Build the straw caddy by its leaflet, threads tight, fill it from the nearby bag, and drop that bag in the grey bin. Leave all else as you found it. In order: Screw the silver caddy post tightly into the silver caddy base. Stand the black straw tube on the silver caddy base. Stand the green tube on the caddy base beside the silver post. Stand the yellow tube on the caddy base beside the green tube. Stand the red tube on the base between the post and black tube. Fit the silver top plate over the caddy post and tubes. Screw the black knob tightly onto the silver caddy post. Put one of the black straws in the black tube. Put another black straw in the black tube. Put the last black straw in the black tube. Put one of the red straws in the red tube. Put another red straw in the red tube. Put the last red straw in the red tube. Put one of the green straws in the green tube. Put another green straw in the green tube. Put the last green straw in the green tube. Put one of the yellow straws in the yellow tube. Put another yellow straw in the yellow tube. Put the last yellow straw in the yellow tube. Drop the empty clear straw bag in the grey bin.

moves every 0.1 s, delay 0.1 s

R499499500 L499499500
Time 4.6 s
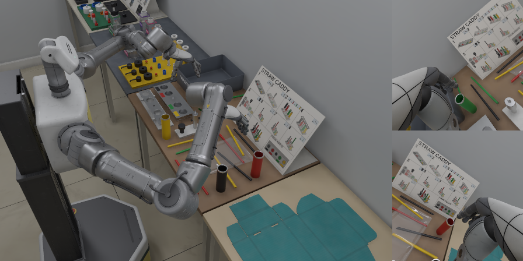C542 R526717491500600500593500536103t509490633i525612635m507613635r489613631e484702404 L487727595500600500407500464103t509510633i525388635m506387635r489387631e414709654

R499498500 L499498500
R498495500e501497501 L499495500e501496500
R498490501e501491501 L498490500e501491500
R498485501e501486501 L498485500e501487500
R499481500e502483502 L498481500e500484500
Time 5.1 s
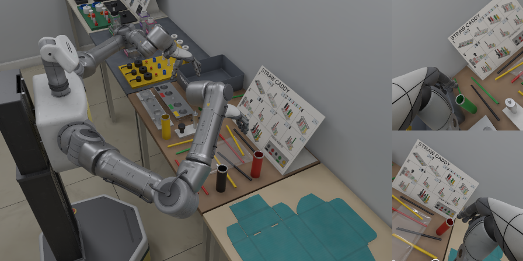C542 R526714491500600500593500536103t509490633i525612635m507613635r489613631e484698404 L487724595500600500407500464103t509510633i525388635m506387635r489387631e414705654

R499477500e502480502 L499477501e501480500
R499473500e502477502 L499473500e501476500
R498470500e502475503 L499471500e501474499
R498472500e502477503 L499473500e501476499
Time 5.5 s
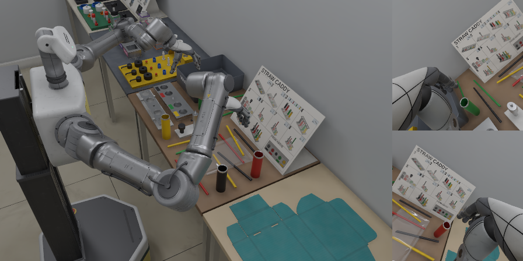C542 R526705491500600500593500536103t509490633i525612635m507613635r489613631e484688405 L487715595500600500407500464103t509510633i525388635m506387635r489387631e414695654

R499476500e502479502 L499476501e501479499
R499478500e501479501 L499477500e501479500
R499475500e501477502 L498476500e501478500
R498480500e501482501 L498480500e501482500
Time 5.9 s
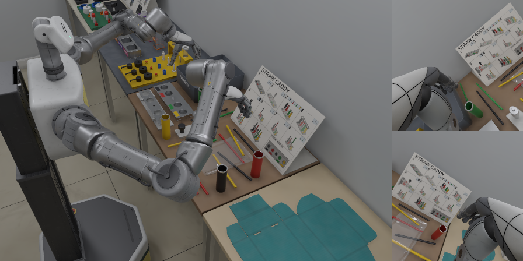C542 R526695491500600500593500536103t509490633i525612635m507613635r489613631e484679405 L487705595500600500407500464103t509510633i525388635m506387635r489387631e414686654

R499479501e502482502 L498480500e501482500
R499478501e502480502 L499478500e501479500
R499475500e501477501 L499476500e501477500
R498475500e501477501 L499475501e501477500
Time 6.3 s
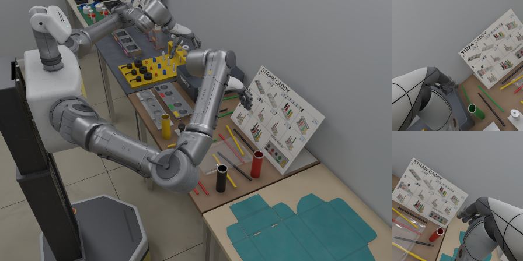C542 R526686491500600500593500536103t509490633i525612635m507613635r489613631e484670405 L487696595500600500407500464103t509510633i525388635m506387635r489387631e414677654

R498475500e501477502 L498475500e501477500
R498478500e502481502 L498478500e501481500
R499478500e502481502 L498479500e501481500
R499477500e502479502 L499477501e501479500
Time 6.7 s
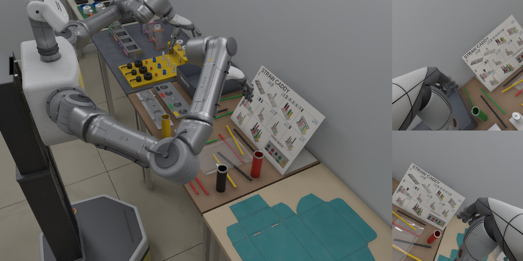C542 R526677491500600500593500536103t509490633i525612635m507613635r489613631e484661405 L487687595500600500407500464103t509510633i525388635m506387635r489387631e414668654

R499476501e501477501 L499476501e501477500
R498477500e501478502 L498477500e501479500
R498478500e502481502 L498479500e501481499
R498477500e502481502 L499478500e501480499
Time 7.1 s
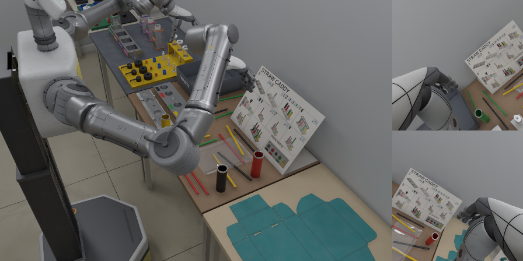C542 R526667491500600500593500536103t509490633i525612635m507613635r489613631e484652405 L487678595500600500407500464103t509510633i525388635m506387635r489387631e414659654

R499477501e502479502 L499477500e501478499
R499476500e501477501 L499475500e501477500
R498476500e501477502 L498475500e501478500
R498479500e501481501 L498479500e501481500
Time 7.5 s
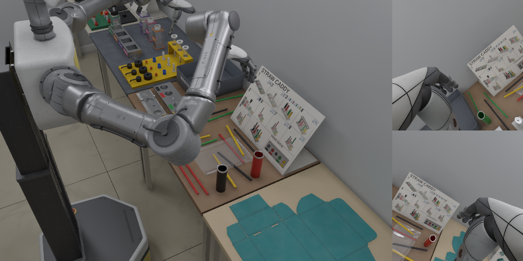C542 R526658491500600500593500536103t509490633i525612635m507613635r489613631e484643405 L487668595500600500407500464103t509510633i525388635m506387635r489387631e414650654

R498480500e502482502 L498480500e500482500
R499481500e501481501 L499481500e500482500
R499483501e501483501 L499484500e500483501
R498488501e501488501 L498489501e500489500
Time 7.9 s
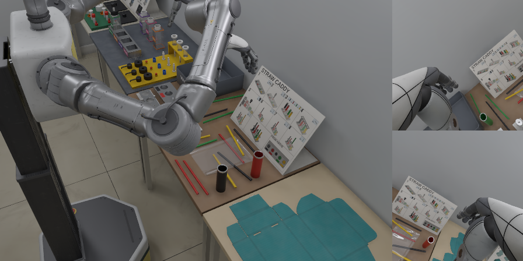C542 R526651491500600500593500536103t509490633i525612635m507613635r489613631e484635404 L487660595500600500407500464103t509510633i525388635m506387635r489387631e414642654

R498492500 L498493501
Re502499502 Le502500500
hold
L499498500
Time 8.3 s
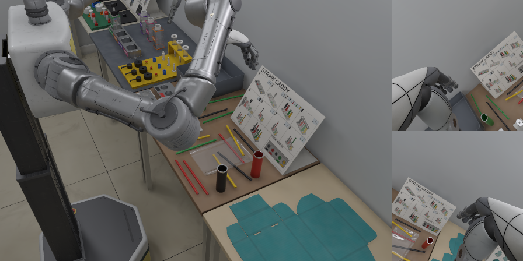C542 R526648491500600500593500536103t509490633i525612635m507613635r489613631e484633404 L487658596500600500407500464103t509510633i525388635m506387635r489387631e414640654

hold
hold
B502504503
B507515510
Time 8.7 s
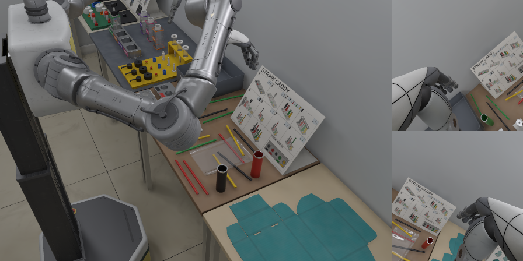C542 R526648491500600500593500536103t509490633i525612635m507613635r489613631e484633405 L487658596500600500407500464103t509510633i525388635m506387635r489387631e414640655

B514529520
B519541528
B521546532
L498501506 B520544530
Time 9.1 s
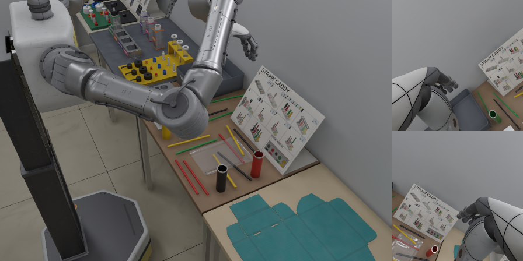C542 R528648514500600500591500542103t509490633i525612635m507613635r489613631e493633431 L483658616500600501409500458103t509510633i525388635m506387635r489387631e403641674

R497498497 B516535524
B509519513
hold
hold
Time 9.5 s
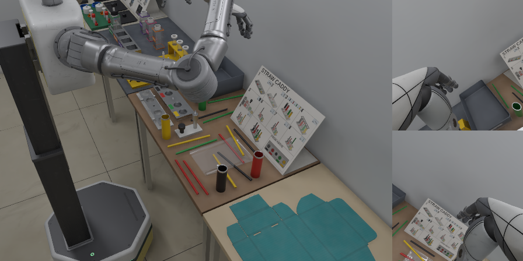C542 R527648540500600499588500547103t509490633i525612635m507613635r489613631e496633445 L476659639500600499412500453103t509510633i525388635m506387635r489387631e398640686

hold
hold
hold
hold
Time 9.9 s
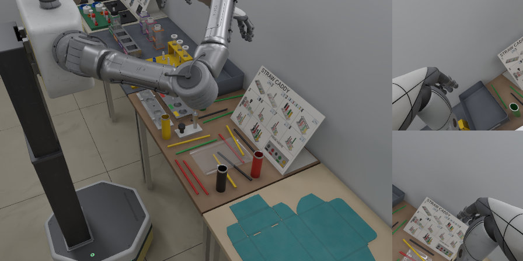C542 R528648535500600500589500546103t509490633i525612635m507613635r489613631e497633446 L477658635500600500411500454103t509510633i525388635m506387635r489387631e397641686

hold
hold
hold
hold
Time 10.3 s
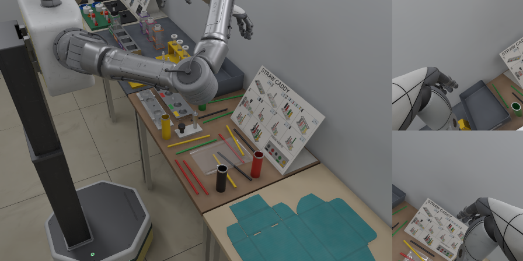C542 R528648537500600500589500547103t509490633i525612635m507613635r489613631e496633446 L477658636500600500411500453103t509510633i525388635m506387635r489387631e398640686

L504508495499500500500t500498501i500502501m500502500r500503500e504498499
L509518489498500501500t501494501i500506501m500506500r500506500e509497497
Re501501501 L515528481498501501500t501491500i500509500m500509500r500509500e517507492
L518534474497501501500t502490500i500508499m500510500r500510500
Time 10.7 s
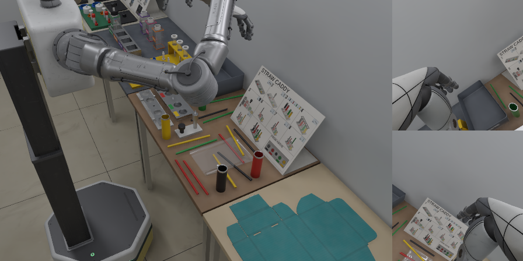C542 R528648537500600500589500547103t509490633i525612635m507613635r489613631e496633446 L480663633499600499411498454096t509505634i525394637m506392635r489391631e401640684

L519540469497501501500t502490500m500511500r500510500
L518543468498501501500t502490500i500505499m500511500r500510500
L516544469499502500500t501495500i500505500m500505500r500505500
L514545469499502500500t501496500i500506500m500505500r500505500
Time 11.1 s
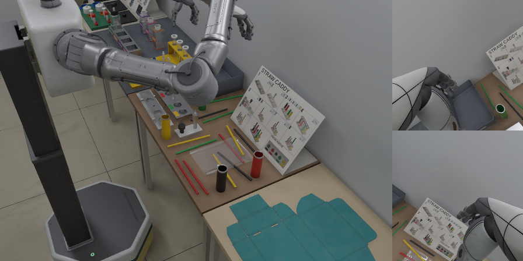C542 R528648536500600500589500547103t509490633i525612635m507613635r489613631e496633446 L488680620496600496411495455072t512493634i525402635m506405635r489405631e412652677

L512546469499503500500t500497500i500506500r500504500
L510546469500503500500t500496500i500502500m500501500r500503500
L509546468500503499500t501486499i500507500m500504499e515529479
L507547468500504499500t500498500i500502500m500501500e514527478
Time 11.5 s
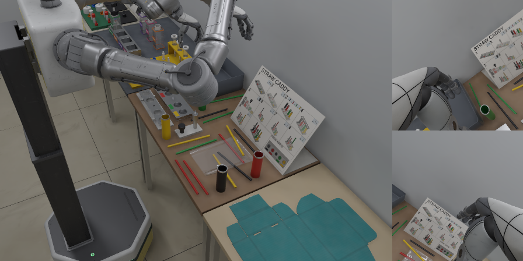C542 R528648536500600500589500547103t509490633i525612635m507613635r489613631e496633445 L494699607495600495409494459064t512488634i525408635m506408635r489409631e420664668

L506547468501504499500t499503500e512528478
L505547468501505499500i500498500e511529476
L504546467501505498500e507535474
L502546467501506498500e504537473
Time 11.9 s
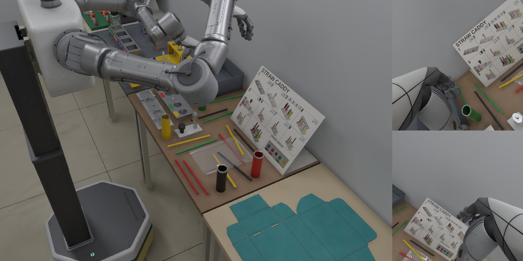C542 R528648536500600500589500547103t509490633i525612635m507613635r489613631e496633446 L497718594495600497407495464062t512488634i525410635m506409635r489409631e424676658

L501547467501506497500e503534473
L501546467501506497500e503528474
L500543469501506497500e503524475
L500539472500506498500e502521477
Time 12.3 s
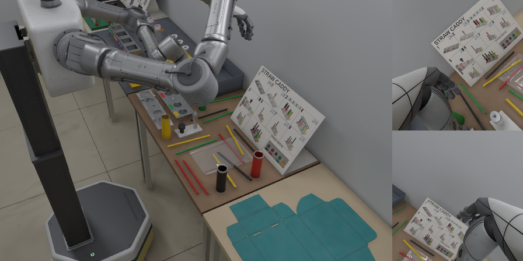C542 R528648536500600500589500547103t509490633i525612635m507613635r489613631e496633446 L498738580498600500404498472063t512489634i525409635m506409635r489409631e426688647

L499530478500505498500e501517482
L499521485500503498500e500512487
L498511493
hold
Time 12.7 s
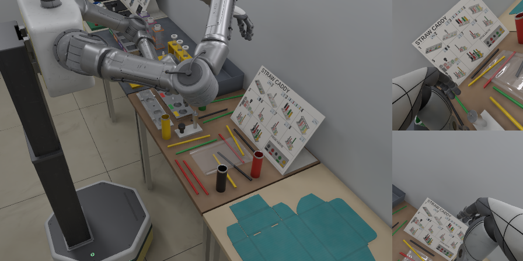C542 R528648536500600500589500547103t509490633i525612635m507613635r489613631e496633446 L499749572500600500402500478063t512489634i525409635m506409635r489409631e426693642

hold
hold
hold
hold
L498498501
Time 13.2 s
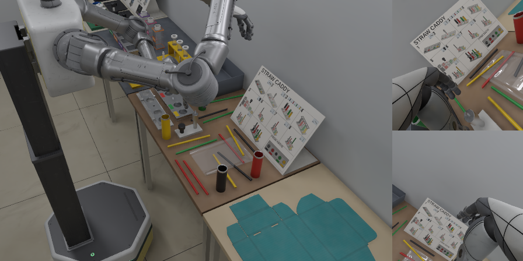C542 R528648536500600500589500547103t509490633i525612635m507613635r489613631e496633446 L499750572500600500402500478063t512489634i525409635m506409635r489409631e426693642

hold
hold
hold
L499507502t501496500i500504500m500503500r500504500
L499515503t501493500i500507500m500507500r500507500
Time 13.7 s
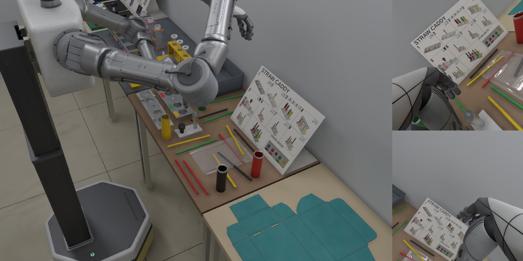C542 R528648536500600500589500547103t509490633i525612635m507613635r489613631e496633446 L498749572500600500402500478063t512489634i525409635m506409635r489409631e426693642

L498520502t502490500i500510500m500510500r500510500
L498520502t502489500i500510500m500511500r500510500
L498520500t502490500i500511500m500511500r500511500
L499520500t501491500i500511500m500511500r500511500e497507496
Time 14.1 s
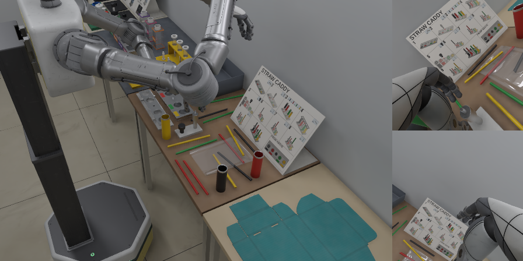C542 R528648536500600500589500547103t509490633i525612635m507613635r489613631e496633446 L498758573500600500402500478039t514477634i525421635m506422635r489421631e423698641

L498519500t501491500i500511500m500511500r500511500e498506496
L499516501t501491500i500505500m500505500r500505500e498505496
L499510501t500502500i501500500m500505500r500505500
Lt501488496i499508497m500504498r500505500
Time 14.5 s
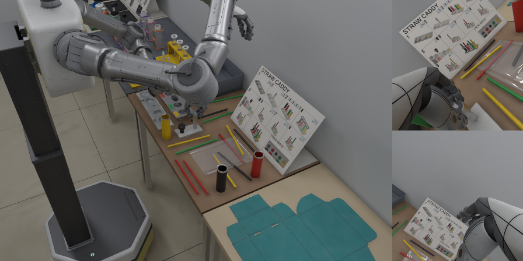C542 R528648536500600500589500547103t509490633i525612635m507613635r489613631e496633446 L498765573500600500402500478022t515469635i525431636m506431636r489432631e422700639

Lt503473490i498517494m500508496r500504500
Lt505461483i497522492m500510495
Lt504463484
L498499500t504463484i497523491m499513495r500502500
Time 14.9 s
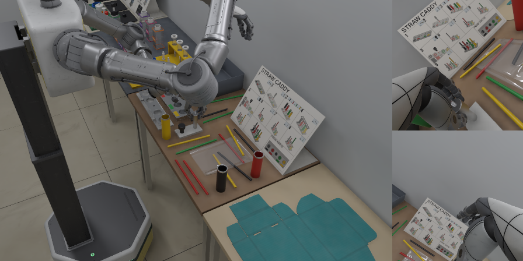C542 R528648536500600500589500547103t509490633i525612635m507613635r489613631e496633446 L499766573500600500402500478019t516467633i525432635m507432635r489436631e422700639

Lt504464484i496524490
Lt504465485i496524491
Lt503467486i496523491m500512495
Lt503469487i497522492m501511496
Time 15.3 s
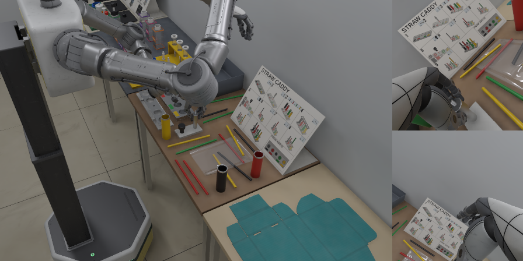C542 R528648536500600500589500547103t509490633i525612635m507613635r489613631e496633446 L498766573500600500402500478018t516466633i526431636m505433635r489438631e422700639

L498500500t503471488i497521492m501510496
Lt502472489i497520493
Lt502473490m500510496
L499500500t502474490i496519493
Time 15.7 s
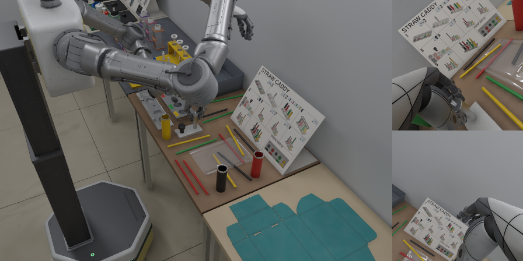C542 R528648536500600500589500547103t509490633i525612635m507613635r489613631e496633446 L498766573500600500402500478018t516467633i526431636m506433635r489438631e422700639

R498505497t500503501i500497501m500497500r500497500 L499494500t502475490m500509496
R498515490t501507501i500493501m500493500r500493500 L499484500t502475491i497518494
R497528481t501509500i500490500m500490500r500490500 L499472501t502475491i497519493
R496539472t502510500i500490499m500489500r500490500 L498463501500501499500t502473490e507484510
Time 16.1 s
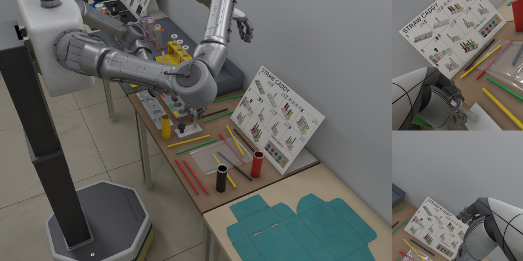C542 R528653534500600500588500547095t510495634i525606636m506608635r489608631e493635440 L498762573500600500403500478019t516467633i525431636m506433635r489438631e423698640

R495547468t500501500i500501500m500499500r500495500 L498454503498501496500t502473490e504482516
R496551467t501517501i500492501m500494500r500495500 L496448508496502492500t502473490e497483524
R496552469t500502500i500496500m500497500r500498500 L495450516492504485500t502473490i497520493e481490535
R496553470t500500499i500499499m500496500r500498500 L492459526488507477500t502473490e459501545
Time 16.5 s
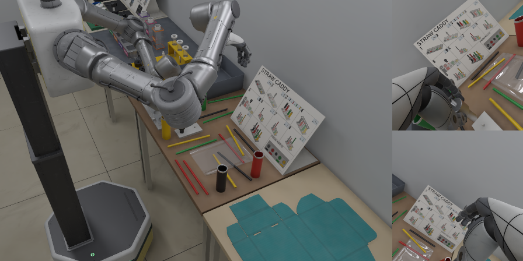C542 R527672521500600500588500547074t511508635i525598636m506599635r489599631e480637425 L498743574508600496402507480019t516467633i525431636m506433635r489438631e421692650

R496553470t499495499i500504499r500499500 L488469533486511472500t502473490e439508550
R496553470t500513500i500494501m500495500 L484477537487517470500t502473490e426510548
R496553469t500501500i500499500m500499500 L480485538491523474500t502473490e423505543
R497555469i500499500m500501500 L476492540496529479500t502474490i497519493e426499536
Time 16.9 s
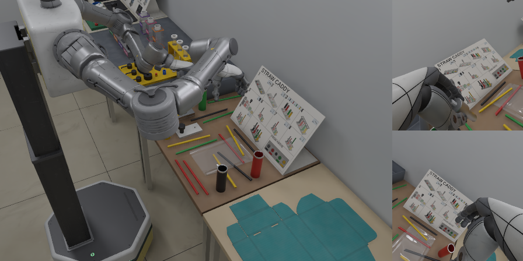C542 R526695508500600500588500547068t512511634i525595636m506595635r489598631e469635415 L495730587542587475409541493019t516467633i525431636m506433635r489438631e393695670

R498555470i500502499 L474500541502532487500t501474490e441487531
R498556471 L471510543509534495500t501474490e463470529
R497556471 L471517543515532504500t501473490
R497555472 L472523542520527511500t501473490
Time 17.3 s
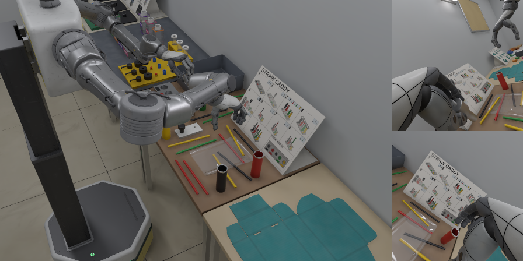C542 R526718496500600500588500547075t511505634i525597635m506597635r489598631e464638411 L484731602540584462422553535019t516467633i525431636m506433635r489438631e378683682

R497554473 L475527540523520516500t501473490
R497552474 L476530538525514519500t501473490
R497544478 L480532534524509518500t501473490
R497532484 L485533528520506515500t501473490
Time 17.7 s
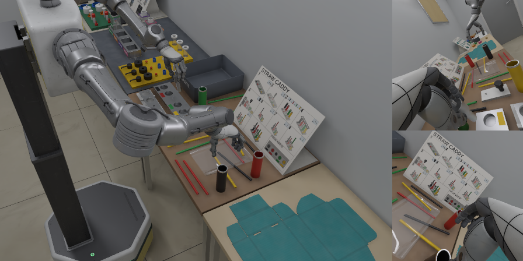C542 R525740485499600500588500547075t511505634i525597635m506597635r489598631e462647410 L473744618513598484428520566019t516467633i525431636m506433635r489438631e393653687

R498519490 L489532519513503510500t501474490
L493527511507502505500t501474490
R498500500 L496519506503501502500t501474490
L498509502t501473490
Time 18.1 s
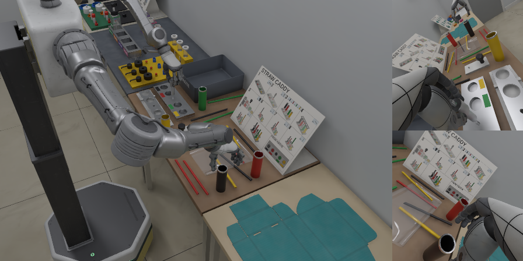C542 R525747482500600500588500547075t511505634i525597635m506597635r489598631e461650409 L470756625501600499429501571019t516467633i525431636m506433635r489438631e401650683

Lt501473490
Lt501473490i498520492
Lt501473490
Lt500473490
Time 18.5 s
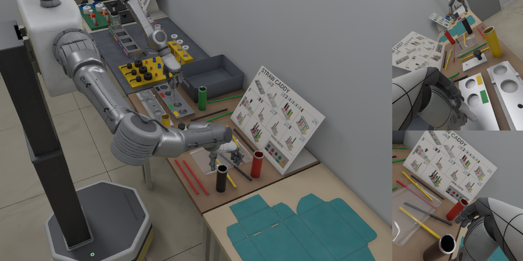C542 R525747482500600500589500547075t511505634i525597635m506597635r489598631e461650409 L470758625500600500429501571018t516467633i526432636m506433635r489438631e402650683

R498498501 Lt500473490i496519493
R497497502 Lt500474490
Lt501474490
R498498501 Lt501473490
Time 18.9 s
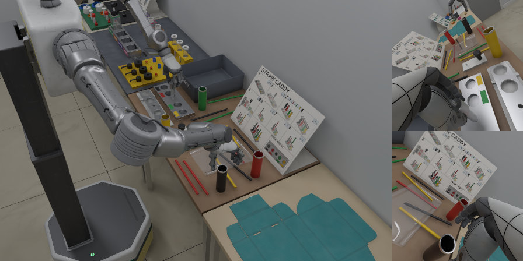C542 R524747482500600500589500547075t511505634i525597635m506597635r489598631e461649409 L470758625500600500429501571019t516467633i525432636m506433635r489438631e402650683

Lt501473490
Lt501473490
Lt500473490
L499501501t500473490
L500505501t500473490
L500507501t500473490
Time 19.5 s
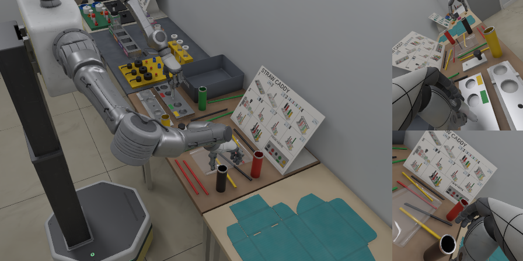C542 R524747482500600500589500547075t511505634i525597635m506597635r489598631e461649409 L470758625500600500429501571019t516467634i525432636m506433635r489438631e402650683

L500507501t500473490
L499507500t500473490
L499508500t500473490
L499505501t500473490
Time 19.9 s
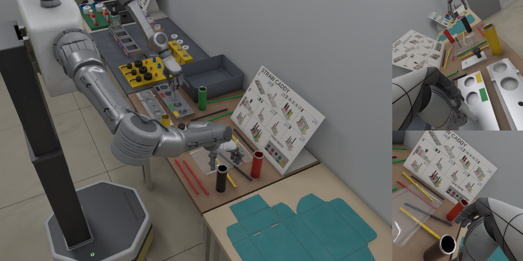C542 R524747482500600500589500547075t511505634i525597635m506597635r489598631e461649409 L470762625500600500429500571019t516468634i525432635m506433635r489438631e402654683

Lt500471489
Lt500471489
Lt500471489i497519493
L499502500t500471489
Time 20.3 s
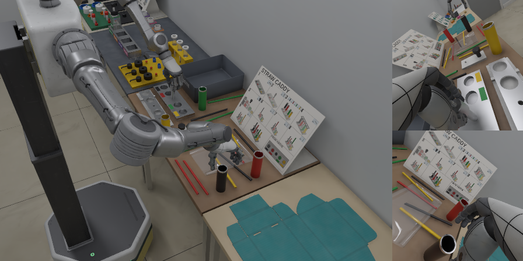C542 R524747482500600500588500547075t511505634i525597635m506597635r489598631e461650409 L470762625501600500429501571019t516468634i525432635m506434635r489438631e401655683

L499502500500511500500t500471489
L499502500500526500500t500471489
L499503500500541500500t500470489
L499503500501552500500t500470489
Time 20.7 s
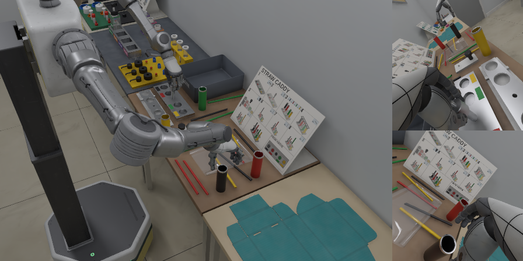C542 R524747482500600500589500547075t511505634i525597635m506597635r489598631e461650409 L470762625501600500455501589019t516468634i524432635m506434635r489438631e403658681

L499502500501558500500t500471489
L500502500500559501500t500471489
L500502501500559501500t500471489
L499502501501560500500t500471489i498520492
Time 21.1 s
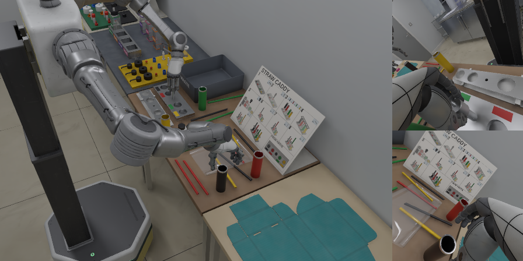C542 R524747482500600500589500547075t511505634i525597635m506597635r489598631e461650409 L470762625500600499534501594019t516468634i524432635m506433635r489438631e418662671

L499502500501559500500t500471489
L499502500501559501500t500471489
L499502501501559501500t500470489
L499502501502559500500t500470489e533489460
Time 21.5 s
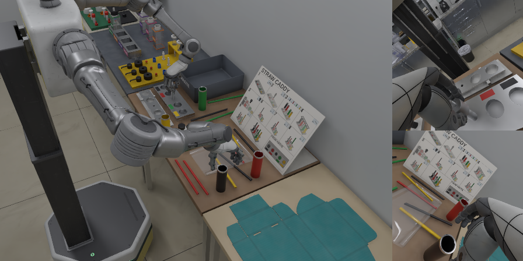C542 R524747482500600500589500547075t511505634i525597635m506597635r489598631e461650409 L470762625500600499592500539019t516468634i525432635m506433635r489438631e433661655

L499502501502560500500t500471489
L499502501501560500500t499471489i497521492
L500502501501560500500t499471489
L500502502501560500500t499471489
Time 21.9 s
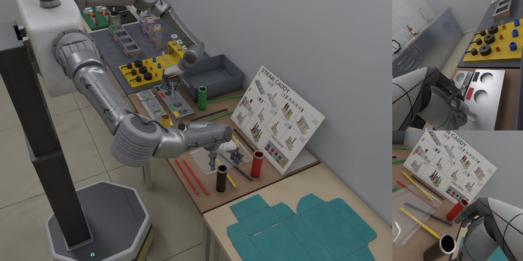C542 R524747482500600500589500547075t511505634i525597635m506597635r489598631e461650409 L470762625500600499591500458018t516467634i526432635m506433635r489438631e442653644

L500502502501559500500t499471489
L500502502501559500500t499471489
L500502502501559500500t499471489e506481490
L500502502501560500500t499471489e502484498
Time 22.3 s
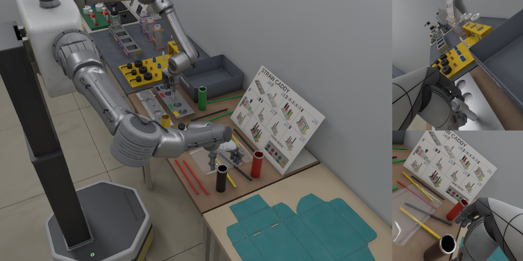C542 R524747482500600500589500547075t511505634i525597635m506597635r489598631e461650409 L470762625500600500540500408018t516468634i526432635m506433635r489438631e446645639

L501502502500560500500t499471489e498487505
L500502501500559500500t499470488e494490513
L501502501500553500500t499470488e493493515
L501502500501546500500t500470488
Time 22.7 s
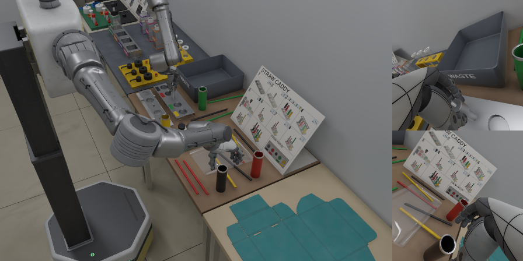C542 R524747482500600500588500547075t511505634i525597635m506597635r489598631e461650409 L470762625500600500452500412019t516468634i525433635m506434635r489438631e444638642

L500502500501531500500t500469488
L500502500500514499500t500468487
Lt500469487
L500502500t500469488
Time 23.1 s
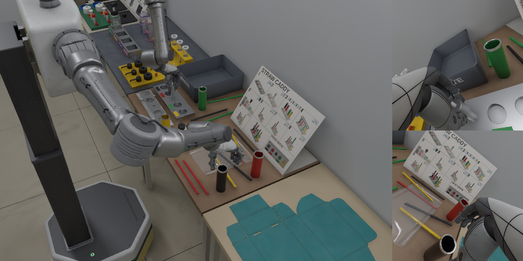C542 R524747482500600500589500547075t511505634i525597635m506597635r489598631e461650409 L470762625500600500430500429018t516468633i525433635m506434635r489438631e444635644

L500502500500500500500t499473491i497517494m500507498
L500502500500499500500t499488497i499507498m500503499
L500501499500497500500t500501500i501500500m500499500
L499501499500496500500i500499500r500499500
L499501498500494500500m500499500r500498500
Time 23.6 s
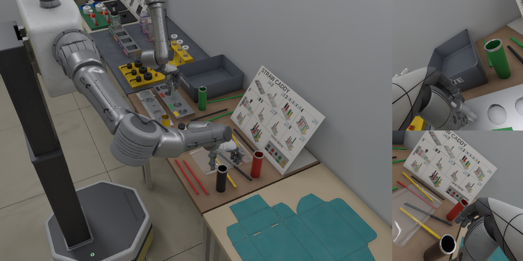C542 R524747482500600500589500547075t511505634i525597635m506597635r489598631e461650409 L470762625500600500431500427022t515470634i526432635m506432635r489438631e444636643

L498500499500485500500t500500499i499499500r500498500
L498499499500473500500t500501500i500498500m500499500r500497500
L499499500500460500500t499505500i500493500m500495500r500493500
L500499500500450500500t499504501i500493500m501494500r500491500
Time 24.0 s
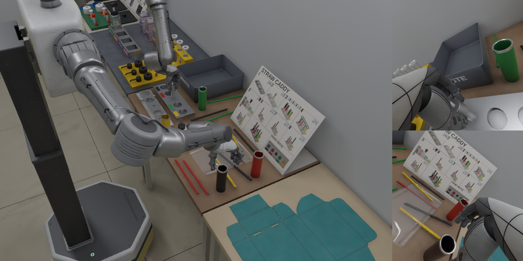C542 R524747482500600500589500546075t511505634i525597635m506597635r489598631e461649409 L470762625500600500454500411025t515471633i525430635m506429636r489435631e444640643

L499500501500444500500t500502501i500496500m501495500r500491500
L499500501499442500500m500498500r500494500
L499500502499442500500t500499500
L499499502500442500500i499501500
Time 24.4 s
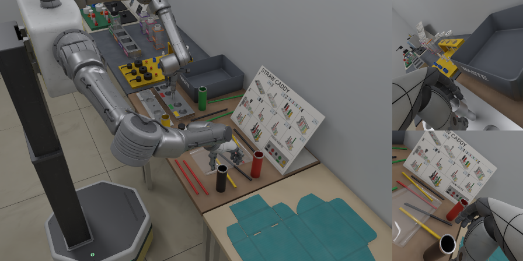C542 R524747482500600500589500547075t511505634i525597635m506597635r489598631e461649409 L470762625500600500530500405034t514474634i525424635m506424635r489425631e443651644

L499499502500443500500
L499500501500443500500
L499500502500442499500
L498500502500442499500e485521515
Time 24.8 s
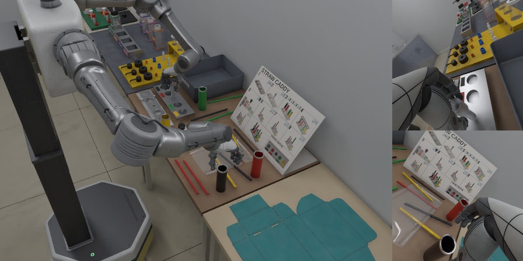C542 R524747482500600500589500547075t511505634i525597635m506597635r489598631e461649409 L470762625500600500590501457033t515474634i524425635m506424635r489424631e438661648

L498500503499443499500
L498500502499443499500
L498500502499443499500
L498499502500443500500
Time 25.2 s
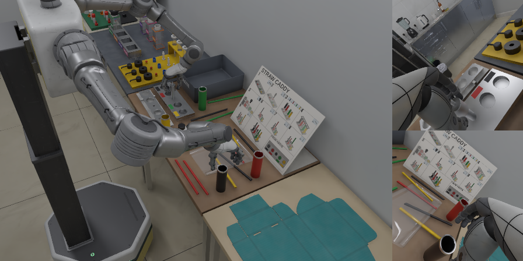C542 R524747482500600500589500547075t511505634i525597635m506597635r489598631e461649409 L470762625500600501596500526033t515474634i524425635m506424635r489424631e432666655

L498499502500442500500
L497500501499442499500
L497500501499442498500
L497499501499442498500
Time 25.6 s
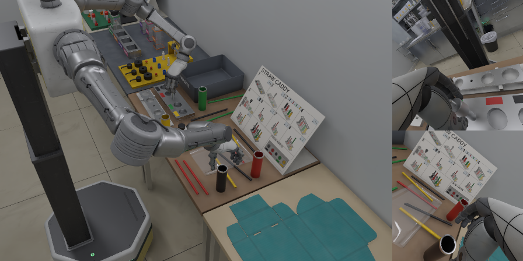C542 R524747482500600500588500547075t511505634i525597635m506597635r489598631e461649409 L470763625499600501538499592033t515474634i524425635m506424635r489424631e412671672

L497499501499442499500
L497499501500443499500e463489524
L498499500500448498500
L499498500499455498500
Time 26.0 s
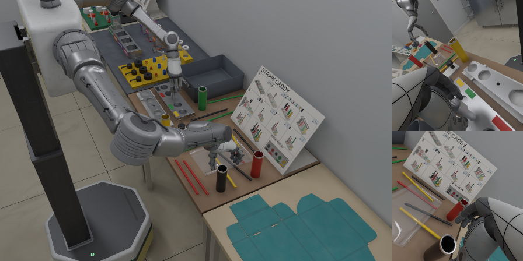C542 R524747482500600500588500547075t511505634i525597635m506597635r489598631e461649409 L470763626498600501459498591033t515474634i524425635m506424635r489424631e398666682

L498499499499470498500
L498498500
L498499499500498499500
hold
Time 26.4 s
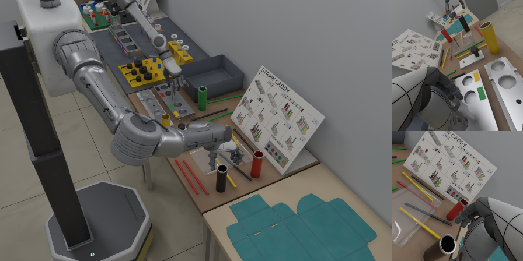C542 R524747482500600500589500547075t511505634i525597635m506597635r489598631e461650409 L470762625500600500430500572033t515474634i524425635m506424635r489424631e398660683

L498499500
Lt500499500i500501500m500501500r500501500
Lt501495500i500504500m500505500r500505500
Lt501492500i500507500m500508500r500508500
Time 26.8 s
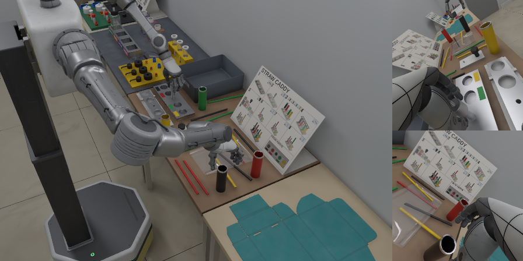C542 R524747482500600500589500547075t511505634i525597635m506597635r489598631e461649409 L470762625500600500430500572031t515473634i524426635m506425635r489425631e398660683

Lt501495500i500505500m501505500r500505500
Lt500501500i500505500m501505500r500505500
Lt501489497i500506498m500503498r500504500
Lt503473490i499513495m499507496
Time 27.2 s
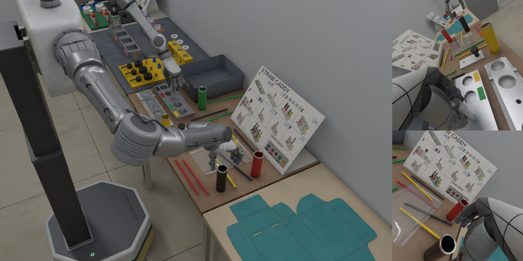C542 R524747482500600500589500547075t511505634i525597635m506597635r489598631e461650409 L470762625500600500431500572023t515470634i525431636m507431636r489432631e398660683

Lt505461483i497520492m499511495r500502500
Lt505462483i497521492
L499499500500511500500t504463483m500512495r500501500
L500499500500526500500t504463483i498522491
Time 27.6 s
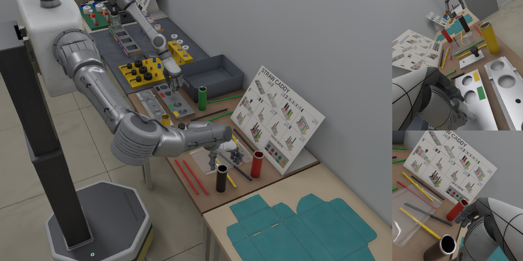C542 R524747482500600500588500547075t511505634i525597635m506597635r489598631e461649409 L470763625500600500431500573019t516466634i525431635m506431635r489435631e397662683

L500499500500542500500t504464483
L500500500500554500500t504465484i497521492
L500499500500559500500t504466485i496520493
L500499499500561500500t504467486i496519493m500512496
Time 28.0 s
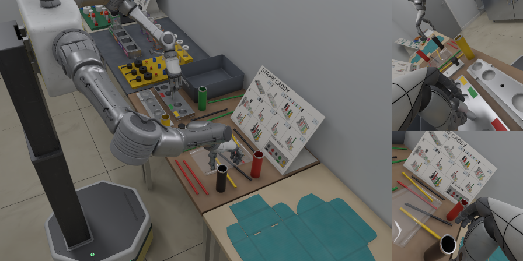C542 R524747482500600500589500547075t511505634i525597635m506597635r489598631e461650409 L470763626500600500487500599018t516466633i526432635m506430635r489436631e403671677

L501499499500561501500t503467486
L501499499501561501500t503468487i497519493m500511496
L500499499501561500500t503469487i497518493
L500499498501561500500t503470488e545489459
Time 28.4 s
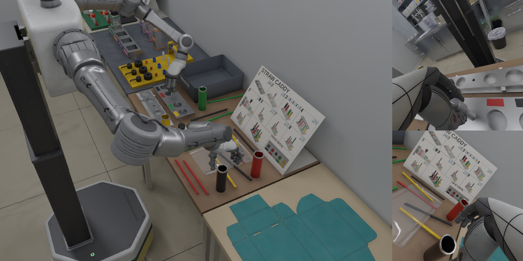C542 R524747482500600500589500547075t511505634i525597635m506597635r489598631e461649409 L470763626501600499566500575018t516466633i525432635m506430635r489436631e422670664

L500499498501561501500t503471488
L500499498501561501500t503471488
L499499498501562500500t503471488
L499499498501562500500t503470488
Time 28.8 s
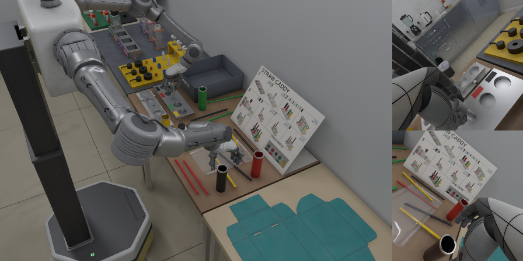C542 R524747482500600500589500547075t511505634i525597635m506597635r489598631e461649409 L471763626500600499600500500019t516466633i525431635m506430635r489436631e435664651

L499499498501561500500t503469487i498519493
L498499499501561500500t503469487
L498499499501561500500t503469487
L498499499501561500500t503470487e511471489
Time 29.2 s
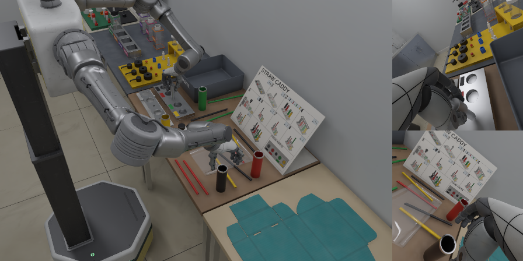C542 R524747482500600500589500547075t511505634i525597635m506597635r489598631e461649409 L471763625500600500565499424018t516466633i526432635m506430635r489436631e441654645

L498499500500561500500t503470487
L498499500500561500500t503470488
L498499501501561500500t503470488
L498499501501560500500t503470487
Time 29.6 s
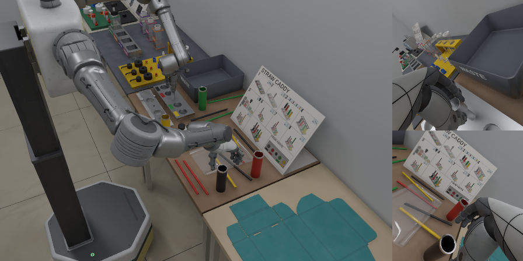C542 R524747482500600500589500547075t511505634i525597635m506597635r489598631e461650409 L470763625500600500484500401018t516466633i526432635m506430635r489436631e444642644

L498499501500554500500t503470488
L498499501500547500500t503470488e492487514
L498499501500531500500t503470488e490495517
Lt503470488i497517494
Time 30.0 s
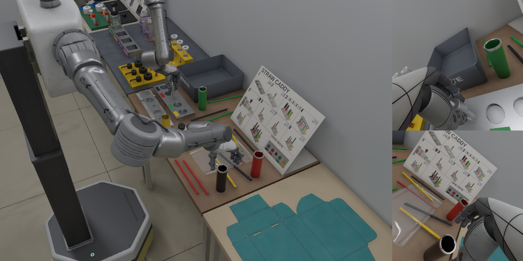C542 R524747482500600500588500547075t511505634i525597635m506597635r489598631e461650409 L470763625500600500422500437018t516466633i526432635m506430635r489436631e441636648

Lt503471488
Lt503471488
Lt502475491i497515495m500509497
L499499501500499500500t501489497i499506498m500504499
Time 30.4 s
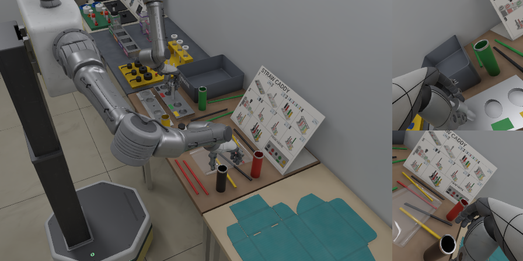C542 R524747482500600500589500547075t511505634i525597635m506597635r489598631e461650409 L470763625500600500419500442018t516466633i526432635m506430635r489436631e441636649

L499499500500497500500t500501500i500499500m500499500
L499499500500495500500r500499500
L499500500500494500500i500499500r500498500
L499500500500485500500t500500499m500499500r500498500
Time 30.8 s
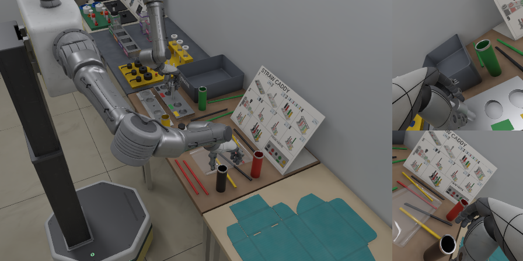C542 R524747482500600500589500547075t511505634i525597635m506597635r489598631e461650409 L470763625500600500422500438023t515469634i526430635m506429636r489435631e441637648

L499499500500472500500t500501500i500498500m500498500r500497500
L500499500500458500500t499505500i500494500m500494500r500493500
L500499500500447500500t499506500i499494500r500491500
L499500500500441500500t499504500i499497500m501498500
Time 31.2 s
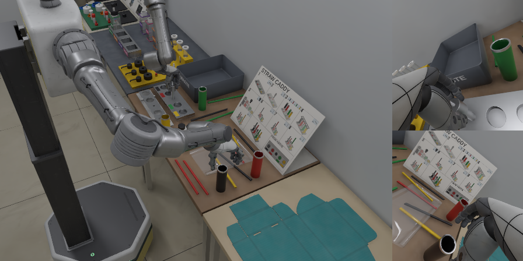C542 R524747482500600500589500547075t511505634i525597635m506597635r489598631e461650409 L470763625500600500456500410030t515472634i526426635m506425636r489429631e442643647

L499500500500440500500m501501500
L499500501500440500500
L499500501500440500500
L499500501500440500500
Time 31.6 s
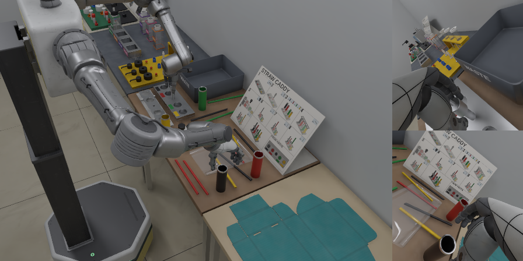C542 R524747482500600500589500547075t511505634i525597635m506597635r489598631e461649409 L470763625500600500539500408034t514474634i525425635m507424636r489424631e440655646

L499500501500440500500
L499500502499440499500
L498500502499440499500
L498500502499440499500
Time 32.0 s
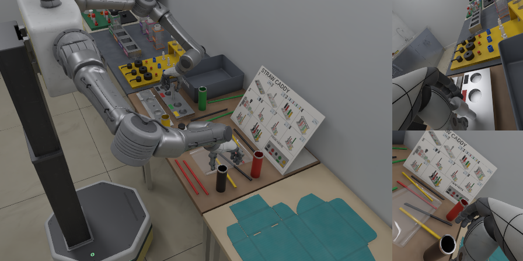C542 R524747482500600500589500547075t511505634i525597635m506597635r489598631e461649409 L471763625500600501591500459033t514474634i525425635m507425636r489424631e437663649

L498500502500440500500
L498500502500440500500
L498499502499440499500e466512532
L497499501499440499500
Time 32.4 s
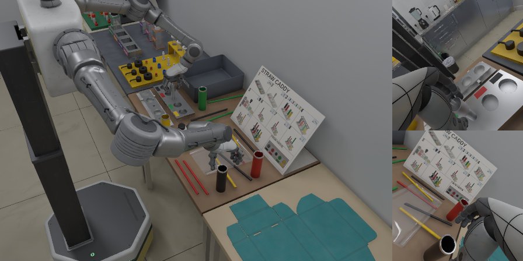C542 R524747482500600500589500547075t511505634i525597635m506597635r489598631e461649409 L470763625499600501586500551033t514474634i525425635m507425636r489424631e424672661

L497499502500440499500
L497500501500440499500
L498499501499440498500
L498499500499440498500
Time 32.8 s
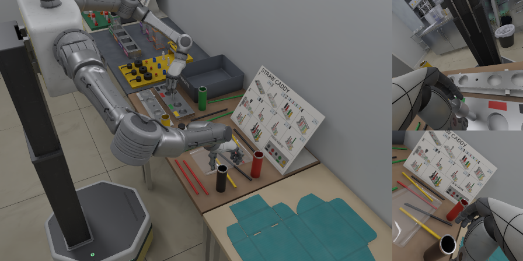C542 R524747482500600500588500547075t511505634i525597635m506597635r489598631e461649409 L470763625499600501519499598033t514474634i525425635m507425636r489424631e405674675

L498499501499439498500
L498499500499445498500
L498499500499452498500
L499498499499470498500
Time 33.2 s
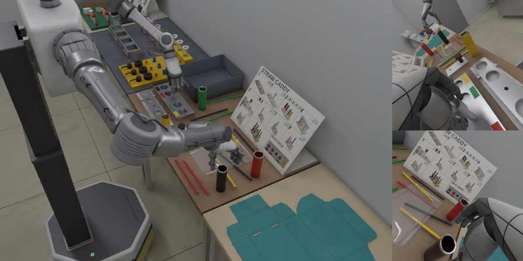C542 R524747482500600500589500547075t511505634i525597635m506597635r489598631e461649409 L470763625499600501442499582033t514474634i525425635m507425636r489424631e394667683

L499498499499487498500
L498499499
L498499500500500500500
hold
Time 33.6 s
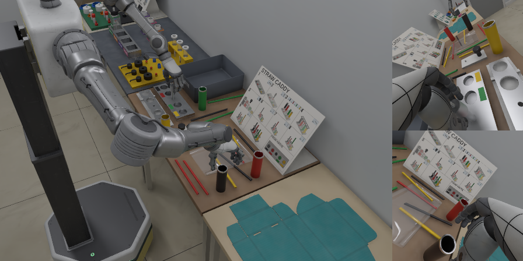C542 R525747482500600500589500547075t511505634i525597635m506597635r489598631e461650409 L470763625500600500428500569033t514474634i525425635m507425636r489424631e395664684

hold
Li500501500m500502500r500501500
Lt501496501i500504500m500505500r500505500
Lt501493501i500507500m500506500r500505500
Lt502490500i500505500m500506500r500505500
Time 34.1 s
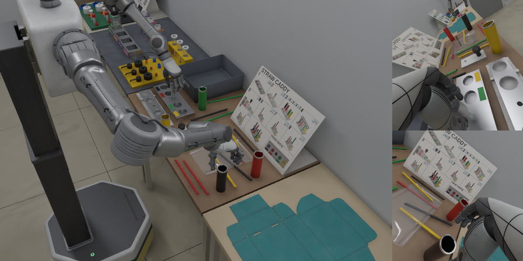C542 R524747482500600500589500547075t511505634i525597635m506597635r489598631e461650409 L470763625500600500428500569028t515472634i525427635m507428636r489427631e395664683

Lt500498500i500505500m500506500r500505500
Lt500495499i499502500m500502499r500506500
L499499500t502480494i498509497m499506497r500505500
Lt504465486i498516494m499510495
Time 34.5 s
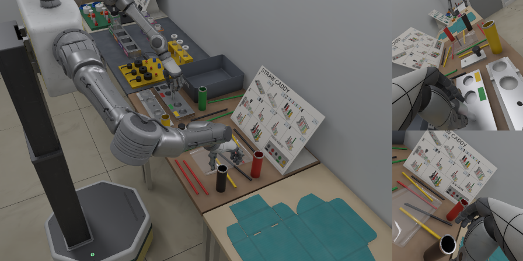C542 R524747482500600500589500547075t511505634i525597635m506597635r489598631e461650409 L470763625500600500428500569022t515470635i525432636m507431636r489434632e395664684

L499499500500501500500t504463484i498518493m499511495
L499499500500511500500t503471489i498514495m500509496
L499499500500526500500t503469488i498516494m500511496
L500499500500542499500t503467486i498517493
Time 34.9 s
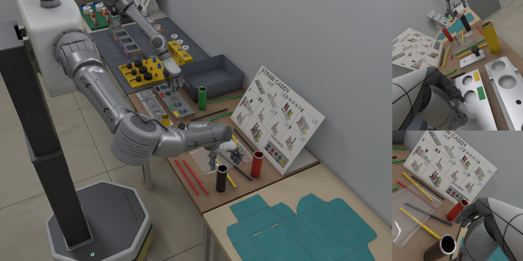C542 R524747482500600500589500547075t511505634i525597635m506597635r489598631e461650409 L469763625499600500435499576019t516467634i525432635m506431635r489436631e393669683

L500499500500553499500t503467486m500512495
L500499500500560500500t503468487i497516494
L501499499500561501500t503469487m500511495
L501499499500561501500t502470488
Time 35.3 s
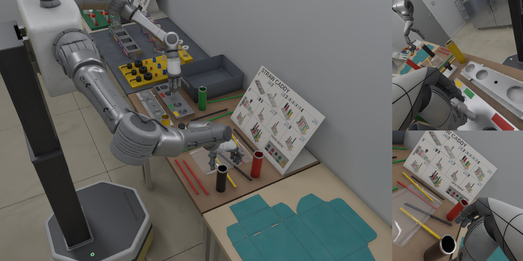C542 R524747482500600500589500547075t511505634i525597635m506597635r489598631e461650409 L470763626501600500505500600019t516467634i525432635m507431635r489436631e405675674

L501499498500561500500t502470488m499511496
L500499498501561500500t502470488
L500498498501561500500t502470488
L500498498501561501500t502470488i498516494
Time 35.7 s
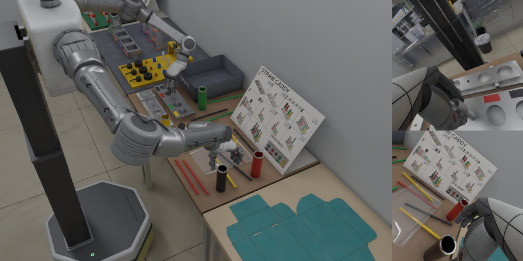C542 R524747482500600500589500547075t511505634i525597635m506597635r489598631e461649409 L470763626501600499578500562019t516467634i525432635m506431635r489436631e424673661

L500498497501561501500t502470488
L500498497501561500500t502471488
L499499497501562500500t502471488e526477475
L499499497501561500500t501471488
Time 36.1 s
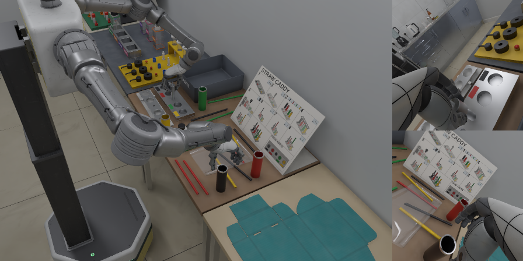C542 R524747482500600500589500547075t511505634i525597635m506597635r489598631e461649409 L470763625500600499598500481019t516467634i525432635m506430636r489436631e435665650

L499498497501561500500t501471488
L498498498501561500500t501471489i498518494
L498499498500561500500t501471489m500512495
L498498499500561500500t501471489
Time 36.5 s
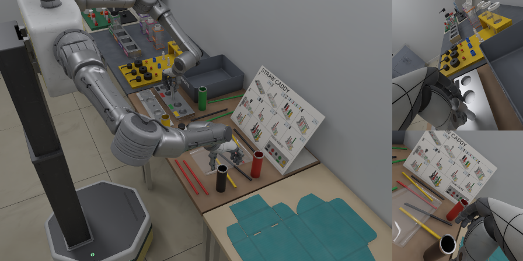C542 R524747482500600500589500547075t511505634i525597635m506597635r489598631e461649409 L471763625500600500550500414019t516466634i526432635m506430636r489436631e441654647

L498498499500561500500t501471489i497517494
L498499499500561500500t501472489
L498499499500561500500t500472489
L498499499500556500500t500472489i498516494m500511495
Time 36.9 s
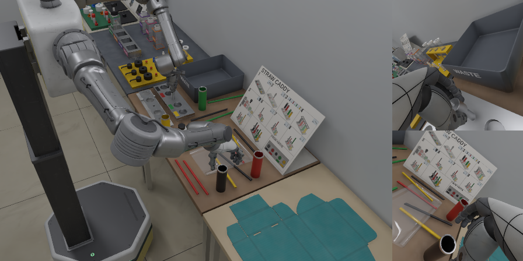C542 R524747482500600500589500547075t511505634i525597635m506597635r489598631e461649409 L470763625500600500467500405019t516466634i525432635m506430636r489436631e441643647

L498499500500548500500t500472489e498479504
L498498500499531500500t500472489
Lt500471488i498517494
L499498500500502500500t500472489i498516494
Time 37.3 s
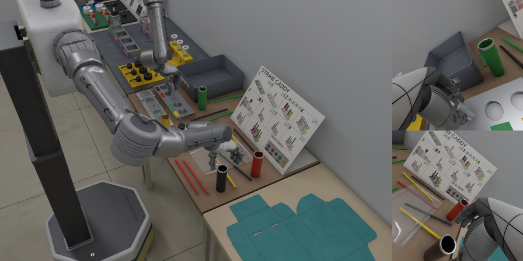C542 R524747482500600500589500547075t511505634i525597635m506597635r489598631e461650409 L470763625499600500421500439019t516467634i525432635m506430635r489436631e441637649

Lt499478493i498513496m500510497
Lt499480493i498511496m500509497
L499499500500499499500t499491498i499505499m500504499
L499499500500497499500t500499500i501500500m500500499
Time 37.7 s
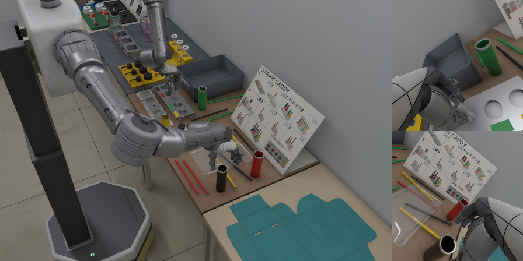C542 R524747482500600500589500547075t511505634i525597635m506597635r489598631e461649409 L470763625499600500421500439020t516467634i526432635m506430636r489436631e441637649

L498499499500495500500t500500499i500499500m500499500r500499500
L498499499500494500500r500498500
L499499500500485500500t500500499i500499500m500499500r500498500
L499499500500472500500t500502500i500498500m500499499r500497500
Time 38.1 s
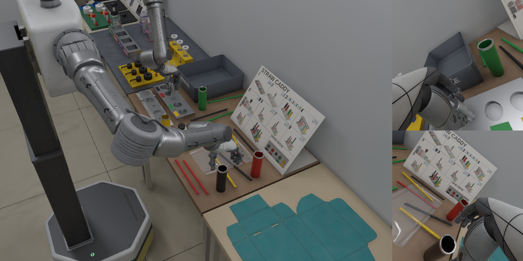C542 R524747482500600500589500547075t511505634i525597635m506597635r489598631e461649409 L470763624500600500426500433023t515469634i526430635m506428636r489435631e441639648

L499499500500458500500t499507500i500494500m500495499r500493500
L499500501500448500500t499505500i499495500m500495499r500491500
L499500501500442500500i499497500m500497500
L499500501500440500500m500501500r500496500
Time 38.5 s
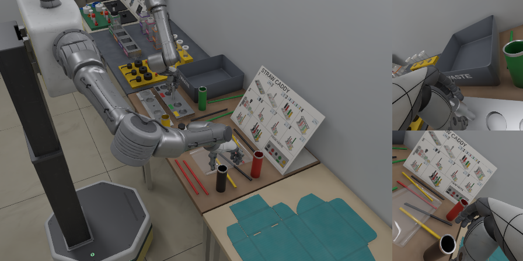C542 R524747482500600500589500547075t511505634i525597635m506597635r489598631e461650409 L470763624500600500479500402034t515474634i525425635m506423635r489427631e441648647

L499500501500439500500
L499500501500439500500t500500501
L499500501499440500500
L499500502499441500500
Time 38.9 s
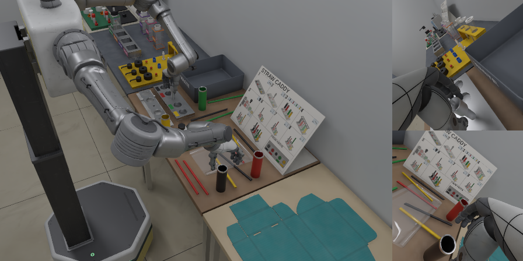C542 R524747482500600500589500547075t511505634i525597635m506597635r489598631e461649409 L470763624500600501561501420033t514474634i525425635m506424635r489424631e439659647

L498500502500440500500
L498500502500440500500e485523511
L498500502500441499500
L498500502500441499500
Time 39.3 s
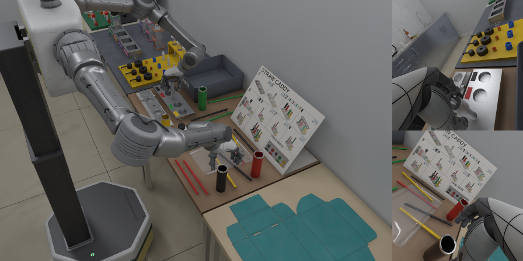C542 R524747482500600500589500547075t511505634i525597635m506597635r489598631e461649409 L470763624499600501598501482033t514474634i525425635m506424635r489424631e435667650

L497500502499440499500
L497500502499440499500
L497500502499439499500
L498500502500439499500
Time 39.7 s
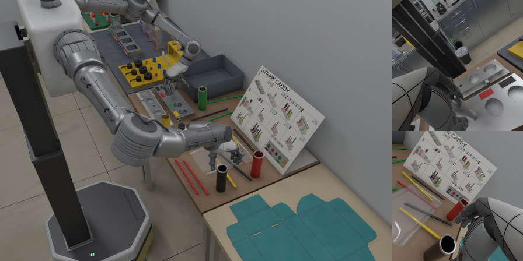C542 R524747482500600500589500547075t511505634i525597635m506597635r489598631e461649409 L470763625499600501572500570033t514474634i525425635m506424635r489424631e419674665

L498499502500440499500
L498499501499440499500e450499533
L497499501499439498500
L497499500499440498500
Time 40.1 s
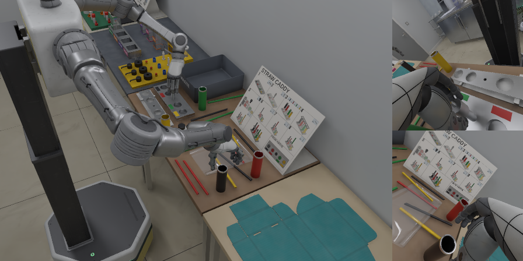C542 R524747482500600500588500547075t511505634i525597635m506597635r489598631e461649409 L470763625499600501494499600033t514474634i525425635m506424635r489424631e400674678

L497499500499446498500
L498499500500454498500
L499498499499470498500
L499497499499486498500
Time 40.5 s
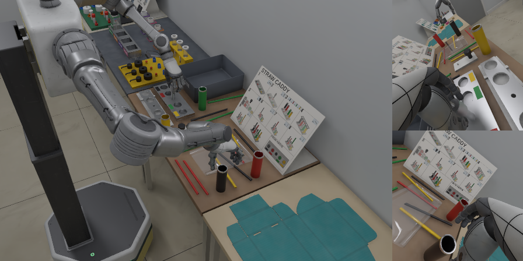C542 R524747482500600500589500547075t511505634i525597635m506597635r489598631e461650409 L470763625499600501430499571033t514474634i525425635m506424635r489424631e396663683

L498499499
hold
L498499500t500498500r500501500
Lt501495500i500504500m501503500r500505500
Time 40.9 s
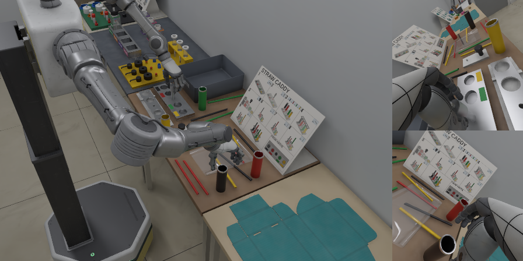C542 R524747482500600500589500547075t511505634i525597635m506597635r489598631e461650409 L470763625500600500425500566033t515474634i525425635m506424635r489424631e397662683

Lt501494500i500507500m501507500r500508500
Lt501495500i500507500m500510500r500505500
Lt500500499i500505500m500504500r500506500
Lt500496499i500501500m499500500r500505500
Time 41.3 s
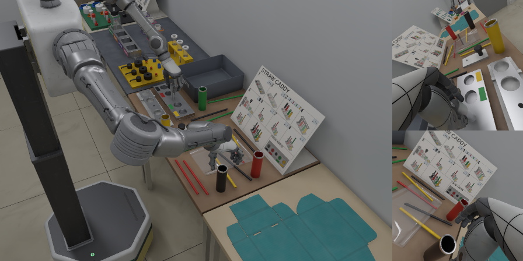C542 R524747482500600500589500547075t511505634i525597635m506597635r489598631e461650409 L470763625500600500425500567023t515470635i525432635m507431636r489431632e397662683

Lt502480494i499508497m500504498
Lt504465487i498516494m500508496
L499499500500501500500t504463485i497518493m500510496
L500499499500511500500t504462483i497519492m499512495
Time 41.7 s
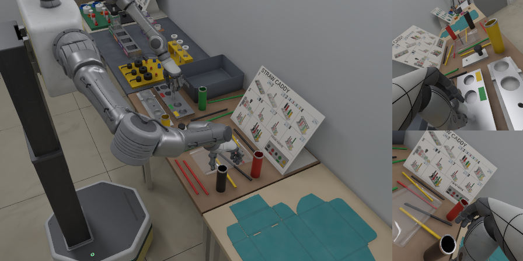C542 R524747482500600500589500547075t511505634i525597635m506597635r489598631e461650409 L470763625500600500426500567019t516467634i525433635m507431635r489436632e396662683

L500499499500525500500t504462483i497520492
L500499500500541500500t504463483i498519492m500511495
L500499500500553500500t504464484
L501499499499560500500t503466485i497518493
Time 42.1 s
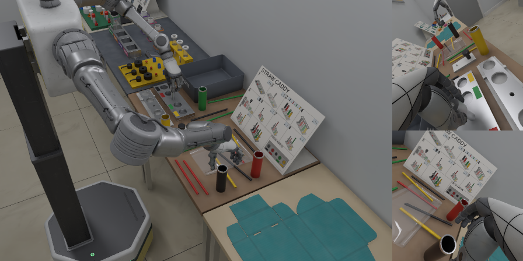C542 R524747482500600500589500547075t511505634i525597635m506597635r489598631e461650409 L469763625500600501450499587018t516467634i525433635m506431635r489436631e394671682

L501499499499561500500t503468487i497517494m500511496
L501499498500562500500t503469487i497516494m500510496
L501499498501562500500t502469487
L501499497501562501500t502470488i497516494
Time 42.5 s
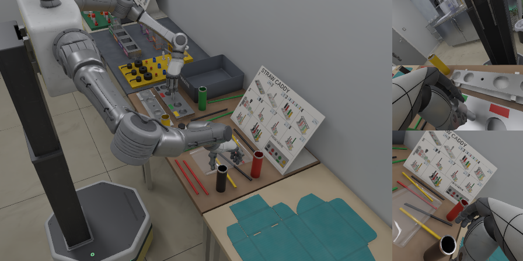C542 R524747482500600500589500547075t511505634i525597635m506597635r489598631e461650409 L470763626501600500542500591018t516467634i526433635m506430635r489436631e414675668

L501499497501562501500t502471488
L501499497501562501500t502471488
L500499496501563500500t502471489i497515494
L500499496500563500500t502471489i497516494
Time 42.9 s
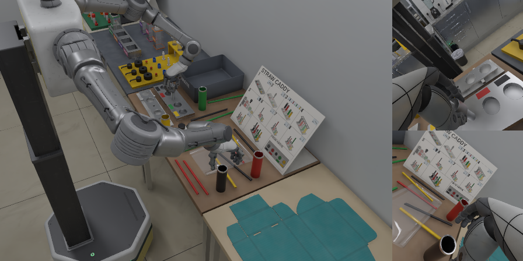C542 R524747482500600500589500547075t511505634i525597635m506597635r489598631e461649409 L470763626500600500596500527019t516466634i525433635m506430635r489436631e430670655

L499499496500562501500t502471488
L499499496501562501500t502470488i498517494
L498499496501562500500t502470487i498518493m500511495
L498499497500562500500t502469487m500512495
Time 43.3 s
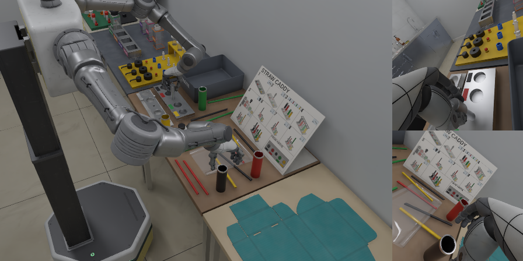C542 R524747482500600500589500547075t511505634i525597635m506597635r489598631e461649409 L471763625500600500582500443018t516466634i526432635m506429635r489436631e438661648

L498499497500562500500t502470487
L498499498500562500500t502469487i496519493e509471494
L498499499500562500500t502469487m499513495
L498498499500553501500t502469487
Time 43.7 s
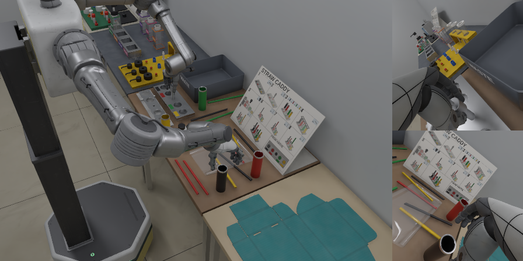C542 R524747482500600500589500547075t511505634i525597635m506597635r489598631e461649409 L471764625501600500520500402018t516465633i526432635m507429635r489436631e441652647

L497498499500543501500t502469487i497520492
L498499499500535500500t502469487
L498499500500533500500t501469487
L498498500500533500500t501469487m501513495
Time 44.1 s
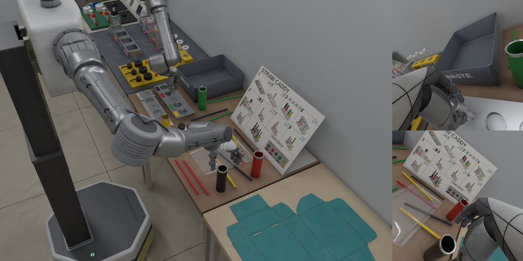C542 R524747482500600500589500547075t511505634i525597635m506597635r489598631e461649409 L470764624500600500453500412018t516465633i525432635m505430635r489436631e441642648

L498498500500532500500t501469487
L497499501500523500500t501469487
L497498502500511500500t501469487i498516494m500514494e501494500
Lt501469487m500515494
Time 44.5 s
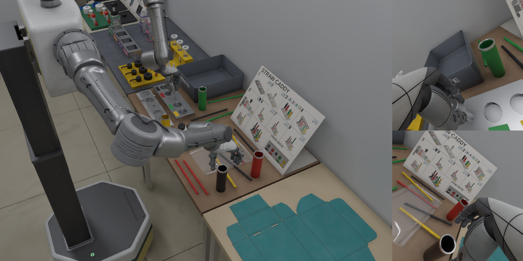C542 R525747482500600500589500546075t511505634i525597635m506597635r489598631e461649409 L471764624500600500424500435017t516465633i525435634m506428635r489436631e441639649

Lt500470488i498514495
Ri500498500m500499500r500499500 Lt500471488i497512495
R498504501t501503500i500495500m500496500r500496500 Lt500472488
R498512501t501507500i500492500m500492500r500492500 Lt499473489
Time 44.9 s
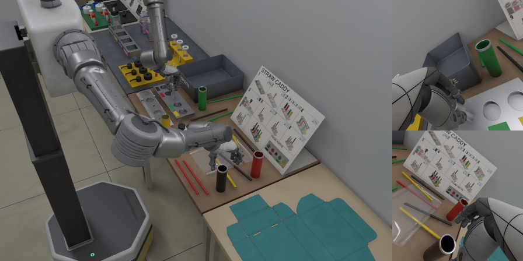C542 R525748482500600500589500547073t511506634i525595635m506596635r489596631e461650409 L471763624500600500423500436016t516465633i524436634m506428635r489436631e441638649

R498519502500500499500t502510500i500490500m500490500r500490500 L496499503t499473489
R498520502t502511500i500490500m500490500r500490500 Lt499473489i498512496
R498520501t502510500i500489500m500490500r500490500 Lt499473489
R498519500t502510500i500489500m500489500r500489500 Lt499473489
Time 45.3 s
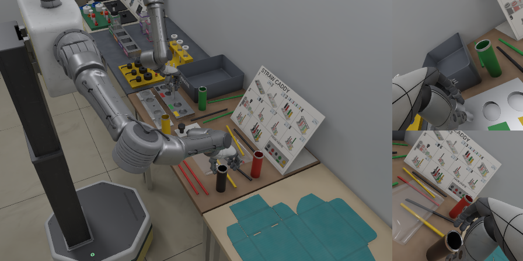C542 R525756482500600500588500547048t513518634i525582635m506583635r489584631e461658410 L471763623500600500423500436016t516464633i524436634m506428635r489436631e441638649

R498519501t501509500i500495500m500495500r500495500 Lt499474489
R498517501t500502500i500496500m500495500r500495500 Lt498474490i499511496
R498511501i500499500m500499500r500495500 Lt498475490
Rt501515496i499489497m500495498r500494500 Lt498475490
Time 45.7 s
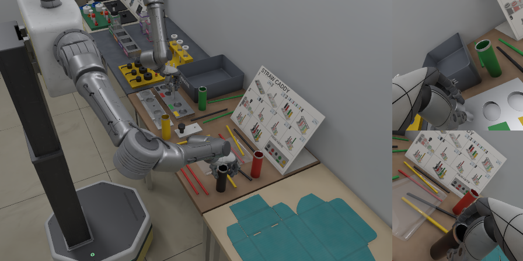C542 R525763482500600500588500547036t514523634i525576635m506576635r489575631e460664411 L471763624500600500423500436016t516465633i525436634m506428635r489436631e441638649

R498500500t503531490i498483495m500492497 Lt498475490i498510496
Rt503534488i498481494m500491497 Lt497476491
Rt503532489i498480494m500490497 Lt497476490
R498498501t502529491r500498500 Lt497476490
Rt502526492i498482495m500491497 Lt497478491i498509496m500514494
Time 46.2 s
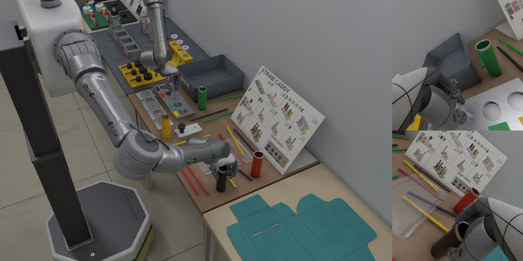C542 R525764482500600500588500547032t515527633i525575635m507575635r489571631e460664411 L471763624500600500423500436016t516465633i525437634m506428635r489436631e441638649

R498491501t501522494i498485496m500492498 L496498503t498490497i499504499m500506498
R498480501t501519495i499487497m500494498 Lt500500501i500500501m500500501
R497468505t500516497i499489498m500494499 L497497503t500501500i500499500m500499500r500499500
R496462511t500514497i499490498m500495499 L497497503
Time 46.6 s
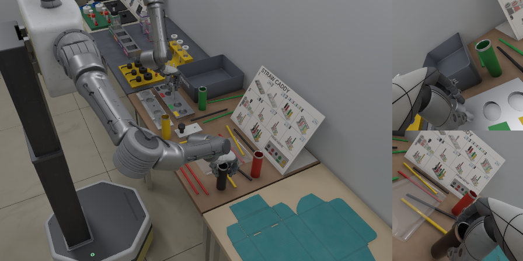C542 R524757483500600500589499546032t515526634i526575635m507575635r489570631e460659410 L470763624500600500423500436020t516467634i526435635m507426636r489436632e441638649

R495457522501499501500t500513497 L497490503t500500499i500500499m500500499r500498500
R493455533502498501500t500512497i499492498m500496498 L497479502t500501499i499500499m500499499r500497500
R491454539502498501500t500510498m500496499 L498469502t499506500i499496500m500495500r500493500
R490454541503498502500t500511498 L498464502t499507500i499494500r500491500
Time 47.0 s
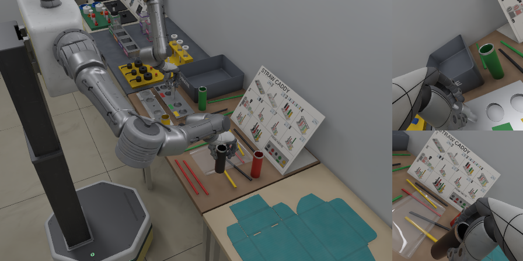C542 R522740495500600502588499548033t514525634i525575635m507575635r489570631e464652411 L470756625500600500423500436025t515469633i525431635m507424635r489432631e440631650

R490456542502498502500t500513497i498491498e514505510 L495460507t499505501i499494501m500498500
R489459545502497502500t500514497e517511513 L490456516m500501500r500496500
R488463548502497502500t500514497i499491498 L485454526m500503499e470457525
R488466551503496501500t500513497 L480455534m500502500e457462536
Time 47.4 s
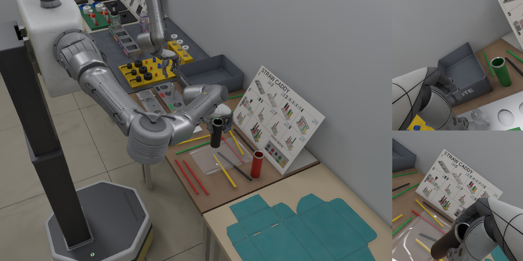C542 R518723512497600505586500551033t514525634i525574635m507574635r489570631e470654416 L467738630500600500423500436034t514474634i524425635m507423635r489424632e432615656

R486469554503495501500t500513497 L477458541t500499500e444470545
R485472555502495502500t500513497 L475461544e433478548
R485475555502495502500t500513497 L473467546e426487547
R484479555502494501500t500513497 L472473548e422494542
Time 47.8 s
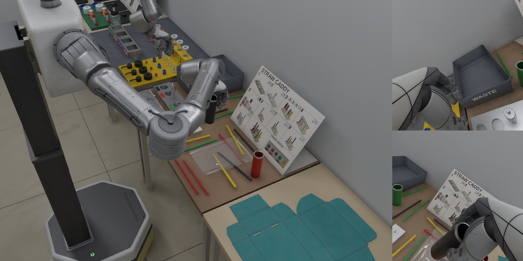C542 R513712535494600508582501557033t514525634i525574635m507574635r489570631e482664429 L457723647500600500423500436033t515474634i524425635m507424635r489424632e405605675

R483482556501493501500t500513497 L471480551e420501536
R482486557501493501500t500513497 L469488552e421509529
R481489557501493501500t500513497 L469500554e430512521
R480492557501493501500t500513497 L470509554e439517515
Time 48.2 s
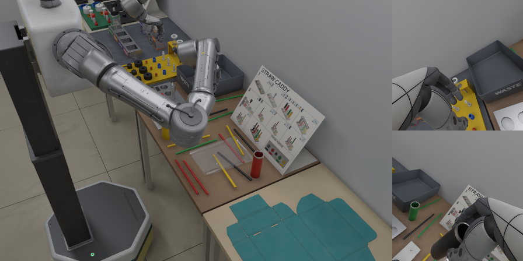C542 R506707558492599508577501564033t514525634i525574635m507574635r489570631e494671451 L445718668500600500423500436033t515474634i524425635m507424635r489424632e373607687

R479496557501492501500t500513497 L472517549
R479500557501492500500t500513497 L474522544e464519507
R478503556501491499500t500513497 L479522534e476518505
R477506555501491499500t500513497 L484517524
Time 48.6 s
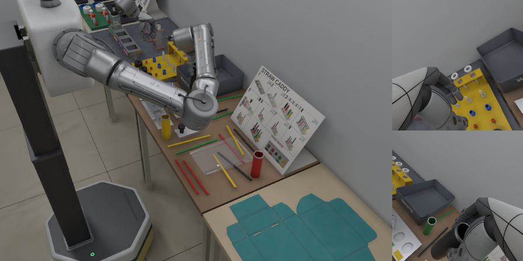C542 R497707582490599508569501573033t514525634i525574635m507574635r489570631e501677475 L435726687499600500423499436032t515474634i524425635m507424635r489424632e356614690

R475509553501491499500t500513497 L491509513
R475512552500491499500t500513497e498512555
R474515550500490499500t500513497e494513553
R473518549500490499500t500513497e491512550
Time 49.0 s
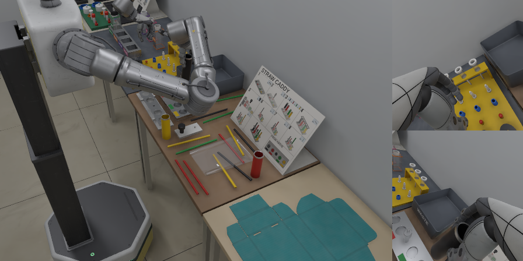C542 R487712604490599505558502581033t514525634i525574635m507574635r489570631e501681498 L433729691500600500423500436032t515474634i524425635m507424635r489424632e354615690

R473521549501491498500t500513497e489511548
R473523548501491498500t500513497m500496498e486511546
R472526545500490497500t500513497e484511544
R472529543500490497500t500513497e481511542
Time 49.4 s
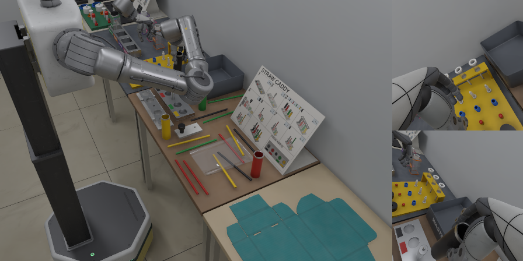C542 R476721624492600503546501589033t514525634i525574635m507574635r489570631e495685518 L433729691500600500423500436032t515474634i524425635m507424635r489424632e355615690

R472532540500491497500t500514497i498490498e479512539
R472535538500491497500t501515497m500495499e479508538
R472537537501491496500t501515497e484495539
R472537536501491496500t501515497e487483542
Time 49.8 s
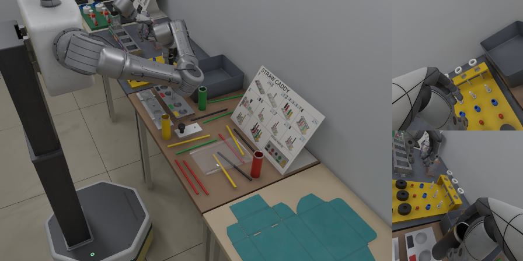C542 R464736641497600500534501594033t514525634i525575636m507574635r489570631e488686534 L433729691500600500423500436032t515474634i524425635m507424635r489424632e355615690

R477537531501492497500t500514497e486483539
R482536524500494498500t500513497i499491497m500496498e482496530
R490532513501497499500t500512498i500491498
R495526504t500511498m500497499
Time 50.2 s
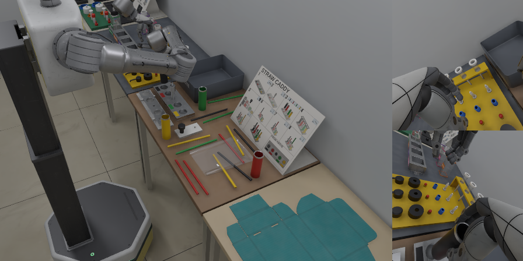C542 R456751652500600499526501597033t514525634i525574635m507574635r489570631e481683547 L433729691500600500423500436032t515474634i524425635m507424635r489424632e355615690

R499517499501500500500t500514497i499491498m499496499
Rt500514497
Rt500513497
R500498499501500500500t500513497i499492498
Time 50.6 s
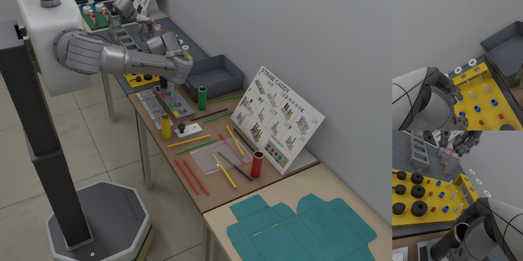C542 R456756652501600499525500597033t514525634i525574635m506574635r489570631e479685547 L433729691500600500423500436032t515474634i524425635m507424635r489424632e355615690

Rt500512497
Rt500512497
R500499498t500513497i499491498
R501499496t500515497i499490498 L501498497
Rt500516497
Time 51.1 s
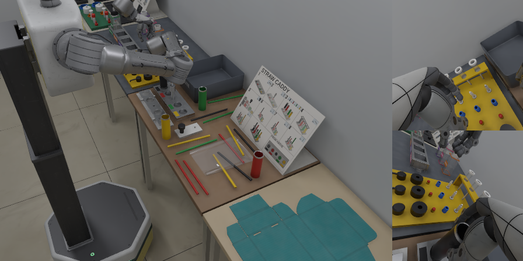C542 R456756652500600500525500597033t514525634i525574635m506574635r489570631e480686547 L433729691500600500423500436032t515474634i524425635m507424635r489424632e355615690

Rt500517497i499488497m501494499r500499500
Rt500516497 L499499498
Rt500514497i499490498m500495499r500499500 L499499498
Rt500510498i498493498m500497499
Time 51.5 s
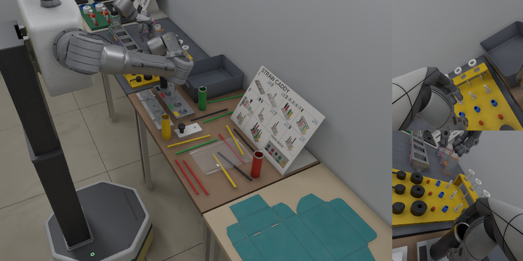C542 R456756651500600500525500597033t514525634i526574636m507574635r489569631e480686546 L433729690500600500423500436032t515474634i524425635m507424635r489424632e355615690

R499502499t499507499i499494499
R500506500t499506499i499495499m500498499
R500509500t499505499
R500508499t500505499i499496499
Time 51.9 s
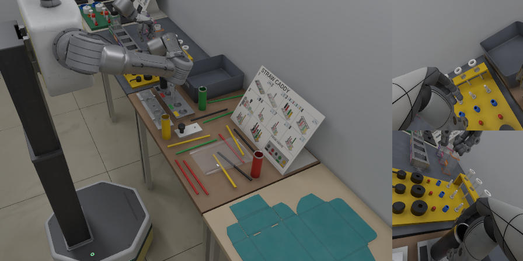C542 R456758652500600500525500597034t514524634i525574636m507574635r489568631e479687547 L433729690500600500423500436032t515474634i524425635m507424635r489424632e355615690

R500508498t500505499
R500509498t500507499i499495499
R500506498t500510498
Rt500511498i499494498
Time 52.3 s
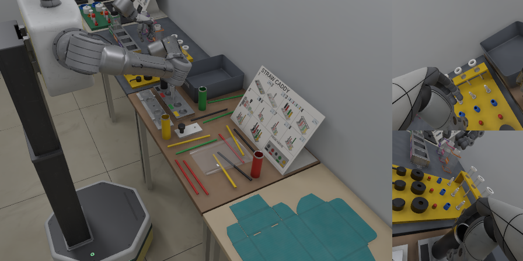C542 R457762652500600500525500597034t514523634i525574636m507574635r489568631e478688547 L433729690500600500423500436032t515474634i524425635m507424635r489424632e355615690

Rt500511498
Rt500511498i500493498m500497499
Rt500510498i500494499
Rt500504500i500498500m500499500
Rt500499500i499500500m500501500
R499498498i499501500r500501500
R499497498t500499500m500501500r500502500
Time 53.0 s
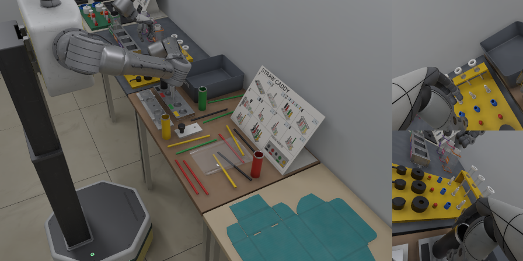C542 R457762652500600500525500597036t514522634i525575635m507575635r489569631e478688547 L433729690500600500423500436032t515474634i524425635m507424635r489424632e355615690

R500487498i500501500m500501500r500502500
R500476499t500498500i500503500m500503500r500503500
R500467499t499495500i500507500m500507500r500508500e508487501
R501464497500501500500t499492500i500510500m500510500r500512500e509486500
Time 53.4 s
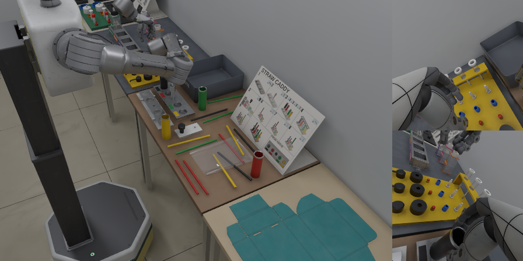C542 R457754652501600500525500597042t514520634i525579636m507579635r489573631e481684547 L433729690500600500423500436032t515474634i524425635m507424635r489424632e355615690

R513466488499505500500t499491499i500511500m500511500r500517500e515485491
R527472477499509501500t498490499i500511500m500511500r500515500e520487482
R540481468499513501500t498490500i500511500m500511500r500514500e523491472
R546489462499515501500r500509500e522495467
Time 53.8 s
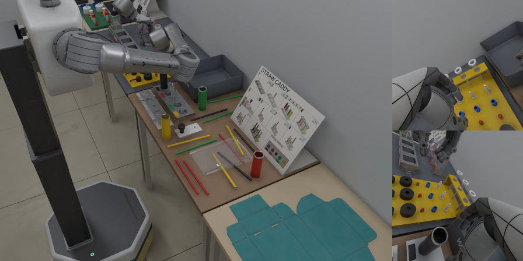C542 R466742644500600500536500593069t512508634i525593636m507593635r489593631e489679539 L433729690500600500423500436032t515474634i524425635m507424635r489424632e355615690

R549496460499516501500e520498464
R549499459499516500500e517499464
R548503460499516500500
R548505460500516499500
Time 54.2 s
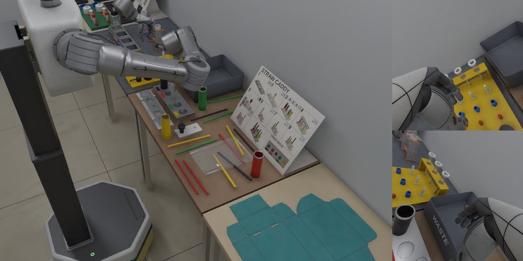C542 R486742629499600499556501583076t511504634i525597636m507597635r489598631e496679524 L433729690500600500423500436032t515474634i524425635m507424635r489424632e355615690

R547508462500516499500
R543510464500514499500
R533510472500511499500e503505479
R524507480500508499500e500506486
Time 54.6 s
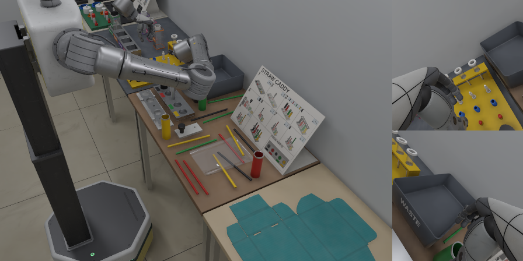C542 R504746615500600500571500570076t511504634i525597636m507597635r489598631e500679511 L433729690500600500423500436032t515474634i524425635m507424635r489424632e355615690

R512504489
hold
hold
R499499498500501500500
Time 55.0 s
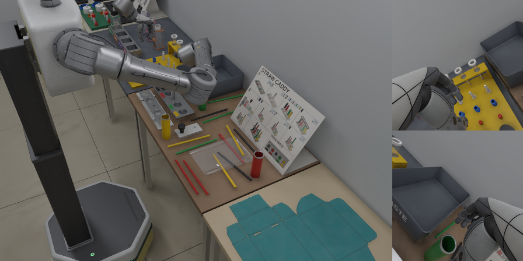C542 R507747613500600500574500568076t511504634i525597636m507597635r489598631e500680509 L433729690500600500423500436032t515474634i524425635m507424635r489424632e355615690

hold
R500499498500500500500
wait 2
R499499499
hold
R499499499
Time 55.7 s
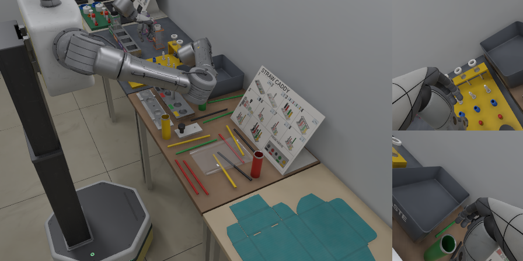C542 R507747612500600500574500567076t511504634i525597636m507597635r489598631e500680509 L433729690500600500423500436032t515474634i524425635m507424635r489424632e355615690

R499499500
hold
R499499499
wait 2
R500507498t500501500i500498500m500497500r500497500
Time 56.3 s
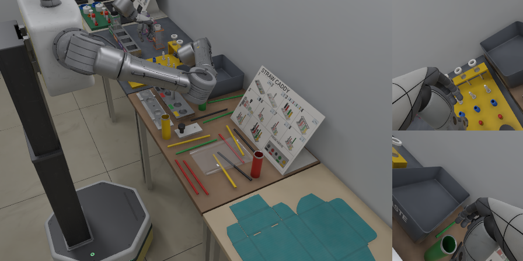C542 R507747613500600500574500567076t511504634i525597636m507597635r489598631e500680509 L433729690500600500423500436032t515474634i524425635m507424635r489424632e355615690

R500516498t501504500i500494500m500493500r500494500
R500521498t501508500i500491500m500490500r500491500
R500521498t502509500i500490500m500490500r500490500
R499520499t502510500i500490500m500490500r500489500
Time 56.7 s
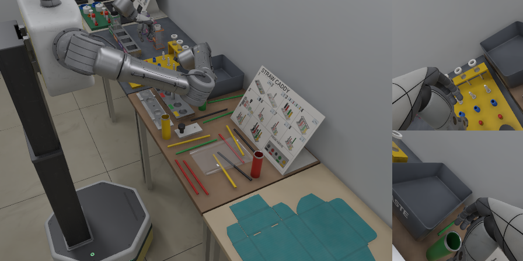C542 R507755613500600500574500567059t512511634i525588636m507587635r489588631e498683510 L433729690500600500423500436032t515474634i524425635m507424635r489424632e355615690

R499520498t502509500i500489500m500489500r500489500
R499519498t502510500i500489500m500493500r500489500
R500517498t502510500i500495500m500495500r500495500
R500510499t500499500m500499500r500497500
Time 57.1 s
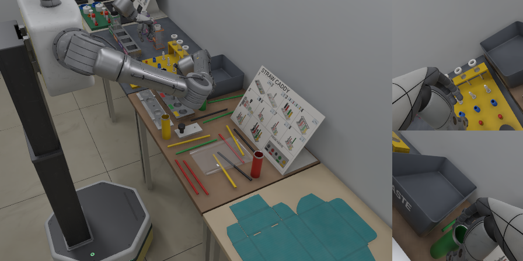C542 R507763613500600500574500567036t514523634i525576636m507576635r489575632e496687511 L433729690500600500423500436032t515474634i524425635m507424635r489424632e355615690

Rt500509498i500492498m500495499r500494500
R499499499t502524493i499484495m500491497
Rt503534489i498480494m499489497
Rt502530490i498482495m499491497
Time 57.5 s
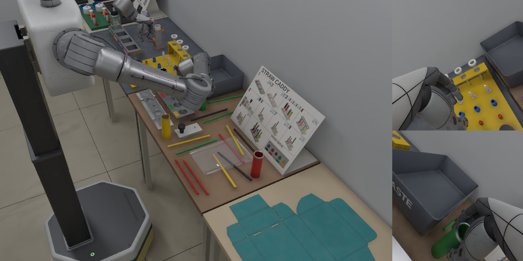C542 R507764613500600500574500567032t515526634i525573635m506574635r489570632e495688511 L433729690500600500423500436032t515474634i524425635m507424635r489424632e355615690

Rt502528491m500490497r500498500
Rt502524493i498483495
Rt501520495i498485496m500491498
Rt501516496i498488497m500493498
R500498498t500512498i498490498m500494499
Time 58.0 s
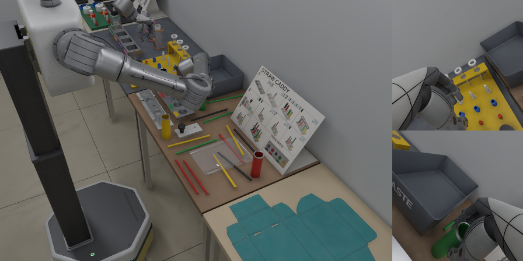C542 R507764613500600500574500567032t515526634i526574635m506574635r489568631e495688511 L433729690500600500423500436032t515474634i524425635m507424635r489424632e355615690

Rt500510498i499492498m500495498
Rt500508499i499493499m500496499
Rt500507499i499495499m500497499
Rt500507499m500498499
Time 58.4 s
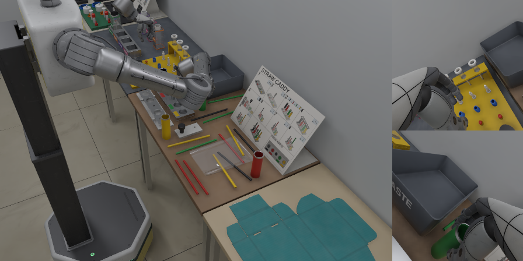C542 R507764612500600500574500567033t514523634i525573636m506573635r489568631e496688511 L433729690500600500423500436032t515474634i524425635m507424635r489424632e355615690

R499493499t500506499i499496499
R499484499t500506499
R500474499t500506499m500498500e506491498
R500466499t500508499e507487498
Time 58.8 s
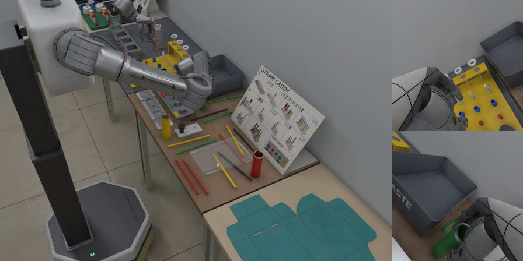C542 R507760612500600500574500567034t514523634i525573636m506573635r489568631e497685510 L433729690500600500423500436032t515474634i524425635m507424635r489424632e355615690

R498458499t500508499e509482498
R495450499500499500500t500508498
R486450499500495500500t500507499
R473456500500491500500t500506499
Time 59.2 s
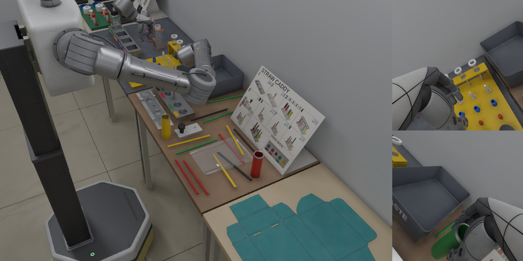C542 R506743613500600500573499568034t514524634i525574636m506574636r489568631e501677508 L433729690500600500423500436032t515474634i524425635m507424635r489424632e355615690

R459471500500486500500t500507499m500497499
R450490500499483500500t500508499e500499504
R449511500499483501500t500508499e495512505
R454528500500485501500t500507499
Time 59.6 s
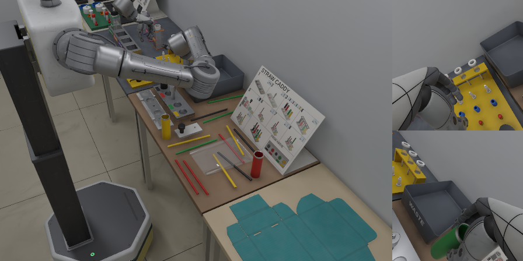C542 R490734613501600500558499581034t514523634i525573636m506574636r489568631e502675509 L433729690500600500423500436032t515474634i524425635m507424635r489424632e355615690

R465537499500488501500t500507499
R477538499500492501500t500506499
R487534498t500506499
R494527498500498500500t500505499m500498499
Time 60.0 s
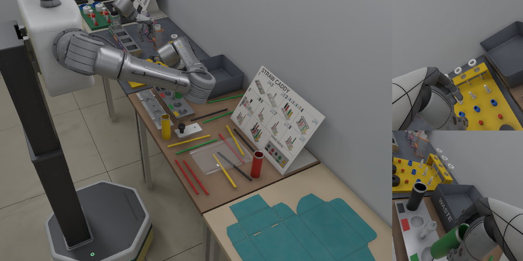C542 R477749613500600500546500589034t514523634i525573636m506574636r489568631e498684510 L433729690500600500423500436032t515474634i524425635m507424635r489424632e355615690

R498517498t500505499
R499507498t500506499
Rt500508498m500498499
Rt500510498i500495499m500497499
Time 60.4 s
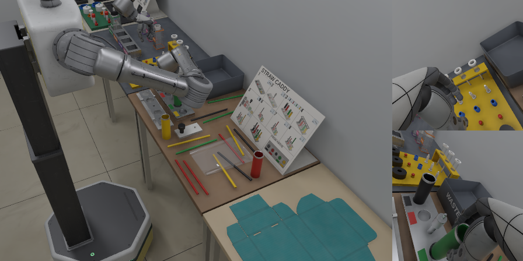C542 R476755613500600499545500589034t514523634i525573636m506573635r489568631e497686510 L433729690500600500423500436032t515474634i524425635m507424635r489424632e355615690

Rt500510498
R500501500t500512498i499493498m500496499
R500505501t500512498
R500509501t500513498i499491498m500495499r500498500
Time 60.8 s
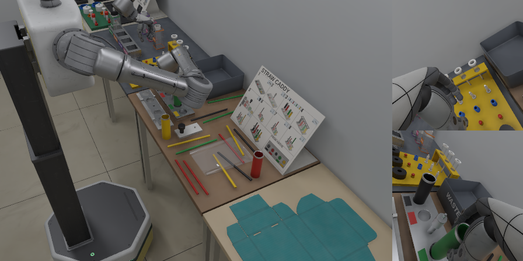C542 R476755613500600499545500589033t514524634i525573636m506573635r489568631e497686510 L433729690500600500423500436032t515474634i524425635m507424635r489424632e355615690

R499509500t500512498
R499509499t500512498i499492499e495509499
R500509498t500510498i499493499e495509499
R500508498t500508499i499494499m500496499e496506500
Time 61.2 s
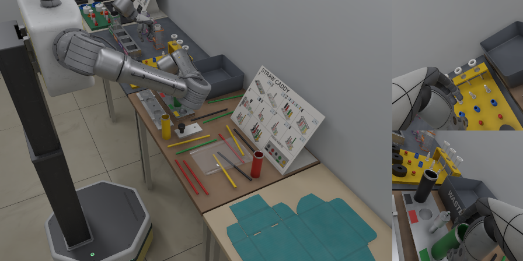C542 R476760614500600499545500589033t514524634i525573636m506573636r489566631e495689511 L433729690500600500423500436032t515474634i524425635m507424635r489424632e355615690

R500503499501500500500t500506499i499495499m500497499e499501501
Rt499505499i499496499
Rt500504499i499497499m500498499
Rt500504499
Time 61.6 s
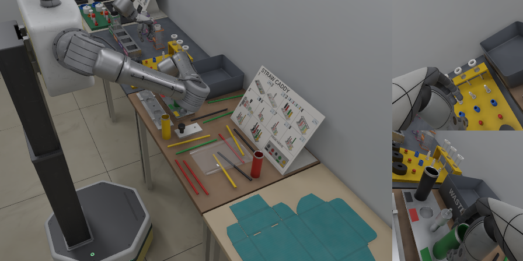C542 R476762614500600500545500589034t514522634i525572636m506572635r489566631e494690510 L433729690500600500423500436032t515474634i524425635m507424635r489424632e355615690

Rt500502500i500499500m500499500
Rt500501500i501500500m500500501
R500498498t500501500i500501500m500501500r500501500
Rt500499500i500501500m500501500
R499492499i500501500m500502499r500502500
R499482499t500499500i500502500m500502500r500502500
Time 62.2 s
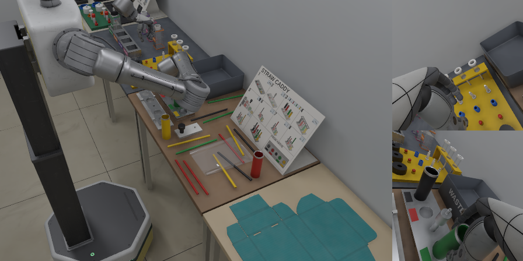C542 R476762614500600500545500589036t514521634i525574636m506574636r489567631e495690510 L433729690500600500423500436032t515474634i524425635m507424635r489424632e355615690

R499473499t499496500i500505500m500505500r500505500
R500468498t499494500i500510500m500509500r500511500
R498467492500499500500t499492500i500512500m500511500r500515500
R495469480500496500500t499491500i500512500m500511500r500518500
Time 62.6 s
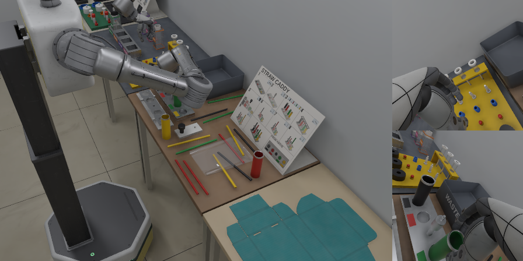C542 R476750613500600500545499589049t513516634i525582636m506581636r489576632e498683510 L433729690500600500423500436032t515474634i524425635m507424635r489424632e355615690

R492476466500493500500t499491500i500510500m500511500r500515500e511485471
R490485453499490501500t499491500i500510500m500510500r500514500e509488459
R488493445499488501500
R487498442500487501500t500498499i500503499
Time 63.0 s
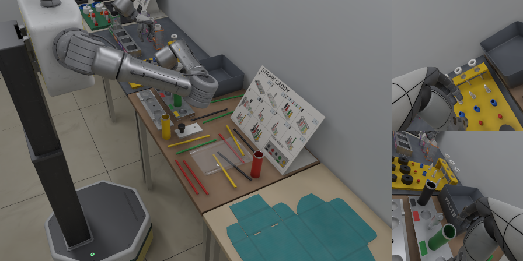C542 R473742599500600500535500594074t511505634i525596636m506595636r489596632e502677494 L433729690500600500423500436032t515474634i524425635m507424635r489424632e355615690

R487502442500487500500t500501500
R487505442499487501500t500501500
R488508444499487501500
R488510448499488501500
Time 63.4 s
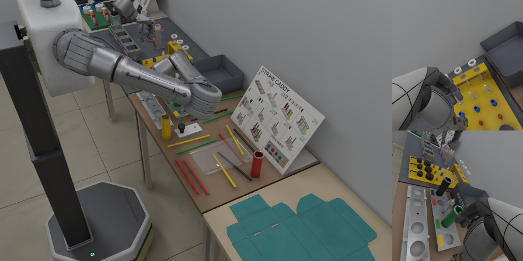C542 R468743576501600501517499598076t511504634i525597635m506597636r489598632e502671472 L433729690500600500423500436032t515474634i524425635m507424635r489424632e355615690

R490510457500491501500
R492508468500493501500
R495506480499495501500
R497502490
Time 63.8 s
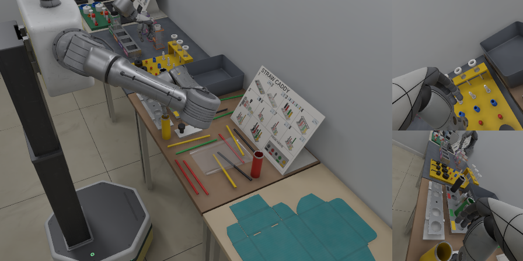C542 R465746561500600501505499600076t511504634i525597635m506597636r489598632e500667461 L433728690500600500423500436032t515474634i524425635m507424635r489424632e355615690

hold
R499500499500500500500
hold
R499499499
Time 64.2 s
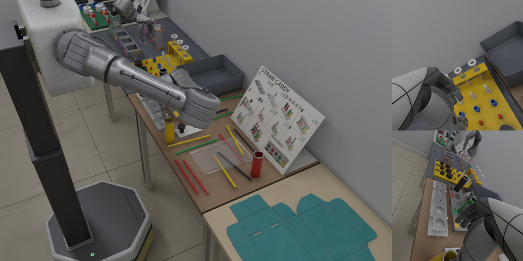C542 R465747559500600500504500600076t511504634i525597635m506597636r489598632e500667460 L433729690500600500423500436032t515474634i524425635m507424635r489424632e355615690

R502499495
R507499489
R510500484
R510500483
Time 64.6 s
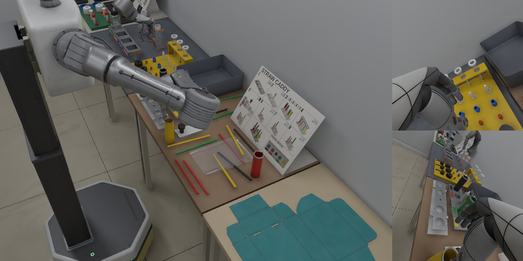C542 R467747557500600500504500600076t511504634i525597635m506597636r489598632e499664457 L433729690500600500423500436032t515474634i524425635m507424635r489424632e355615690

R507500487
R503499493
hold
hold
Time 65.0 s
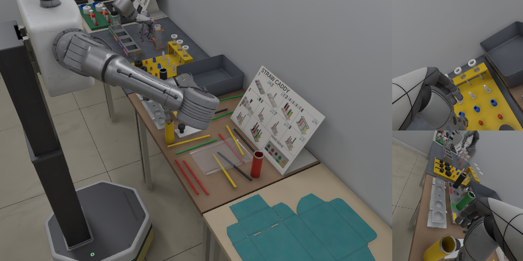C542 R469747553500600500504500600076t511504634i525597635m506597636r489598632e499661454 L433728690500600500423500436032t515474634i524425635m507424635r489424632e355615690

R499500500
hold
hold
R499500499
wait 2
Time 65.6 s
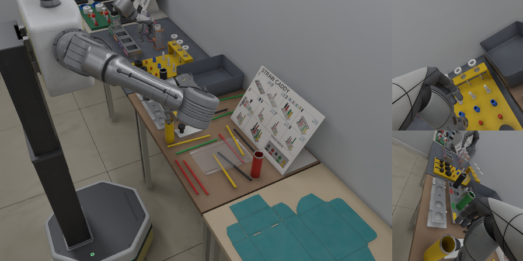C542 R469747553500600500504500600076t511504634i525597635m506597636r489598632e499661454 L433729690500600500423500436032t515474634i524425635m507424635r489424632e355615690

R499500500
hold
R499501499i500497501m500498500r500499500
R499508499t501503500i500493501m500495500r500495500
R499515499t501507500i500491500m500492500r500492500
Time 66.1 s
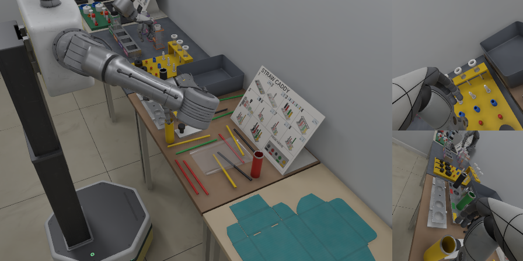C542 R469747553500600500504500600076t511504634i525596635m506596636r489598632e499662454 L433729690500600500423500436032t515474634i524425635m507424635r489424632e355615690

R499520499t502510500i500490500m500490500r500490500
R500520499t502510500i500490500m500489500r500490500
R499521499t502510500i500490500m500489500r500490500
R499520499t502510500i500494500m500489500r500489500
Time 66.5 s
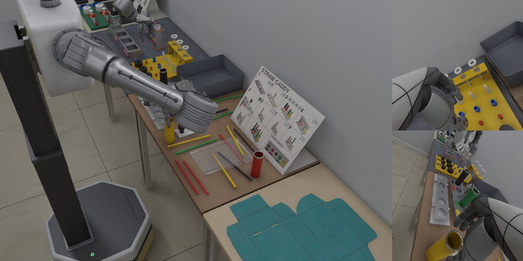C542 R469756553500600500504500600051t513516634i525582636m506583636r489585632e498668455 L433729690500600500423500436032t515474634i524425635m507424635r489424632e355615690

R499519499t502510500i500494500m500495500r500494500
R500516499t500499500i500497500m500499500r500495500
R500510499t500509498i499491498m500496499r500494500
Rt502521494i498486496m500492497r500493500
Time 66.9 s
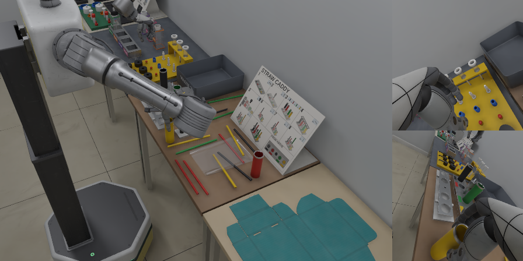C542 R469763553500600500504500600037t514522634i525576636m506576636r489576632e497672456 L433729690500600500423500436032t515474634i524425635m507424635r489424632e355615690

Rt502525493i498484496m500491497r500494500
Rt502523494r500496500
Rt501521495
Rt501520495i499486496m500493498
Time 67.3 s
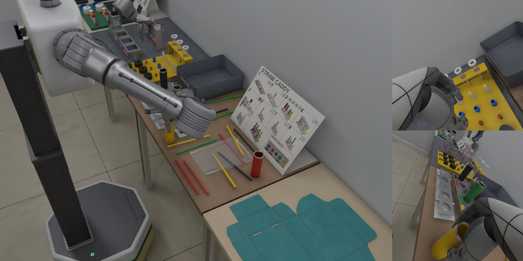C542 R469764553500600500504500600032t514525634i525574635m506574635r489568632e496672456 L433729690500600500423500436032t515474634i524425635m507424635r489424632e355615690

R499498499t501517496i499488497m500494499
R499489499t500515497i499490498m500495499
R499479500t500514497
R501470503500502499500t500513497i499491497
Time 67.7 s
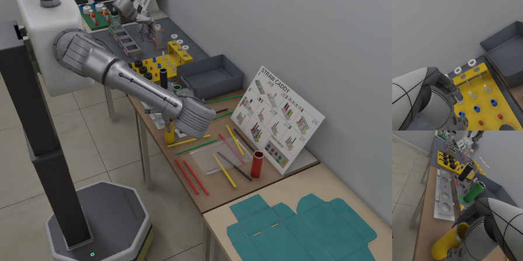C542 R469761553500600500504500600033t514525634i525574636m506574636r489568632e497670456 L433729690500600500423500436032t515474634i524425635m507424635r489424632e355615690

R502465509500503499500t500511498i499492498m500496499
R506461522499505500500t500510498
R509461534499508500500t500511498
R512466543499510499500t500511498
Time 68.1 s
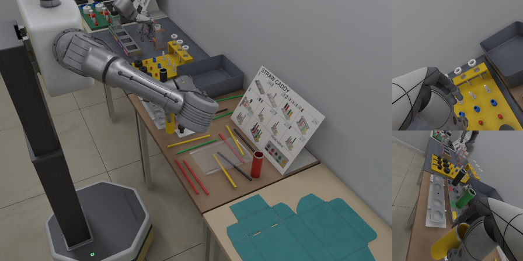C542 R471747559500600499510501600033t514524634i525573636m506574636r489568632e501665461 L433728690500600500423500436032t515474634i524425635m507424635r489424632e355615690

R514473547499512499500t500510498i499493498
R515483551500513499500t500510498
R515494552501514500500t500509498
R515508551501514500500t500510498
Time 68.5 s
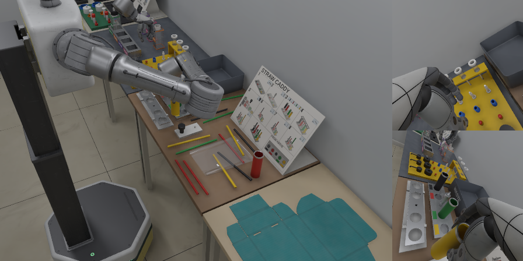C542 R477738579501600498527501596033t514524634i525573635m506574636r489568632e504669480 L433729690500600500423500436032t515474634i524425635m507424635r489424632e355615690

R515519547502514500500t500511498
R512529536502511499500t500512498
R508533523502508499500t500513498i499493499
R504530511t500512498
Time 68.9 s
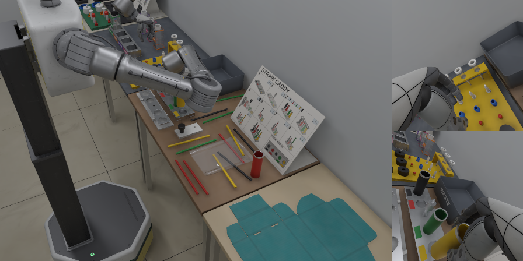C542 R483747597500600499543501590033t514524634i525573635m506573636r489568632e502679494 L433729690500600500423500436032t515474634i524425635m507424635r489424632e355615690

R501524503501502499500t500512497i499492498
R500513499t500510498i499493498
Rt500508498i499494498
Rt500508499m500497499
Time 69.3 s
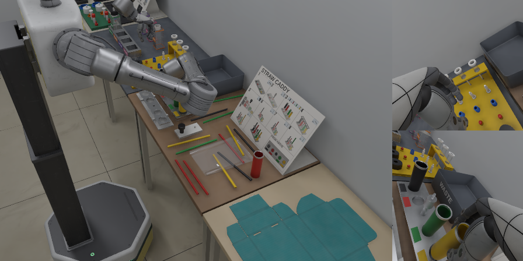C542 R483755599500600500546500589033t514524634i525573635m506574636r489568632e500683496 L433729690500600500423500436032t515474634i524425635m507424635r489424632e355615690

Rt500509499
Rt500512498i499493499
Rt500513497m500496498
Rt500512497
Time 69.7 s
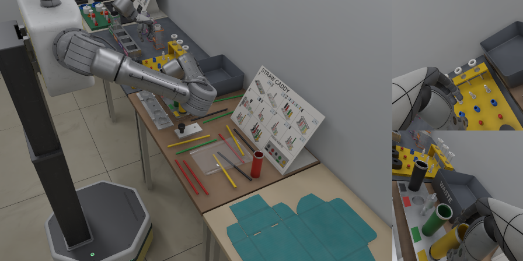C542 R483755599500600500545500589033t514524634i525573636m506574636r489568632e500683496 L433729690500600500423500436032t515474634i524425635m507424635r489424632e355615690

R500498498t500510498m500497499
Rt500509498
Rt500509498
Rt500509498i499493498
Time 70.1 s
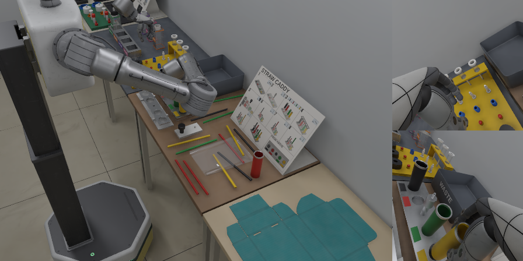C542 R484755599500600500545500589033t514524634i525573636m506574635r489568632e500683496 L433729690500600500423500436032t515474634i524425635m507424635r489424632e355615690

Rt500510498
R499502499t500511498i499493498m500496499
R498506501t500513498i499492498
R497509501t500514498
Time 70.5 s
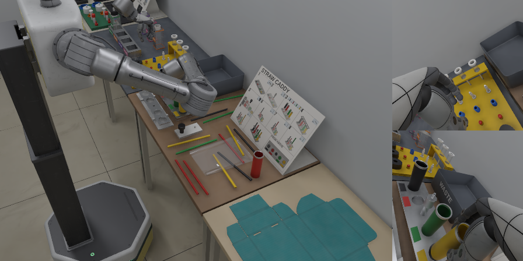C542 R484756599500600500545500589033t514524634i525573635m506573635r489568632e499684496 L433729690500600500423500436032t515474634i524425635m507424635r489424632e355615690

R498509500t500513497
R500509498t500512497
R501510497t500510498i499493499
R500508497t500510498
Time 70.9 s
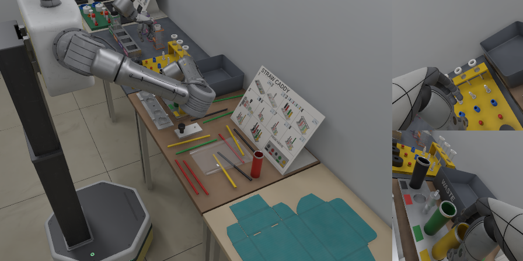C542 R483760600500600500545500589033t514524634i525573636m506573636r489568632e498686496 L433729690500600500423500436032t515474634i524425635m507424635r489424632e355615690

Rt500510498i499493498
R499500499t500510499
Rt500509499m500497499
Rt500510499i499494499
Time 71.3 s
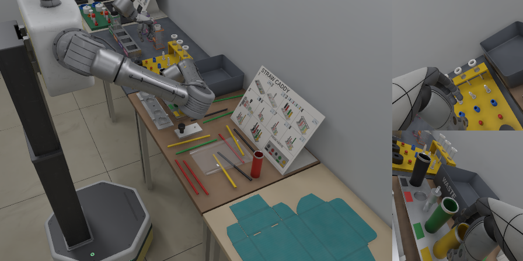C542 R483762599500600500545500589033t514523634i525573635m506573635r489568632e498686496 L433729690500600500423500436032t515474634i524425635m507424635r489424632e355615690

Rt500506499i499497500m500499500
R500499499t500500499i500501500m500501500
R500498499r500501500
Rt500499500i500501500m500501500
R499492498i500501500m500501500r500502500
R499481498t500499500i500501500m500502500r500502500
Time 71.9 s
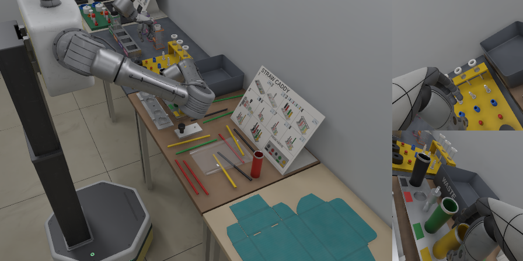C542 R483761599500600500545500589037t514521634i525575636m506575636r489569632e498686496 L433729690500600500423500436032t515474634i524425635m507424635r489424632e355615690

R500471498t499496500i500505500m500505500r500505500
R500466498t499493500i500510500m500510500r500511500
R506466492500502500500t499491500i500512500m500511500r500512500
R516471479500505500500t498490500i500512500m500512500r500513500
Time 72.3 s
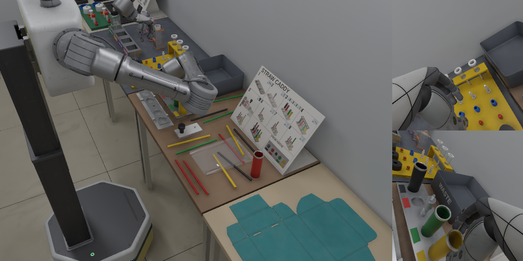C542 R483752599500600500545500589046t513517634i525580636m506580636r489575632e501681496 L433729690500600500423500436032t515474634i524425635m507424635r489424632e355615690

R526479465500508500500t498490500i500511500m500511500r500515500e505485465
R533487455500511501500t499492500i500509500m500509500r500514500
R537492451500512501500
R538494451500513500500t500499500
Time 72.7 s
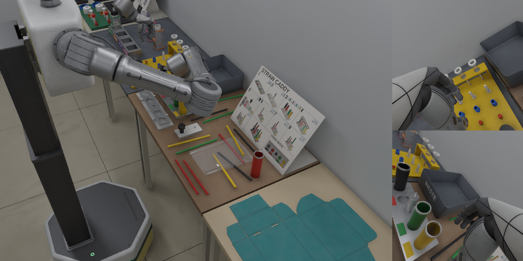C542 R495742585500600501557500582075t511505634i525596636m506596636r489595632e503672478 L433729690500600500423500436032t515474634i524425635m507424635r489424632e355615690

R537496451499512500500
R537497451499512500500
R538498451500512500500
R538499450500513500500
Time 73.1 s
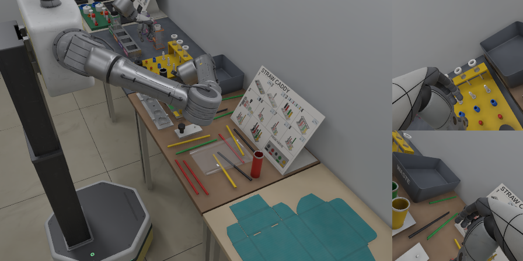C542 R511741565500600500570500572076t511504634i525597636m506597636r489597632e500665460 L433729690500600500423500436032t515474634i524425635m507424635r489424632e355615690

R538500450500513500500
R537501450500513500500
R537501451500512500500
R537502451500512500500
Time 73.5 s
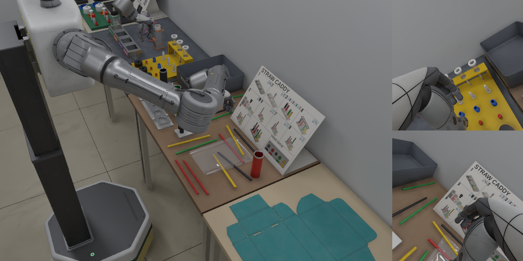C542 R527741545500600501582500558076t511504634i525597636m506597636r489597632e496659447 L433729690500600500423500436032t515474634i524425635m507424635r489424632e355615690

R538503451500512499500
R537504451499513499500
R537505451499513500500
R537506452500512500500
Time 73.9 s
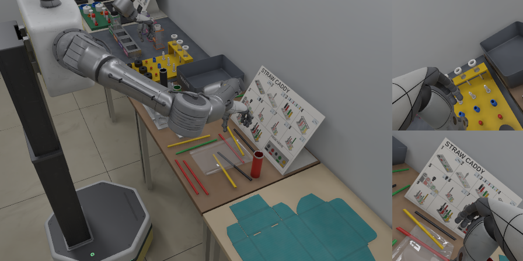C542 R542743526500600500590500543076t511504634i525597636m506597636r489597632e491655439 L433728690500600500423500436032t515474634i524425635m507424635r489424632e355615690

R536507453500512500500
R534507455500511499500
R528506463500510499500
R521505471500507499500
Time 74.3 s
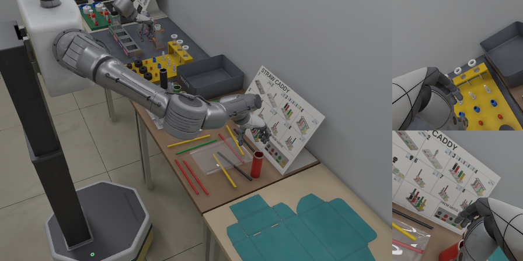C542 R557746507499600500596501528076t511504634i525597636m506597636r489597632e489654436 L433728690500600500423500436032t515474634i524425635m507424635r489424632e355615690

R512502483500505499500
R505500492
hold
hold
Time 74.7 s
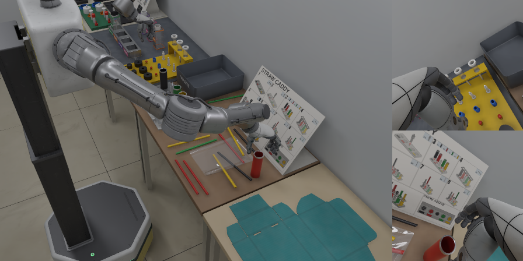C542 R562747501500600500598500522076t511504634i525597636m506597636r489597632e489654435 L433728690500600500423500436032t515474634i524425635m507424635r489424632e355615690

hold
hold
hold
R498499502
hold
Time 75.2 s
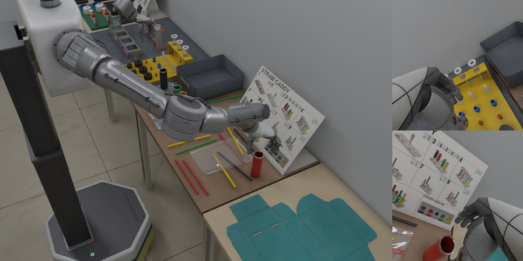C542 R562747501500600500598500522076t511504634i525597636m506597636r489597632e489654435 L433728690500600500423500436032t515474634i524425635m507424635r489424632e355615690

hold
hold
R498507499t501503500i500498500m500497500r500498500
R498515499t501507500i500494500m500493500r500494500
R498521499t502509500i500491500m500490500r500491500
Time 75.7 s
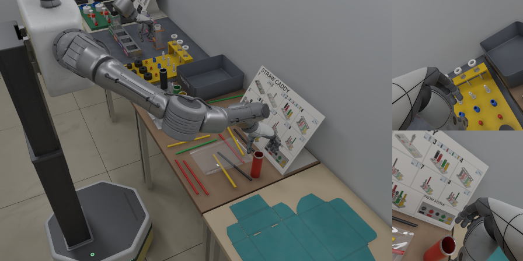C542 R562749501500600500598500522073t511506634i525596636m506595636r489596632e489656436 L433728690500600500423500436032t515474634i524425635m507424635r489424632e355615690

R499521500t502510500i500490500m500489500r500490500
R499521500t502511500i500490500m500489500r500489500
R499520500500500500500t502510500i500490499m500489499r500489500
R499518499t502509500m500494499
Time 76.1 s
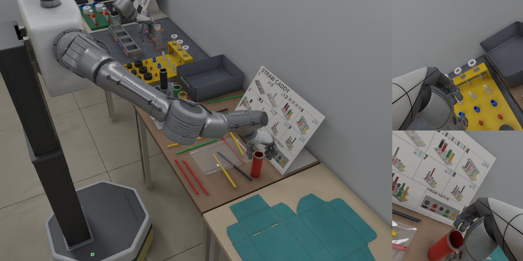C542 R562758501500600500598500522047t513519634i525583636m506581636r489583632e490662438 L433728690500600500423500436032t515474634i524425635m507424635r489424632e355615690

R499516499t501507500i500495500m500495500r500495499
R498510500t500502500i500496500m500497500r500496499
Rt500497500i500496500m500501500
Rt501513497i499494499m500497499r500496500
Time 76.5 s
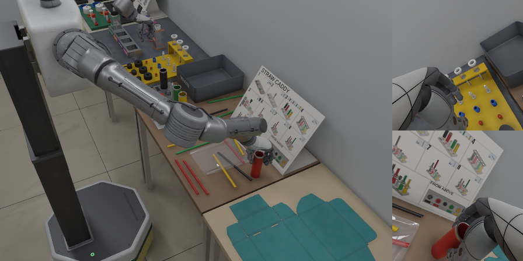C542 R562764501500600500598500522035t514524634i525576635m506575635r489575631e490665440 L433728690500600500423500436032t515474634i524425635m507424635r489424632e355615690

R499499500t503529492i498488497m500493498
Rt502528492i498487496m500492498
Rt501522494
R499497500t501517496i499487497r500498500
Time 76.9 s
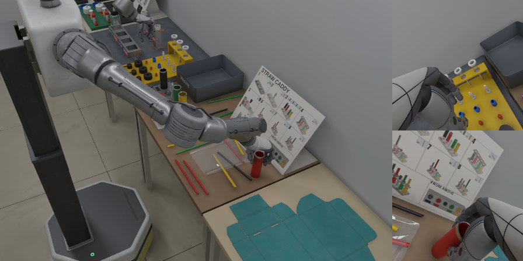C542 R562764501500600500598500522032t515528634i525576635m506576635r489572631e490665440 L433728690500600500423500436032t515474634i524425635m507424635r489424632e355615690

R499488500t500516496i499488497
R499476500t500515497i499490498m500493498
R499464500t500515496m500494498
R498455502502500501500t500513497i499492498
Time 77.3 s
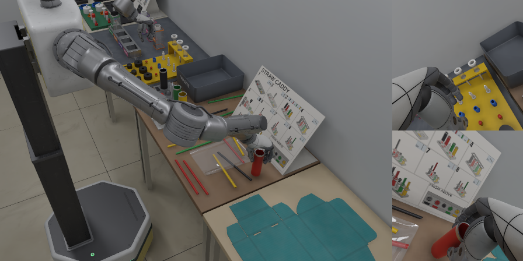C542 R562758501500600500598500522032t515526634i525575635m506575635r489570631e489660437 L434729690500600500423500436032t515474634i524425635m507424635r489424632e355615690

R497446505503501502500t500514496
R496440508505502502500t500515496i499491498
R495437510507502503500t500515496
R494438512508503504500t500516496
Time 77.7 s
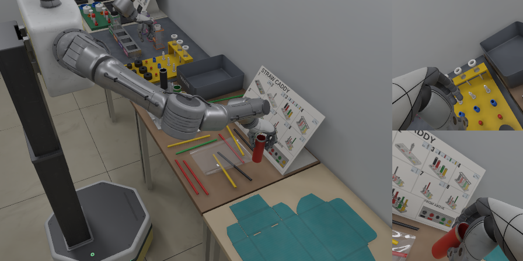C542 R561736504498600505598501520032t515526634i525575635m506575635r489570631e487647432 L433728690500600500423500436032t515474634i524425635m507424635r489424632e355615690

R491444520513506508500t500517496i498490498m500494498
R487454529519510513500t500517496
R483468536525513518500t500516496
R481479540528515520500t500516496
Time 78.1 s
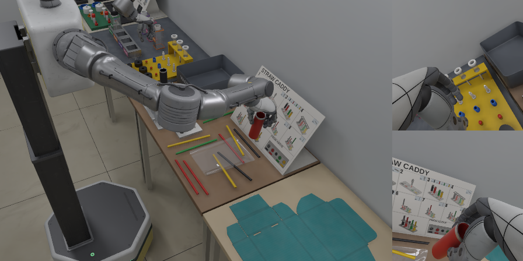C542 R556716514487596526599510511032t515526634i525575635m506575635r489570631e486642431 L433728690500600500423500436032t515474634i524425635m507424635r489424632e355615690

R480487542530516521500t500516496
R480488543530516521500t500515497i499491498
R478490544530516521500t500515497
R478490544530517521500t499515497
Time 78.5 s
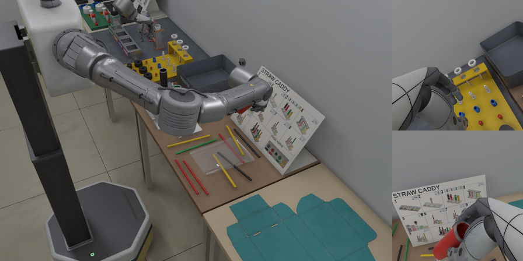C542 R548709533473571565593537499032t515526634i525575635m506575635r489570631e486649431 L433728690500600500423500436032t515474634i524425635m507424635r489424632e355615690

R477491545530517521500t499515497
R477491545530517521500t499514497i499492498m500495499
R477492544529517522500t499513497e502528509
R477494542527517523500t499512497i499493498e504524512
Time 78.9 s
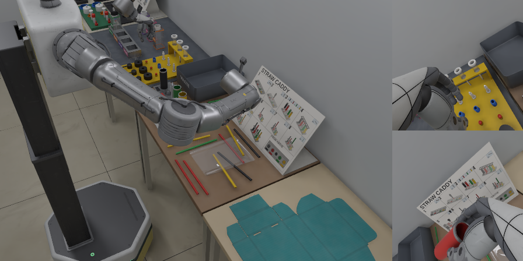C542 R539704552476530592577563499033t515526634i525575635m506575635r489570631e486659433 L433728690500600500423500436032t515474634i524425635m507424635r489424632e355615690

R479497537524517526500t499511497e505522514
R480499533522517529500t499511498m500496499e507516515
R482501528519516531500t499512497e510508517
R483501526517515531500t499515496i499492498m500495498e514498519
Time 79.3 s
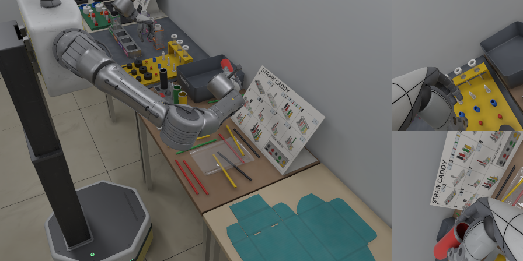C542 R532702567496493600549587508033t514526634i525575635m506575635r489570631e489664439 L433729690500600500423500436032t515474634i524425635m507424635r489424632e355615690

R483501526516514531500t499515496
R482500527517514532500t499515496i499491498m500494498
R481499527517514532500t499517496i499489498m500493499
R482500526516515532500t499518495i499488497m500493498
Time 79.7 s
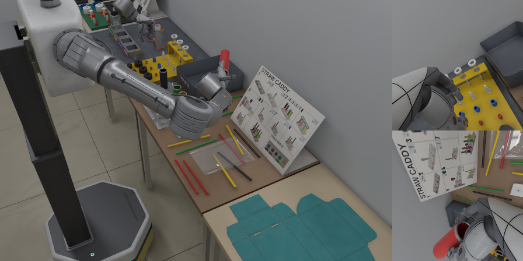C542 R526702578524474594510596525032t515527634i525575635m506575635r489570631e496660448 L433729690500600500423500436032t515474634i524425635m507424635r489424632e355615690

R482500526515515532500t499518495
R483499526516515532500t498517496i499489498
R483498527516514531500t498516496i499490498
R483498527517514531500t498516496
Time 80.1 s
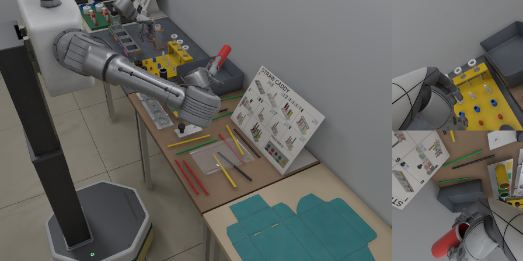C542 R521702588555473579475585547032t515527634i526575635m506575635r489570631e500665459 L433729690500600500423500436032t515474634i524425635m507424635r489424632e355615690

R483497527517515531500t498515496i499491497m500494498
R483496526517515532500t498514497i499491498
R483495527517515531500t498514497i499492498
R483495527517515531500t498515496i498491498
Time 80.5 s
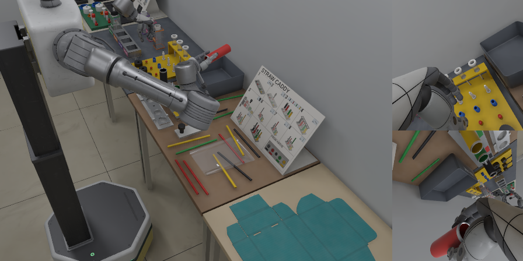C542 R516702599579488560455555571032t515526634i526575635m507575635r489570631e499678471 L433729690500600500423500436032t515474634i524425635m507424635r489424632e355615690

R482495526515516531500t498515496
R480495525513516532500t498515496
R474495525511517533500t498515496i499491498
R471496525509518533500t498516496
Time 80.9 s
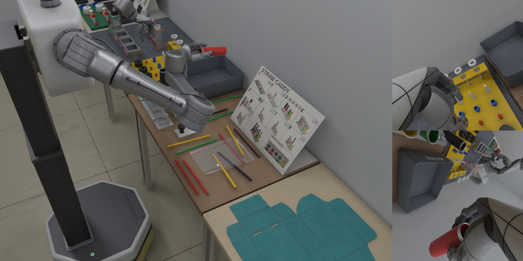C542 R509702609590518540457518588032t515526634i525575635m506575635r489570631e496690487 L433729690500600500423500436032t515474634i524425635m507424635r489424632e355615690

R468496524507518533500t498516496i499490498
R468497523506518533500t498516496e484518553
R468497523505518533500t498516496
R469497523505518533500t498516496
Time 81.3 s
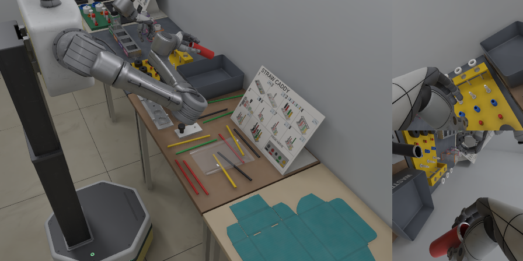C542 R496703619580557521478494597032t515526634i526575635m507575635r489570631e489698508 L433729690500600500423500436032t515474634i524425635m507424635r489424632e355615690

R470497522506518533500t498516496i499491498
R470498522506518534500t498515496e477508543
R470502522505518534500t497515496e489495536
R470507521504518533500t497515497e498486529
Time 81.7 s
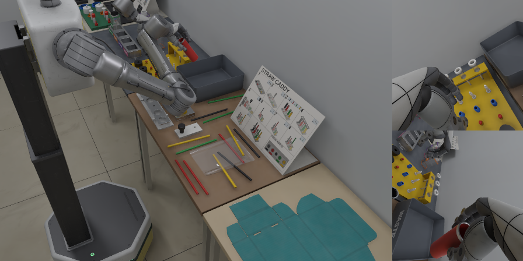C542 R482705628548587509509484598032t515526634i526575635m507575635r489570631e481701526 L433729690500600500423500436032t515474634i524425635m507424635r489424632e355615690

R469521519502518530500t497515497e500487522
R470535516499516526500t497515497i498492498e493498516
R475547512498513521500t497514496e483513510
R480553508498510515500t497513497m500495499e477523503
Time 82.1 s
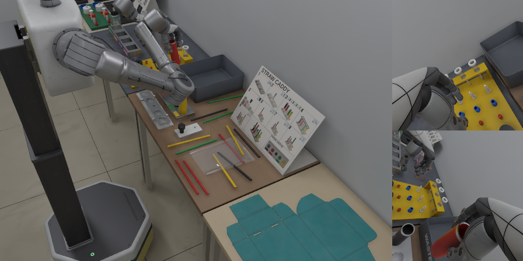C542 R468716636511599502538494592032t515526634i526575635m507575635r489570631e477701533 L433729690500600500423500436032t515474634i524425635m507424635r489424632e355615690

R487558503499506508500t497512497i499493498e478525495
R493559500500502503500t497513497e481523490
R499555498t497513497e485519489
R500548498501500500500t497513497e488515491
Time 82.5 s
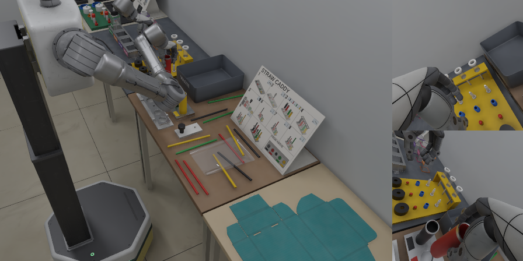C542 R463740638500600499545501589033t515526634i525575635m507575635r489570631e470710530 L433729690500600500423500436032t515474634i524425635m507424635r489424632e355615690

R500537498t497513497
R500526498t497514496
R500514498t497514496
Rt497514496
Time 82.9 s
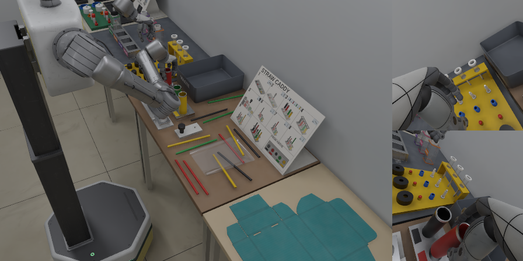C542 R463755638500600500545501589032t515526634i525575635m507575635r489570631e466714528 L433729690500600500423500436032t515474634i524425635m507424635r489424632e355615690

Rt497515496i499491498m500494498
Rt497517496i499490498m500493498
Rt497518496i499489498
Rt497519495m500492497
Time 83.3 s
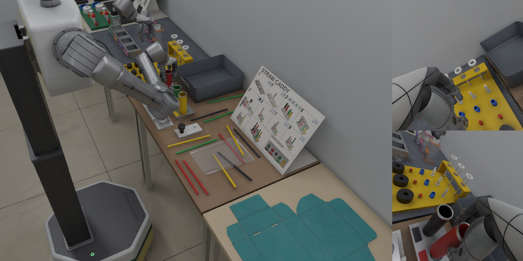C542 R463755638500600500545500589032t515526634i526575635m507575635r489570631e466714527 L433729690500600500423500436032t515474634i524425635m507424635r489424632e355615690

Rt497518496m500493498
R500498497t497516496i498491498
Rt497514497i498492498m500494498
Rt496513497i499493498
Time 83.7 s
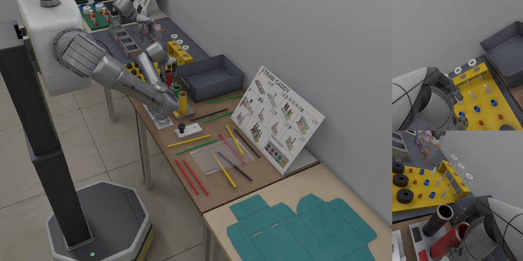C542 R463755637500600500545500589032t515526634i526575635m507575635r489570631e466714527 L433729690500600500423500436032t515474634i524425635m507424635r489424632e355615690

Rt496512497m500495498
Rt496511498i499494499
R499501499t496512498
R500506499t496513497
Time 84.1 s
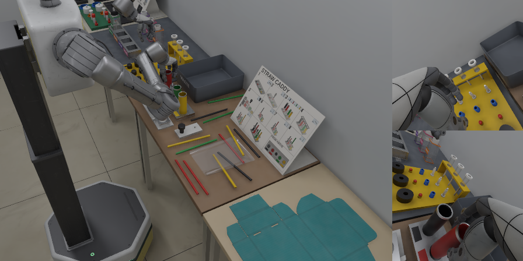C542 R463755637500600500545500589033t514525634i526575635m507575635r489570631e466714527 L433729690500600500423500436032t515474634i524425635m507424635r489424632e355615690

R500509499t496513497
R500509499t496511497m500496499
R500509499t496510498i499495499
R499510499t496509498
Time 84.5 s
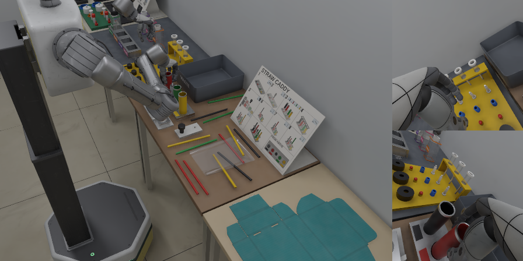C542 R464758637500600500545500589033t514526634i525575636m507575635r489570631e465715527 L433729690500600500423500436032t515474634i524425635m507424635r489424632e355615690

R499508499t496509498
Rt496509498
Rt496510498
Rt496510498
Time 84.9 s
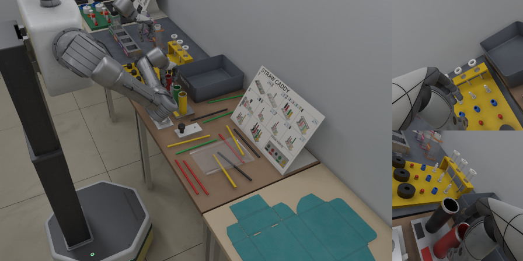C542 R463762638500600500545500589033t514525634i525575636m507575635r489570631e464716527 L433729690500600500423500436032t515474634i524425635m507424635r489424632e355615690

Rt496510498
Rt498505499i500497499m500498499
Rt500500499i500500501m500499500
R500498498t500499500i500501500m500501500r500501500
Rm500501500
R500492499t500499500i500501499m500501500r500502500
R499481499i500502500m500502500r500502500
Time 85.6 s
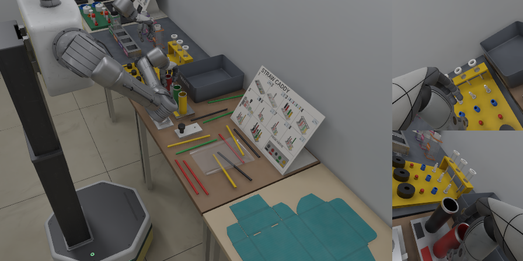C542 R464761637500600500545500589036t514523634i525576636m507576635r489571631e465716526 L433729690500600500423500436032t515474634i524425635m507424635r489424632e355615690

R499471499t499496500i500506500m500505500r500506500
R499467499t499493500i500508500m500508500r500512500
R499466497500495500500t499491500i499510500m500510500r500513500e515486504
R497466494499488500500t498490500i499510500m500511500r500514500e523482500
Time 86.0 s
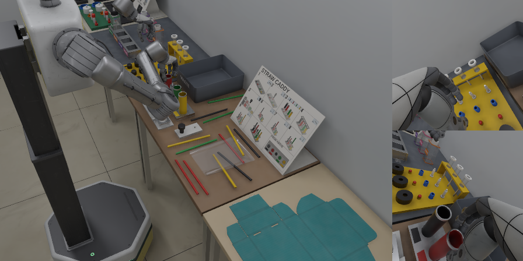C542 R463750638500600500545500589049t513518634i525583635m507583635r489581631e468712527 L433729690500600500423500436032t515474634i524425635m507424635r489424632e355615690

R495469491499479500500t498490500i500510500m500511500r500513500
R492474488500470500500t498490500i500510500m500511500r500512500
R491479485500465501500t498490500i500510500m500511500r500511500
R491484484500463501500t499492500i500508500r500508500
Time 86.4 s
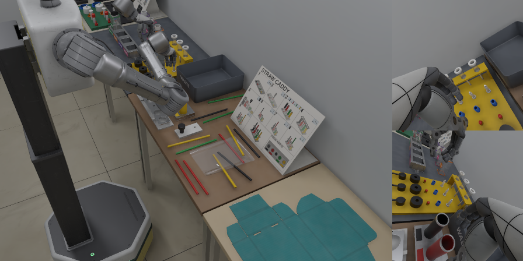C542 R461739634501600500513500599075t511505634i525597636m507597635r489597631e480704523 L433729690500600500423500436032t515474634i524425635m507424635r489424632e355615690

R491488485500463501500
R491493485500463501500
R491497485500463501500
R491502485500463501500
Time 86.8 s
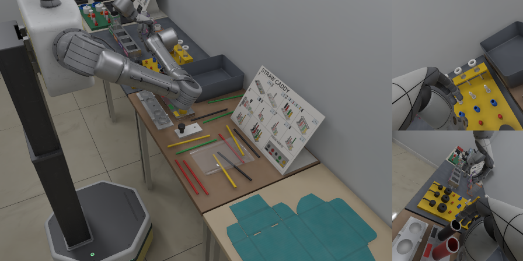C542 R457735628501600500462500593087t510499634i525603636m507603635r489603631e491691521 L433729690500600500423500436032t515474634i524425635m507424635r489424632e355615690

R491506485500463501500
R491510485499463501500
R491514485499463501500
R490518485499463501500
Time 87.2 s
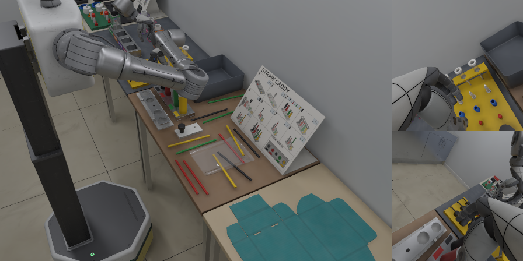C542 R454738622501600500421501561087t510499634i525603636m507603635r489603631e494683525 L433729690500600500423500436032t515474634i524425635m507424635r489424632e355615690

R490523485500463501500
R490527485500463501500
R490532485499463501500
R490536486499464500500
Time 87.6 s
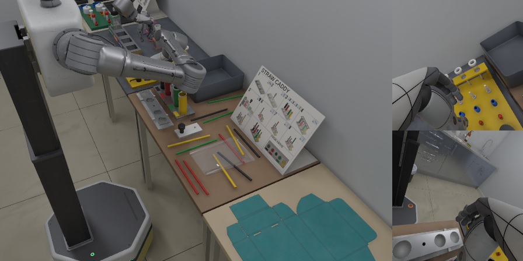C542 R450748617500600501401500513087t510499634i525603636m507603635r489603631e489685533 L433729690500600500423500436032t515474634i524425635m507424635r489424632e355615690

R491537487500466500500
R492535487500470500500
R493529489499476499500
R495521492500483499500
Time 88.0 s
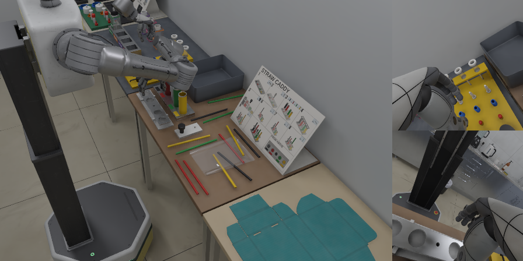C542 R447763612499600500405499468087t510499634i525603636m507603635r489603631e481689542 L433729690500600500423500436032t515474634i524425635m507424635r489424632e355615690

R496513495500489499500
hold
R499501498
hold
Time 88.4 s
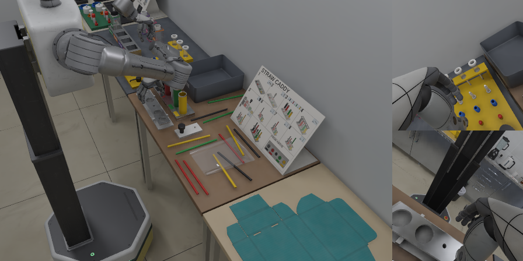C542 R446768611500600500410500456087t510499634i525603636m507603635r489603631e479690544 L433729690500600500423500436032t515474634i524425635m507424635r489424632e355615690

hold
R500507499t500501500i500497500m500496500r500496500
R501515499t501505500i500494500m500493500r500493500
R500520498t501508500i500491500m500490500r500490500
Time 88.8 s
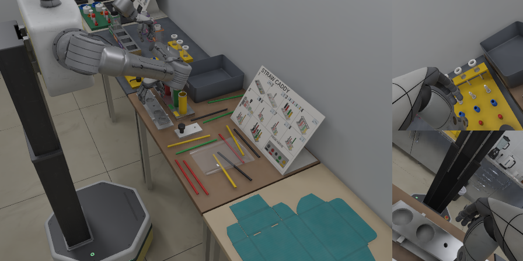C542 R446771611500600500410500456082t510501634i525600636m507599635r489599631e477691545 L433729690500600500423500436032t515474634i524425635m507424635r489424632e355615690

R499519498t502509500i500490500m500490500r500490500
R499518499t502509500i500490500m500489500r500490500
R500515499t502509500i500490500m500490500r500490500
R499509498t502509500i500495500m500495500r500495500
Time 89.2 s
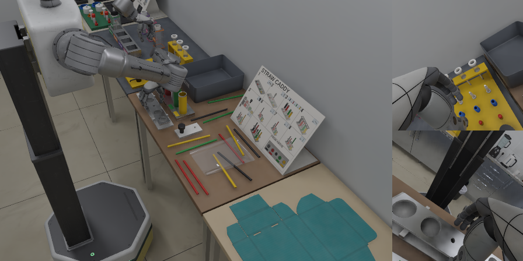C542 R446779611500600500410500456057t512512634i525587636m507586635r489586631e473695546 L433729690500600500423500436032t515474634i524425635m507424635r489424632e355615690

Rt500503500i500495500m500501500r500496500
Rt500513499i499493499m500496499r500496500
Rt502529495i499485497m500491498
Rt504541489i498478495m500488497r500494499
Rt503540489i499479495
R500497499t503538490i499478495m499487497
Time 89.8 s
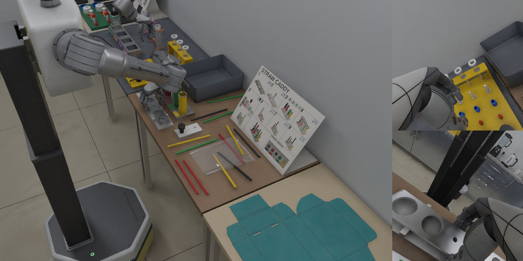C542 R446780611500600500410500456052t513515634i525583635m507584635r489584631e473695546 L433729690500600500423500436032t515474634i524425635m507424635r489424632e355615690

R500488499t503535492i499480496m499488498e504492502
R500477499t502530493i498483497m499489498r500495499e510487500
R500465499t501525496i499486498m500491499r500496499
R500457499t501519497i499489499m500493499r500497500
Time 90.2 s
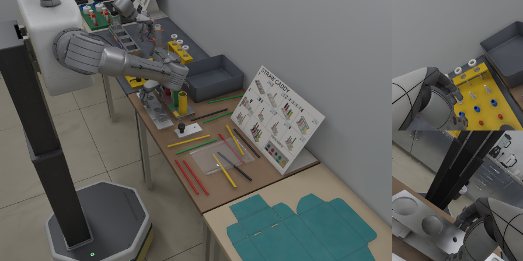C542 R446772611500600500410500456052t513515634i525583635m506583636r489583631e477691545 L433729690500600500423500436032t515474634i524425635m507424635r489424632e355615690

R502448500t500515498i500491499m500494499r500498500
R506443503501500499500t500512499i499493499m500495499
R514443508502499497500t500512499e517467504
R522447513502499495500t501517498i499491499e513464509
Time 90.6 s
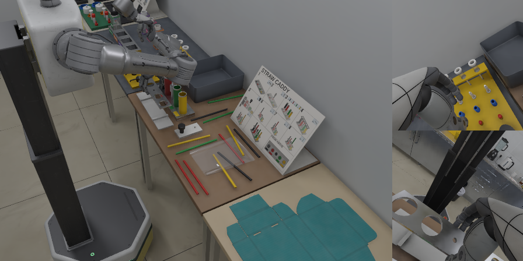C542 R449750612503600502410503456053t512513634i525583636m507583636r489583631e485681543 L433729690500600500423500436032t515474634i524425635m507424635r489424632e355615690

R533457519503499492500t501523496i499489498m500493498r500497500e507466514
R538470523504499491500t501525496i499488498e501473515
R537496522504499491500t501524496m500492498e493488516
R529518517504500492500t501524496r500496499e489500515
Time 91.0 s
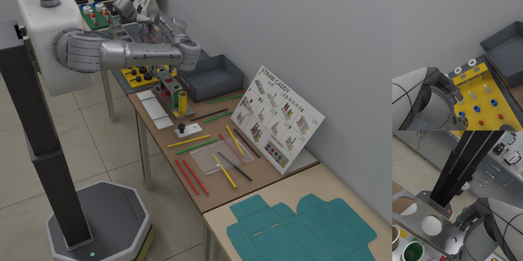C542 R464739622514599507412515455052t513514634i525583636m507583636r489583632e487670548 L433729690500600500423500436032t515474634i524425635m507424635r489424632e355615690

R518528509503500495500t501523496
R507524503t501523496
R501515499t501523496
Rt501523496r500497500
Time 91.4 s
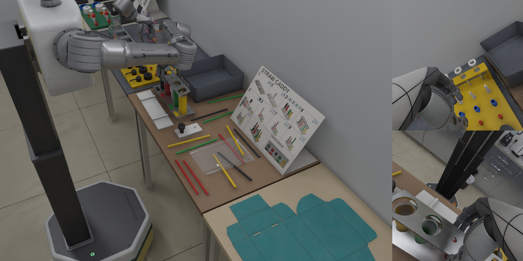C542 R469749625517598509413520455052t513514634i525583636m507583636r489583631e483673551 L433729690500600500423500436032t515474634i524425635m507424635r489424632e355615690

R499500498501500499500t501522496
Rt501522497
Rt501522497
Rt501522497
R498501498501499500500t501522497
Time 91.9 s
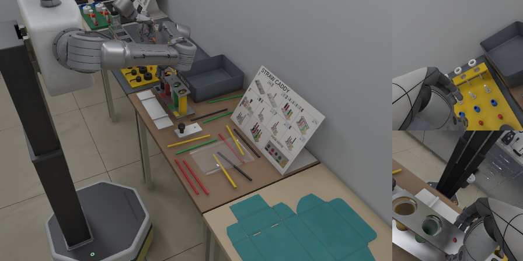C542 R469749625518598510413521456052t513514634i525583636m507583636r489583632e483673551 L433729690500600500423500436032t515474634i524425635m507424635r489424632e355615690

R497502497501499501500t501522497i500489498
R497503497t500522497
R499502498t500522497
R501501499t500522497
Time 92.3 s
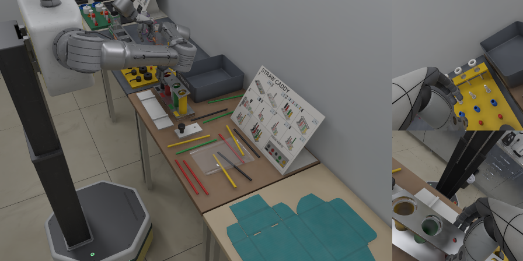C542 R468750624517598511413520455052t513514634i525583636m507583636r489583632e483675550 L433729690500600500423500436032t515474634i524425635m507424635r489424632e355615690

R502500500500500501500t501523496
R503499501498500505500t501523496
R503500500496500509500t501523496
R502501500494500511500t500522497r500496499
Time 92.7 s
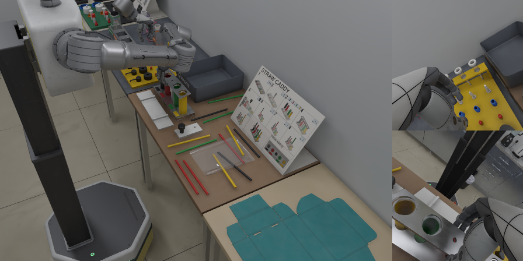C542 R469751625512599509412515455052t513514634i525583635m507583636r489583632e481675553 L433729690500600500423500436032t515474634i524425635m507424635r489424632e355615690

R501501499494500511500t500522497m499492498e479496524
R500501499496500507500t500522497
R500502498498500504500t501522497e487495515
R499505497t501523496i499488498r500497500
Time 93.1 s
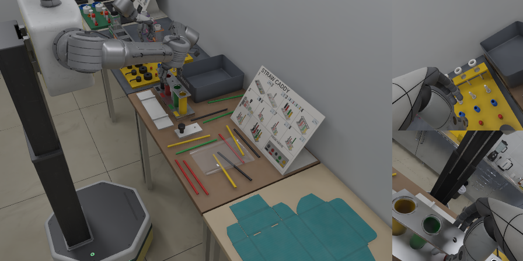C542 R469752625499600502411500454052t513514634i525583635m506583636r489583631e475674559 L433729690500600500423500436032t515474634i524425635m507424635r489424632e355615690

R499507498t501523496
R499509498t501523496
R499507498t501523497
R499503498t500523497
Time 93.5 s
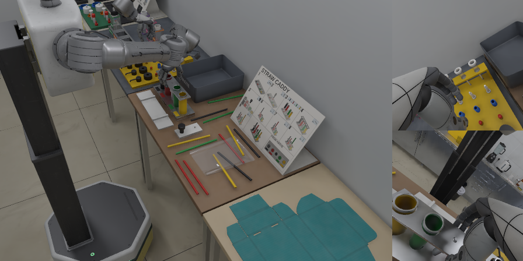C542 R469756625498600501411499454052t513514634i525583635m506583636r489583632e472675561 L433729690500600500423500436032t515474634i524425635m507424635r489424632e355615690

R499500498t500522497
Rt500523496
Rt500523496
Rt500517498i499491499m500494499 Lt500502500i500498500m500499500r500499500
Rt500506500i500497500m500498500r500499500 Lt499505500i500495500m500496500r500495500
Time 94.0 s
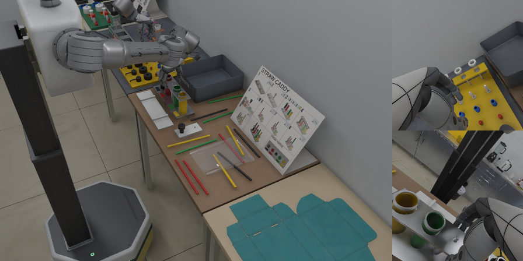C542 R469757625498600501411499454053t513514634i525583635m506583636r489583632e472676561 L433729690500600500423500436033t515474634i524425636m507424635r489424632e355615690

Rt500499500i500501500m500501500r500501500 Lt499508500i500492500m500492500r500492500
R499498498 Lt498510500i500490500m500490500r500490500
R499495498i500501500m500501500r500501500 L500498496t499509500i500491500m500491500r500491500
R499485497t500499500m500501500r500501500 L504496487500503500500
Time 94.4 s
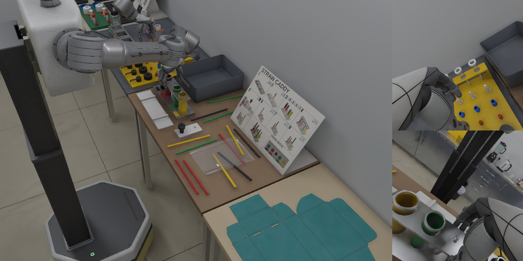C542 R469756625498600501411499454056t512512634i525585636m507585636r489584632e472675561 L433729690500600500423500436055t513485634i524414636m507413636r489413632e355615690

R500475496t500497500i500503500m500503500r500503500 L509493475500507500500
R503466490500505500500t499494500i500507500m500507500r500508500e526483483 L514489461500511500500
R507462482500512500500t500497500i500507500r500508500 L518488451500514500500
R515462467500521501500t500500499 L521488444500515500500e531496498
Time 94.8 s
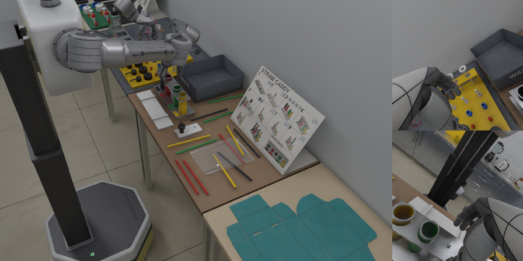C542 R471744622500600501408500461067t512508634i525591636m507591636r489591632e484670552 L439725677500600500415500447059t512487634i524411636m507411636r489411632e360614690

R521466455500529501500t500502500 L521491442500516500500e537497497
R525470448500534501500m500501499 L521494441500516500500e540500496
R525472448500535502500 L521498442500516500500e543504495
R524472448500535502500 L520502442499516500500e548505492
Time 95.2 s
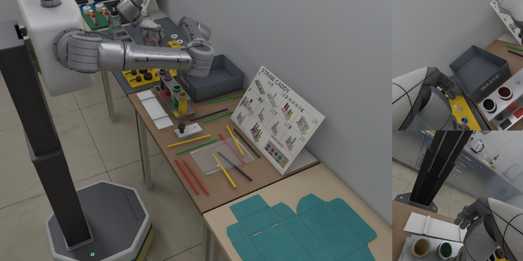C542 R480732604501600502400500504066t512510634i525592636m507592635r489593632e503664521 L448723653500600501405500468059t512487634i524411636m507411636r489411632e376614689

R524473447499536502500 L521505443499517500500
R525475446499537501500 L521508443499517499500
R526477445500537501500 L521510443500516499500
R526479445500537501500e496477421 L520513443500515500500
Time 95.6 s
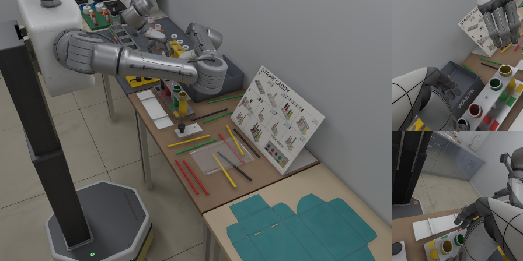C542 R491721583501600501415500552066t512510634i525592636m507593635r489593632e508657486 L457726631500600500400500490059t512487634i524411636m507411636r489411632e396619684

R526480445500537501500 L520516444500516500500
R526482445500537501500 L520519445499516499500e550519474
R525484447500536501500 L519522447499515499500
R522487451499533501500 L519524448499515499500
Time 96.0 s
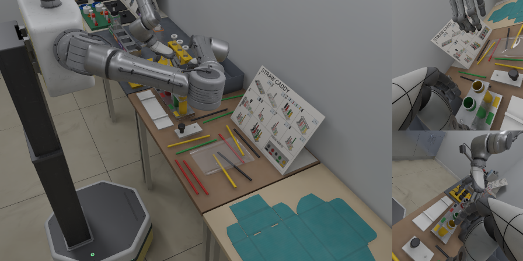C542 R502714560500600501453499588066t512510634i525592636m507593635r489593632e501646455 L466734608499600500401499512059t512487634i524411636m507411636r489411632e417626673

R518490458499529500500 L518526450500514499500
R514492469499522500500 L518528451500514499500
R509495479500515500500 L518531453500514500500
R504497490500507500500 L518532454499514500500
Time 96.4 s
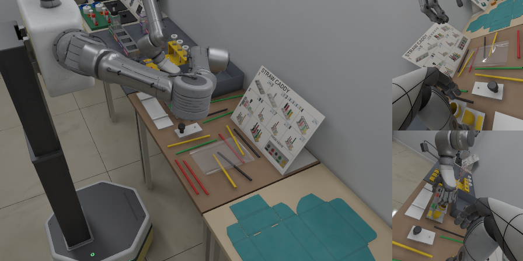C542 R508711547500600500482500598066t512510634i525592636m507593635r489593632e494641441 L473744589500600501405499530059t512487634i524411636m507411636r489411632e430635663

R501499497 L516533456499513499500
L515533458499512499500e525525459
L514531463499511499500
L511524471500509499500
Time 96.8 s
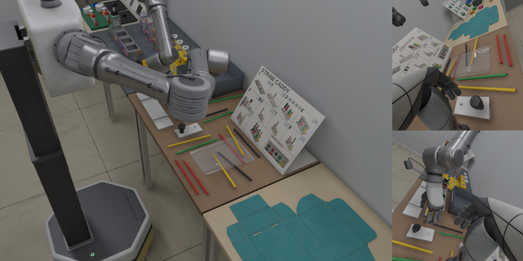C542 R509711545500600500486500599066t512510634i525592636m507593635r489593632e492640438 L481759569499600500413499549059t512487634i524411636m507411636r489411632e444647642

L507517480500506499500
L503508491
hold
hold
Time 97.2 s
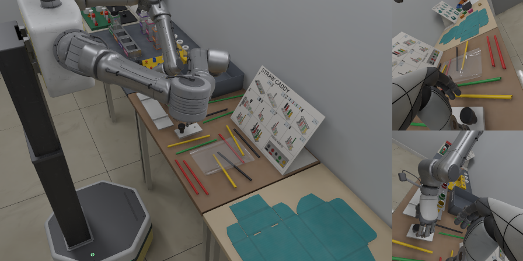C542 R509711545500600500486500599066t512510634i525592636m507593635r489593632e492640439 L483764563499600500416499554059t512487634i524411636m507411636r489411632e447651636

hold
hold
R499499500500501500500 L499500500
L499505500t501495500i500503500m500504500r500503500
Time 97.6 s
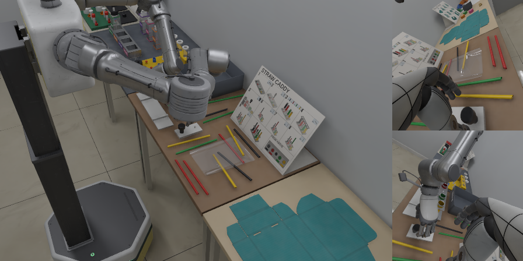C542 R509711545500600500486500599066t512510634i525592636m507593635r489593632e492640439 L483764564500600500415500553059t512487634i524411636m507411636r489411632e447651636

L499513502t501492500i500507500m500507500r500507500
L498519502t502489500i500510500m500510500r500510500
L498521502t502489500i500511500m500511500r500511500
L499516500t502490500i500511500m500511500r500511500
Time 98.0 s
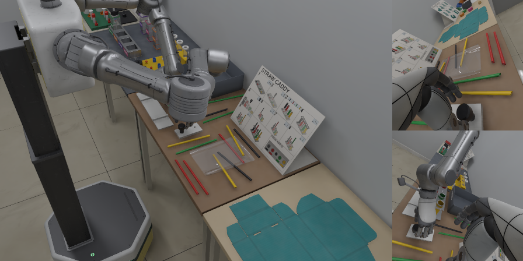C542 R509711546500600500487500599066t512510634i525592636m507593635r489593632e492640439 L483771564500600500415499553038t514476634i524422636m507422636r489421632e446657635

R498499500 Lt502491500i500510500r500511500
Lt501497500i500506500m500505500r500506500
L498499501t500493498i500504499m500502499r500505500
Lt502477493i499511496m500506497
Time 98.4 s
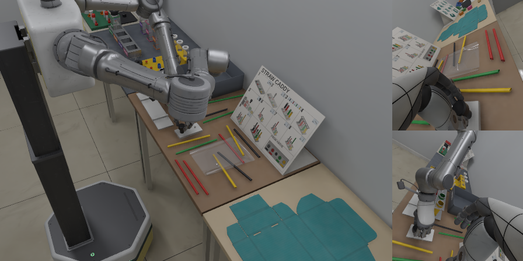C542 R509711545500600500487500599066t512510634i525592636m507593635r489593632e492640438 L483773564500600500415500553028t515473635i525428636m507428636r489431632e446659635

Lt504464486i498518493m500510496
Lt504465486i498520493m499511496
Lt504463485i497523492m499513496r500502500
Lt504464485m499514495
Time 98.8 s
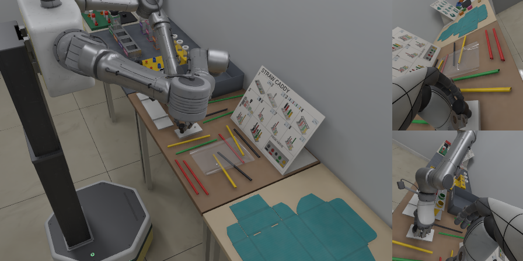C542 R509711545500600500487500599066t512510634i525592636m507593635r489593632e492640438 L483773564500600500415500553025t515469634i526428636m506428636r489433632e446659635

L498499501t504466486
Lt503468487i498521492m500512495
Lt503470489i498520494m500512496
Lt502472490i498519494m500511496
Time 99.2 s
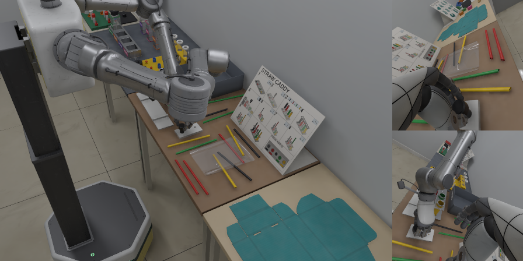C542 R509711545500600500487500599066t512510634i525592636m507593635r489593632e492640438 L483773564500600500415500553025t515469634i526428635m506428636r489435632e446659635

Lt502473490
Lt502474491i497518494
Rt500498500i499503500m500494499r500498500 Lt502474491
Rt499492501i496510501m499477489r499483495 Lt502474491m500510496
Rt498485500i494516500m499462470r499458476 Lt502474491
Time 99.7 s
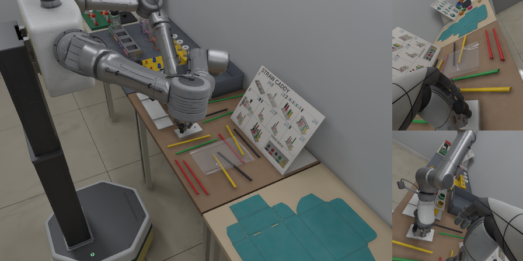C542 R509711545500600500487500599066t512509634i525594636m506588634r489591631e492640438 L483773564500600500415500553025t515470634i525428636m506428636r489435632e446659635

Rt497484499i493515498m500465454r500457455 Lt502474491
Rt498489498m502480464r501472453 Lt502474491
Ri497503499r502491470 Lt502474491
Rm500498492r501498488 Lt502474491
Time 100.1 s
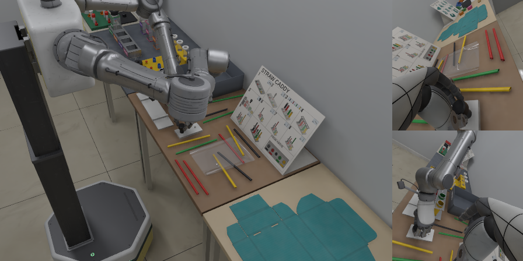C542 R509711545500600500487500599071t509491633i517609635m507548587r489543582e492640438 L483773564500600500415500553025t515470634i525428636m506428636r489435632e446659635

Rm500500494r500500494 Lt502474491
R499500500t501504501i500497501r500501495 L498498501t502474491
R506505498500506501500t501508501i500493501 L498488501t502475491
R514511495499512502500t502510501i500490501 L499477501t502475491
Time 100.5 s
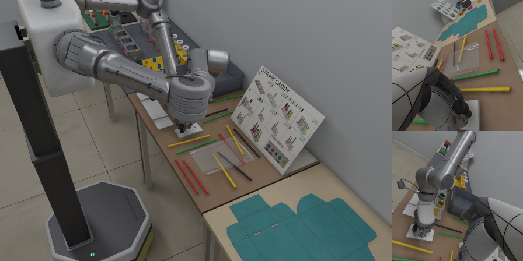C542 R509711545500600500487500599070t509492633i516610635m507547580r489543572e492640438 L483773565500600500415500553025t515470634i525428636m506428636r489435632e446658636

R524519491499520503500t502510500i500490500 L499466501499499500500t502475491
R531526488499526503500t502510499i500490499 L498459502498497502500t502473490
R537532487500530503500t502510496i500490496 L497453506495490507500t502471490i498519494m500511496
R540536486500531502500t502510493i500490493 L497452509492483511500t502471489
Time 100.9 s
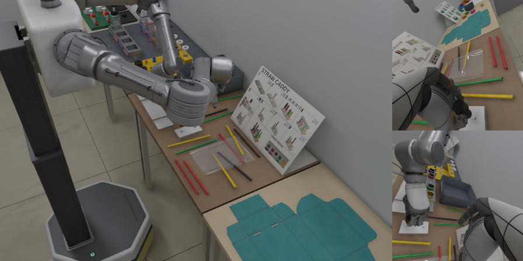C542 R521720541495600499518502598048t511506633i516595635m507547580r489543571e491646437 L482759565498600498414499551025t515470634i525428636m506428635r489435632e446644639

R541538486500530502500t503510490i500491490 L497462512488476515500t502471489
R541540485500529501500t502509492i500491492 L496475514486472517500t502471490e493478513
R540541486500527501500t502509495i501491495 L496484516486470519500t502472490e492485513
R538542486500526500500t501508499i501490499 L495487516486469519500t502472490e490491516
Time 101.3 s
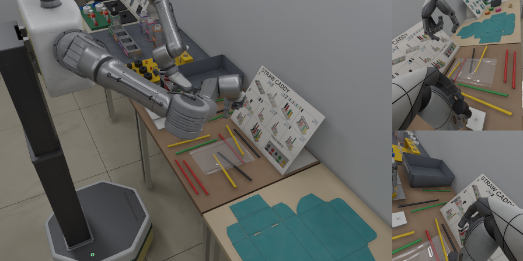C542 R538736536490600502556503583028t515520623i517582624m507547580r489543571e490659439 L481745569482596478403486520025t515470634i526429636m507428635r489435632e442634646

R537542486500524499500t501505500i501490500 L495489516486469518500t502472490i497518494
R536542486501522498500t501503500 L494489516486469518500t502473490m500510496
R536544487501520498500t501503500i501495500 L493490516486469518500t502473491
R534545487500519498500t501505500i501496500e498539524 L493491515486469517500t502473491
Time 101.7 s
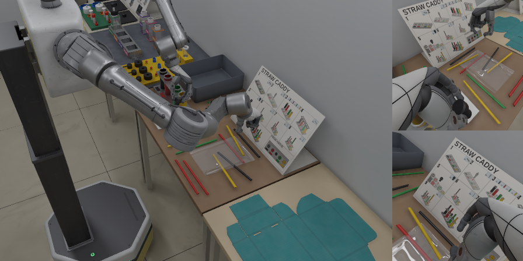C542 R553753530491599506579504561017t516526622i518571624m507547580r489543571e489675444 L479740574475583450409462482025t515470634i525428636m507428635r489435632e436634655

R532543488500517498500i500497500 L494493515487469517500t502473491
R529538489500514497500t501505500 L494494515488468516500t502473491
R522531492500511497500t500502499i500498499 L494494514489468516500t502473491e485505517
R515521494500508498500t500506498i501493497m500500498r500500498 L493494514489468516500t502473491e485504516
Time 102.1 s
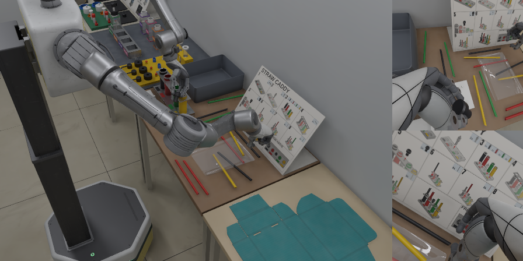C542 R567771525493599508590503543010t517532622i518568624m507547580r489543571e488687453 L478736580486567427436437455025t515470634i525429636m507428635r489435632e429636664

R507510497t500501500i500499500m500500501r499500500 L493494514489468516500t502473491e485505515
Rt500504499i500498499m500500499r500500499 L493494514489468516500t502473491e485506514
Rt500499501i499503501m500500501r500500501 L493493513488468516500t502473491e486504512
L493494512489468516500t502473491
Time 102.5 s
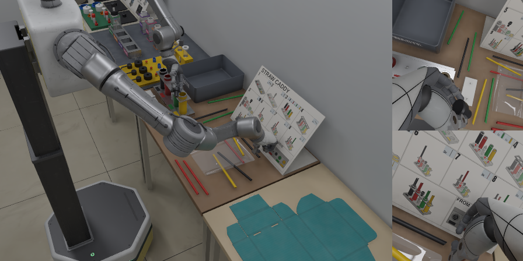C542 R570775524495599509592502538005t517535621i519565622m507547579r489543570e488690455 L477733585509553416476419446025t515470634i525429636m507428635r489435632e423636670

Rt500499501 L494495512489467516500t502473491
Ri500501501 L494495512489467516500t502473491
L493496513489468516500t502473491
L494496513490468516500t502473491
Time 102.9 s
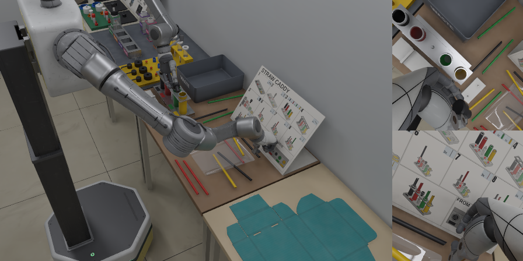C542 R570775524495599509592501538007t517534622i518567624m507547580r489543571e488690455 L476731590537545419519411459025t515470634i525429636m507428635r489435632e418635674

L494496513490468516500t502473491
L494495511490468516500t502473491e493493505
L495495511490467516500t502473491e494492504
L495495511491467515500t502473491
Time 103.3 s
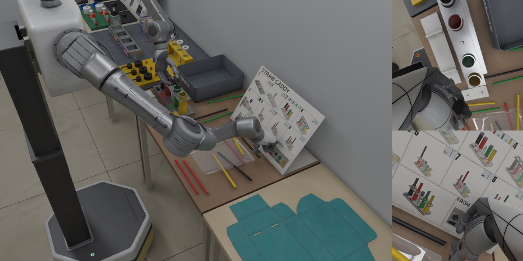C542 R570775524495600509592501538007t517534622i518568624m507547580r489543571e488689455 L475730596561546436552415489025t515470634i525429636m507428635r489435632e415632676

L495496511491468516500t502473491
L496495511490468516500t502473491
L496496511490467516500t502473491
L496497511490467515500t502473491
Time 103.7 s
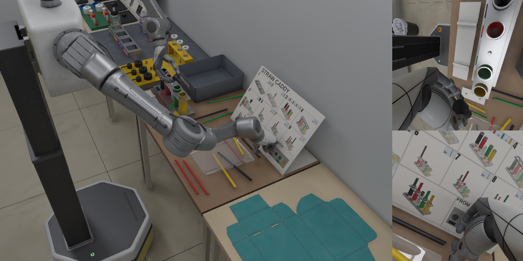C542 R570775524495600509592501538007t517534622i518568624m507547580r489543571e488690455 L475729601574555462566430529025t515470634i525429636m507428635r489435632e413628677

L496498511489468515500t502473491
L497499511489468515500t502473491
L497499512489468515500t502473491
L497499511489467515500t502473491
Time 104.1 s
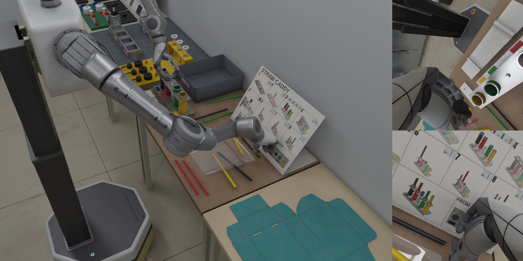C542 R570775524495600509592501538007t517534622i518568624m507547580r489543571e488690455 L474729607573567487556452567025t515470634i525429636m507428635r489435632e410626678

L497499511489467516500t502473491
L498499512489468516500t502473491
L498500513489468515500t503473491
L498501513489467515500t503473491
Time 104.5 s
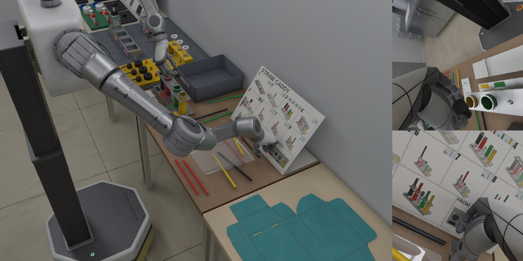C542 R570775524495600509592501538007t517534622i518568624m507547580r489543571e488690455 L473729612557582506527474593025t515470634i525429636m507428635r489435632e408624679

L498502513489468514500t503473491
L499502513489468514500t503473491
L499504513488467514500t503473491
L499504513488467514500t503473491
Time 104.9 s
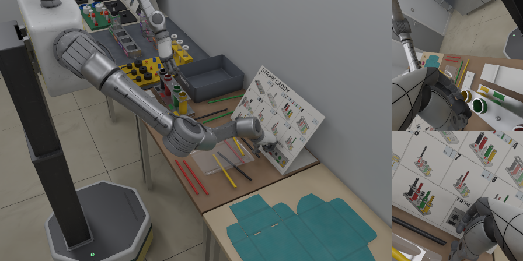C542 R570775524495600509592501538007t517534622i518568624m507547580r489543571e488690455 L472731618533594513484491598025t515470634i525429636m507428635r489435632e406624680

L498506514488468514500t503473491
L498506514488469513500t503473491
L498510513490472511500t503473491
L498515511492477509500t503473491
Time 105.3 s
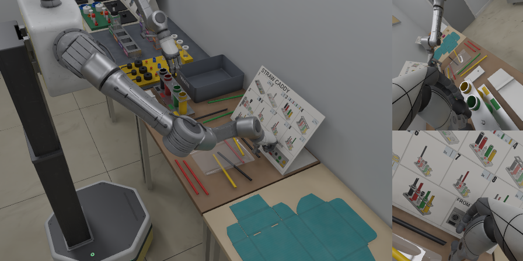C542 R570775524495600509592501538007t517534622i518568624m507547580r489543571e488690455 L470733623511599507448500585025t515470634i525429636m507428635r489435632e403626682

L498520507495485506500t503473491
L499520503t503473491
L499513500500499500500t503473491
Lt503473491
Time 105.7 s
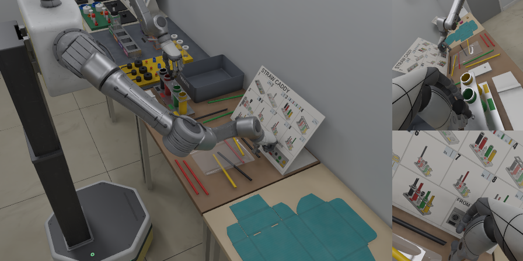C542 R570775524495600508592501538007t517534622i518568624m507547580r489543571e488690455 L470742626500600500429500571025t515470634i525429636m507428635r489435632e402633683

Lt503473491
Lt503473491
Lt503473491
Lt503473491
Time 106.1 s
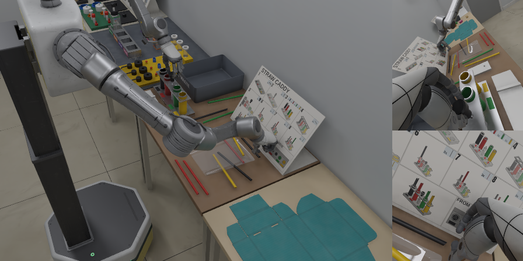C542 R570775524495600509592501538007t517534622i518568624m507547580r489543571e488690455 L470742625500600500429500571025t515470634i525429636m507428635r489435632e402634683

R499499501 Lt503473491
R499499502 Lt503473491
Lt503473491
Lt503473491
Lt503473491
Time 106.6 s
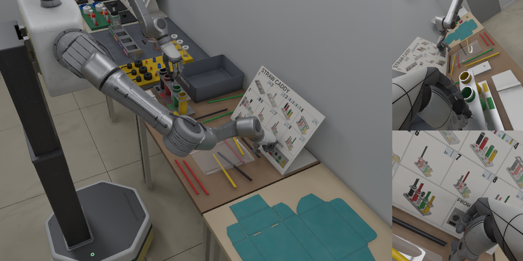C542 R570775525495600509592501538007t517534622i518568624m507547580r489543571e488690456 L470742625500600500430500571025t515470634i525429636m507428635r489435632e402634683

Lt503473491
L499501500t503473491
L499505500t503473491
L499507500t503473491
L499507500t503473491
L498506500t503473491
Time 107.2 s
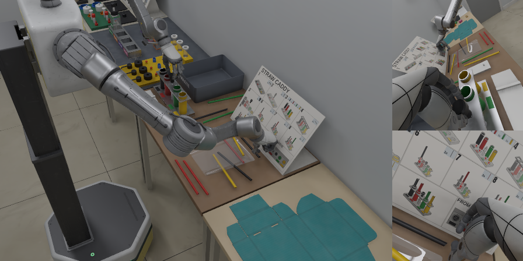C542 R570775525495600509592501538007t517534622i518568624m507547580r489543571e488690456 L470745626500600500430500571025t515470634i525429636m507428635r489435632e403636683

L497507500500499500500t503473491
L498505501t503473491
L498502501t503473491
Lt503472490i497518494
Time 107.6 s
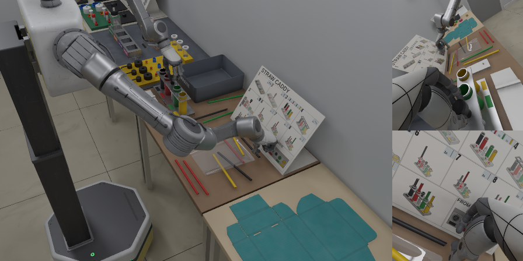C542 R570775525495600509592501538007t517534622i518568624m507547580r489543571e488690456 L470747625500600500429500570025t515470634i525429635m507428635r489435632e402638683

Lt503472490i497519494
Lt503471490
L498501501500508500500t504471490
L498501501500522500500t503471490
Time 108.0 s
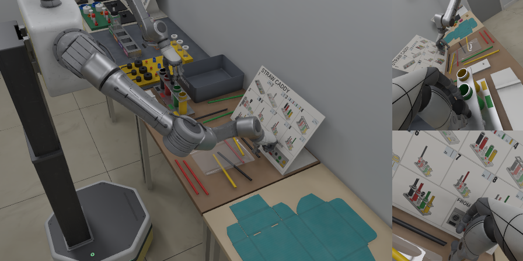C542 R570775525495600509592501538007t517534622i518568624m507547580r489543571e488690456 L470747625500600500430500571025t515470634i525429635m507428635r489435632e402638683

L499501501500538500500t503471490
L499501501500552500500t503471490
L499501501501560500500t503471490
L500501501501563501500t503471490
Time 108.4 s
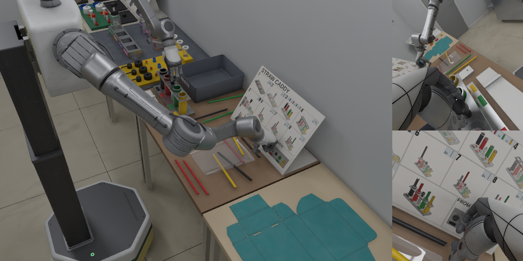C542 R570775525495600508593501538007t517534622i518568624m507547580r489543571e488690456 L470747626501600499480501598025t515470634i524429635m507428635r489435632e412640678

L500501501501563501500t503471490
L500501501501563501500t503471490
L500501501501563500500t503471490
L500501500502562500500t503471490e538509458
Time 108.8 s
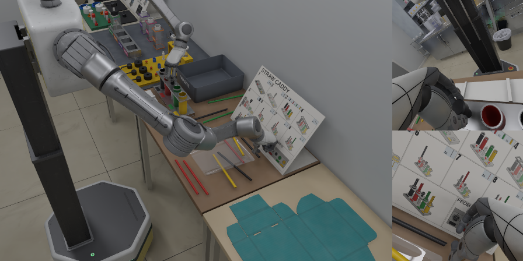C542 R570775525495600509592501538007t517534622i518568624m507547580r489543571e488690456 L470747626501600498563501578025t515470634i524429635m507428635r489435632e429642663

L500501500502562500500t503471490
L500501500502562500500t503471490
L500501500502563500500t503471490
L500501500502563500500t503471490m500510497e521490468
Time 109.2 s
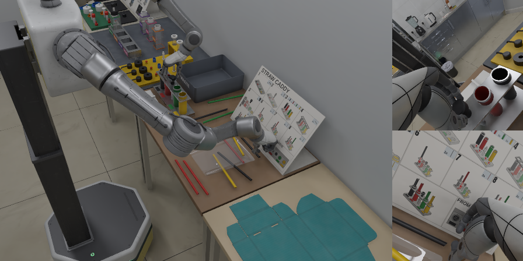C542 R570775525495600509592501538007t517534622i518568624m507547580r489543571e488690456 L470747625501600499600500502025t515470634i524429635m507428635r489435632e441640649

L499501500501563500500t503471490
L499501500501563500500t503471490
L499501500501563500500t503471490
L499501499501562500500t503471490
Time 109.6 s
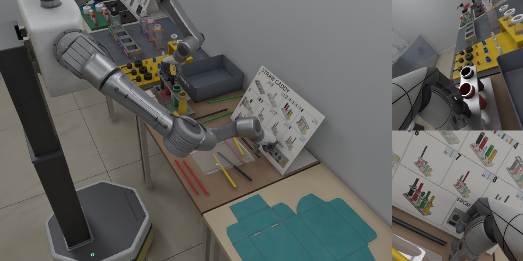C542 R570775525495600509592501538007t517534622i518568624m507547580r489543571e488690456 L470747625500600499565500424025t515470634i524429635m507428635r489435632e445631640

L499501500500563500500t503471490e501482494
L498501500500562500500t503472490
L498501500500559500500t503472490e493489511
L498501500500553499500t503472490
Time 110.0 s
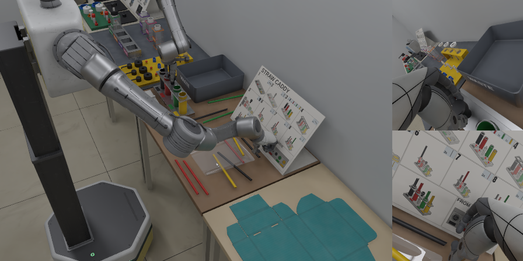C542 R570775525495600509592501538007t517534622i518568624m507547580r489543571e488690456 L470747625499600500484500401025t515471634i524429635m507429635r489435632e445624639

L498501499500538499500t503472490i498518494
L498501499500519500500t503471490m499509497
Lt503471490
Lt503471490m500509497
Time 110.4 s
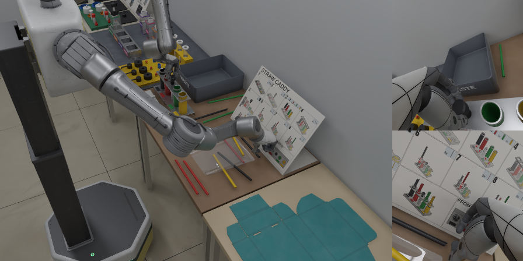C542 R570775525495600509592501538007t517534622i518568624m507547580r489543571e488690456 L470747625500600500443500418025t515471634i524429635m506429635r489435632e443621641

Lt503471490
Lt501485496i499509497m500505498
L498500500499498500500t500499500i500501500m499500500
L499500501499496500500t500501500i500499500r500499500
L499499501500495500500m500499500
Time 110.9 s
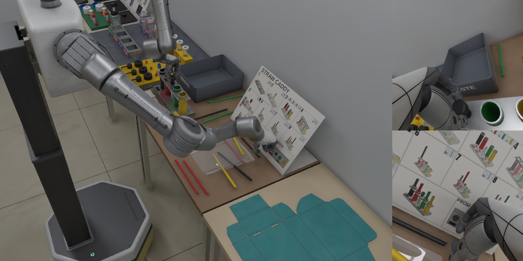C542 R570775525495600509592501538007t517534622i518568624m507547580r489543571e488690456 L470747625500600500445500417028t515472634i524428636m506427635r489435632e443621641

L499499501500488500500t500500499i500499500r500498500
L499499500500476500500t500500499m500499500r500498500
L499499501500462500500t499504500i500495500m500496500r500495500
L499499501500449500500t499505500i500495500m500495500r500491500
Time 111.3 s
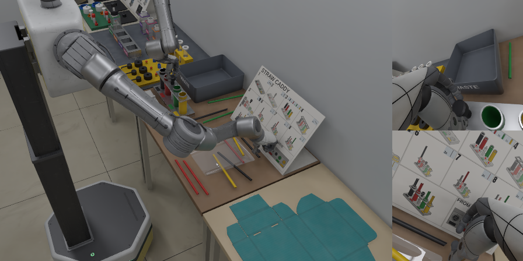C542 R570775525495600509593501538007t517534622i518568624m507547580r489543571e488690456 L470747625500600500467500406031t515474634i524426636m506426635r489432632e444625641

L499500501500442500500t499504500r500489500
L499500500500440500500t500501500r500493500
L499500501500439500500
L499500501499439500500
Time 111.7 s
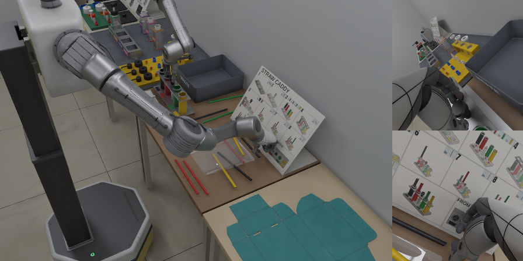C542 R570775525495600509592501538007t517534622i518568624m507547580r489543571e488690456 L470747625500600501545500411040t514478634i524422636m506422635r489422632e443636644

L498500502499439500500t500499500
L498500502499440500500
L498500502500439500500
L498500502500439500500e480521525
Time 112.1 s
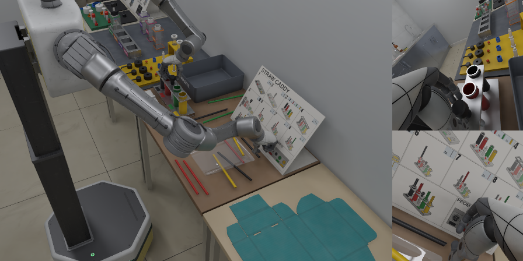C542 R570775525495600509592501538007t517534622i518568624m507547580r489543571e488690455 L470747625500600500597500476039t514477634i524422636m506422635r489421632e438647652

L498499502499439499500
L498499502499439499500
L497500502499439499500
L497500501499439499500
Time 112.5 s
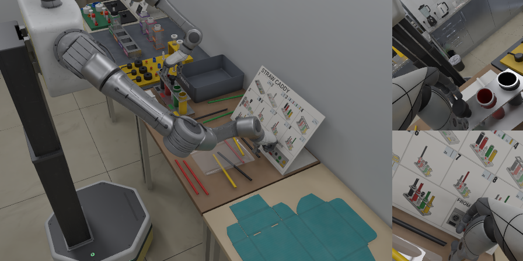C542 R570775525495600509592501538007t517534622i518568624m507547580r489543571e488690455 L470747625500600501581500558039t514477634i524422636m506422635r489421632e426652666

L497499501499439499500e456502537
L497499501499439499500
L498498501499439499500
L498499500499439499500
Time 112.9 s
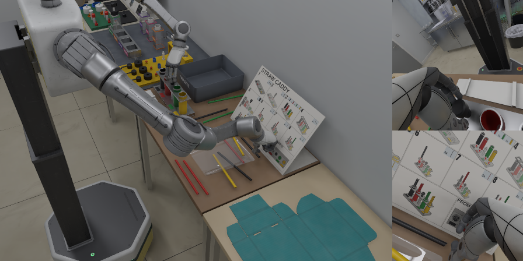C542 R570775525495600509592501538007t517534622i518568624m507547580r489543571e488690456 L470747626499600501509499600039t514477634i524422636m506422635r489421632e408650680

L498498500499442499500
L498499500499449498500
L498498500499463498500
hold
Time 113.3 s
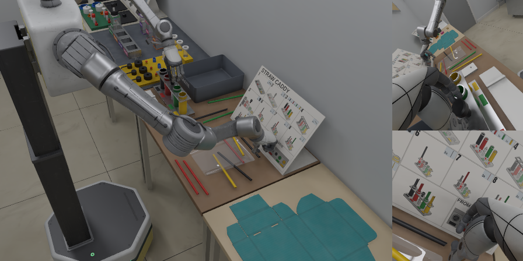C542 R570775525495600509592501538007t517534622i518568624m507547580r489543571e488690456 L470747626499600500437499578039t514477634i524422636m506422635r489421632e401642684

L498499499500495499500
hold
L499499500
Lt500497500i500504500m501503500r500504500
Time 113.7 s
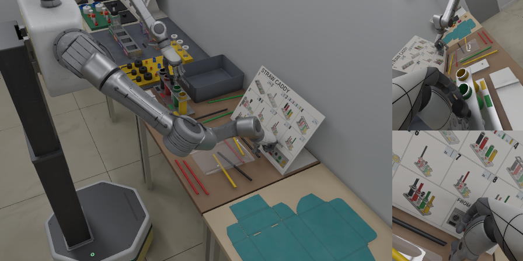C542 R570775525495600509592501538007t517534622i518568624m507547580r489543571e488690456 L470747626500600500430500572039t514477634i524422636m506422635r489421632e401641684

L499499500500500500500t501494501i500508500m501507500r500506500
Lt501491501i500506500m500510500r500506500
Lt501496500i500501500m500505500r500506500
L498499500i500503499m500501499r500506500
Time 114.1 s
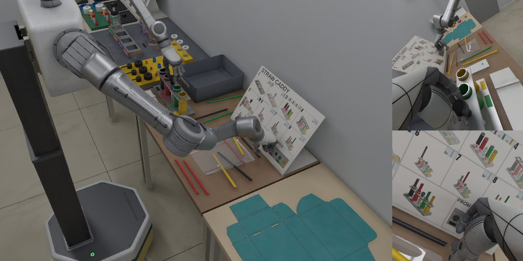C542 R570775525495600509592501538007t517534622i518568624m507547580r489543571e488690456 L470747626500600500430500572029t515472635i525426636m507427636r489427632e401641684

Lt501484495i499511497m500504498
Lt503470489i498519494m500509496
Lt505461483i498525491m499513495
L499499500500508500500t503469488i498520493m499511496
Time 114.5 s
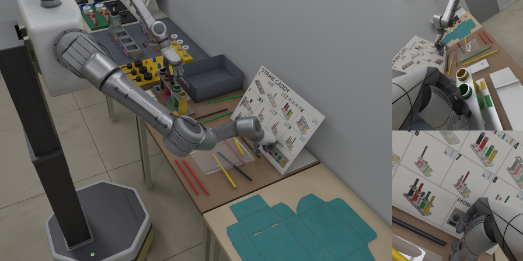C542 R570775525495600509592501538007t517534622i518568624m507547580r489543571e488690456 L470747626500600500430500572026t515469634i525427636m507427635r489433632e401641684

L499499499500522500500t502474491i498518495m500510497
L499499499500538500500t502475491m500509497
L499499500500551500500t502472490i497519494m500510497
L499499500500559500500t503470488i497520493m500510496e535518479
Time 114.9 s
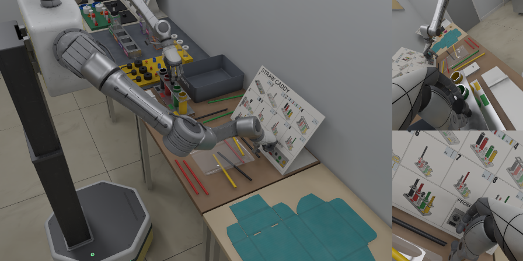C542 R570775525495600508593501538007t517534622i518568624m507547580r489543571e488690456 L470747626500600500462500592025t515469634i526427636m506428635r489433632e402650683

L499499500500561500500t503468488i497521493m500511496
L499499500501561500500t503470488
L499499500501562501500t502470488i497520493m500510496
L499499500502562501500t502471489
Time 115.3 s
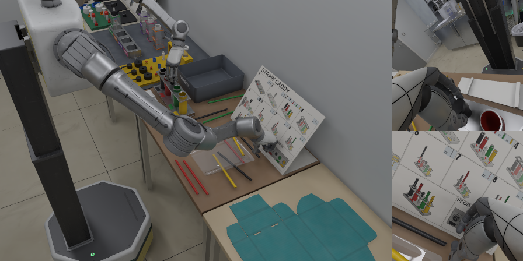C542 R570775525495600508593501538007t517534622i518568624m507547580r489543571e488690456 L470747626501600499546500589025t515469634i525427636m506428635r489433632e419653671

L499499500502561500500t502471489
L499499500502561500500t502471489
L499499500502562500500t502470489e536487460
L499499500502562500500t502470489
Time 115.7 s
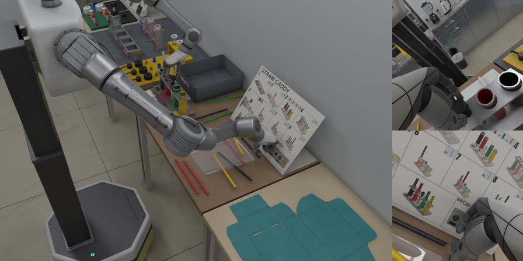C542 R570775525495600509592501538007t517534622i518568624m507547580r489543571e488690456 L470747625501600498594500533025t515469634i525427635m506428635r489433632e431651660

L499499501501562500500t502470488
L499499501501562500500t502470488
R498498501 L499499501501562499500t502470488e515473478
L499499501501562499500t502469488
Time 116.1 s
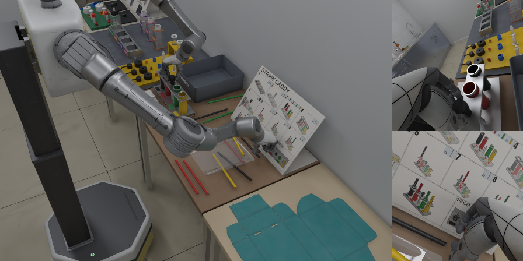C542 R570775525495600509592501538007t517534622i518568624m507547580r489543571e488690456 L470747625500600499580500440025t515469634i524427635m506428635r489433632e442640647

L499499501501562499500t502468488i498521493
L499499501501561499500t502468487m501510496
L499499501501561500500t502468487
L499499501500561500500t502468488
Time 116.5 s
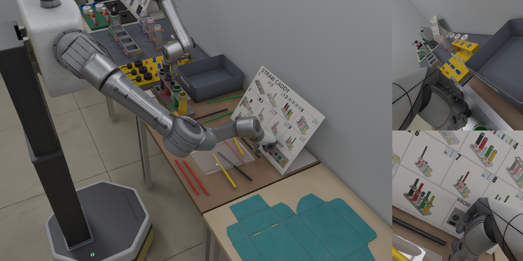C542 R570775525495600509592501538007t517534622i518568624m507547580r489543571e488690456 L470747625500600500504500400025t515469634i525428635m506428635r489433632e444628643

L500499501500561500500t501468488e496475500
L499499501500561499500t501468488e488483516
L499499500500561500500t501469488i498519494m500509497e473496542
L499499500499557500500t501469488e458508561
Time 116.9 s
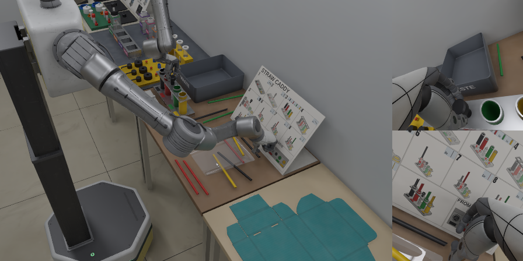C542 R570775525495600509592501538007t517534622i518568624m507547580r489543571e488690456 L470747625499600500426500433025t515470634i525428635m507428635r489433632e438622650

L498499501499552499500t501469489e452512561
L498499501499537498500t501470489e463510542
L499499500499518499500t501470489
Lt501471489i497519494
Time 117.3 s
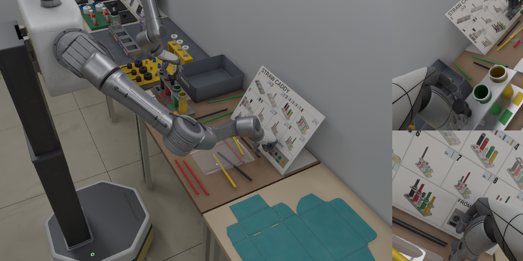C542 R570775525495600508593501538007t517534622i518568624m507547580r489543571e488690456 L470747625500600500400500490025t515470634i526428635m506428635r489433632e424625667

Lt500474491i497517495m500508497
Lt500472490i498518494
Lt500486496i499509498m500504499e498503503
L499499500500497500500t500499500i500501500m500501500
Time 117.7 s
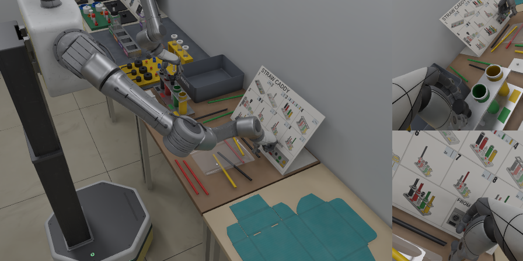C542 R570775525495600509592501538007t517534622i518568624m507547580r489543571e488690456 L470747625500600500400500492026t515470634i525428635m506428635r489433632e423625668

L499499499500495500500t500501500i500499500m500499500r500499500e497509504
L498499499500494500500e496509505
L498499500500487500500t500500499i500499500m500499500r500498500
L499500500500475500500i500499500m500499500r500498500
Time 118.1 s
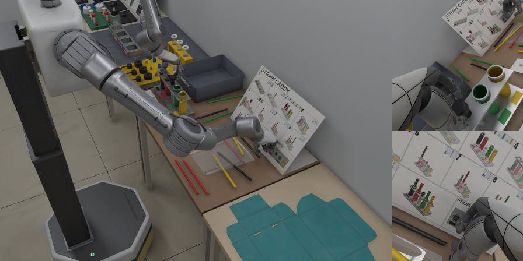C542 R570775525495600509592501538007t517534622i518568624m507547580r489543571e488690456 L470747625500600500401500485030t515473634i526426636m506426635r489432632e422628670

L499500499500461500500t499504500i499495500m500495500r500495500
L499500499500449500500t499506500m500494500r500491500e521523482
L500500500500441500500t499504501i500497500m500496500r500491500
L500500500501439500500t500501500m500500499e523529476
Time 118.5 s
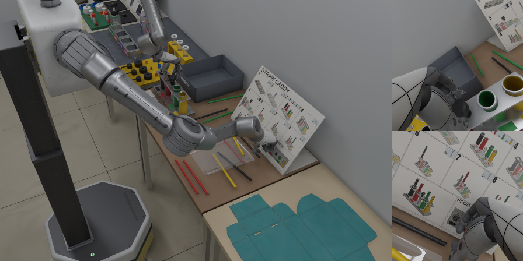C542 R570775525495600509593501538007t517534622i518568624m507547580r489543571e488689456 L470747625500600499426499433039t514477634i525422636m506421635r489424632e429637664

L499500500501438500500m500501500
L499500500501438501500
L499499500500438501500
L499500501500438501500
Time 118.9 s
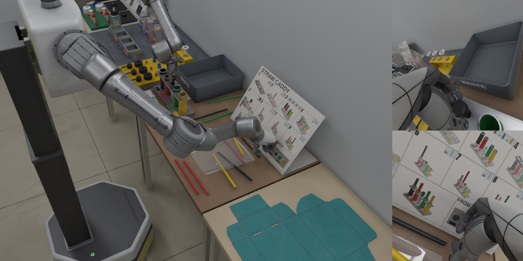C542 R570775525495600509593501538007t517534622i518568624m507547580r489543571e488690455 L470747625500600499504499400039t514477634i525421636m506421635r489421632e434649658

L499500501500438500500
L499500501501439500500
L498500501500439500500e496522498
L498500501500439500500
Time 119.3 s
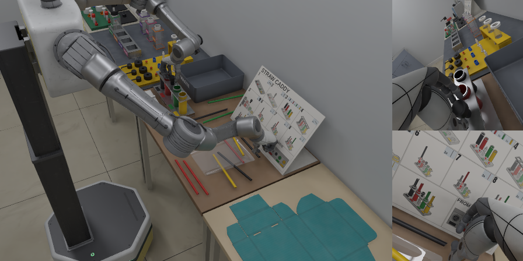C542 R570775525495600509593501538007t517534622i518568624m507547580r489543571e488690455 L470747625500600500579500439039t514477634i525421636m506422635r489421632e433660656

L498500502500439500500
L498500502499439500500
L498500502499438499500
L498500502500439499500
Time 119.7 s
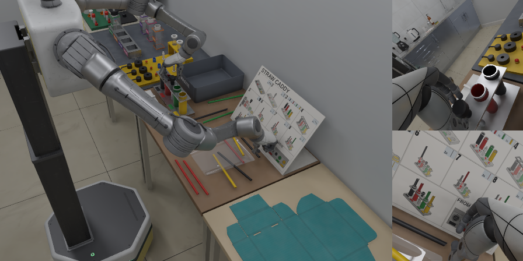C542 R570775525495600509592501538007t517534622i518568624m507547580r489543571e488690456 L470747625500600500598500521039t514477634i525421636m506422635r489421632e425668662

L497500502500438499500
L497500501499438499500
L497500501499438499500
L498499501499439499500
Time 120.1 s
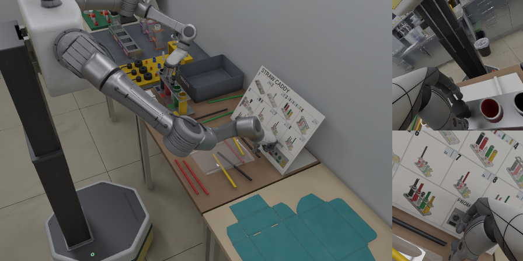C542 R570775525495600509592501538007t517534622i518568624m507547580r489543571e488690456 L470747625499600501547500588039t514477634i525421636m506422635r489421632e407674674

L498499501499439499500
L498499500499439498500
L498499499499442498500
L498498499499449498500
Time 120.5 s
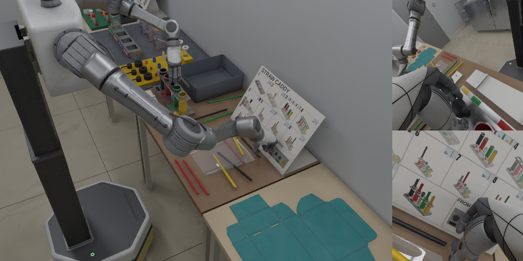C542 R570775525495600509592501538007t517534622i518568624m507547580r489543571e488690456 L470748626499600501463499593039t514477634i525421636m506422635r489421632e388672684

L498499499499463498500
L499498499499481498500
hold
L499499499
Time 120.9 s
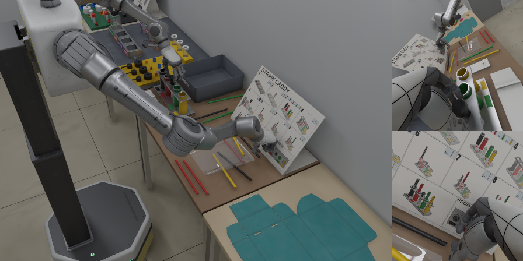C542 R570775525495600509592501538007t517534622i518568624m507547580r489543571e488690456 L470747626500600500427500568039t514477634i525421636m506422635r489421632e385667686

hold
Lt500498501i499504500m500503500r500504500
Lt501494501i499506500m500507500r500508500
Lt501491500i500506500m500505500r500506500
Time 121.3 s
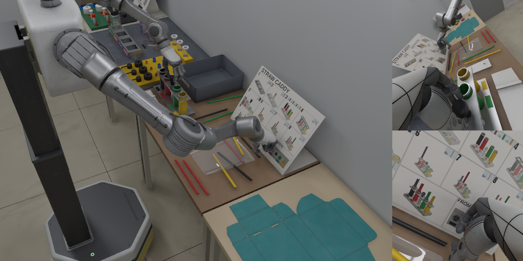C542 R570775525495600509592501538007t517534622i518568624m507547580r489543571e488690456 L470747625500600499427501569034t514475635i525425636m506425636r489425632e385667686

Lt501494500i500506500m500505500r500506499
Lt500495499i500504499m500502499r500506499
Lt502480493i499512496m500507497
Lt504466487i498519493m500510496
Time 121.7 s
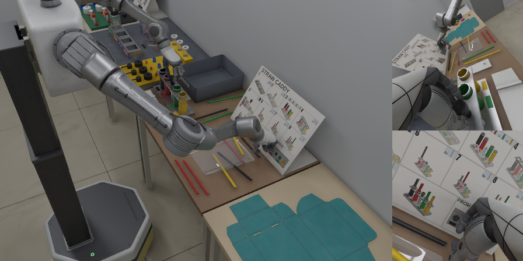C542 R570775525495600509592501538007t517534622i518568624m507547580r489543571e488690456 L470747625500600499427500569027t515471634i525428636m506427635r489432631e385667686

Lt504463484i497521492m500512495
L499499500501506500500t504462484i497523492m500513496
L499499500501520500500t504462484
L499499500500536500500t504463484
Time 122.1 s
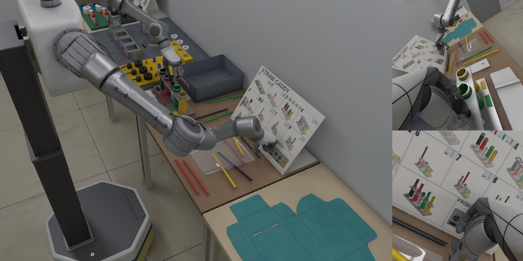C542 R570775525495600509592501538007t517534622i518568624m507547580r489543571e488690456 L470747626500600500436500577025t515469634i526428635m507427635r489433631e385669686

L499499500500551501500t504466486i497521493
L499499500500559500500t503469488i497519494m499512496
L500499499500562500500t503471489i497518494m499511496
L500499499501562500500t502473490i498517494
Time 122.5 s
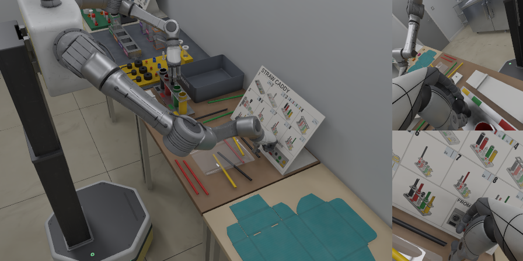C542 R570775525495600508592501538007t517534622i518568624m507547580r489543571e488690456 L470747626501600499508501600025t515469634i525428636m506427636r489433631e398675678

L500499499501562500500t502474491i498517495m500510497
L499499499502562500500t502475491i498516495
L499499499502562500500t502474491
L499499500502563500500t502474491m500509496
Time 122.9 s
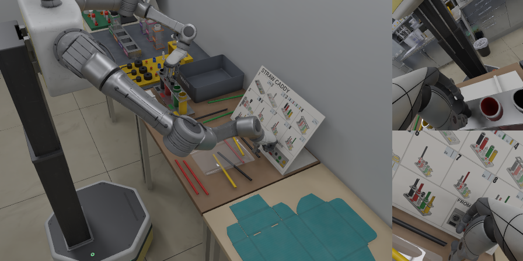C542 R570775525495600508592501538007t517534622i518568624m507547580r489543571e488690456 L470747626501600498582500558025t515470634i525428635m506428636r489433631e419671667

L499499499502562500500t502473491
L499499499502562500500t502472490i498516495
L499499499502562500500t503471490i498517495
L499499499502562500500t503470489
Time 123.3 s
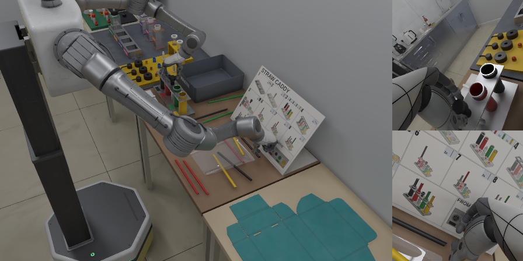C542 R570775525495600509592501538007t517534622i518568624m507547580r489543571e488690456 L470748625500600498597500475025t515470634i525428635m506428635r489433631e431663657

L499499500502562499500t503470489i498518494m500510497
L498499500501562499500t503470489
L498499500501563499500t503470489m500511496
L499499500501563499500t503470489i497518494
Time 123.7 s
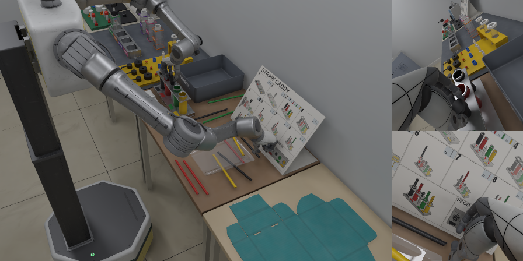C542 R570775525495600509592501538007t517534622i518568624m507547580r489543571e488690456 L470748625500600499542500409025t515469634i526428635m507427635r489433631e435652656

L499499500500562499500t503471489
L498499501500562499500t503471489
L498499501500562500500t503471489
L498499501500562500500t503470489
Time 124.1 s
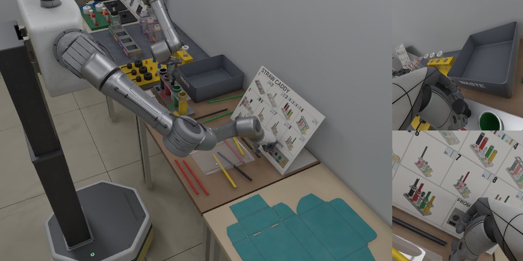C542 R570775525495600509592501538007t517534622i518568624m507547580r489543571e488690456 L470748625500600500467500406025t515470634i525428635m507428635r489433631e434643658

L499499501499561500500t503470489e483469517
L498499501499558499500t503470489
L498499500499552499500t503469489e478477520
L498499501499539500500t503470489e478491519
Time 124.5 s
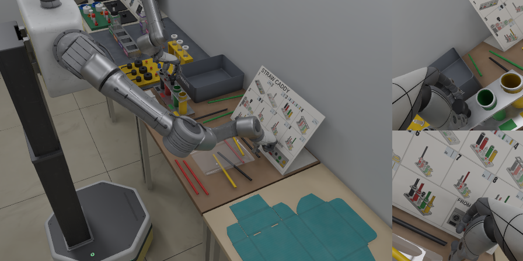C542 R570775525495600509592501538007t517534622i518568624m507547580r489543571e488690456 L470748625500600500405500470025t515470634i525429635m507428635r489433631e425629667

L498499501499521500500t503470489
Lt503470489
Lt503470489
Lt503470489
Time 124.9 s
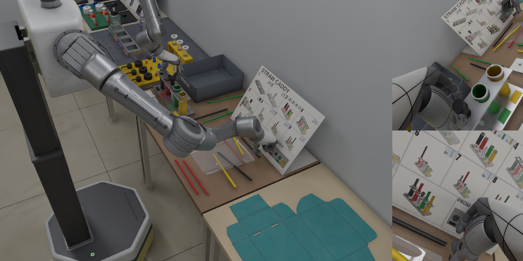C542 R570775525495600509593501538007t517534622i518568624m507547580r489543571e488690455 L470748625500600500401500488025t515470634i525429635m507428635r489433631e421628670

L499499500500499500500t501483495i498510497m500506498
L499499500500497500500t500498500i500501500m500501500
L499499500500496500500t500501500i500499500m500499500r500499500
L499499500500495500500
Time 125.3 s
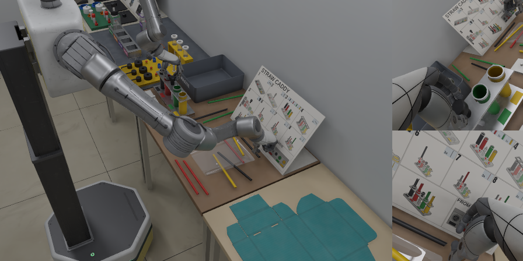C542 R570775525495600509592501538007t517534622i518568624m507547580r489543571e488690455 L470748625500600500401500485028t515472634i526427636m507426635r489433631e421629670

L499499500500489499500t500500499i500499500m500499500r500498500
L499499500500477499500i500499500m500499500r500498500
L499500500500463500500t500503500i500495500m500496500r500495500
L499500499500450500500t499506500i499494500m500495500r500491500e521527483
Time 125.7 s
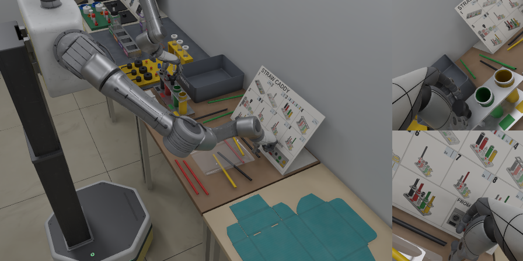C542 R570775525495600508592501538007t517534622i518568624m507547580r489543571e488690455 L470747625500600500410500456032t515473634i526425636m507424635r489430631e423634669

L500500499500441500500t499505500i499497500m500497500r500492500
L500500499501439500500t500502500
L499501500501438501500m500501500
L499499500500438501500t500499500
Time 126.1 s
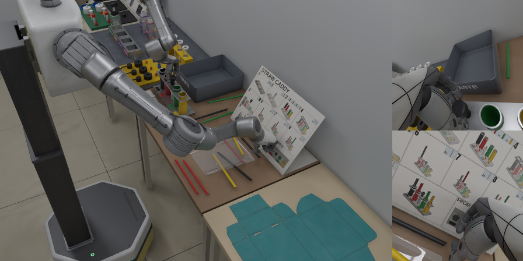C542 R570775525495600509592501538007t517534622i518568624m507547580r489543571e488690456 L470748625500600500473500404040t514478634i525422636m507421635r489422631e431646661

L499499501500438501500r500499500
L499500501500439500500
L498501501500439500500e506520488
L498500501500438500500
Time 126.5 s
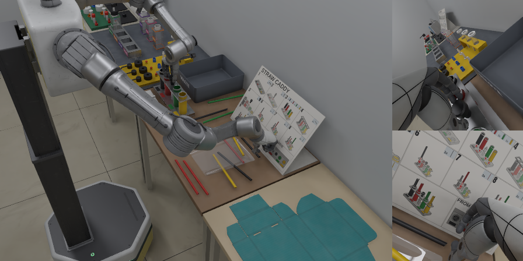C542 R570775525495600509592501538007t517534622i518568624m507547580r489543571e488690456 L470748625500600499556499417039t514477634i525422636m507422635r489421631e433657656

L500499501500438500500
L499499501500439501500
L498500502500439500500
L498500502500439500500
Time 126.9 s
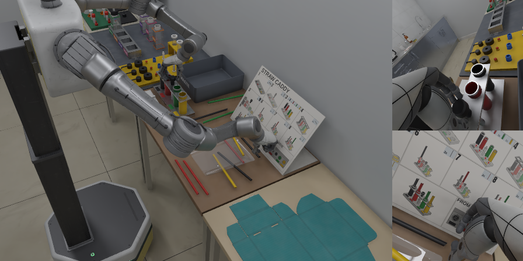C542 R570775525495600509593501538007t517534622i518568624m507547580r489543571e488690455 L470747625500600501600500490039t514477634i525422636m507422635r489421631e429666658

L498500502499439499500
L498500501499439499500e469516524
L498500501499438499500e461518527
L498500501500438499500
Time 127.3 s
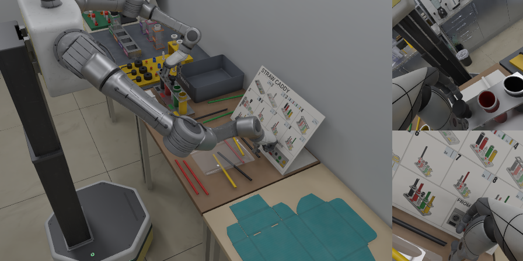C542 R570775525495600509592501538007t517534622i518568624m507547580r489543571e488690456 L470748625499600501572500569039t514477634i525422636m507422635r489421631e416673667

L497500502500438499500
L498499501499438499500
L498499501499438498500
L498499501499438498500
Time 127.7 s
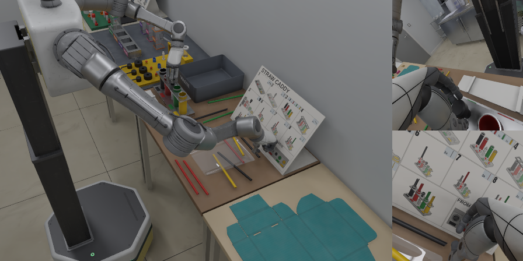C542 R570775525495600509592501538007t517534622i518568624m507547580r489543571e488690456 L470748625499600501493499600039t514477634i525422636m507422635r489421631e396676679

L498499500499441498500
L499498499499447498500e474487514
L499497498499461498500
L499498499499480498500
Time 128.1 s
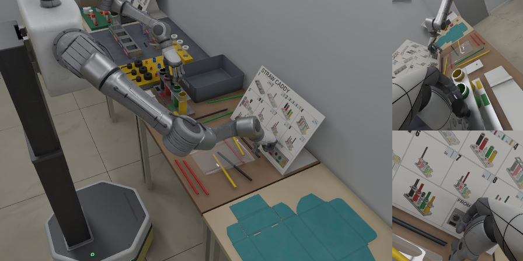C542 R570775525495600509592501538007t517534622i518568624m507547580r489543571e488690456 L469748625499600500428499570039t514477634i525422636m507422635r489421631e384671685

hold
L499499500
hold
Lt500497500i500503500m500503500r500502500
Lt501494500i500507500m500505500r500506500
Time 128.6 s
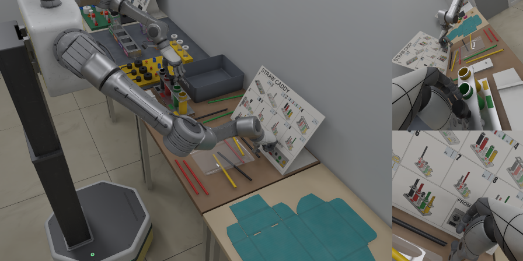C542 R570775525495600508592501538007t517534622i518568624m507547580r489543571e488690456 L470747625500600500425500566038t514477634i525422636m507422635r489421631e383670686

Lt501491500i500505500m500505500r500509500
Lt501497500i500506500m500505500r500504500
Lt500497499i500504499m500502499r500504500
Lt501482494i499512496m500506497r500504500
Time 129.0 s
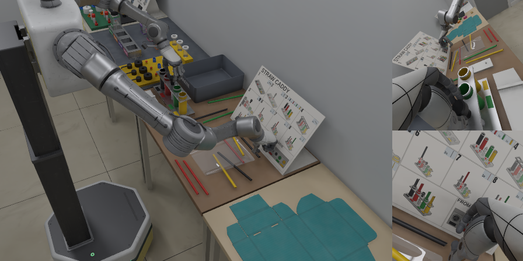C542 R570775525495600509592501538007t517534622i518568624m507547580r489543571e488690456 L470747625500600500425500566029t515472634i525427636m507426636r489429631e383670686

Lt503467488i498519493m499510496
Lt504462484i497522492m499511496
L499499500500506500500t504463485i497522492m500512496
L499499500500521500500t504463485i497523492m500513496r500501500
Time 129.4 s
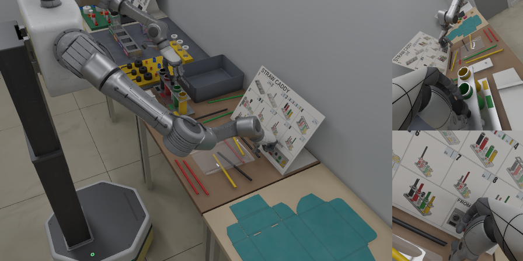C542 R570775525495600509592501538007t517534622i518568624m507547580r489543571e488690456 L470748625500600500425500567025t515469633i525428635m506427635r489433631e383671686

L499500500500537500500t504464485
L500500500500551500500t504465485
L500500500500559500500t503467486i498522492m500512495
L500500499500563500500t503468488i498522493m500512496
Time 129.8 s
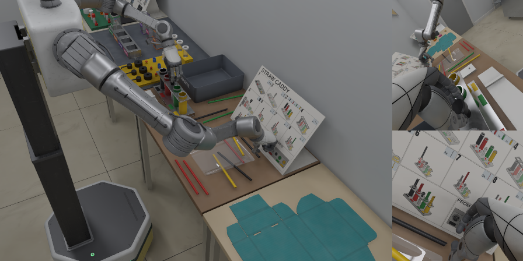C542 R570775525495600508593501538007t517534622i518568624m507547580r489543571e488690456 L470748626500600500472500596025t515469633i524428635m506427635r489433631e392676680

L500500499500564500500t502469488i498521493m500511496
L500500499501563500500t502470488i498520493
L500500499502563500500t502471489i498519493
L499500499502564500500t502472490i497518494m500510496
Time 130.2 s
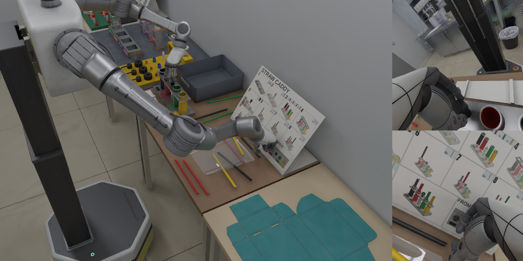C542 R570775525495600508592501538007t517534622i518568624m507547580r489543571e488690456 L470748626501600498557501582025t515469634i526429635m507427635r489433631e413674669

L499500499502563501500t502472490
L499500499502563501500t502472490
L499500499502563500500t502471489
L499500499502563499500t502470489i498519494
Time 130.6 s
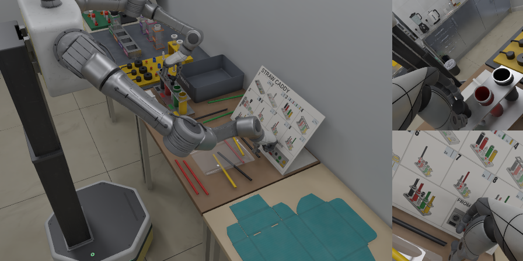C542 R570775525495600508592501538007t517534622i518568624m507547580r489543571e488690456 L470748626500600498600500507025t515470634i525429635m507428635r489433631e428667659

L499500499502564499500t502470489
L499499499501564500500t502469488m500511496
L499500499501564500500t502469488
L498500500501563499500t502470488
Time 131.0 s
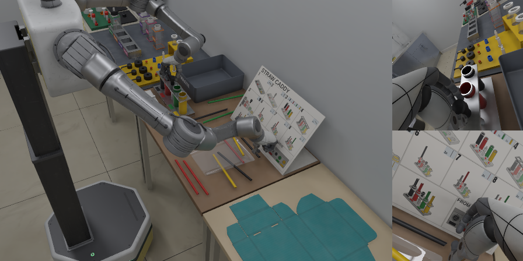C542 R570775525495600509592501538007t517534622i518568624m507547580r489543571e488690456 L470748625500600499568499427025t515469634i526428635m507427635r489433631e434656656

L498500500501563499500t502470489
L498500500500563499500t502470489
L499500500500563500500t502470489
L498500500500563500500t502470489
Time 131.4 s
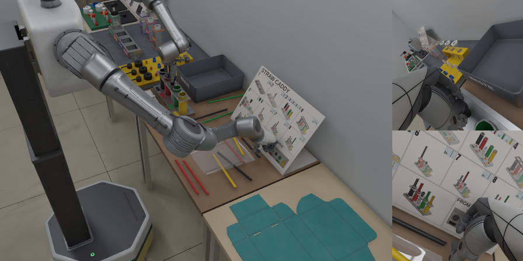C542 R570775525495600509592501538007t517534622i518568624m507547580r489543571e488690456 L470748625500600500497500400025t515469634i526429635m507427635r489433631e434647658

L498499500500558499500t502470489m499510497
L498499500499547499500t502470489
L498500500499537499500t502471489
L498500501500533500500t502471489
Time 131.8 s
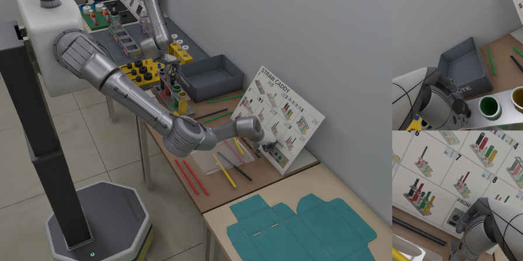C542 R570775525495600509592501538007t517534622i518568624m507547580r489543571e488690456 L470748625500600500423500436025t515469633i525429635m505427635r489433631e427635665

L498499502500533500500t502471489m501511496
L498500502499533500500t502471489e490483507
L498500502499527499500t501471489
L498499504499516499500t501472490
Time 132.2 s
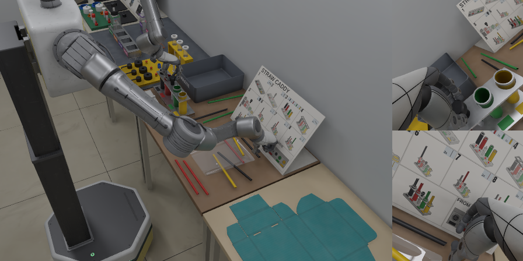C542 R570775525495600509593501538007t517534622i518568624m507547580r489543571e488690455 L470748624500600500403500476024t516468633i525431635m505426636r489433631e424629668

Lt501472490i498515495m501514495
L499499506500501500500t501473490
Lt501473490
Lt500474491i497514495
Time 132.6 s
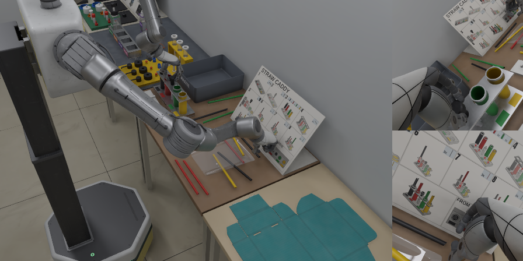C542 R570775524495600509593501538007t517534622i518568624m507547580r489543571e488690455 L470748624500600500401500484023t516468633i526432635m506425636r489433631e423628669

R497502503 Lt500474491
R494508509 Lt500475491
R493514511500501499500 Lt500475491
R494517510 Lt500475491i498513495
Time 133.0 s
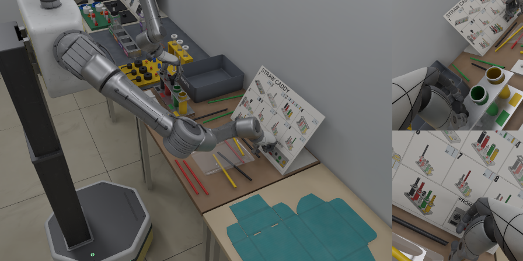C542 R569777526495600509592501538007t517534622i518568624m507547580r489543571e487693458 L470748623500600500401500484023t516468633i525432635m506425636r489433631e423628669

R496517506 Lt500474491
R497516504 Lt500474490i498514495
R498512501 Lt500474490
R498506501 Lt500473490
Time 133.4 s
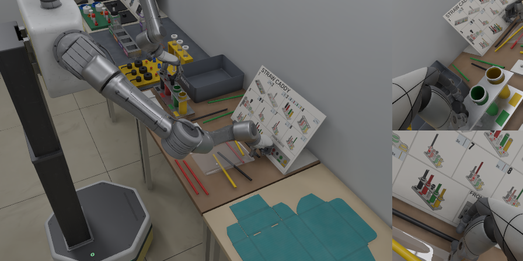C542 R568785528496600509593501537007t517534622i518567624m507547580r489543571e485698462 L470748623500600500401500484023t516468633i524432635m506425636r489433631e423628669

Lt500472489i498515494m501515494
Lt500472489
Lt499472489i498515495
Lt499472489
Rt500501500i500498500 Lt499477492i499513496m500513496
Rt501505500i501495500 Lt499491498i499505499m500505499
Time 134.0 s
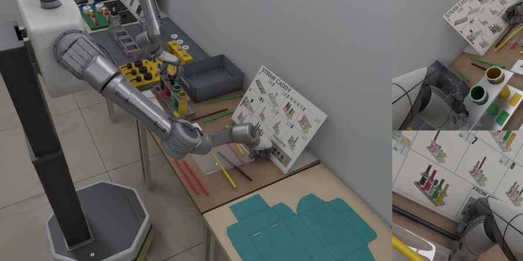C542 R568786528496600509593500537006t517534622i518567624m507547580r489543571e485698462 L470748623500600500401500484023t516468633i525432635m507425636r489433631e423628669

L499498506t500501500i499500500m499500500
Rt501505500i501495500 Li499499500m500499500r500499500
Rt501505500i500495500 L499497505t500500499r500498500
Rt501505500i500495500 L498487503i500501499m500499499r500498500
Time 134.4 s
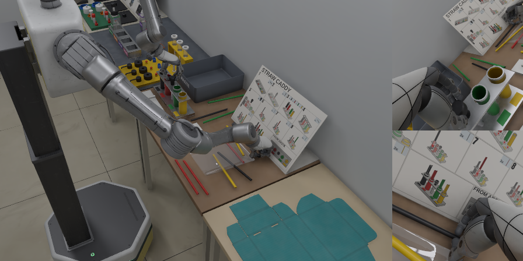C542 R568786529496600509593501537000t518540623i519561624m507547580r489543571e485698462 L470747625500600500401500484029t515472634i525427636m506424636r489433631e422628669

Rt500502499i500498498 L498476502499498500500t500500499i500500499m500497500r500497500
Rt500504498i500496497m500500497r500500498 L496473505496490502500t499504500i500497499m500495500r500493500
Ri501495497r500500497 L494478510493480504500t499506501i500494500m500497500r500491500
Rt500505498m500500496r500500497 L492486516490472506500m500500499r500493500
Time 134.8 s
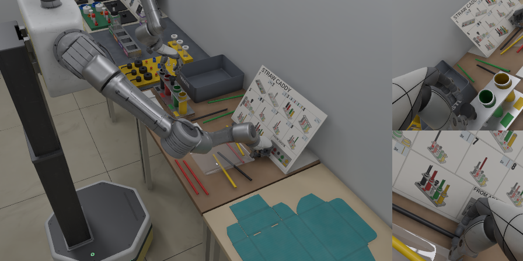C542 R568786529496600509593501537000t518541622i519560623m507547578r489544569e485698462 L468738627498600495404496471036t515475633i525424635m506420636r489425631e419620670

R499498501m500500497r500500497 L491492519488467507500e487494509
R499495501m500500497r500500497 L489495520487465507500e487497509
R499490501t500505499m500500497r500500497 L489496520487464507500m500501500r500499500e485499511
R499482500 L489496519487464506500e485501511
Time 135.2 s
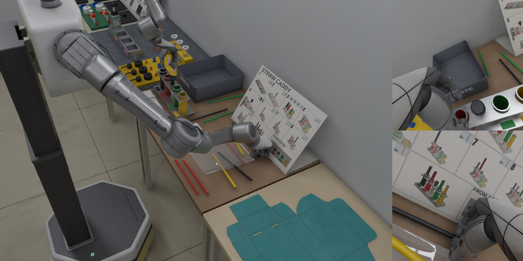C542 R568784529496600509593501537000t518541622i520560623m507547574r489544565e485697461 L465736634496597476430480432038t514477634i525422635m506421635r489422631e412618675

R497474501500499500500t500505498m500500497r500501497 L489496518488464506500e484503511
R489468509500493499500 L489496518489464506500e485504510
R479465519500487498500 L490496518490463505500
R470464528501481497500t500504498m500501498r500502499 L491495517491463504500
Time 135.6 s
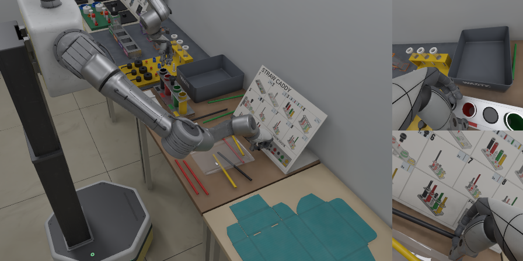C542 R564772532497600508589499545000t518541622i520560623m507547571r489545563e487691455 L461734640506591460474463411038t514477634i525422635m506422635r489421631e405619679

R463467533501477497500e509476490 L490496516491464504500
R460468536501475496500 L491496516491463504500
R460468536501474495500 L491497516491463505500
R460468537502474495500 L492497516492463504500e489506506
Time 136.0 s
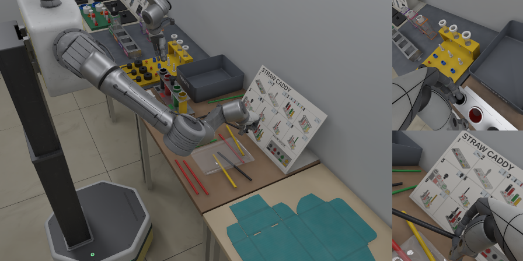C542 R550759546501600509569493572000t518541622i520560623m507548569r489546562e489682451 L459732647523587456524451416038t514477634i525422635m506422635r489421631e399621683

R460469537502475494500 L492497516493463504500e490504505
R460469536503475493500 L493497515493463504500e490504505
R459470536503474492500 L493496515493463504500
R459470536504474492500 L493496514493463504500
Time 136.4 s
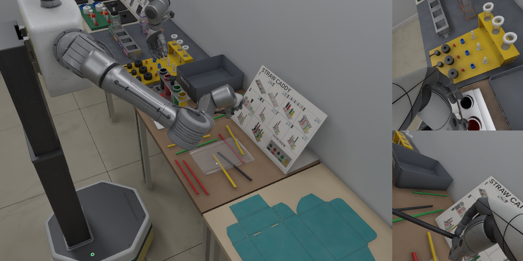C542 R534747561508599513539485591000t518541622i520560623m507548569r489546562e493676451 L457731654540585465565447446038t514477634i525422635m506422635r489421631e393622686

R459471536504475491500 L494497514494463504500
R459471536505476490500 L495498515494463504500
R458472537506476489500 L495497515494463504500
R458472537507476489500 L495497515494463504500e490504504
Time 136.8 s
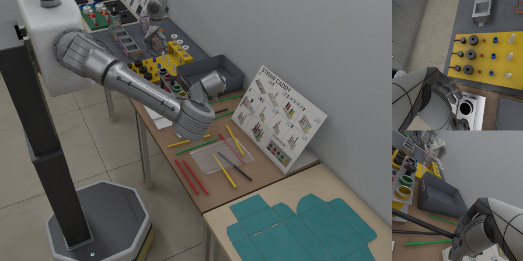C542 R518735576517596524503476597000t518541622i520560623m507548569r489546562e496672455 L455730661550585482585449492038t514477634i525422635m506422635r489421631e388624688

R459472536507476488500t500505498 L496497515494463504500e492503503
R459472535508476487500 L496497515494463505500e492503503
R459473535509477487500t500505498 L496498515494463505500
R459474535510478486500t500505498 L497498515494463505500
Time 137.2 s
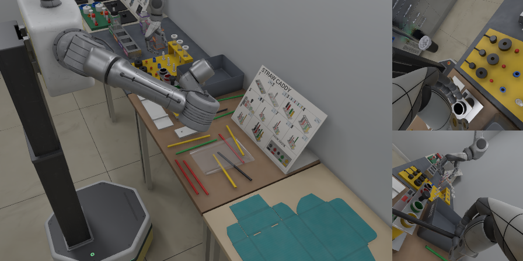C542 R502724591523589540467469589000t518541622i520560623m507548569r489546562e500669463 L454730668548588501580456542038t514477634i525422635m506422635r489421631e384625689

R458475536511478486500t499505498 L498498516493463505500
R459476535511478486500t499505498 L498497517493463505500
R460475535512479485500t499505498 L498498518493463505500
R460476535513479485500t499505498 L498498518493463505500
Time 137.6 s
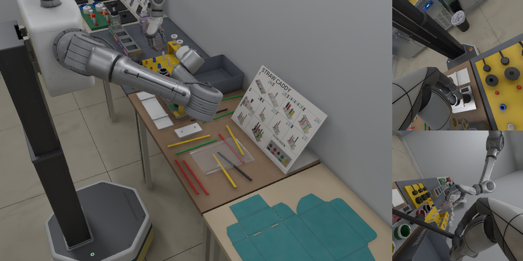C542 R485713607526576560436467569000t518541622i520560623m507548569r489546562e503669475 L453729676536592515549468581038t514477634i525422635m506422635r489421631e379628691

R460477535513480485500t499505498 L498498518492463505500
R460477535514481485500t499505498 L499498518492464504500e493505502
R460478535515481485500t499505498 L499498519491463504500
R461478535516481485500t499505498 L498498520491464504500
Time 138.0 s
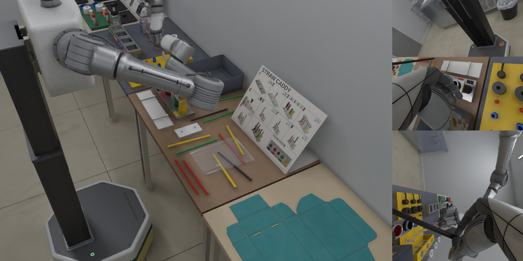C542 R469704623521557580414472542000t518541622i520560623m507548569r489546562e505670490 L452729684520596519502481598038t514477634i525422635m506422635r489421631e375629692

R461479535517482485500t499505498 L498499522490464504500
R462481534517483486500t499505498 L499499523489464504500
R467484532516485487500t499505498 L499499522489464504500
R478492528512489490500t499505498 L498498520490467503500
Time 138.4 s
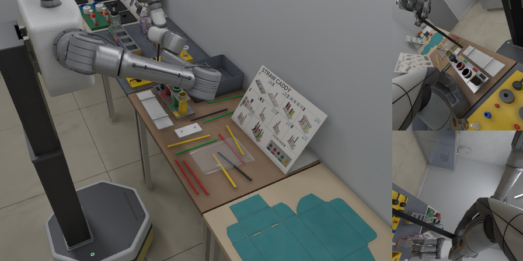C542 R453695638509533594402485515000t518541622i520560623m507548569r489546562e503672507 L451729693505599509453494588038t514477634i525422635m506422635r489421631e369632693

R489500521507493494500t499505498 L498498517492472503500
R497502511t499505498 L498499512494479502500
R500500503t499505498 L499499507496485501500
Rt499505498 L500499503498492500500
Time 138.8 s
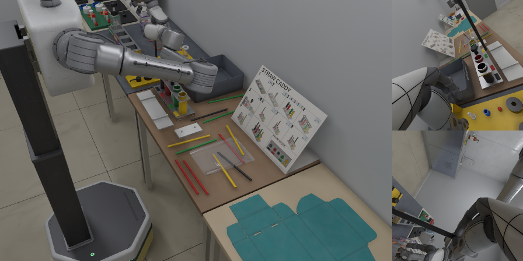C542 R451695645505527596401490508000t518541622i520560623m507548569r489546562e502673513 L450729699500600500428500569038t514477634i525422635m506422635r489421631e366634693

Rt499505498 L500498500500497500500
Rt499505498
Rt499505498
Rt499505498 L499499499
Rt499505498
R500499497t499505498
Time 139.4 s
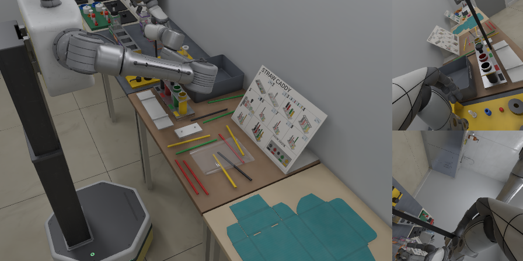C542 R451695645505527596401489508000t518541622i520560623m507548569r489546562e502673513 L450729700500600500426500567038t514477634i525422635m506422635r489421631e365634693

R500499496t499505498 L500498497
Rt499505498
Rt499505498
Rt499505498
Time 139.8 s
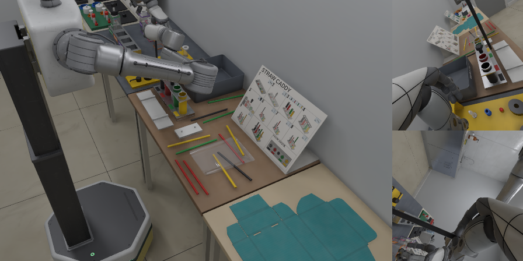C542 R451695644505527596401489508000t518541622i520560623m507548569r489546562e502673513 L450729699500600500426500567038t514477634i525422635m506422635r489421631e365634693

Rt499505498
R501500503t499505498
R505501511501500500500t499505498 L499499498
R509502520t499505498i500496499
R510503525501500501500t499505498
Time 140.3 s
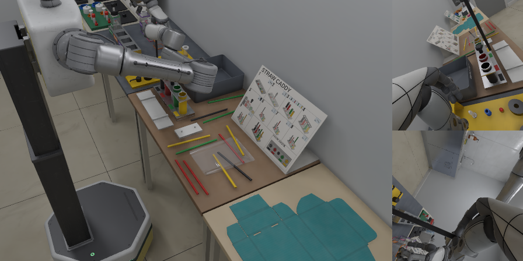C542 R452696647505527596401489508000t518541622i519560623m507548569r489546562e501673517 L450729699500600500426500567038t514477634i525422635m506422635r489421631e365634693

R510507524501500501500t499505498
R508514517t499505498
R505519509t499505498
R502524502501501499500t499505498i501496498
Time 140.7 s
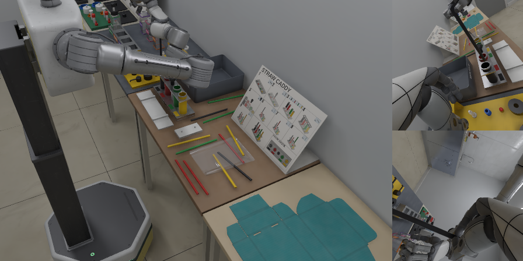C542 R456700657504526596401488507000t518541622i519560624m507548569r489546562e498676523 L450729700500600500426500567038t514477634i525422635m506422635r489421631e365634693

R499527498t499505498
R499530497t499505498
R499532497t499505498
R499534497t499505498
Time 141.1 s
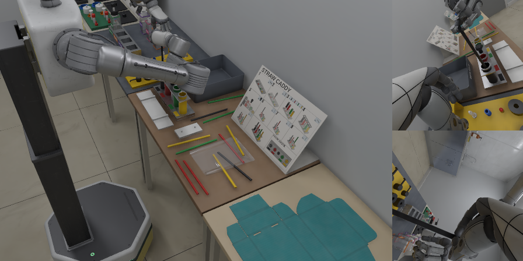C542 R456712657505525597401489508000t518541622i519560624m507548569r489546562e494684523 L450729699500600500426500567038t514477634i525422635m506422635r489421631e365634693

R500534496t499505498
R499533496t499505498
R500530496t499505498
R500525497t499505498
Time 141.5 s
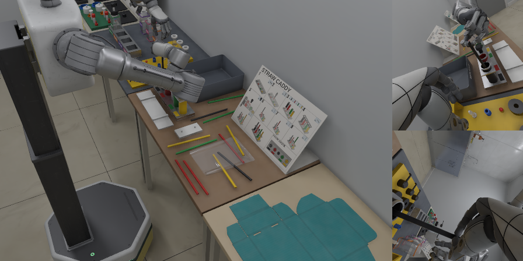C542 R456726656505525597401489508000t518541622i519560624m507548569r489546562e489693523 L450729699500600500426500567038t514477634i525422635m506422635r489421631e365634693

R499518497t499505498
Rt499505498
Rt499505498
Rt499505498
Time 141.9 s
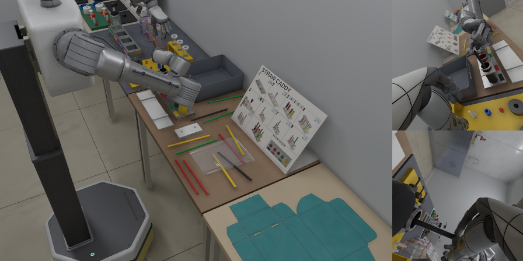C542 R456732656505525597401489508000t518541622i519560624m507548569r489546562e487695523 L450729699500600500426500567038t514477634i525422635m506422635r489421631e365634693

Rt499505498
Rt499503499i500498499
Rt500501500i500499500
R500499498t500499500i500501500
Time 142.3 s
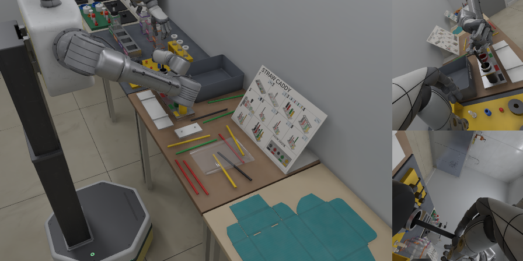C542 R456732656505525597401489508000t518541622i519560624m507548569r489546562e487695523 L450729699500600500426500567038t514477634i525422635m506422635r489421631e365634693

R499499497
R499499496t500499500i500501500
Rt500498500i500502500
R500497493t499495500i499505500m500500502r500499501
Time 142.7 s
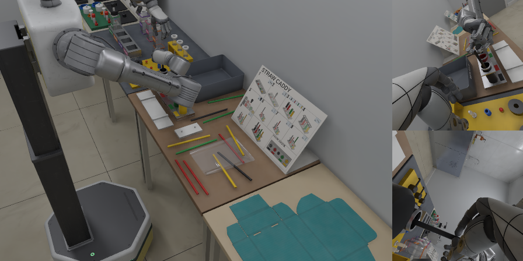C542 R456732655505525597401489508000t518540622i519561624m507548569r489546562e487695522 L450729699500600500426500567038t514477634i525422635m506422635r489421631e365634693

R499493486t499495500i499506500m500499506r500498505
R498485478m500499508r500499506
R498476473500500501500r500499506
R503472470497505503500t500499500r500499504
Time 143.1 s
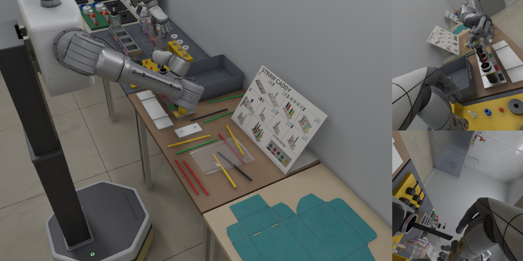C542 R456727647505526597401489508006t517535622i518567624m507547577r489545568e491694514 L450729699500600500426500567038t514477634i525422635m506422635r489421631e365634693

R513475468491513506500m500500502r500499503
R521482466485520509500m500500502
R528490466481524512500m500500502
R531499466479526513500
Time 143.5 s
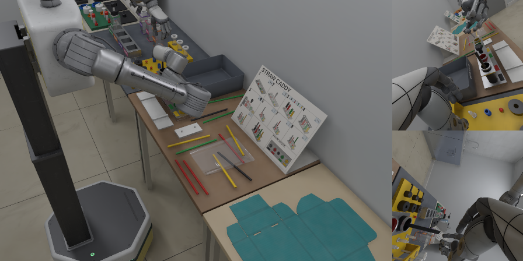C542 R465720634524545586408482535007t517534622i518568624m507547579r489544571e497689499 L450729699500600500426500567038t514477634i525422635m506422635r489421631e365634693

R534508467477526514500
R534517467476524515500
R535526468475522516500e513473492
R534532470476519517500e512472498
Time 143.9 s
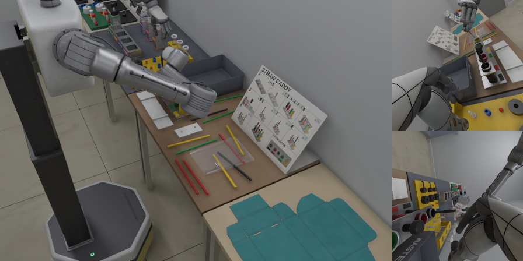C542 R480728620536576555430483570007t517534622i518568624m507547579r489544571e501681492 L450729699500600500426500567038t514477634i525422635m506422635r489421631e365634693

R533536471477516517500
R532540473479514517500
R530543474481512517500
R527542477484509516500
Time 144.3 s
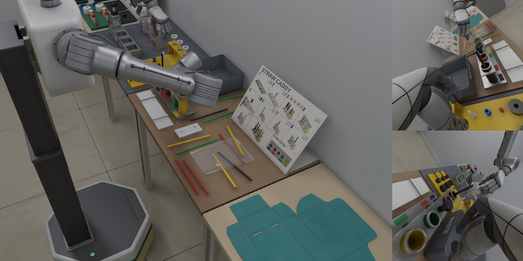C542 R492746608523595523450491586007t517534622i518568624m507547579r489544571e505669494 L450729699500600500426500567038t514477634i525422635m506422635r489421631e365634693

R521535482488506513500
R516530485491505511500e505470533
R515528486492505509500e502472537
R517528487492504509500e498493528
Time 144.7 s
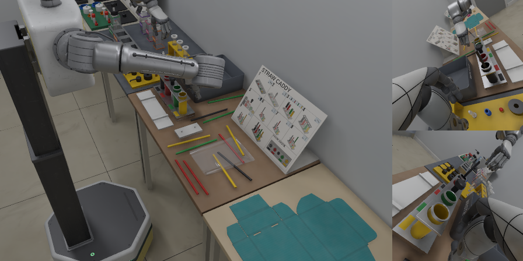C542 R500760601507599508458496591007t517534622i518568624m507547579r489544571e507658505 L450729699500600500426500567038t514477634i525422635m506422635r489421631e365633693

R515529487492504509500
R510529487493503510500
R509526488494503509500
R508520490496502507500
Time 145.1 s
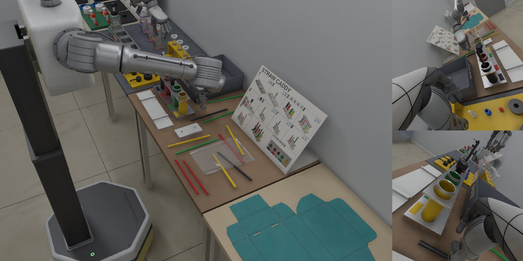C542 R506772596494600498462500593007t517534622i518568624m507547579r489544571e504669506 L450729699500600500426500567038t514477634i525422635m506422635r489421631e365633693

R504511494
R500503497499500501500
hold
hold
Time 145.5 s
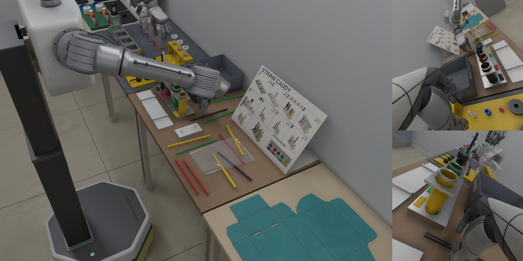C542 R506775595491600496463500593007t517534622i518568624m507547579r489544571e503673506 L450729700500600500426500567038t514477634i525422635m506422635r489421631e365633693

R499507498
R499514498500501499500
R498518498
R499515499
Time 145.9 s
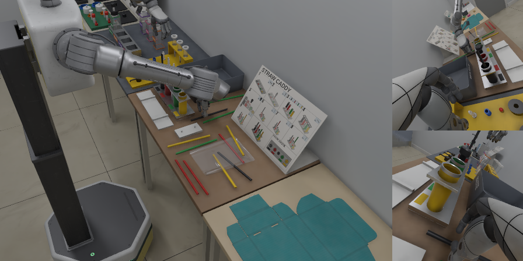C542 R506780594491600496463501593007t517534622i518568624m507547579r489544571e501677507 L450729699500600500426500567038t514477634i525422635m506422635r489421631e365633693

R498515499500500500500e493513509
R499513498
R499508499
hold
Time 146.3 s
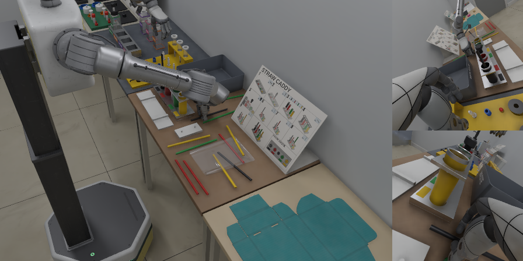C542 R506786594491600496463501593007t517534622i518568624m507547579r489544571e499681509 L450729699500600500426500567038t514477634i525422635m506422635r489421631e365634693

hold
hold
Rt500503500i500496500 L503492489499505499500i500499500r500502500
Rt501505500i501495500 L506484478498510498500t500495500i500501500m500501500
Rt501505500i501495500 L510476465498516498500t500499500i500500501r500501500
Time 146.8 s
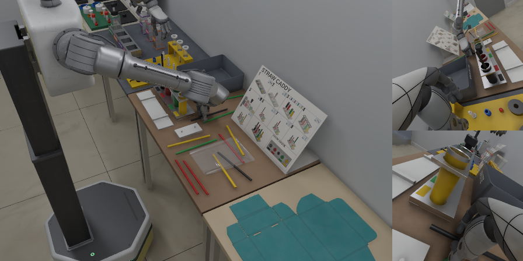C542 R506786594491600495463501593004t517535622i518566624m507547579r489544571e499681509 L451727697501600499429501570038t514477634i525422635m506422635r489422631e366633693

Rt501505500i501494500 L512471458498520498500t500499500e517487497
Rt501505500i500495500 L514468452497524497500t500495499i500503500m500502500
Rt501505500i500497500 L515468450497525497500t500501500i500501499m500501500
Rt500503499i500497498 L515469449497525498500
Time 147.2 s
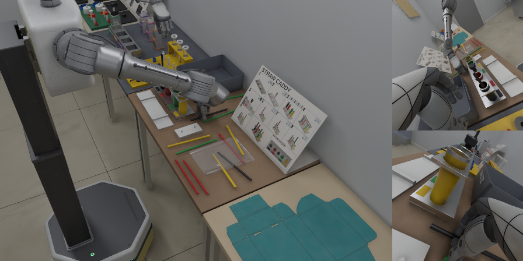C542 R506786594491600495463501593000t518540623i519561625m507547579r489544571e499681509 L456716680504600495452506588032t515472634i525424635m506424635r489423631e372627692

Rt500505498i501495497m500500497r500500497 L516469448498525499500i500499500
Rt500504498 L517470447498526499500
R499499498t500506498i501494498m500500496r500500497 L517471446499526499500
R499495498i501494498m500500497r500500497 L516472446500526499500e544489485
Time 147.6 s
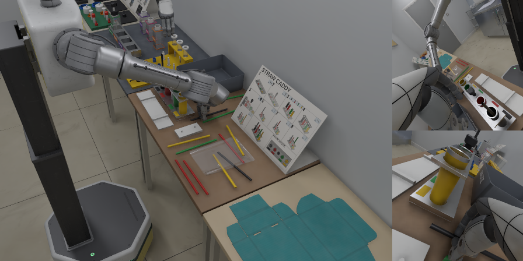C542 R506786594491600495463501593000t518541622i519560624m507547577r489544568e499681509 L463704659504600492486509599036t514475634i525423635m506424635r489423631e384623689

R499490499t500506498m500500497r500500497 L516473445501526499500e547487481
R500480499m500500497r500500497 L516474445501526499500
R501472500501500498500 L517475444502526500500
R509468503506497491500t500506498m500500497r500501498 L517477444503526500500
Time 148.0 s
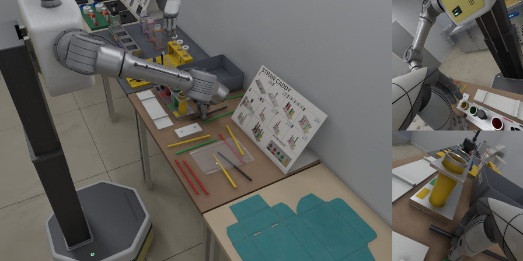C542 R506782594491600496464501593000t518541623i519559624m507547573r489544565e501678508 L469695640503600492519508598036t514476634i525423635m506424635r489423631e397619683

R518468508512493484500e510474492 L517479444504526500500
R523468512517490477500e509475491 L515480446504524500500
R521467516521488474500t500506498m500501499r500501499e506484486 L514482450504522500500
R511465518524485474500e500506472 L511487461503518500500
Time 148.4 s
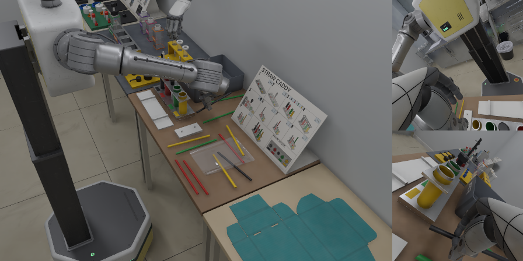C542 R515768599516598514453495588000t518541623i519559624m507547570r489545563e506664503 L477685616501600497555502583036t514476634i525423635m506424635r489423631e421613666

R501463517525483476500 L507491472503512500500
R489462515526482477500 L503495485502506500500
R480461515527480479500
R469464512527478481500
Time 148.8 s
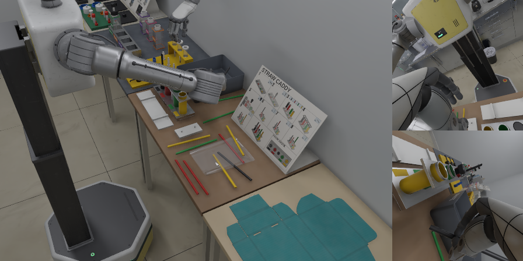C542 R516752608537577552431486571000t518541623i519559624m507548570r489545562e504672489 L481682606500600500568500573036t514476634i525423635m506424635r489423631e428611659

R461465509527477482500
R454470502526476485500
R449473495525476488500
R449478489522477490500
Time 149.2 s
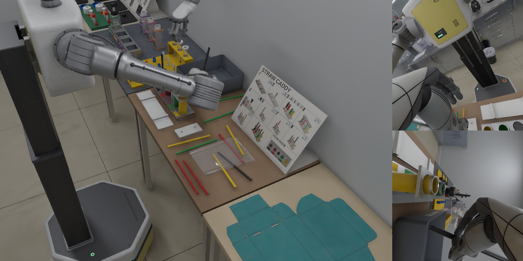C542 R500737611529544585409485539000t518541623i519559624m507548570r489545562e505669485 L481682607500600500568500574036t514476634i525423635m506424635r489423631e428611659

R452484487519479492500
R462489489515483494500
R473493493511488497500e501499508
R485496496506493498500e501499507
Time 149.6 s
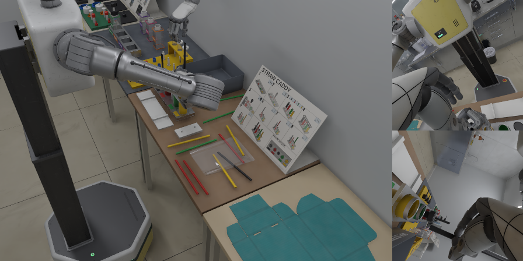C542 R482729607508519598401489510000t518541623i519559624m507548570r489545562e505669485 L481682606500600500568500574036t514476634i525423635m506424635r489423631e428611659

Re501499506
hold
hold
hold
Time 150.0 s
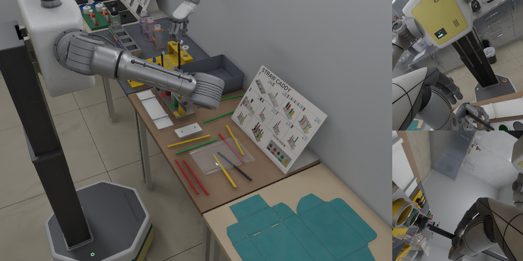C542 R480729606504516599401489506000t518541623i519559624m507548570r489545562e505669485 L481682606500600500568500574036t514476634i525423635m506424635r489423631e428611659

hold
R498500501 L498500501
R498500502
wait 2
L498499500
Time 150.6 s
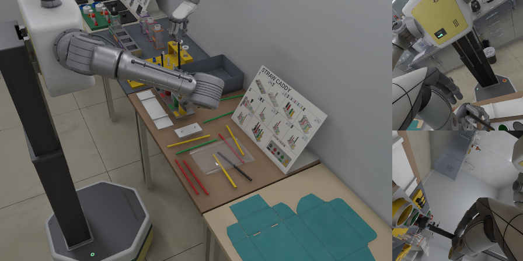C542 R480729607504516599401489506000t518541623i519559624m507548570r489545562e505669486 L480683607500600500568500574036t514476634i525423635m506424635r489423631e427611660

hold
L498502501499500500500t500497500i500503500m500503500r500503500
L498509503t501496500i500504500m500504500r500504500
L498514504499500500500t501496500i500504500m500504500r500504500
L498516502t501497500i500504500m500504500r500504500
L498516500t500497500i500504500m500504500r500504500
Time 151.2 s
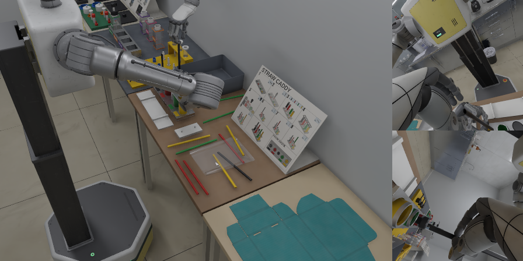C542 R480729607504516599401489506000t518541623i519559624m507548570r489545562e505669486 L480687608500600499568501574027t515472634i525427635m506428635r489427631e428615661

L498515499t500497500i500504500m500504500r500504500
L498510499t500497500i500504500m500504500r500504500
L499505500t500497500i500504500m500504500r500504500
Rt500506497i500496498 Lt501497500i500504500m500504500r500504500
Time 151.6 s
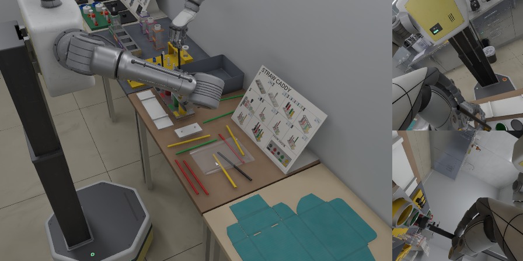C542 R480729607504516599401489506000t518541623i519559624m507548570r489545562e505669486 L480692608500600499568501574019t515468634i525433635m506433635r489432631e428617661

Lt501497500i500504500m500504500r500504500
L498499499t501496500i500505500m500504500r500504500
Li500505500m500505500r500504500
Lt501497500i500505500m500505500r500504500
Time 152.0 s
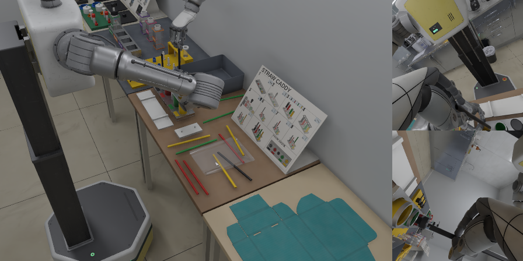C542 R480729607504516599401489506000t518541622i519559624m507548570r489545562e505669486 L480692608500600499568501574010t516464634i525438635m506438635r489437631e428617661

Lt501497500i500505500m500505500r500504500
Rt500506498 Lt501497500i500505500m500504500r500504500
Rt500506498 Lt500499500i500501500m500500499r500505500
Rt500506498 Lt500494498i499502498m500501499r500505500
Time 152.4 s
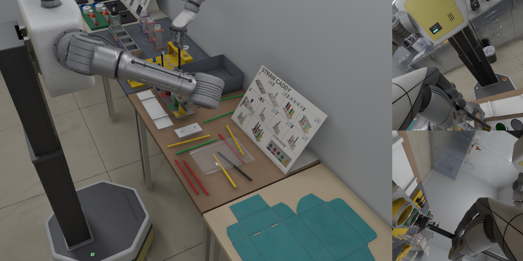C542 R480729607504516599401489506000t518541623i519559624m507548570r489545562e505669486 L480692608500600499568501574003t516463634i525443636m506443636r489442631e428617661

Rt500506497 Lt501490497i499504498
Rt500506497 Lt501490497i499505498m500503499
R499499500t500504499i501497499 Lt500493498m500504498r500502500
Rt500501500i500499500 Lt500495499i499503499m500505498
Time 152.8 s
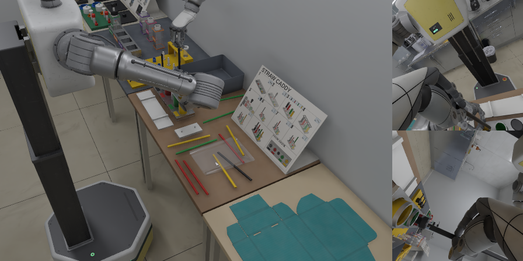C542 R480729607504516599401489506000t518541622i519559624m507548570r489545562e505669486 L480692608500600499568501574001t517460634i525444635m506442635r489447631e428617661

R499499499t500499500i500501500 Lt500495498
R498499498 Lt500494498
Rt500499500i500501500 Lt500493498
R499499498t500498500i500503500m500500502r500499502
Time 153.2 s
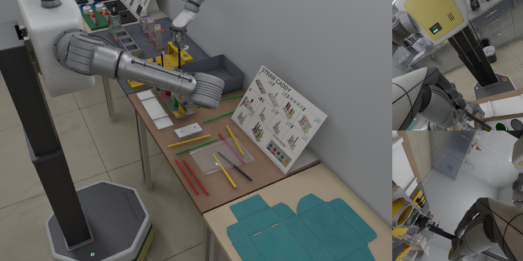C542 R480729607504516599401489506000t518540623i519560624m507548570r489545562e505669485 L480692608500600499568501574001t517460634i525444635m507443635r489448631e428617661

R499500495t499495500i499506500m500501504r500499505 Lt500493499i499504499
R498502486t499494500i499507500m499499508r500499506 Lt500494499
R499504475500500499500m499499507r500499506 Lt500494498
R502506467501498494500m500498504 Lt500494498
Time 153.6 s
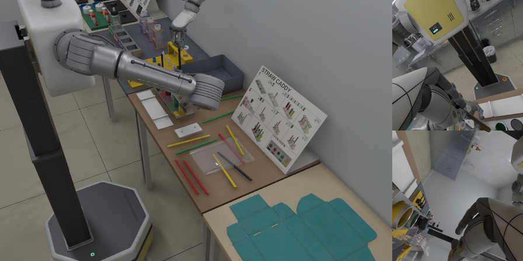C542 R480730603504516599401489506006t517535623i518567624m507547576r489544568e505669481 L480692608500600499568501574001t517460634i525444635m507443635r489448631e428617661

R507507463502494486500m500500502e502484485 L497498502500499500500t500494498
R514508466503490477500t500500499m500500502r500500501e504477491 L491494511501494500500t500494498
R520508470503488470500e505474495 L483490523501488500500t500494498i500503499
R522508472503486467500e505475496 L473487535501482499500t500494498e460485531
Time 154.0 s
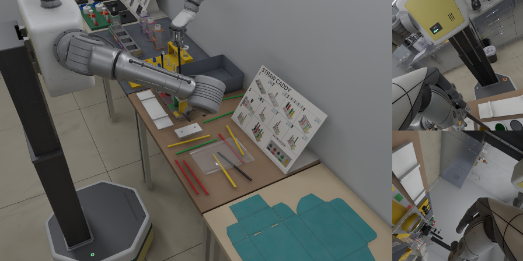C542 R484733588499512599401513497007t517534622i518568624m507547580r489544571e505661474 L478691610500600500563500577001t517460634i525444635m507443635r489448631e423615665

R523508471503485466500e504476496 L464488542501477500500t499494498e448485536
R523508470503485465500e503477495 L457493543501473500500t499493498e438488538
R523509470503484465500 L454500539500471501500t500492497i499504498
R524510469503484466500 L454509532499472501500t500491497m500504498
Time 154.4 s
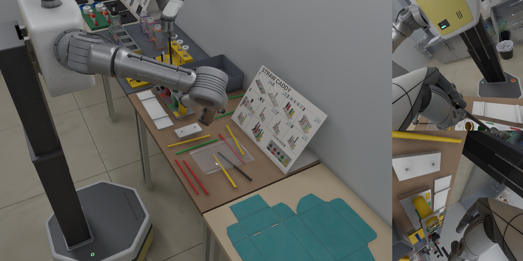C542 R493737576484511598420557481007t517534622i518568624m507547580r489544571e506652471 L464688627500600502534498594000t517460634i525444635m507443635r489448631e398609680

R524510469502483466500 L460514526499476502500t500491497
R525510469502483466500 L476516521499485501500t499491497i499505498m500505498r500501500
R525510470501482467500e500484496 L491513516499493501500t499491497
R525512469501481468500e499486495 L499507509t499492498i499504499
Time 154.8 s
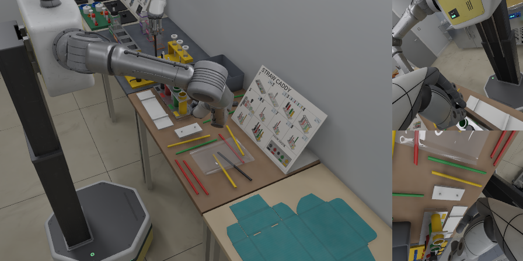C542 R502741564468518593462587470007t517534622i518568624m507547580r489544571e505646466 L451693637499600500506500600000t517459633i525444635m507443635r489449631e382612687

R525511470500481468500 Lt499495498i499502499m499504498
R523511470500481468500 Lt499495498
R522510470499480468500 Lt499494498
R522511470498479469500 Lt499494498
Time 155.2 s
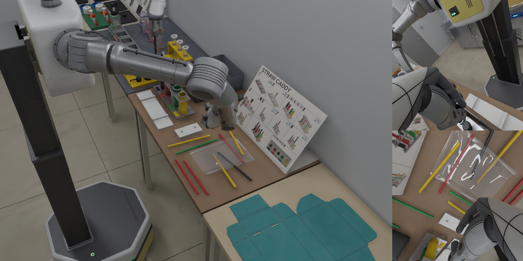C542 R512747551456535583513594468007t517534622i518568624m507547580r489544571e504641461 L451695638498600500505501600000t517460633i525444635m506443635r489449631e381612687

R522511471498478470500 Lt499494498
R522512471497477471500 L499500500t499495498
R522513470497477471500 Lt499495498
R521513470496477471500 Lt499495499
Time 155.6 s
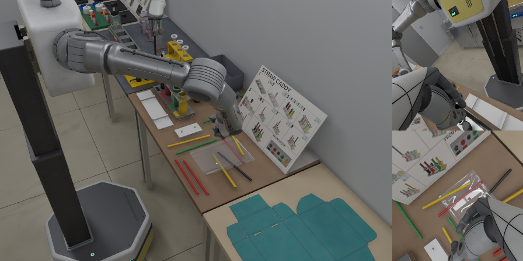C542 R522753538451557566560577477007t517534622i518568624m507547580r489544571e503641457 L451695638498600500505500600000t517460633i525444635m506443635r489449631e381612687

R521513470495476472500 Lt499495499
R521514471493475473500 Lt499494499
R520515471493475474500 Lt499494498
R520516471492475474500 L499499500500499500500t498494498
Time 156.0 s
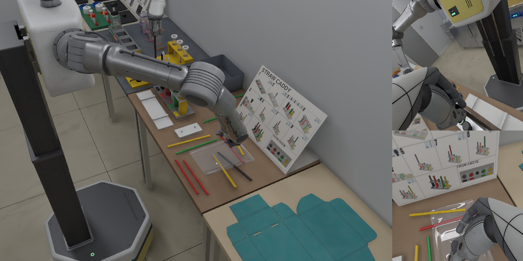C542 R531760525459579545589546500007t517534622i518568624m507547580r489544571e501642454 L451694638498600500505500600000t517460634i525444635m506443635r489449631e381612687

R520517471491475475500 Lt498495498
R519517472490474476500 Lt498495498
R518517472489474478500 Lt498495498
R516515474490477480500 Lt498495498
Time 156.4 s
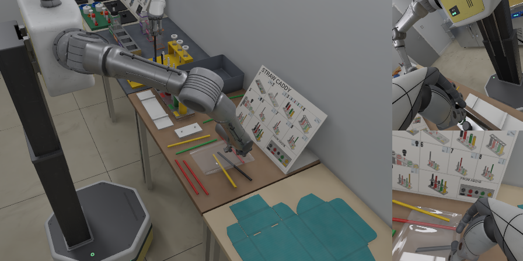C542 R540768513477595521594516531007t517534622i518568624m507547580r489544571e500647452 L451694638498600500504500600000t517460633i525444635m506443635r489449631e381612687

R514513478491481484500 Lt498495499
R509510485493486488500 Lt498495499
R506506490496491492500e501506504 Lt498494499
R502502495498496496500e502502504 Lt498494498
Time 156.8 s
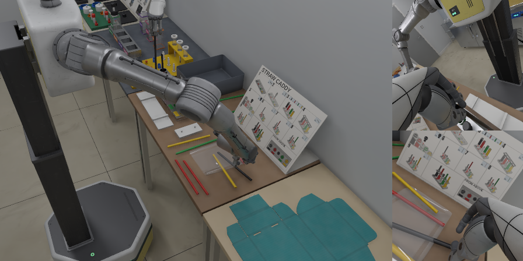C542 R547774504494600506585502553007t517534622i518568624m507547580r489544571e499651451 L451694638498600500504500600000t517460634i525444635m506443635r489449631e381612687

Re502501504 Lt498494498
Lt498494498
Lt498495498
Lt498495498
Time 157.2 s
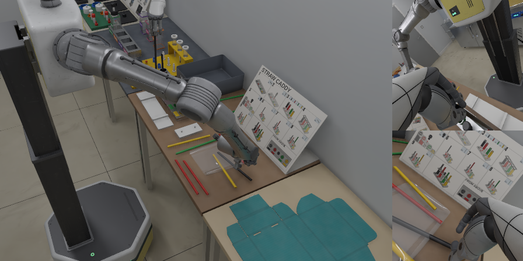C542 R548774503496600505584501554007t517534622i518568624m507547580r489544571e499651451 L451694638498600500504500600000t517459634i525444635m506443635r489449631e381612687

Lt497495498
R497499501 Lt497494498
Lt497494498
Lt497494498
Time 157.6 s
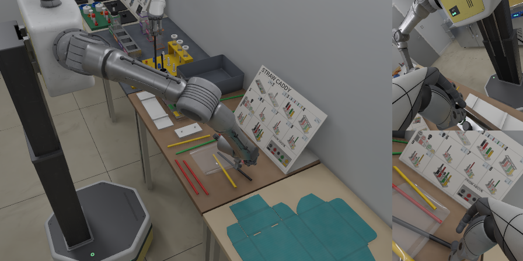C542 R548774503496600505584501554007t517534622i518568624m507547580r489544571e499651451 L451694638498600500504500600000t517460633i525444635m506443635r489449631e381612687

R497498501 Lt497495498
Lt497495498m500504498
Lt497495498
R496503504 L502501508501500499500t497494499
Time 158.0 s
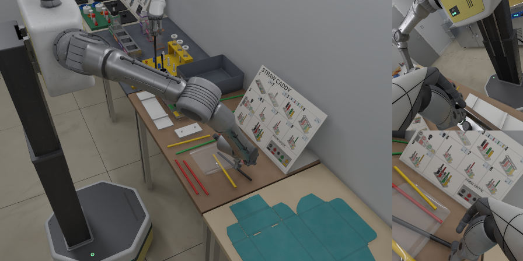C542 R547774503496600505584501554007t517534622i518568624m507547580r489544571e499651451 L451694638498600500504500600000t517460633i525444635m506444635r489449631e381612687

R493508507e505505512 L507503518502500499500t497494499i499502500
R492512509e507507517 L510505527503500498500t497494499
R493513508e505510514 L511506530504501498500t497494498i499503499
R495513506e503513511 L509512524t497495498
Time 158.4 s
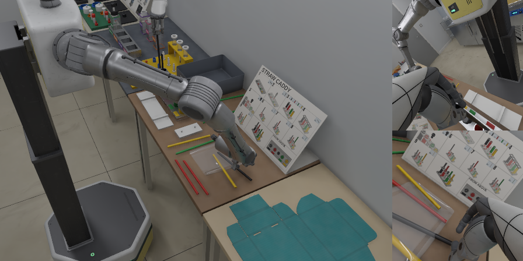C542 R545778505496600505584501554007t517534622i518568624m507547580r489544571e501653456 L454696646500600503505497600000t517460634i525444636m506444635r489449631e382613687

R496513502e502514509 L504520514502500499500t497493497
R497513501 L501527505t497493498
R498512500 L499530501t497494498
R498508500 L499530500t497494498
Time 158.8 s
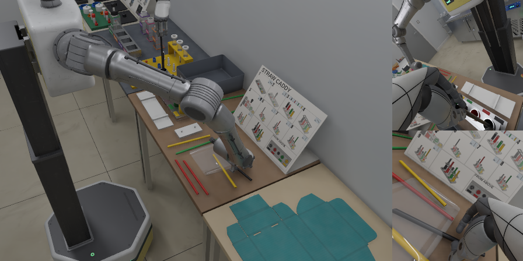C542 R545784506496600505584501554007t517534622i518568624m507547580r489544571e501658458 L456705652501600505505495600000t517460634i525444635m506444635r489449631e385619688

L499527500t497494498
L499517500t497494498
L498507500t497494498
Lt497494498
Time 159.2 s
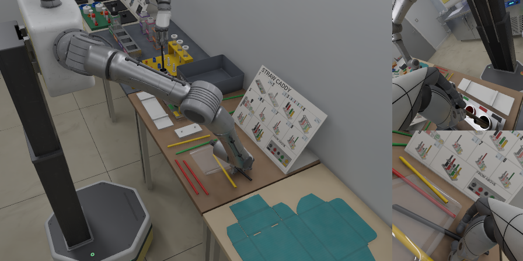C542 R545785506496600505584501554007t517534622i518568624m507547580r489544571e501659458 L457714652501600505505495600000t517460634i525444635m506444635r489449631e387623688

Lt497494498
Lt497494498
R499499501 Lt497494498
L499501500t497494498i500502499
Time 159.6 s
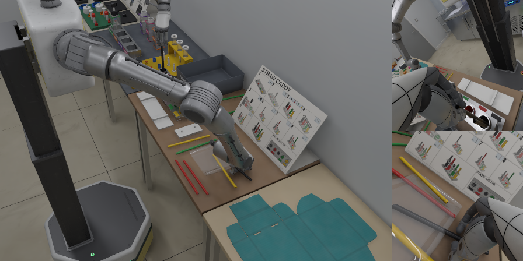C542 R545785506496600505584501554007t517534622i518568624m507547580r489544571e501659458 L456715652501600505505495600000t517460634i525444635m506444635r489449631e387623688

L499509500t497494498
L499517500t497494498e510508498
L499523500t497494498e512513498
L499523499t497494498
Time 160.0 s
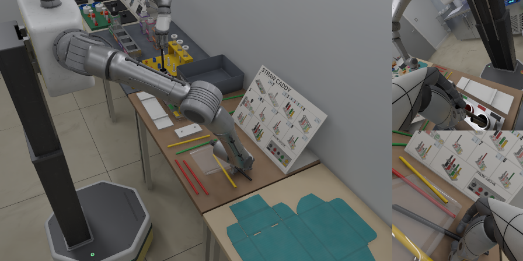C542 R545785506496600505584501554007t517534622i518568624m507547580r489544571e501659458 L457721652501600505505495600000t517460634i525444635m506444635r489449631e389626688

L498520499t497494498
L498515500t497494498
Lt497494498
Lt497494498
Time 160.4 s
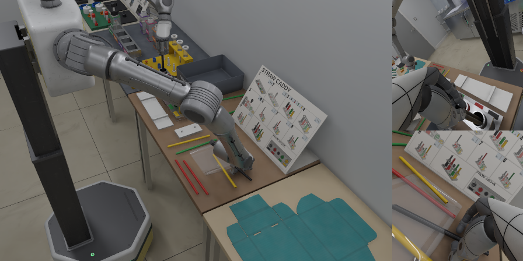C542 R545785506496600505584501554007t517534622i518568624m507547580r489544571e501659458 L456728652501600505505495600000t517460634i525444635m506444635r489449631e390630688

Lt497494498
Lt497494498
Rt500502500i500497499 Lt498496499i500501500m500502499
Rt501504500i501494499 Lt499499500m500501500
Lt500501500i500499500m500499500
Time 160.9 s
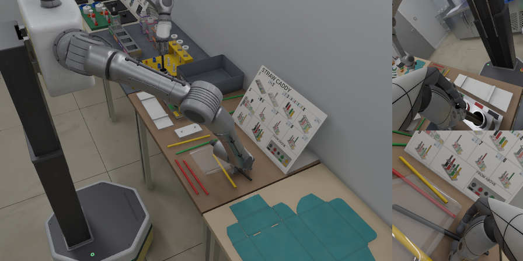C542 R545785506496600505584501554004t517535622i518566624m507547580r489544571e501659458 L456727652501600505505495600001t517460634i525444635m506443635r489449631e390630688

Rt501504500i501495500 L499498500r500499500
Rt501504500i500496500 L499494500t500501500i500499500m500499500r500498500
Rt501504500i500496500 L499483500t500501500i500499500m500499500r500498500
Rt500501500i500499499 L498474499t499504500i500496500m500496500r500496500
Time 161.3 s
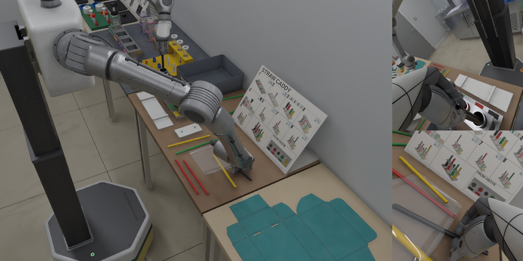C542 R545785506496600505584501554000t518539622i519562624m507547580r489544571e501659458 L457725652501600505505495600003t517462634i525442635m506442635r489447631e390628688

Rt500503499i501496498m500500498r500500498 L498471499t499507500i501488500m500489500r500492500
Ri501495497m500500496r500500497 L498476500t498510500i500486500m500486500r500486500
Rt500505498r500500497 L499487500t499507500i499491500m500491500r500484500
R499498500t500505498m500500497r500500497 L499496500t500503500r500490500
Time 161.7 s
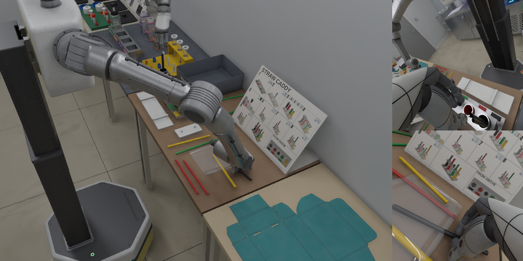C542 R545785506496600505584501554000t518540622i520560623m507547577r489544568e501659458 L456715652501600505505495600026t515471634i525429635m506429635r489433631e387623688

R501497497i500497499m500500497r500500497 Lt500499500r500494500
R503495494t500504499m500500497r500500497
R504494492t500504499m500500497r500501497
R506494491t500504499m500500497r500501497
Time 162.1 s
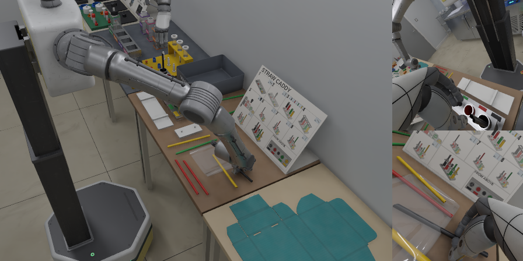C542 R546784504496600505584501554000t518540622i519560623m507547573r489544564e501659457 L456715652501600505505495600025t515470634i525429635m506429635r489428631e387623688

R508495488
R509496486i501496499m500501498r500501498
R510496486e507493516
R508497488e504497510
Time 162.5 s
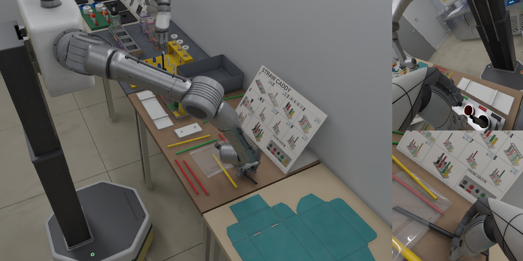C542 R551783499496600506584500554000t518540622i520559624m507548570r489545562e503656461 L457715652501600505505495600025t515470634i525429635m506429635r489427631e387623688

Rt500505498i500496498
R500499498
hold
hold
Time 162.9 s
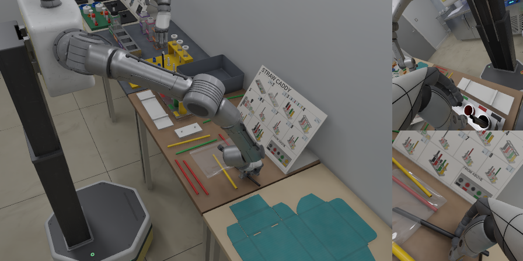C542 R552783497496600505584501554000t518540622i519559624m507548570r489545562e503655461 L456715652501600505505495600025t515470634i525429635m506429635r489427631e387623688

hold
R506498491e503502508 Lt500501500i500499500m500499500r500499500
R514497480e503500510 Lt499504500i500495500m500495500r500496500
R522496470e503503511 Lt499505500r500496500
R526496465e502510509 Lr500497500
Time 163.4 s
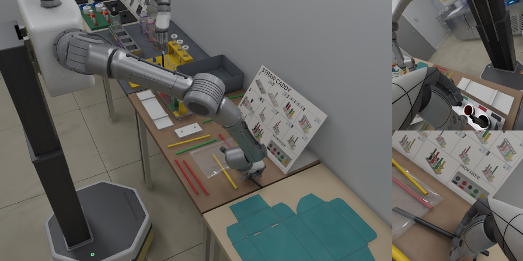C542 R556782492496600506584501554000t518540622i519559624m507548570r489545562e503656463 L456716652501600505505495600030t515472634i525426635m506426635r489425631e387623688

R528495462e500512508
R526491464500500500500e500512509
R517479477502501500500
R506467492505502501500
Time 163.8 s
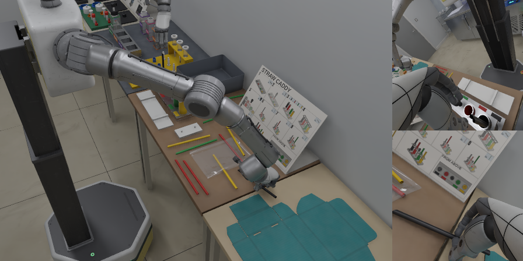C542 R568780477495600506584501555000t518540622i519559623m507548570r489545562e503658464 L457715652501600505505495600035t514475634i525424635m506424635r489423631e387623688

R489466514510504503500
R475472533514505504500e496474481
R468477543516505505500t500505498e493481478
R468477545516505506500t500505498
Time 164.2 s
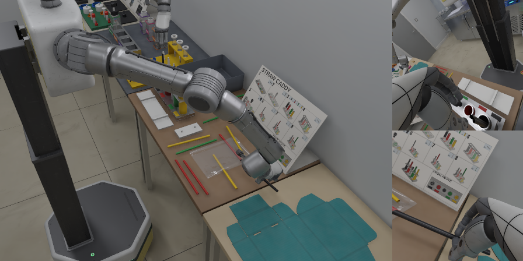C542 R562768486492597522587496549000t518540622i519559623m507548570r489545562e502646456 L456715652501600505505495600035t514475634i525424635m506424635r489423631e387623688

R468478545517505506500t500505498
R467479546517505506500t500505498
R466480546517506506500t500505498
R466480546517506506500t500505498
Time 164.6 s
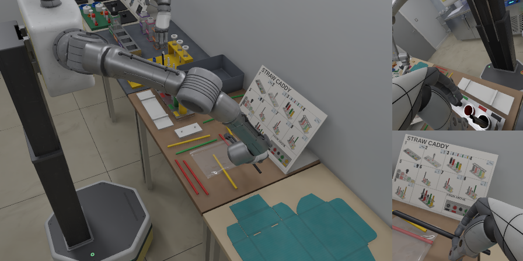C542 R550759505487589543591493542000t518540622i519559623m507548570r489545562e498643447 L457716652501600505505495600035t514475634i525424635m506424635r489423631e387623688

R466481545518505506500t500505498
R466482546518505505500t500505498
R466483547518505505500t500505498
R465483547518506506500t500505498e492526492
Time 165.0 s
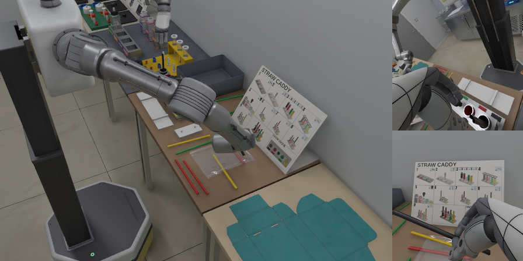C542 R536751524485576563594492533000t518540622i519559623m507548570r489545562e493649439 L456715652501600505505495600035t514475634i525424635m506424635r489423631e387623688

R465484547518506506500t500505498e495527498
R465485547518506505500t500505498e497530503
R465485547518506505500t500505498e498533507
R465486547518506505500t500505498 L500498499
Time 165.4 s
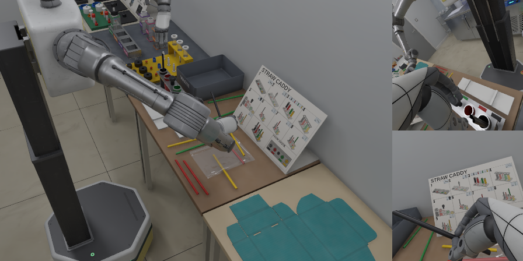C542 R523743544485558580597493523000t518540622i519559623m507548570r489545562e491660439 L456715652501600505505495600035t514475634i525424635m506424635r489423631e387623688

R465486548518506506500t500505498 L503490491500504500500
R464487548518506506500t499505498 L508481482500508500500
R465487548518506505500t499505498e502540528 L514471471499513501500
R465488548518506505500t499505498e502541533 L519464462499516501500
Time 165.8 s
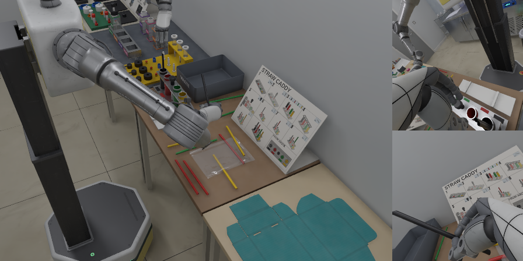C542 R509737563488536593599497514000t518540622i519559623m507548570r489545562e490675446 L459711647501600505512495599035t514475634i525424635m506424635r489423631e393620686

R465489548518506505500t499505498e498544536 L522461457499518501500
R465490548517506506500t499505498e492549538 L522463455499519501500
R465489548517506506500t499505498e488550542 L523464453498521501500
R464490548517506506500t499505498e484550545 L523467451498521501500
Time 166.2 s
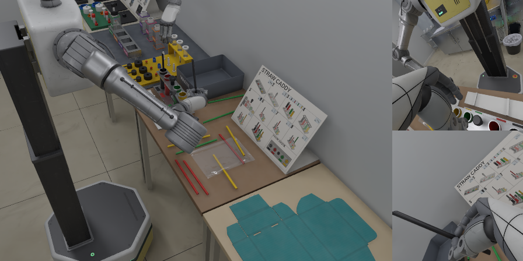C542 R496731584494512599600502506000t518540622i519559623m507548570r489545562e488693461 L468696630501600503538497593035t514475634i525424635m506424635r489423631e409614676

R466490546517506505500t499505498e481546547 L523471452499520501500
R469492543515505504500t499505498e480540547 L522476455499519500500
R476493533512504503500t499505498e482530538 L517482464499516500500
R482495523508503503500t499505498e486520528 L511488474499511500500
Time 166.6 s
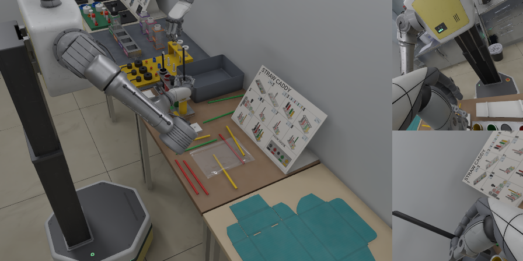C542 R483727602502489599600509499000t518540622i519559623m507548570r489545562e480710478 L478684611500600500562499578035t514475634i525424635m506424635r489423631e425611663

R489497512504502502500t499505498 L505493486500506500500
Rt499505498 L501497495500502500500
Rt499505498i501496499
Rt499505498
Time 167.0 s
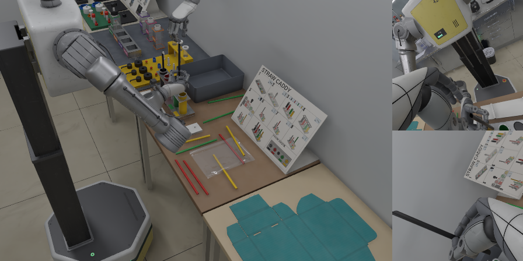C542 R480726606504484599599511497000t518540622i519559623m507548570r489545562e478712482 L481682606500600500568500573035t514475634i525424635m506424635r489423631e428611659

Rt499505498
Rt499505498
R500499499t499505498
R501499499t499505498
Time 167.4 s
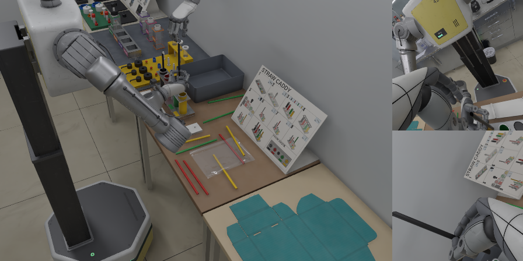C542 R480726606504484599599511497000t518540622i520559624m507548570r489545562e478712482 L481682606500600500568500573035t514475634i525424635m506424635r489423631e428611659

Rt499505498
Rt499505498
Rt499505498
Rt499505498
Rt499505498 L498503501499500500500t501496500i500503500m500503500r500503500
Rt499505498 L498510503498500500500t501495500i500504500m500504500r500504500
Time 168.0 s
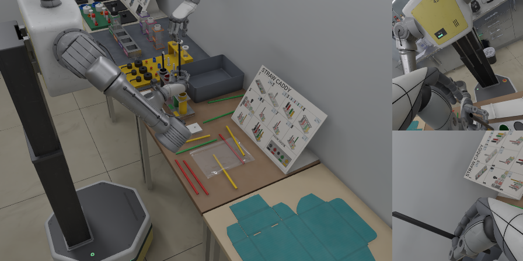C542 R480726606504484599599511497000t518540622i520559624m507548570r489545562e478712482 L481683606500600500568500573034t514474634i525424635m506424635r489424631e428611659

Rt499505498 L498515504498500500500t501495500i500504500m500504500r500504500
Rt499505498 L499516503498500499500t501496500i500504500m500504500r500504500
Rt499505498 L499516501t501497500i500504500m500504500r500504500
Rt499505498 L498515500t500497500i500504500m500504500r500504500
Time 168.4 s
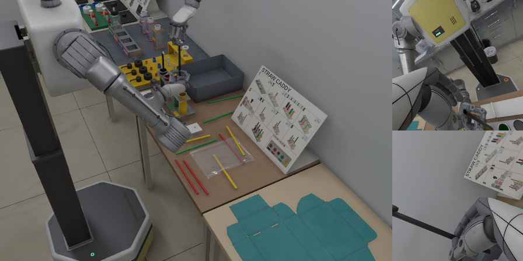C542 R480726606504484599599511497000t518540622i520559624m507548570r489545562e478712482 L481689607500600497568502573022t515469634i525430635m506430635r489429631e428616661

Rt499505498 L498515499t500497500i500504500m501505500r500504500
Rt499505498 L499514499t501497500i500504500m501504500r500504500
Rt499505498 L499510499t501497500i500504500m500505500r500504500
Rt499505498 Lt501497500i500505500m500505500r500504500
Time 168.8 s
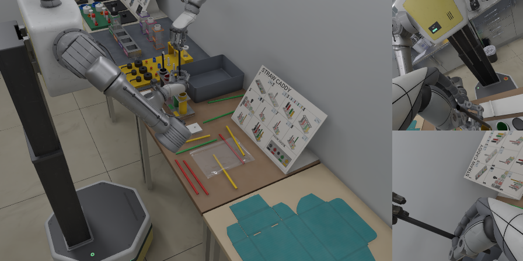C542 R480726606504484599599511497000t518540622i520559624m507548570r489545562e478712482 L481695607500600497568502573013t516465634i525435635m507435635r489434631e429619661

Rt499505498 Lt501497500i500505500m500505500r500504500
Rt499505498 Lt501497500i500505500m500505500r500504500
Rt499505498 Lt501497500i500505500m500505500r500505500
Rt499505498 L499500500t500499500i500505500m500505500r500505500
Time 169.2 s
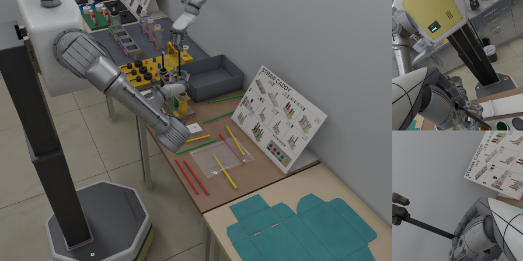C542 R480726606504484599599511497000t518540622i520559624m507548570r489545562e478712482 L480695607501600497568502573005t516462634i525440636m507442635r489440631e429620661

Rt499505498 L499500500t500498499i500502499m500500499r500506500
Rt499505498 Lt501493498i499503498m500499499
Rt499504499i500497499 Lt501488496i499504497m500500499
R498499499t500501500i500499500 Lt501490497i499506498
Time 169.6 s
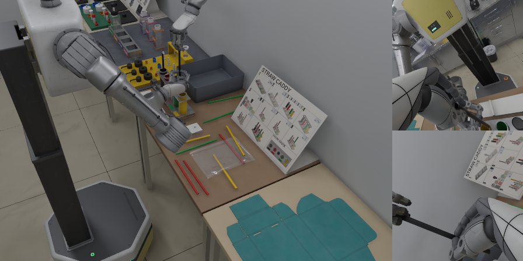C542 R480726606504484599599511497000t518540622i520559624m507548570r489545562e478712482 L481695607501600497568502573002t517460633i525440635m507443634r489445631e429620661

Rt500499500i500501500 Lt500491497i498507497m500502499r500501500
R499499498 Lt500492498i498508497
R499499498t500499500i500501500 Lt500492498
R499499498t500499500i500501500 Lt500492498
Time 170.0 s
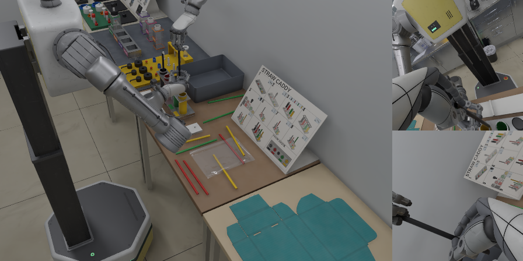C542 R480726606504484599599511497000t518539622i520560624m507548570r489545562e478712482 L480695607501600497568502573001t517460633i525440635m507444634r489446631e429620661

R499500496t500497500i500503500 Lt500492497
R499501487t499494500i499507500m500499503r500499503 Lt500492497
R498501477t499495500m500499506r500499506 Lt500492497
R497491472501499501500t500498500m500500507r500498507 Lt500492498
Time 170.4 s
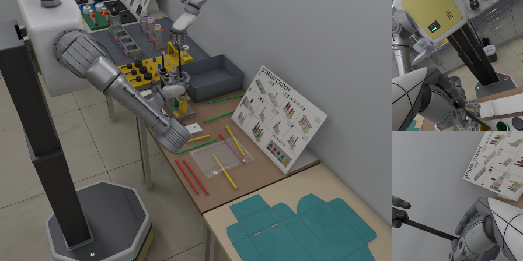C542 R480727601504485599599511497006t517534622i519566624m507547573r489544565e478711477 L481696608501600497568502573001t517459633i525440635m507444634r489446631e429620661

R497479472502496504500m500500506r500499506 L498498500t500492498
R498474477503491513500 L493491504501496500500t500492498e494492504
R498476481504486522500i500500499m500500502r500500502 L486484510501492500500t500491497e484485512
R497487483504482528500 L478476518502487499500t500492497
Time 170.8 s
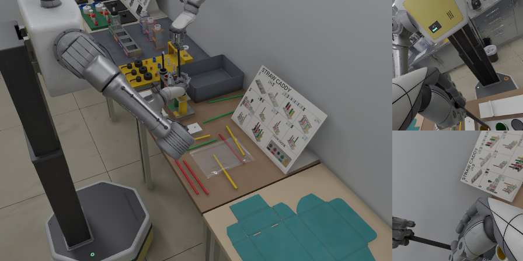C542 R479718591496481598596528509006t517534622i519568624m507547579r489543571e482702464 L478692609501600498564501577001t517459634i525440635m507444634r489446631e425616664

R496499483503481531500m500500501 L471473525502483500500t500492497
R496508481500483533500 L465476531502479500500t500493498r500501500
R496512480497485534500e507468473 L461484535501476501500t500493498
R496515479494487535500e505470475 L459498537500474502500t499493498
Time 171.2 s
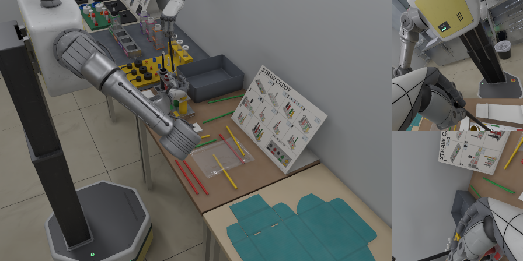C542 R478719583484475595569567529006t517534622i519568623m507547580r489543571e486689452 L465684621501600501540498592000t517459633i525441635m507444634r489447631e405608676

R496517478491489535500e502474477 L461509536499475502500t499493498
R497519477488491535500e496481476 L466520532499478502500t499493498
R497519477486493534500e489491476 L474523527499483501500t499493498
R497520475483495533500 L486521521499489501500t499492498
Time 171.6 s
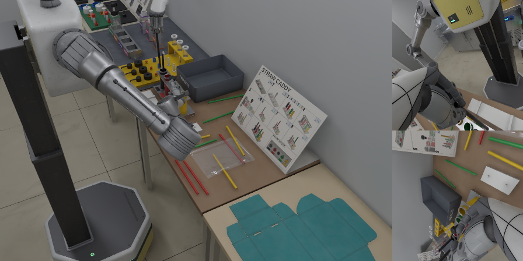C542 R476727574484481597525594523006t517534622i519568623m507547580r489543571e484682441 L452690634499600500510500600000t517459634i525441635m507444634r489447631e384610686

R497520474481498533500 L495516516500495501500t499492498
R498520475478501530500 L500508509t499492498i499508498m500502500
R498520475475503528500e530450518 Lt499492497
R499520474473505526500e529451523 Lt499492497i498509497m499503499r500501500
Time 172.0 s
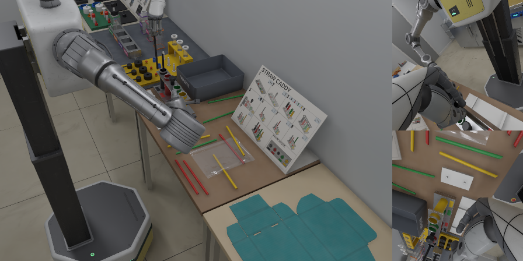C542 R475736564488504599481598494006t517534622i519568623m507547580r489543571e491666442 L451695639498600500505500600000t517458634i526442636m507444635r489447631e382612687

R498521473472506525500e526457528 Lt499491497m499504499
R498520473471508523500e525459532 Lt499491497i498508497
R499521474469509521500 Lt499491497m500502499
R500522475467511518500 Lt499490497
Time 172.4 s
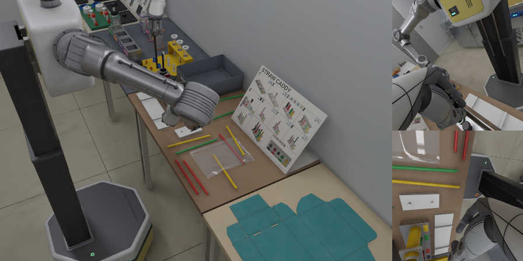C542 R475746553493539592448577463006t517534622i519568623m507547580r489543571e500650453 L451695638498600500505500600000t517459634i525442635m506445635r489448631e381612687

R500522475466513515500 Lt499490497
R501522475466514512500e518477550 Lt499491497
R501522475466514510500e513491544 Lt499491497
R501523475465514508500e510504540 Lt499491497e502501500
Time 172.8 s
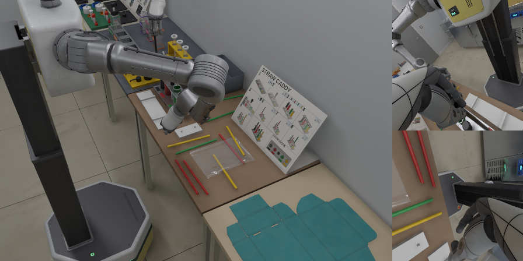C542 R475757542497575567427544448006t517534622i519568623m507547580r489543571e507642470 L451695639498600500505500600000t517459634i525442635m506445634r489448631e382612687

R501524475464515506500e507515536 L499499499t499491497
R502525476465516503500e505520534 Lt499491497m500503499
R501526477466516500500e503526533 Lt498491497
R501524480468514499500e501527530 Lt498491497
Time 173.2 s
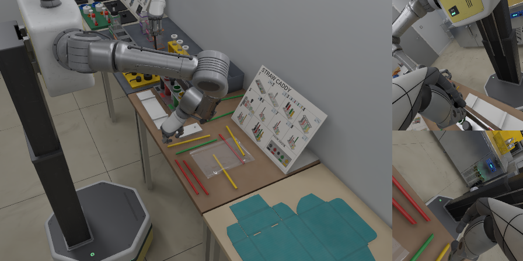C542 R476767530502597525414514452006t517534622i519568623m507547580r489543571e509649482 L451695639498600500505500600000t517459634i525442635m506445635r489448631e382612687

R501520483472512499500 Lt498491497
R501516487479509499500 Lt498491497
R500511491486506499500e498517515 Lt498491497
R500506495493503499500 Lt498491497
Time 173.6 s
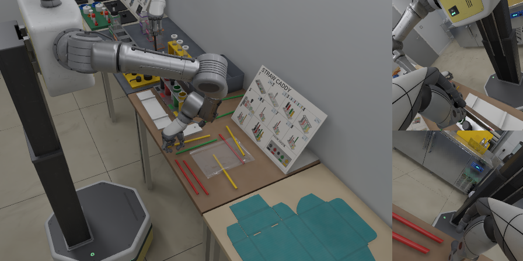C542 R476774523504600493408501462006t517534622i519568623m507547580r489543571e508657491 L451695639498600500505500600000t517459634i525442635m506445635r489448631e381612687

Lt498491497
Lt498491497
Lt498491497
Lt498491497
Lt498491497
Lt497491497
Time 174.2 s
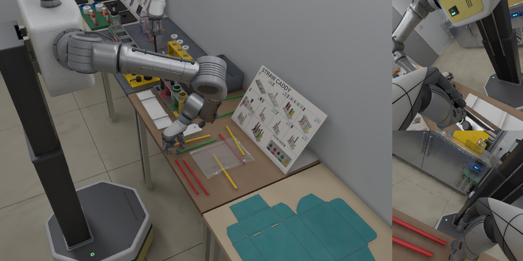C542 R476775523505600491407501462006t517534622i519568623m507547580r489543571e508658491 L451695639498600500505500600000t517459634i525442635m506445635r489448631e381612687

L500499498t497491497
Lt497491497
Lt497491497
Lt497491497
Lt497491497
R500503498 L501500505t497491497
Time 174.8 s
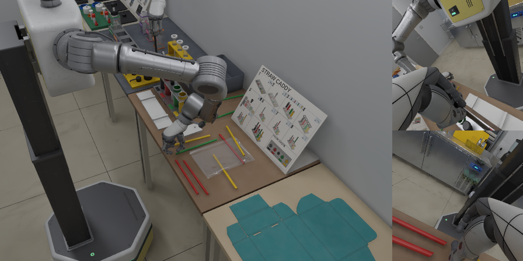C542 R476775523505600491407501462006t517534622i519568623m507547580r489543571e508658491 L451695638498600500505500600000t517459634i525442635m506445635r489448631e382612687

R502511495 L505502516499500500500t497491497
R503517493 L510504525498500500500t497491497
R503520492 L512506529498499500500t497491497
R503518493 L510511525t497491497
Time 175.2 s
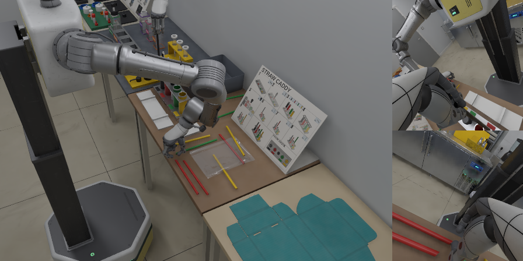C542 R478781520504600491407501462006t517534622i519568623m507547580r489543571e507662491 L455696647498600498505503600000t517459634i525442635m506445635r489448631e383615687

R501515494 L505519516500500500500t496491497
R501509496 L502526506t496491497
L500530501500500500500t496491497e514515499
L499529499t496491497
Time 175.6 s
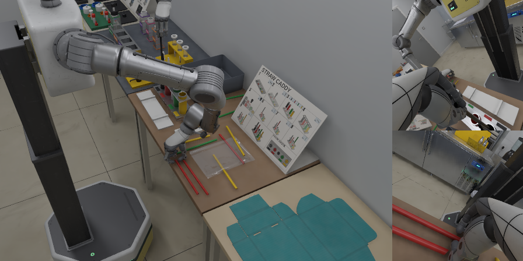C542 R478786519504600491407501462006t517534622i519568623m507547580r489543571e506666490 L456706652498600497505503600000t517459634i525443635m506445635r489448631e386621688

L499526499t496491497
L499519500t496491497
L499509499t496491497
Lt496491497
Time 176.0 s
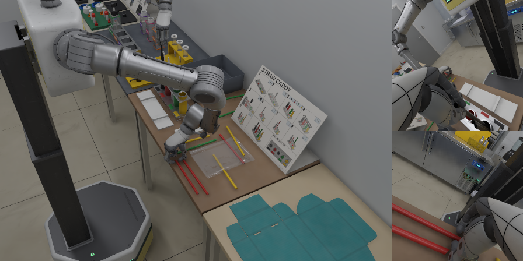C542 R478786519505600491407501462006t517534622i519568623m507547580r489543571e506666490 L456715652498600497504503600000t517459634i525443635m506445635r489448631e388625688

Lt496491497
L499499499t496491497
L499504499t496491497
L499512500t496491497
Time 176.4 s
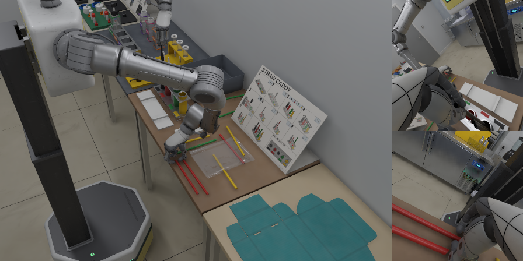C542 R478786519505600491407501462006t517534622i519568623m507547580r489543571e506666490 L456715652498600497504503600000t517459634i525443635m506445635r489448631e388625688

L499519499t496491497
L499523499t496491497
L499523499t496491497
L499519499t496491497
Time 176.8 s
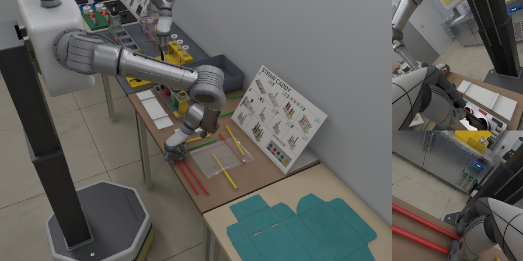C542 R478786519505600491407501462006t517534622i519568623m507547580r489543571e506666490 L456724652498600497504503600000t517459634i525443635m506445635r489448631e390631688

L499512499t496491497
Lt496491497
Lt496491497
L499499499t496491497
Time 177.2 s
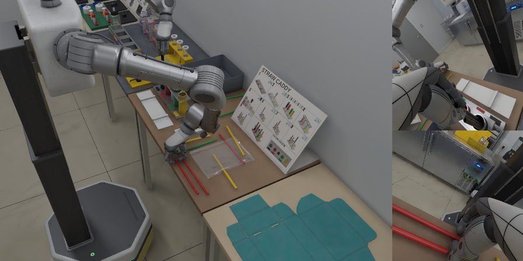C542 R478786519505600491407501462006t517534622i519568623m507547580r489543571e506666490 L456727652498600497505503600000t517459634i525443635m506445635r489448631e391633688

Lt496491497
Lt496491497
Rt501502500i500498500 Lt497494498i499505498m500502499
Rt501505500i500496500 L499498499t499499500i500501500m500501500
Ri500496500 Lt500501500i500499500m500499500
Rt501505500i500496500 L499497500r500499500
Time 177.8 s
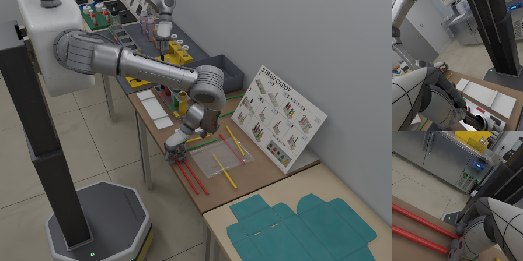C542 R478786519505600491407501462001t518538622i519565624m507547580r489543571e506666490 L456727652498600497505503600001t517460634i525442636m506445635r489448631e391633688

Rt501505500i501495500 L500494500i500499500m500499500r500498500
Rt501505500 L500485499t500501500i500499500m500498500r500498500
Rt500501500i500499500 L500477502t499504500i500496500m500495500r500496500
Rt500503498i500497498m500500499r500500499 L502473511t499507500i500491499m500488500r500491500
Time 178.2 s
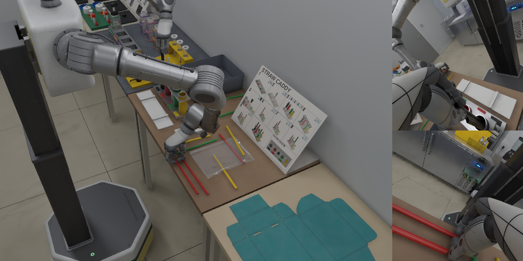C542 R478785519505600491407501462000t518542623i519562624m507547580r489543571e506666490 L457722652498600497505503600005t516462634i525439636m506442635r489446631e390630688

R499500499t500504498i500495497m500500497r500500497 L505480522500500501500t498510500i499489499m500486500r500483501
Rm500500496 L508496536t499507500i499492500r500487500
R499499500t501505499r500500497 L510513545r500491500
R500495500m500500497r500500497 L509524546t500501500m501501500
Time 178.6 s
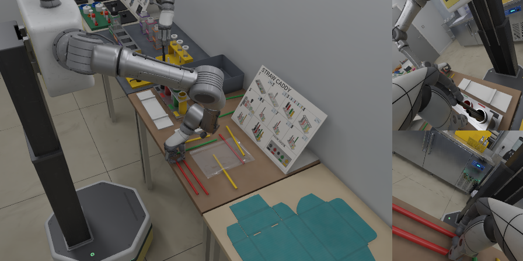C542 R478786519505600491407501462000t518542622i519561623m507547576r489543568e506666490 L460719665497600496504504600028t515471634i525426636m506427635r489430631e391631688

R500488501m500500497r500500497 L507526539t500499500
R499479500t500504498m500500497r500500497 L504521527t500499500
R497471503501500501500m500500497r500501497 L501514516
R496464514504500504500 L499507506
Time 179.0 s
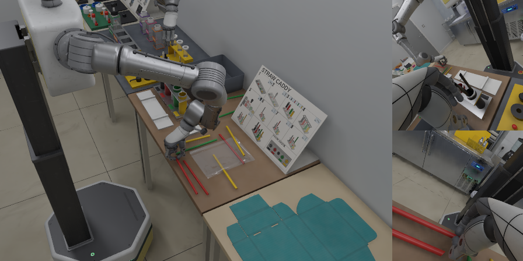C542 R478780519505600491407501462000t518542622i519561623m507547573r489543564e507662489 L462728678497600496504504600025t515470634i524428635m507428635r489428631e395638687

R493461528507499507500m500501498 L499501501501500499500
R491461538510499509500m500501498r500502499
R491461544511499511500
R491462545512499511500
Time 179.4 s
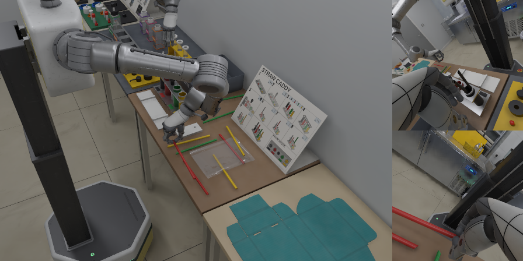C542 R475762534493600504408495461000t518542622i519561623m507548570r489546562e509653487 L462729679498600497504504600025t515470634i524428635m507428635r489428631e395640687

R490462546513498511500e501495506
R489462546514498511500e501496508
R489462546514499511500 Le506499498
R489463546515499511500
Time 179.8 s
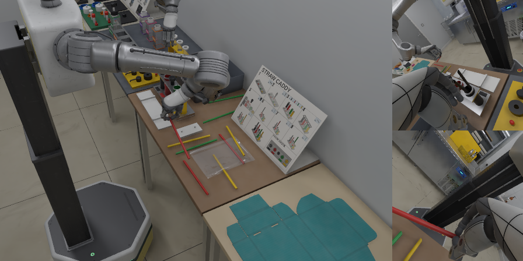C542 R470747554478595521410489458000t518542622i519561623m507548570r489546562e509650490 L462729679498600497504503600025t515470634i524428635m507428635r489428631e395640687

R489463546516499510500
R489464547516499510500
R489464546516500510500
R489464546517500510500
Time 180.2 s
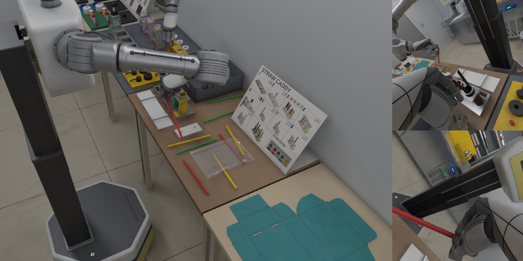C542 R465732573465585539413486453000t518542622i519561623m507548570r489546562e509652494 L462729679498600497504503600025t515470634i524428635m507428635r489428631e396639686

R489463546517500510500
R489464546518500510500
R489465546518501510500
R489465546518501510500
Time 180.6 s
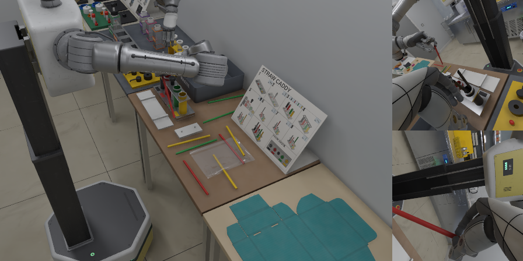C542 R461718591456571555415485450000t518542622i519561623m507548570r489546562e508656498 L462729679498600497504503600025t515470634i524428635m507428635r489428631e396639686

R489465547519501510500e494518523
R489466547520502509500e493518524
R490467546520503509500
R491469545519503509500
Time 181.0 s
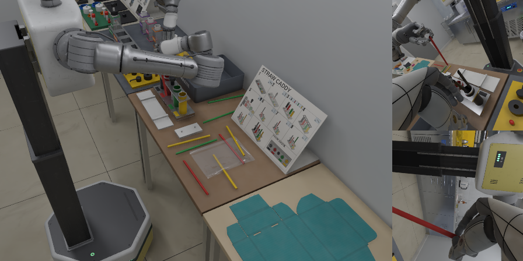C542 R456701614448545572416487448000t518542622i519561623m507548570r489546562e505664509 L462729679498600497504503600025t515470634i524428635m507428635r489428631e396639686

R493476541516503508500
R497488533511503505500
R500497523507502503500
R501501511
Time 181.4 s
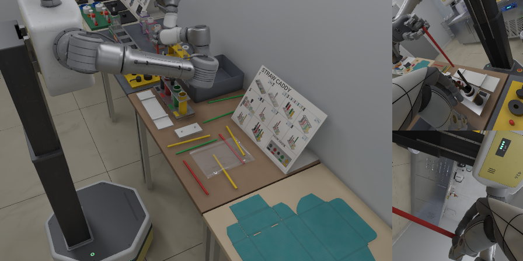C542 R454695628447529580416489448000t518542622i519561623m507548570r489546562e501671518 L462729679498600497504503600025t515470634i524428635m507428635r489428631e396639686

hold
hold
hold
hold
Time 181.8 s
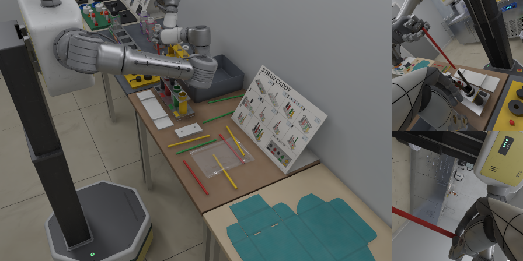C542 R455695629447527580415489448000t518542622i519561623m507548570r489546562e501671519 L462729679498600497504503600025t515470634i524428635m507428635r489428631e396639686

R503501508
R508503518501500499500
R511504525501500498500
R511506525
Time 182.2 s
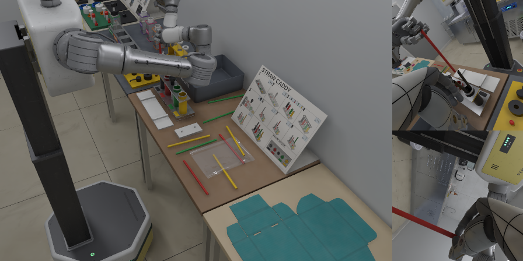C542 R458696636447527580415490448000t518542622i519561623m507548570r489546562e499671526 L462729679498600497504503600025t515470634i524428635m507428635r489428631e396639686

R509511520500500498500
R506518512
R503523505
R501526500
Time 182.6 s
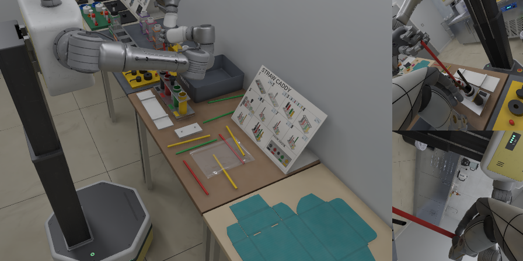C542 R461703642447528580416491447000t518542622i519561623m507548570r489546562e494674534 L462729679498600497504503600025t515470634i524428635m507428635r489428631e396639686

R500529498
R500531497
R500533496
R500533496t500505498i500497499
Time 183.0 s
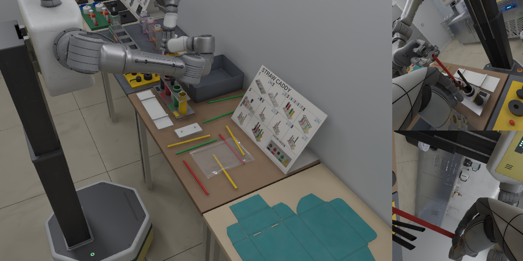C542 R461716642447528580415492447000t518542622i519561623m507548570r489546562e490680536 L462729679498600497504503600025t515470634i524428635m507428635r489428631e396639686

R500533496
R501531497
R500527497
R499521498
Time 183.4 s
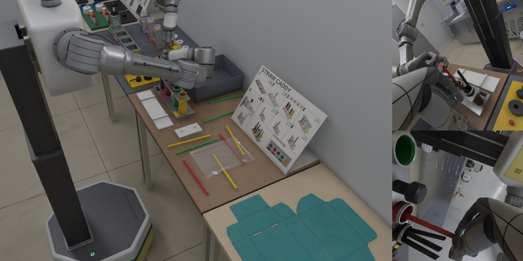C542 R462729641447528580416491447000t518542622i519561623m507548570r489546562e484687539 L462729679498600497504503600025t515470634i524428635m507428635r489428631e396639686

R499512498
hold
hold
R500498497
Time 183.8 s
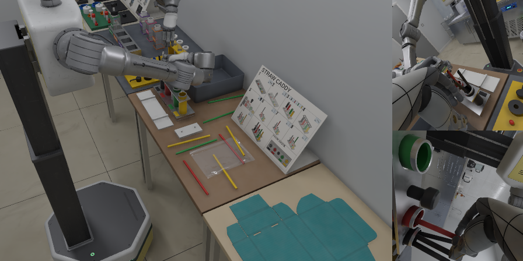C542 R461733641447528580415492447000t518542622i519561623m507548570r489546562e482688540 L462729679498600497504503600025t515470634i524428635m507428635r489428631e396639686

Rt500504498
Rt500501500i500499500
Rt500499500i500501500
R500499497
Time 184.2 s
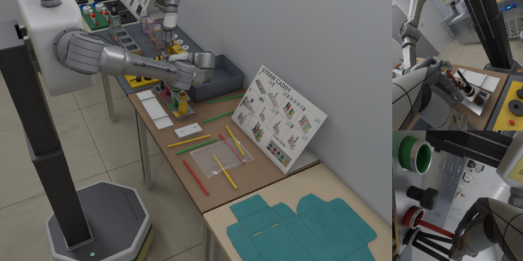C542 R462733641447528580415492447000t518542622i519562624m507548570r489546562e483688540 L462729679498600497504503600025t515470634i524428635m507428635r489428631e396639686

Rt500499500i500501500
R500499496t500499500i500501500
R500497495t499496500i499503500m500500502r500499501
R504494490t499493500i499505500m500499506r500498505
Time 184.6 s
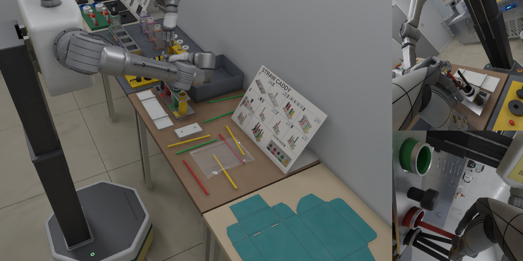C542 R462733641447528580415492448000t518541622i519563624m507548570r489546562e483688540 L462729679498600497504503600025t515470634i524428635m507428635r489428631e396639686

R508489484m499500507r500499506
R512481478m499500506r500499506e519488479
R513476473499500499500m500500502r500499504
R512482463495500497500m500500502r500499503
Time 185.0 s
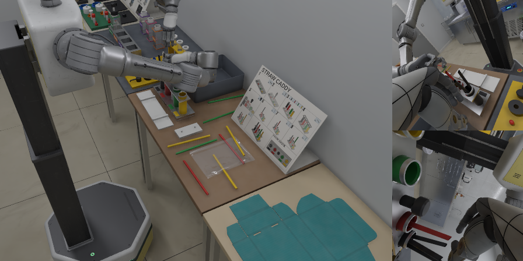C542 R467726633448529580415492448007t517534622i518568624m507547577r489544570e491684529 L462729679498600497504504600025t515470634i524428635m507428635r489428631e396639686

R510494453490500494500m500500502
R509505446485500492500
R508512444483500491500m500500502
R507516444482500490500
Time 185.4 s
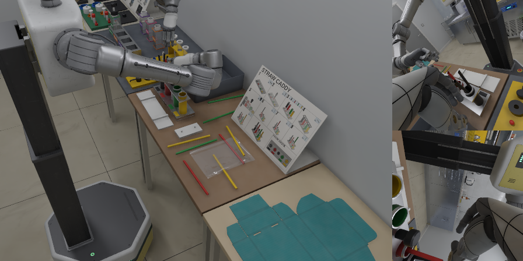C542 R471728613454548574413492451007t517534622i518568624m507547579r489543571e501675511 L462729679498600497504504600025t515470634i524428635m507428635r489428631e396639686

R507519444482500490500e513475470
R507520445482500490500e511474476
R506521446482500490500
R506522446482500490500
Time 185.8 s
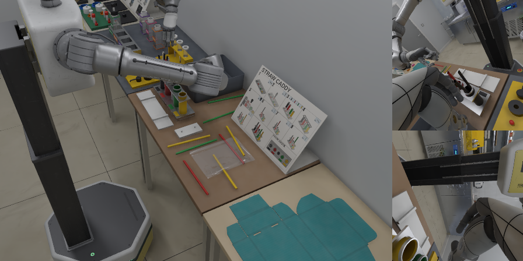C542 R475737590463571560411493454007t517534622i518568624m507547580r489543571e506665498 L462729679498600497504504600025t515470634i524428635m507428635r489428631e396639686

R506522446482500490500
R507524446482500491500
R507525448482500491500
R506526448482501490500
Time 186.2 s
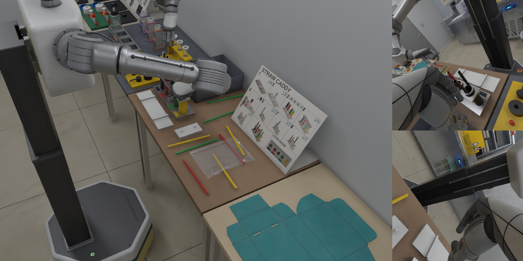C542 R478747569475587542410494456007t517534622i518568624m507547580r489543571e508658490 L462729679498600497504503600025t515470634i524428635m507428635r489428631e396639686

R506526448482501490500
R506527449483500490500
R506528450483500490500
R506529450483501490500e501497505
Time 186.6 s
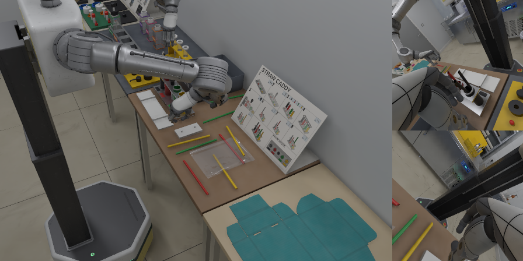C542 R481759547488597520409498459007t517534622i518568624m507547580r489543571e508655487 L462729679498600497504503600025t515470634i524428635m507428635r489428631e396639686

R505530451483501491500
R505528454484501491500
R504526458485500492500
R504520467489500493500
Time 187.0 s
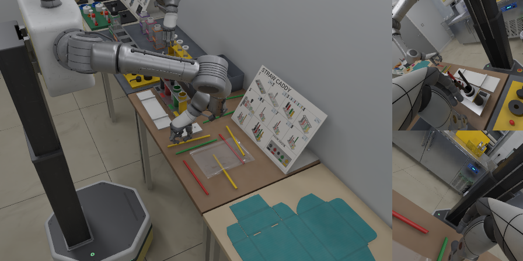C542 R484771528501600499408500460007t517534622i518568624m507547580r489543571e508656489 L462729679498600497504503600025t515470634i524428635m507428635r489428631e396639686

R502515477492500495500
R501507488
hold
hold
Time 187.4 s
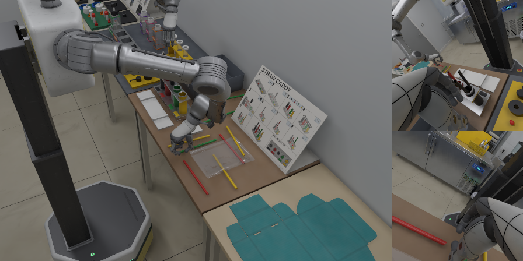C542 R485775521505600492408501460007t517534622i518568624m507547580r489543571e508657489 L462729679498600497504503600025t515470634i524428635m507428635r489428631e396639686

hold
R502507494
R504514489499500500500
R504518489
R503517493
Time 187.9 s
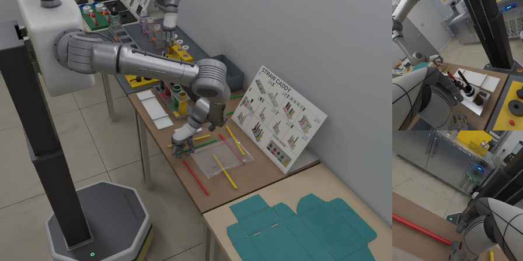C542 R487780519505599491408501460007t517534622i518568624m507547580r489543571e507661489 L462729679498600497504503600025t515470634i524428635m507428635r489428631e396639686

R501517496
R499515498
R499509499
hold
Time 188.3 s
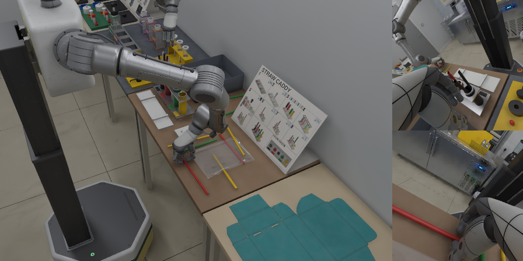C542 R487786518504599491408500460007t517534622i518568624m507547580r489543571e506666490 L462729679498600497504503600025t515470634i524428635m507428635r489428631e396639686

hold
hold
Rt501503500i501496500
Rt501505500i501495500
Rt501505500i501495500
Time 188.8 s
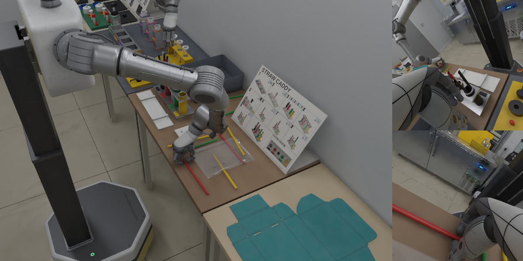C542 R487786518505599491408501460003t517537622i519565624m507547580r489543571e506666490 L462729679498600497504503600025t515470634i524428635m507428635r489428631e396639686

Rt501505500i500495500
Rt501505500i500495500
Rt501505500i500495500
Rt500502499i500498498
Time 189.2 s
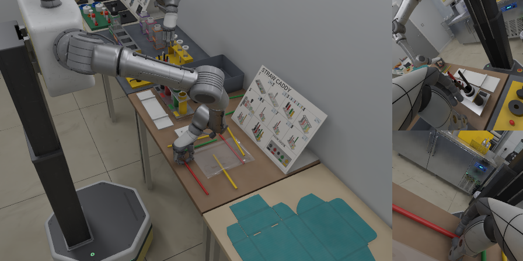C542 R487786518505599491408501460000t518541623i519561625m507547580r489543571e506666490 L462729679498600497504503600025t515470634i524428635m507428635r489428631e396639686

Rt500504498i501495497m500500497r500500497
R499498500
R499494500t500505498i501495498m500500496r500500497
R499485500m500500497r500500497
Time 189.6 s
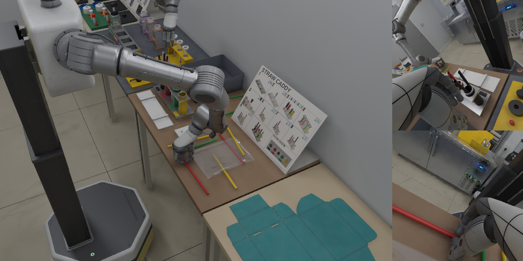C542 R487785518505599491408501460000t518541622i519560623m507547577r489543568e506665489 L462729679498600497504503600025t515470634i524428635m507428635r489428631e396639686

R499476500t500505498m500500497r500500497
R497468507503500502500t500505498m500500497r500500497
R494463520506500505500
R490461533509499508500t500505498m500500497r500501498
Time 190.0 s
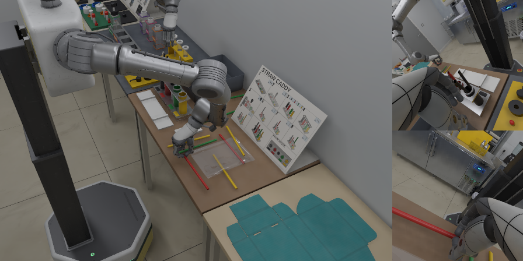C542 R486773522502600495408500460000t518541622i519560623m507547573r489544564e508656487 L462729679498600497504503600025t515470634i524428635m507428635r489428631e396639686

R488462541511499510500e502487503
R487462546513499511500
R486462547513499511500t500505498m500501498r500501499
R486463546514499511500
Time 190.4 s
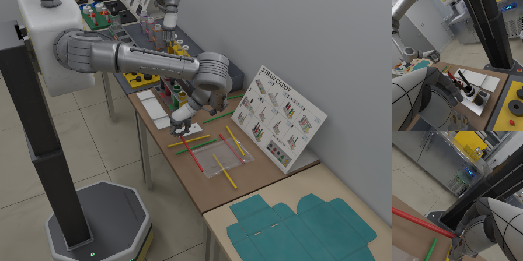C542 R481757540488599511409494458000t518541622i519560623m507547571r489545563e509651487 L462729679498600497504503600025t515470634i524428635m507428635r489428631e396639686

R486463546515499511500
R486463546515499510500
R486463547515499510500
R485463547515499510500
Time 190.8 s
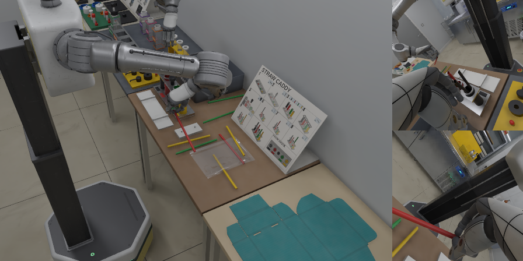C542 R475742560475592529411490455000t518541622i519560623m507548569r489545562e509651489 L462729679498600497504503600025t515470634i524428635m507428635r489428631e396639686

R485464547516499511500e500506514
R485464546516500510500e499509513
R486464546517500510500e499510515
R485464546517500510500e498513516
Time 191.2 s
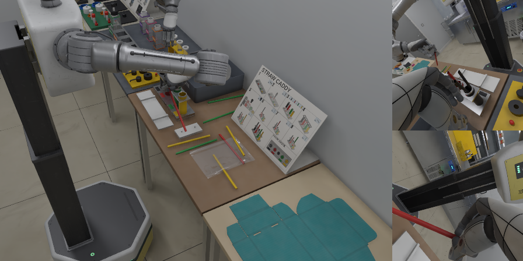C542 R468727580462579547413487452000t518541622i519560623m507548569r489545562e509653494 L462729679498600497504503600025t515470634i524428635m507428635r489428631e396639686

R485465546517500510500e497516518
R485464546518501510500e496518518
R485465547518501510500e495519521
R485466547518502510500e494520523
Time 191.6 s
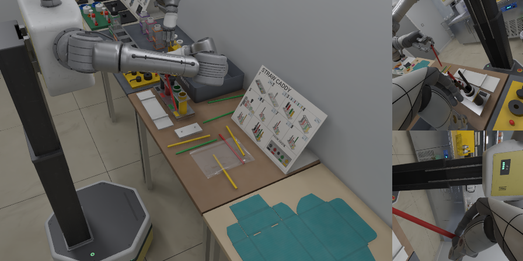C542 R462712600452561564415487449000t518541622i519560623m507548569r489545562e508658502 L462729679498600497504503600025t515470634i524428635m507428635r489428631e396639686

R484466547519502510500
R485468546518503509500
R486470545517503509500
R490479539514503507500
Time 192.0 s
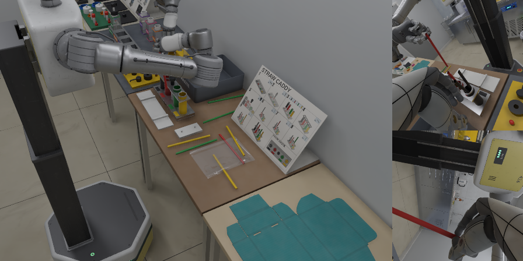C542 R456698620447537576416488448000t518541622i519560623m507548569r489545562e504666512 L462729679498600497504503600025t515470634i524428635m507428635r489428631e396639686

R496491531510502505500
R500500519506501502500
R500501508503501501500
hold
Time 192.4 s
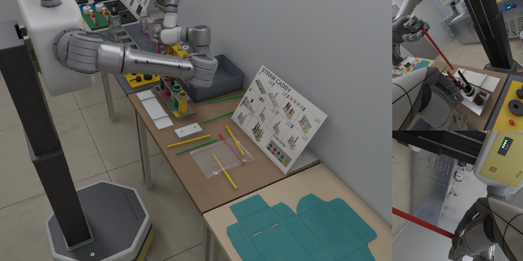C542 R455695629447528580415489448000t518541622i519560623m507548569r489545562e501670519 L462729679498600497504503600025t515470634i524428635m507428635r489428631e396639686

hold
hold
hold
R504502509
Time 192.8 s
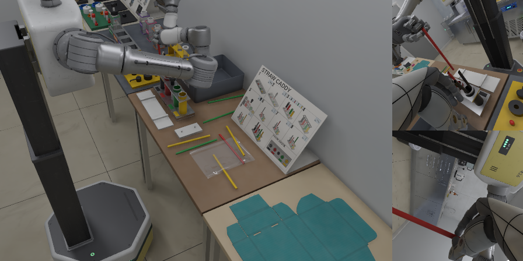C542 R455695629447527580415489448000t518541622i519560623m507548569r489545562e501671519 L462729679498600497504503600025t515470634i524428635m507428635r489428631e396639686

R509504519
R512506526501500500500
R511508526
R508513519
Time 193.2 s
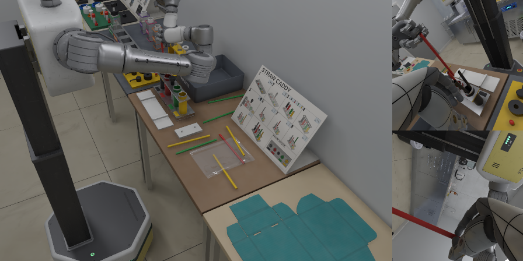C542 R459698639447527580416489448000t518541622i519560623m507548569r489545562e497672530 L462729679498600497504503600025t515470634i524428635m507428635r489428631e396639686

R505520510
R502526503
R501529499
R500531497
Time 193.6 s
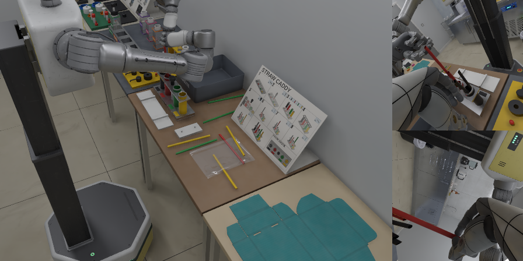C542 R461708642447526581415489448000t518541622i519560623m507548569r489545562e492677535 L462729679498600497504503600025t515470634i524428635m507428635r489428631e396639686

R500534496
R500534497
R500534496
R500529497
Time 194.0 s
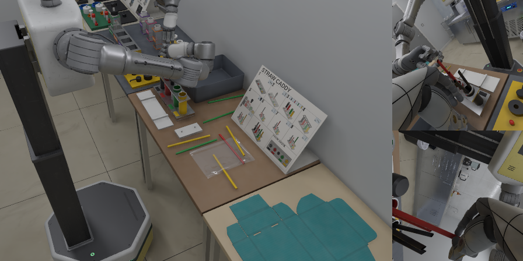C542 R461722642447526581415489448000t518541622i519560623m507548569r489545562e487684537 L462729679498600497504503600025t515470634i524428635m507428635r489428631e396639686

R500523497
R499512498
hold
R499500498
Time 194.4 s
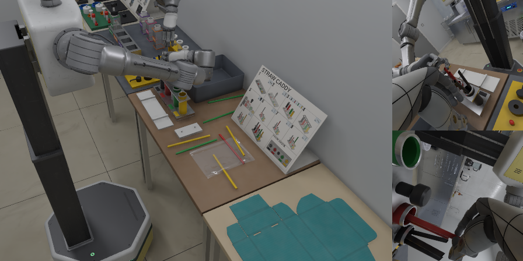C542 R461729641447526581415489448000t518541622i519560623m507548569r489545562e484687539 L462729679498600497504503600025t515470634i524428635m507428635r489428631e396639686

Rt500506498i500496499r500501499
Rt500504498i500497499
R499498497t500501500i500499500r500499500
R500498497t500499500i500500499r500499501
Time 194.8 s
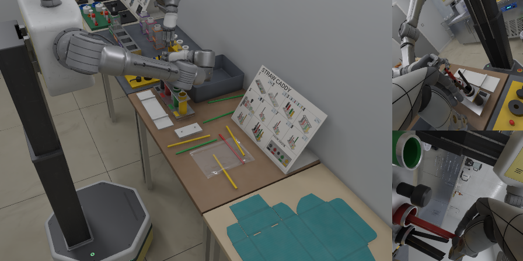C542 R461729641447527581415489448000t518541622i519560624m507548569r489546562e484687539 L462729679498600497504503600025t515470634i524428635m507428635r489428631e396639686

Ri500501500
R500499497t500499500
R500499497t500499500i500502500
R501498495t500497500i500503500m500500501
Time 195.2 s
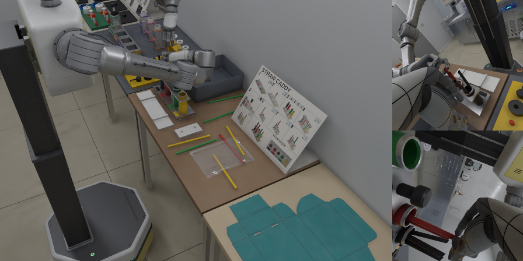C542 R462729641447527581415489448000t518540622i519561624m507548569r489545563e484687538 L462729679498600497504503600025t515470634i524428635m507428635r489428631e396639686

R504494489t499494500i499506500m500499505r500499504
R509488483m500500506r500499506e513492487
R512480477m500500507r500499506
R515473474501499497500m500500502r500499504
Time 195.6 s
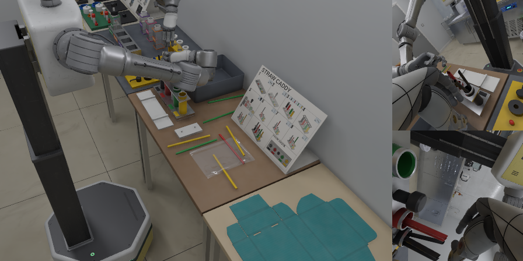C542 R465725635448527581415490448007t517534622i518567624m507547576r489544568e490684531 L462729679498600497504504600025t515470634i524428635m507428635r489428631e396639686

R519475472505495488500m500500502r500499503
R522481469508491479500m499500502r500500502
R524488468510488472500
R526493467512486469500m500500502
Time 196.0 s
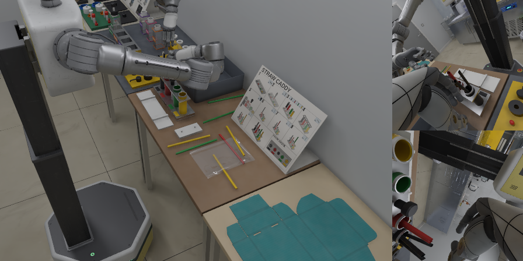C542 R474718624448533579421516441007t517534622i518568624m506547578r489543571e500672520 L462729679498600497504504600025t515470634i524428635m507428635r489428631e396639686

R527498467512484468500m500500502
R526502467512482468500
R526505468511480468500e510466484
R526507469510479469500e508469485
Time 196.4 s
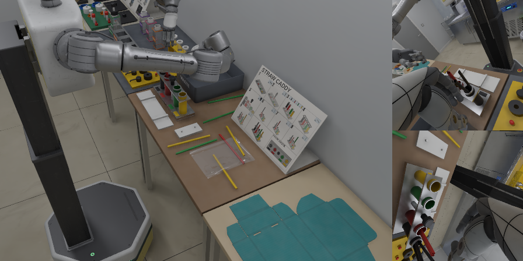C542 R485719611447543573453557433007t517534622i518568624m507547580r489544571e507658510 L462729679498600497504504600025t515470634i524428635m507428635r489428631e396639686

R526510470510478470500e506474485
R525513470509476471500
R525515470508475471500
R524518470507475472500
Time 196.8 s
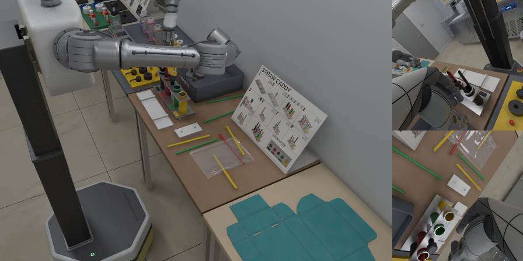C542 R496725598445556562504576435007t517534622i518568624m507547580r489544571e509648503 L462729679498600497504504600025t515470634i524428635m507428635r489428631e396639686

R524521470506474473500
R523523471505473473500
R523525472504473474500
R522527472503473474500
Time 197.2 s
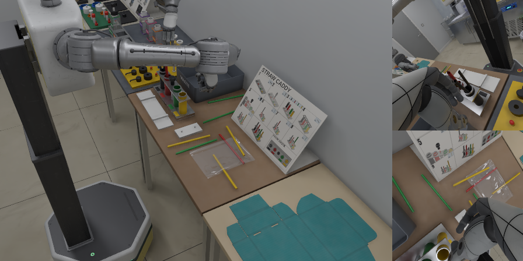C542 R506735586447571547554570453007t517534622i518568624m507547580r489544571e510644496 L462729679498600497504503600025t515470634i524428635m507428635r489428631e396639686

R522530472501472474500
R521533472500471475500e500499497
R521536473499471475500
R520538472498471475500
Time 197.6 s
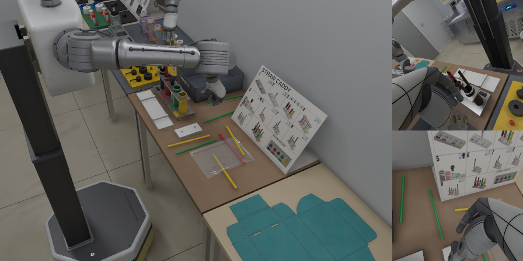C542 R516749575460587528588545485007t517534622i518568624m507547580r489544571e510643493 L462729679498600497504503600025t515470634i524428635m507428635r489428631e396639686

R519540473497472476500
R518542473497472476500
R516540476497475478500
R514536479497478481500
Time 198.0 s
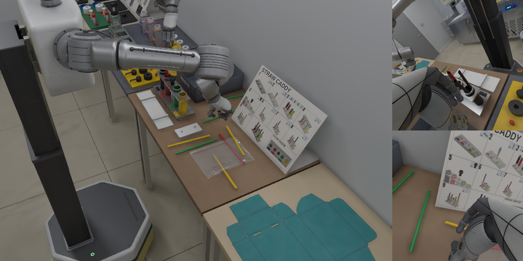C542 R525766564482598513597515521007t517534622i518568624m507547580r489544571e509649492 L462729679498600497504503600025t515470634i524428635m507428635r489428631e396639686

R510527485497484485500
R506519489498489490500
R503510494499495494500
R501504497
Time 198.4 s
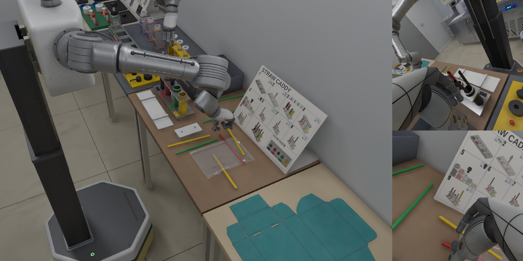C542 R529774559495600507592502538007t517534622i518568624m507547580r489544571e508655491 L462729679498600497504503600025t515470634i524428635m507428635r489428631e396639686

hold
hold
R495505497499500503500
R492511495499500506500
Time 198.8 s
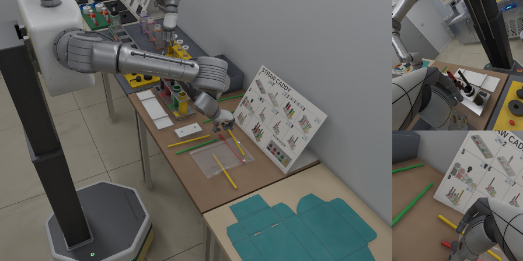C542 R529776559495600507592502538007t517534622i518568624m507547580r489544571e508657491 L462729679498600497504503600025t515470634i524428635m507428635r489428631e396639686

R491514495498500508500
R492514495498499508500
R494512497499499506500
R497510498
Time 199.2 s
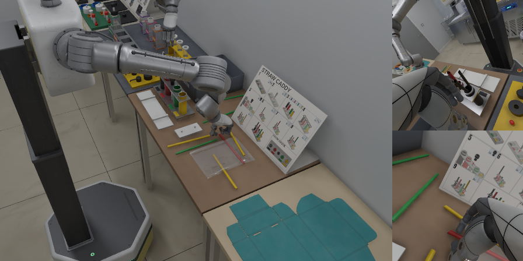C542 R525782557485599504591512539007t517534622i518568624m507547580r489544571e508658494 L462729679498600497504503600025t515470634i524428635m507428635r489428631e396639686

R498506499
R498502500
R496500504
R495500508
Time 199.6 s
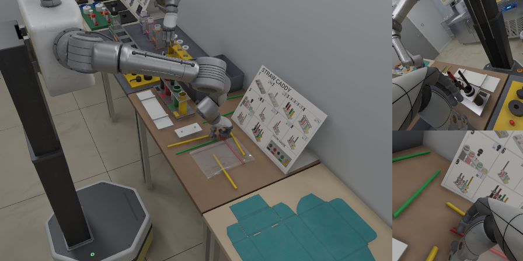C542 R525783558484599505591513539007t517534622i518567623m507547580r489544571e508659495 L462729679498600497504503600025t515470634i524428635m507428635r489428631e396639686

R498498507501500497500
R504496504502501494500
R507498502503501492500
R508501502503501492500
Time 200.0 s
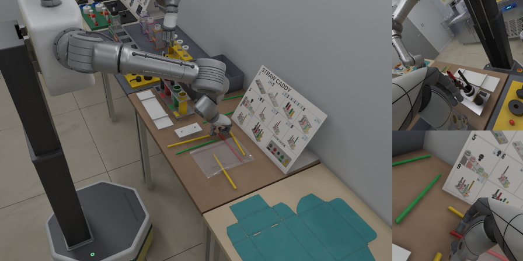C542 R526783560491599507592506538007t517534622i518568624m507547580r489544571e507662494 L462729679498600497504504600025t515470634i524428635m507428635r489428631e396639686

R505506501
R502509500
R500508499501500499500
hold
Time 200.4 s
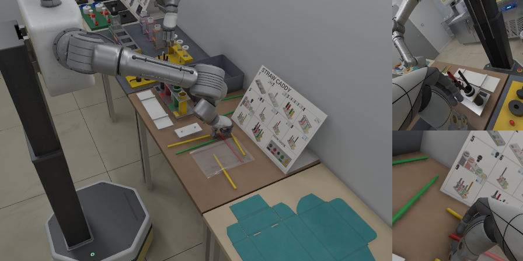C542 R528786561495599509592502538007t517534622i518568624m507547580r489544571e506666493 L462729679498600497504503600025t515470634i524428635m507428635r489428631e396639686

hold
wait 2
Rt500502500i500498500
Rt501505500i501495500
Rt501505500
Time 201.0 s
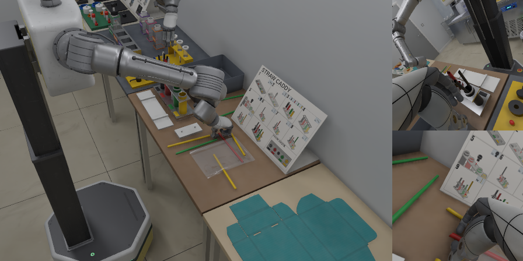C542 R528786561495599509593501538007t517534622i518568624m507547580r489544571e506666493 L462729679498600497504503600025t515470634i524428635m507428635r489428631e396639686

Rt501505500i501495500
Rt501505500i500495500
Rt501505500i500495500
Rt500502499i500498499
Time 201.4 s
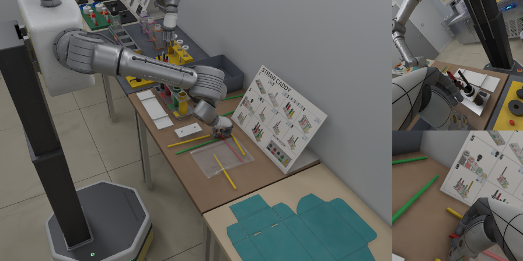C542 R528786561495599509593501538000t518540623i519562624m507547580r489544571e506666493 L462729679498600497504503600025t515470634i524428635m507428635r489428631e396639686

Rt501505497i501496497m500500497r500500497
R498500500e501498508
R497498504t501506498i501494497m500500496r500500497e501498509
R494496509t500505499i500495498m500500497r500500497
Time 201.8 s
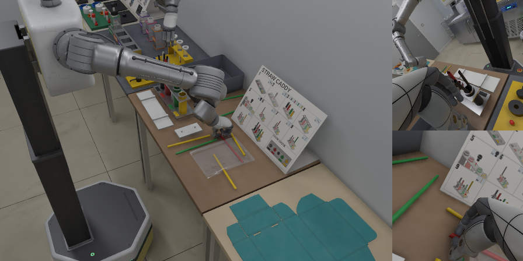C542 R528786561495599509593501538000t518541622i519561623m507547577r489544569e506666494 L462729679498600497504503600025t515470634i524428635m507428635r489428631e396639686

R492494514t500505499m500500497r500500497
R490495517t500505499m500500497r500500497
R488496521t500505498m500500497r500500497
R487496522
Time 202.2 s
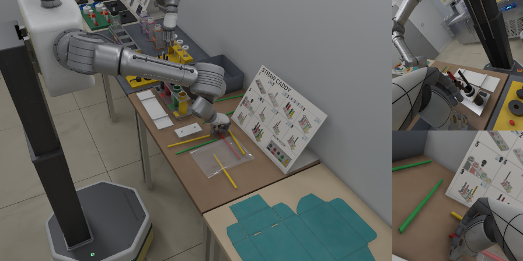C542 R524784567495599509593501538000t518542623i519561623m507547573r489544565e506666499 L462729679498600497504503600025t515470634i524428635m507428635r489428631e396639686

R488496522t500505498m500501497r500501498
R490497519
R493498512
Rt500505498r500501499
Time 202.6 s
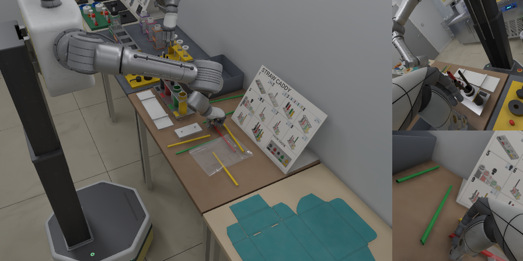C542 R520783576495599509593501538000t518542622i519561623m507548570r489545563e505667505 L462729679498600497504503600025t515470634i524428635m507428635r489428631e396639686

hold
hold
hold
R494498510
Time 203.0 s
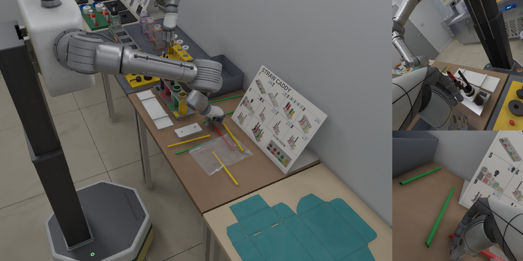C542 R520783577495599509593501538000t518542622i519561623m507548570r489545562e505667505 L462729679498600497504503600025t515470634i524428635m507428635r489428631e396639686

R488496521
R482494533t500505498
R479494539t500505498
R477494542t500505498
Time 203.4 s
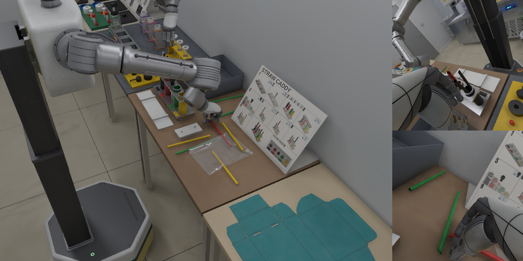C542 R515782586495599509593501538000t518542622i519561623m507548570r489545562e503668514 L462729679498600497504503600025t515470634i524428635m507428635r489428631e396639686

R477493541t500505498
R478486539t500505498
R480477535t500505498
R486463525t500505498
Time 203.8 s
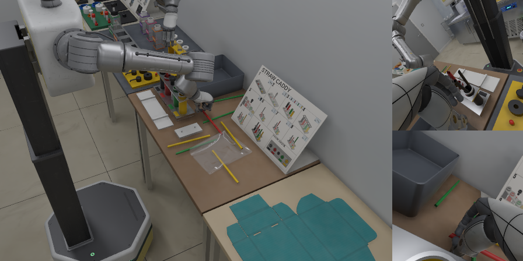C542 R506778604495599509593501538000t518542622i519561623m507548570r489545562e499668527 L462729679498600497504503600025t515470634i524428635m507428635r489428631e396639686

R491452514500499501500t499505498
R495443504t499505498
R497439500500499502500t499505498
R498439498500499502500t499505498e509454492
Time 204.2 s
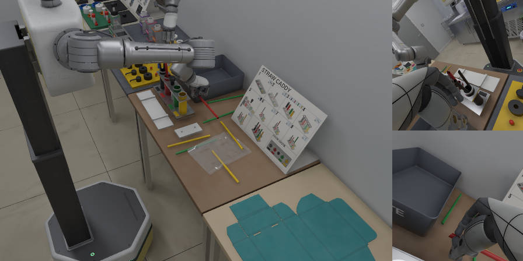C542 R502758609495599509592501538000t518542622i519561623m507548570r489545562e503653527 L462729679498600497504504600025t515470634i524428635m507428635r489428631e396639686

R497439499500499502500t499505498
R496438499501499502500t499505498
R495439499501498503500t499505498
R490441500502496507500t499505498
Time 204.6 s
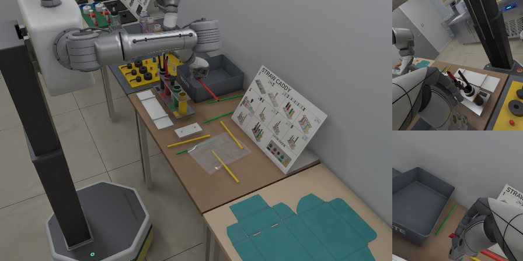C542 R501733609492599510592503540000t518542622i519561623m507548570r489545562e505635522 L462729679498600497504504600025t515470634i524428635m507428635r489428631e396639686

R483443501503494511500t499505498
R474448502506492515500t499505498
R467453503508489519500t499505498
R462459504510487523500t499505498
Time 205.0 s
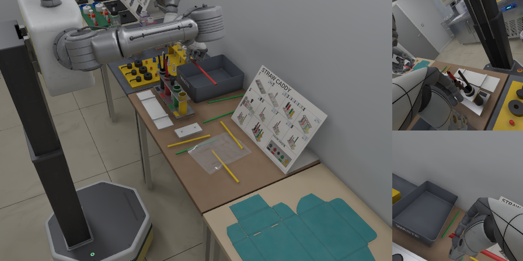C542 R492711611476596514586514548000t518542622i519561623m507548570r489545562e507625513 L462729679498600497504504600025t515470634i524428635m507428635r489428631e396639686

R459463506512487525500t499505498
R457470507516489527500t499505498
R456477508520491528500t499505498
R458488508525494528500t499505498
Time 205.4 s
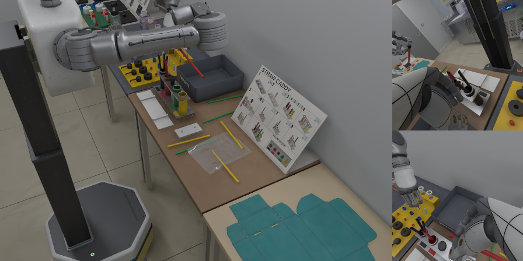C542 R474697614443579523569531566000t518542622i519561623m507548570r489545562e509634502 L462729679498600497504504600025t515470634i524428635m507428635r489428631e396639686

R461497508528497528500t499505498
R463504508529500528500t499505498
R464506508529502528500t499505498
R470506507529508525500t499505498
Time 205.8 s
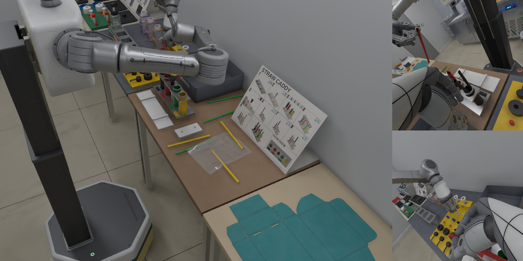C542 R457694619419540542554527579000t518542622i519561623m507548570r489545562e506668494 L462729679498600497504503600025t515470634i524428635m507428635r489428631e396639686

R478506506529514523500t499505498
R486505505527521520500t499505498
R493505504525525517500t499505498
R498503502521525514500t498505498
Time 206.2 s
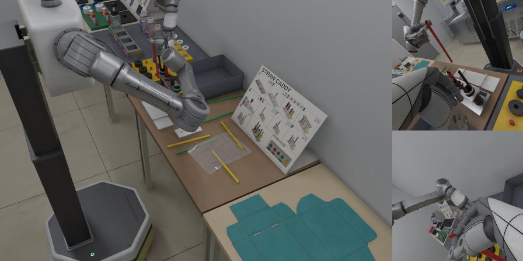C542 R449694623424497565564514576000t518542622i519561623m507548570r489545562e484706488 L462729679498600497504503600025t515470634i524428635m507428635r489428631e396639686

R502505502516523512500t498505498e426565500
R507506503510517508500t498505498e462530504
R511509504505510504500t498505498e493506506
R510506502502504502500t498505498e507495504
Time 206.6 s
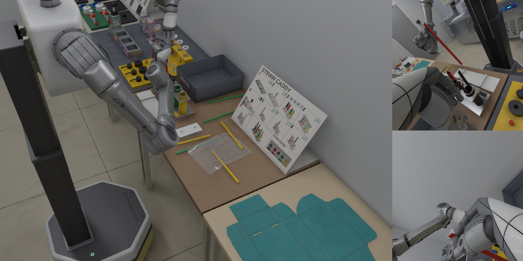C542 R452696626445474580580511558000t518542622i519561623m507548570r489545562e466722488 L462729679498600497504503600025t515470634i524428635m507428635r489428631e396639686

Rt498505498e506496502
Rt498505498
R498499498t498505498
R499499499t498505498
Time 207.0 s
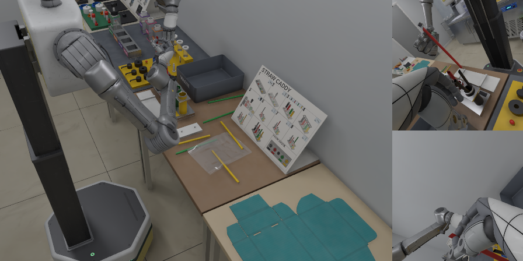C542 R454697626447473580581511557000t518542622i519561623m507548570r489545562e467722488 L462729679498600497504503600025t515470634i524428635m507428635r489428631e396639686

R508501504500501499500t498505498
R518503508500501498500t498505498
R525504511t498505498
R527505512500500498500t498505498
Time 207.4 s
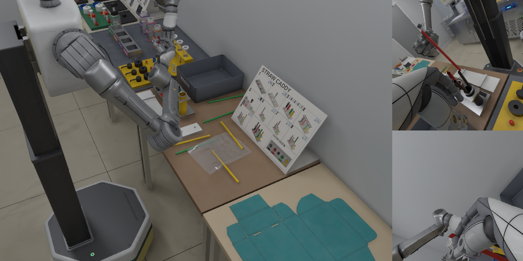C542 R459698629448473581582510556000t518542622i519561623m507548570r489545562e476715491 L462729679498600497504503600025t515470634i524428635m507428635r489428631e396639686

R520512509500500498500t498505498
R511519505t498505498
R504524501500501499500t498505498
R500527499t498505498
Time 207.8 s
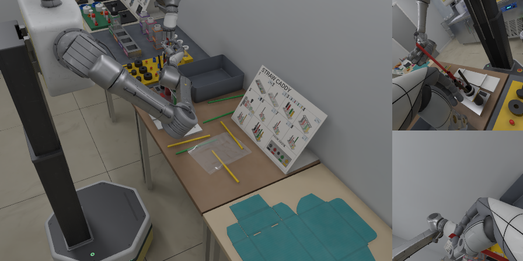C542 R466704633447474581582508556000t518542622i519561623m507548570r489545562e484707496 L462729679498600497504503600025t515470634i524428635m507428635r489428631e396639686

R499530500t498505498
R499533501t498505498
R498534501t498505498
R498533500t498505498
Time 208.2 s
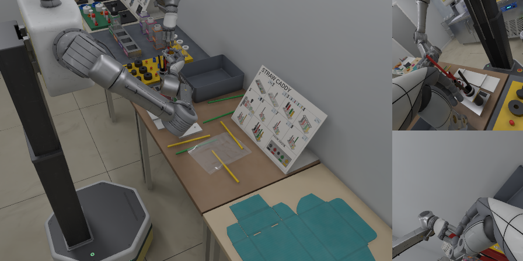C542 R466717634448474581583508556000t518542622i519561623m507548570r489545562e483708499 L462729679498600497504503600025t515470634i524428635m507428635r489428631e396639686

R498528500t498505498
R499522500t498505498
R499513499t498505498
R499504499t498505498
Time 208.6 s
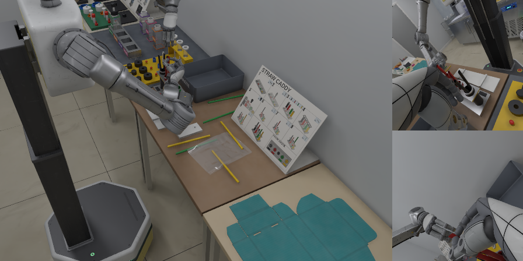C542 R466729634447474581583508556000t518542622i519561623m507548570r489545562e481709503 L462729679498600497504503600025t515470634i524428635m507428635r489428631e396639686

Rt498505498
Rt498505498
Rt498505498
Rt498505498
Rt498505498
R500498498t498505498
Rt498505498
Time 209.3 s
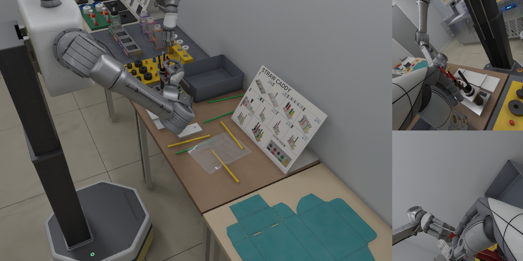C542 R466729634448474581583508556000t518542622i519561623m507548570r489545562e481710503 L462729679498600497504503600025t515470634i524428635m507428635r489428631e396639686

Rt498505498
R499499498t498505498
Rt498505498
Rt499502499i500498499
R500499498t500501500i500499500
Rt500499500i500501500
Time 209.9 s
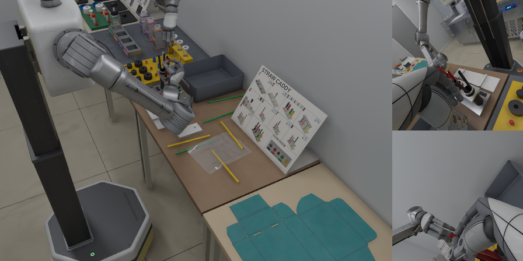C542 R466729634448474581583508556000t518542622i519561623m507548570r489545562e481710502 L462729679498600497504503600025t515470634i524428635m507428635r489428631e396639686

R500499497
R500499497t500499500i500501500
R501499497t500498500i500502500
R503496494t499494500i499505500m500500502r500499502
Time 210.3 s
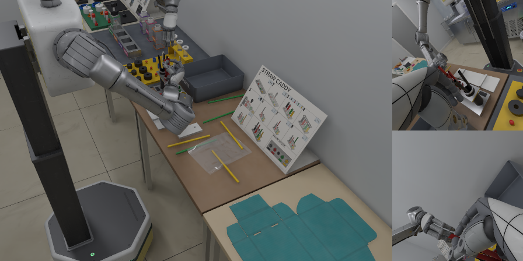C542 R466729633448474581583508556000t518541622i519562624m507548570r489545562e481709502 L462729679498600497504503600025t515470634i524428635m507428635r489428631e396639686

R507492487t499494500i499505500m500499506r500499505
R511484480m500500507r500499506
R514475476500500501500m500500503r500499506
R515471478498500508500t500499500m500500502r500499504
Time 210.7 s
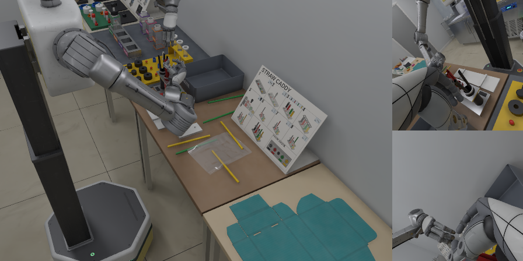C542 R470725628448474581583508556006t517535622i518567624m507548576r489544567e485706494 L462729679498600497504504600025t515470634i524428635m507428635r489428631e396639686

R516472482495501518500m500500502
R516474487493502528500r500500501e502495476
R516476490492503533500m500500502r500500501e491507477
R514479491492503534500m500500502e488511481
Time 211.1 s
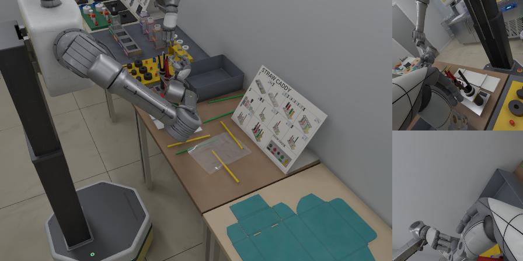C542 R477714622458468585577536552007t517534622i518568624m507547578r490543571e485705483 L462729679498600497504504600025t515470634i524428635m507428635r489428631e396639686

R511484491493503530500m500500502e503496489
R510487492494504528500e519477495
R512491492494506530500e524469498
R513494491493508534500e523467499
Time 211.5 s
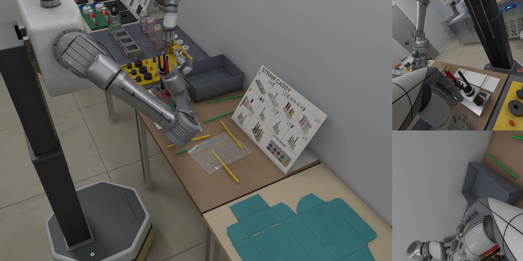C542 R483707619477463590556570543007t517534622i518568624m507547580r490543571e490699479 L462729679498600497504503600025t515470634i524428635m507428635r489428631e396639686

R514496489492510536500e522466499
R513497489492511536500
R513499489492512535500
R512502489493513535500
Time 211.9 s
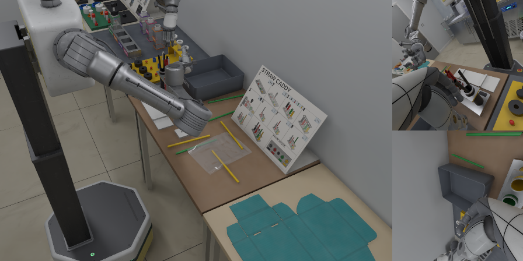C542 R490707615507469595519594529007t517534622i518568624m507547580r490543571e497686478 L462729679498600497504503600025t515470634i524428635m507428635r489428631e396639686

R512505488493515535500
R511508488493516535500
R511509487493516534500
R510511488494516534500
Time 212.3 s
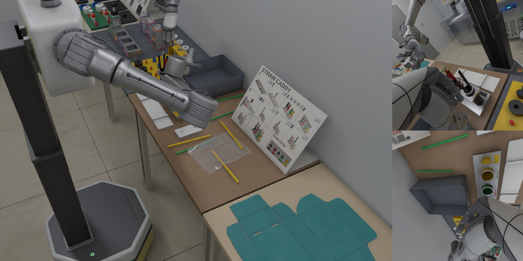C542 R496710611538490592476595520007t517534622i518568624m507547580r490543571e501679477 L462729679498600497504503600025t515470634i524428635m507428635r489428631e396639686

R510513488494518533500
R510516487493519533500
R509519487493520533500
R509520488493520532500
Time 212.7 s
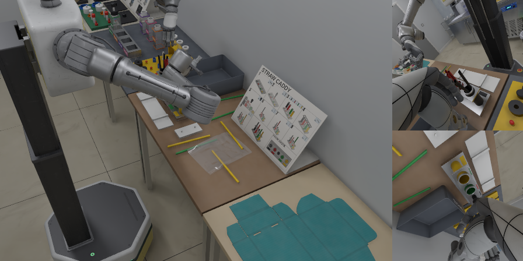C542 R501718605558520579440577523007t517534622i518568624m507547580r490543571e502675477 L462729679498600497504503600025t515470634i524428635m507428635r489428631e396639686

R509522488493520531500
R509523488492521531500
R508527487492522531500e500502506
R508529487492523530500
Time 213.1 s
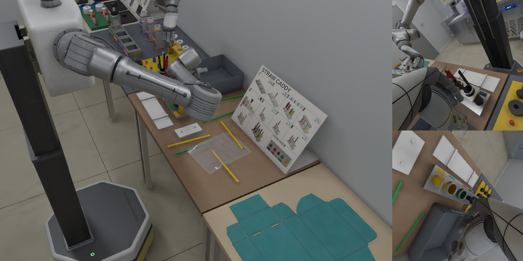C542 R505729600561555557421548538007t517534622i518568624m507547580r490543571e502674478 L462729679498600497504503600025t515470634i524428635m507428635r489428631e396639686

R507532487491523529500
R508532488491522529500
R508536488491523529500
R508538488491524529500
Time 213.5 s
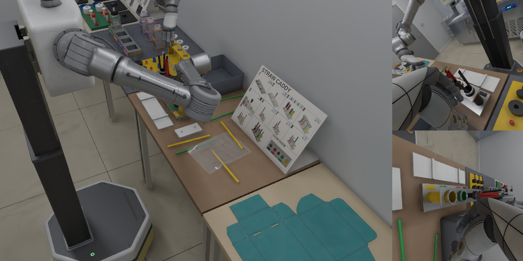C542 R508742595549581534421524557007t517534622i518568624m507547580r490543571e502676480 L462729679498600497504503600025t515470634i524428635m507428635r489428631e396639686

R508542488490524528500
R507545489489523528500
R506543489489521525500
R506538490491519522500
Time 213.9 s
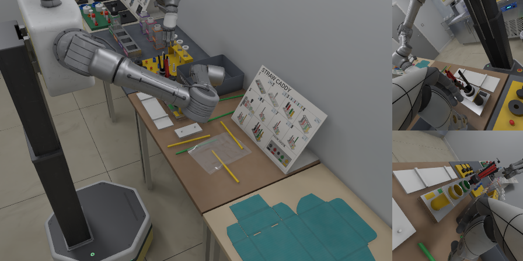C542 R510763589515599506442504581007t517534622i518568624m507547580r490543571e500683488 L462729679498600497504503600025t515470634i524428635m507428635r489428631e396639686

R505529492493515517500
R503522494495511512500
R501511496497506506500
hold
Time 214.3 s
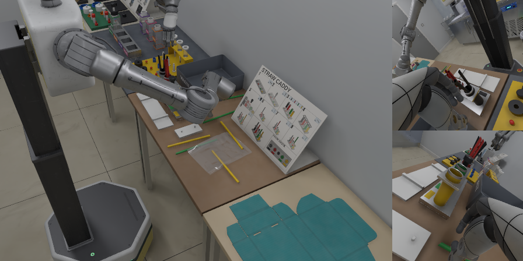C542 R512774586492600496458500591007t517534622i518568624m507547580r490543571e497688493 L462729679498600497504503600025t515470634i524428635m507428635r489428631e396639686

hold
R499499499500500500500
hold
hold
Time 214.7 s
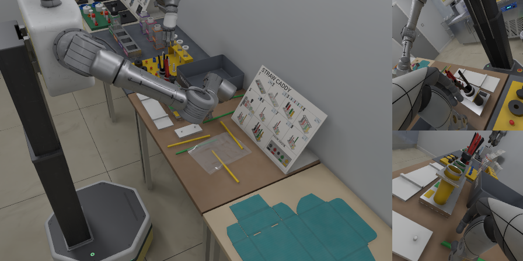C542 R511775586491599495459501591007t517534622i518568624m507547580r490543571e497688493 L462729679498600497504503600025t515470634i524428635m507428635r489428631e396639686

R499507499
R499515499
R499519499
R499517499
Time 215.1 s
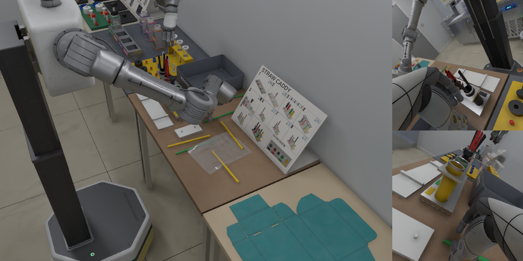C542 R512780586491599495459501591007t517534622i518568624m507547580r490543571e495691495 L462729679498600497504503600025t515470634i524428635m507428635r489428631e396639686

R499515499
R499513499
R499508499
R499503498500501499500
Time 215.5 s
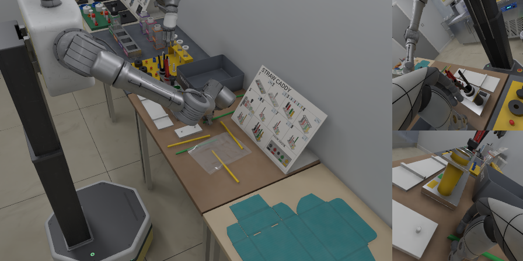C542 R511786586491599495459501591007t517534622i518568624m507547580r490543571e493695498 L462729679498600497504503600025t515470634i524428635m507428635r489428631e396639686

hold
hold
Rt500502500i500498500
Rt501505500i501495500
Rt501505500
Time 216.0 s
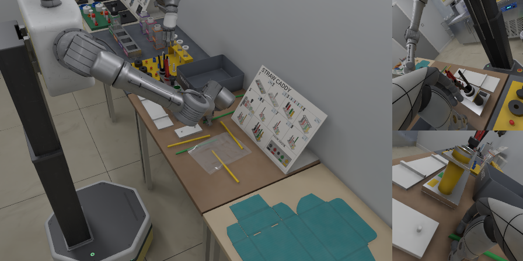C542 R511786586492600495460501592006t517535622i518567624m507547580r490543571e493695497 L462729679498600497504503600025t515470634i524428635m507428635r489428631e396639686

Rt501505500i501495500
Rt501505500i500495500
Rt501505500i500495500
Rt500502499i500498499
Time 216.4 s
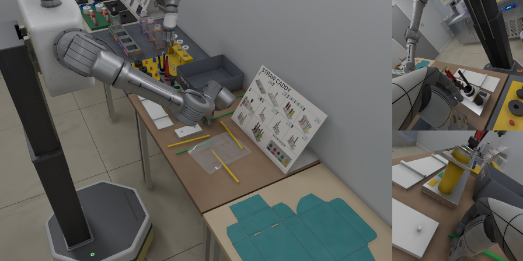C542 R511786586492600495460501592000t518540623i519561624m507547580r490543571e493695497 L462729679498600497504503600025t515470634i524428635m507428635r489428631e396639686

Rt500505498i501496497m500500498r500501497
R500499499m500500496r500500497
R499495499t501506498i501494498r500500497
R499489499m500500497r500500497e505493501
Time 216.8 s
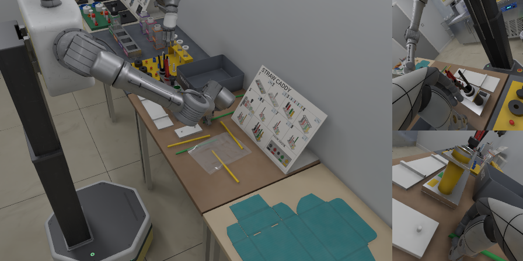C542 R511786586492600495460501592000t518541622i519560623m507547577r490544568e493694497 L462729679498600497504503600025t515470634i524428635m507428635r489428631e396639686

R499480499t500505498m500500497r500500497
R498470500500500501500t500505498m500500497r500500497
R494459502501503505500t500506498m500500497r500501497
R489451504502506510500t500506498m500500497
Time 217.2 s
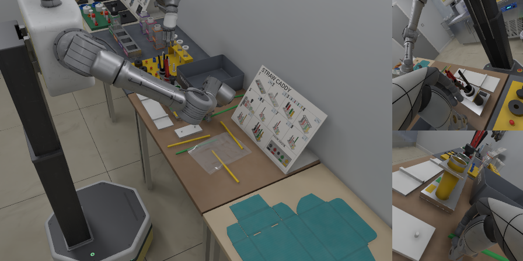C542 R511777586491599495460501592000t518541623i519560624m507547573r490544565e497688492 L462729679498600497504504600025t515470634i524428635m507428635r489428631e396639686

R485445505502509515500e509482487
R482443507502511518500t500505498m500501498r500501498e509482489
R480442508502512520500e506485488
R478443508503513521500e504489488
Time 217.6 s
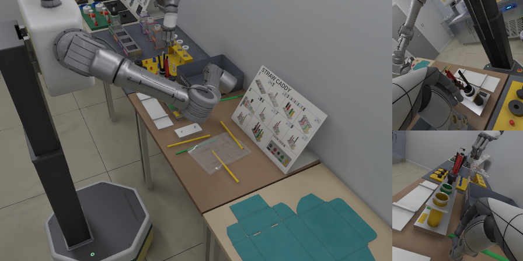C542 R504755589471596501474491596000t518541623i519560624m507548570r489545562e501681486 L462729679498600497504504600025t515470634i524428635m507428635r489428631e396639686

R476443509503514523500e503490487
R475445509504515524500e502492487
R474446509504515525500
R472447509504516526500
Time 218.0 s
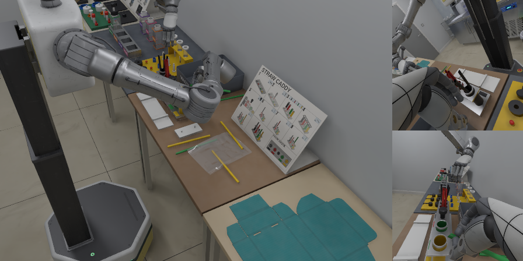C542 R493731593444582513498483598000t518541623i519560624m507548570r489546561e502676478 L462729679498600497504504600025t515470634i524428635m507428635r489428631e396639686

R470450510504517528500
R468453511504518529500e497499485
R464457512505520531500e498496486
R462461513505521533500e503486491
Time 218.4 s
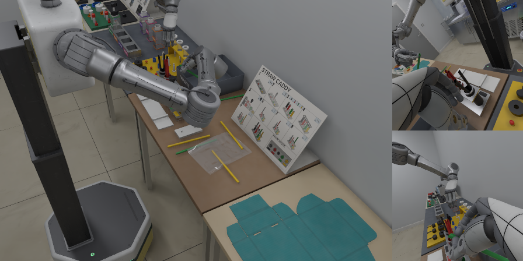C542 R480710599424556532528483595000t518541623i519560624m507548570r489546561e501674471 L462729679498600497504503600025t515470634i524428635m507428635r489428631e396639686

R459468514505521534500
R459475514506521534500
R463484512505520530500
R470494510503517525500
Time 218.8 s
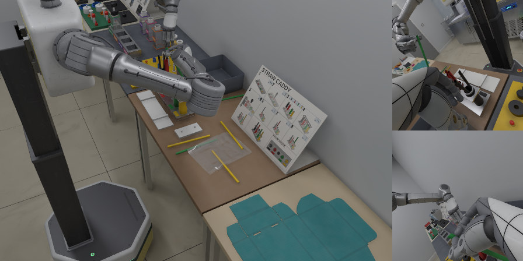C542 R464697605420515559559498581000t518541623i519560624m507548570r489546561e506659477 L462729679498600497504503600025t515470634i524428635m507428635r489428631e396639686

R483502509502512518500
R495506508502507511500
R501505504501503505500
hold
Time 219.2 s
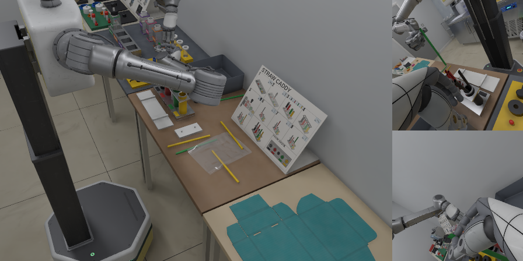C542 R459697610429496570570511571000t518541623i519560624m507548570r489546561e506665482 L462729679498600497504503600025t515470634i524428635m507428635r489428631e396639686

hold
R499499499t500506498
hold
Rt500506498
R504500501t500505498
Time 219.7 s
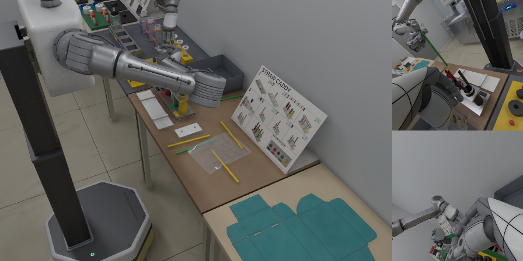C542 R459697610429496571570511571000t518542623i519560624m507548570r489546561e506665482 L462729679498600497504503600025t515470634i524428635m507428635r489428631e396639686

R513501506501500501500t500505498
R521503510t500505498
R526504512t500505498
R524508511501500500500t500505498
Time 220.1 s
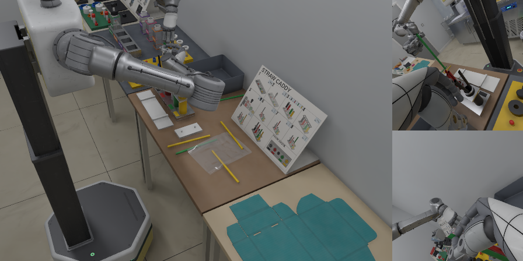C542 R467699614429495570569511571000t518541623i519560624m507548570r489546561e505669482 L462729679498600497504503600025t515470634i524428635m507428635r489428631e396639686

R518514508t500505498
R511520503501501500500t500505498
R505524500t500505498
R501528498t500505498
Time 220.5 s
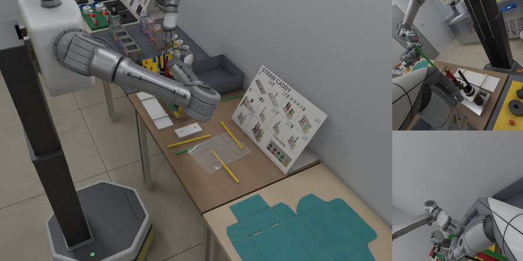C542 R473706617429494570569510571000t518541623i519560624m507548570r489546561e500681481 L462729679498600497504503600025t515470634i524428635m507428635r489428631e396639686

R499530498t500505498
R499532498t500505498e450575489
R500533498t500505498e424592491
R502536495t500505498
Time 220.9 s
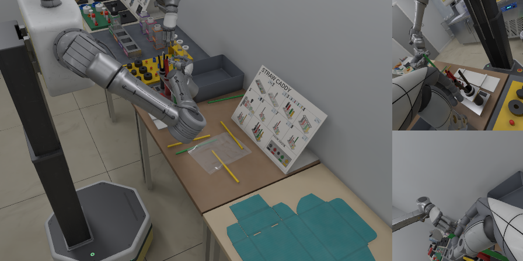C542 R473719617429494570569510572000t518542623i519560624m507548570r489546561e481708477 L462729679498600497504503600025t515470634i524428635m507428635r489428631e396639686

R502534495t500505498
R501530497t500505498
R501526498t500505498
R500517499t500505498
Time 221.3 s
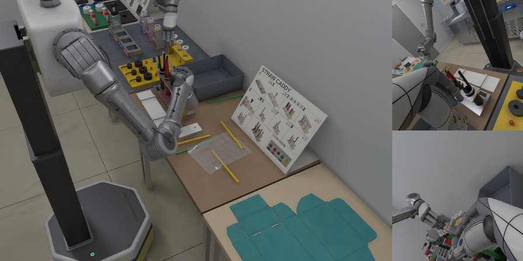C542 R474733616429494570570510571000t518541623i519560624m507548570r489546561e463723479 L462729679498600497504503600025t515470634i524428635m507428635r489428631e396639686

Rt500505498
R499500499t500505498
Rt500505498
Rt500505498
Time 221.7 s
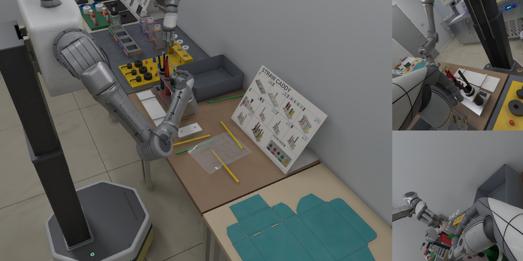C542 R474735616429494571570510571000t518541623i519560624m507548570r489546561e461725480 L462729679498600497504503600025t515470634i524428635m507428635r489428631e396639686

Rt500503499i501498499
R500498498t500501500i500499500
Rt500499500i500501500
R501499497
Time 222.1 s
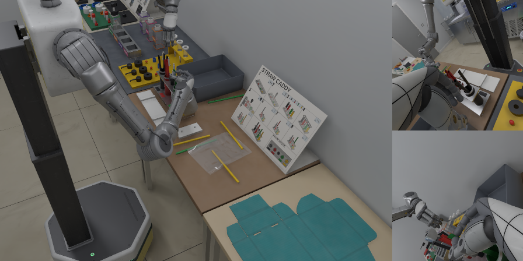C542 R474735616429494571570510571000t518541623i519561624m507548570r489546561e462724480 L462729679498600497504503600025t515470634i524428635m507428635r489428631e396639686

Rt500498500i500501500
Ri500502500
R503496495t499495500i499505500m500499502r500499502
R509492489t499494499i499506499m500499506r500499505
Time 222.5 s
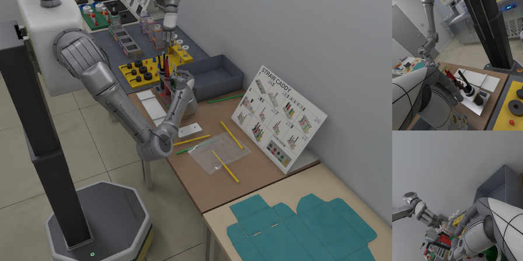C542 R474734615429494571570510571001t518538623i519563624m507548570r489545562e462724479 L462729679498600497504503600025t515470634i524428635m507428635r489428631e396639686

R514485484m500500507r500498507
R517478482m500500506r500499506
R525479488496500496500m499500504r500499504
R536488499489501490500r500500503
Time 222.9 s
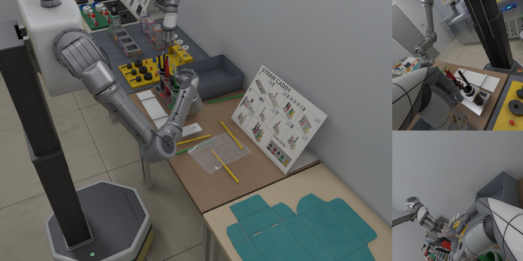C542 R482728609429496571570511570007t517534622i518568623m507547578r490543570e468719474 L462729679498600497504503600025t515470634i524428635m507428635r489428631e396639686

R545500511483501486500m500500502
R548510518480502484500
R547517521478503483500m500500501
R545520522476505482500
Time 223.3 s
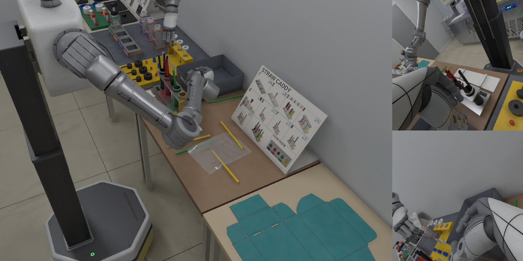C542 R501732616433529569574513566007t517534622i518568623m507547580r490543571e488701481 L462729679498600497504503600025t515470634i524428635m507428635r489428631e396639686

R542523522475506482500
R541526522475507483500
R540529522475507483500
R540531522475508483500
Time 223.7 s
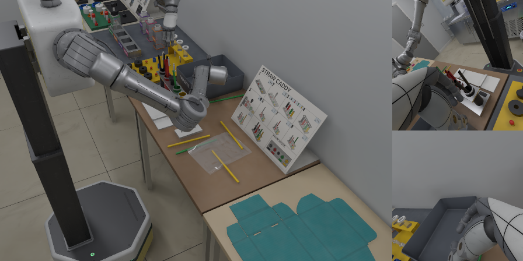C542 R519744625449565557582516555007t517534622i518568623m507547580r490543571e491697499 L462729679498600497504503600025t515470634i524428635m507428635r489428631e396639686

R537532521476508483500
R533531519478508484500
R526527516482507486500
R518520511487506489500
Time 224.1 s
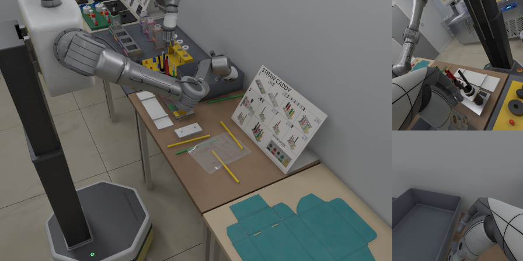C542 R535757633470588538590512543007t517534622i518568623m507547580r490543571e488694523 L462729679498600497504503600025t515470634i524428635m507428635r489428631e396639686

R510513506491504492500
R503506501
hold
hold
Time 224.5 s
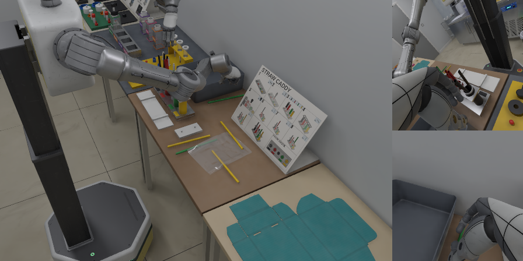C542 R538761634477592531592509539007t517534622i518568623m507547580r490543571e485693530 L462729679498600497504503600025t515470634i524428635m507428635r489428631e396639686

hold
R498500499
hold
R499504498e500502505 L499504499e504510498
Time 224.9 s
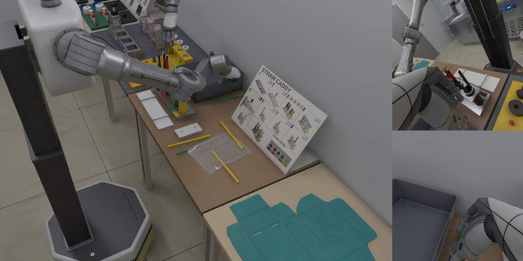C542 R538761634477592531592509539007t517534622i518568623m507547580r490543571e485693530 L462729679498600497504503600025t515470634i524428635m507428635r489428631e396639686

R499512498e500510504 L500512498e504518498
R499521498e499519505 L500521498e505526498
R499524499e498523506 L500524498e505528498
R499523498e498523505 L499523499e504528498
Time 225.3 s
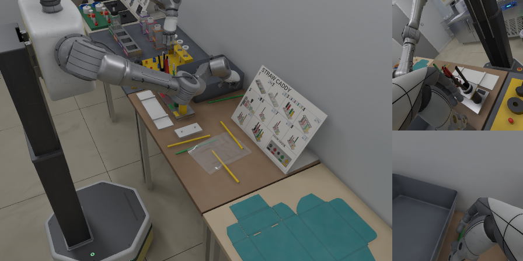C542 R538769634477592532592509539007t517534622i518568623m507547580r490543571e485700531 L462737679498600497504503600025t515470634i524428635m507428635r489428631e396647686

R499518498e499520503 L499518498e503524499
R499510498e499512504 L499510498e503516499
hold
hold
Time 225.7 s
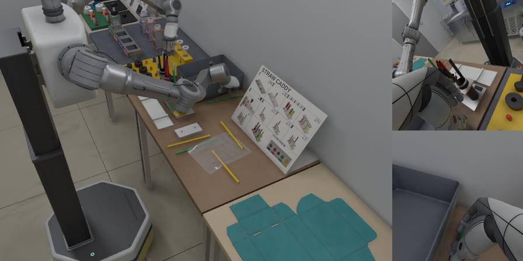C542 R538775634477592532592509539007t517534622i518568623m507547580r490543571e486706530 L462742679498600497504503600025t515470634i524428635m507428635r489428631e396652686

hold
hold
R498501499 L499499499
R497507501
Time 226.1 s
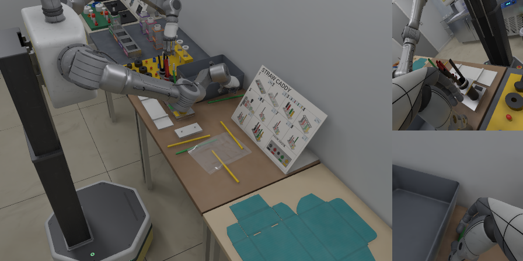C542 R538775634477592532592509539007t517534622i518568623m507547580r490543571e486706530 L462742679498600497504503600025t515470634i524428635m507428635r489428631e396652686

R497514503
R497516503
R497515502
R498514500
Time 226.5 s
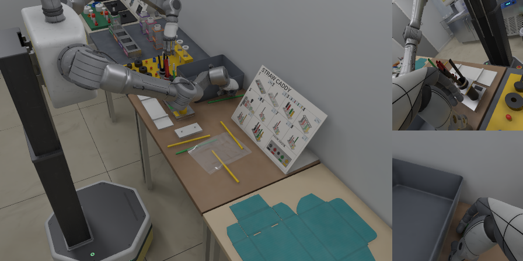C542 R537781636477592531592510539007t517534622i518568623m507547580r490543571e481707536 L462742679498600497504503600025t515470634i524428635m507428635r489428631e396652686

R497511497
R495506492
R492501487
R490499485
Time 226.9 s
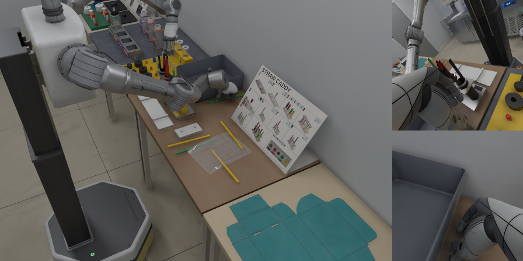C542 R536785634477592531592509538007t517534622i518568623m507547580r490543571e481710534 L462742679498600497504504600025t515470634i524428635m507428635r489428631e396652686

R490499484
R489499485
R489499485
R489500485500500500500e504505482
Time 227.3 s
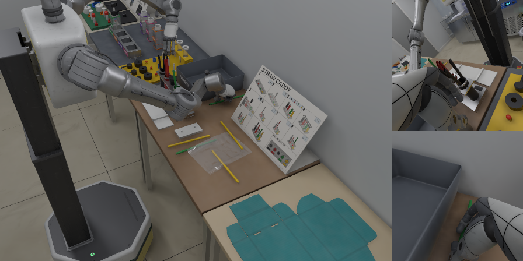C542 R532785629478592532592509538007t517534622i518568623m507547580r490543571e482714524 L462742679498600497504504600025t515470634i524428635m507428635r489428631e396652686

R490499485e504503483
R490499485
R491498486
R491498486
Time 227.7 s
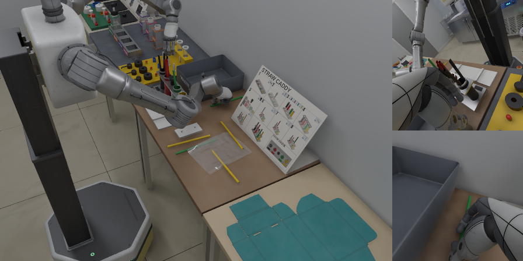C542 R528785623478592532592509538007t517534622i518568623m507547580r490543571e484716515 L462742679498600497504503600025t515470634i524428635m507428635r489428631e396652686

R491494489
R494486493
R497479498
R499476500
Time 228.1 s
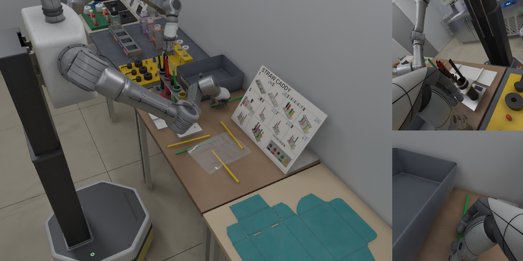C542 R526780620478592532592509538007t517534622i518568623m507547580r490543571e485716510 L462742679498600497504503600025t515470634i524428635m507428635r489428631e396652686

R499479500
R499486500
hold
hold
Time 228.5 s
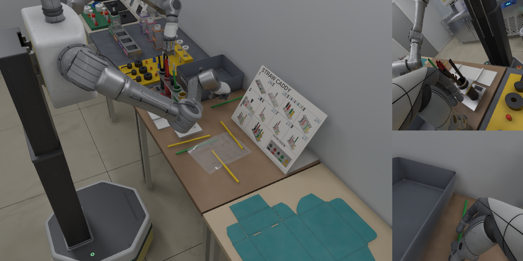C542 R526774621478592532592509538007t517534622i518568623m507547580r490543571e487714509 L462742679498600497504503600025t515470634i524428635m507428635r489428631e396652686

hold
R499493498500494499500
R498485498500488497500e513484495
R498478497500481496500
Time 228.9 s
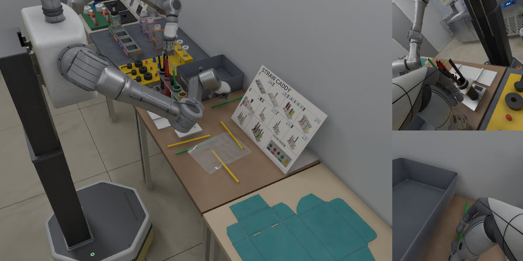C542 R526772621477593530589507545007t517534622i518568623m507547580r490543571e489711508 L462742679498600497504503600025t515470634i524428635m507428635r489428631e396652686

R498475497500476495500
R498475496499472495500
R497478496499471494500
R497482497499471494500
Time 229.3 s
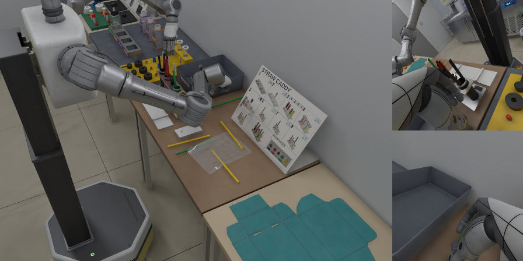C542 R525763619476595520567502574007t517534622i518568623m507547580r490543571e498699505 L462742679498600497504503600025t515470634i524428635m507428635r489428631e396652686

R497487497500471495500
R497493496499471495500
R496498496499471494500
R496503497499470494500
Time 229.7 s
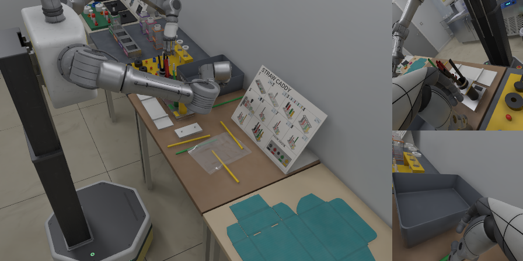C542 R524760618478597509532498595007t517534622i518568623m507547580r490543571e503687507 L462742679498600497504503600025t515470634i524428635m507428635r489428631e396652686

R496508497499470494500
R495513497499471495500
R495518496499471495500
R495522496499473495500
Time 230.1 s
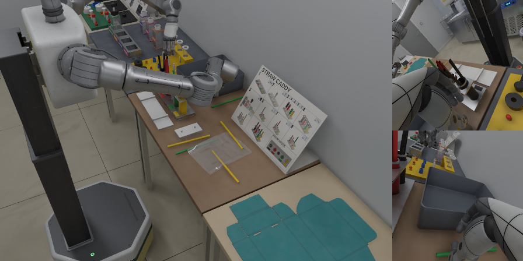C542 R523766617484599500491498600007t517534622i518568623m507547580r490543571e501688516 L462742679498600497504503600025t515470634i524428635m507428635r489428631e396652686

R495523496499475495500
R496519497499480495500
R497514497500486496500
R498507497500493498500
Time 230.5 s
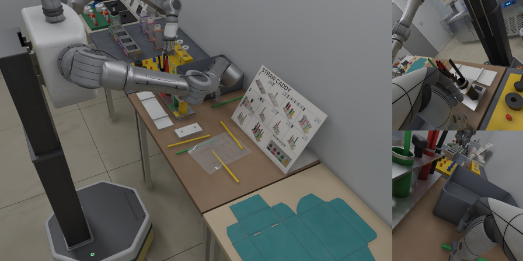C542 R522774616490599496465500594007t517534622i518568623m507547580r490543571e496692524 L462742679498600497504503600025t515470634i524428635m507428635r489428631e396652686

hold
hold
hold
R500506499
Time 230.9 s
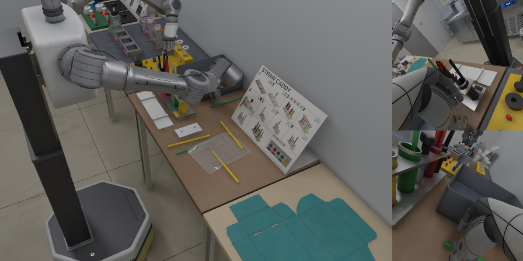C542 R522775616491600496461500592007t517534622i518568623m507547580r490543571e495693527 L462742679498600497504503600025t515470634i524428635m507428635r489428631e396652686

R500514499
R499518499
R499516499
R499514499
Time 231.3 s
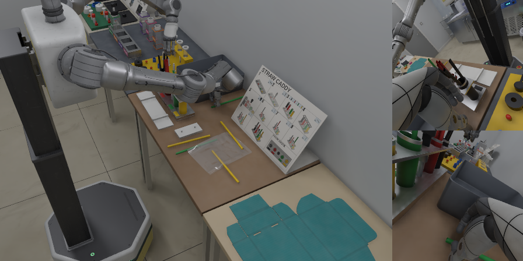C542 R522782616491599496461500592007t517534622i518568623m507547580r490543571e490696533 L462742679498600497504503600025t515470634i524428635m507428635r489428631e396652686

R498512498
R497507497499500499500
hold
hold
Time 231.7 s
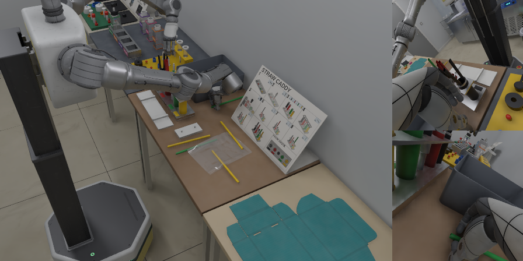C542 R522786616491600495461501592007t517534622i518568623m507547580r490543571e487697538 L462742679498600497504503600025t515470634i524428635m507428635r489428631e396652686

hold
Ri499500501
Rt501503500i500498501 L500492497t499504500i500497500m500496500r500496500
Rt501504500i500496500 L501481496500501500500t499505500i500495500m500495500r500495500
Rt501504500i501496500 L503467491501502500500
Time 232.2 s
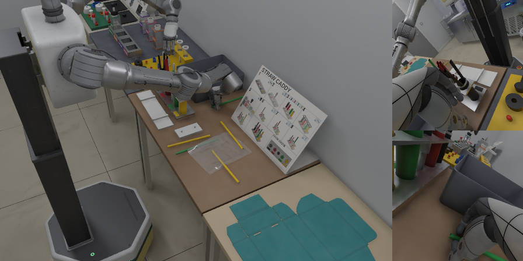C542 R522786616492600495461501592004t517536622i518566624m507547580r490543571e487697538 L462739678498600497505503600031t515473634i524426635m507425635r489425631e395650687

Rt501504500i501495500 L505455484501503500500r500498500
Rt500504500 L508450475500505500500
Rt501504500i500496500 L511451466500507500500
Rt500501500i499500500 L514456460500509500500
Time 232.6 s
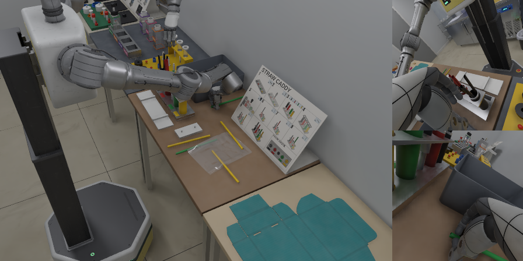C542 R522786616492600495461501592000t518540622i519562624m507547580r490543571e487697538 L466720669498600498512502599035t514475634i524423635m507424635r489423631e395639686

Rt500503499i500497499m500500499r500500499 L516460456500510500500
Rt500504498i500496498m500500496r500500497 L517464453500510500500e525481484
R498498498t500505498i501495498 L517465450500510500500
R498496498t500505498m500500497r500500497 L516466449500510500500
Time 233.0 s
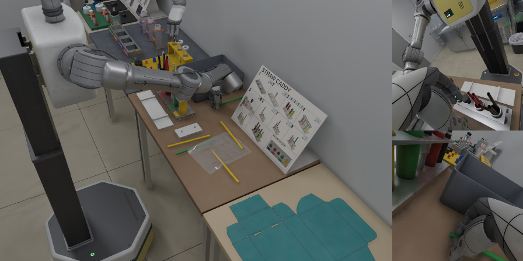C542 R522786616492600495461502592000t518540622i519561623m507547576r490544569e487697538 L473705651499600499526502597035t514475634i524423635m507424635r489423631e403630680

R498492498t500504499m500500497r500500497 L515468449500511500500
R498485497t500504499m500500497r500500497e510494488 L515470448500511500500
R498477497t500504499m500500497r500500497e515490482 L515472446500511500500
R501469494502500496500t500504499m500500497r500501497e522486468 L514474446500511499500
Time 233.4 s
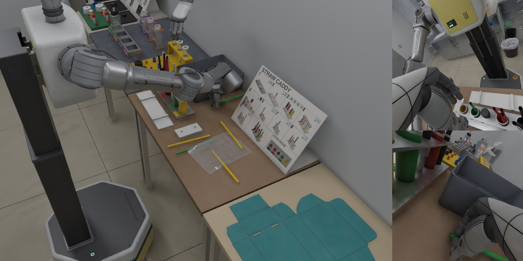C542 R522781616492600495461502592000t518541622i519560623m507547573r490544565e491695533 L479693631498600499540501591035t514475634i524423635m507424635r489423631e414624671

R504464489505499489500e527482452 L513477447500511499500
R507462482508499482500t500504499m500501498r500501498 L512479447500511499500
R508462476511497475500 L513483444500512500500
R506462474515495471500 L512487443500512500500e534496460
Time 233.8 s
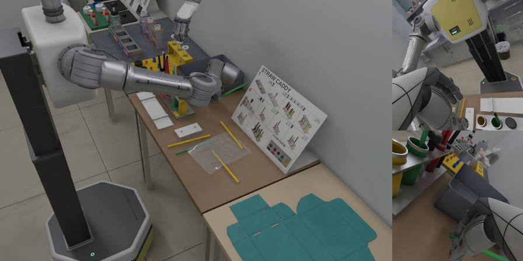C542 R526769612511599502461502592000t518541622i519560623m507548570r490545563e500688516 L485685612499600500553500585035t514475634i524423635m507424635r489423631e422620663

R498464474518491470500 L511491445500512499500
R490467476520488471500 L509495451500510499500
R482471478521486472500 L507498463500508499500
R475474480523484474500 L504499477500505499500
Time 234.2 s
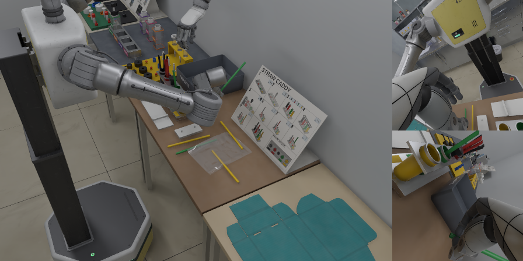C542 R525752602550580533447498585000t518541622i519560623m507548570r490545562e502690481 L490683589499600501566500575035t514475634i524423635m507424635r489423631e436619645

R467478480524482476500 L500499490
R460482479524481479500
R454487478524479481500t500504498i501496498r499501499
R452491478523479484500
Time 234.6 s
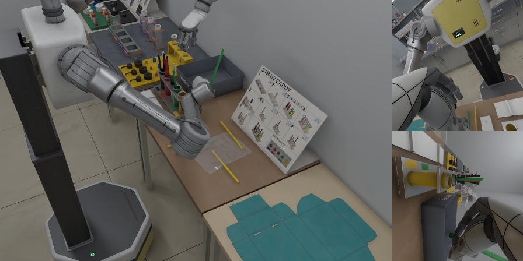C542 R510743594555547569425491565000t518541622i519560623m507548570r489545562e490703459 L491682586500600501568500573035t514475634i524423635m507424635r489423631e438619643

R454495478521481487500
R460499482518483491500
R469501486514487493500 L499500501
R480501492509491495500e497500496
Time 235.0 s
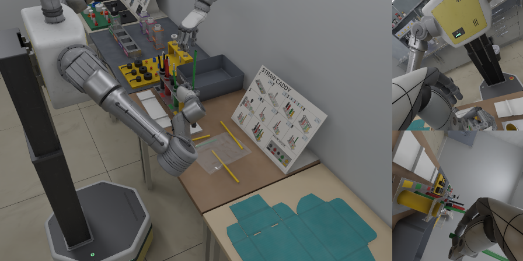C542 R493740587541520589411489543000t518541622i520560623m507548570r489546561e482707449 L491682586500600500568500573035t514475634i524423635m507424635r489423631e438619643

R491500497e501498500
R497500500e503498502
hold
hold
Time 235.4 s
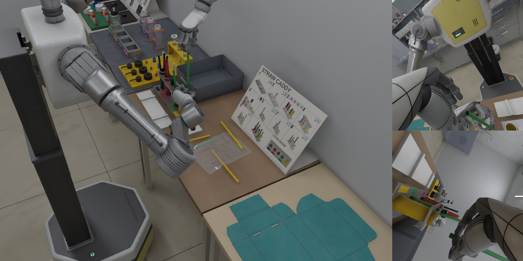C542 R490740586538516591409489540000t518541622i520560623m507548570r489546561e482706449 L491683586500600500568500573035t514475634i524423635m507424635r489423631e438619643

hold
hold
R499500502 L497499501
L497499502
R499499502
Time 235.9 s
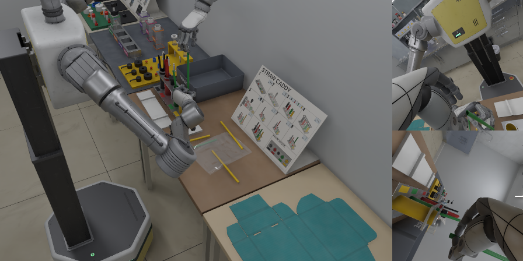C542 R490740587538516591409489540000t518541622i520560623m507548570r489546561e482707449 L491683586500600501568500573035t514475634i524423635m507424635r489423631e438619643

hold
L498499500
Lt500499500i500501500r500501500
L499503501t501495500i500504500m500504500r500504500
L499510503499500501500i500505500m500505500r500505500
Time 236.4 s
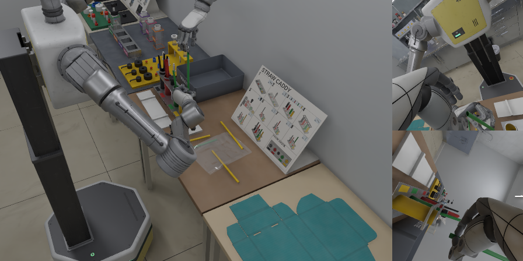C542 R490740587538516591409489540000t518541622i520560623m507548570r489546561e482707449 L491683586500600500568500573034t514474634i524424635m507424635r489424631e438619643

L499515504t501495500i500505500m500505500r500505500
L499516503t501496500i500505500m500505500r500505500
L498515501t501496500i500505500m500505500r500505500
Rt500504499i500496499 L497514500t501496500i500505500m500505500r500505500
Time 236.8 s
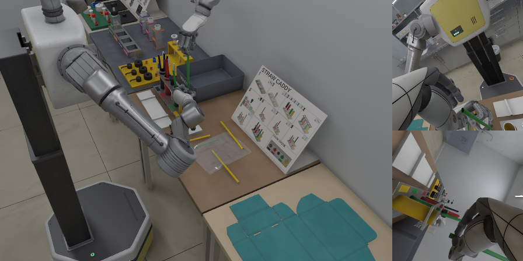C542 R490740587538516591409489540000t518541622i520560623m507548570r489546561e482707449 L491689588499600500568501573021t515468634i524431636m507431635r489430631e439623644

R498499500t500504499 L498509500t501496500i500505500m500505500r500505500
Rt499504499 Lt501496500i500506500m500505500r500505500
Rt500505498 L498500500t501496500i500506500m500505500r500505500
Rt500505498i501496498 Lt501496500i500506500m500505500r500505500
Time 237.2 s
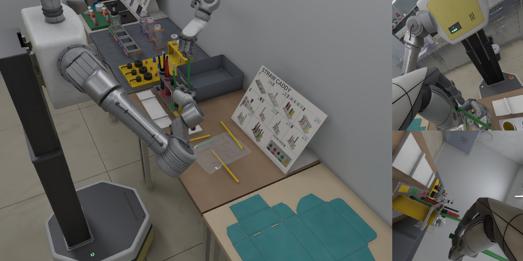C542 R490740587538516591409489540000t518541622i519560623m507548570r489546561e482707449 L491692587499600500568501574010t516463634i525437636m507437635r489437632e439625644

Rt500505498 Lt501496500i500506500m500505500r500506500
Rt500505498 Lt500498500i500505500m500503500r500506500
Rt499505498 Lt500497499i500502499m499501499r500505500
Rt500502499i500498499 Lt501492497i499503498m499502498
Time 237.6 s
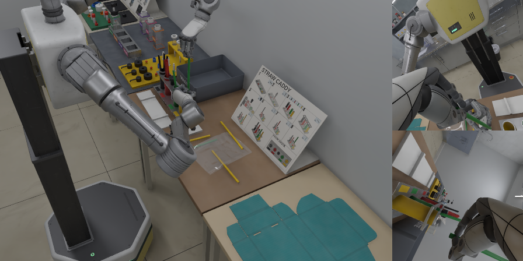C542 R490740587538516591409489540000t518541622i520560623m507548570r489546561e482707449 L491692587499600500568501573003t517461635i525444636m507440636r489444632e439625644

R498499500t500499500i500501500 Lt501489496i499503497m500503498
R498499499 Lt500491497m500504498
Rt500499500i500501500 Lt500492498i500503499m500506498r500501500
R498499499t500499500i500501500 Lt500493498
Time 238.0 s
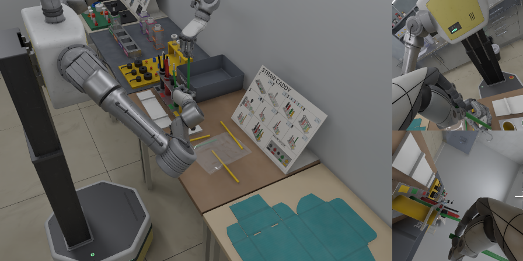C542 R490740587538516591409489540000t518540622i520561623m507548570r489546561e482707449 L491692587499600500568501573000t517458633i524446634m507439636r489446632e439625644

R498500498t499495500i499505500m500499505r500498505 Lt500493498
R495501491t499494500i499506500m500499507r501498507 Lt500493498m500507497r500501500
R491502481m500499507r501498507 Lt500492498i499503499
R488501471498499504500m500500505r500500505 Lt500492497
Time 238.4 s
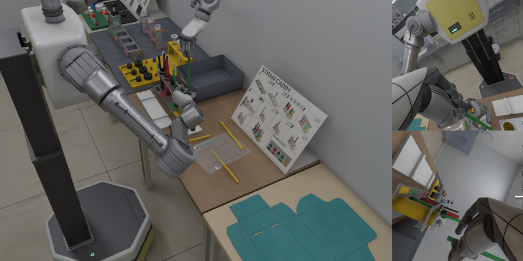C542 R489740584538516591409489540005t517535622i519566623m507547576r489544567e480706445 L491692587499600500568501573000t517458634i524447634m507439636r489447632e439625644

R487497464495497510500r500500503 Lt500492497i499503499
R490493461489494517500m500500502 L492497503500497500500t500492497r500501500
R494490462483493524500 L483496508501493500500t500492498
R497494465477494528500 L472495514501488500500t500491498
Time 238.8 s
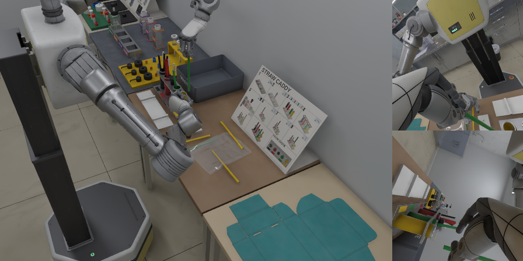C542 R485740569529531590410478537007t517534622i519567623m507547580r489544571e484688437 L489692588499600500566501575000t517458634i524447634m507440636r489448632e436623647

R497501467473496528500 L462496518501483500500t500491497
R497509468470499525500 L458499519500481500500t500491497m499507497
R497517469467502522500e523448520 L459503519500482500500t500491497i499504499e462490535
R498524471466507520500e521458524 L473507517499487501500t500491497e473496524
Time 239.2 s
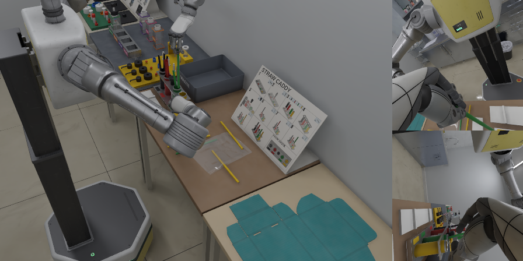C542 R483743555508570571420462546007t517534622i519567623m507547580r489544571e492665440 L475691594499600501547499588000t517458634i524447634m507439636r489448632e421617663

R498530473466510518500 L489509516t500492497e487504514
R498536475466514515500 L499508511499498501500t499491497e498508506
R498541477466517512500 Lt499491497m500507497e501506502
R497540479469518509500 Lt499491497
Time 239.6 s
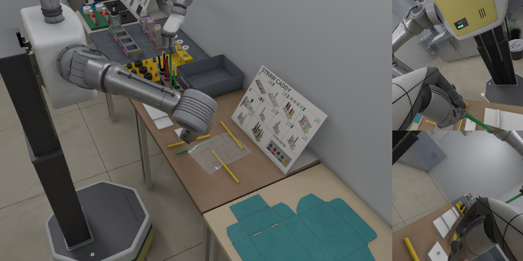C542 R482756543498593537436470570007t517534622i519567623m507547580r489544571e497656447 L470694599498600501539500592000t517458634i524447635m506440636r489448632e418618666

R496537481474518506500 Lt499491497
R497530485480515503500 Lt499491497
R497523490485511502500 Lt499491498
R498513495491506501500 Lt499491498
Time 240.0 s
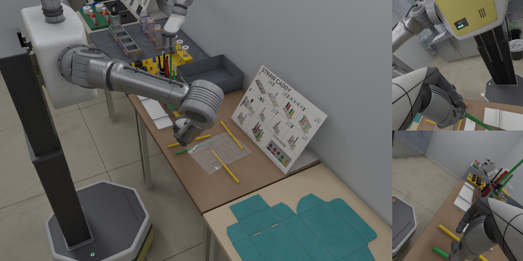C542 R481772534492600503458494591007t517534622i519567623m507547580r489544571e502657456 L470694600498600501539500592000t517458634i524448634m507440636r489448632e417618666

Lt499490497
Lt499490497m499508497
Lt499490497
L498499501t499490497i500504499
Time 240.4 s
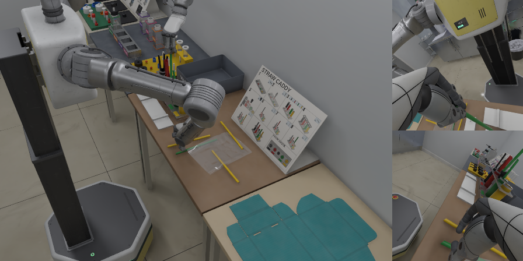C542 R481775533491599495463501593007t517534622i519567623m507547580r489544571e503657459 L471694600498600501539500592000t517458634i524448634m506440636r489448632e417618666

R498505500 L501500509499500500500t499490496m500508496
R498513501 L506502520498500500500t499489496
R498517501 L509505528497500499500t499489496i499504498
R499516502 L511507531496500499500t499489496
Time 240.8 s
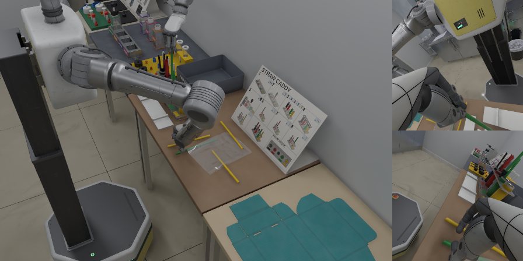C542 R481779533491599495463501593007t517534622i519567623m507547580r489544571e503661459 L472695605498600499539502592000t517459634i524448635m506441636r489448632e416621669

R499515501 L508513525t499489496
R498514500501501499500 L503520515498500500500t499489497
R499510499 L500527506t499489497
L499530501t498489497
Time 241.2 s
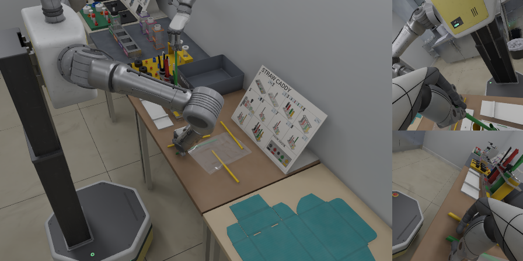C542 R481785533491600496463501593007t517534622i519567623m507547580r489544571e502668458 L476702613499600494539506592000t517459634i524448634m506441636r489448632e416628671

R499500500 L499529500t498489496
L498527500t498489496
L499517500t498489496
L498507500t498489497
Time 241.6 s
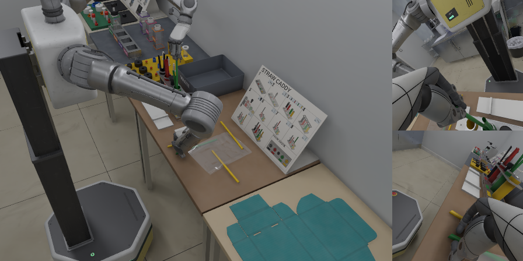C542 R481786533492600496464501593007t517534622i519567623m507547580r489544571e502668458 L476713613499600494539506592000t517459634i524448634m506441636r489448632e418634672

Lt498489497
Lt498489497
Lt498489496
Lt498489496
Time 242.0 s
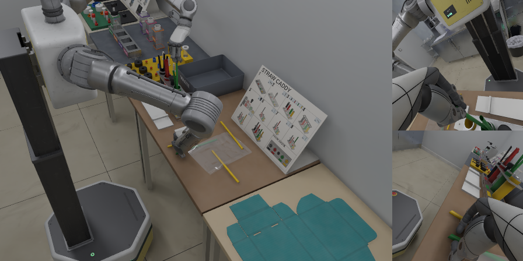C542 R481786533492600496464501593007t517534622i519567623m507547580r489544571e502668458 L476714613499600495539505592000t517459635i524448634m506441636r489448632e418634672

Lt498489496
L499500501t497489496
Lt497489496
L499499500t497489496
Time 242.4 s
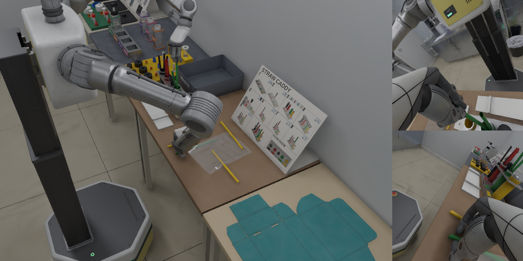C542 R481786533492600496464501593007t517534622i519567623m507547580r489544571e502668458 L476714613499600495539505592000t517459634i524448634m506441636r489448632e418635672

Lt497489497
Lt497489497
L499502500t497489497
L499509500t497489496
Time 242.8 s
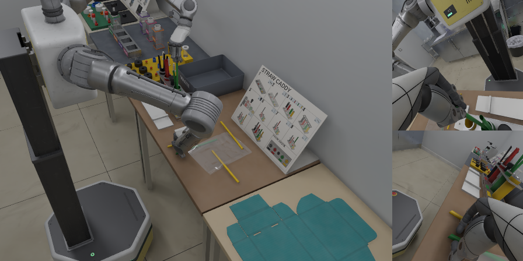C542 R481786533492600496464501593007t517534622i519567623m507547580r489544571e502668458 L476714613499600495539505592000t517459635i524448634m506441636r489448632e418635671

L498517500t497489496
L498523500t497489496
L498525500t497489496
L498521501t497489496e506512497
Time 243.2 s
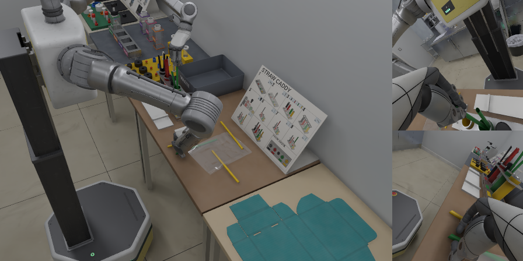C542 R481786533492600496464501593007t517534622i519567623m507547580r489544571e502668458 L476722613499600494539506592000t517459634i524448634m506441636r489448632e420640671

L498515501t497489496
L499507500t497489497
Lt497489497
Lt497489497
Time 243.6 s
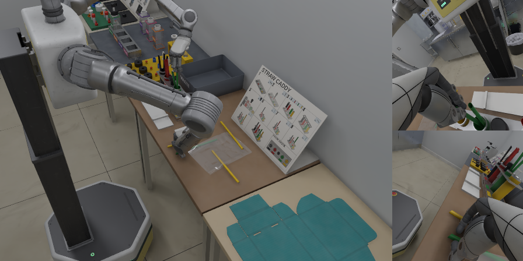C542 R481786533492600496464501593007t517534622i519567623m507547580r489544571e502668458 L476727613499600494539506592000t517459635i524448634m506441636r489448632e421642671

Lt496489496
Lt496489496
Lt496489496
Lt496489496
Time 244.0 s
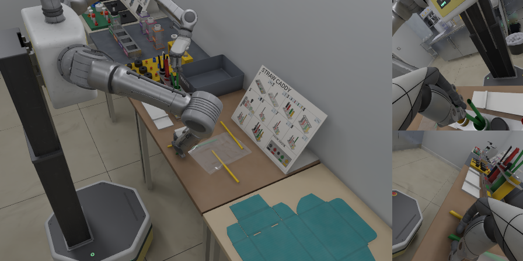C542 R481786533492600496464501593007t517534622i519567623m507547580r489544571e502668458 L476727613499600495539505592000t517459635i524448634m506441636r489448632e421642671

Rt500501500 Lt497490497
Rt501504500i500497500 Lt498495498i500502499m500504498
Rt501505500i500496500 L498498500t500500501i500499500m500499500
Rt501505500i500496500 Lt500501500r500499500
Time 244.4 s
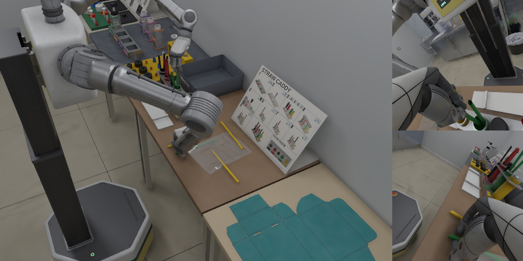C542 R481786533492600496464501593004t517536622i519566624m507547580r489544571e502668458 L476727613499600495539505592000t517459635i525448634m506440636r489448632e421642671

Rt501505500i501495500 L499497500i500499500
Rt501505500i501495500 L499492500t500501499i500499500m500500499r500498500
Rt501505500i501495500 L499482500i500498500m500499500r500498500
Rt500502499i500498499 L496472504t499505499i500494500m500495499r500494500
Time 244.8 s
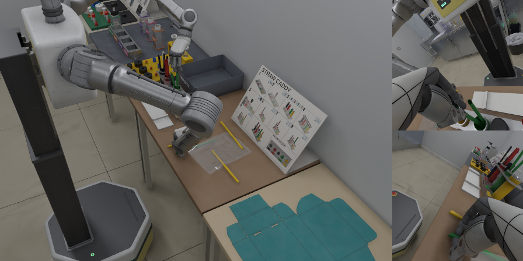C542 R481786533492600496464500593000t518541623i519562624m507547580r489544571e502668458 L476725613499600495539505592002t517461635i525447634m506439636r489447632e420640671

Rt500505497i500496497m500500497r500500498 L492466511t499508500i500488501m500492500r500488500
Rr500500497 L485470523t498510500i500485501m500491499r500484500
Rt501506498i501495498m500500496r500500497 L478478536t499506500i500488501m500494500r500491499
R496498499m500500497r500500497 L473486544t500502500r500493500
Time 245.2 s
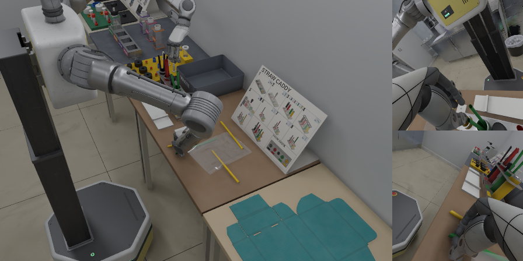C542 R481786533492600496464500593000t518542622i519561623m507547577r489544569e502668458 L472713619500600495539505592022t515470634i524433635m506430635r489433631e411633676

R492497497m500500497r500500497 L472491548
R484496493t500505499m500500497r500500497 L472496545e470495515
R476496489 L474499541
R467496484t500505498m500500497r500501497 L479501533
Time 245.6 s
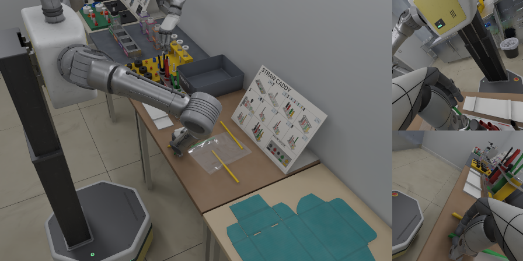C542 R477785531492600496464501593000t518542623i519561624m507547573r489544565e500669453 L461710638500600494539506592026t515471634i525429636m506428635r489428631e397630683

R460497480 L485502525
R456497478 L491502514
R455497477t500505498m500501498r500501499 L495501506
R455495477
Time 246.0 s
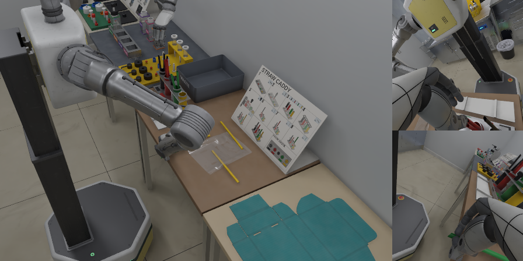C542 R461783523492600496464501593000t518542623i519561624m507547571r489545562e491674440 L456711647499600494539506592026t515471634i525429636m506428635r489428631e393631685

R456491478 L499499499
R465480486500501503500
R477466498501503508500
R494457513502506514500
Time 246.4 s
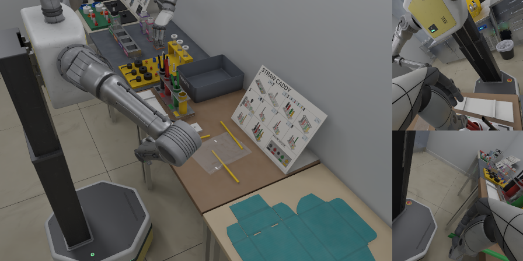C542 R445778515489599496465500594000t518542623i519561624m507548569r489545562e485672431 L456711647499600495539505592026t515471634i525429636m506428635r489428631e393631685

R508455526503510520500
R516455535503512524500
R519455538504512526500
R519456538504513526500
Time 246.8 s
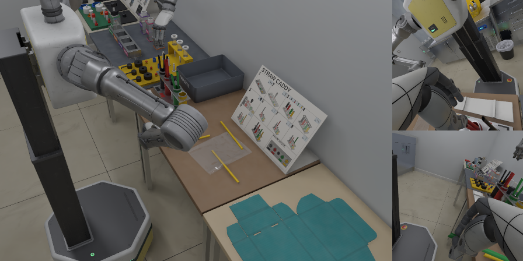C542 R446761525466594502477489597000t518542623i519561624m507548569r489545562e491661437 L456711647499600495539505592026t515471634i525429636m506428635r489428631e393631685

R518457537504513526500e518475529
R517458537504513526500
R517459538504513526500
R517460538504514527500
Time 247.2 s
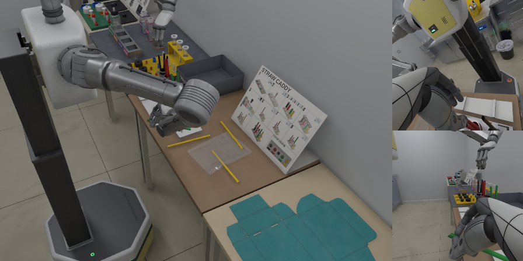C542 R454741543433572518504480598000t518542623i519561624m507548569r489545562e499649451 L456711647499600495539505592026t515471634i525429636m506428635r489428631e392631685

R517461539505514527500
R517461539505514528500
R516462540505514528500
R516463540505515528500e506513515
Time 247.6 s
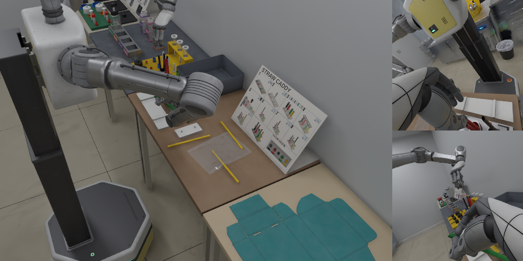C542 R460723559416541535530481593000t518542623i519561624m507548569r489545562e502651456 L456711647499600495539505592026t515471634i525429636m506428635r489428631e392631685

R515464540505515528500
R515465541505516529500
R514467542505516529500
R513468541504515528500
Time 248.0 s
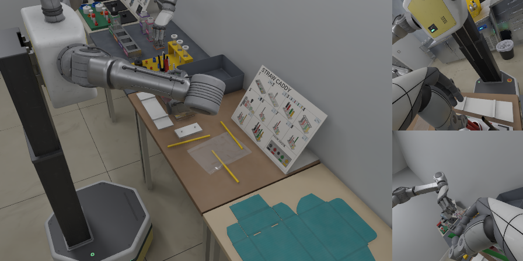C542 R467707577416504554554492584000t518542623i519561624m507548569r489545562e504657462 L456711647499600494539505592026t515471634i525429636m506428635r489428631e393630685

R513472539504514526500e507515524
R511481534503511520500
R508494527502508513500
R505500517
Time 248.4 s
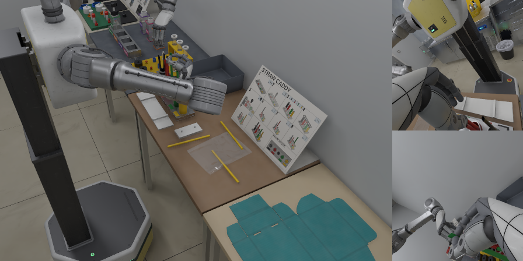C542 R473696593429476566566508574000t518542623i519561624m507548569r489545562e507662471 L456711647499600495539505592026t515471634i525429636m506428635r489428631e393631685

R502501507500502502500
hold
hold
R498500499
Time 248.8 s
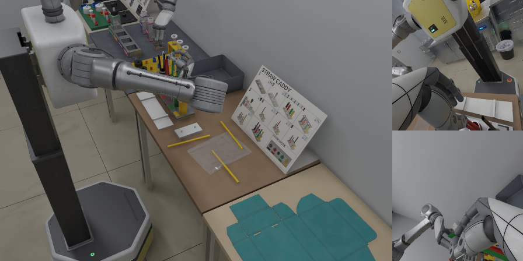C542 R474697596431473568568510573000t518542623i519561624m507548569r489545562e507663473 L456711647499600494539505592026t515471634i525429636m506428635r489428631e393630685

hold
hold
R499500498
L500499498
hold
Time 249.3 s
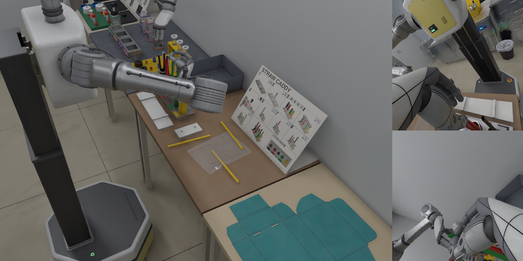C542 R474697596432473568568511573000t518542623i519561624m507548569r489545562e507663472 L456711647499600494539505592026t515471634i525429636m506428635r489428631e393631685

hold
hold
R503501509
R508502519
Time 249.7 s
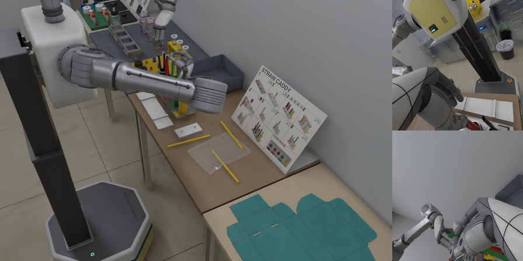C542 R474697596432473568568511573000t518542623i519561624m507548569r489545562e507664473 L456711647499600494539505592026t515471634i525429636m506428635r489428631e393631685

R511503527500500501500
R512506528 L499500500
R509512522e502510524
R506518513
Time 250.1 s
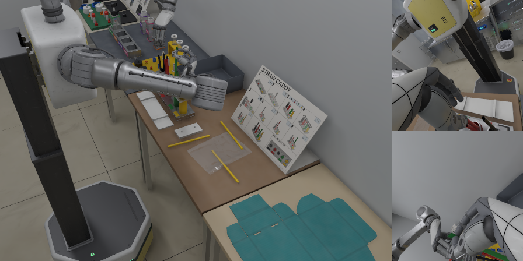C542 R479700607431473567567511573000t518542623i519561624m507548569r489545562e508668483 L456711647499600494539505592026t515471634i525429636m506428635r489428631e393631685

R502524505
R500528501
R499531500
R498534500e495524511
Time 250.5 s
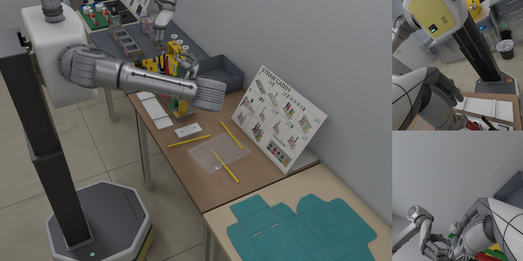C542 R480710609432473568568511573000t518542623i519561624m507548569r489545562e507676486 L456711647499600494539505592026t515471634i525429636m506428635r489428631e393631685

R497535500e495523512
R497534501e494523512
R497530501
R498522500
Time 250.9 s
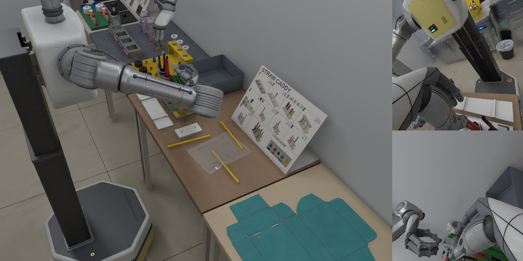C542 R479724610432473568568511573000t518542623i519561624m507548569r489545562e504685490 L456711647499600494539505592026t515471634i525429636m506428635r489428631e393631685

R498513499
R499504499
hold
hold
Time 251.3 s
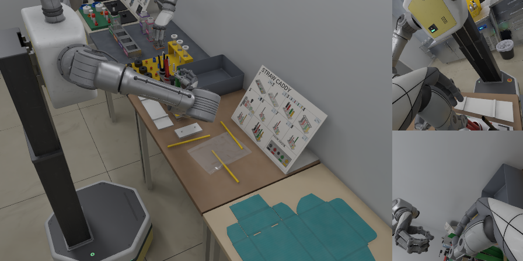C542 R479729610432473568568511573000t518542623i519561624m507548569r489545562e503688491 L456711647499600494539505592026t515471634i525429636m506428635r489428631e393631685

hold
hold
R500498498
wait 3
R500499499t500502499i500498499
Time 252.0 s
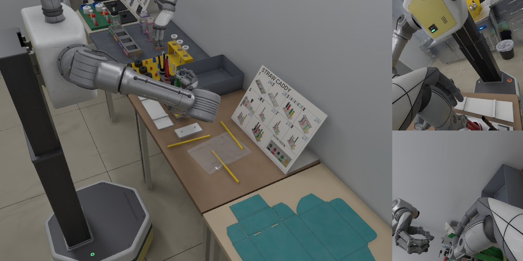C542 R479729610432473568568511573000t518542623i519561624m507548569r489545562e504687491 L456711647499600494539505592026t515471634i525429636m506428635r489428631e393631685

Rt500499500i500499500
R500499498i500501500
R500499498
R501499498t500499500i500502500
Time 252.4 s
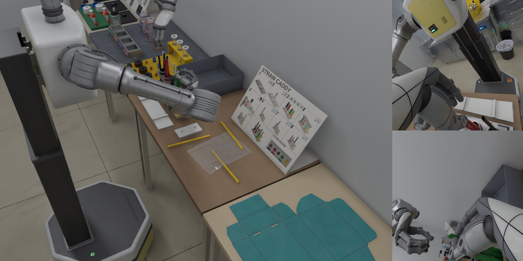C542 R480729610432473568568511573000t518541623i519562624m507548569r489545562e504687491 L456711647499600494539505592026t515471634i525429636m506428635r489428631e393631685

R502498497i500502500
R506494492t499494500i499505500m500499503r500499502
R511489486t499493500i499505500m500499506r500499505
R516481481m500500507r500499506e506479486
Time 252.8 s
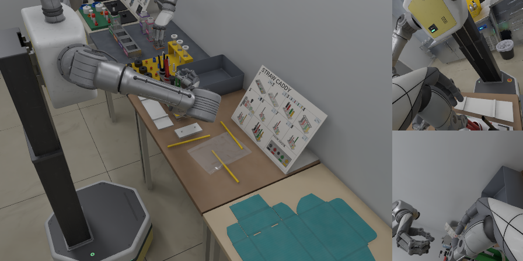C542 R482727607432473568568511572004t517536623i519566624m507547572r489544564e504685488 L456711647499600494539506592026t515471634i525429636m506428635r489428631e393631685

R518476476499499499500m500500507r500499506
R521483466493495494500r500499504
R521497456487492489500r500500503
R522509450482491486500m499500501e503452474
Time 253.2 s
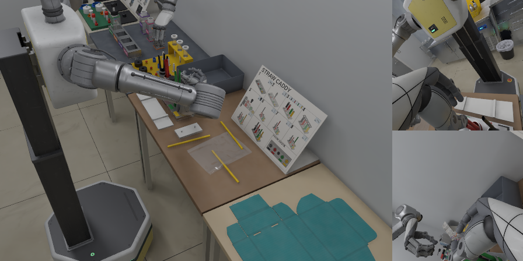C542 R490722594427485566565513575007t517534623i518568624m507547579r489543570e507670477 L456711647499600494539506592026t515471634i525429636m506428635r489428631e393631685

R521517449480492485500r500500501e501455480
R522521450480493484500m500500501e499460484
R521524450479495485500
R521524450479497485500e495474482
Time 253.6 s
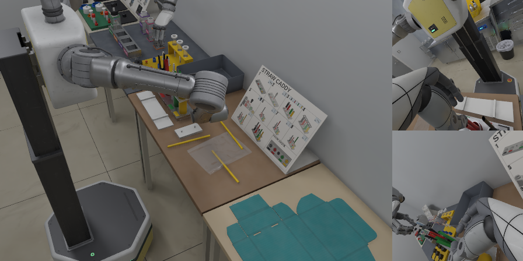C542 R499731574422518559562521575007t517534623i518568624m507547580r489544571e506654468 L456711647499600494539505592026t515471634i525429636m506428635r489428631e393630685

R522525450479498485500e493480479
R522525451480499485500e492485479
R522525452481501485500e492488481
R523522452481502485500e492485483
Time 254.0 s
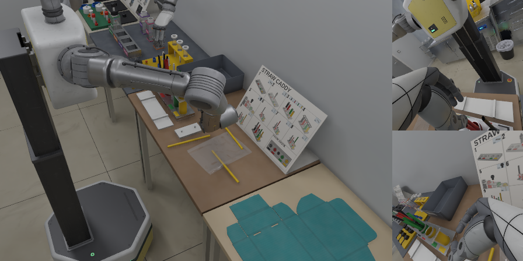C542 R509743554429549550567528568007t517534623i518568624m507547580r489543571e502647458 L456711647499600495539505592026t515471634i525429636m506428635r489428631e393631685

R522522452482502485500
R522522452482503485500
R522521453483504484500
R522521452484504484500
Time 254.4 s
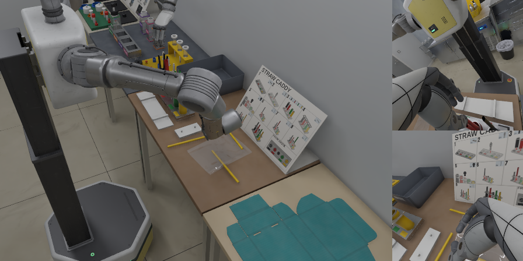C542 R518752536441571539575529559007t517534623i518568624m507547580r489543571e499644452 L456711647499600494539505592026t515471634i525429636m506428635r489428631e393631685

R522521451485504484500
R523520451485505483500
R522519451486505483500
R522519451487505482500
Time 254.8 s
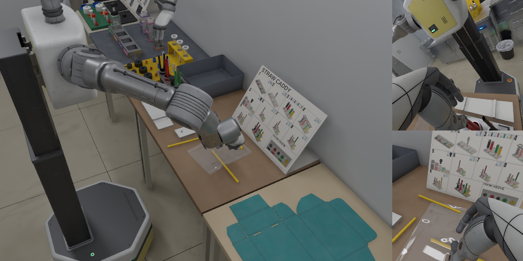C542 R530762513465591524585521547007t517534623i518568624m507547580r489543571e490651436 L456711647499600494539505592026t515471634i525429636m506428635r489428631e393631685

R522518451488504482500
R520517453489504482500
R518516457490503484500
R514513466493503487500
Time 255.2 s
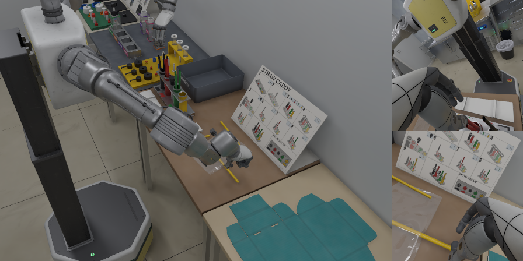C542 R540770493488599509591507541007t517534623i518568624m507547580r489543571e481661425 L456711647499600495539505592026t515471634i525429636m506428635r489428631e393631685

R510509477495502490500
R504505488
hold
hold
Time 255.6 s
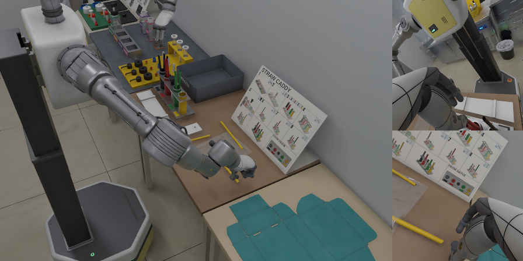C542 R544773486497600505592501539007t517534623i518568624m507547580r489543571e478665422 L456711646499600495539505592026t515471634i525429636m506428635r489428631e393631685

hold
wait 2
R498499501
R498499502
hold
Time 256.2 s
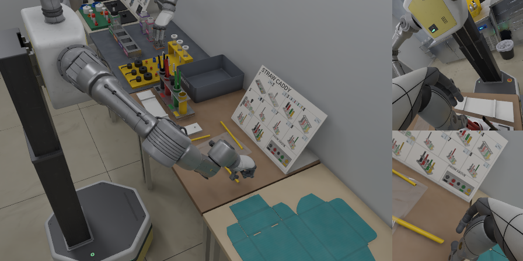C542 R543773487497600505592501539007t517534623i518568624m507547580r489543571e478666422 L456711647499600495539505592026t515471634i525429636m506428635r489428631e393631685

hold
hold
R496503506
R494508511
R492512513499500499500
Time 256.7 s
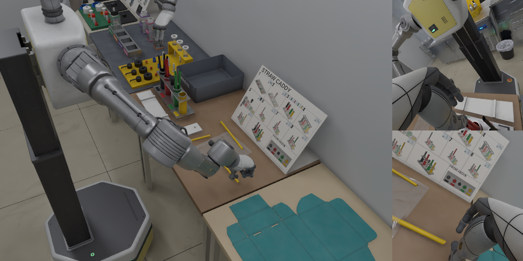C542 R542774489497600505592501539007t517534623i518568624m507547580r489543571e478667423 L456711647499600495539505592026t515471634i525429636m506428635r489428631e393631685

R493513511e505514508
R494514508e505513508
R497513504
R497514502
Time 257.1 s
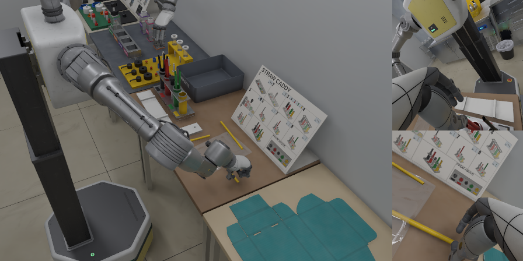C542 R541780492498600504592500539007t517534623i518568624m507547580r489543571e480673426 L456711647499600495539505592026t515471634i525429636m506428635r489428631e393631685

R498512501
R499507500
hold
R499499500
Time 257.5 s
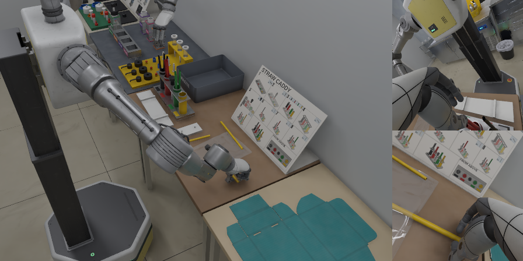C542 R540784493498600504592500539007t517534623i518568624m507547580r489543571e479676426 L456711647499600495539505592026t515471634i525429636m506428635r489428631e393631685

hold
Rt500503500i500498500
Rt501506500i500495500
Ri500495500
Rt501506500i501494500
Rt501506500i501494500
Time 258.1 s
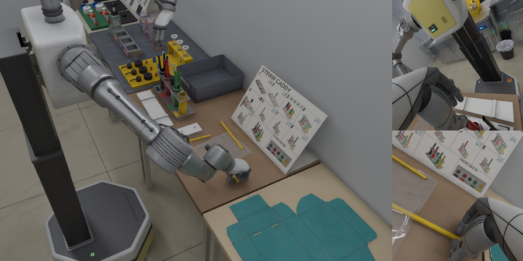C542 R540784493498600504592500539000t518539623i519564624m507547580r489543571e479676426 L456711647499600495539505592026t515471634i525429636m506428635r489428631e393631685

Rt501506500i501494500
Ri501494499
Rt500503498i500497498r500500499
Rt501506497i501495496m500500497r500500497
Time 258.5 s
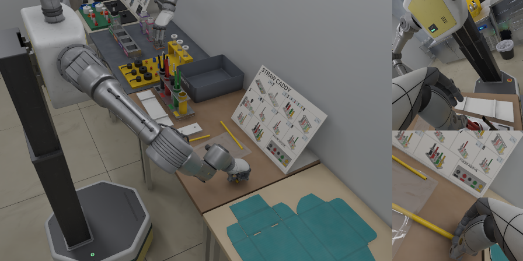C542 R540784493498600504592500539000t518543624i520559625m507547580r489543571e479676426 L456711647499600495539505592026t515471634i525429636m506428635r489428631e393631685

Rt501506497
Rt501507498i501495498m500500496r500500497
Rt500505499m500500497r500500497
Rt500504499
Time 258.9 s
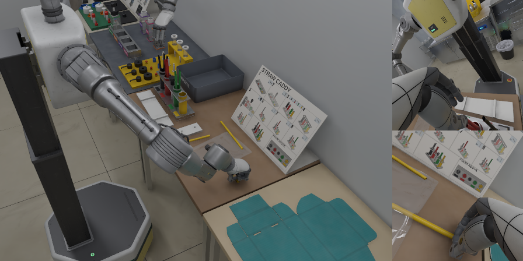C542 R540784493498600504592500539000t519545622i520557623m507547576r489544568e479676426 L456711647499600495539505592026t515471634i525429636m506428635r489428631e393631685

R499499500t500500499i500500499r500500499
R499498500t499494499i499506500m500500502r500500503
Rt498490500i498510501m499501504r500500505
R499497500t498490501
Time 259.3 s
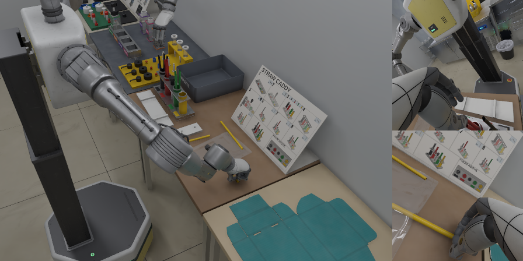C542 R540784493498600504592500539000t518542622i519561623m507547576r489543568e479676426 L456711647499600495539505592026t515471634i525429636m506428635r489428631e393631685

hold
Rm500500502
R499501500
R499503500
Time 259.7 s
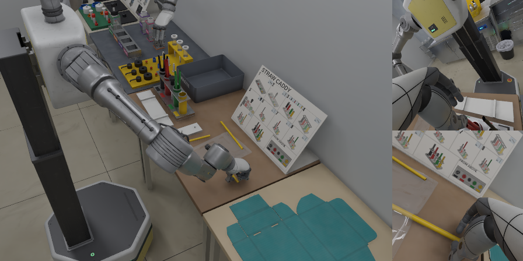C542 R540783493498600504592500539007t517534623i518567624m507548580r489544571e479676426 L456711647499600495539505592026t515471634i525429636m506428635r489428631e393631685

R499505500
R499504500
R499502501
hold
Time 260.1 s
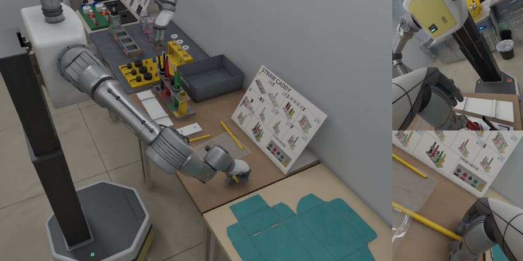C542 R541785492498600504592500539007t517534623i518568624m507547580r489544571e479677426 L456711647499600495539505592026t515471634i525429636m506428635r489428631e393631685

hold
R498499500
Rt500503500i500497500
Rt501506500i501494500
hold
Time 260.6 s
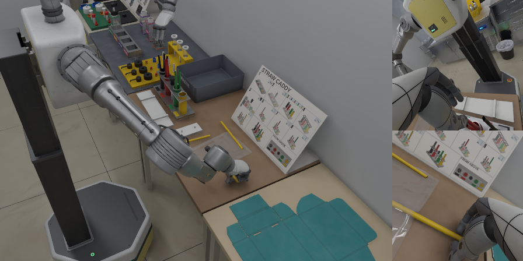C542 R540786493498600504592500539005t517535623i518566624m507547580r489544571e479677426 L456711647499600495539505592026t515471634i525429636m506428635r489428631e393631685

Rt501506500i501494500
Rt501506500i500494500
Rt500501499i500499499
Rt500504498i500496497m500500499r500500499
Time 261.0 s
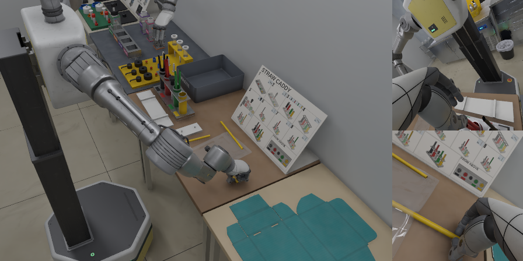C542 R540785493498600504592500539000t518541623i519561625m507547580r489544571e479677426 L456711647499600495539505592026t515471634i525429636m506428635r489428631e393631685

Rt500505497i501494496m500500496r500500497
Rt500505498i501495498
Rt500505498m500500497r500500497
R499499500m500500497r500500497
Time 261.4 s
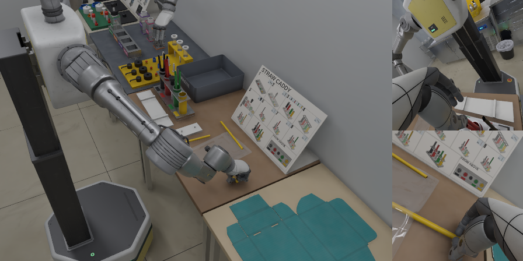C542 R540786493498600504592500539000t518541622i519560623m507548576r489544568e479677426 L456711647499600495539505592026t515471634i525429636m506428635r489428631e393631685

Rt500505498m500500497r500500497
Rt500505498m500500497r500500497
R499498499t500505498m500500497r500501497
R501495497
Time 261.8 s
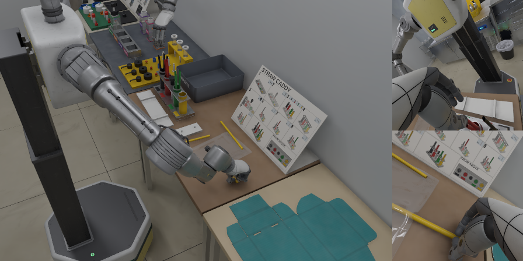C542 R540785493498600504592500539000t518541622i519560624m507548573r489544564e479677426 L456711647499600495539505592026t515471634i525429636m506428635r489428631e393631685

R503492493t500505498m500500497
R504491490t500505498r500501499
R505491487
R508492482
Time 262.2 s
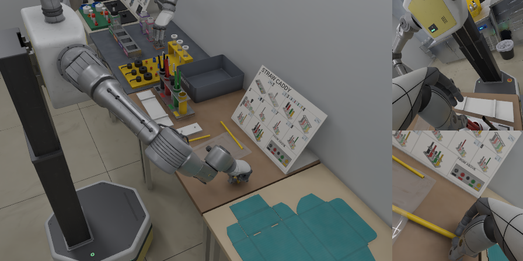C542 R542783490498600504592500539000t518541622i519560624m507548570r489545562e478674425 L456711647499600495539505592026t515471634i525429636m506428635r489428631e393631685

R511495478
R511497477
R509498480
R505498488
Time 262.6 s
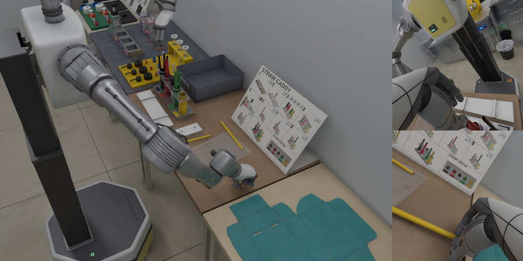C542 R547781481498600504592500539000t518541622i519560624m507548569r489545562e477673423 L456711647499600495539505592026t515471634i525429636m506428635r489428631e393631685

R501498495
hold
hold
R504498490
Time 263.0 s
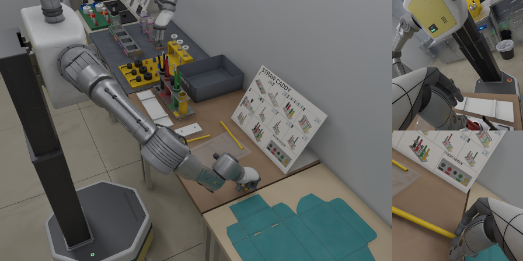C542 R548781479498600504592500539000t518541622i519560624m507548569r489545562e476673423 L456711647499600495539505592026t515471634i525429636m506428635r489428631e393631685

R511497478
R517493466
R518488464
R511475474500497498500
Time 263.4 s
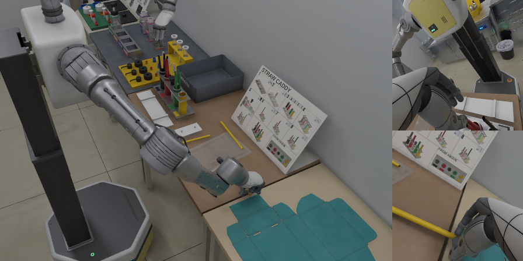C542 R553780469498600504592500539000t518541622i519560624m507548569r489545562e475671421 L456711647499600495539505592026t515471634i525429636m506428635r489428631e393631685

R500464492501493497500
R485461517501488495500
R474464535501484494500
R468468544501481493500
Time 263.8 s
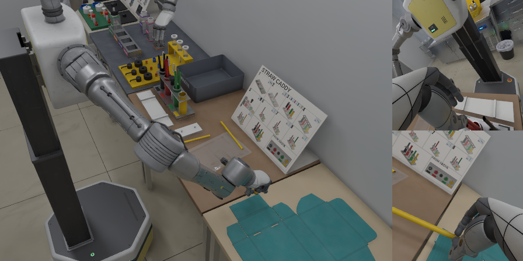C542 R552767469502600505587495550000t518541622i519560624m507548569r489545562e471662416 L456711646499600495539505592026t515471634i525429636m506428635r489428631e393631685

R468468545502480493500
R468469545502480493500
R469469546502479492500
R468469546502479492500
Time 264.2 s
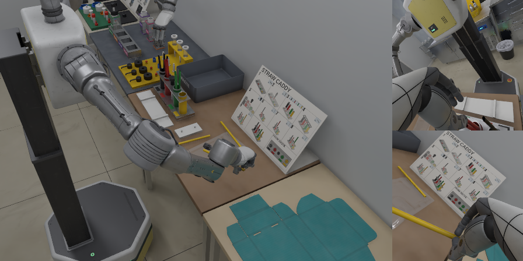C542 R540754487511599508569486571000t518541622i519560624m507548569r489545562e467658413 L456711646499600495539505592026t515471634i525429636m506428635r489428631e393631685

R467470546502479492500
R468470546502479491500
R468471546502478490500
R468471545502478490500
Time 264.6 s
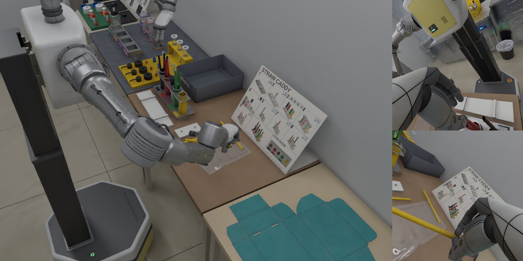C542 R529743503519597513547479586000t518541622i519560624m507548569r489545562e466656413 L456711647499600495539505592026t515471634i525429636m506428635r489428631e393631685

R468471545503478490500
R467471546504477489500
R467472547504476488500
R467472546504476487500
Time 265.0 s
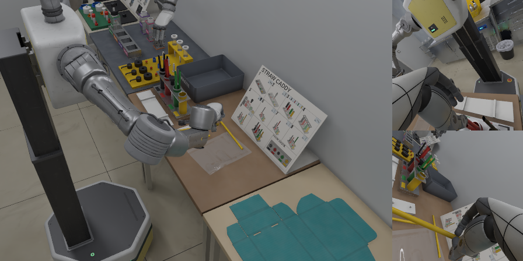C542 R515730524529592526510470595000t518541622i519560624m507548569r489545562e470655415 L456711647499600495539505592026t515471634i525429636m506428635r489428631e393631685

R468473546505476487500
R467473546506475487500e519517516
R468474546506475486500e520522518
R468475546507475485500e521525520
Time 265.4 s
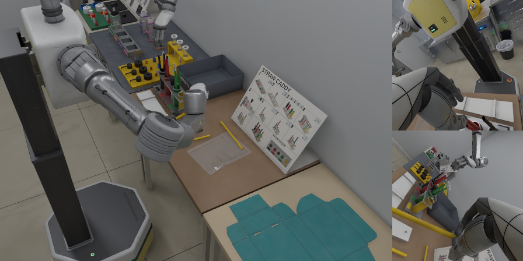C542 R503719543535584542472466590000t518541622i519560624m507548569r489545562e477659421 L456711647499600495539505592026t515471634i525429636m506428635r489428631e393631685

R468475546509475485500e522529525
R467476546510475484500
R468476545511475483500
R469477546512475483500
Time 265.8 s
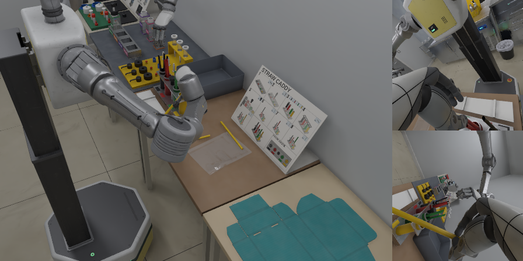C542 R490709562534569563437467570000t518541622i519560624m507548569r489545562e485670431 L456711647499600495539505592026t515471634i525429636m506428635r489428631e393631685

R469478546514475483500
R470478546515475483500
R470480545516476483500
R473482542516478484500
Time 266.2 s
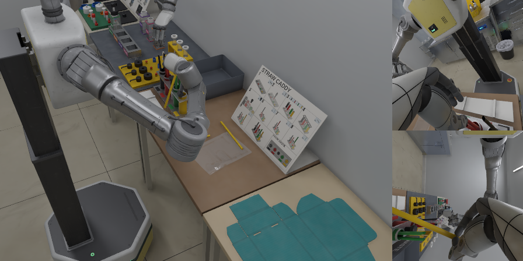C542 R478699582522548585410476537000t518541622i519560624m507548569r489545562e493686449 L456711647499600495539505592026t515471634i525429636m506428635r489428631e393631685

R478485538514481486500
R489493529510486490500
R499500520506491494500
R502502509503496498500
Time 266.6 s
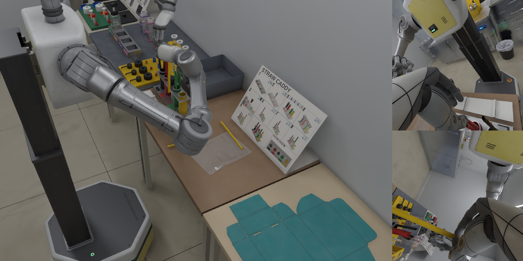C542 R470694596508530595401488512000t518541622i519560624m507548569r489545562e495695463 L456711647499600495539505592026t515471634i525429636m506428635r489428631e393631685

R501501502
hold
hold
R499499499
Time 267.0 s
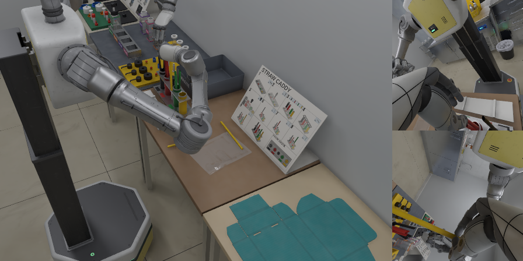C542 R471695598505527596401489508000t518541622i519560624m507548569r489545562e495698467 L456711647499600495539505592026t515471634i525429636m506428635r489428631e393631685

hold
hold
R500499498
hold
hold
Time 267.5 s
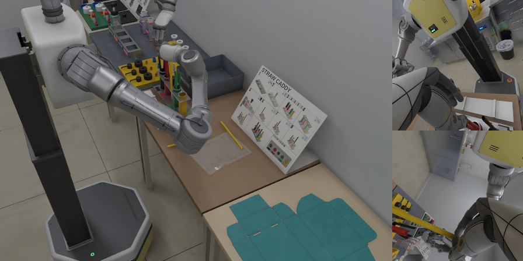C542 R471695598505527596401489508000t518541622i519560624m507548569r489545562e495698466 L456711647499600494539505592026t515471634i525429636m506428635r489428631e393631685

hold
R508501504
R517503508501500500500
R524505512
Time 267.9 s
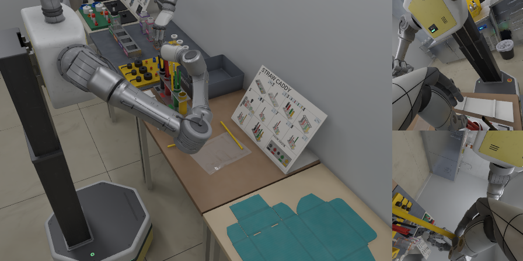C542 R474695600505527596401489508000t518541622i519560624m507548569r489545562e495699468 L456711647499600495539505592026t515471634i525429636m506428635r489428631e393631685

R525507512
R521512510t500506498
R513518506
R506523502
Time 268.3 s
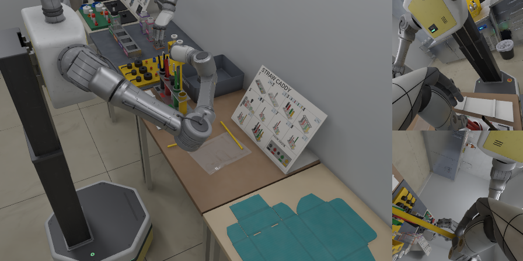C542 R483700604504526596401489508000t518541622i519560624m507548569r489545562e494702473 L456711647499600494539505592026t515471634i525429636m506428635r489428631e393631685

R501526499t500505498
R499529498
R499532497
R499533497500500499500
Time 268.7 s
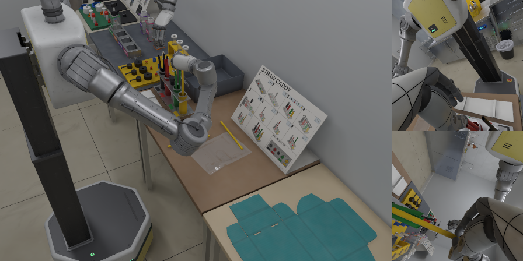C542 R483713604505526596401489508000t518541622i519560624m507548569r489545562e490709472 L456711647499600494539505592026t515471634i525429636m506428635r489428631e393631685

R499533497
R499533497
R499532497
R499528497t500505498
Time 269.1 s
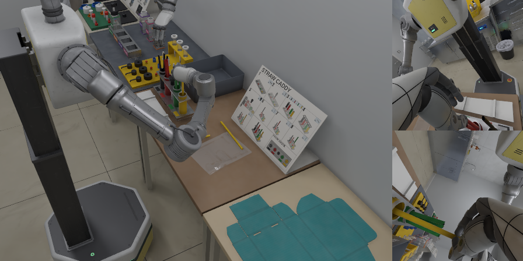C542 R484726603505526596401490508000t518541622i519560624m507548569r489545562e485716472 L456711647499600494539505592026t515471634i525429636m506428635r489428631e393631685

R499522498t500505498
R499512499t500505498
Rt500505498
Rt500505498
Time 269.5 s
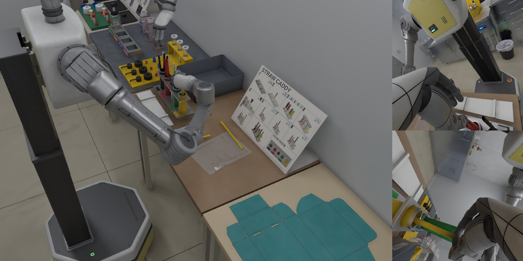C542 R483732603505526596401490508000t518541622i519560624m507548569r489545562e483718473 L456711647499600494539505592026t515471634i525429636m506428635r489428631e393631685

Rt500505498
Rt500504499i501497499
Rt500501500i500499500
R500499498t500499500i500501500
hold
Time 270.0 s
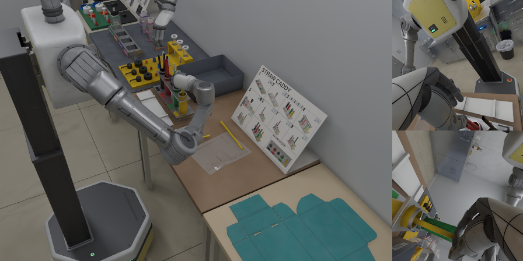C542 R483732603505526596401490508000t518541623i519560624m507548569r489545562e483718472 L456711647499600494539505592026t515471634i525429636m506428635r489428631e393631685

R499499497t500499500i500501500
Rt500498500i500501500
R499499496t499497500i499503500m500500503r500499502
R498495490t499494500i499506500m500499506r500499505
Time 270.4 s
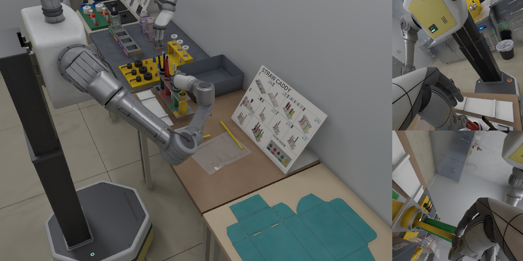C542 R483732602505526596401490508000t518539622i519562624m507548570r489545562e483718472 L456711647499600494539505592026t515471634i525429636m506428635r489428631e393631685

R498490482m500499507r500499506
R498482476m500500505r500499506
R498477473499501501500m500500504
R495484470493506506500r500500502
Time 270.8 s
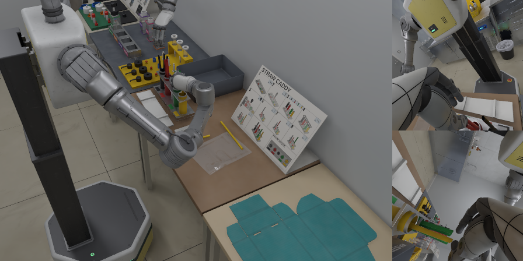C542 R483727595505527596401490508007t517534623i518567624m507547577r489544569e483714463 L456711647499600494539506592026t515471634i525429636m506428635r489428631e393631685

R492498468486511511500m500500502r500500501
R490512466480515515500r500500501
R490520466477518517500m500501501
R489526468476519518500
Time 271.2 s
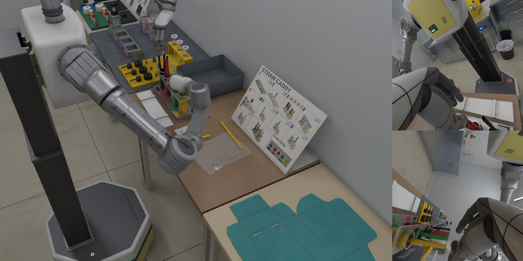C542 R481729581515549586407478528007t517534623i518568624m507547579r489544571e484703448 L456711647499600494539506592026t515471634i525429636m506428635r489428631e393631685

R490529469475519518500
R490532469475519518500
R491533469475519518500
R491536469475519518500
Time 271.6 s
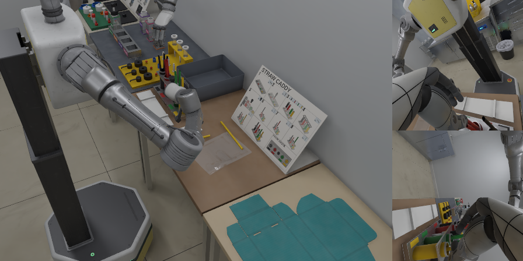C542 R477743568519579558426473561007t517534623i518568624m507547580r489544571e489685443 L456711647499600494539505592026t515471634i525429636m506428635r489428631e393631685

R492538469475518518500
R493540469475518518500
R493541471475518518500
R494538474478517516500
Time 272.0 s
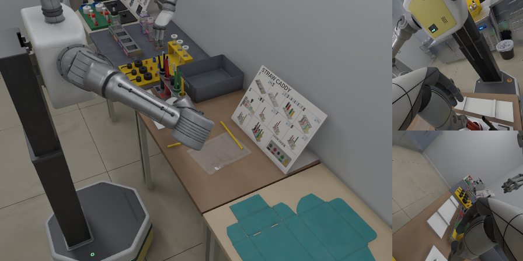C542 R474758555510595528448481583007t517534623i518568624m507547580r489544571e496673448 L456711647499600495539505592026t515471634i525429636m506428635r489428631e393631685

R495534477481514513500
R496526482485510509500
R497518487489507506500
R498509493494504503500
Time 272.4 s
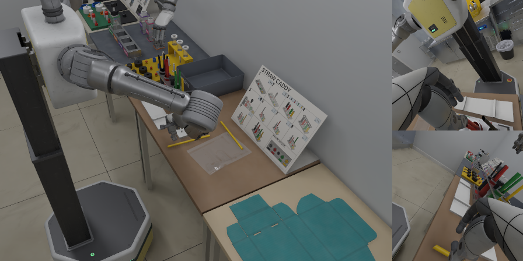C542 R472774544493600500470498595007t517534623i518568624m507547580r489544571e503666461 L456711647499600495539505592026t515471634i525429636m506428635r489428631e393631685

hold
hold
hold
hold
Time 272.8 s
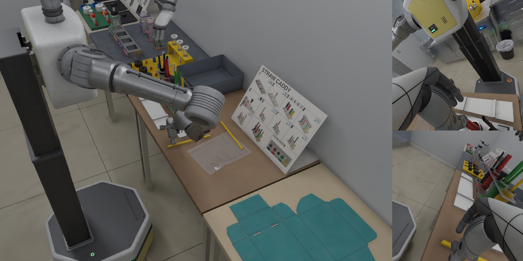C542 R472775543491600497472501596007t517534623i518568624m507547580r489544571e504666462 L456711647499600495539505592026t515471634i525429636m506428635r489428631e393631685

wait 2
R498499501
hold
R499499500
hold
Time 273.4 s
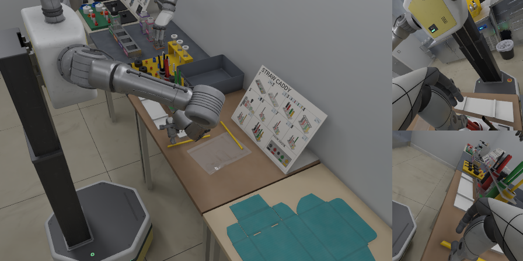C542 R471775543491600497472501596007t517534623i518568624m507547580r489544571e504666463 L456711647499600494539505592026t515471634i525429636m506428635r489428631e393631685

R499501499
R498507500
R498514500500500501500
R498518500
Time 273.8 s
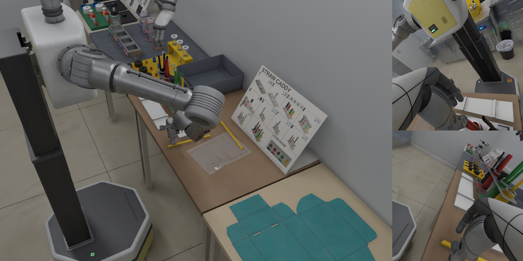C542 R471777543491600496472501596007t517534623i518568624m507547580r489544571e503669463 L456711647499600494539505592026t515471634i525429636m506428635r489428631e393631685

R498517500
R499515500
R499513500
R499508500
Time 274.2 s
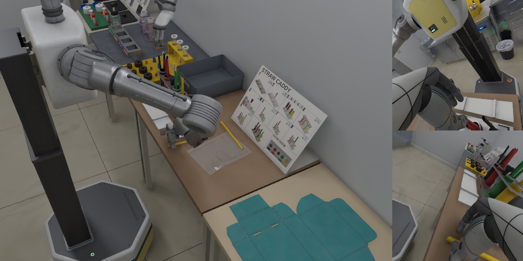C542 R471783543490599496472501596007t517534623i518568624m507547580r489544571e502675462 L456711647499600494539505592026t515471634i525429636m506428635r489428631e393631685

hold
R499500499
hold
Rt500502500i500498500
Rt501505500i500495500
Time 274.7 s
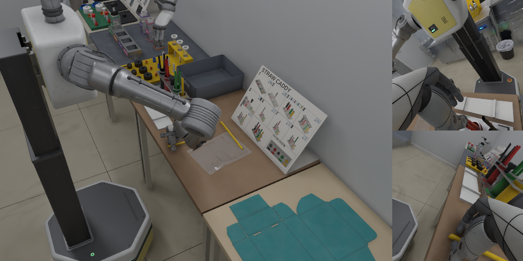C542 R471786543490599496472501596007t517534623i518568624m507547580r489544571e501677462 L456711647499600494539505592026t515471634i525429636m506428635r489428631e393631685

Rt501506500i500495500
Rt501506500i501495500
Rt501506500i501495500
Rt500502500i500497500
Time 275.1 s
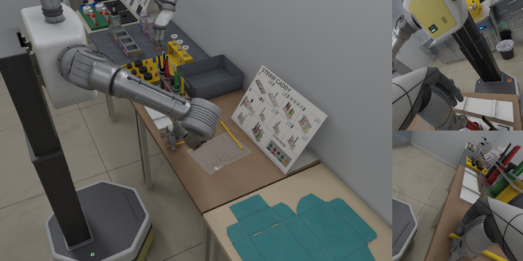C542 R471786543490599496472501596000t518540623i519562624m507547580r489544571e501677462 L456711647499600494539505592026t515471634i525429636m506428635r489428631e393631685

Rt500503498i500497498r500500499
R499500500t501505497i501495497m500500496r500500497
R499499500
R499495500t501505499i501495498r500500497
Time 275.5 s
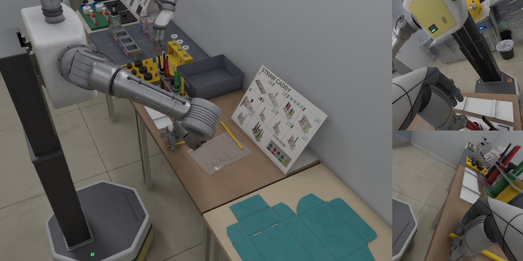C542 R471786543490599496472501596000t518541622i519561624m507547579r489544570e501677462 L456711647499600494539505592026t515471634i525429636m506428635r489428631e393631685

R499491500m500500497r500500497
R499482500m500500497r500500497
R499474501499501501500m500500497r500500497
R500464505496503507500m500500497r500501497e505475502
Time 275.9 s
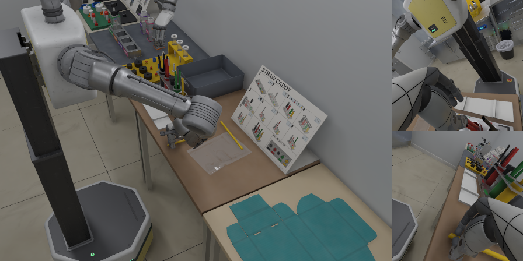C542 R471781544490599497472501596000t518542622i519560624m507547574r490544565e503670463 L456711647499600495539505592026t515471634i525429636m506428635r489428631e393631685

R500457510493507514500
R501450515490511522500m500501497r500501498
R502447519489514527500
R502446523489514531500
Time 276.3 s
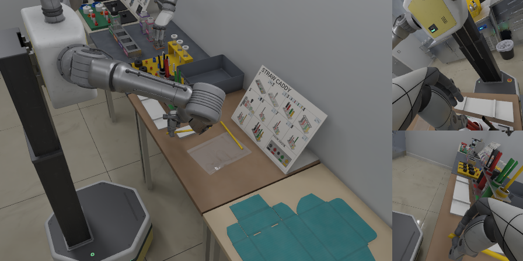C542 R471763548468594489483506598000t518542622i519560624m507548570r489545562e505660464 L456711647499600494539505592026t515471634i525429636m506428635r489428631e393631685

R502447524491513532500
R502448525493513532500
R503449525494513532500
R505450526496512533500
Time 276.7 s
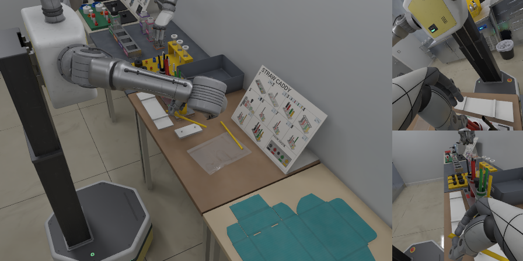C542 R470741558430570488497515599000t518542622i519560624m507548569r489545562e505658466 L456711647499600494539505592026t515471634i525429636m506428635r489428631e393631685

R507450526498511533500
R510452526501511533500
R511452526502511534500
R514454525504510534500
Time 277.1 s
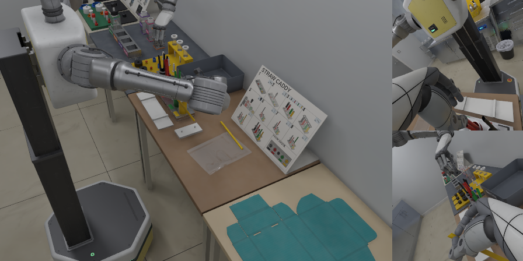C542 R473719569405532499505517598000t518542622i519560624m507548569r489545562e506663468 L456711647499600494539505592026t515471634i525429636m506428635r489428631e393631685

R516455524506510534500
R517462522507509531500
R516470520507508527500t501505498r500501500
R513483519506506519500
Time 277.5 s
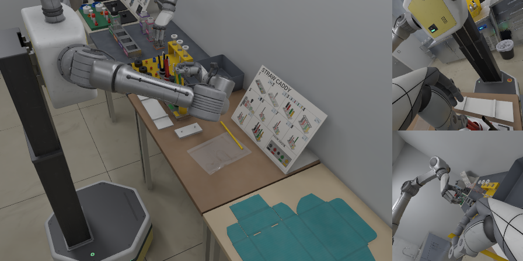C542 R478702578401493510509514599000t518542622i519560624m507548569r489545562e505670471 L456711647499600494539505592026t515471634i525429636m506428635r489428631e393631685

R510495517504504512500
R505500511
hold
hold
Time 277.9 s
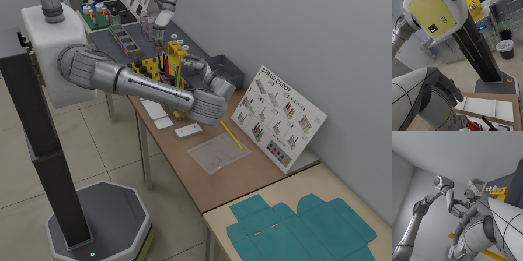C542 R483697585405473514512511599000t518542622i519560624m507548569r489546562e505677475 L456711647499600494539505592026t515471634i525429636m506428635r489428631e393631685

R499499498500500501500
hold
hold
R504501510
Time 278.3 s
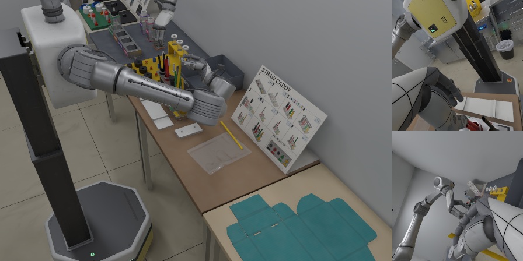C542 R483697585405473514512511599000t518542622i519560624m507548569r489546562e505677475 L456711647499600495539505592026t515471634i525429636m506428635r489428631e393631685

R508503520500501499500
R510504527501501499500
R510506527
R508512521501500499500
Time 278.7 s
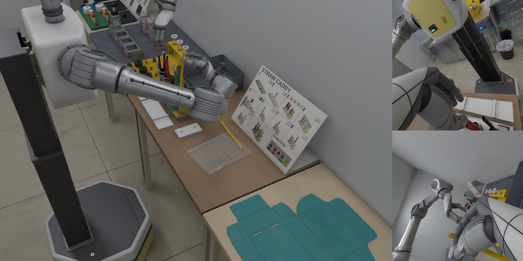C542 R487699593405473515512510599000t518542622i519561624m507548569r489546562e506680485 L456711647499600495539505592026t515471634i525429636m506428635r489428631e393631685

R505519513
R501524505
R499528501
R498531499
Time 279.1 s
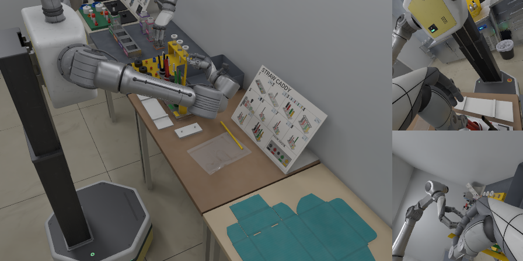C542 R489707599405474514512509599000t518542622i519561624m507548569r489546562e504686492 L456711647499600494539505592026t515471634i525429636m506428635r489428631e393631685

R497533499 L499499499
R497535499
R497534500
R497529499
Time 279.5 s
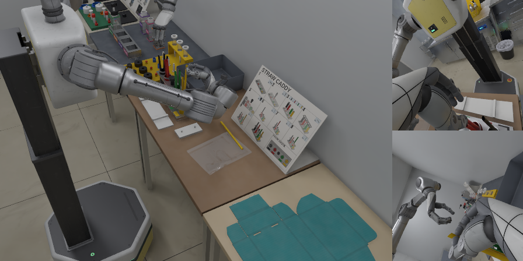C542 R488721599405474514512509599000t518542622i519561624m507548569r489546562e500695497 L456711647499600494539505592026t515471634i525429636m506428635r489428631e393631685

R497522499
R497512499
R498504499
hold
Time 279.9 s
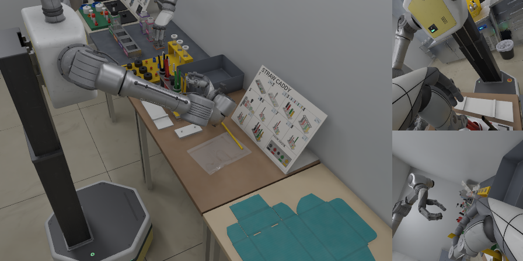C542 R488729599405474514512509599000t518542622i519561624m507548569r489546562e498699499 L456711647499600494539505592026t515471634i525429636m506428635r489428631e393631685

hold
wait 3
R500499498
hold
hold
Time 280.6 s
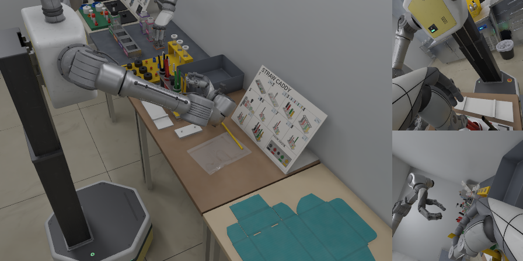C542 R488729598405474515513509599000t518542622i519561624m507548569r489546562e498698499 L456711647499600494539505592026t515471634i525429636m506428635r489428631e393631685

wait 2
Rt500503499i500498499
R500498499t500499500i500499500
Ri500501500
R500499499t500499500
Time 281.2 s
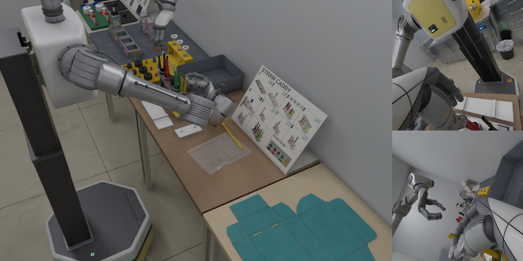C542 R488729598405474515512509599000t518541623i519561624m507548569r489546562e499698499 L456711647499600494539505592026t515471634i525429636m506428635r489428631e393631685

R500499498t500499500i500502500
R502498498
R508495497t499495500i499505500m500499504r500499504
R515490496t499494500i499505500m500500506r500499506
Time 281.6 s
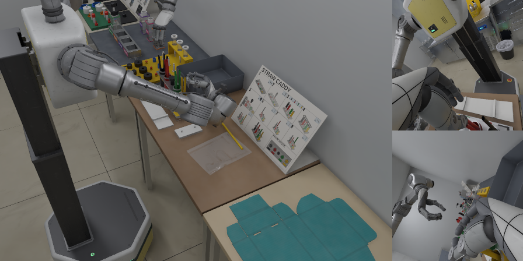C542 R489729598405474515512509599000t518540623i519563624m507548570r489546562e499698499 L456711647499600494539505592026t515471634i525429636m506428635r489428631e393631685

R522482495m500500507r500498507
R525477494499502499500m499500506
R525485491496508493500m499499504r500499503
R524497488492515487500m500500502
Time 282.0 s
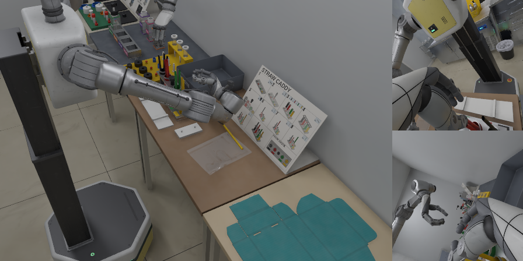C542 R498722597405475517515510598007t517534623i518568624m507548578r490544570e502692497 L456711647499600494539506592026t515471634i525429636m506428635r489428631e393631685

R523510485488520481500m500500502
R520518484486522478500
R519524484484522476500
R518526485482520475500
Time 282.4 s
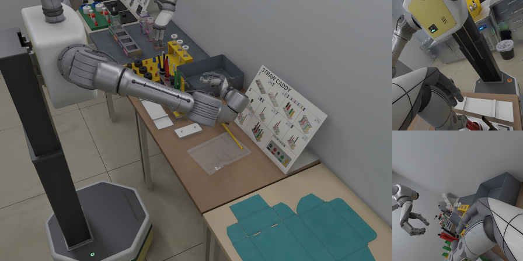C542 R508728593410506544544518588007t517534623i518568624m507547580r490543571e504683478 L456711647499600494539505592026t515471634i525429636m506428635r489428631e393631685

R517527487480519475500
R516528488479517475500
R516530489478516475500
R517531490477514475500
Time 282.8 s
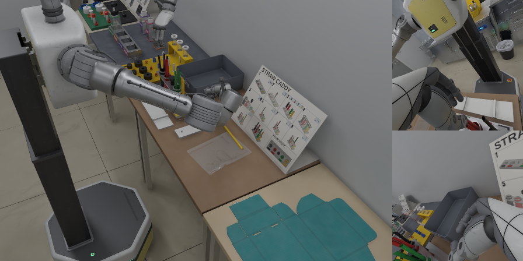C542 R516742588433548557571519567007t517534623i518568624m507547580r490543571e504675468 L456711647499600494539505592026t515471634i525429636m506428635r489428631e393631685

R516533491476513476500
R516534493475512476500
R515536494473510477500
R515537494472509478500
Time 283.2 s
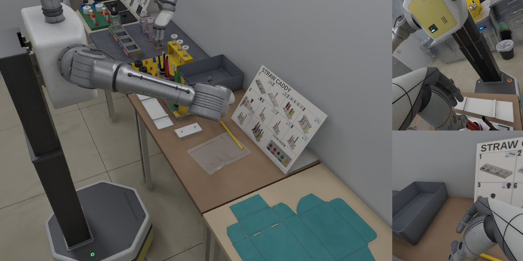C542 R525757584465582545587512548007t517534623i518568624m507547580r490543571e508665479 L456711647499600495539505592026t515471634i525429636m506428635r489428631e393631685

R514534494475508481500e506490557
R511530495478506484500e501501549
R508523496482505488500e499505541
R505515498487503492500e498507529
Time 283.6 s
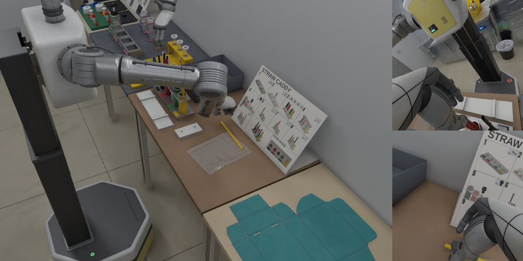C542 R532772581490598518593503536007t517534623i518568624m507547580r490543571e509663497 L456711647499600494539506592026t515471634i525429636m506428635r489428631e393630685

R502509498493502495500e499507518
Re499503509
R499500500
hold
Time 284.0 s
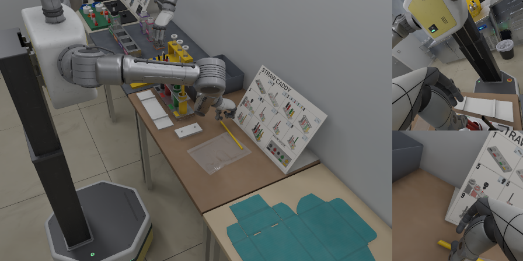C542 R533775580496599509594500533007t517534623i518568624m507547580r490543571e509664501 L456711647499600494539505592026t515471634i525429636m506428635r489428631e393630685

hold
hold
hold
R499500500
hold
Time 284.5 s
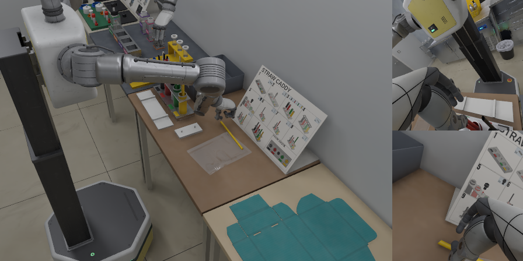C542 R533775580496600509594501533007t517534623i518568624m507547580r490543571e509664501 L456711647499600494539505592026t515471634i525429636m506428635r489428631e393630685

hold
hold
R498506502499500500500
R496514505498501500500
R495518505498501499500
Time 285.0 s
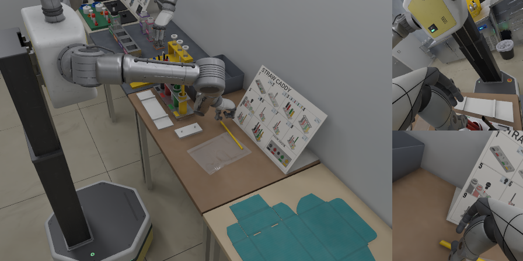C542 R532778581496600508594501533007t517534623i518568624m507547580r490543571e508667504 L456711647499600495539505592026t515471634i525429636m506428635r489428631e393630685

R497517503
R498515500
R499514499500500500500
R499509498
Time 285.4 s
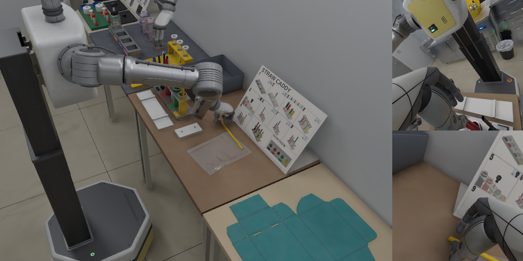C542 R532785582497600507595501533007t517534623i518568624m507547580r490543571e507673506 L456711647499600494539505592026t515471634i525429636m506428635r489428631e393630685

hold
hold
Rt500502500i500498500
Rt501506500i501495500
hold
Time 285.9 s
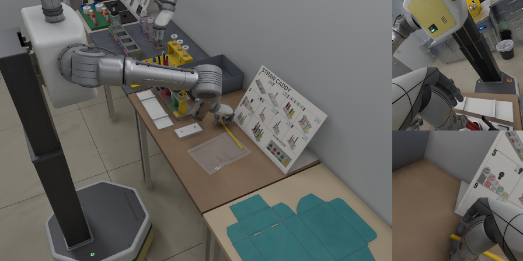C542 R532786582497600507595501533004t517536623i519566624m507547580r490543571e507674506 L456711647499600494539505592026t515471634i525429636m506428635r489428631e393630685

Rt501506500i500495500
Rt501506500i500495500
Rt500503500i500495500
Rt500503498i500497498m500500499
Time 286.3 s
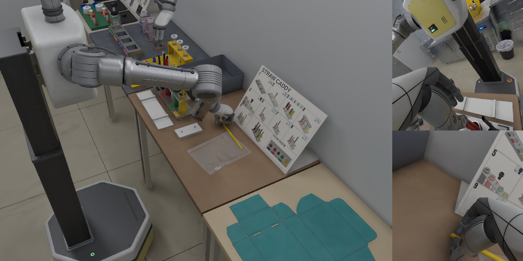C542 R532786582497600507595501533000t518541623i519562625m507547580r490543571e507674506 L456711647499600494539505592026t515471634i525429636m506428635r489428631e393630685

Rt500505497i501495496m500500497r500500497
R499499499m500500496
R499495500t501506498i501495498r500500497
R499490499t500506498m500500497r500500497e502491505
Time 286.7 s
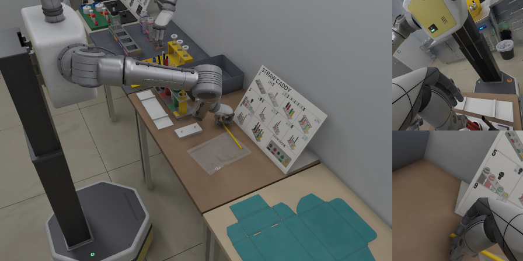C542 R532785582497600507595501533000t518542622i519561623m507547576r490543568e507673506 L456711647499600494539505592026t515471634i525429636m506428635r489428631e393630685

R500481499t500506499m500500497r500500497e503484502
R499473499501500501500t500505498m500500497r500500497e504478497
R493462498505498505500t500505498m500500497r500501497e505473481
R486455496511496510500e506472468
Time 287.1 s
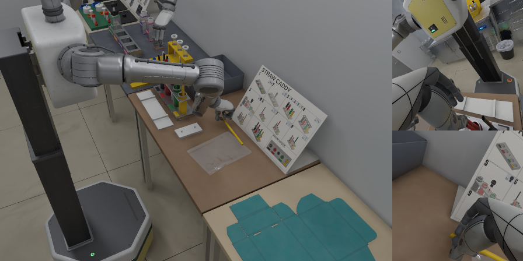C542 R530775582494599509594502533000t518542622i519561623m507547573r490544564e509665503 L456711647499600494539506592026t515471634i525429636m506428635r489428631e393630685

R481448495517495515500t500505498m500500497e504474453
R476448494520494518500t500505498m500501498r499501499e499479443
R474445494523493520500e495486441
R473447494524493521500
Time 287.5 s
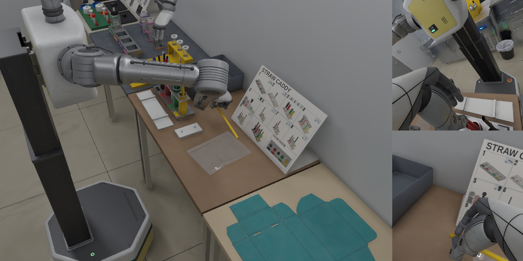C542 R522756582475592529590512541000t518542622i519561624m507548570r489545562e509657487 L456711647499600494539506592026t515471634i525429636m506428635r489428631e392630685

R472449494524493522500
R471449496525492522500
R470450496526492523500
R470451495527492523500
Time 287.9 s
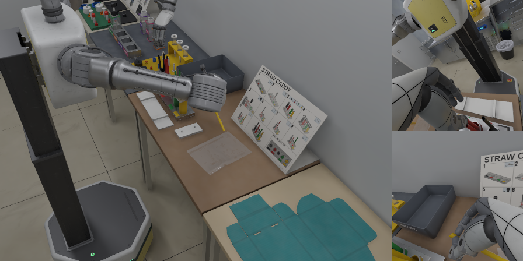C542 R508732581444562554579522557000t518542622i519561624m507548570r489545562e504657461 L456711647499600494539506592026t515471634i525429636m506428635r489428631e393631685

R468452496527492524500
R467453496527492524500
R466454498528492525500
R466457498529492525500
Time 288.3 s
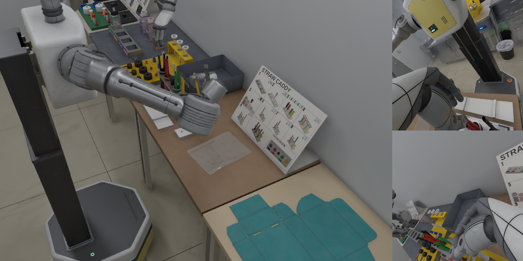C542 R494711580424519562565521573000t518542622i519561624m507548570r489545562e498668450 L456711647499600494539505592026t515471634i525429636m506428635r489428631e393631685

R467462500527492523500
R472470501523494520500e490543503
R482482506517496515500e494537510
R491494510511497510500e498529515
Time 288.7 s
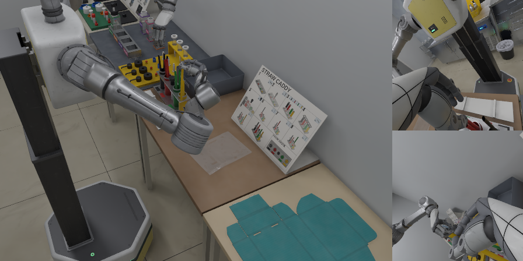C542 R483697580419479554553513584000t518542622i519561624m507548570r489545562e494684449 L456711647499600494539505592026t515471634i525429636m506428635r489428631e393631685

R497499508
R498501503502500502500
hold
R498499499
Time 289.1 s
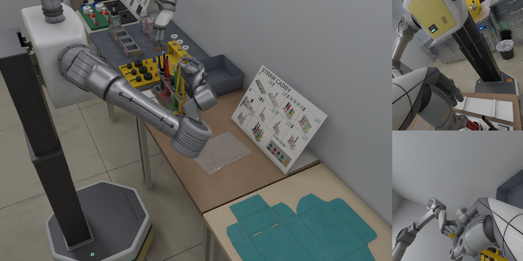C542 R483697583419473552551511585000t518542622i519561624m507548570r489545562e493688452 L456711647499600494539505592026t515471634i525429636m506428635r489428631e393631685

hold
hold
hold
hold
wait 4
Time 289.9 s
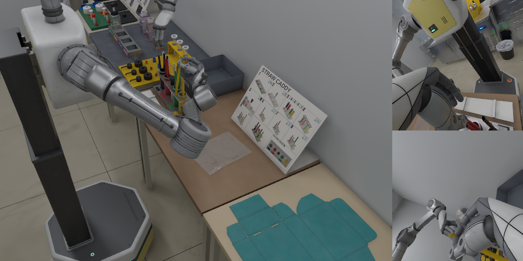C542 R483697583419473552551511585000t518542622i519561624m507548570r489545562e493688452 L456711647499600494539505592026t515471634i525429636m506428635r489428631e393631685

R503501510500500499500t500505498
R507503520t500505498
R510504527500500498500t500505498
R510506528500500497500t500505498
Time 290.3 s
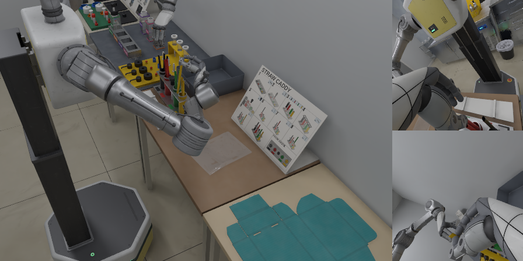C542 R485698589419474552551510585000t518542622i519561624m507548570r489545562e496690459 L456711647499600495539505592026t515471634i525429636m506428635r489428631e393631685

R508511522t500505498
R504518514t500505498
R501524506500501499500t500505498
R499528501t500505498
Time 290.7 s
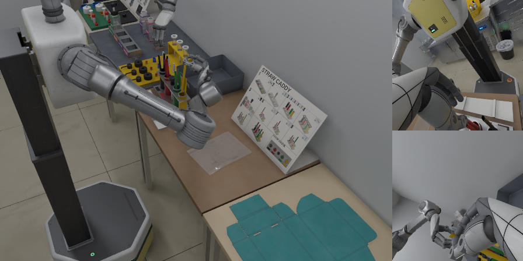C542 R488705596418476552551509585000t518542622i519561624m507548570r489545562e497693467 L456711647499600494539505592026t515471634i525429636m506428635r489428631e393631685

R498531500t500505498
R498534500t500505498
R497535501t500505498
R498533501t500505498
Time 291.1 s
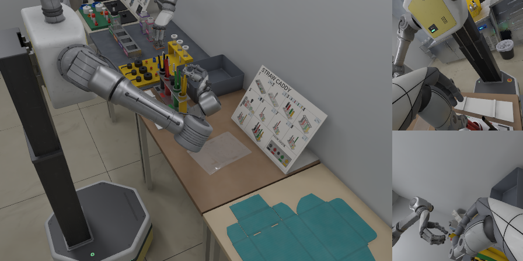C542 R488719597418476552552509585000t518542622i519561623m507548570r489545562e495700470 L456711647499600495539505592026t515471634i525429636m506428635r489428631e393631685

R497529500t500505498
R497523500t500505498
R498513500t500505498
Rt500505498
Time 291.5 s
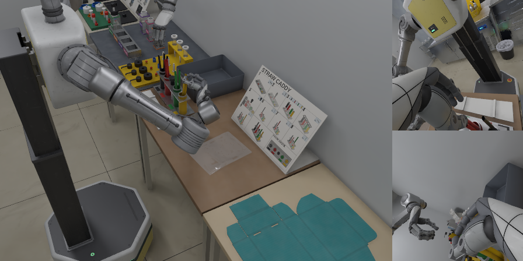C542 R487729597418476552552509585000t518542622i519561624m507548570r489545562e493705473 L456711647499600494539505592026t515471634i525429636m506428635r489428631e393631685

R499500499500500500500t500505498
Rt500505498
Rt500505498
Rt500504499i501496499
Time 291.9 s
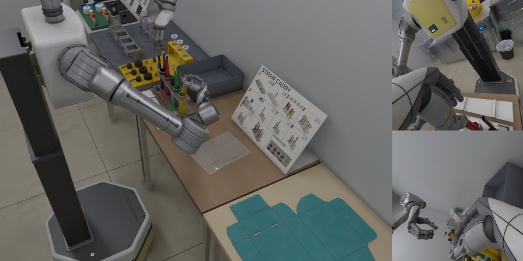C542 R487729597418476552552509585000t518542622i519561624m507548570r489545562e493705473 L456711647499600494539505592026t515471634i525429636m506428635r489428631e393631685

R500499499t500501500i500499500
Rt500499500i500501500
R501499498
Rt500499499i500501499
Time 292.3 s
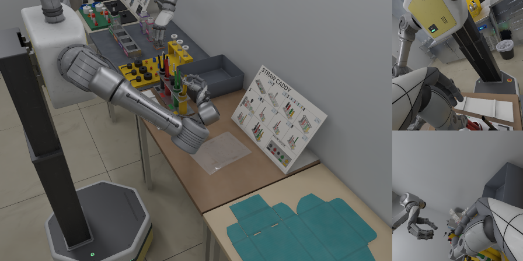C542 R487729597418476552552509585000t518541623i519562624m507548570r489545562e493705473 L456711647499600494539505592026t515471634i525429636m506428635r489428631e393631685

Rt500499500i500501500
R501498498t499497500i499503500
R506495494t499493500i499506500m500499504r500499504
R513490490i499504500m500500506r500499506
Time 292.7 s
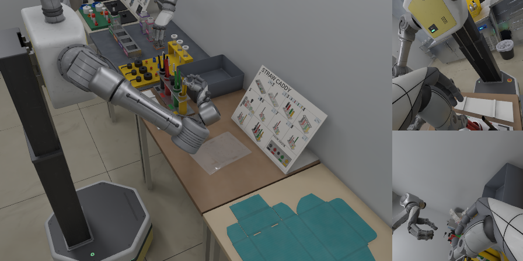C542 R489729596418476552552509585002t518538622i519565623m507548571r489545563e493704473 L456711647499600494539505592026t515471634i525429636m506428635r489428631e393631685

R517483488m500500507r501499506
R518478487m500500506r501499505
R515478489m500499504
R512481491m500500502
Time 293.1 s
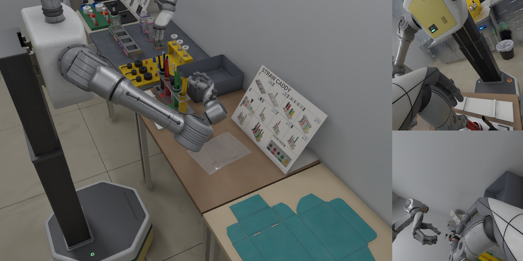C542 R496721591418476552552509585007t517534622i518568624m507547579r490543570e496697469 L456711647499600494539505592026t515471634i525429636m506428635r489428631e393631685

R506489495m500500501
hold
R499499499
Rr500500501
hold
Rt499497503i500505504m499500505r500500501
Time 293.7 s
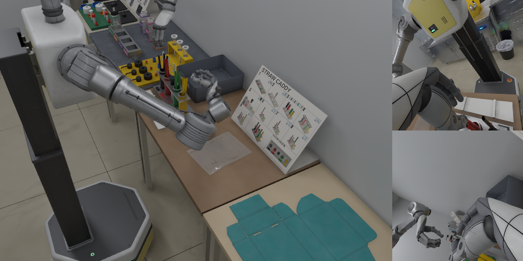C542 R498719590418476552552509585007t517534622i518568624m507547580r490543571e497695468 L456711647499600494539505592026t515471634i525429636m506428635r489428631e393631685

Rt497485510i498519511m499502521r499498514
Rt494469512i503534512m498523545r498512542
Rt493464507i505535505m497558547r497543556
Rt495472501i507522500m500554530r499568541
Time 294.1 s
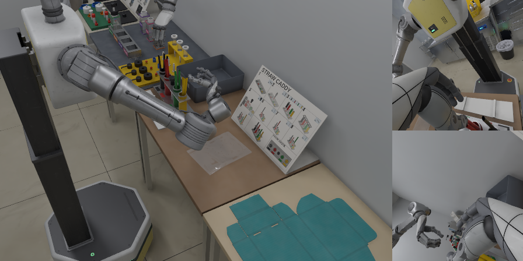C542 R498719590418476552552509585065t511505635i520602637m504571627r488556616e497695468 L456711647499600494539505592026t515471634i525429636m506428635r489428631e393631685

Ri505510498m502535508r501549516
Rt499494498m502517500r502524500
Rr501511498
R499500499t500501500i500496501m500496500r500501499
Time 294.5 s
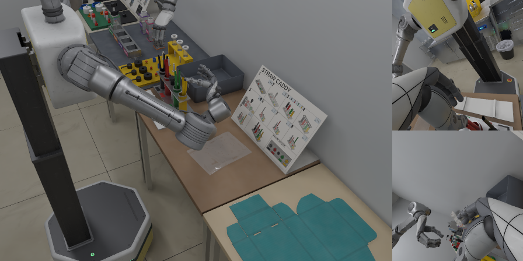C542 R498719590418476552552509585103t509491633i525612635m506611635r489608632e497695468 L456711647499600494539505592026t515471634i525429636m506428635r489428631e393631685

R502502493496502496500t501504501i500492501m500489500r500494500
R506505485491505492500t501508501i500490501m500488500r500489500
R510509476486507487500t502510501i500490500m500490500r500489500
R512513470482509484500t502510500i500490500m500490500r500490500
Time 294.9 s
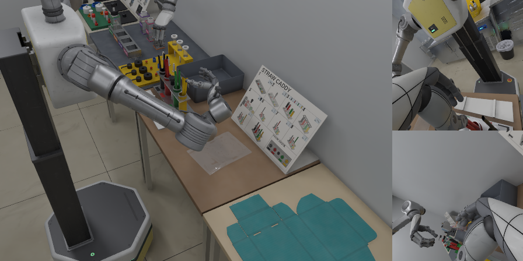C542 R500722586420490559558513581084t510499634i525601636m506598635r489599631e496690461 L456711647499600494539506592026t515471634i525429636m506428635r489428631e393631685

R515517465478510480500t502510500i500490500m500495500r500495500
R515520462475510477500t502509500i500491500m500495500r500495500
R516523462473510476500t501508500i500497500r500496500
R516525463473509476500t501503500i500498500m500497500
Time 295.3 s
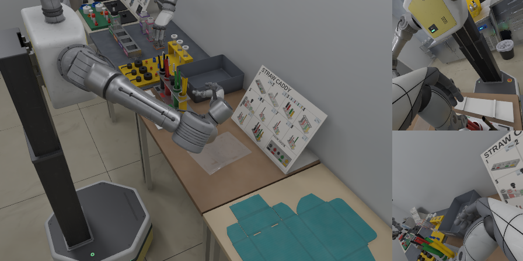C542 R507732571433534566573517566063t512510634i525590636m506590635r489591631e494676446 L456711647499600494539505592026t515471634i525429636m506428635r489428631e393631685

R515528464473508476500t500499500i500500499m501500500r500498500
R515530465473507476500t500503500i500497500m500498500
R514532465472506476500t500501500i500499500m500499500
R514534466471506477500i500499500
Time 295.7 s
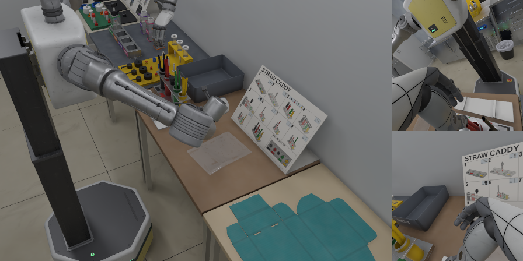C542 R515746556459575551585513551059t512513634i525588636m506588635r489589631e494665442 L456711647499600495539505592026t515471634i525429636m506428635r489428631e393631685

R514537467470505478500t500501500i500501500
R514538468471505479500e515493525
R512536472474505482500e515502528
R510532477477504485500e513511528
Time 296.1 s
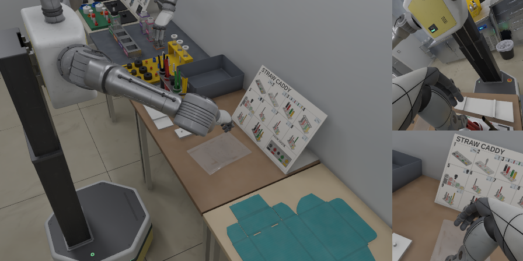C542 R522760543484596523591505541059t512513634i525589636m506588635r489589631e497661447 L456711647499600495539505592026t515471634i525429636m506428635r489428631e393631685

R507526482482503489500e510512523
R504518488487502492500
R501510494493501495500
hold
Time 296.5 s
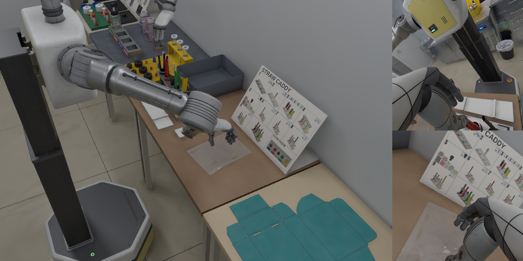C542 R526770535500600501593500537059t512513634i525589636m506588635r489589631e501665455 L456711647499600495539505592026t515471634i525429636m506428635r489428631e393631685

R499500500
hold
R499501500
R499508500499500500500
R499515500
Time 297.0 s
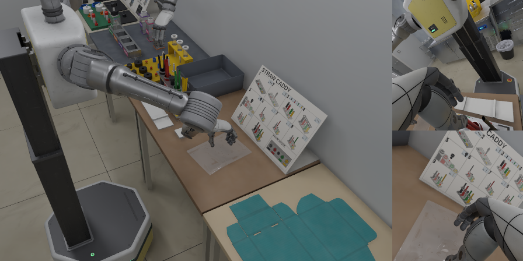C542 R526771535500600500593500537059t512513634i525589636m506588635r489589631e501666456 L456711647499600495539505592026t515471634i525429636m506428635r489428631e393631685

R499520500
R498520499
R498519499
R499516499e500512506
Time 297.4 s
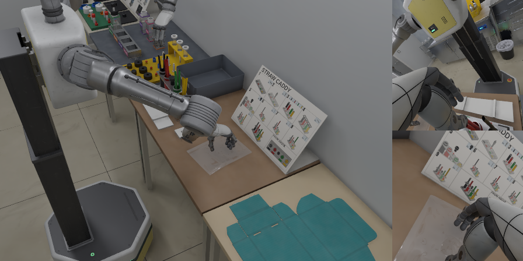C542 R526778535500600499593500537059t512513634i525589636m506588635r489589631e501671457 L456711647499600494539505592026t515471634i525429636m506428635r489428631e393631685

R499510500e501508507
hold
hold
Rm500501500
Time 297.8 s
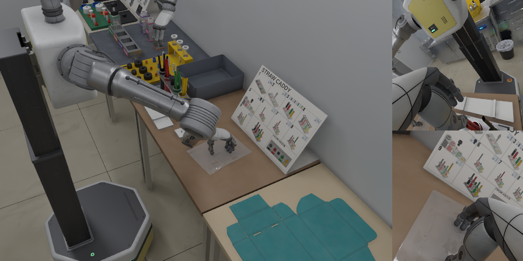C542 R526783535500600500593500537059t512513634i525588636m506588635r489589631e501675458 L456711647499600494539505592026t515471634i525429636m506428635r489428631e393631685

Rt500501500i500498500m500499500r500498500
Rt501504500i500495500m500495500r500495500
Rr500495500
Rt501505500i500495500m500495500r500495500
Rt501504500i500495500m500495500r500495500
Rt501504500i500495500m500495500r500495500
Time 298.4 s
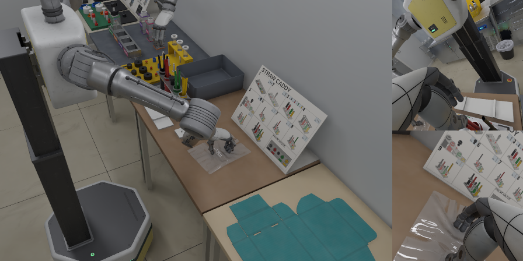C542 R526783535500600500593500537050t513517634i525584636m506583635r489583631e501675458 L456711647499600494539505592026t515471634i525429636m506428635r489428631e393631685

Rt501504500i500495500m500495500r500495500
Rt501504500i500495500m500495500r500495500
Rt501505500i500494500m500495500r500495500
Rt501505500i500494500m500495500r500495500
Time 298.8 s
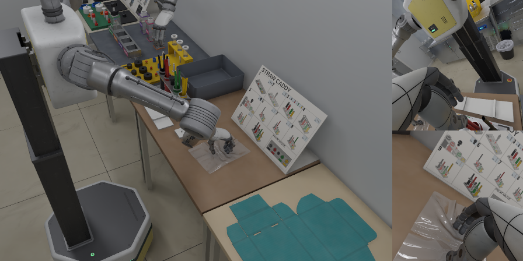C542 R526783535500600500593500537040t514522634i525581636m506576635r489576631e501675458 L456711647499600494539505592026t515471634i525429636m506428635r489428631e393631685

Rt501505500i500493500m500495500r500495500
Rt501505500i500493499m500495500r500495500
Rt501505500i500493499m500495500r500495500
Rt501505500i500494500m500495500r500495500
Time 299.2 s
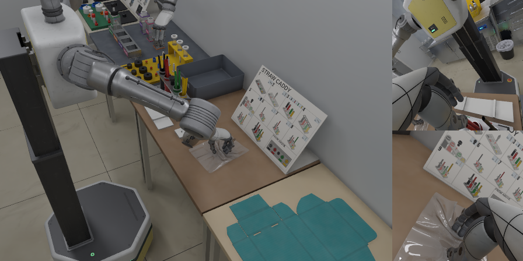C542 R526783535500600500593500537028t515527634i525573635m506570635r489570631e501675458 L456711647499600494539505592026t515471634i525429636m506428635r489428631e393631685

Rt501505500i500496500m500495500r500495500
Rt501505500i500496500m500495500r500495500
Rt501505500i500495500m500495500r500495500
Rt501506500m500495500r500495500
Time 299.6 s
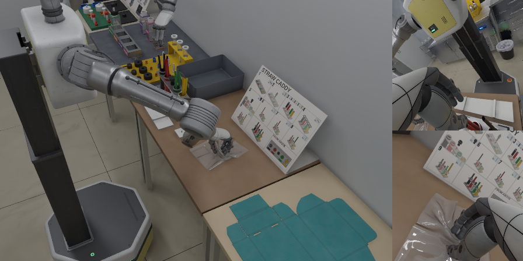C542 R526783535500600500593500537018t515531635i525567635m506564635r489565632e501674458 L456711647499600494539505592026t515471634i525429636m506428635r489428631e393631685

Rt501506500i500495500m500495500r500494500
Rt501506500i500495500m500495500r500494500
Rt501506500i500495500m500495500r500494500
Rt501506500i500495500m500495500r500494500
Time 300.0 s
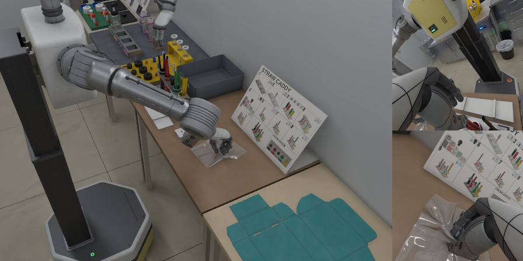C542 R526783535500600500593500537005t516538635i525560636m506557635r489557632e501674458 L456711647499600494539505592026t515471634i525429636m506428635r489428631e393631685

Rt501507500i500494500m500495500
Rt501507500i500494500m500496500
Rt501508499i499494498
Rt502511497i498493498m500496498
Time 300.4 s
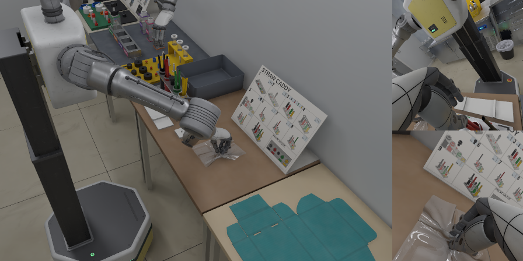C542 R526782535500600500593500537000t517541636i526556636m506554637r489552632e501674458 L456711647499600494539505592026t515471634i525429636m506428635r489428631e393631685

R499502499t503523492i497488496m500492496
Rt504533486i496483493m499490495
Rt505535484i495482492m499489494
Rt504535484
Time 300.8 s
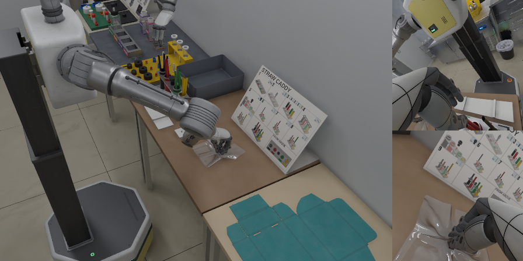C542 R526782535500600500593500537000t517541636i522555636m506553636r489552632e501674458 L456711647499600494539505592026t515471634i525429636m506428635r489428631e393631685

Rt504535485
Rt504534485
Rt504534484
Rt504534484
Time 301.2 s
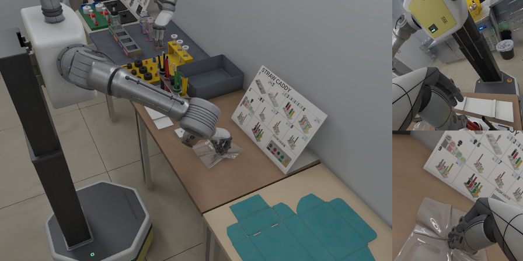C542 R526782535500600500593500537000t517542636i526553635m507553636r489552632e501674458 L456711647499600494539505592026t515471634i525429636m506428635r489428631e393631685

Rt504534484
Rt504535485
R499500499t504535485
R499490499t504535485
R499479499t504534484
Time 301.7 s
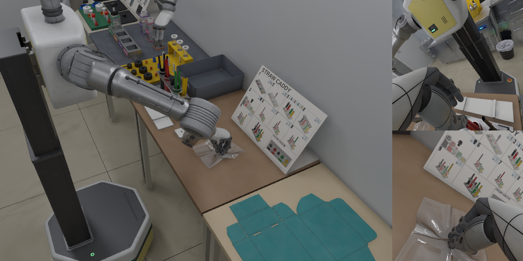C542 R526782535500600499593500537000t517542636i526553635m508553636r489552632e501674458 L456711647499600494539505592026t515471634i525429636m506428635r489428631e393631685

R499471500t504534484
R499469500t504534484e502478496
R499467500t504535485e502476497
R500467501t504535485e502475498
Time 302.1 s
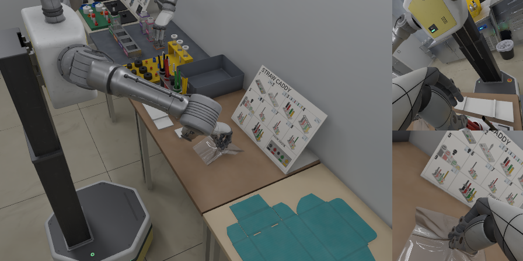C542 R526771535500600500593500537000t517542636i526553635m508553636r489552632e501665455 L456711647499600495539505592026t515471634i525429636m506428635r489428631e393631685

R500463506499498501500t504535485e503473502
R502457512497496501500t504534484e505467507
R503450521495493501500t504534484e507461515 Le503500499
R504447527493490500500t504534484e508457523
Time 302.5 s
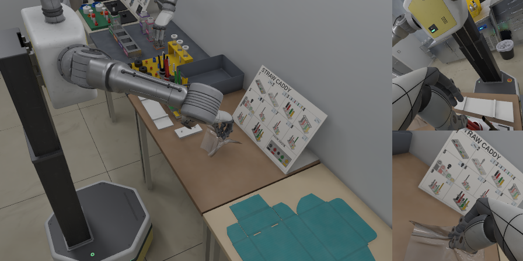C542 R526755538500600497592501540000t517542636i526553635m508553636r489552632e502652457 L456711647499600495539505592026t515471634i525429636m506428635r489428631e393630685

R504446531492489500500t504534485
R504445532492489501500t504534485
R504446534493488501500t504534485
R504448537494487501500t504534485e501457535
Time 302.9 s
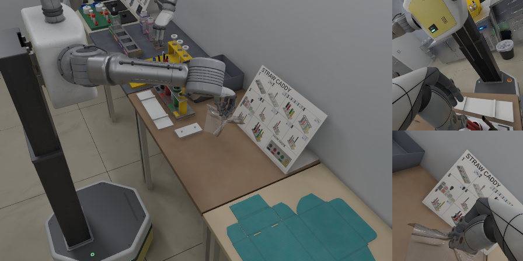C542 R528734550500599487584507553000t517542636i526553635m508553636r489552632e504634467 L456711647499600494539505592026t515471634i525429636m506428635r489428631e393630685

R503451540494486501500t504534485e500459539
R502453543494485501500t504534485e498461542
R502456545494485501500t504534485
R501459548495484501500t504534485
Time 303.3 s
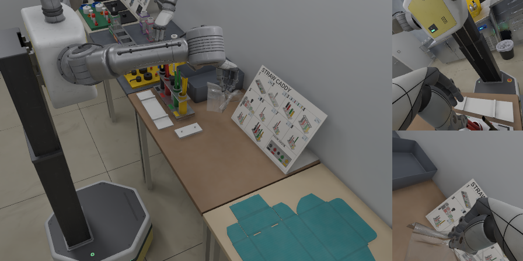C542 R530714567502598479572513569000t517542636i526553635m508554636r489552632e503618482 L456711647499600495539505592026t515471634i525429636m506428635r489428631e393630685

R500463551497483501500t504534485
R498469553498482501500t504534485
R496476555499481500500t504534485e495492548
R495482557500480500500t504534485
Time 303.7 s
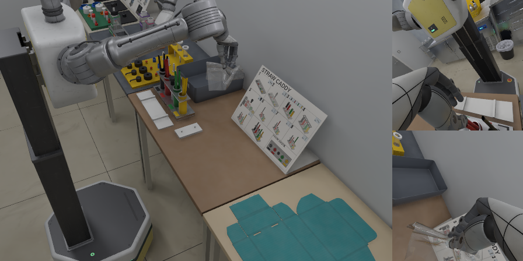C542 R530700588506597475553518583000t517542636i526553635m508554636r489552632e500611500 L456711647499600495539505592026t515471634i525429636m506428635r489428631e393630685

R493490559501480500500t504534485
R492498559502480500500t504534485
R490508557504480500500t504534485e500524546
R489515554505481499500t504534485
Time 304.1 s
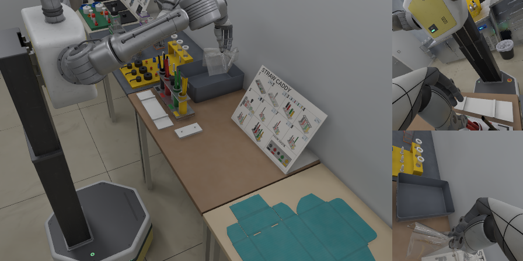C542 R527698613512597478527518595000t517542636i526553635m508554636r489552632e499616519 L456711647499600494539505592026t515471634i525429636m506428635r489428631e393630685

R488522552506482498500t504534485
R487528550507483498500t504534485
R487533546507484499500t504534485e496544537
R487537543507485498500t504534485e493545536
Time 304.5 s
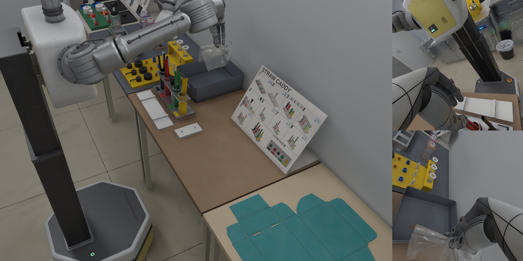C542 R523707636517598489502511599000t517542636i526553635m508554636r489552632e498630534 L456711647499600494539505592026t515471634i525429636m506428635r489428631e393630685

R487542540508487498500t504534485e492550533
R487544537508488497500t504534485e490553531
R488544533507489497500t504534485e486552529
R488541530507490497500t504534485e482549528
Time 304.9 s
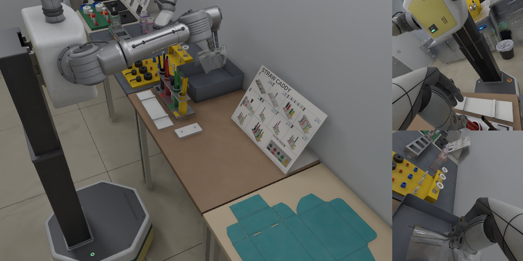C542 R517724653520598502484502599000t517542636i526553635m508554636r489552632e494649547 L456711647499600494539505592026t515471634i525429636m506428635r489428631e393630685

R490533522506492498500t504534485
R493523515504494499500t504534485
R497512505503497499500t504534485
R498504500t504534485
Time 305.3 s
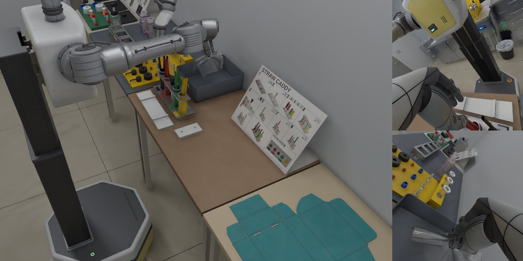C542 R514735663521597509474496596000t517542636i526553635m508554636r489552632e489659553 L456711647499600494539505592026t515471634i525429636m506428635r489428631e393630685

Rt504534485
Rt504534485
Rt504534485
Rt504534485
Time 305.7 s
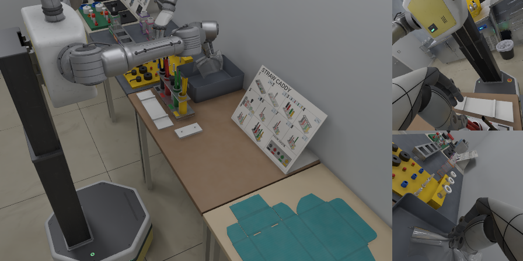C542 R514737663521597511473495596000t517542636i526553635m508554636r489552632e489661553 L456711647499600494539505592026t515471634i525429636m506428635r489428631e393630685

R498498497t504534485
R498497496t504534485
Rt504534485
Rt504534485
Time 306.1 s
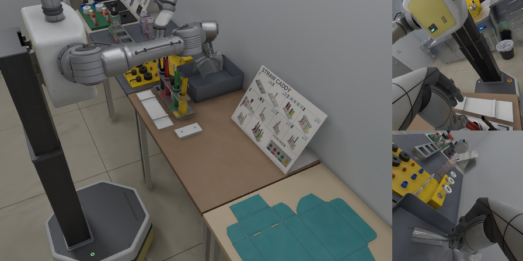C542 R514736663521597511473495596000t517542636i526553635m508554636r489552632e489660553 L456711647499600494539506592026t515471634i525429636m506428635r489428631e393630685

Rt504534485
Rt504534485
R498505498t504534485
R498515497t504534485
R498524497t504534485
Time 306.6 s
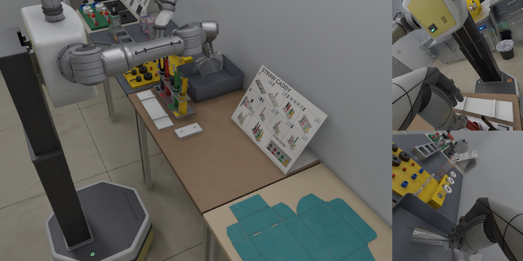C542 R514737663521597511473495596000t517542636i526553635m508554636r489552632e489661553 L456711647499600494539506592026t515471634i525429636m506428635r489428631e393630685

R499529497t504534485
R498531498t504534485
R498532497t504534485
R498532497t504534485
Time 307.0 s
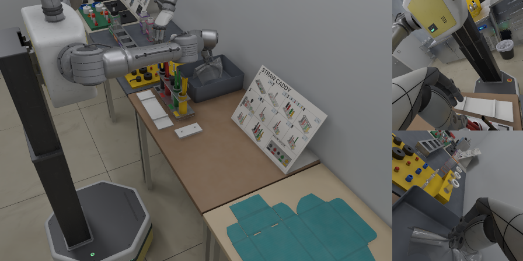C542 R514750663521597511473495596000t517542636i526553635m508554636r489552632e484673556 L456711647499600494539505592026t515471634i525429636m506428635r489428631e393630685

R499531497t504534485
R498527498t504534485
R498518500t504534485e469519520
R498512499501500499500t504534485e464516524
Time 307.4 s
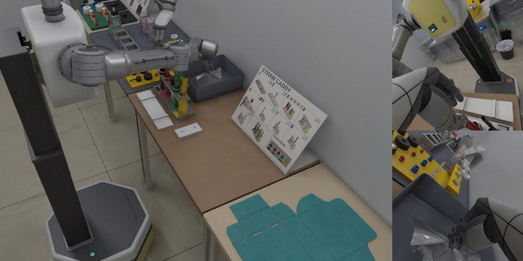C542 R514763663521597511473495596000t517542636i526553635m508554636r489552632e474683562 L456711647499600494539505592026t515471634i525429636m506428635r489428631e393630685

R497509495500500499500t504534485e469511520
R494508491t504535485e482506512
Rt504535485
Rt504535485
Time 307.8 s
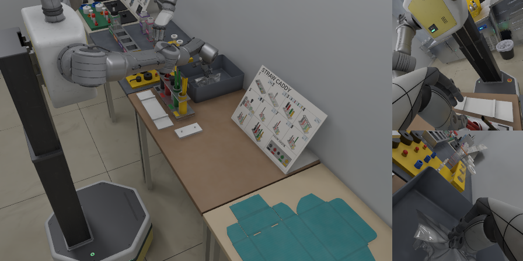C542 R514767664521597511473495596000t517542636i526553635m508554636r489552632e466686567 L456711647499600494539506592026t515471634i525429636m506428635r489428631e393630685

Rt504534485
Rt504534485
Rt504534485
Rt504531486i495486494m498491495r500502500
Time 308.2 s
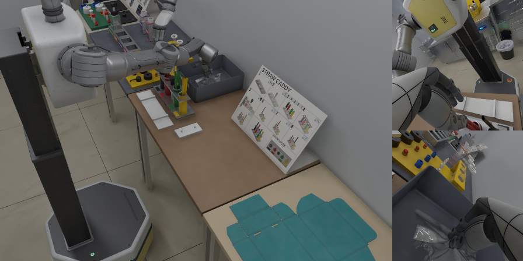C542 R514767664521597511473495596000t517542636i526553635m508554637r489552632e465686568 L456711647499600494539506592026t515471634i525429636m506428635r489428631e393630685

R498496495t500512495i499502500m499506499r500510501e505502496
Rt497483499i500524502m500526500r500528502e508503494
R498496495t495471499i500531500m499530500r500539500e508504493
R497496495t494466499i500528499m499528499r500527498e508503495
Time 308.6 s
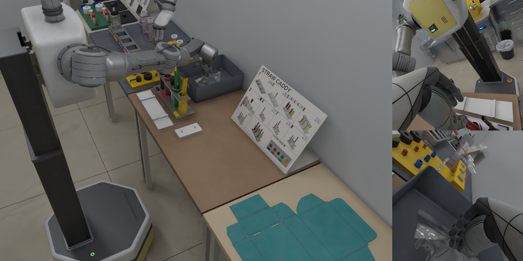C542 R514767664521597511473495596029t515530635i526573637m507576637r489579634e468687566 L456711647499600494539506592026t515471634i525429636m506428635r489428631e393630685

R497495496t497481499i499518498e505501496
R497495496500500500500i499508499e503499498
Re502498498
R497496495
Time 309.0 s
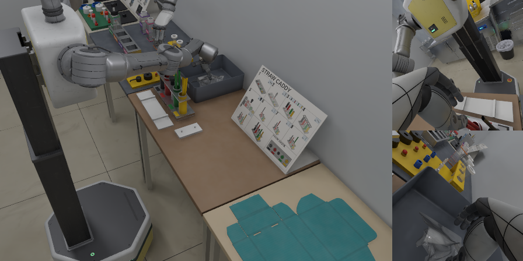C542 R514766664521597511473495596064t512511634i525591635m506591635r489591631e470687564 L456711647499600494539505592026t515471634i525429636m506428635r489428631e393630685

R497495495
hold
R497496495
R498492496
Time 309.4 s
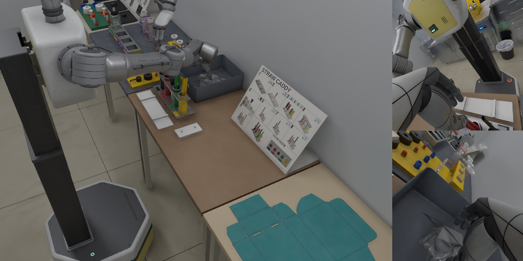C542 R514766663521597511473495596064t512510634i525591635m506591635r489591631e472687562 L456711647499600494539505592026t515471634i525429636m506428635r489428631e393630685

R498482496
R497473496
R498467495
R497465496e518480490
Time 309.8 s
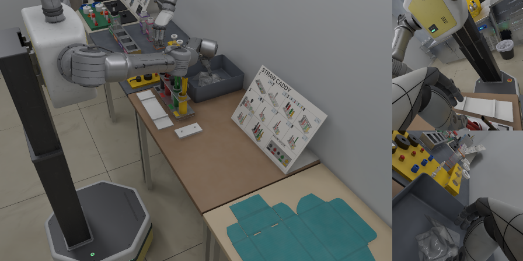C542 R514757663522597511473495596064t512511634i525591635m506591635r489591631e481683556 L456711647499600494539506592026t515471634i525429636m506428635r489428631e393630685

R497464497
R498464498
R498465498
R499465498
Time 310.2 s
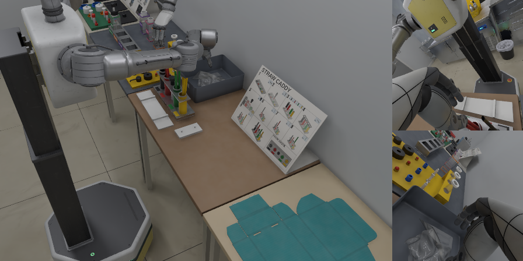C542 R514743663522597511473495596064t512511634i525591635m506591635r489591631e487674552 L456711647499600494539506592026t515471634i525429636m506428635r489428631e393630685

R499465497
R499466497e505481499
R499471497e503483500
R499478498e501488504
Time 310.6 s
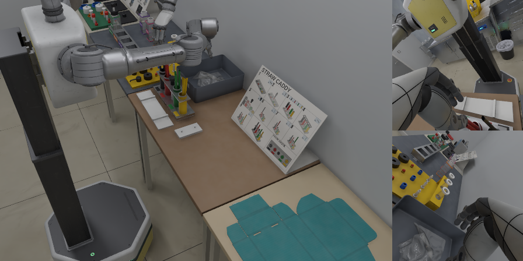C542 R514730663522597511473495596064t512511634i525591635m506591635r489591631e491666549 L456711647499600494539506592026t515471634i525429636m506428635r489428631e393630685

R499488498
hold
hold
hold
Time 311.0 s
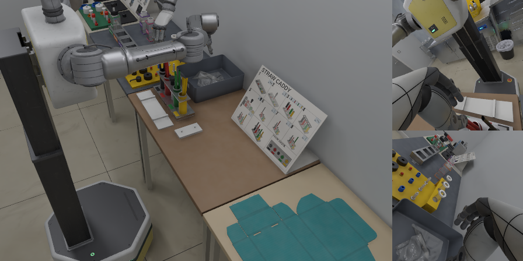C542 R514727663521597511473495596064t512511634i525591635m506591635r489591631e491664549 L456711647499600494539506592026t515471634i525429636m506428635r489428631e393630685

R498499498
hold
hold
hold
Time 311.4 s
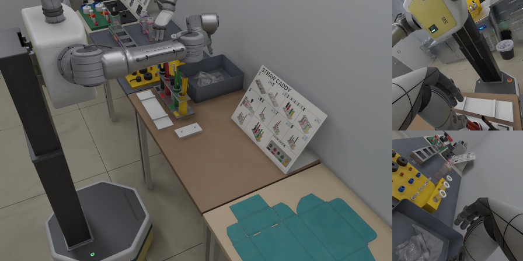C542 R514727663521597511473495596064t512511634i525591635m506591635r489591631e491664549 L456711647499600494539505592026t515471634i525429636m506428635r489428631e393630685

hold
hold
hold
hold
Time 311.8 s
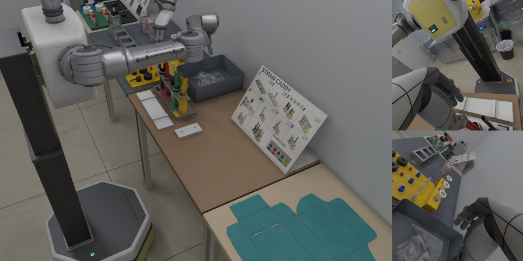C542 R514727663521597511473495596064t512511634i525591635m506591635r489591631e491664549 L456711647499600494539506592026t515471634i525429636m506428635r489428631e393630685

done
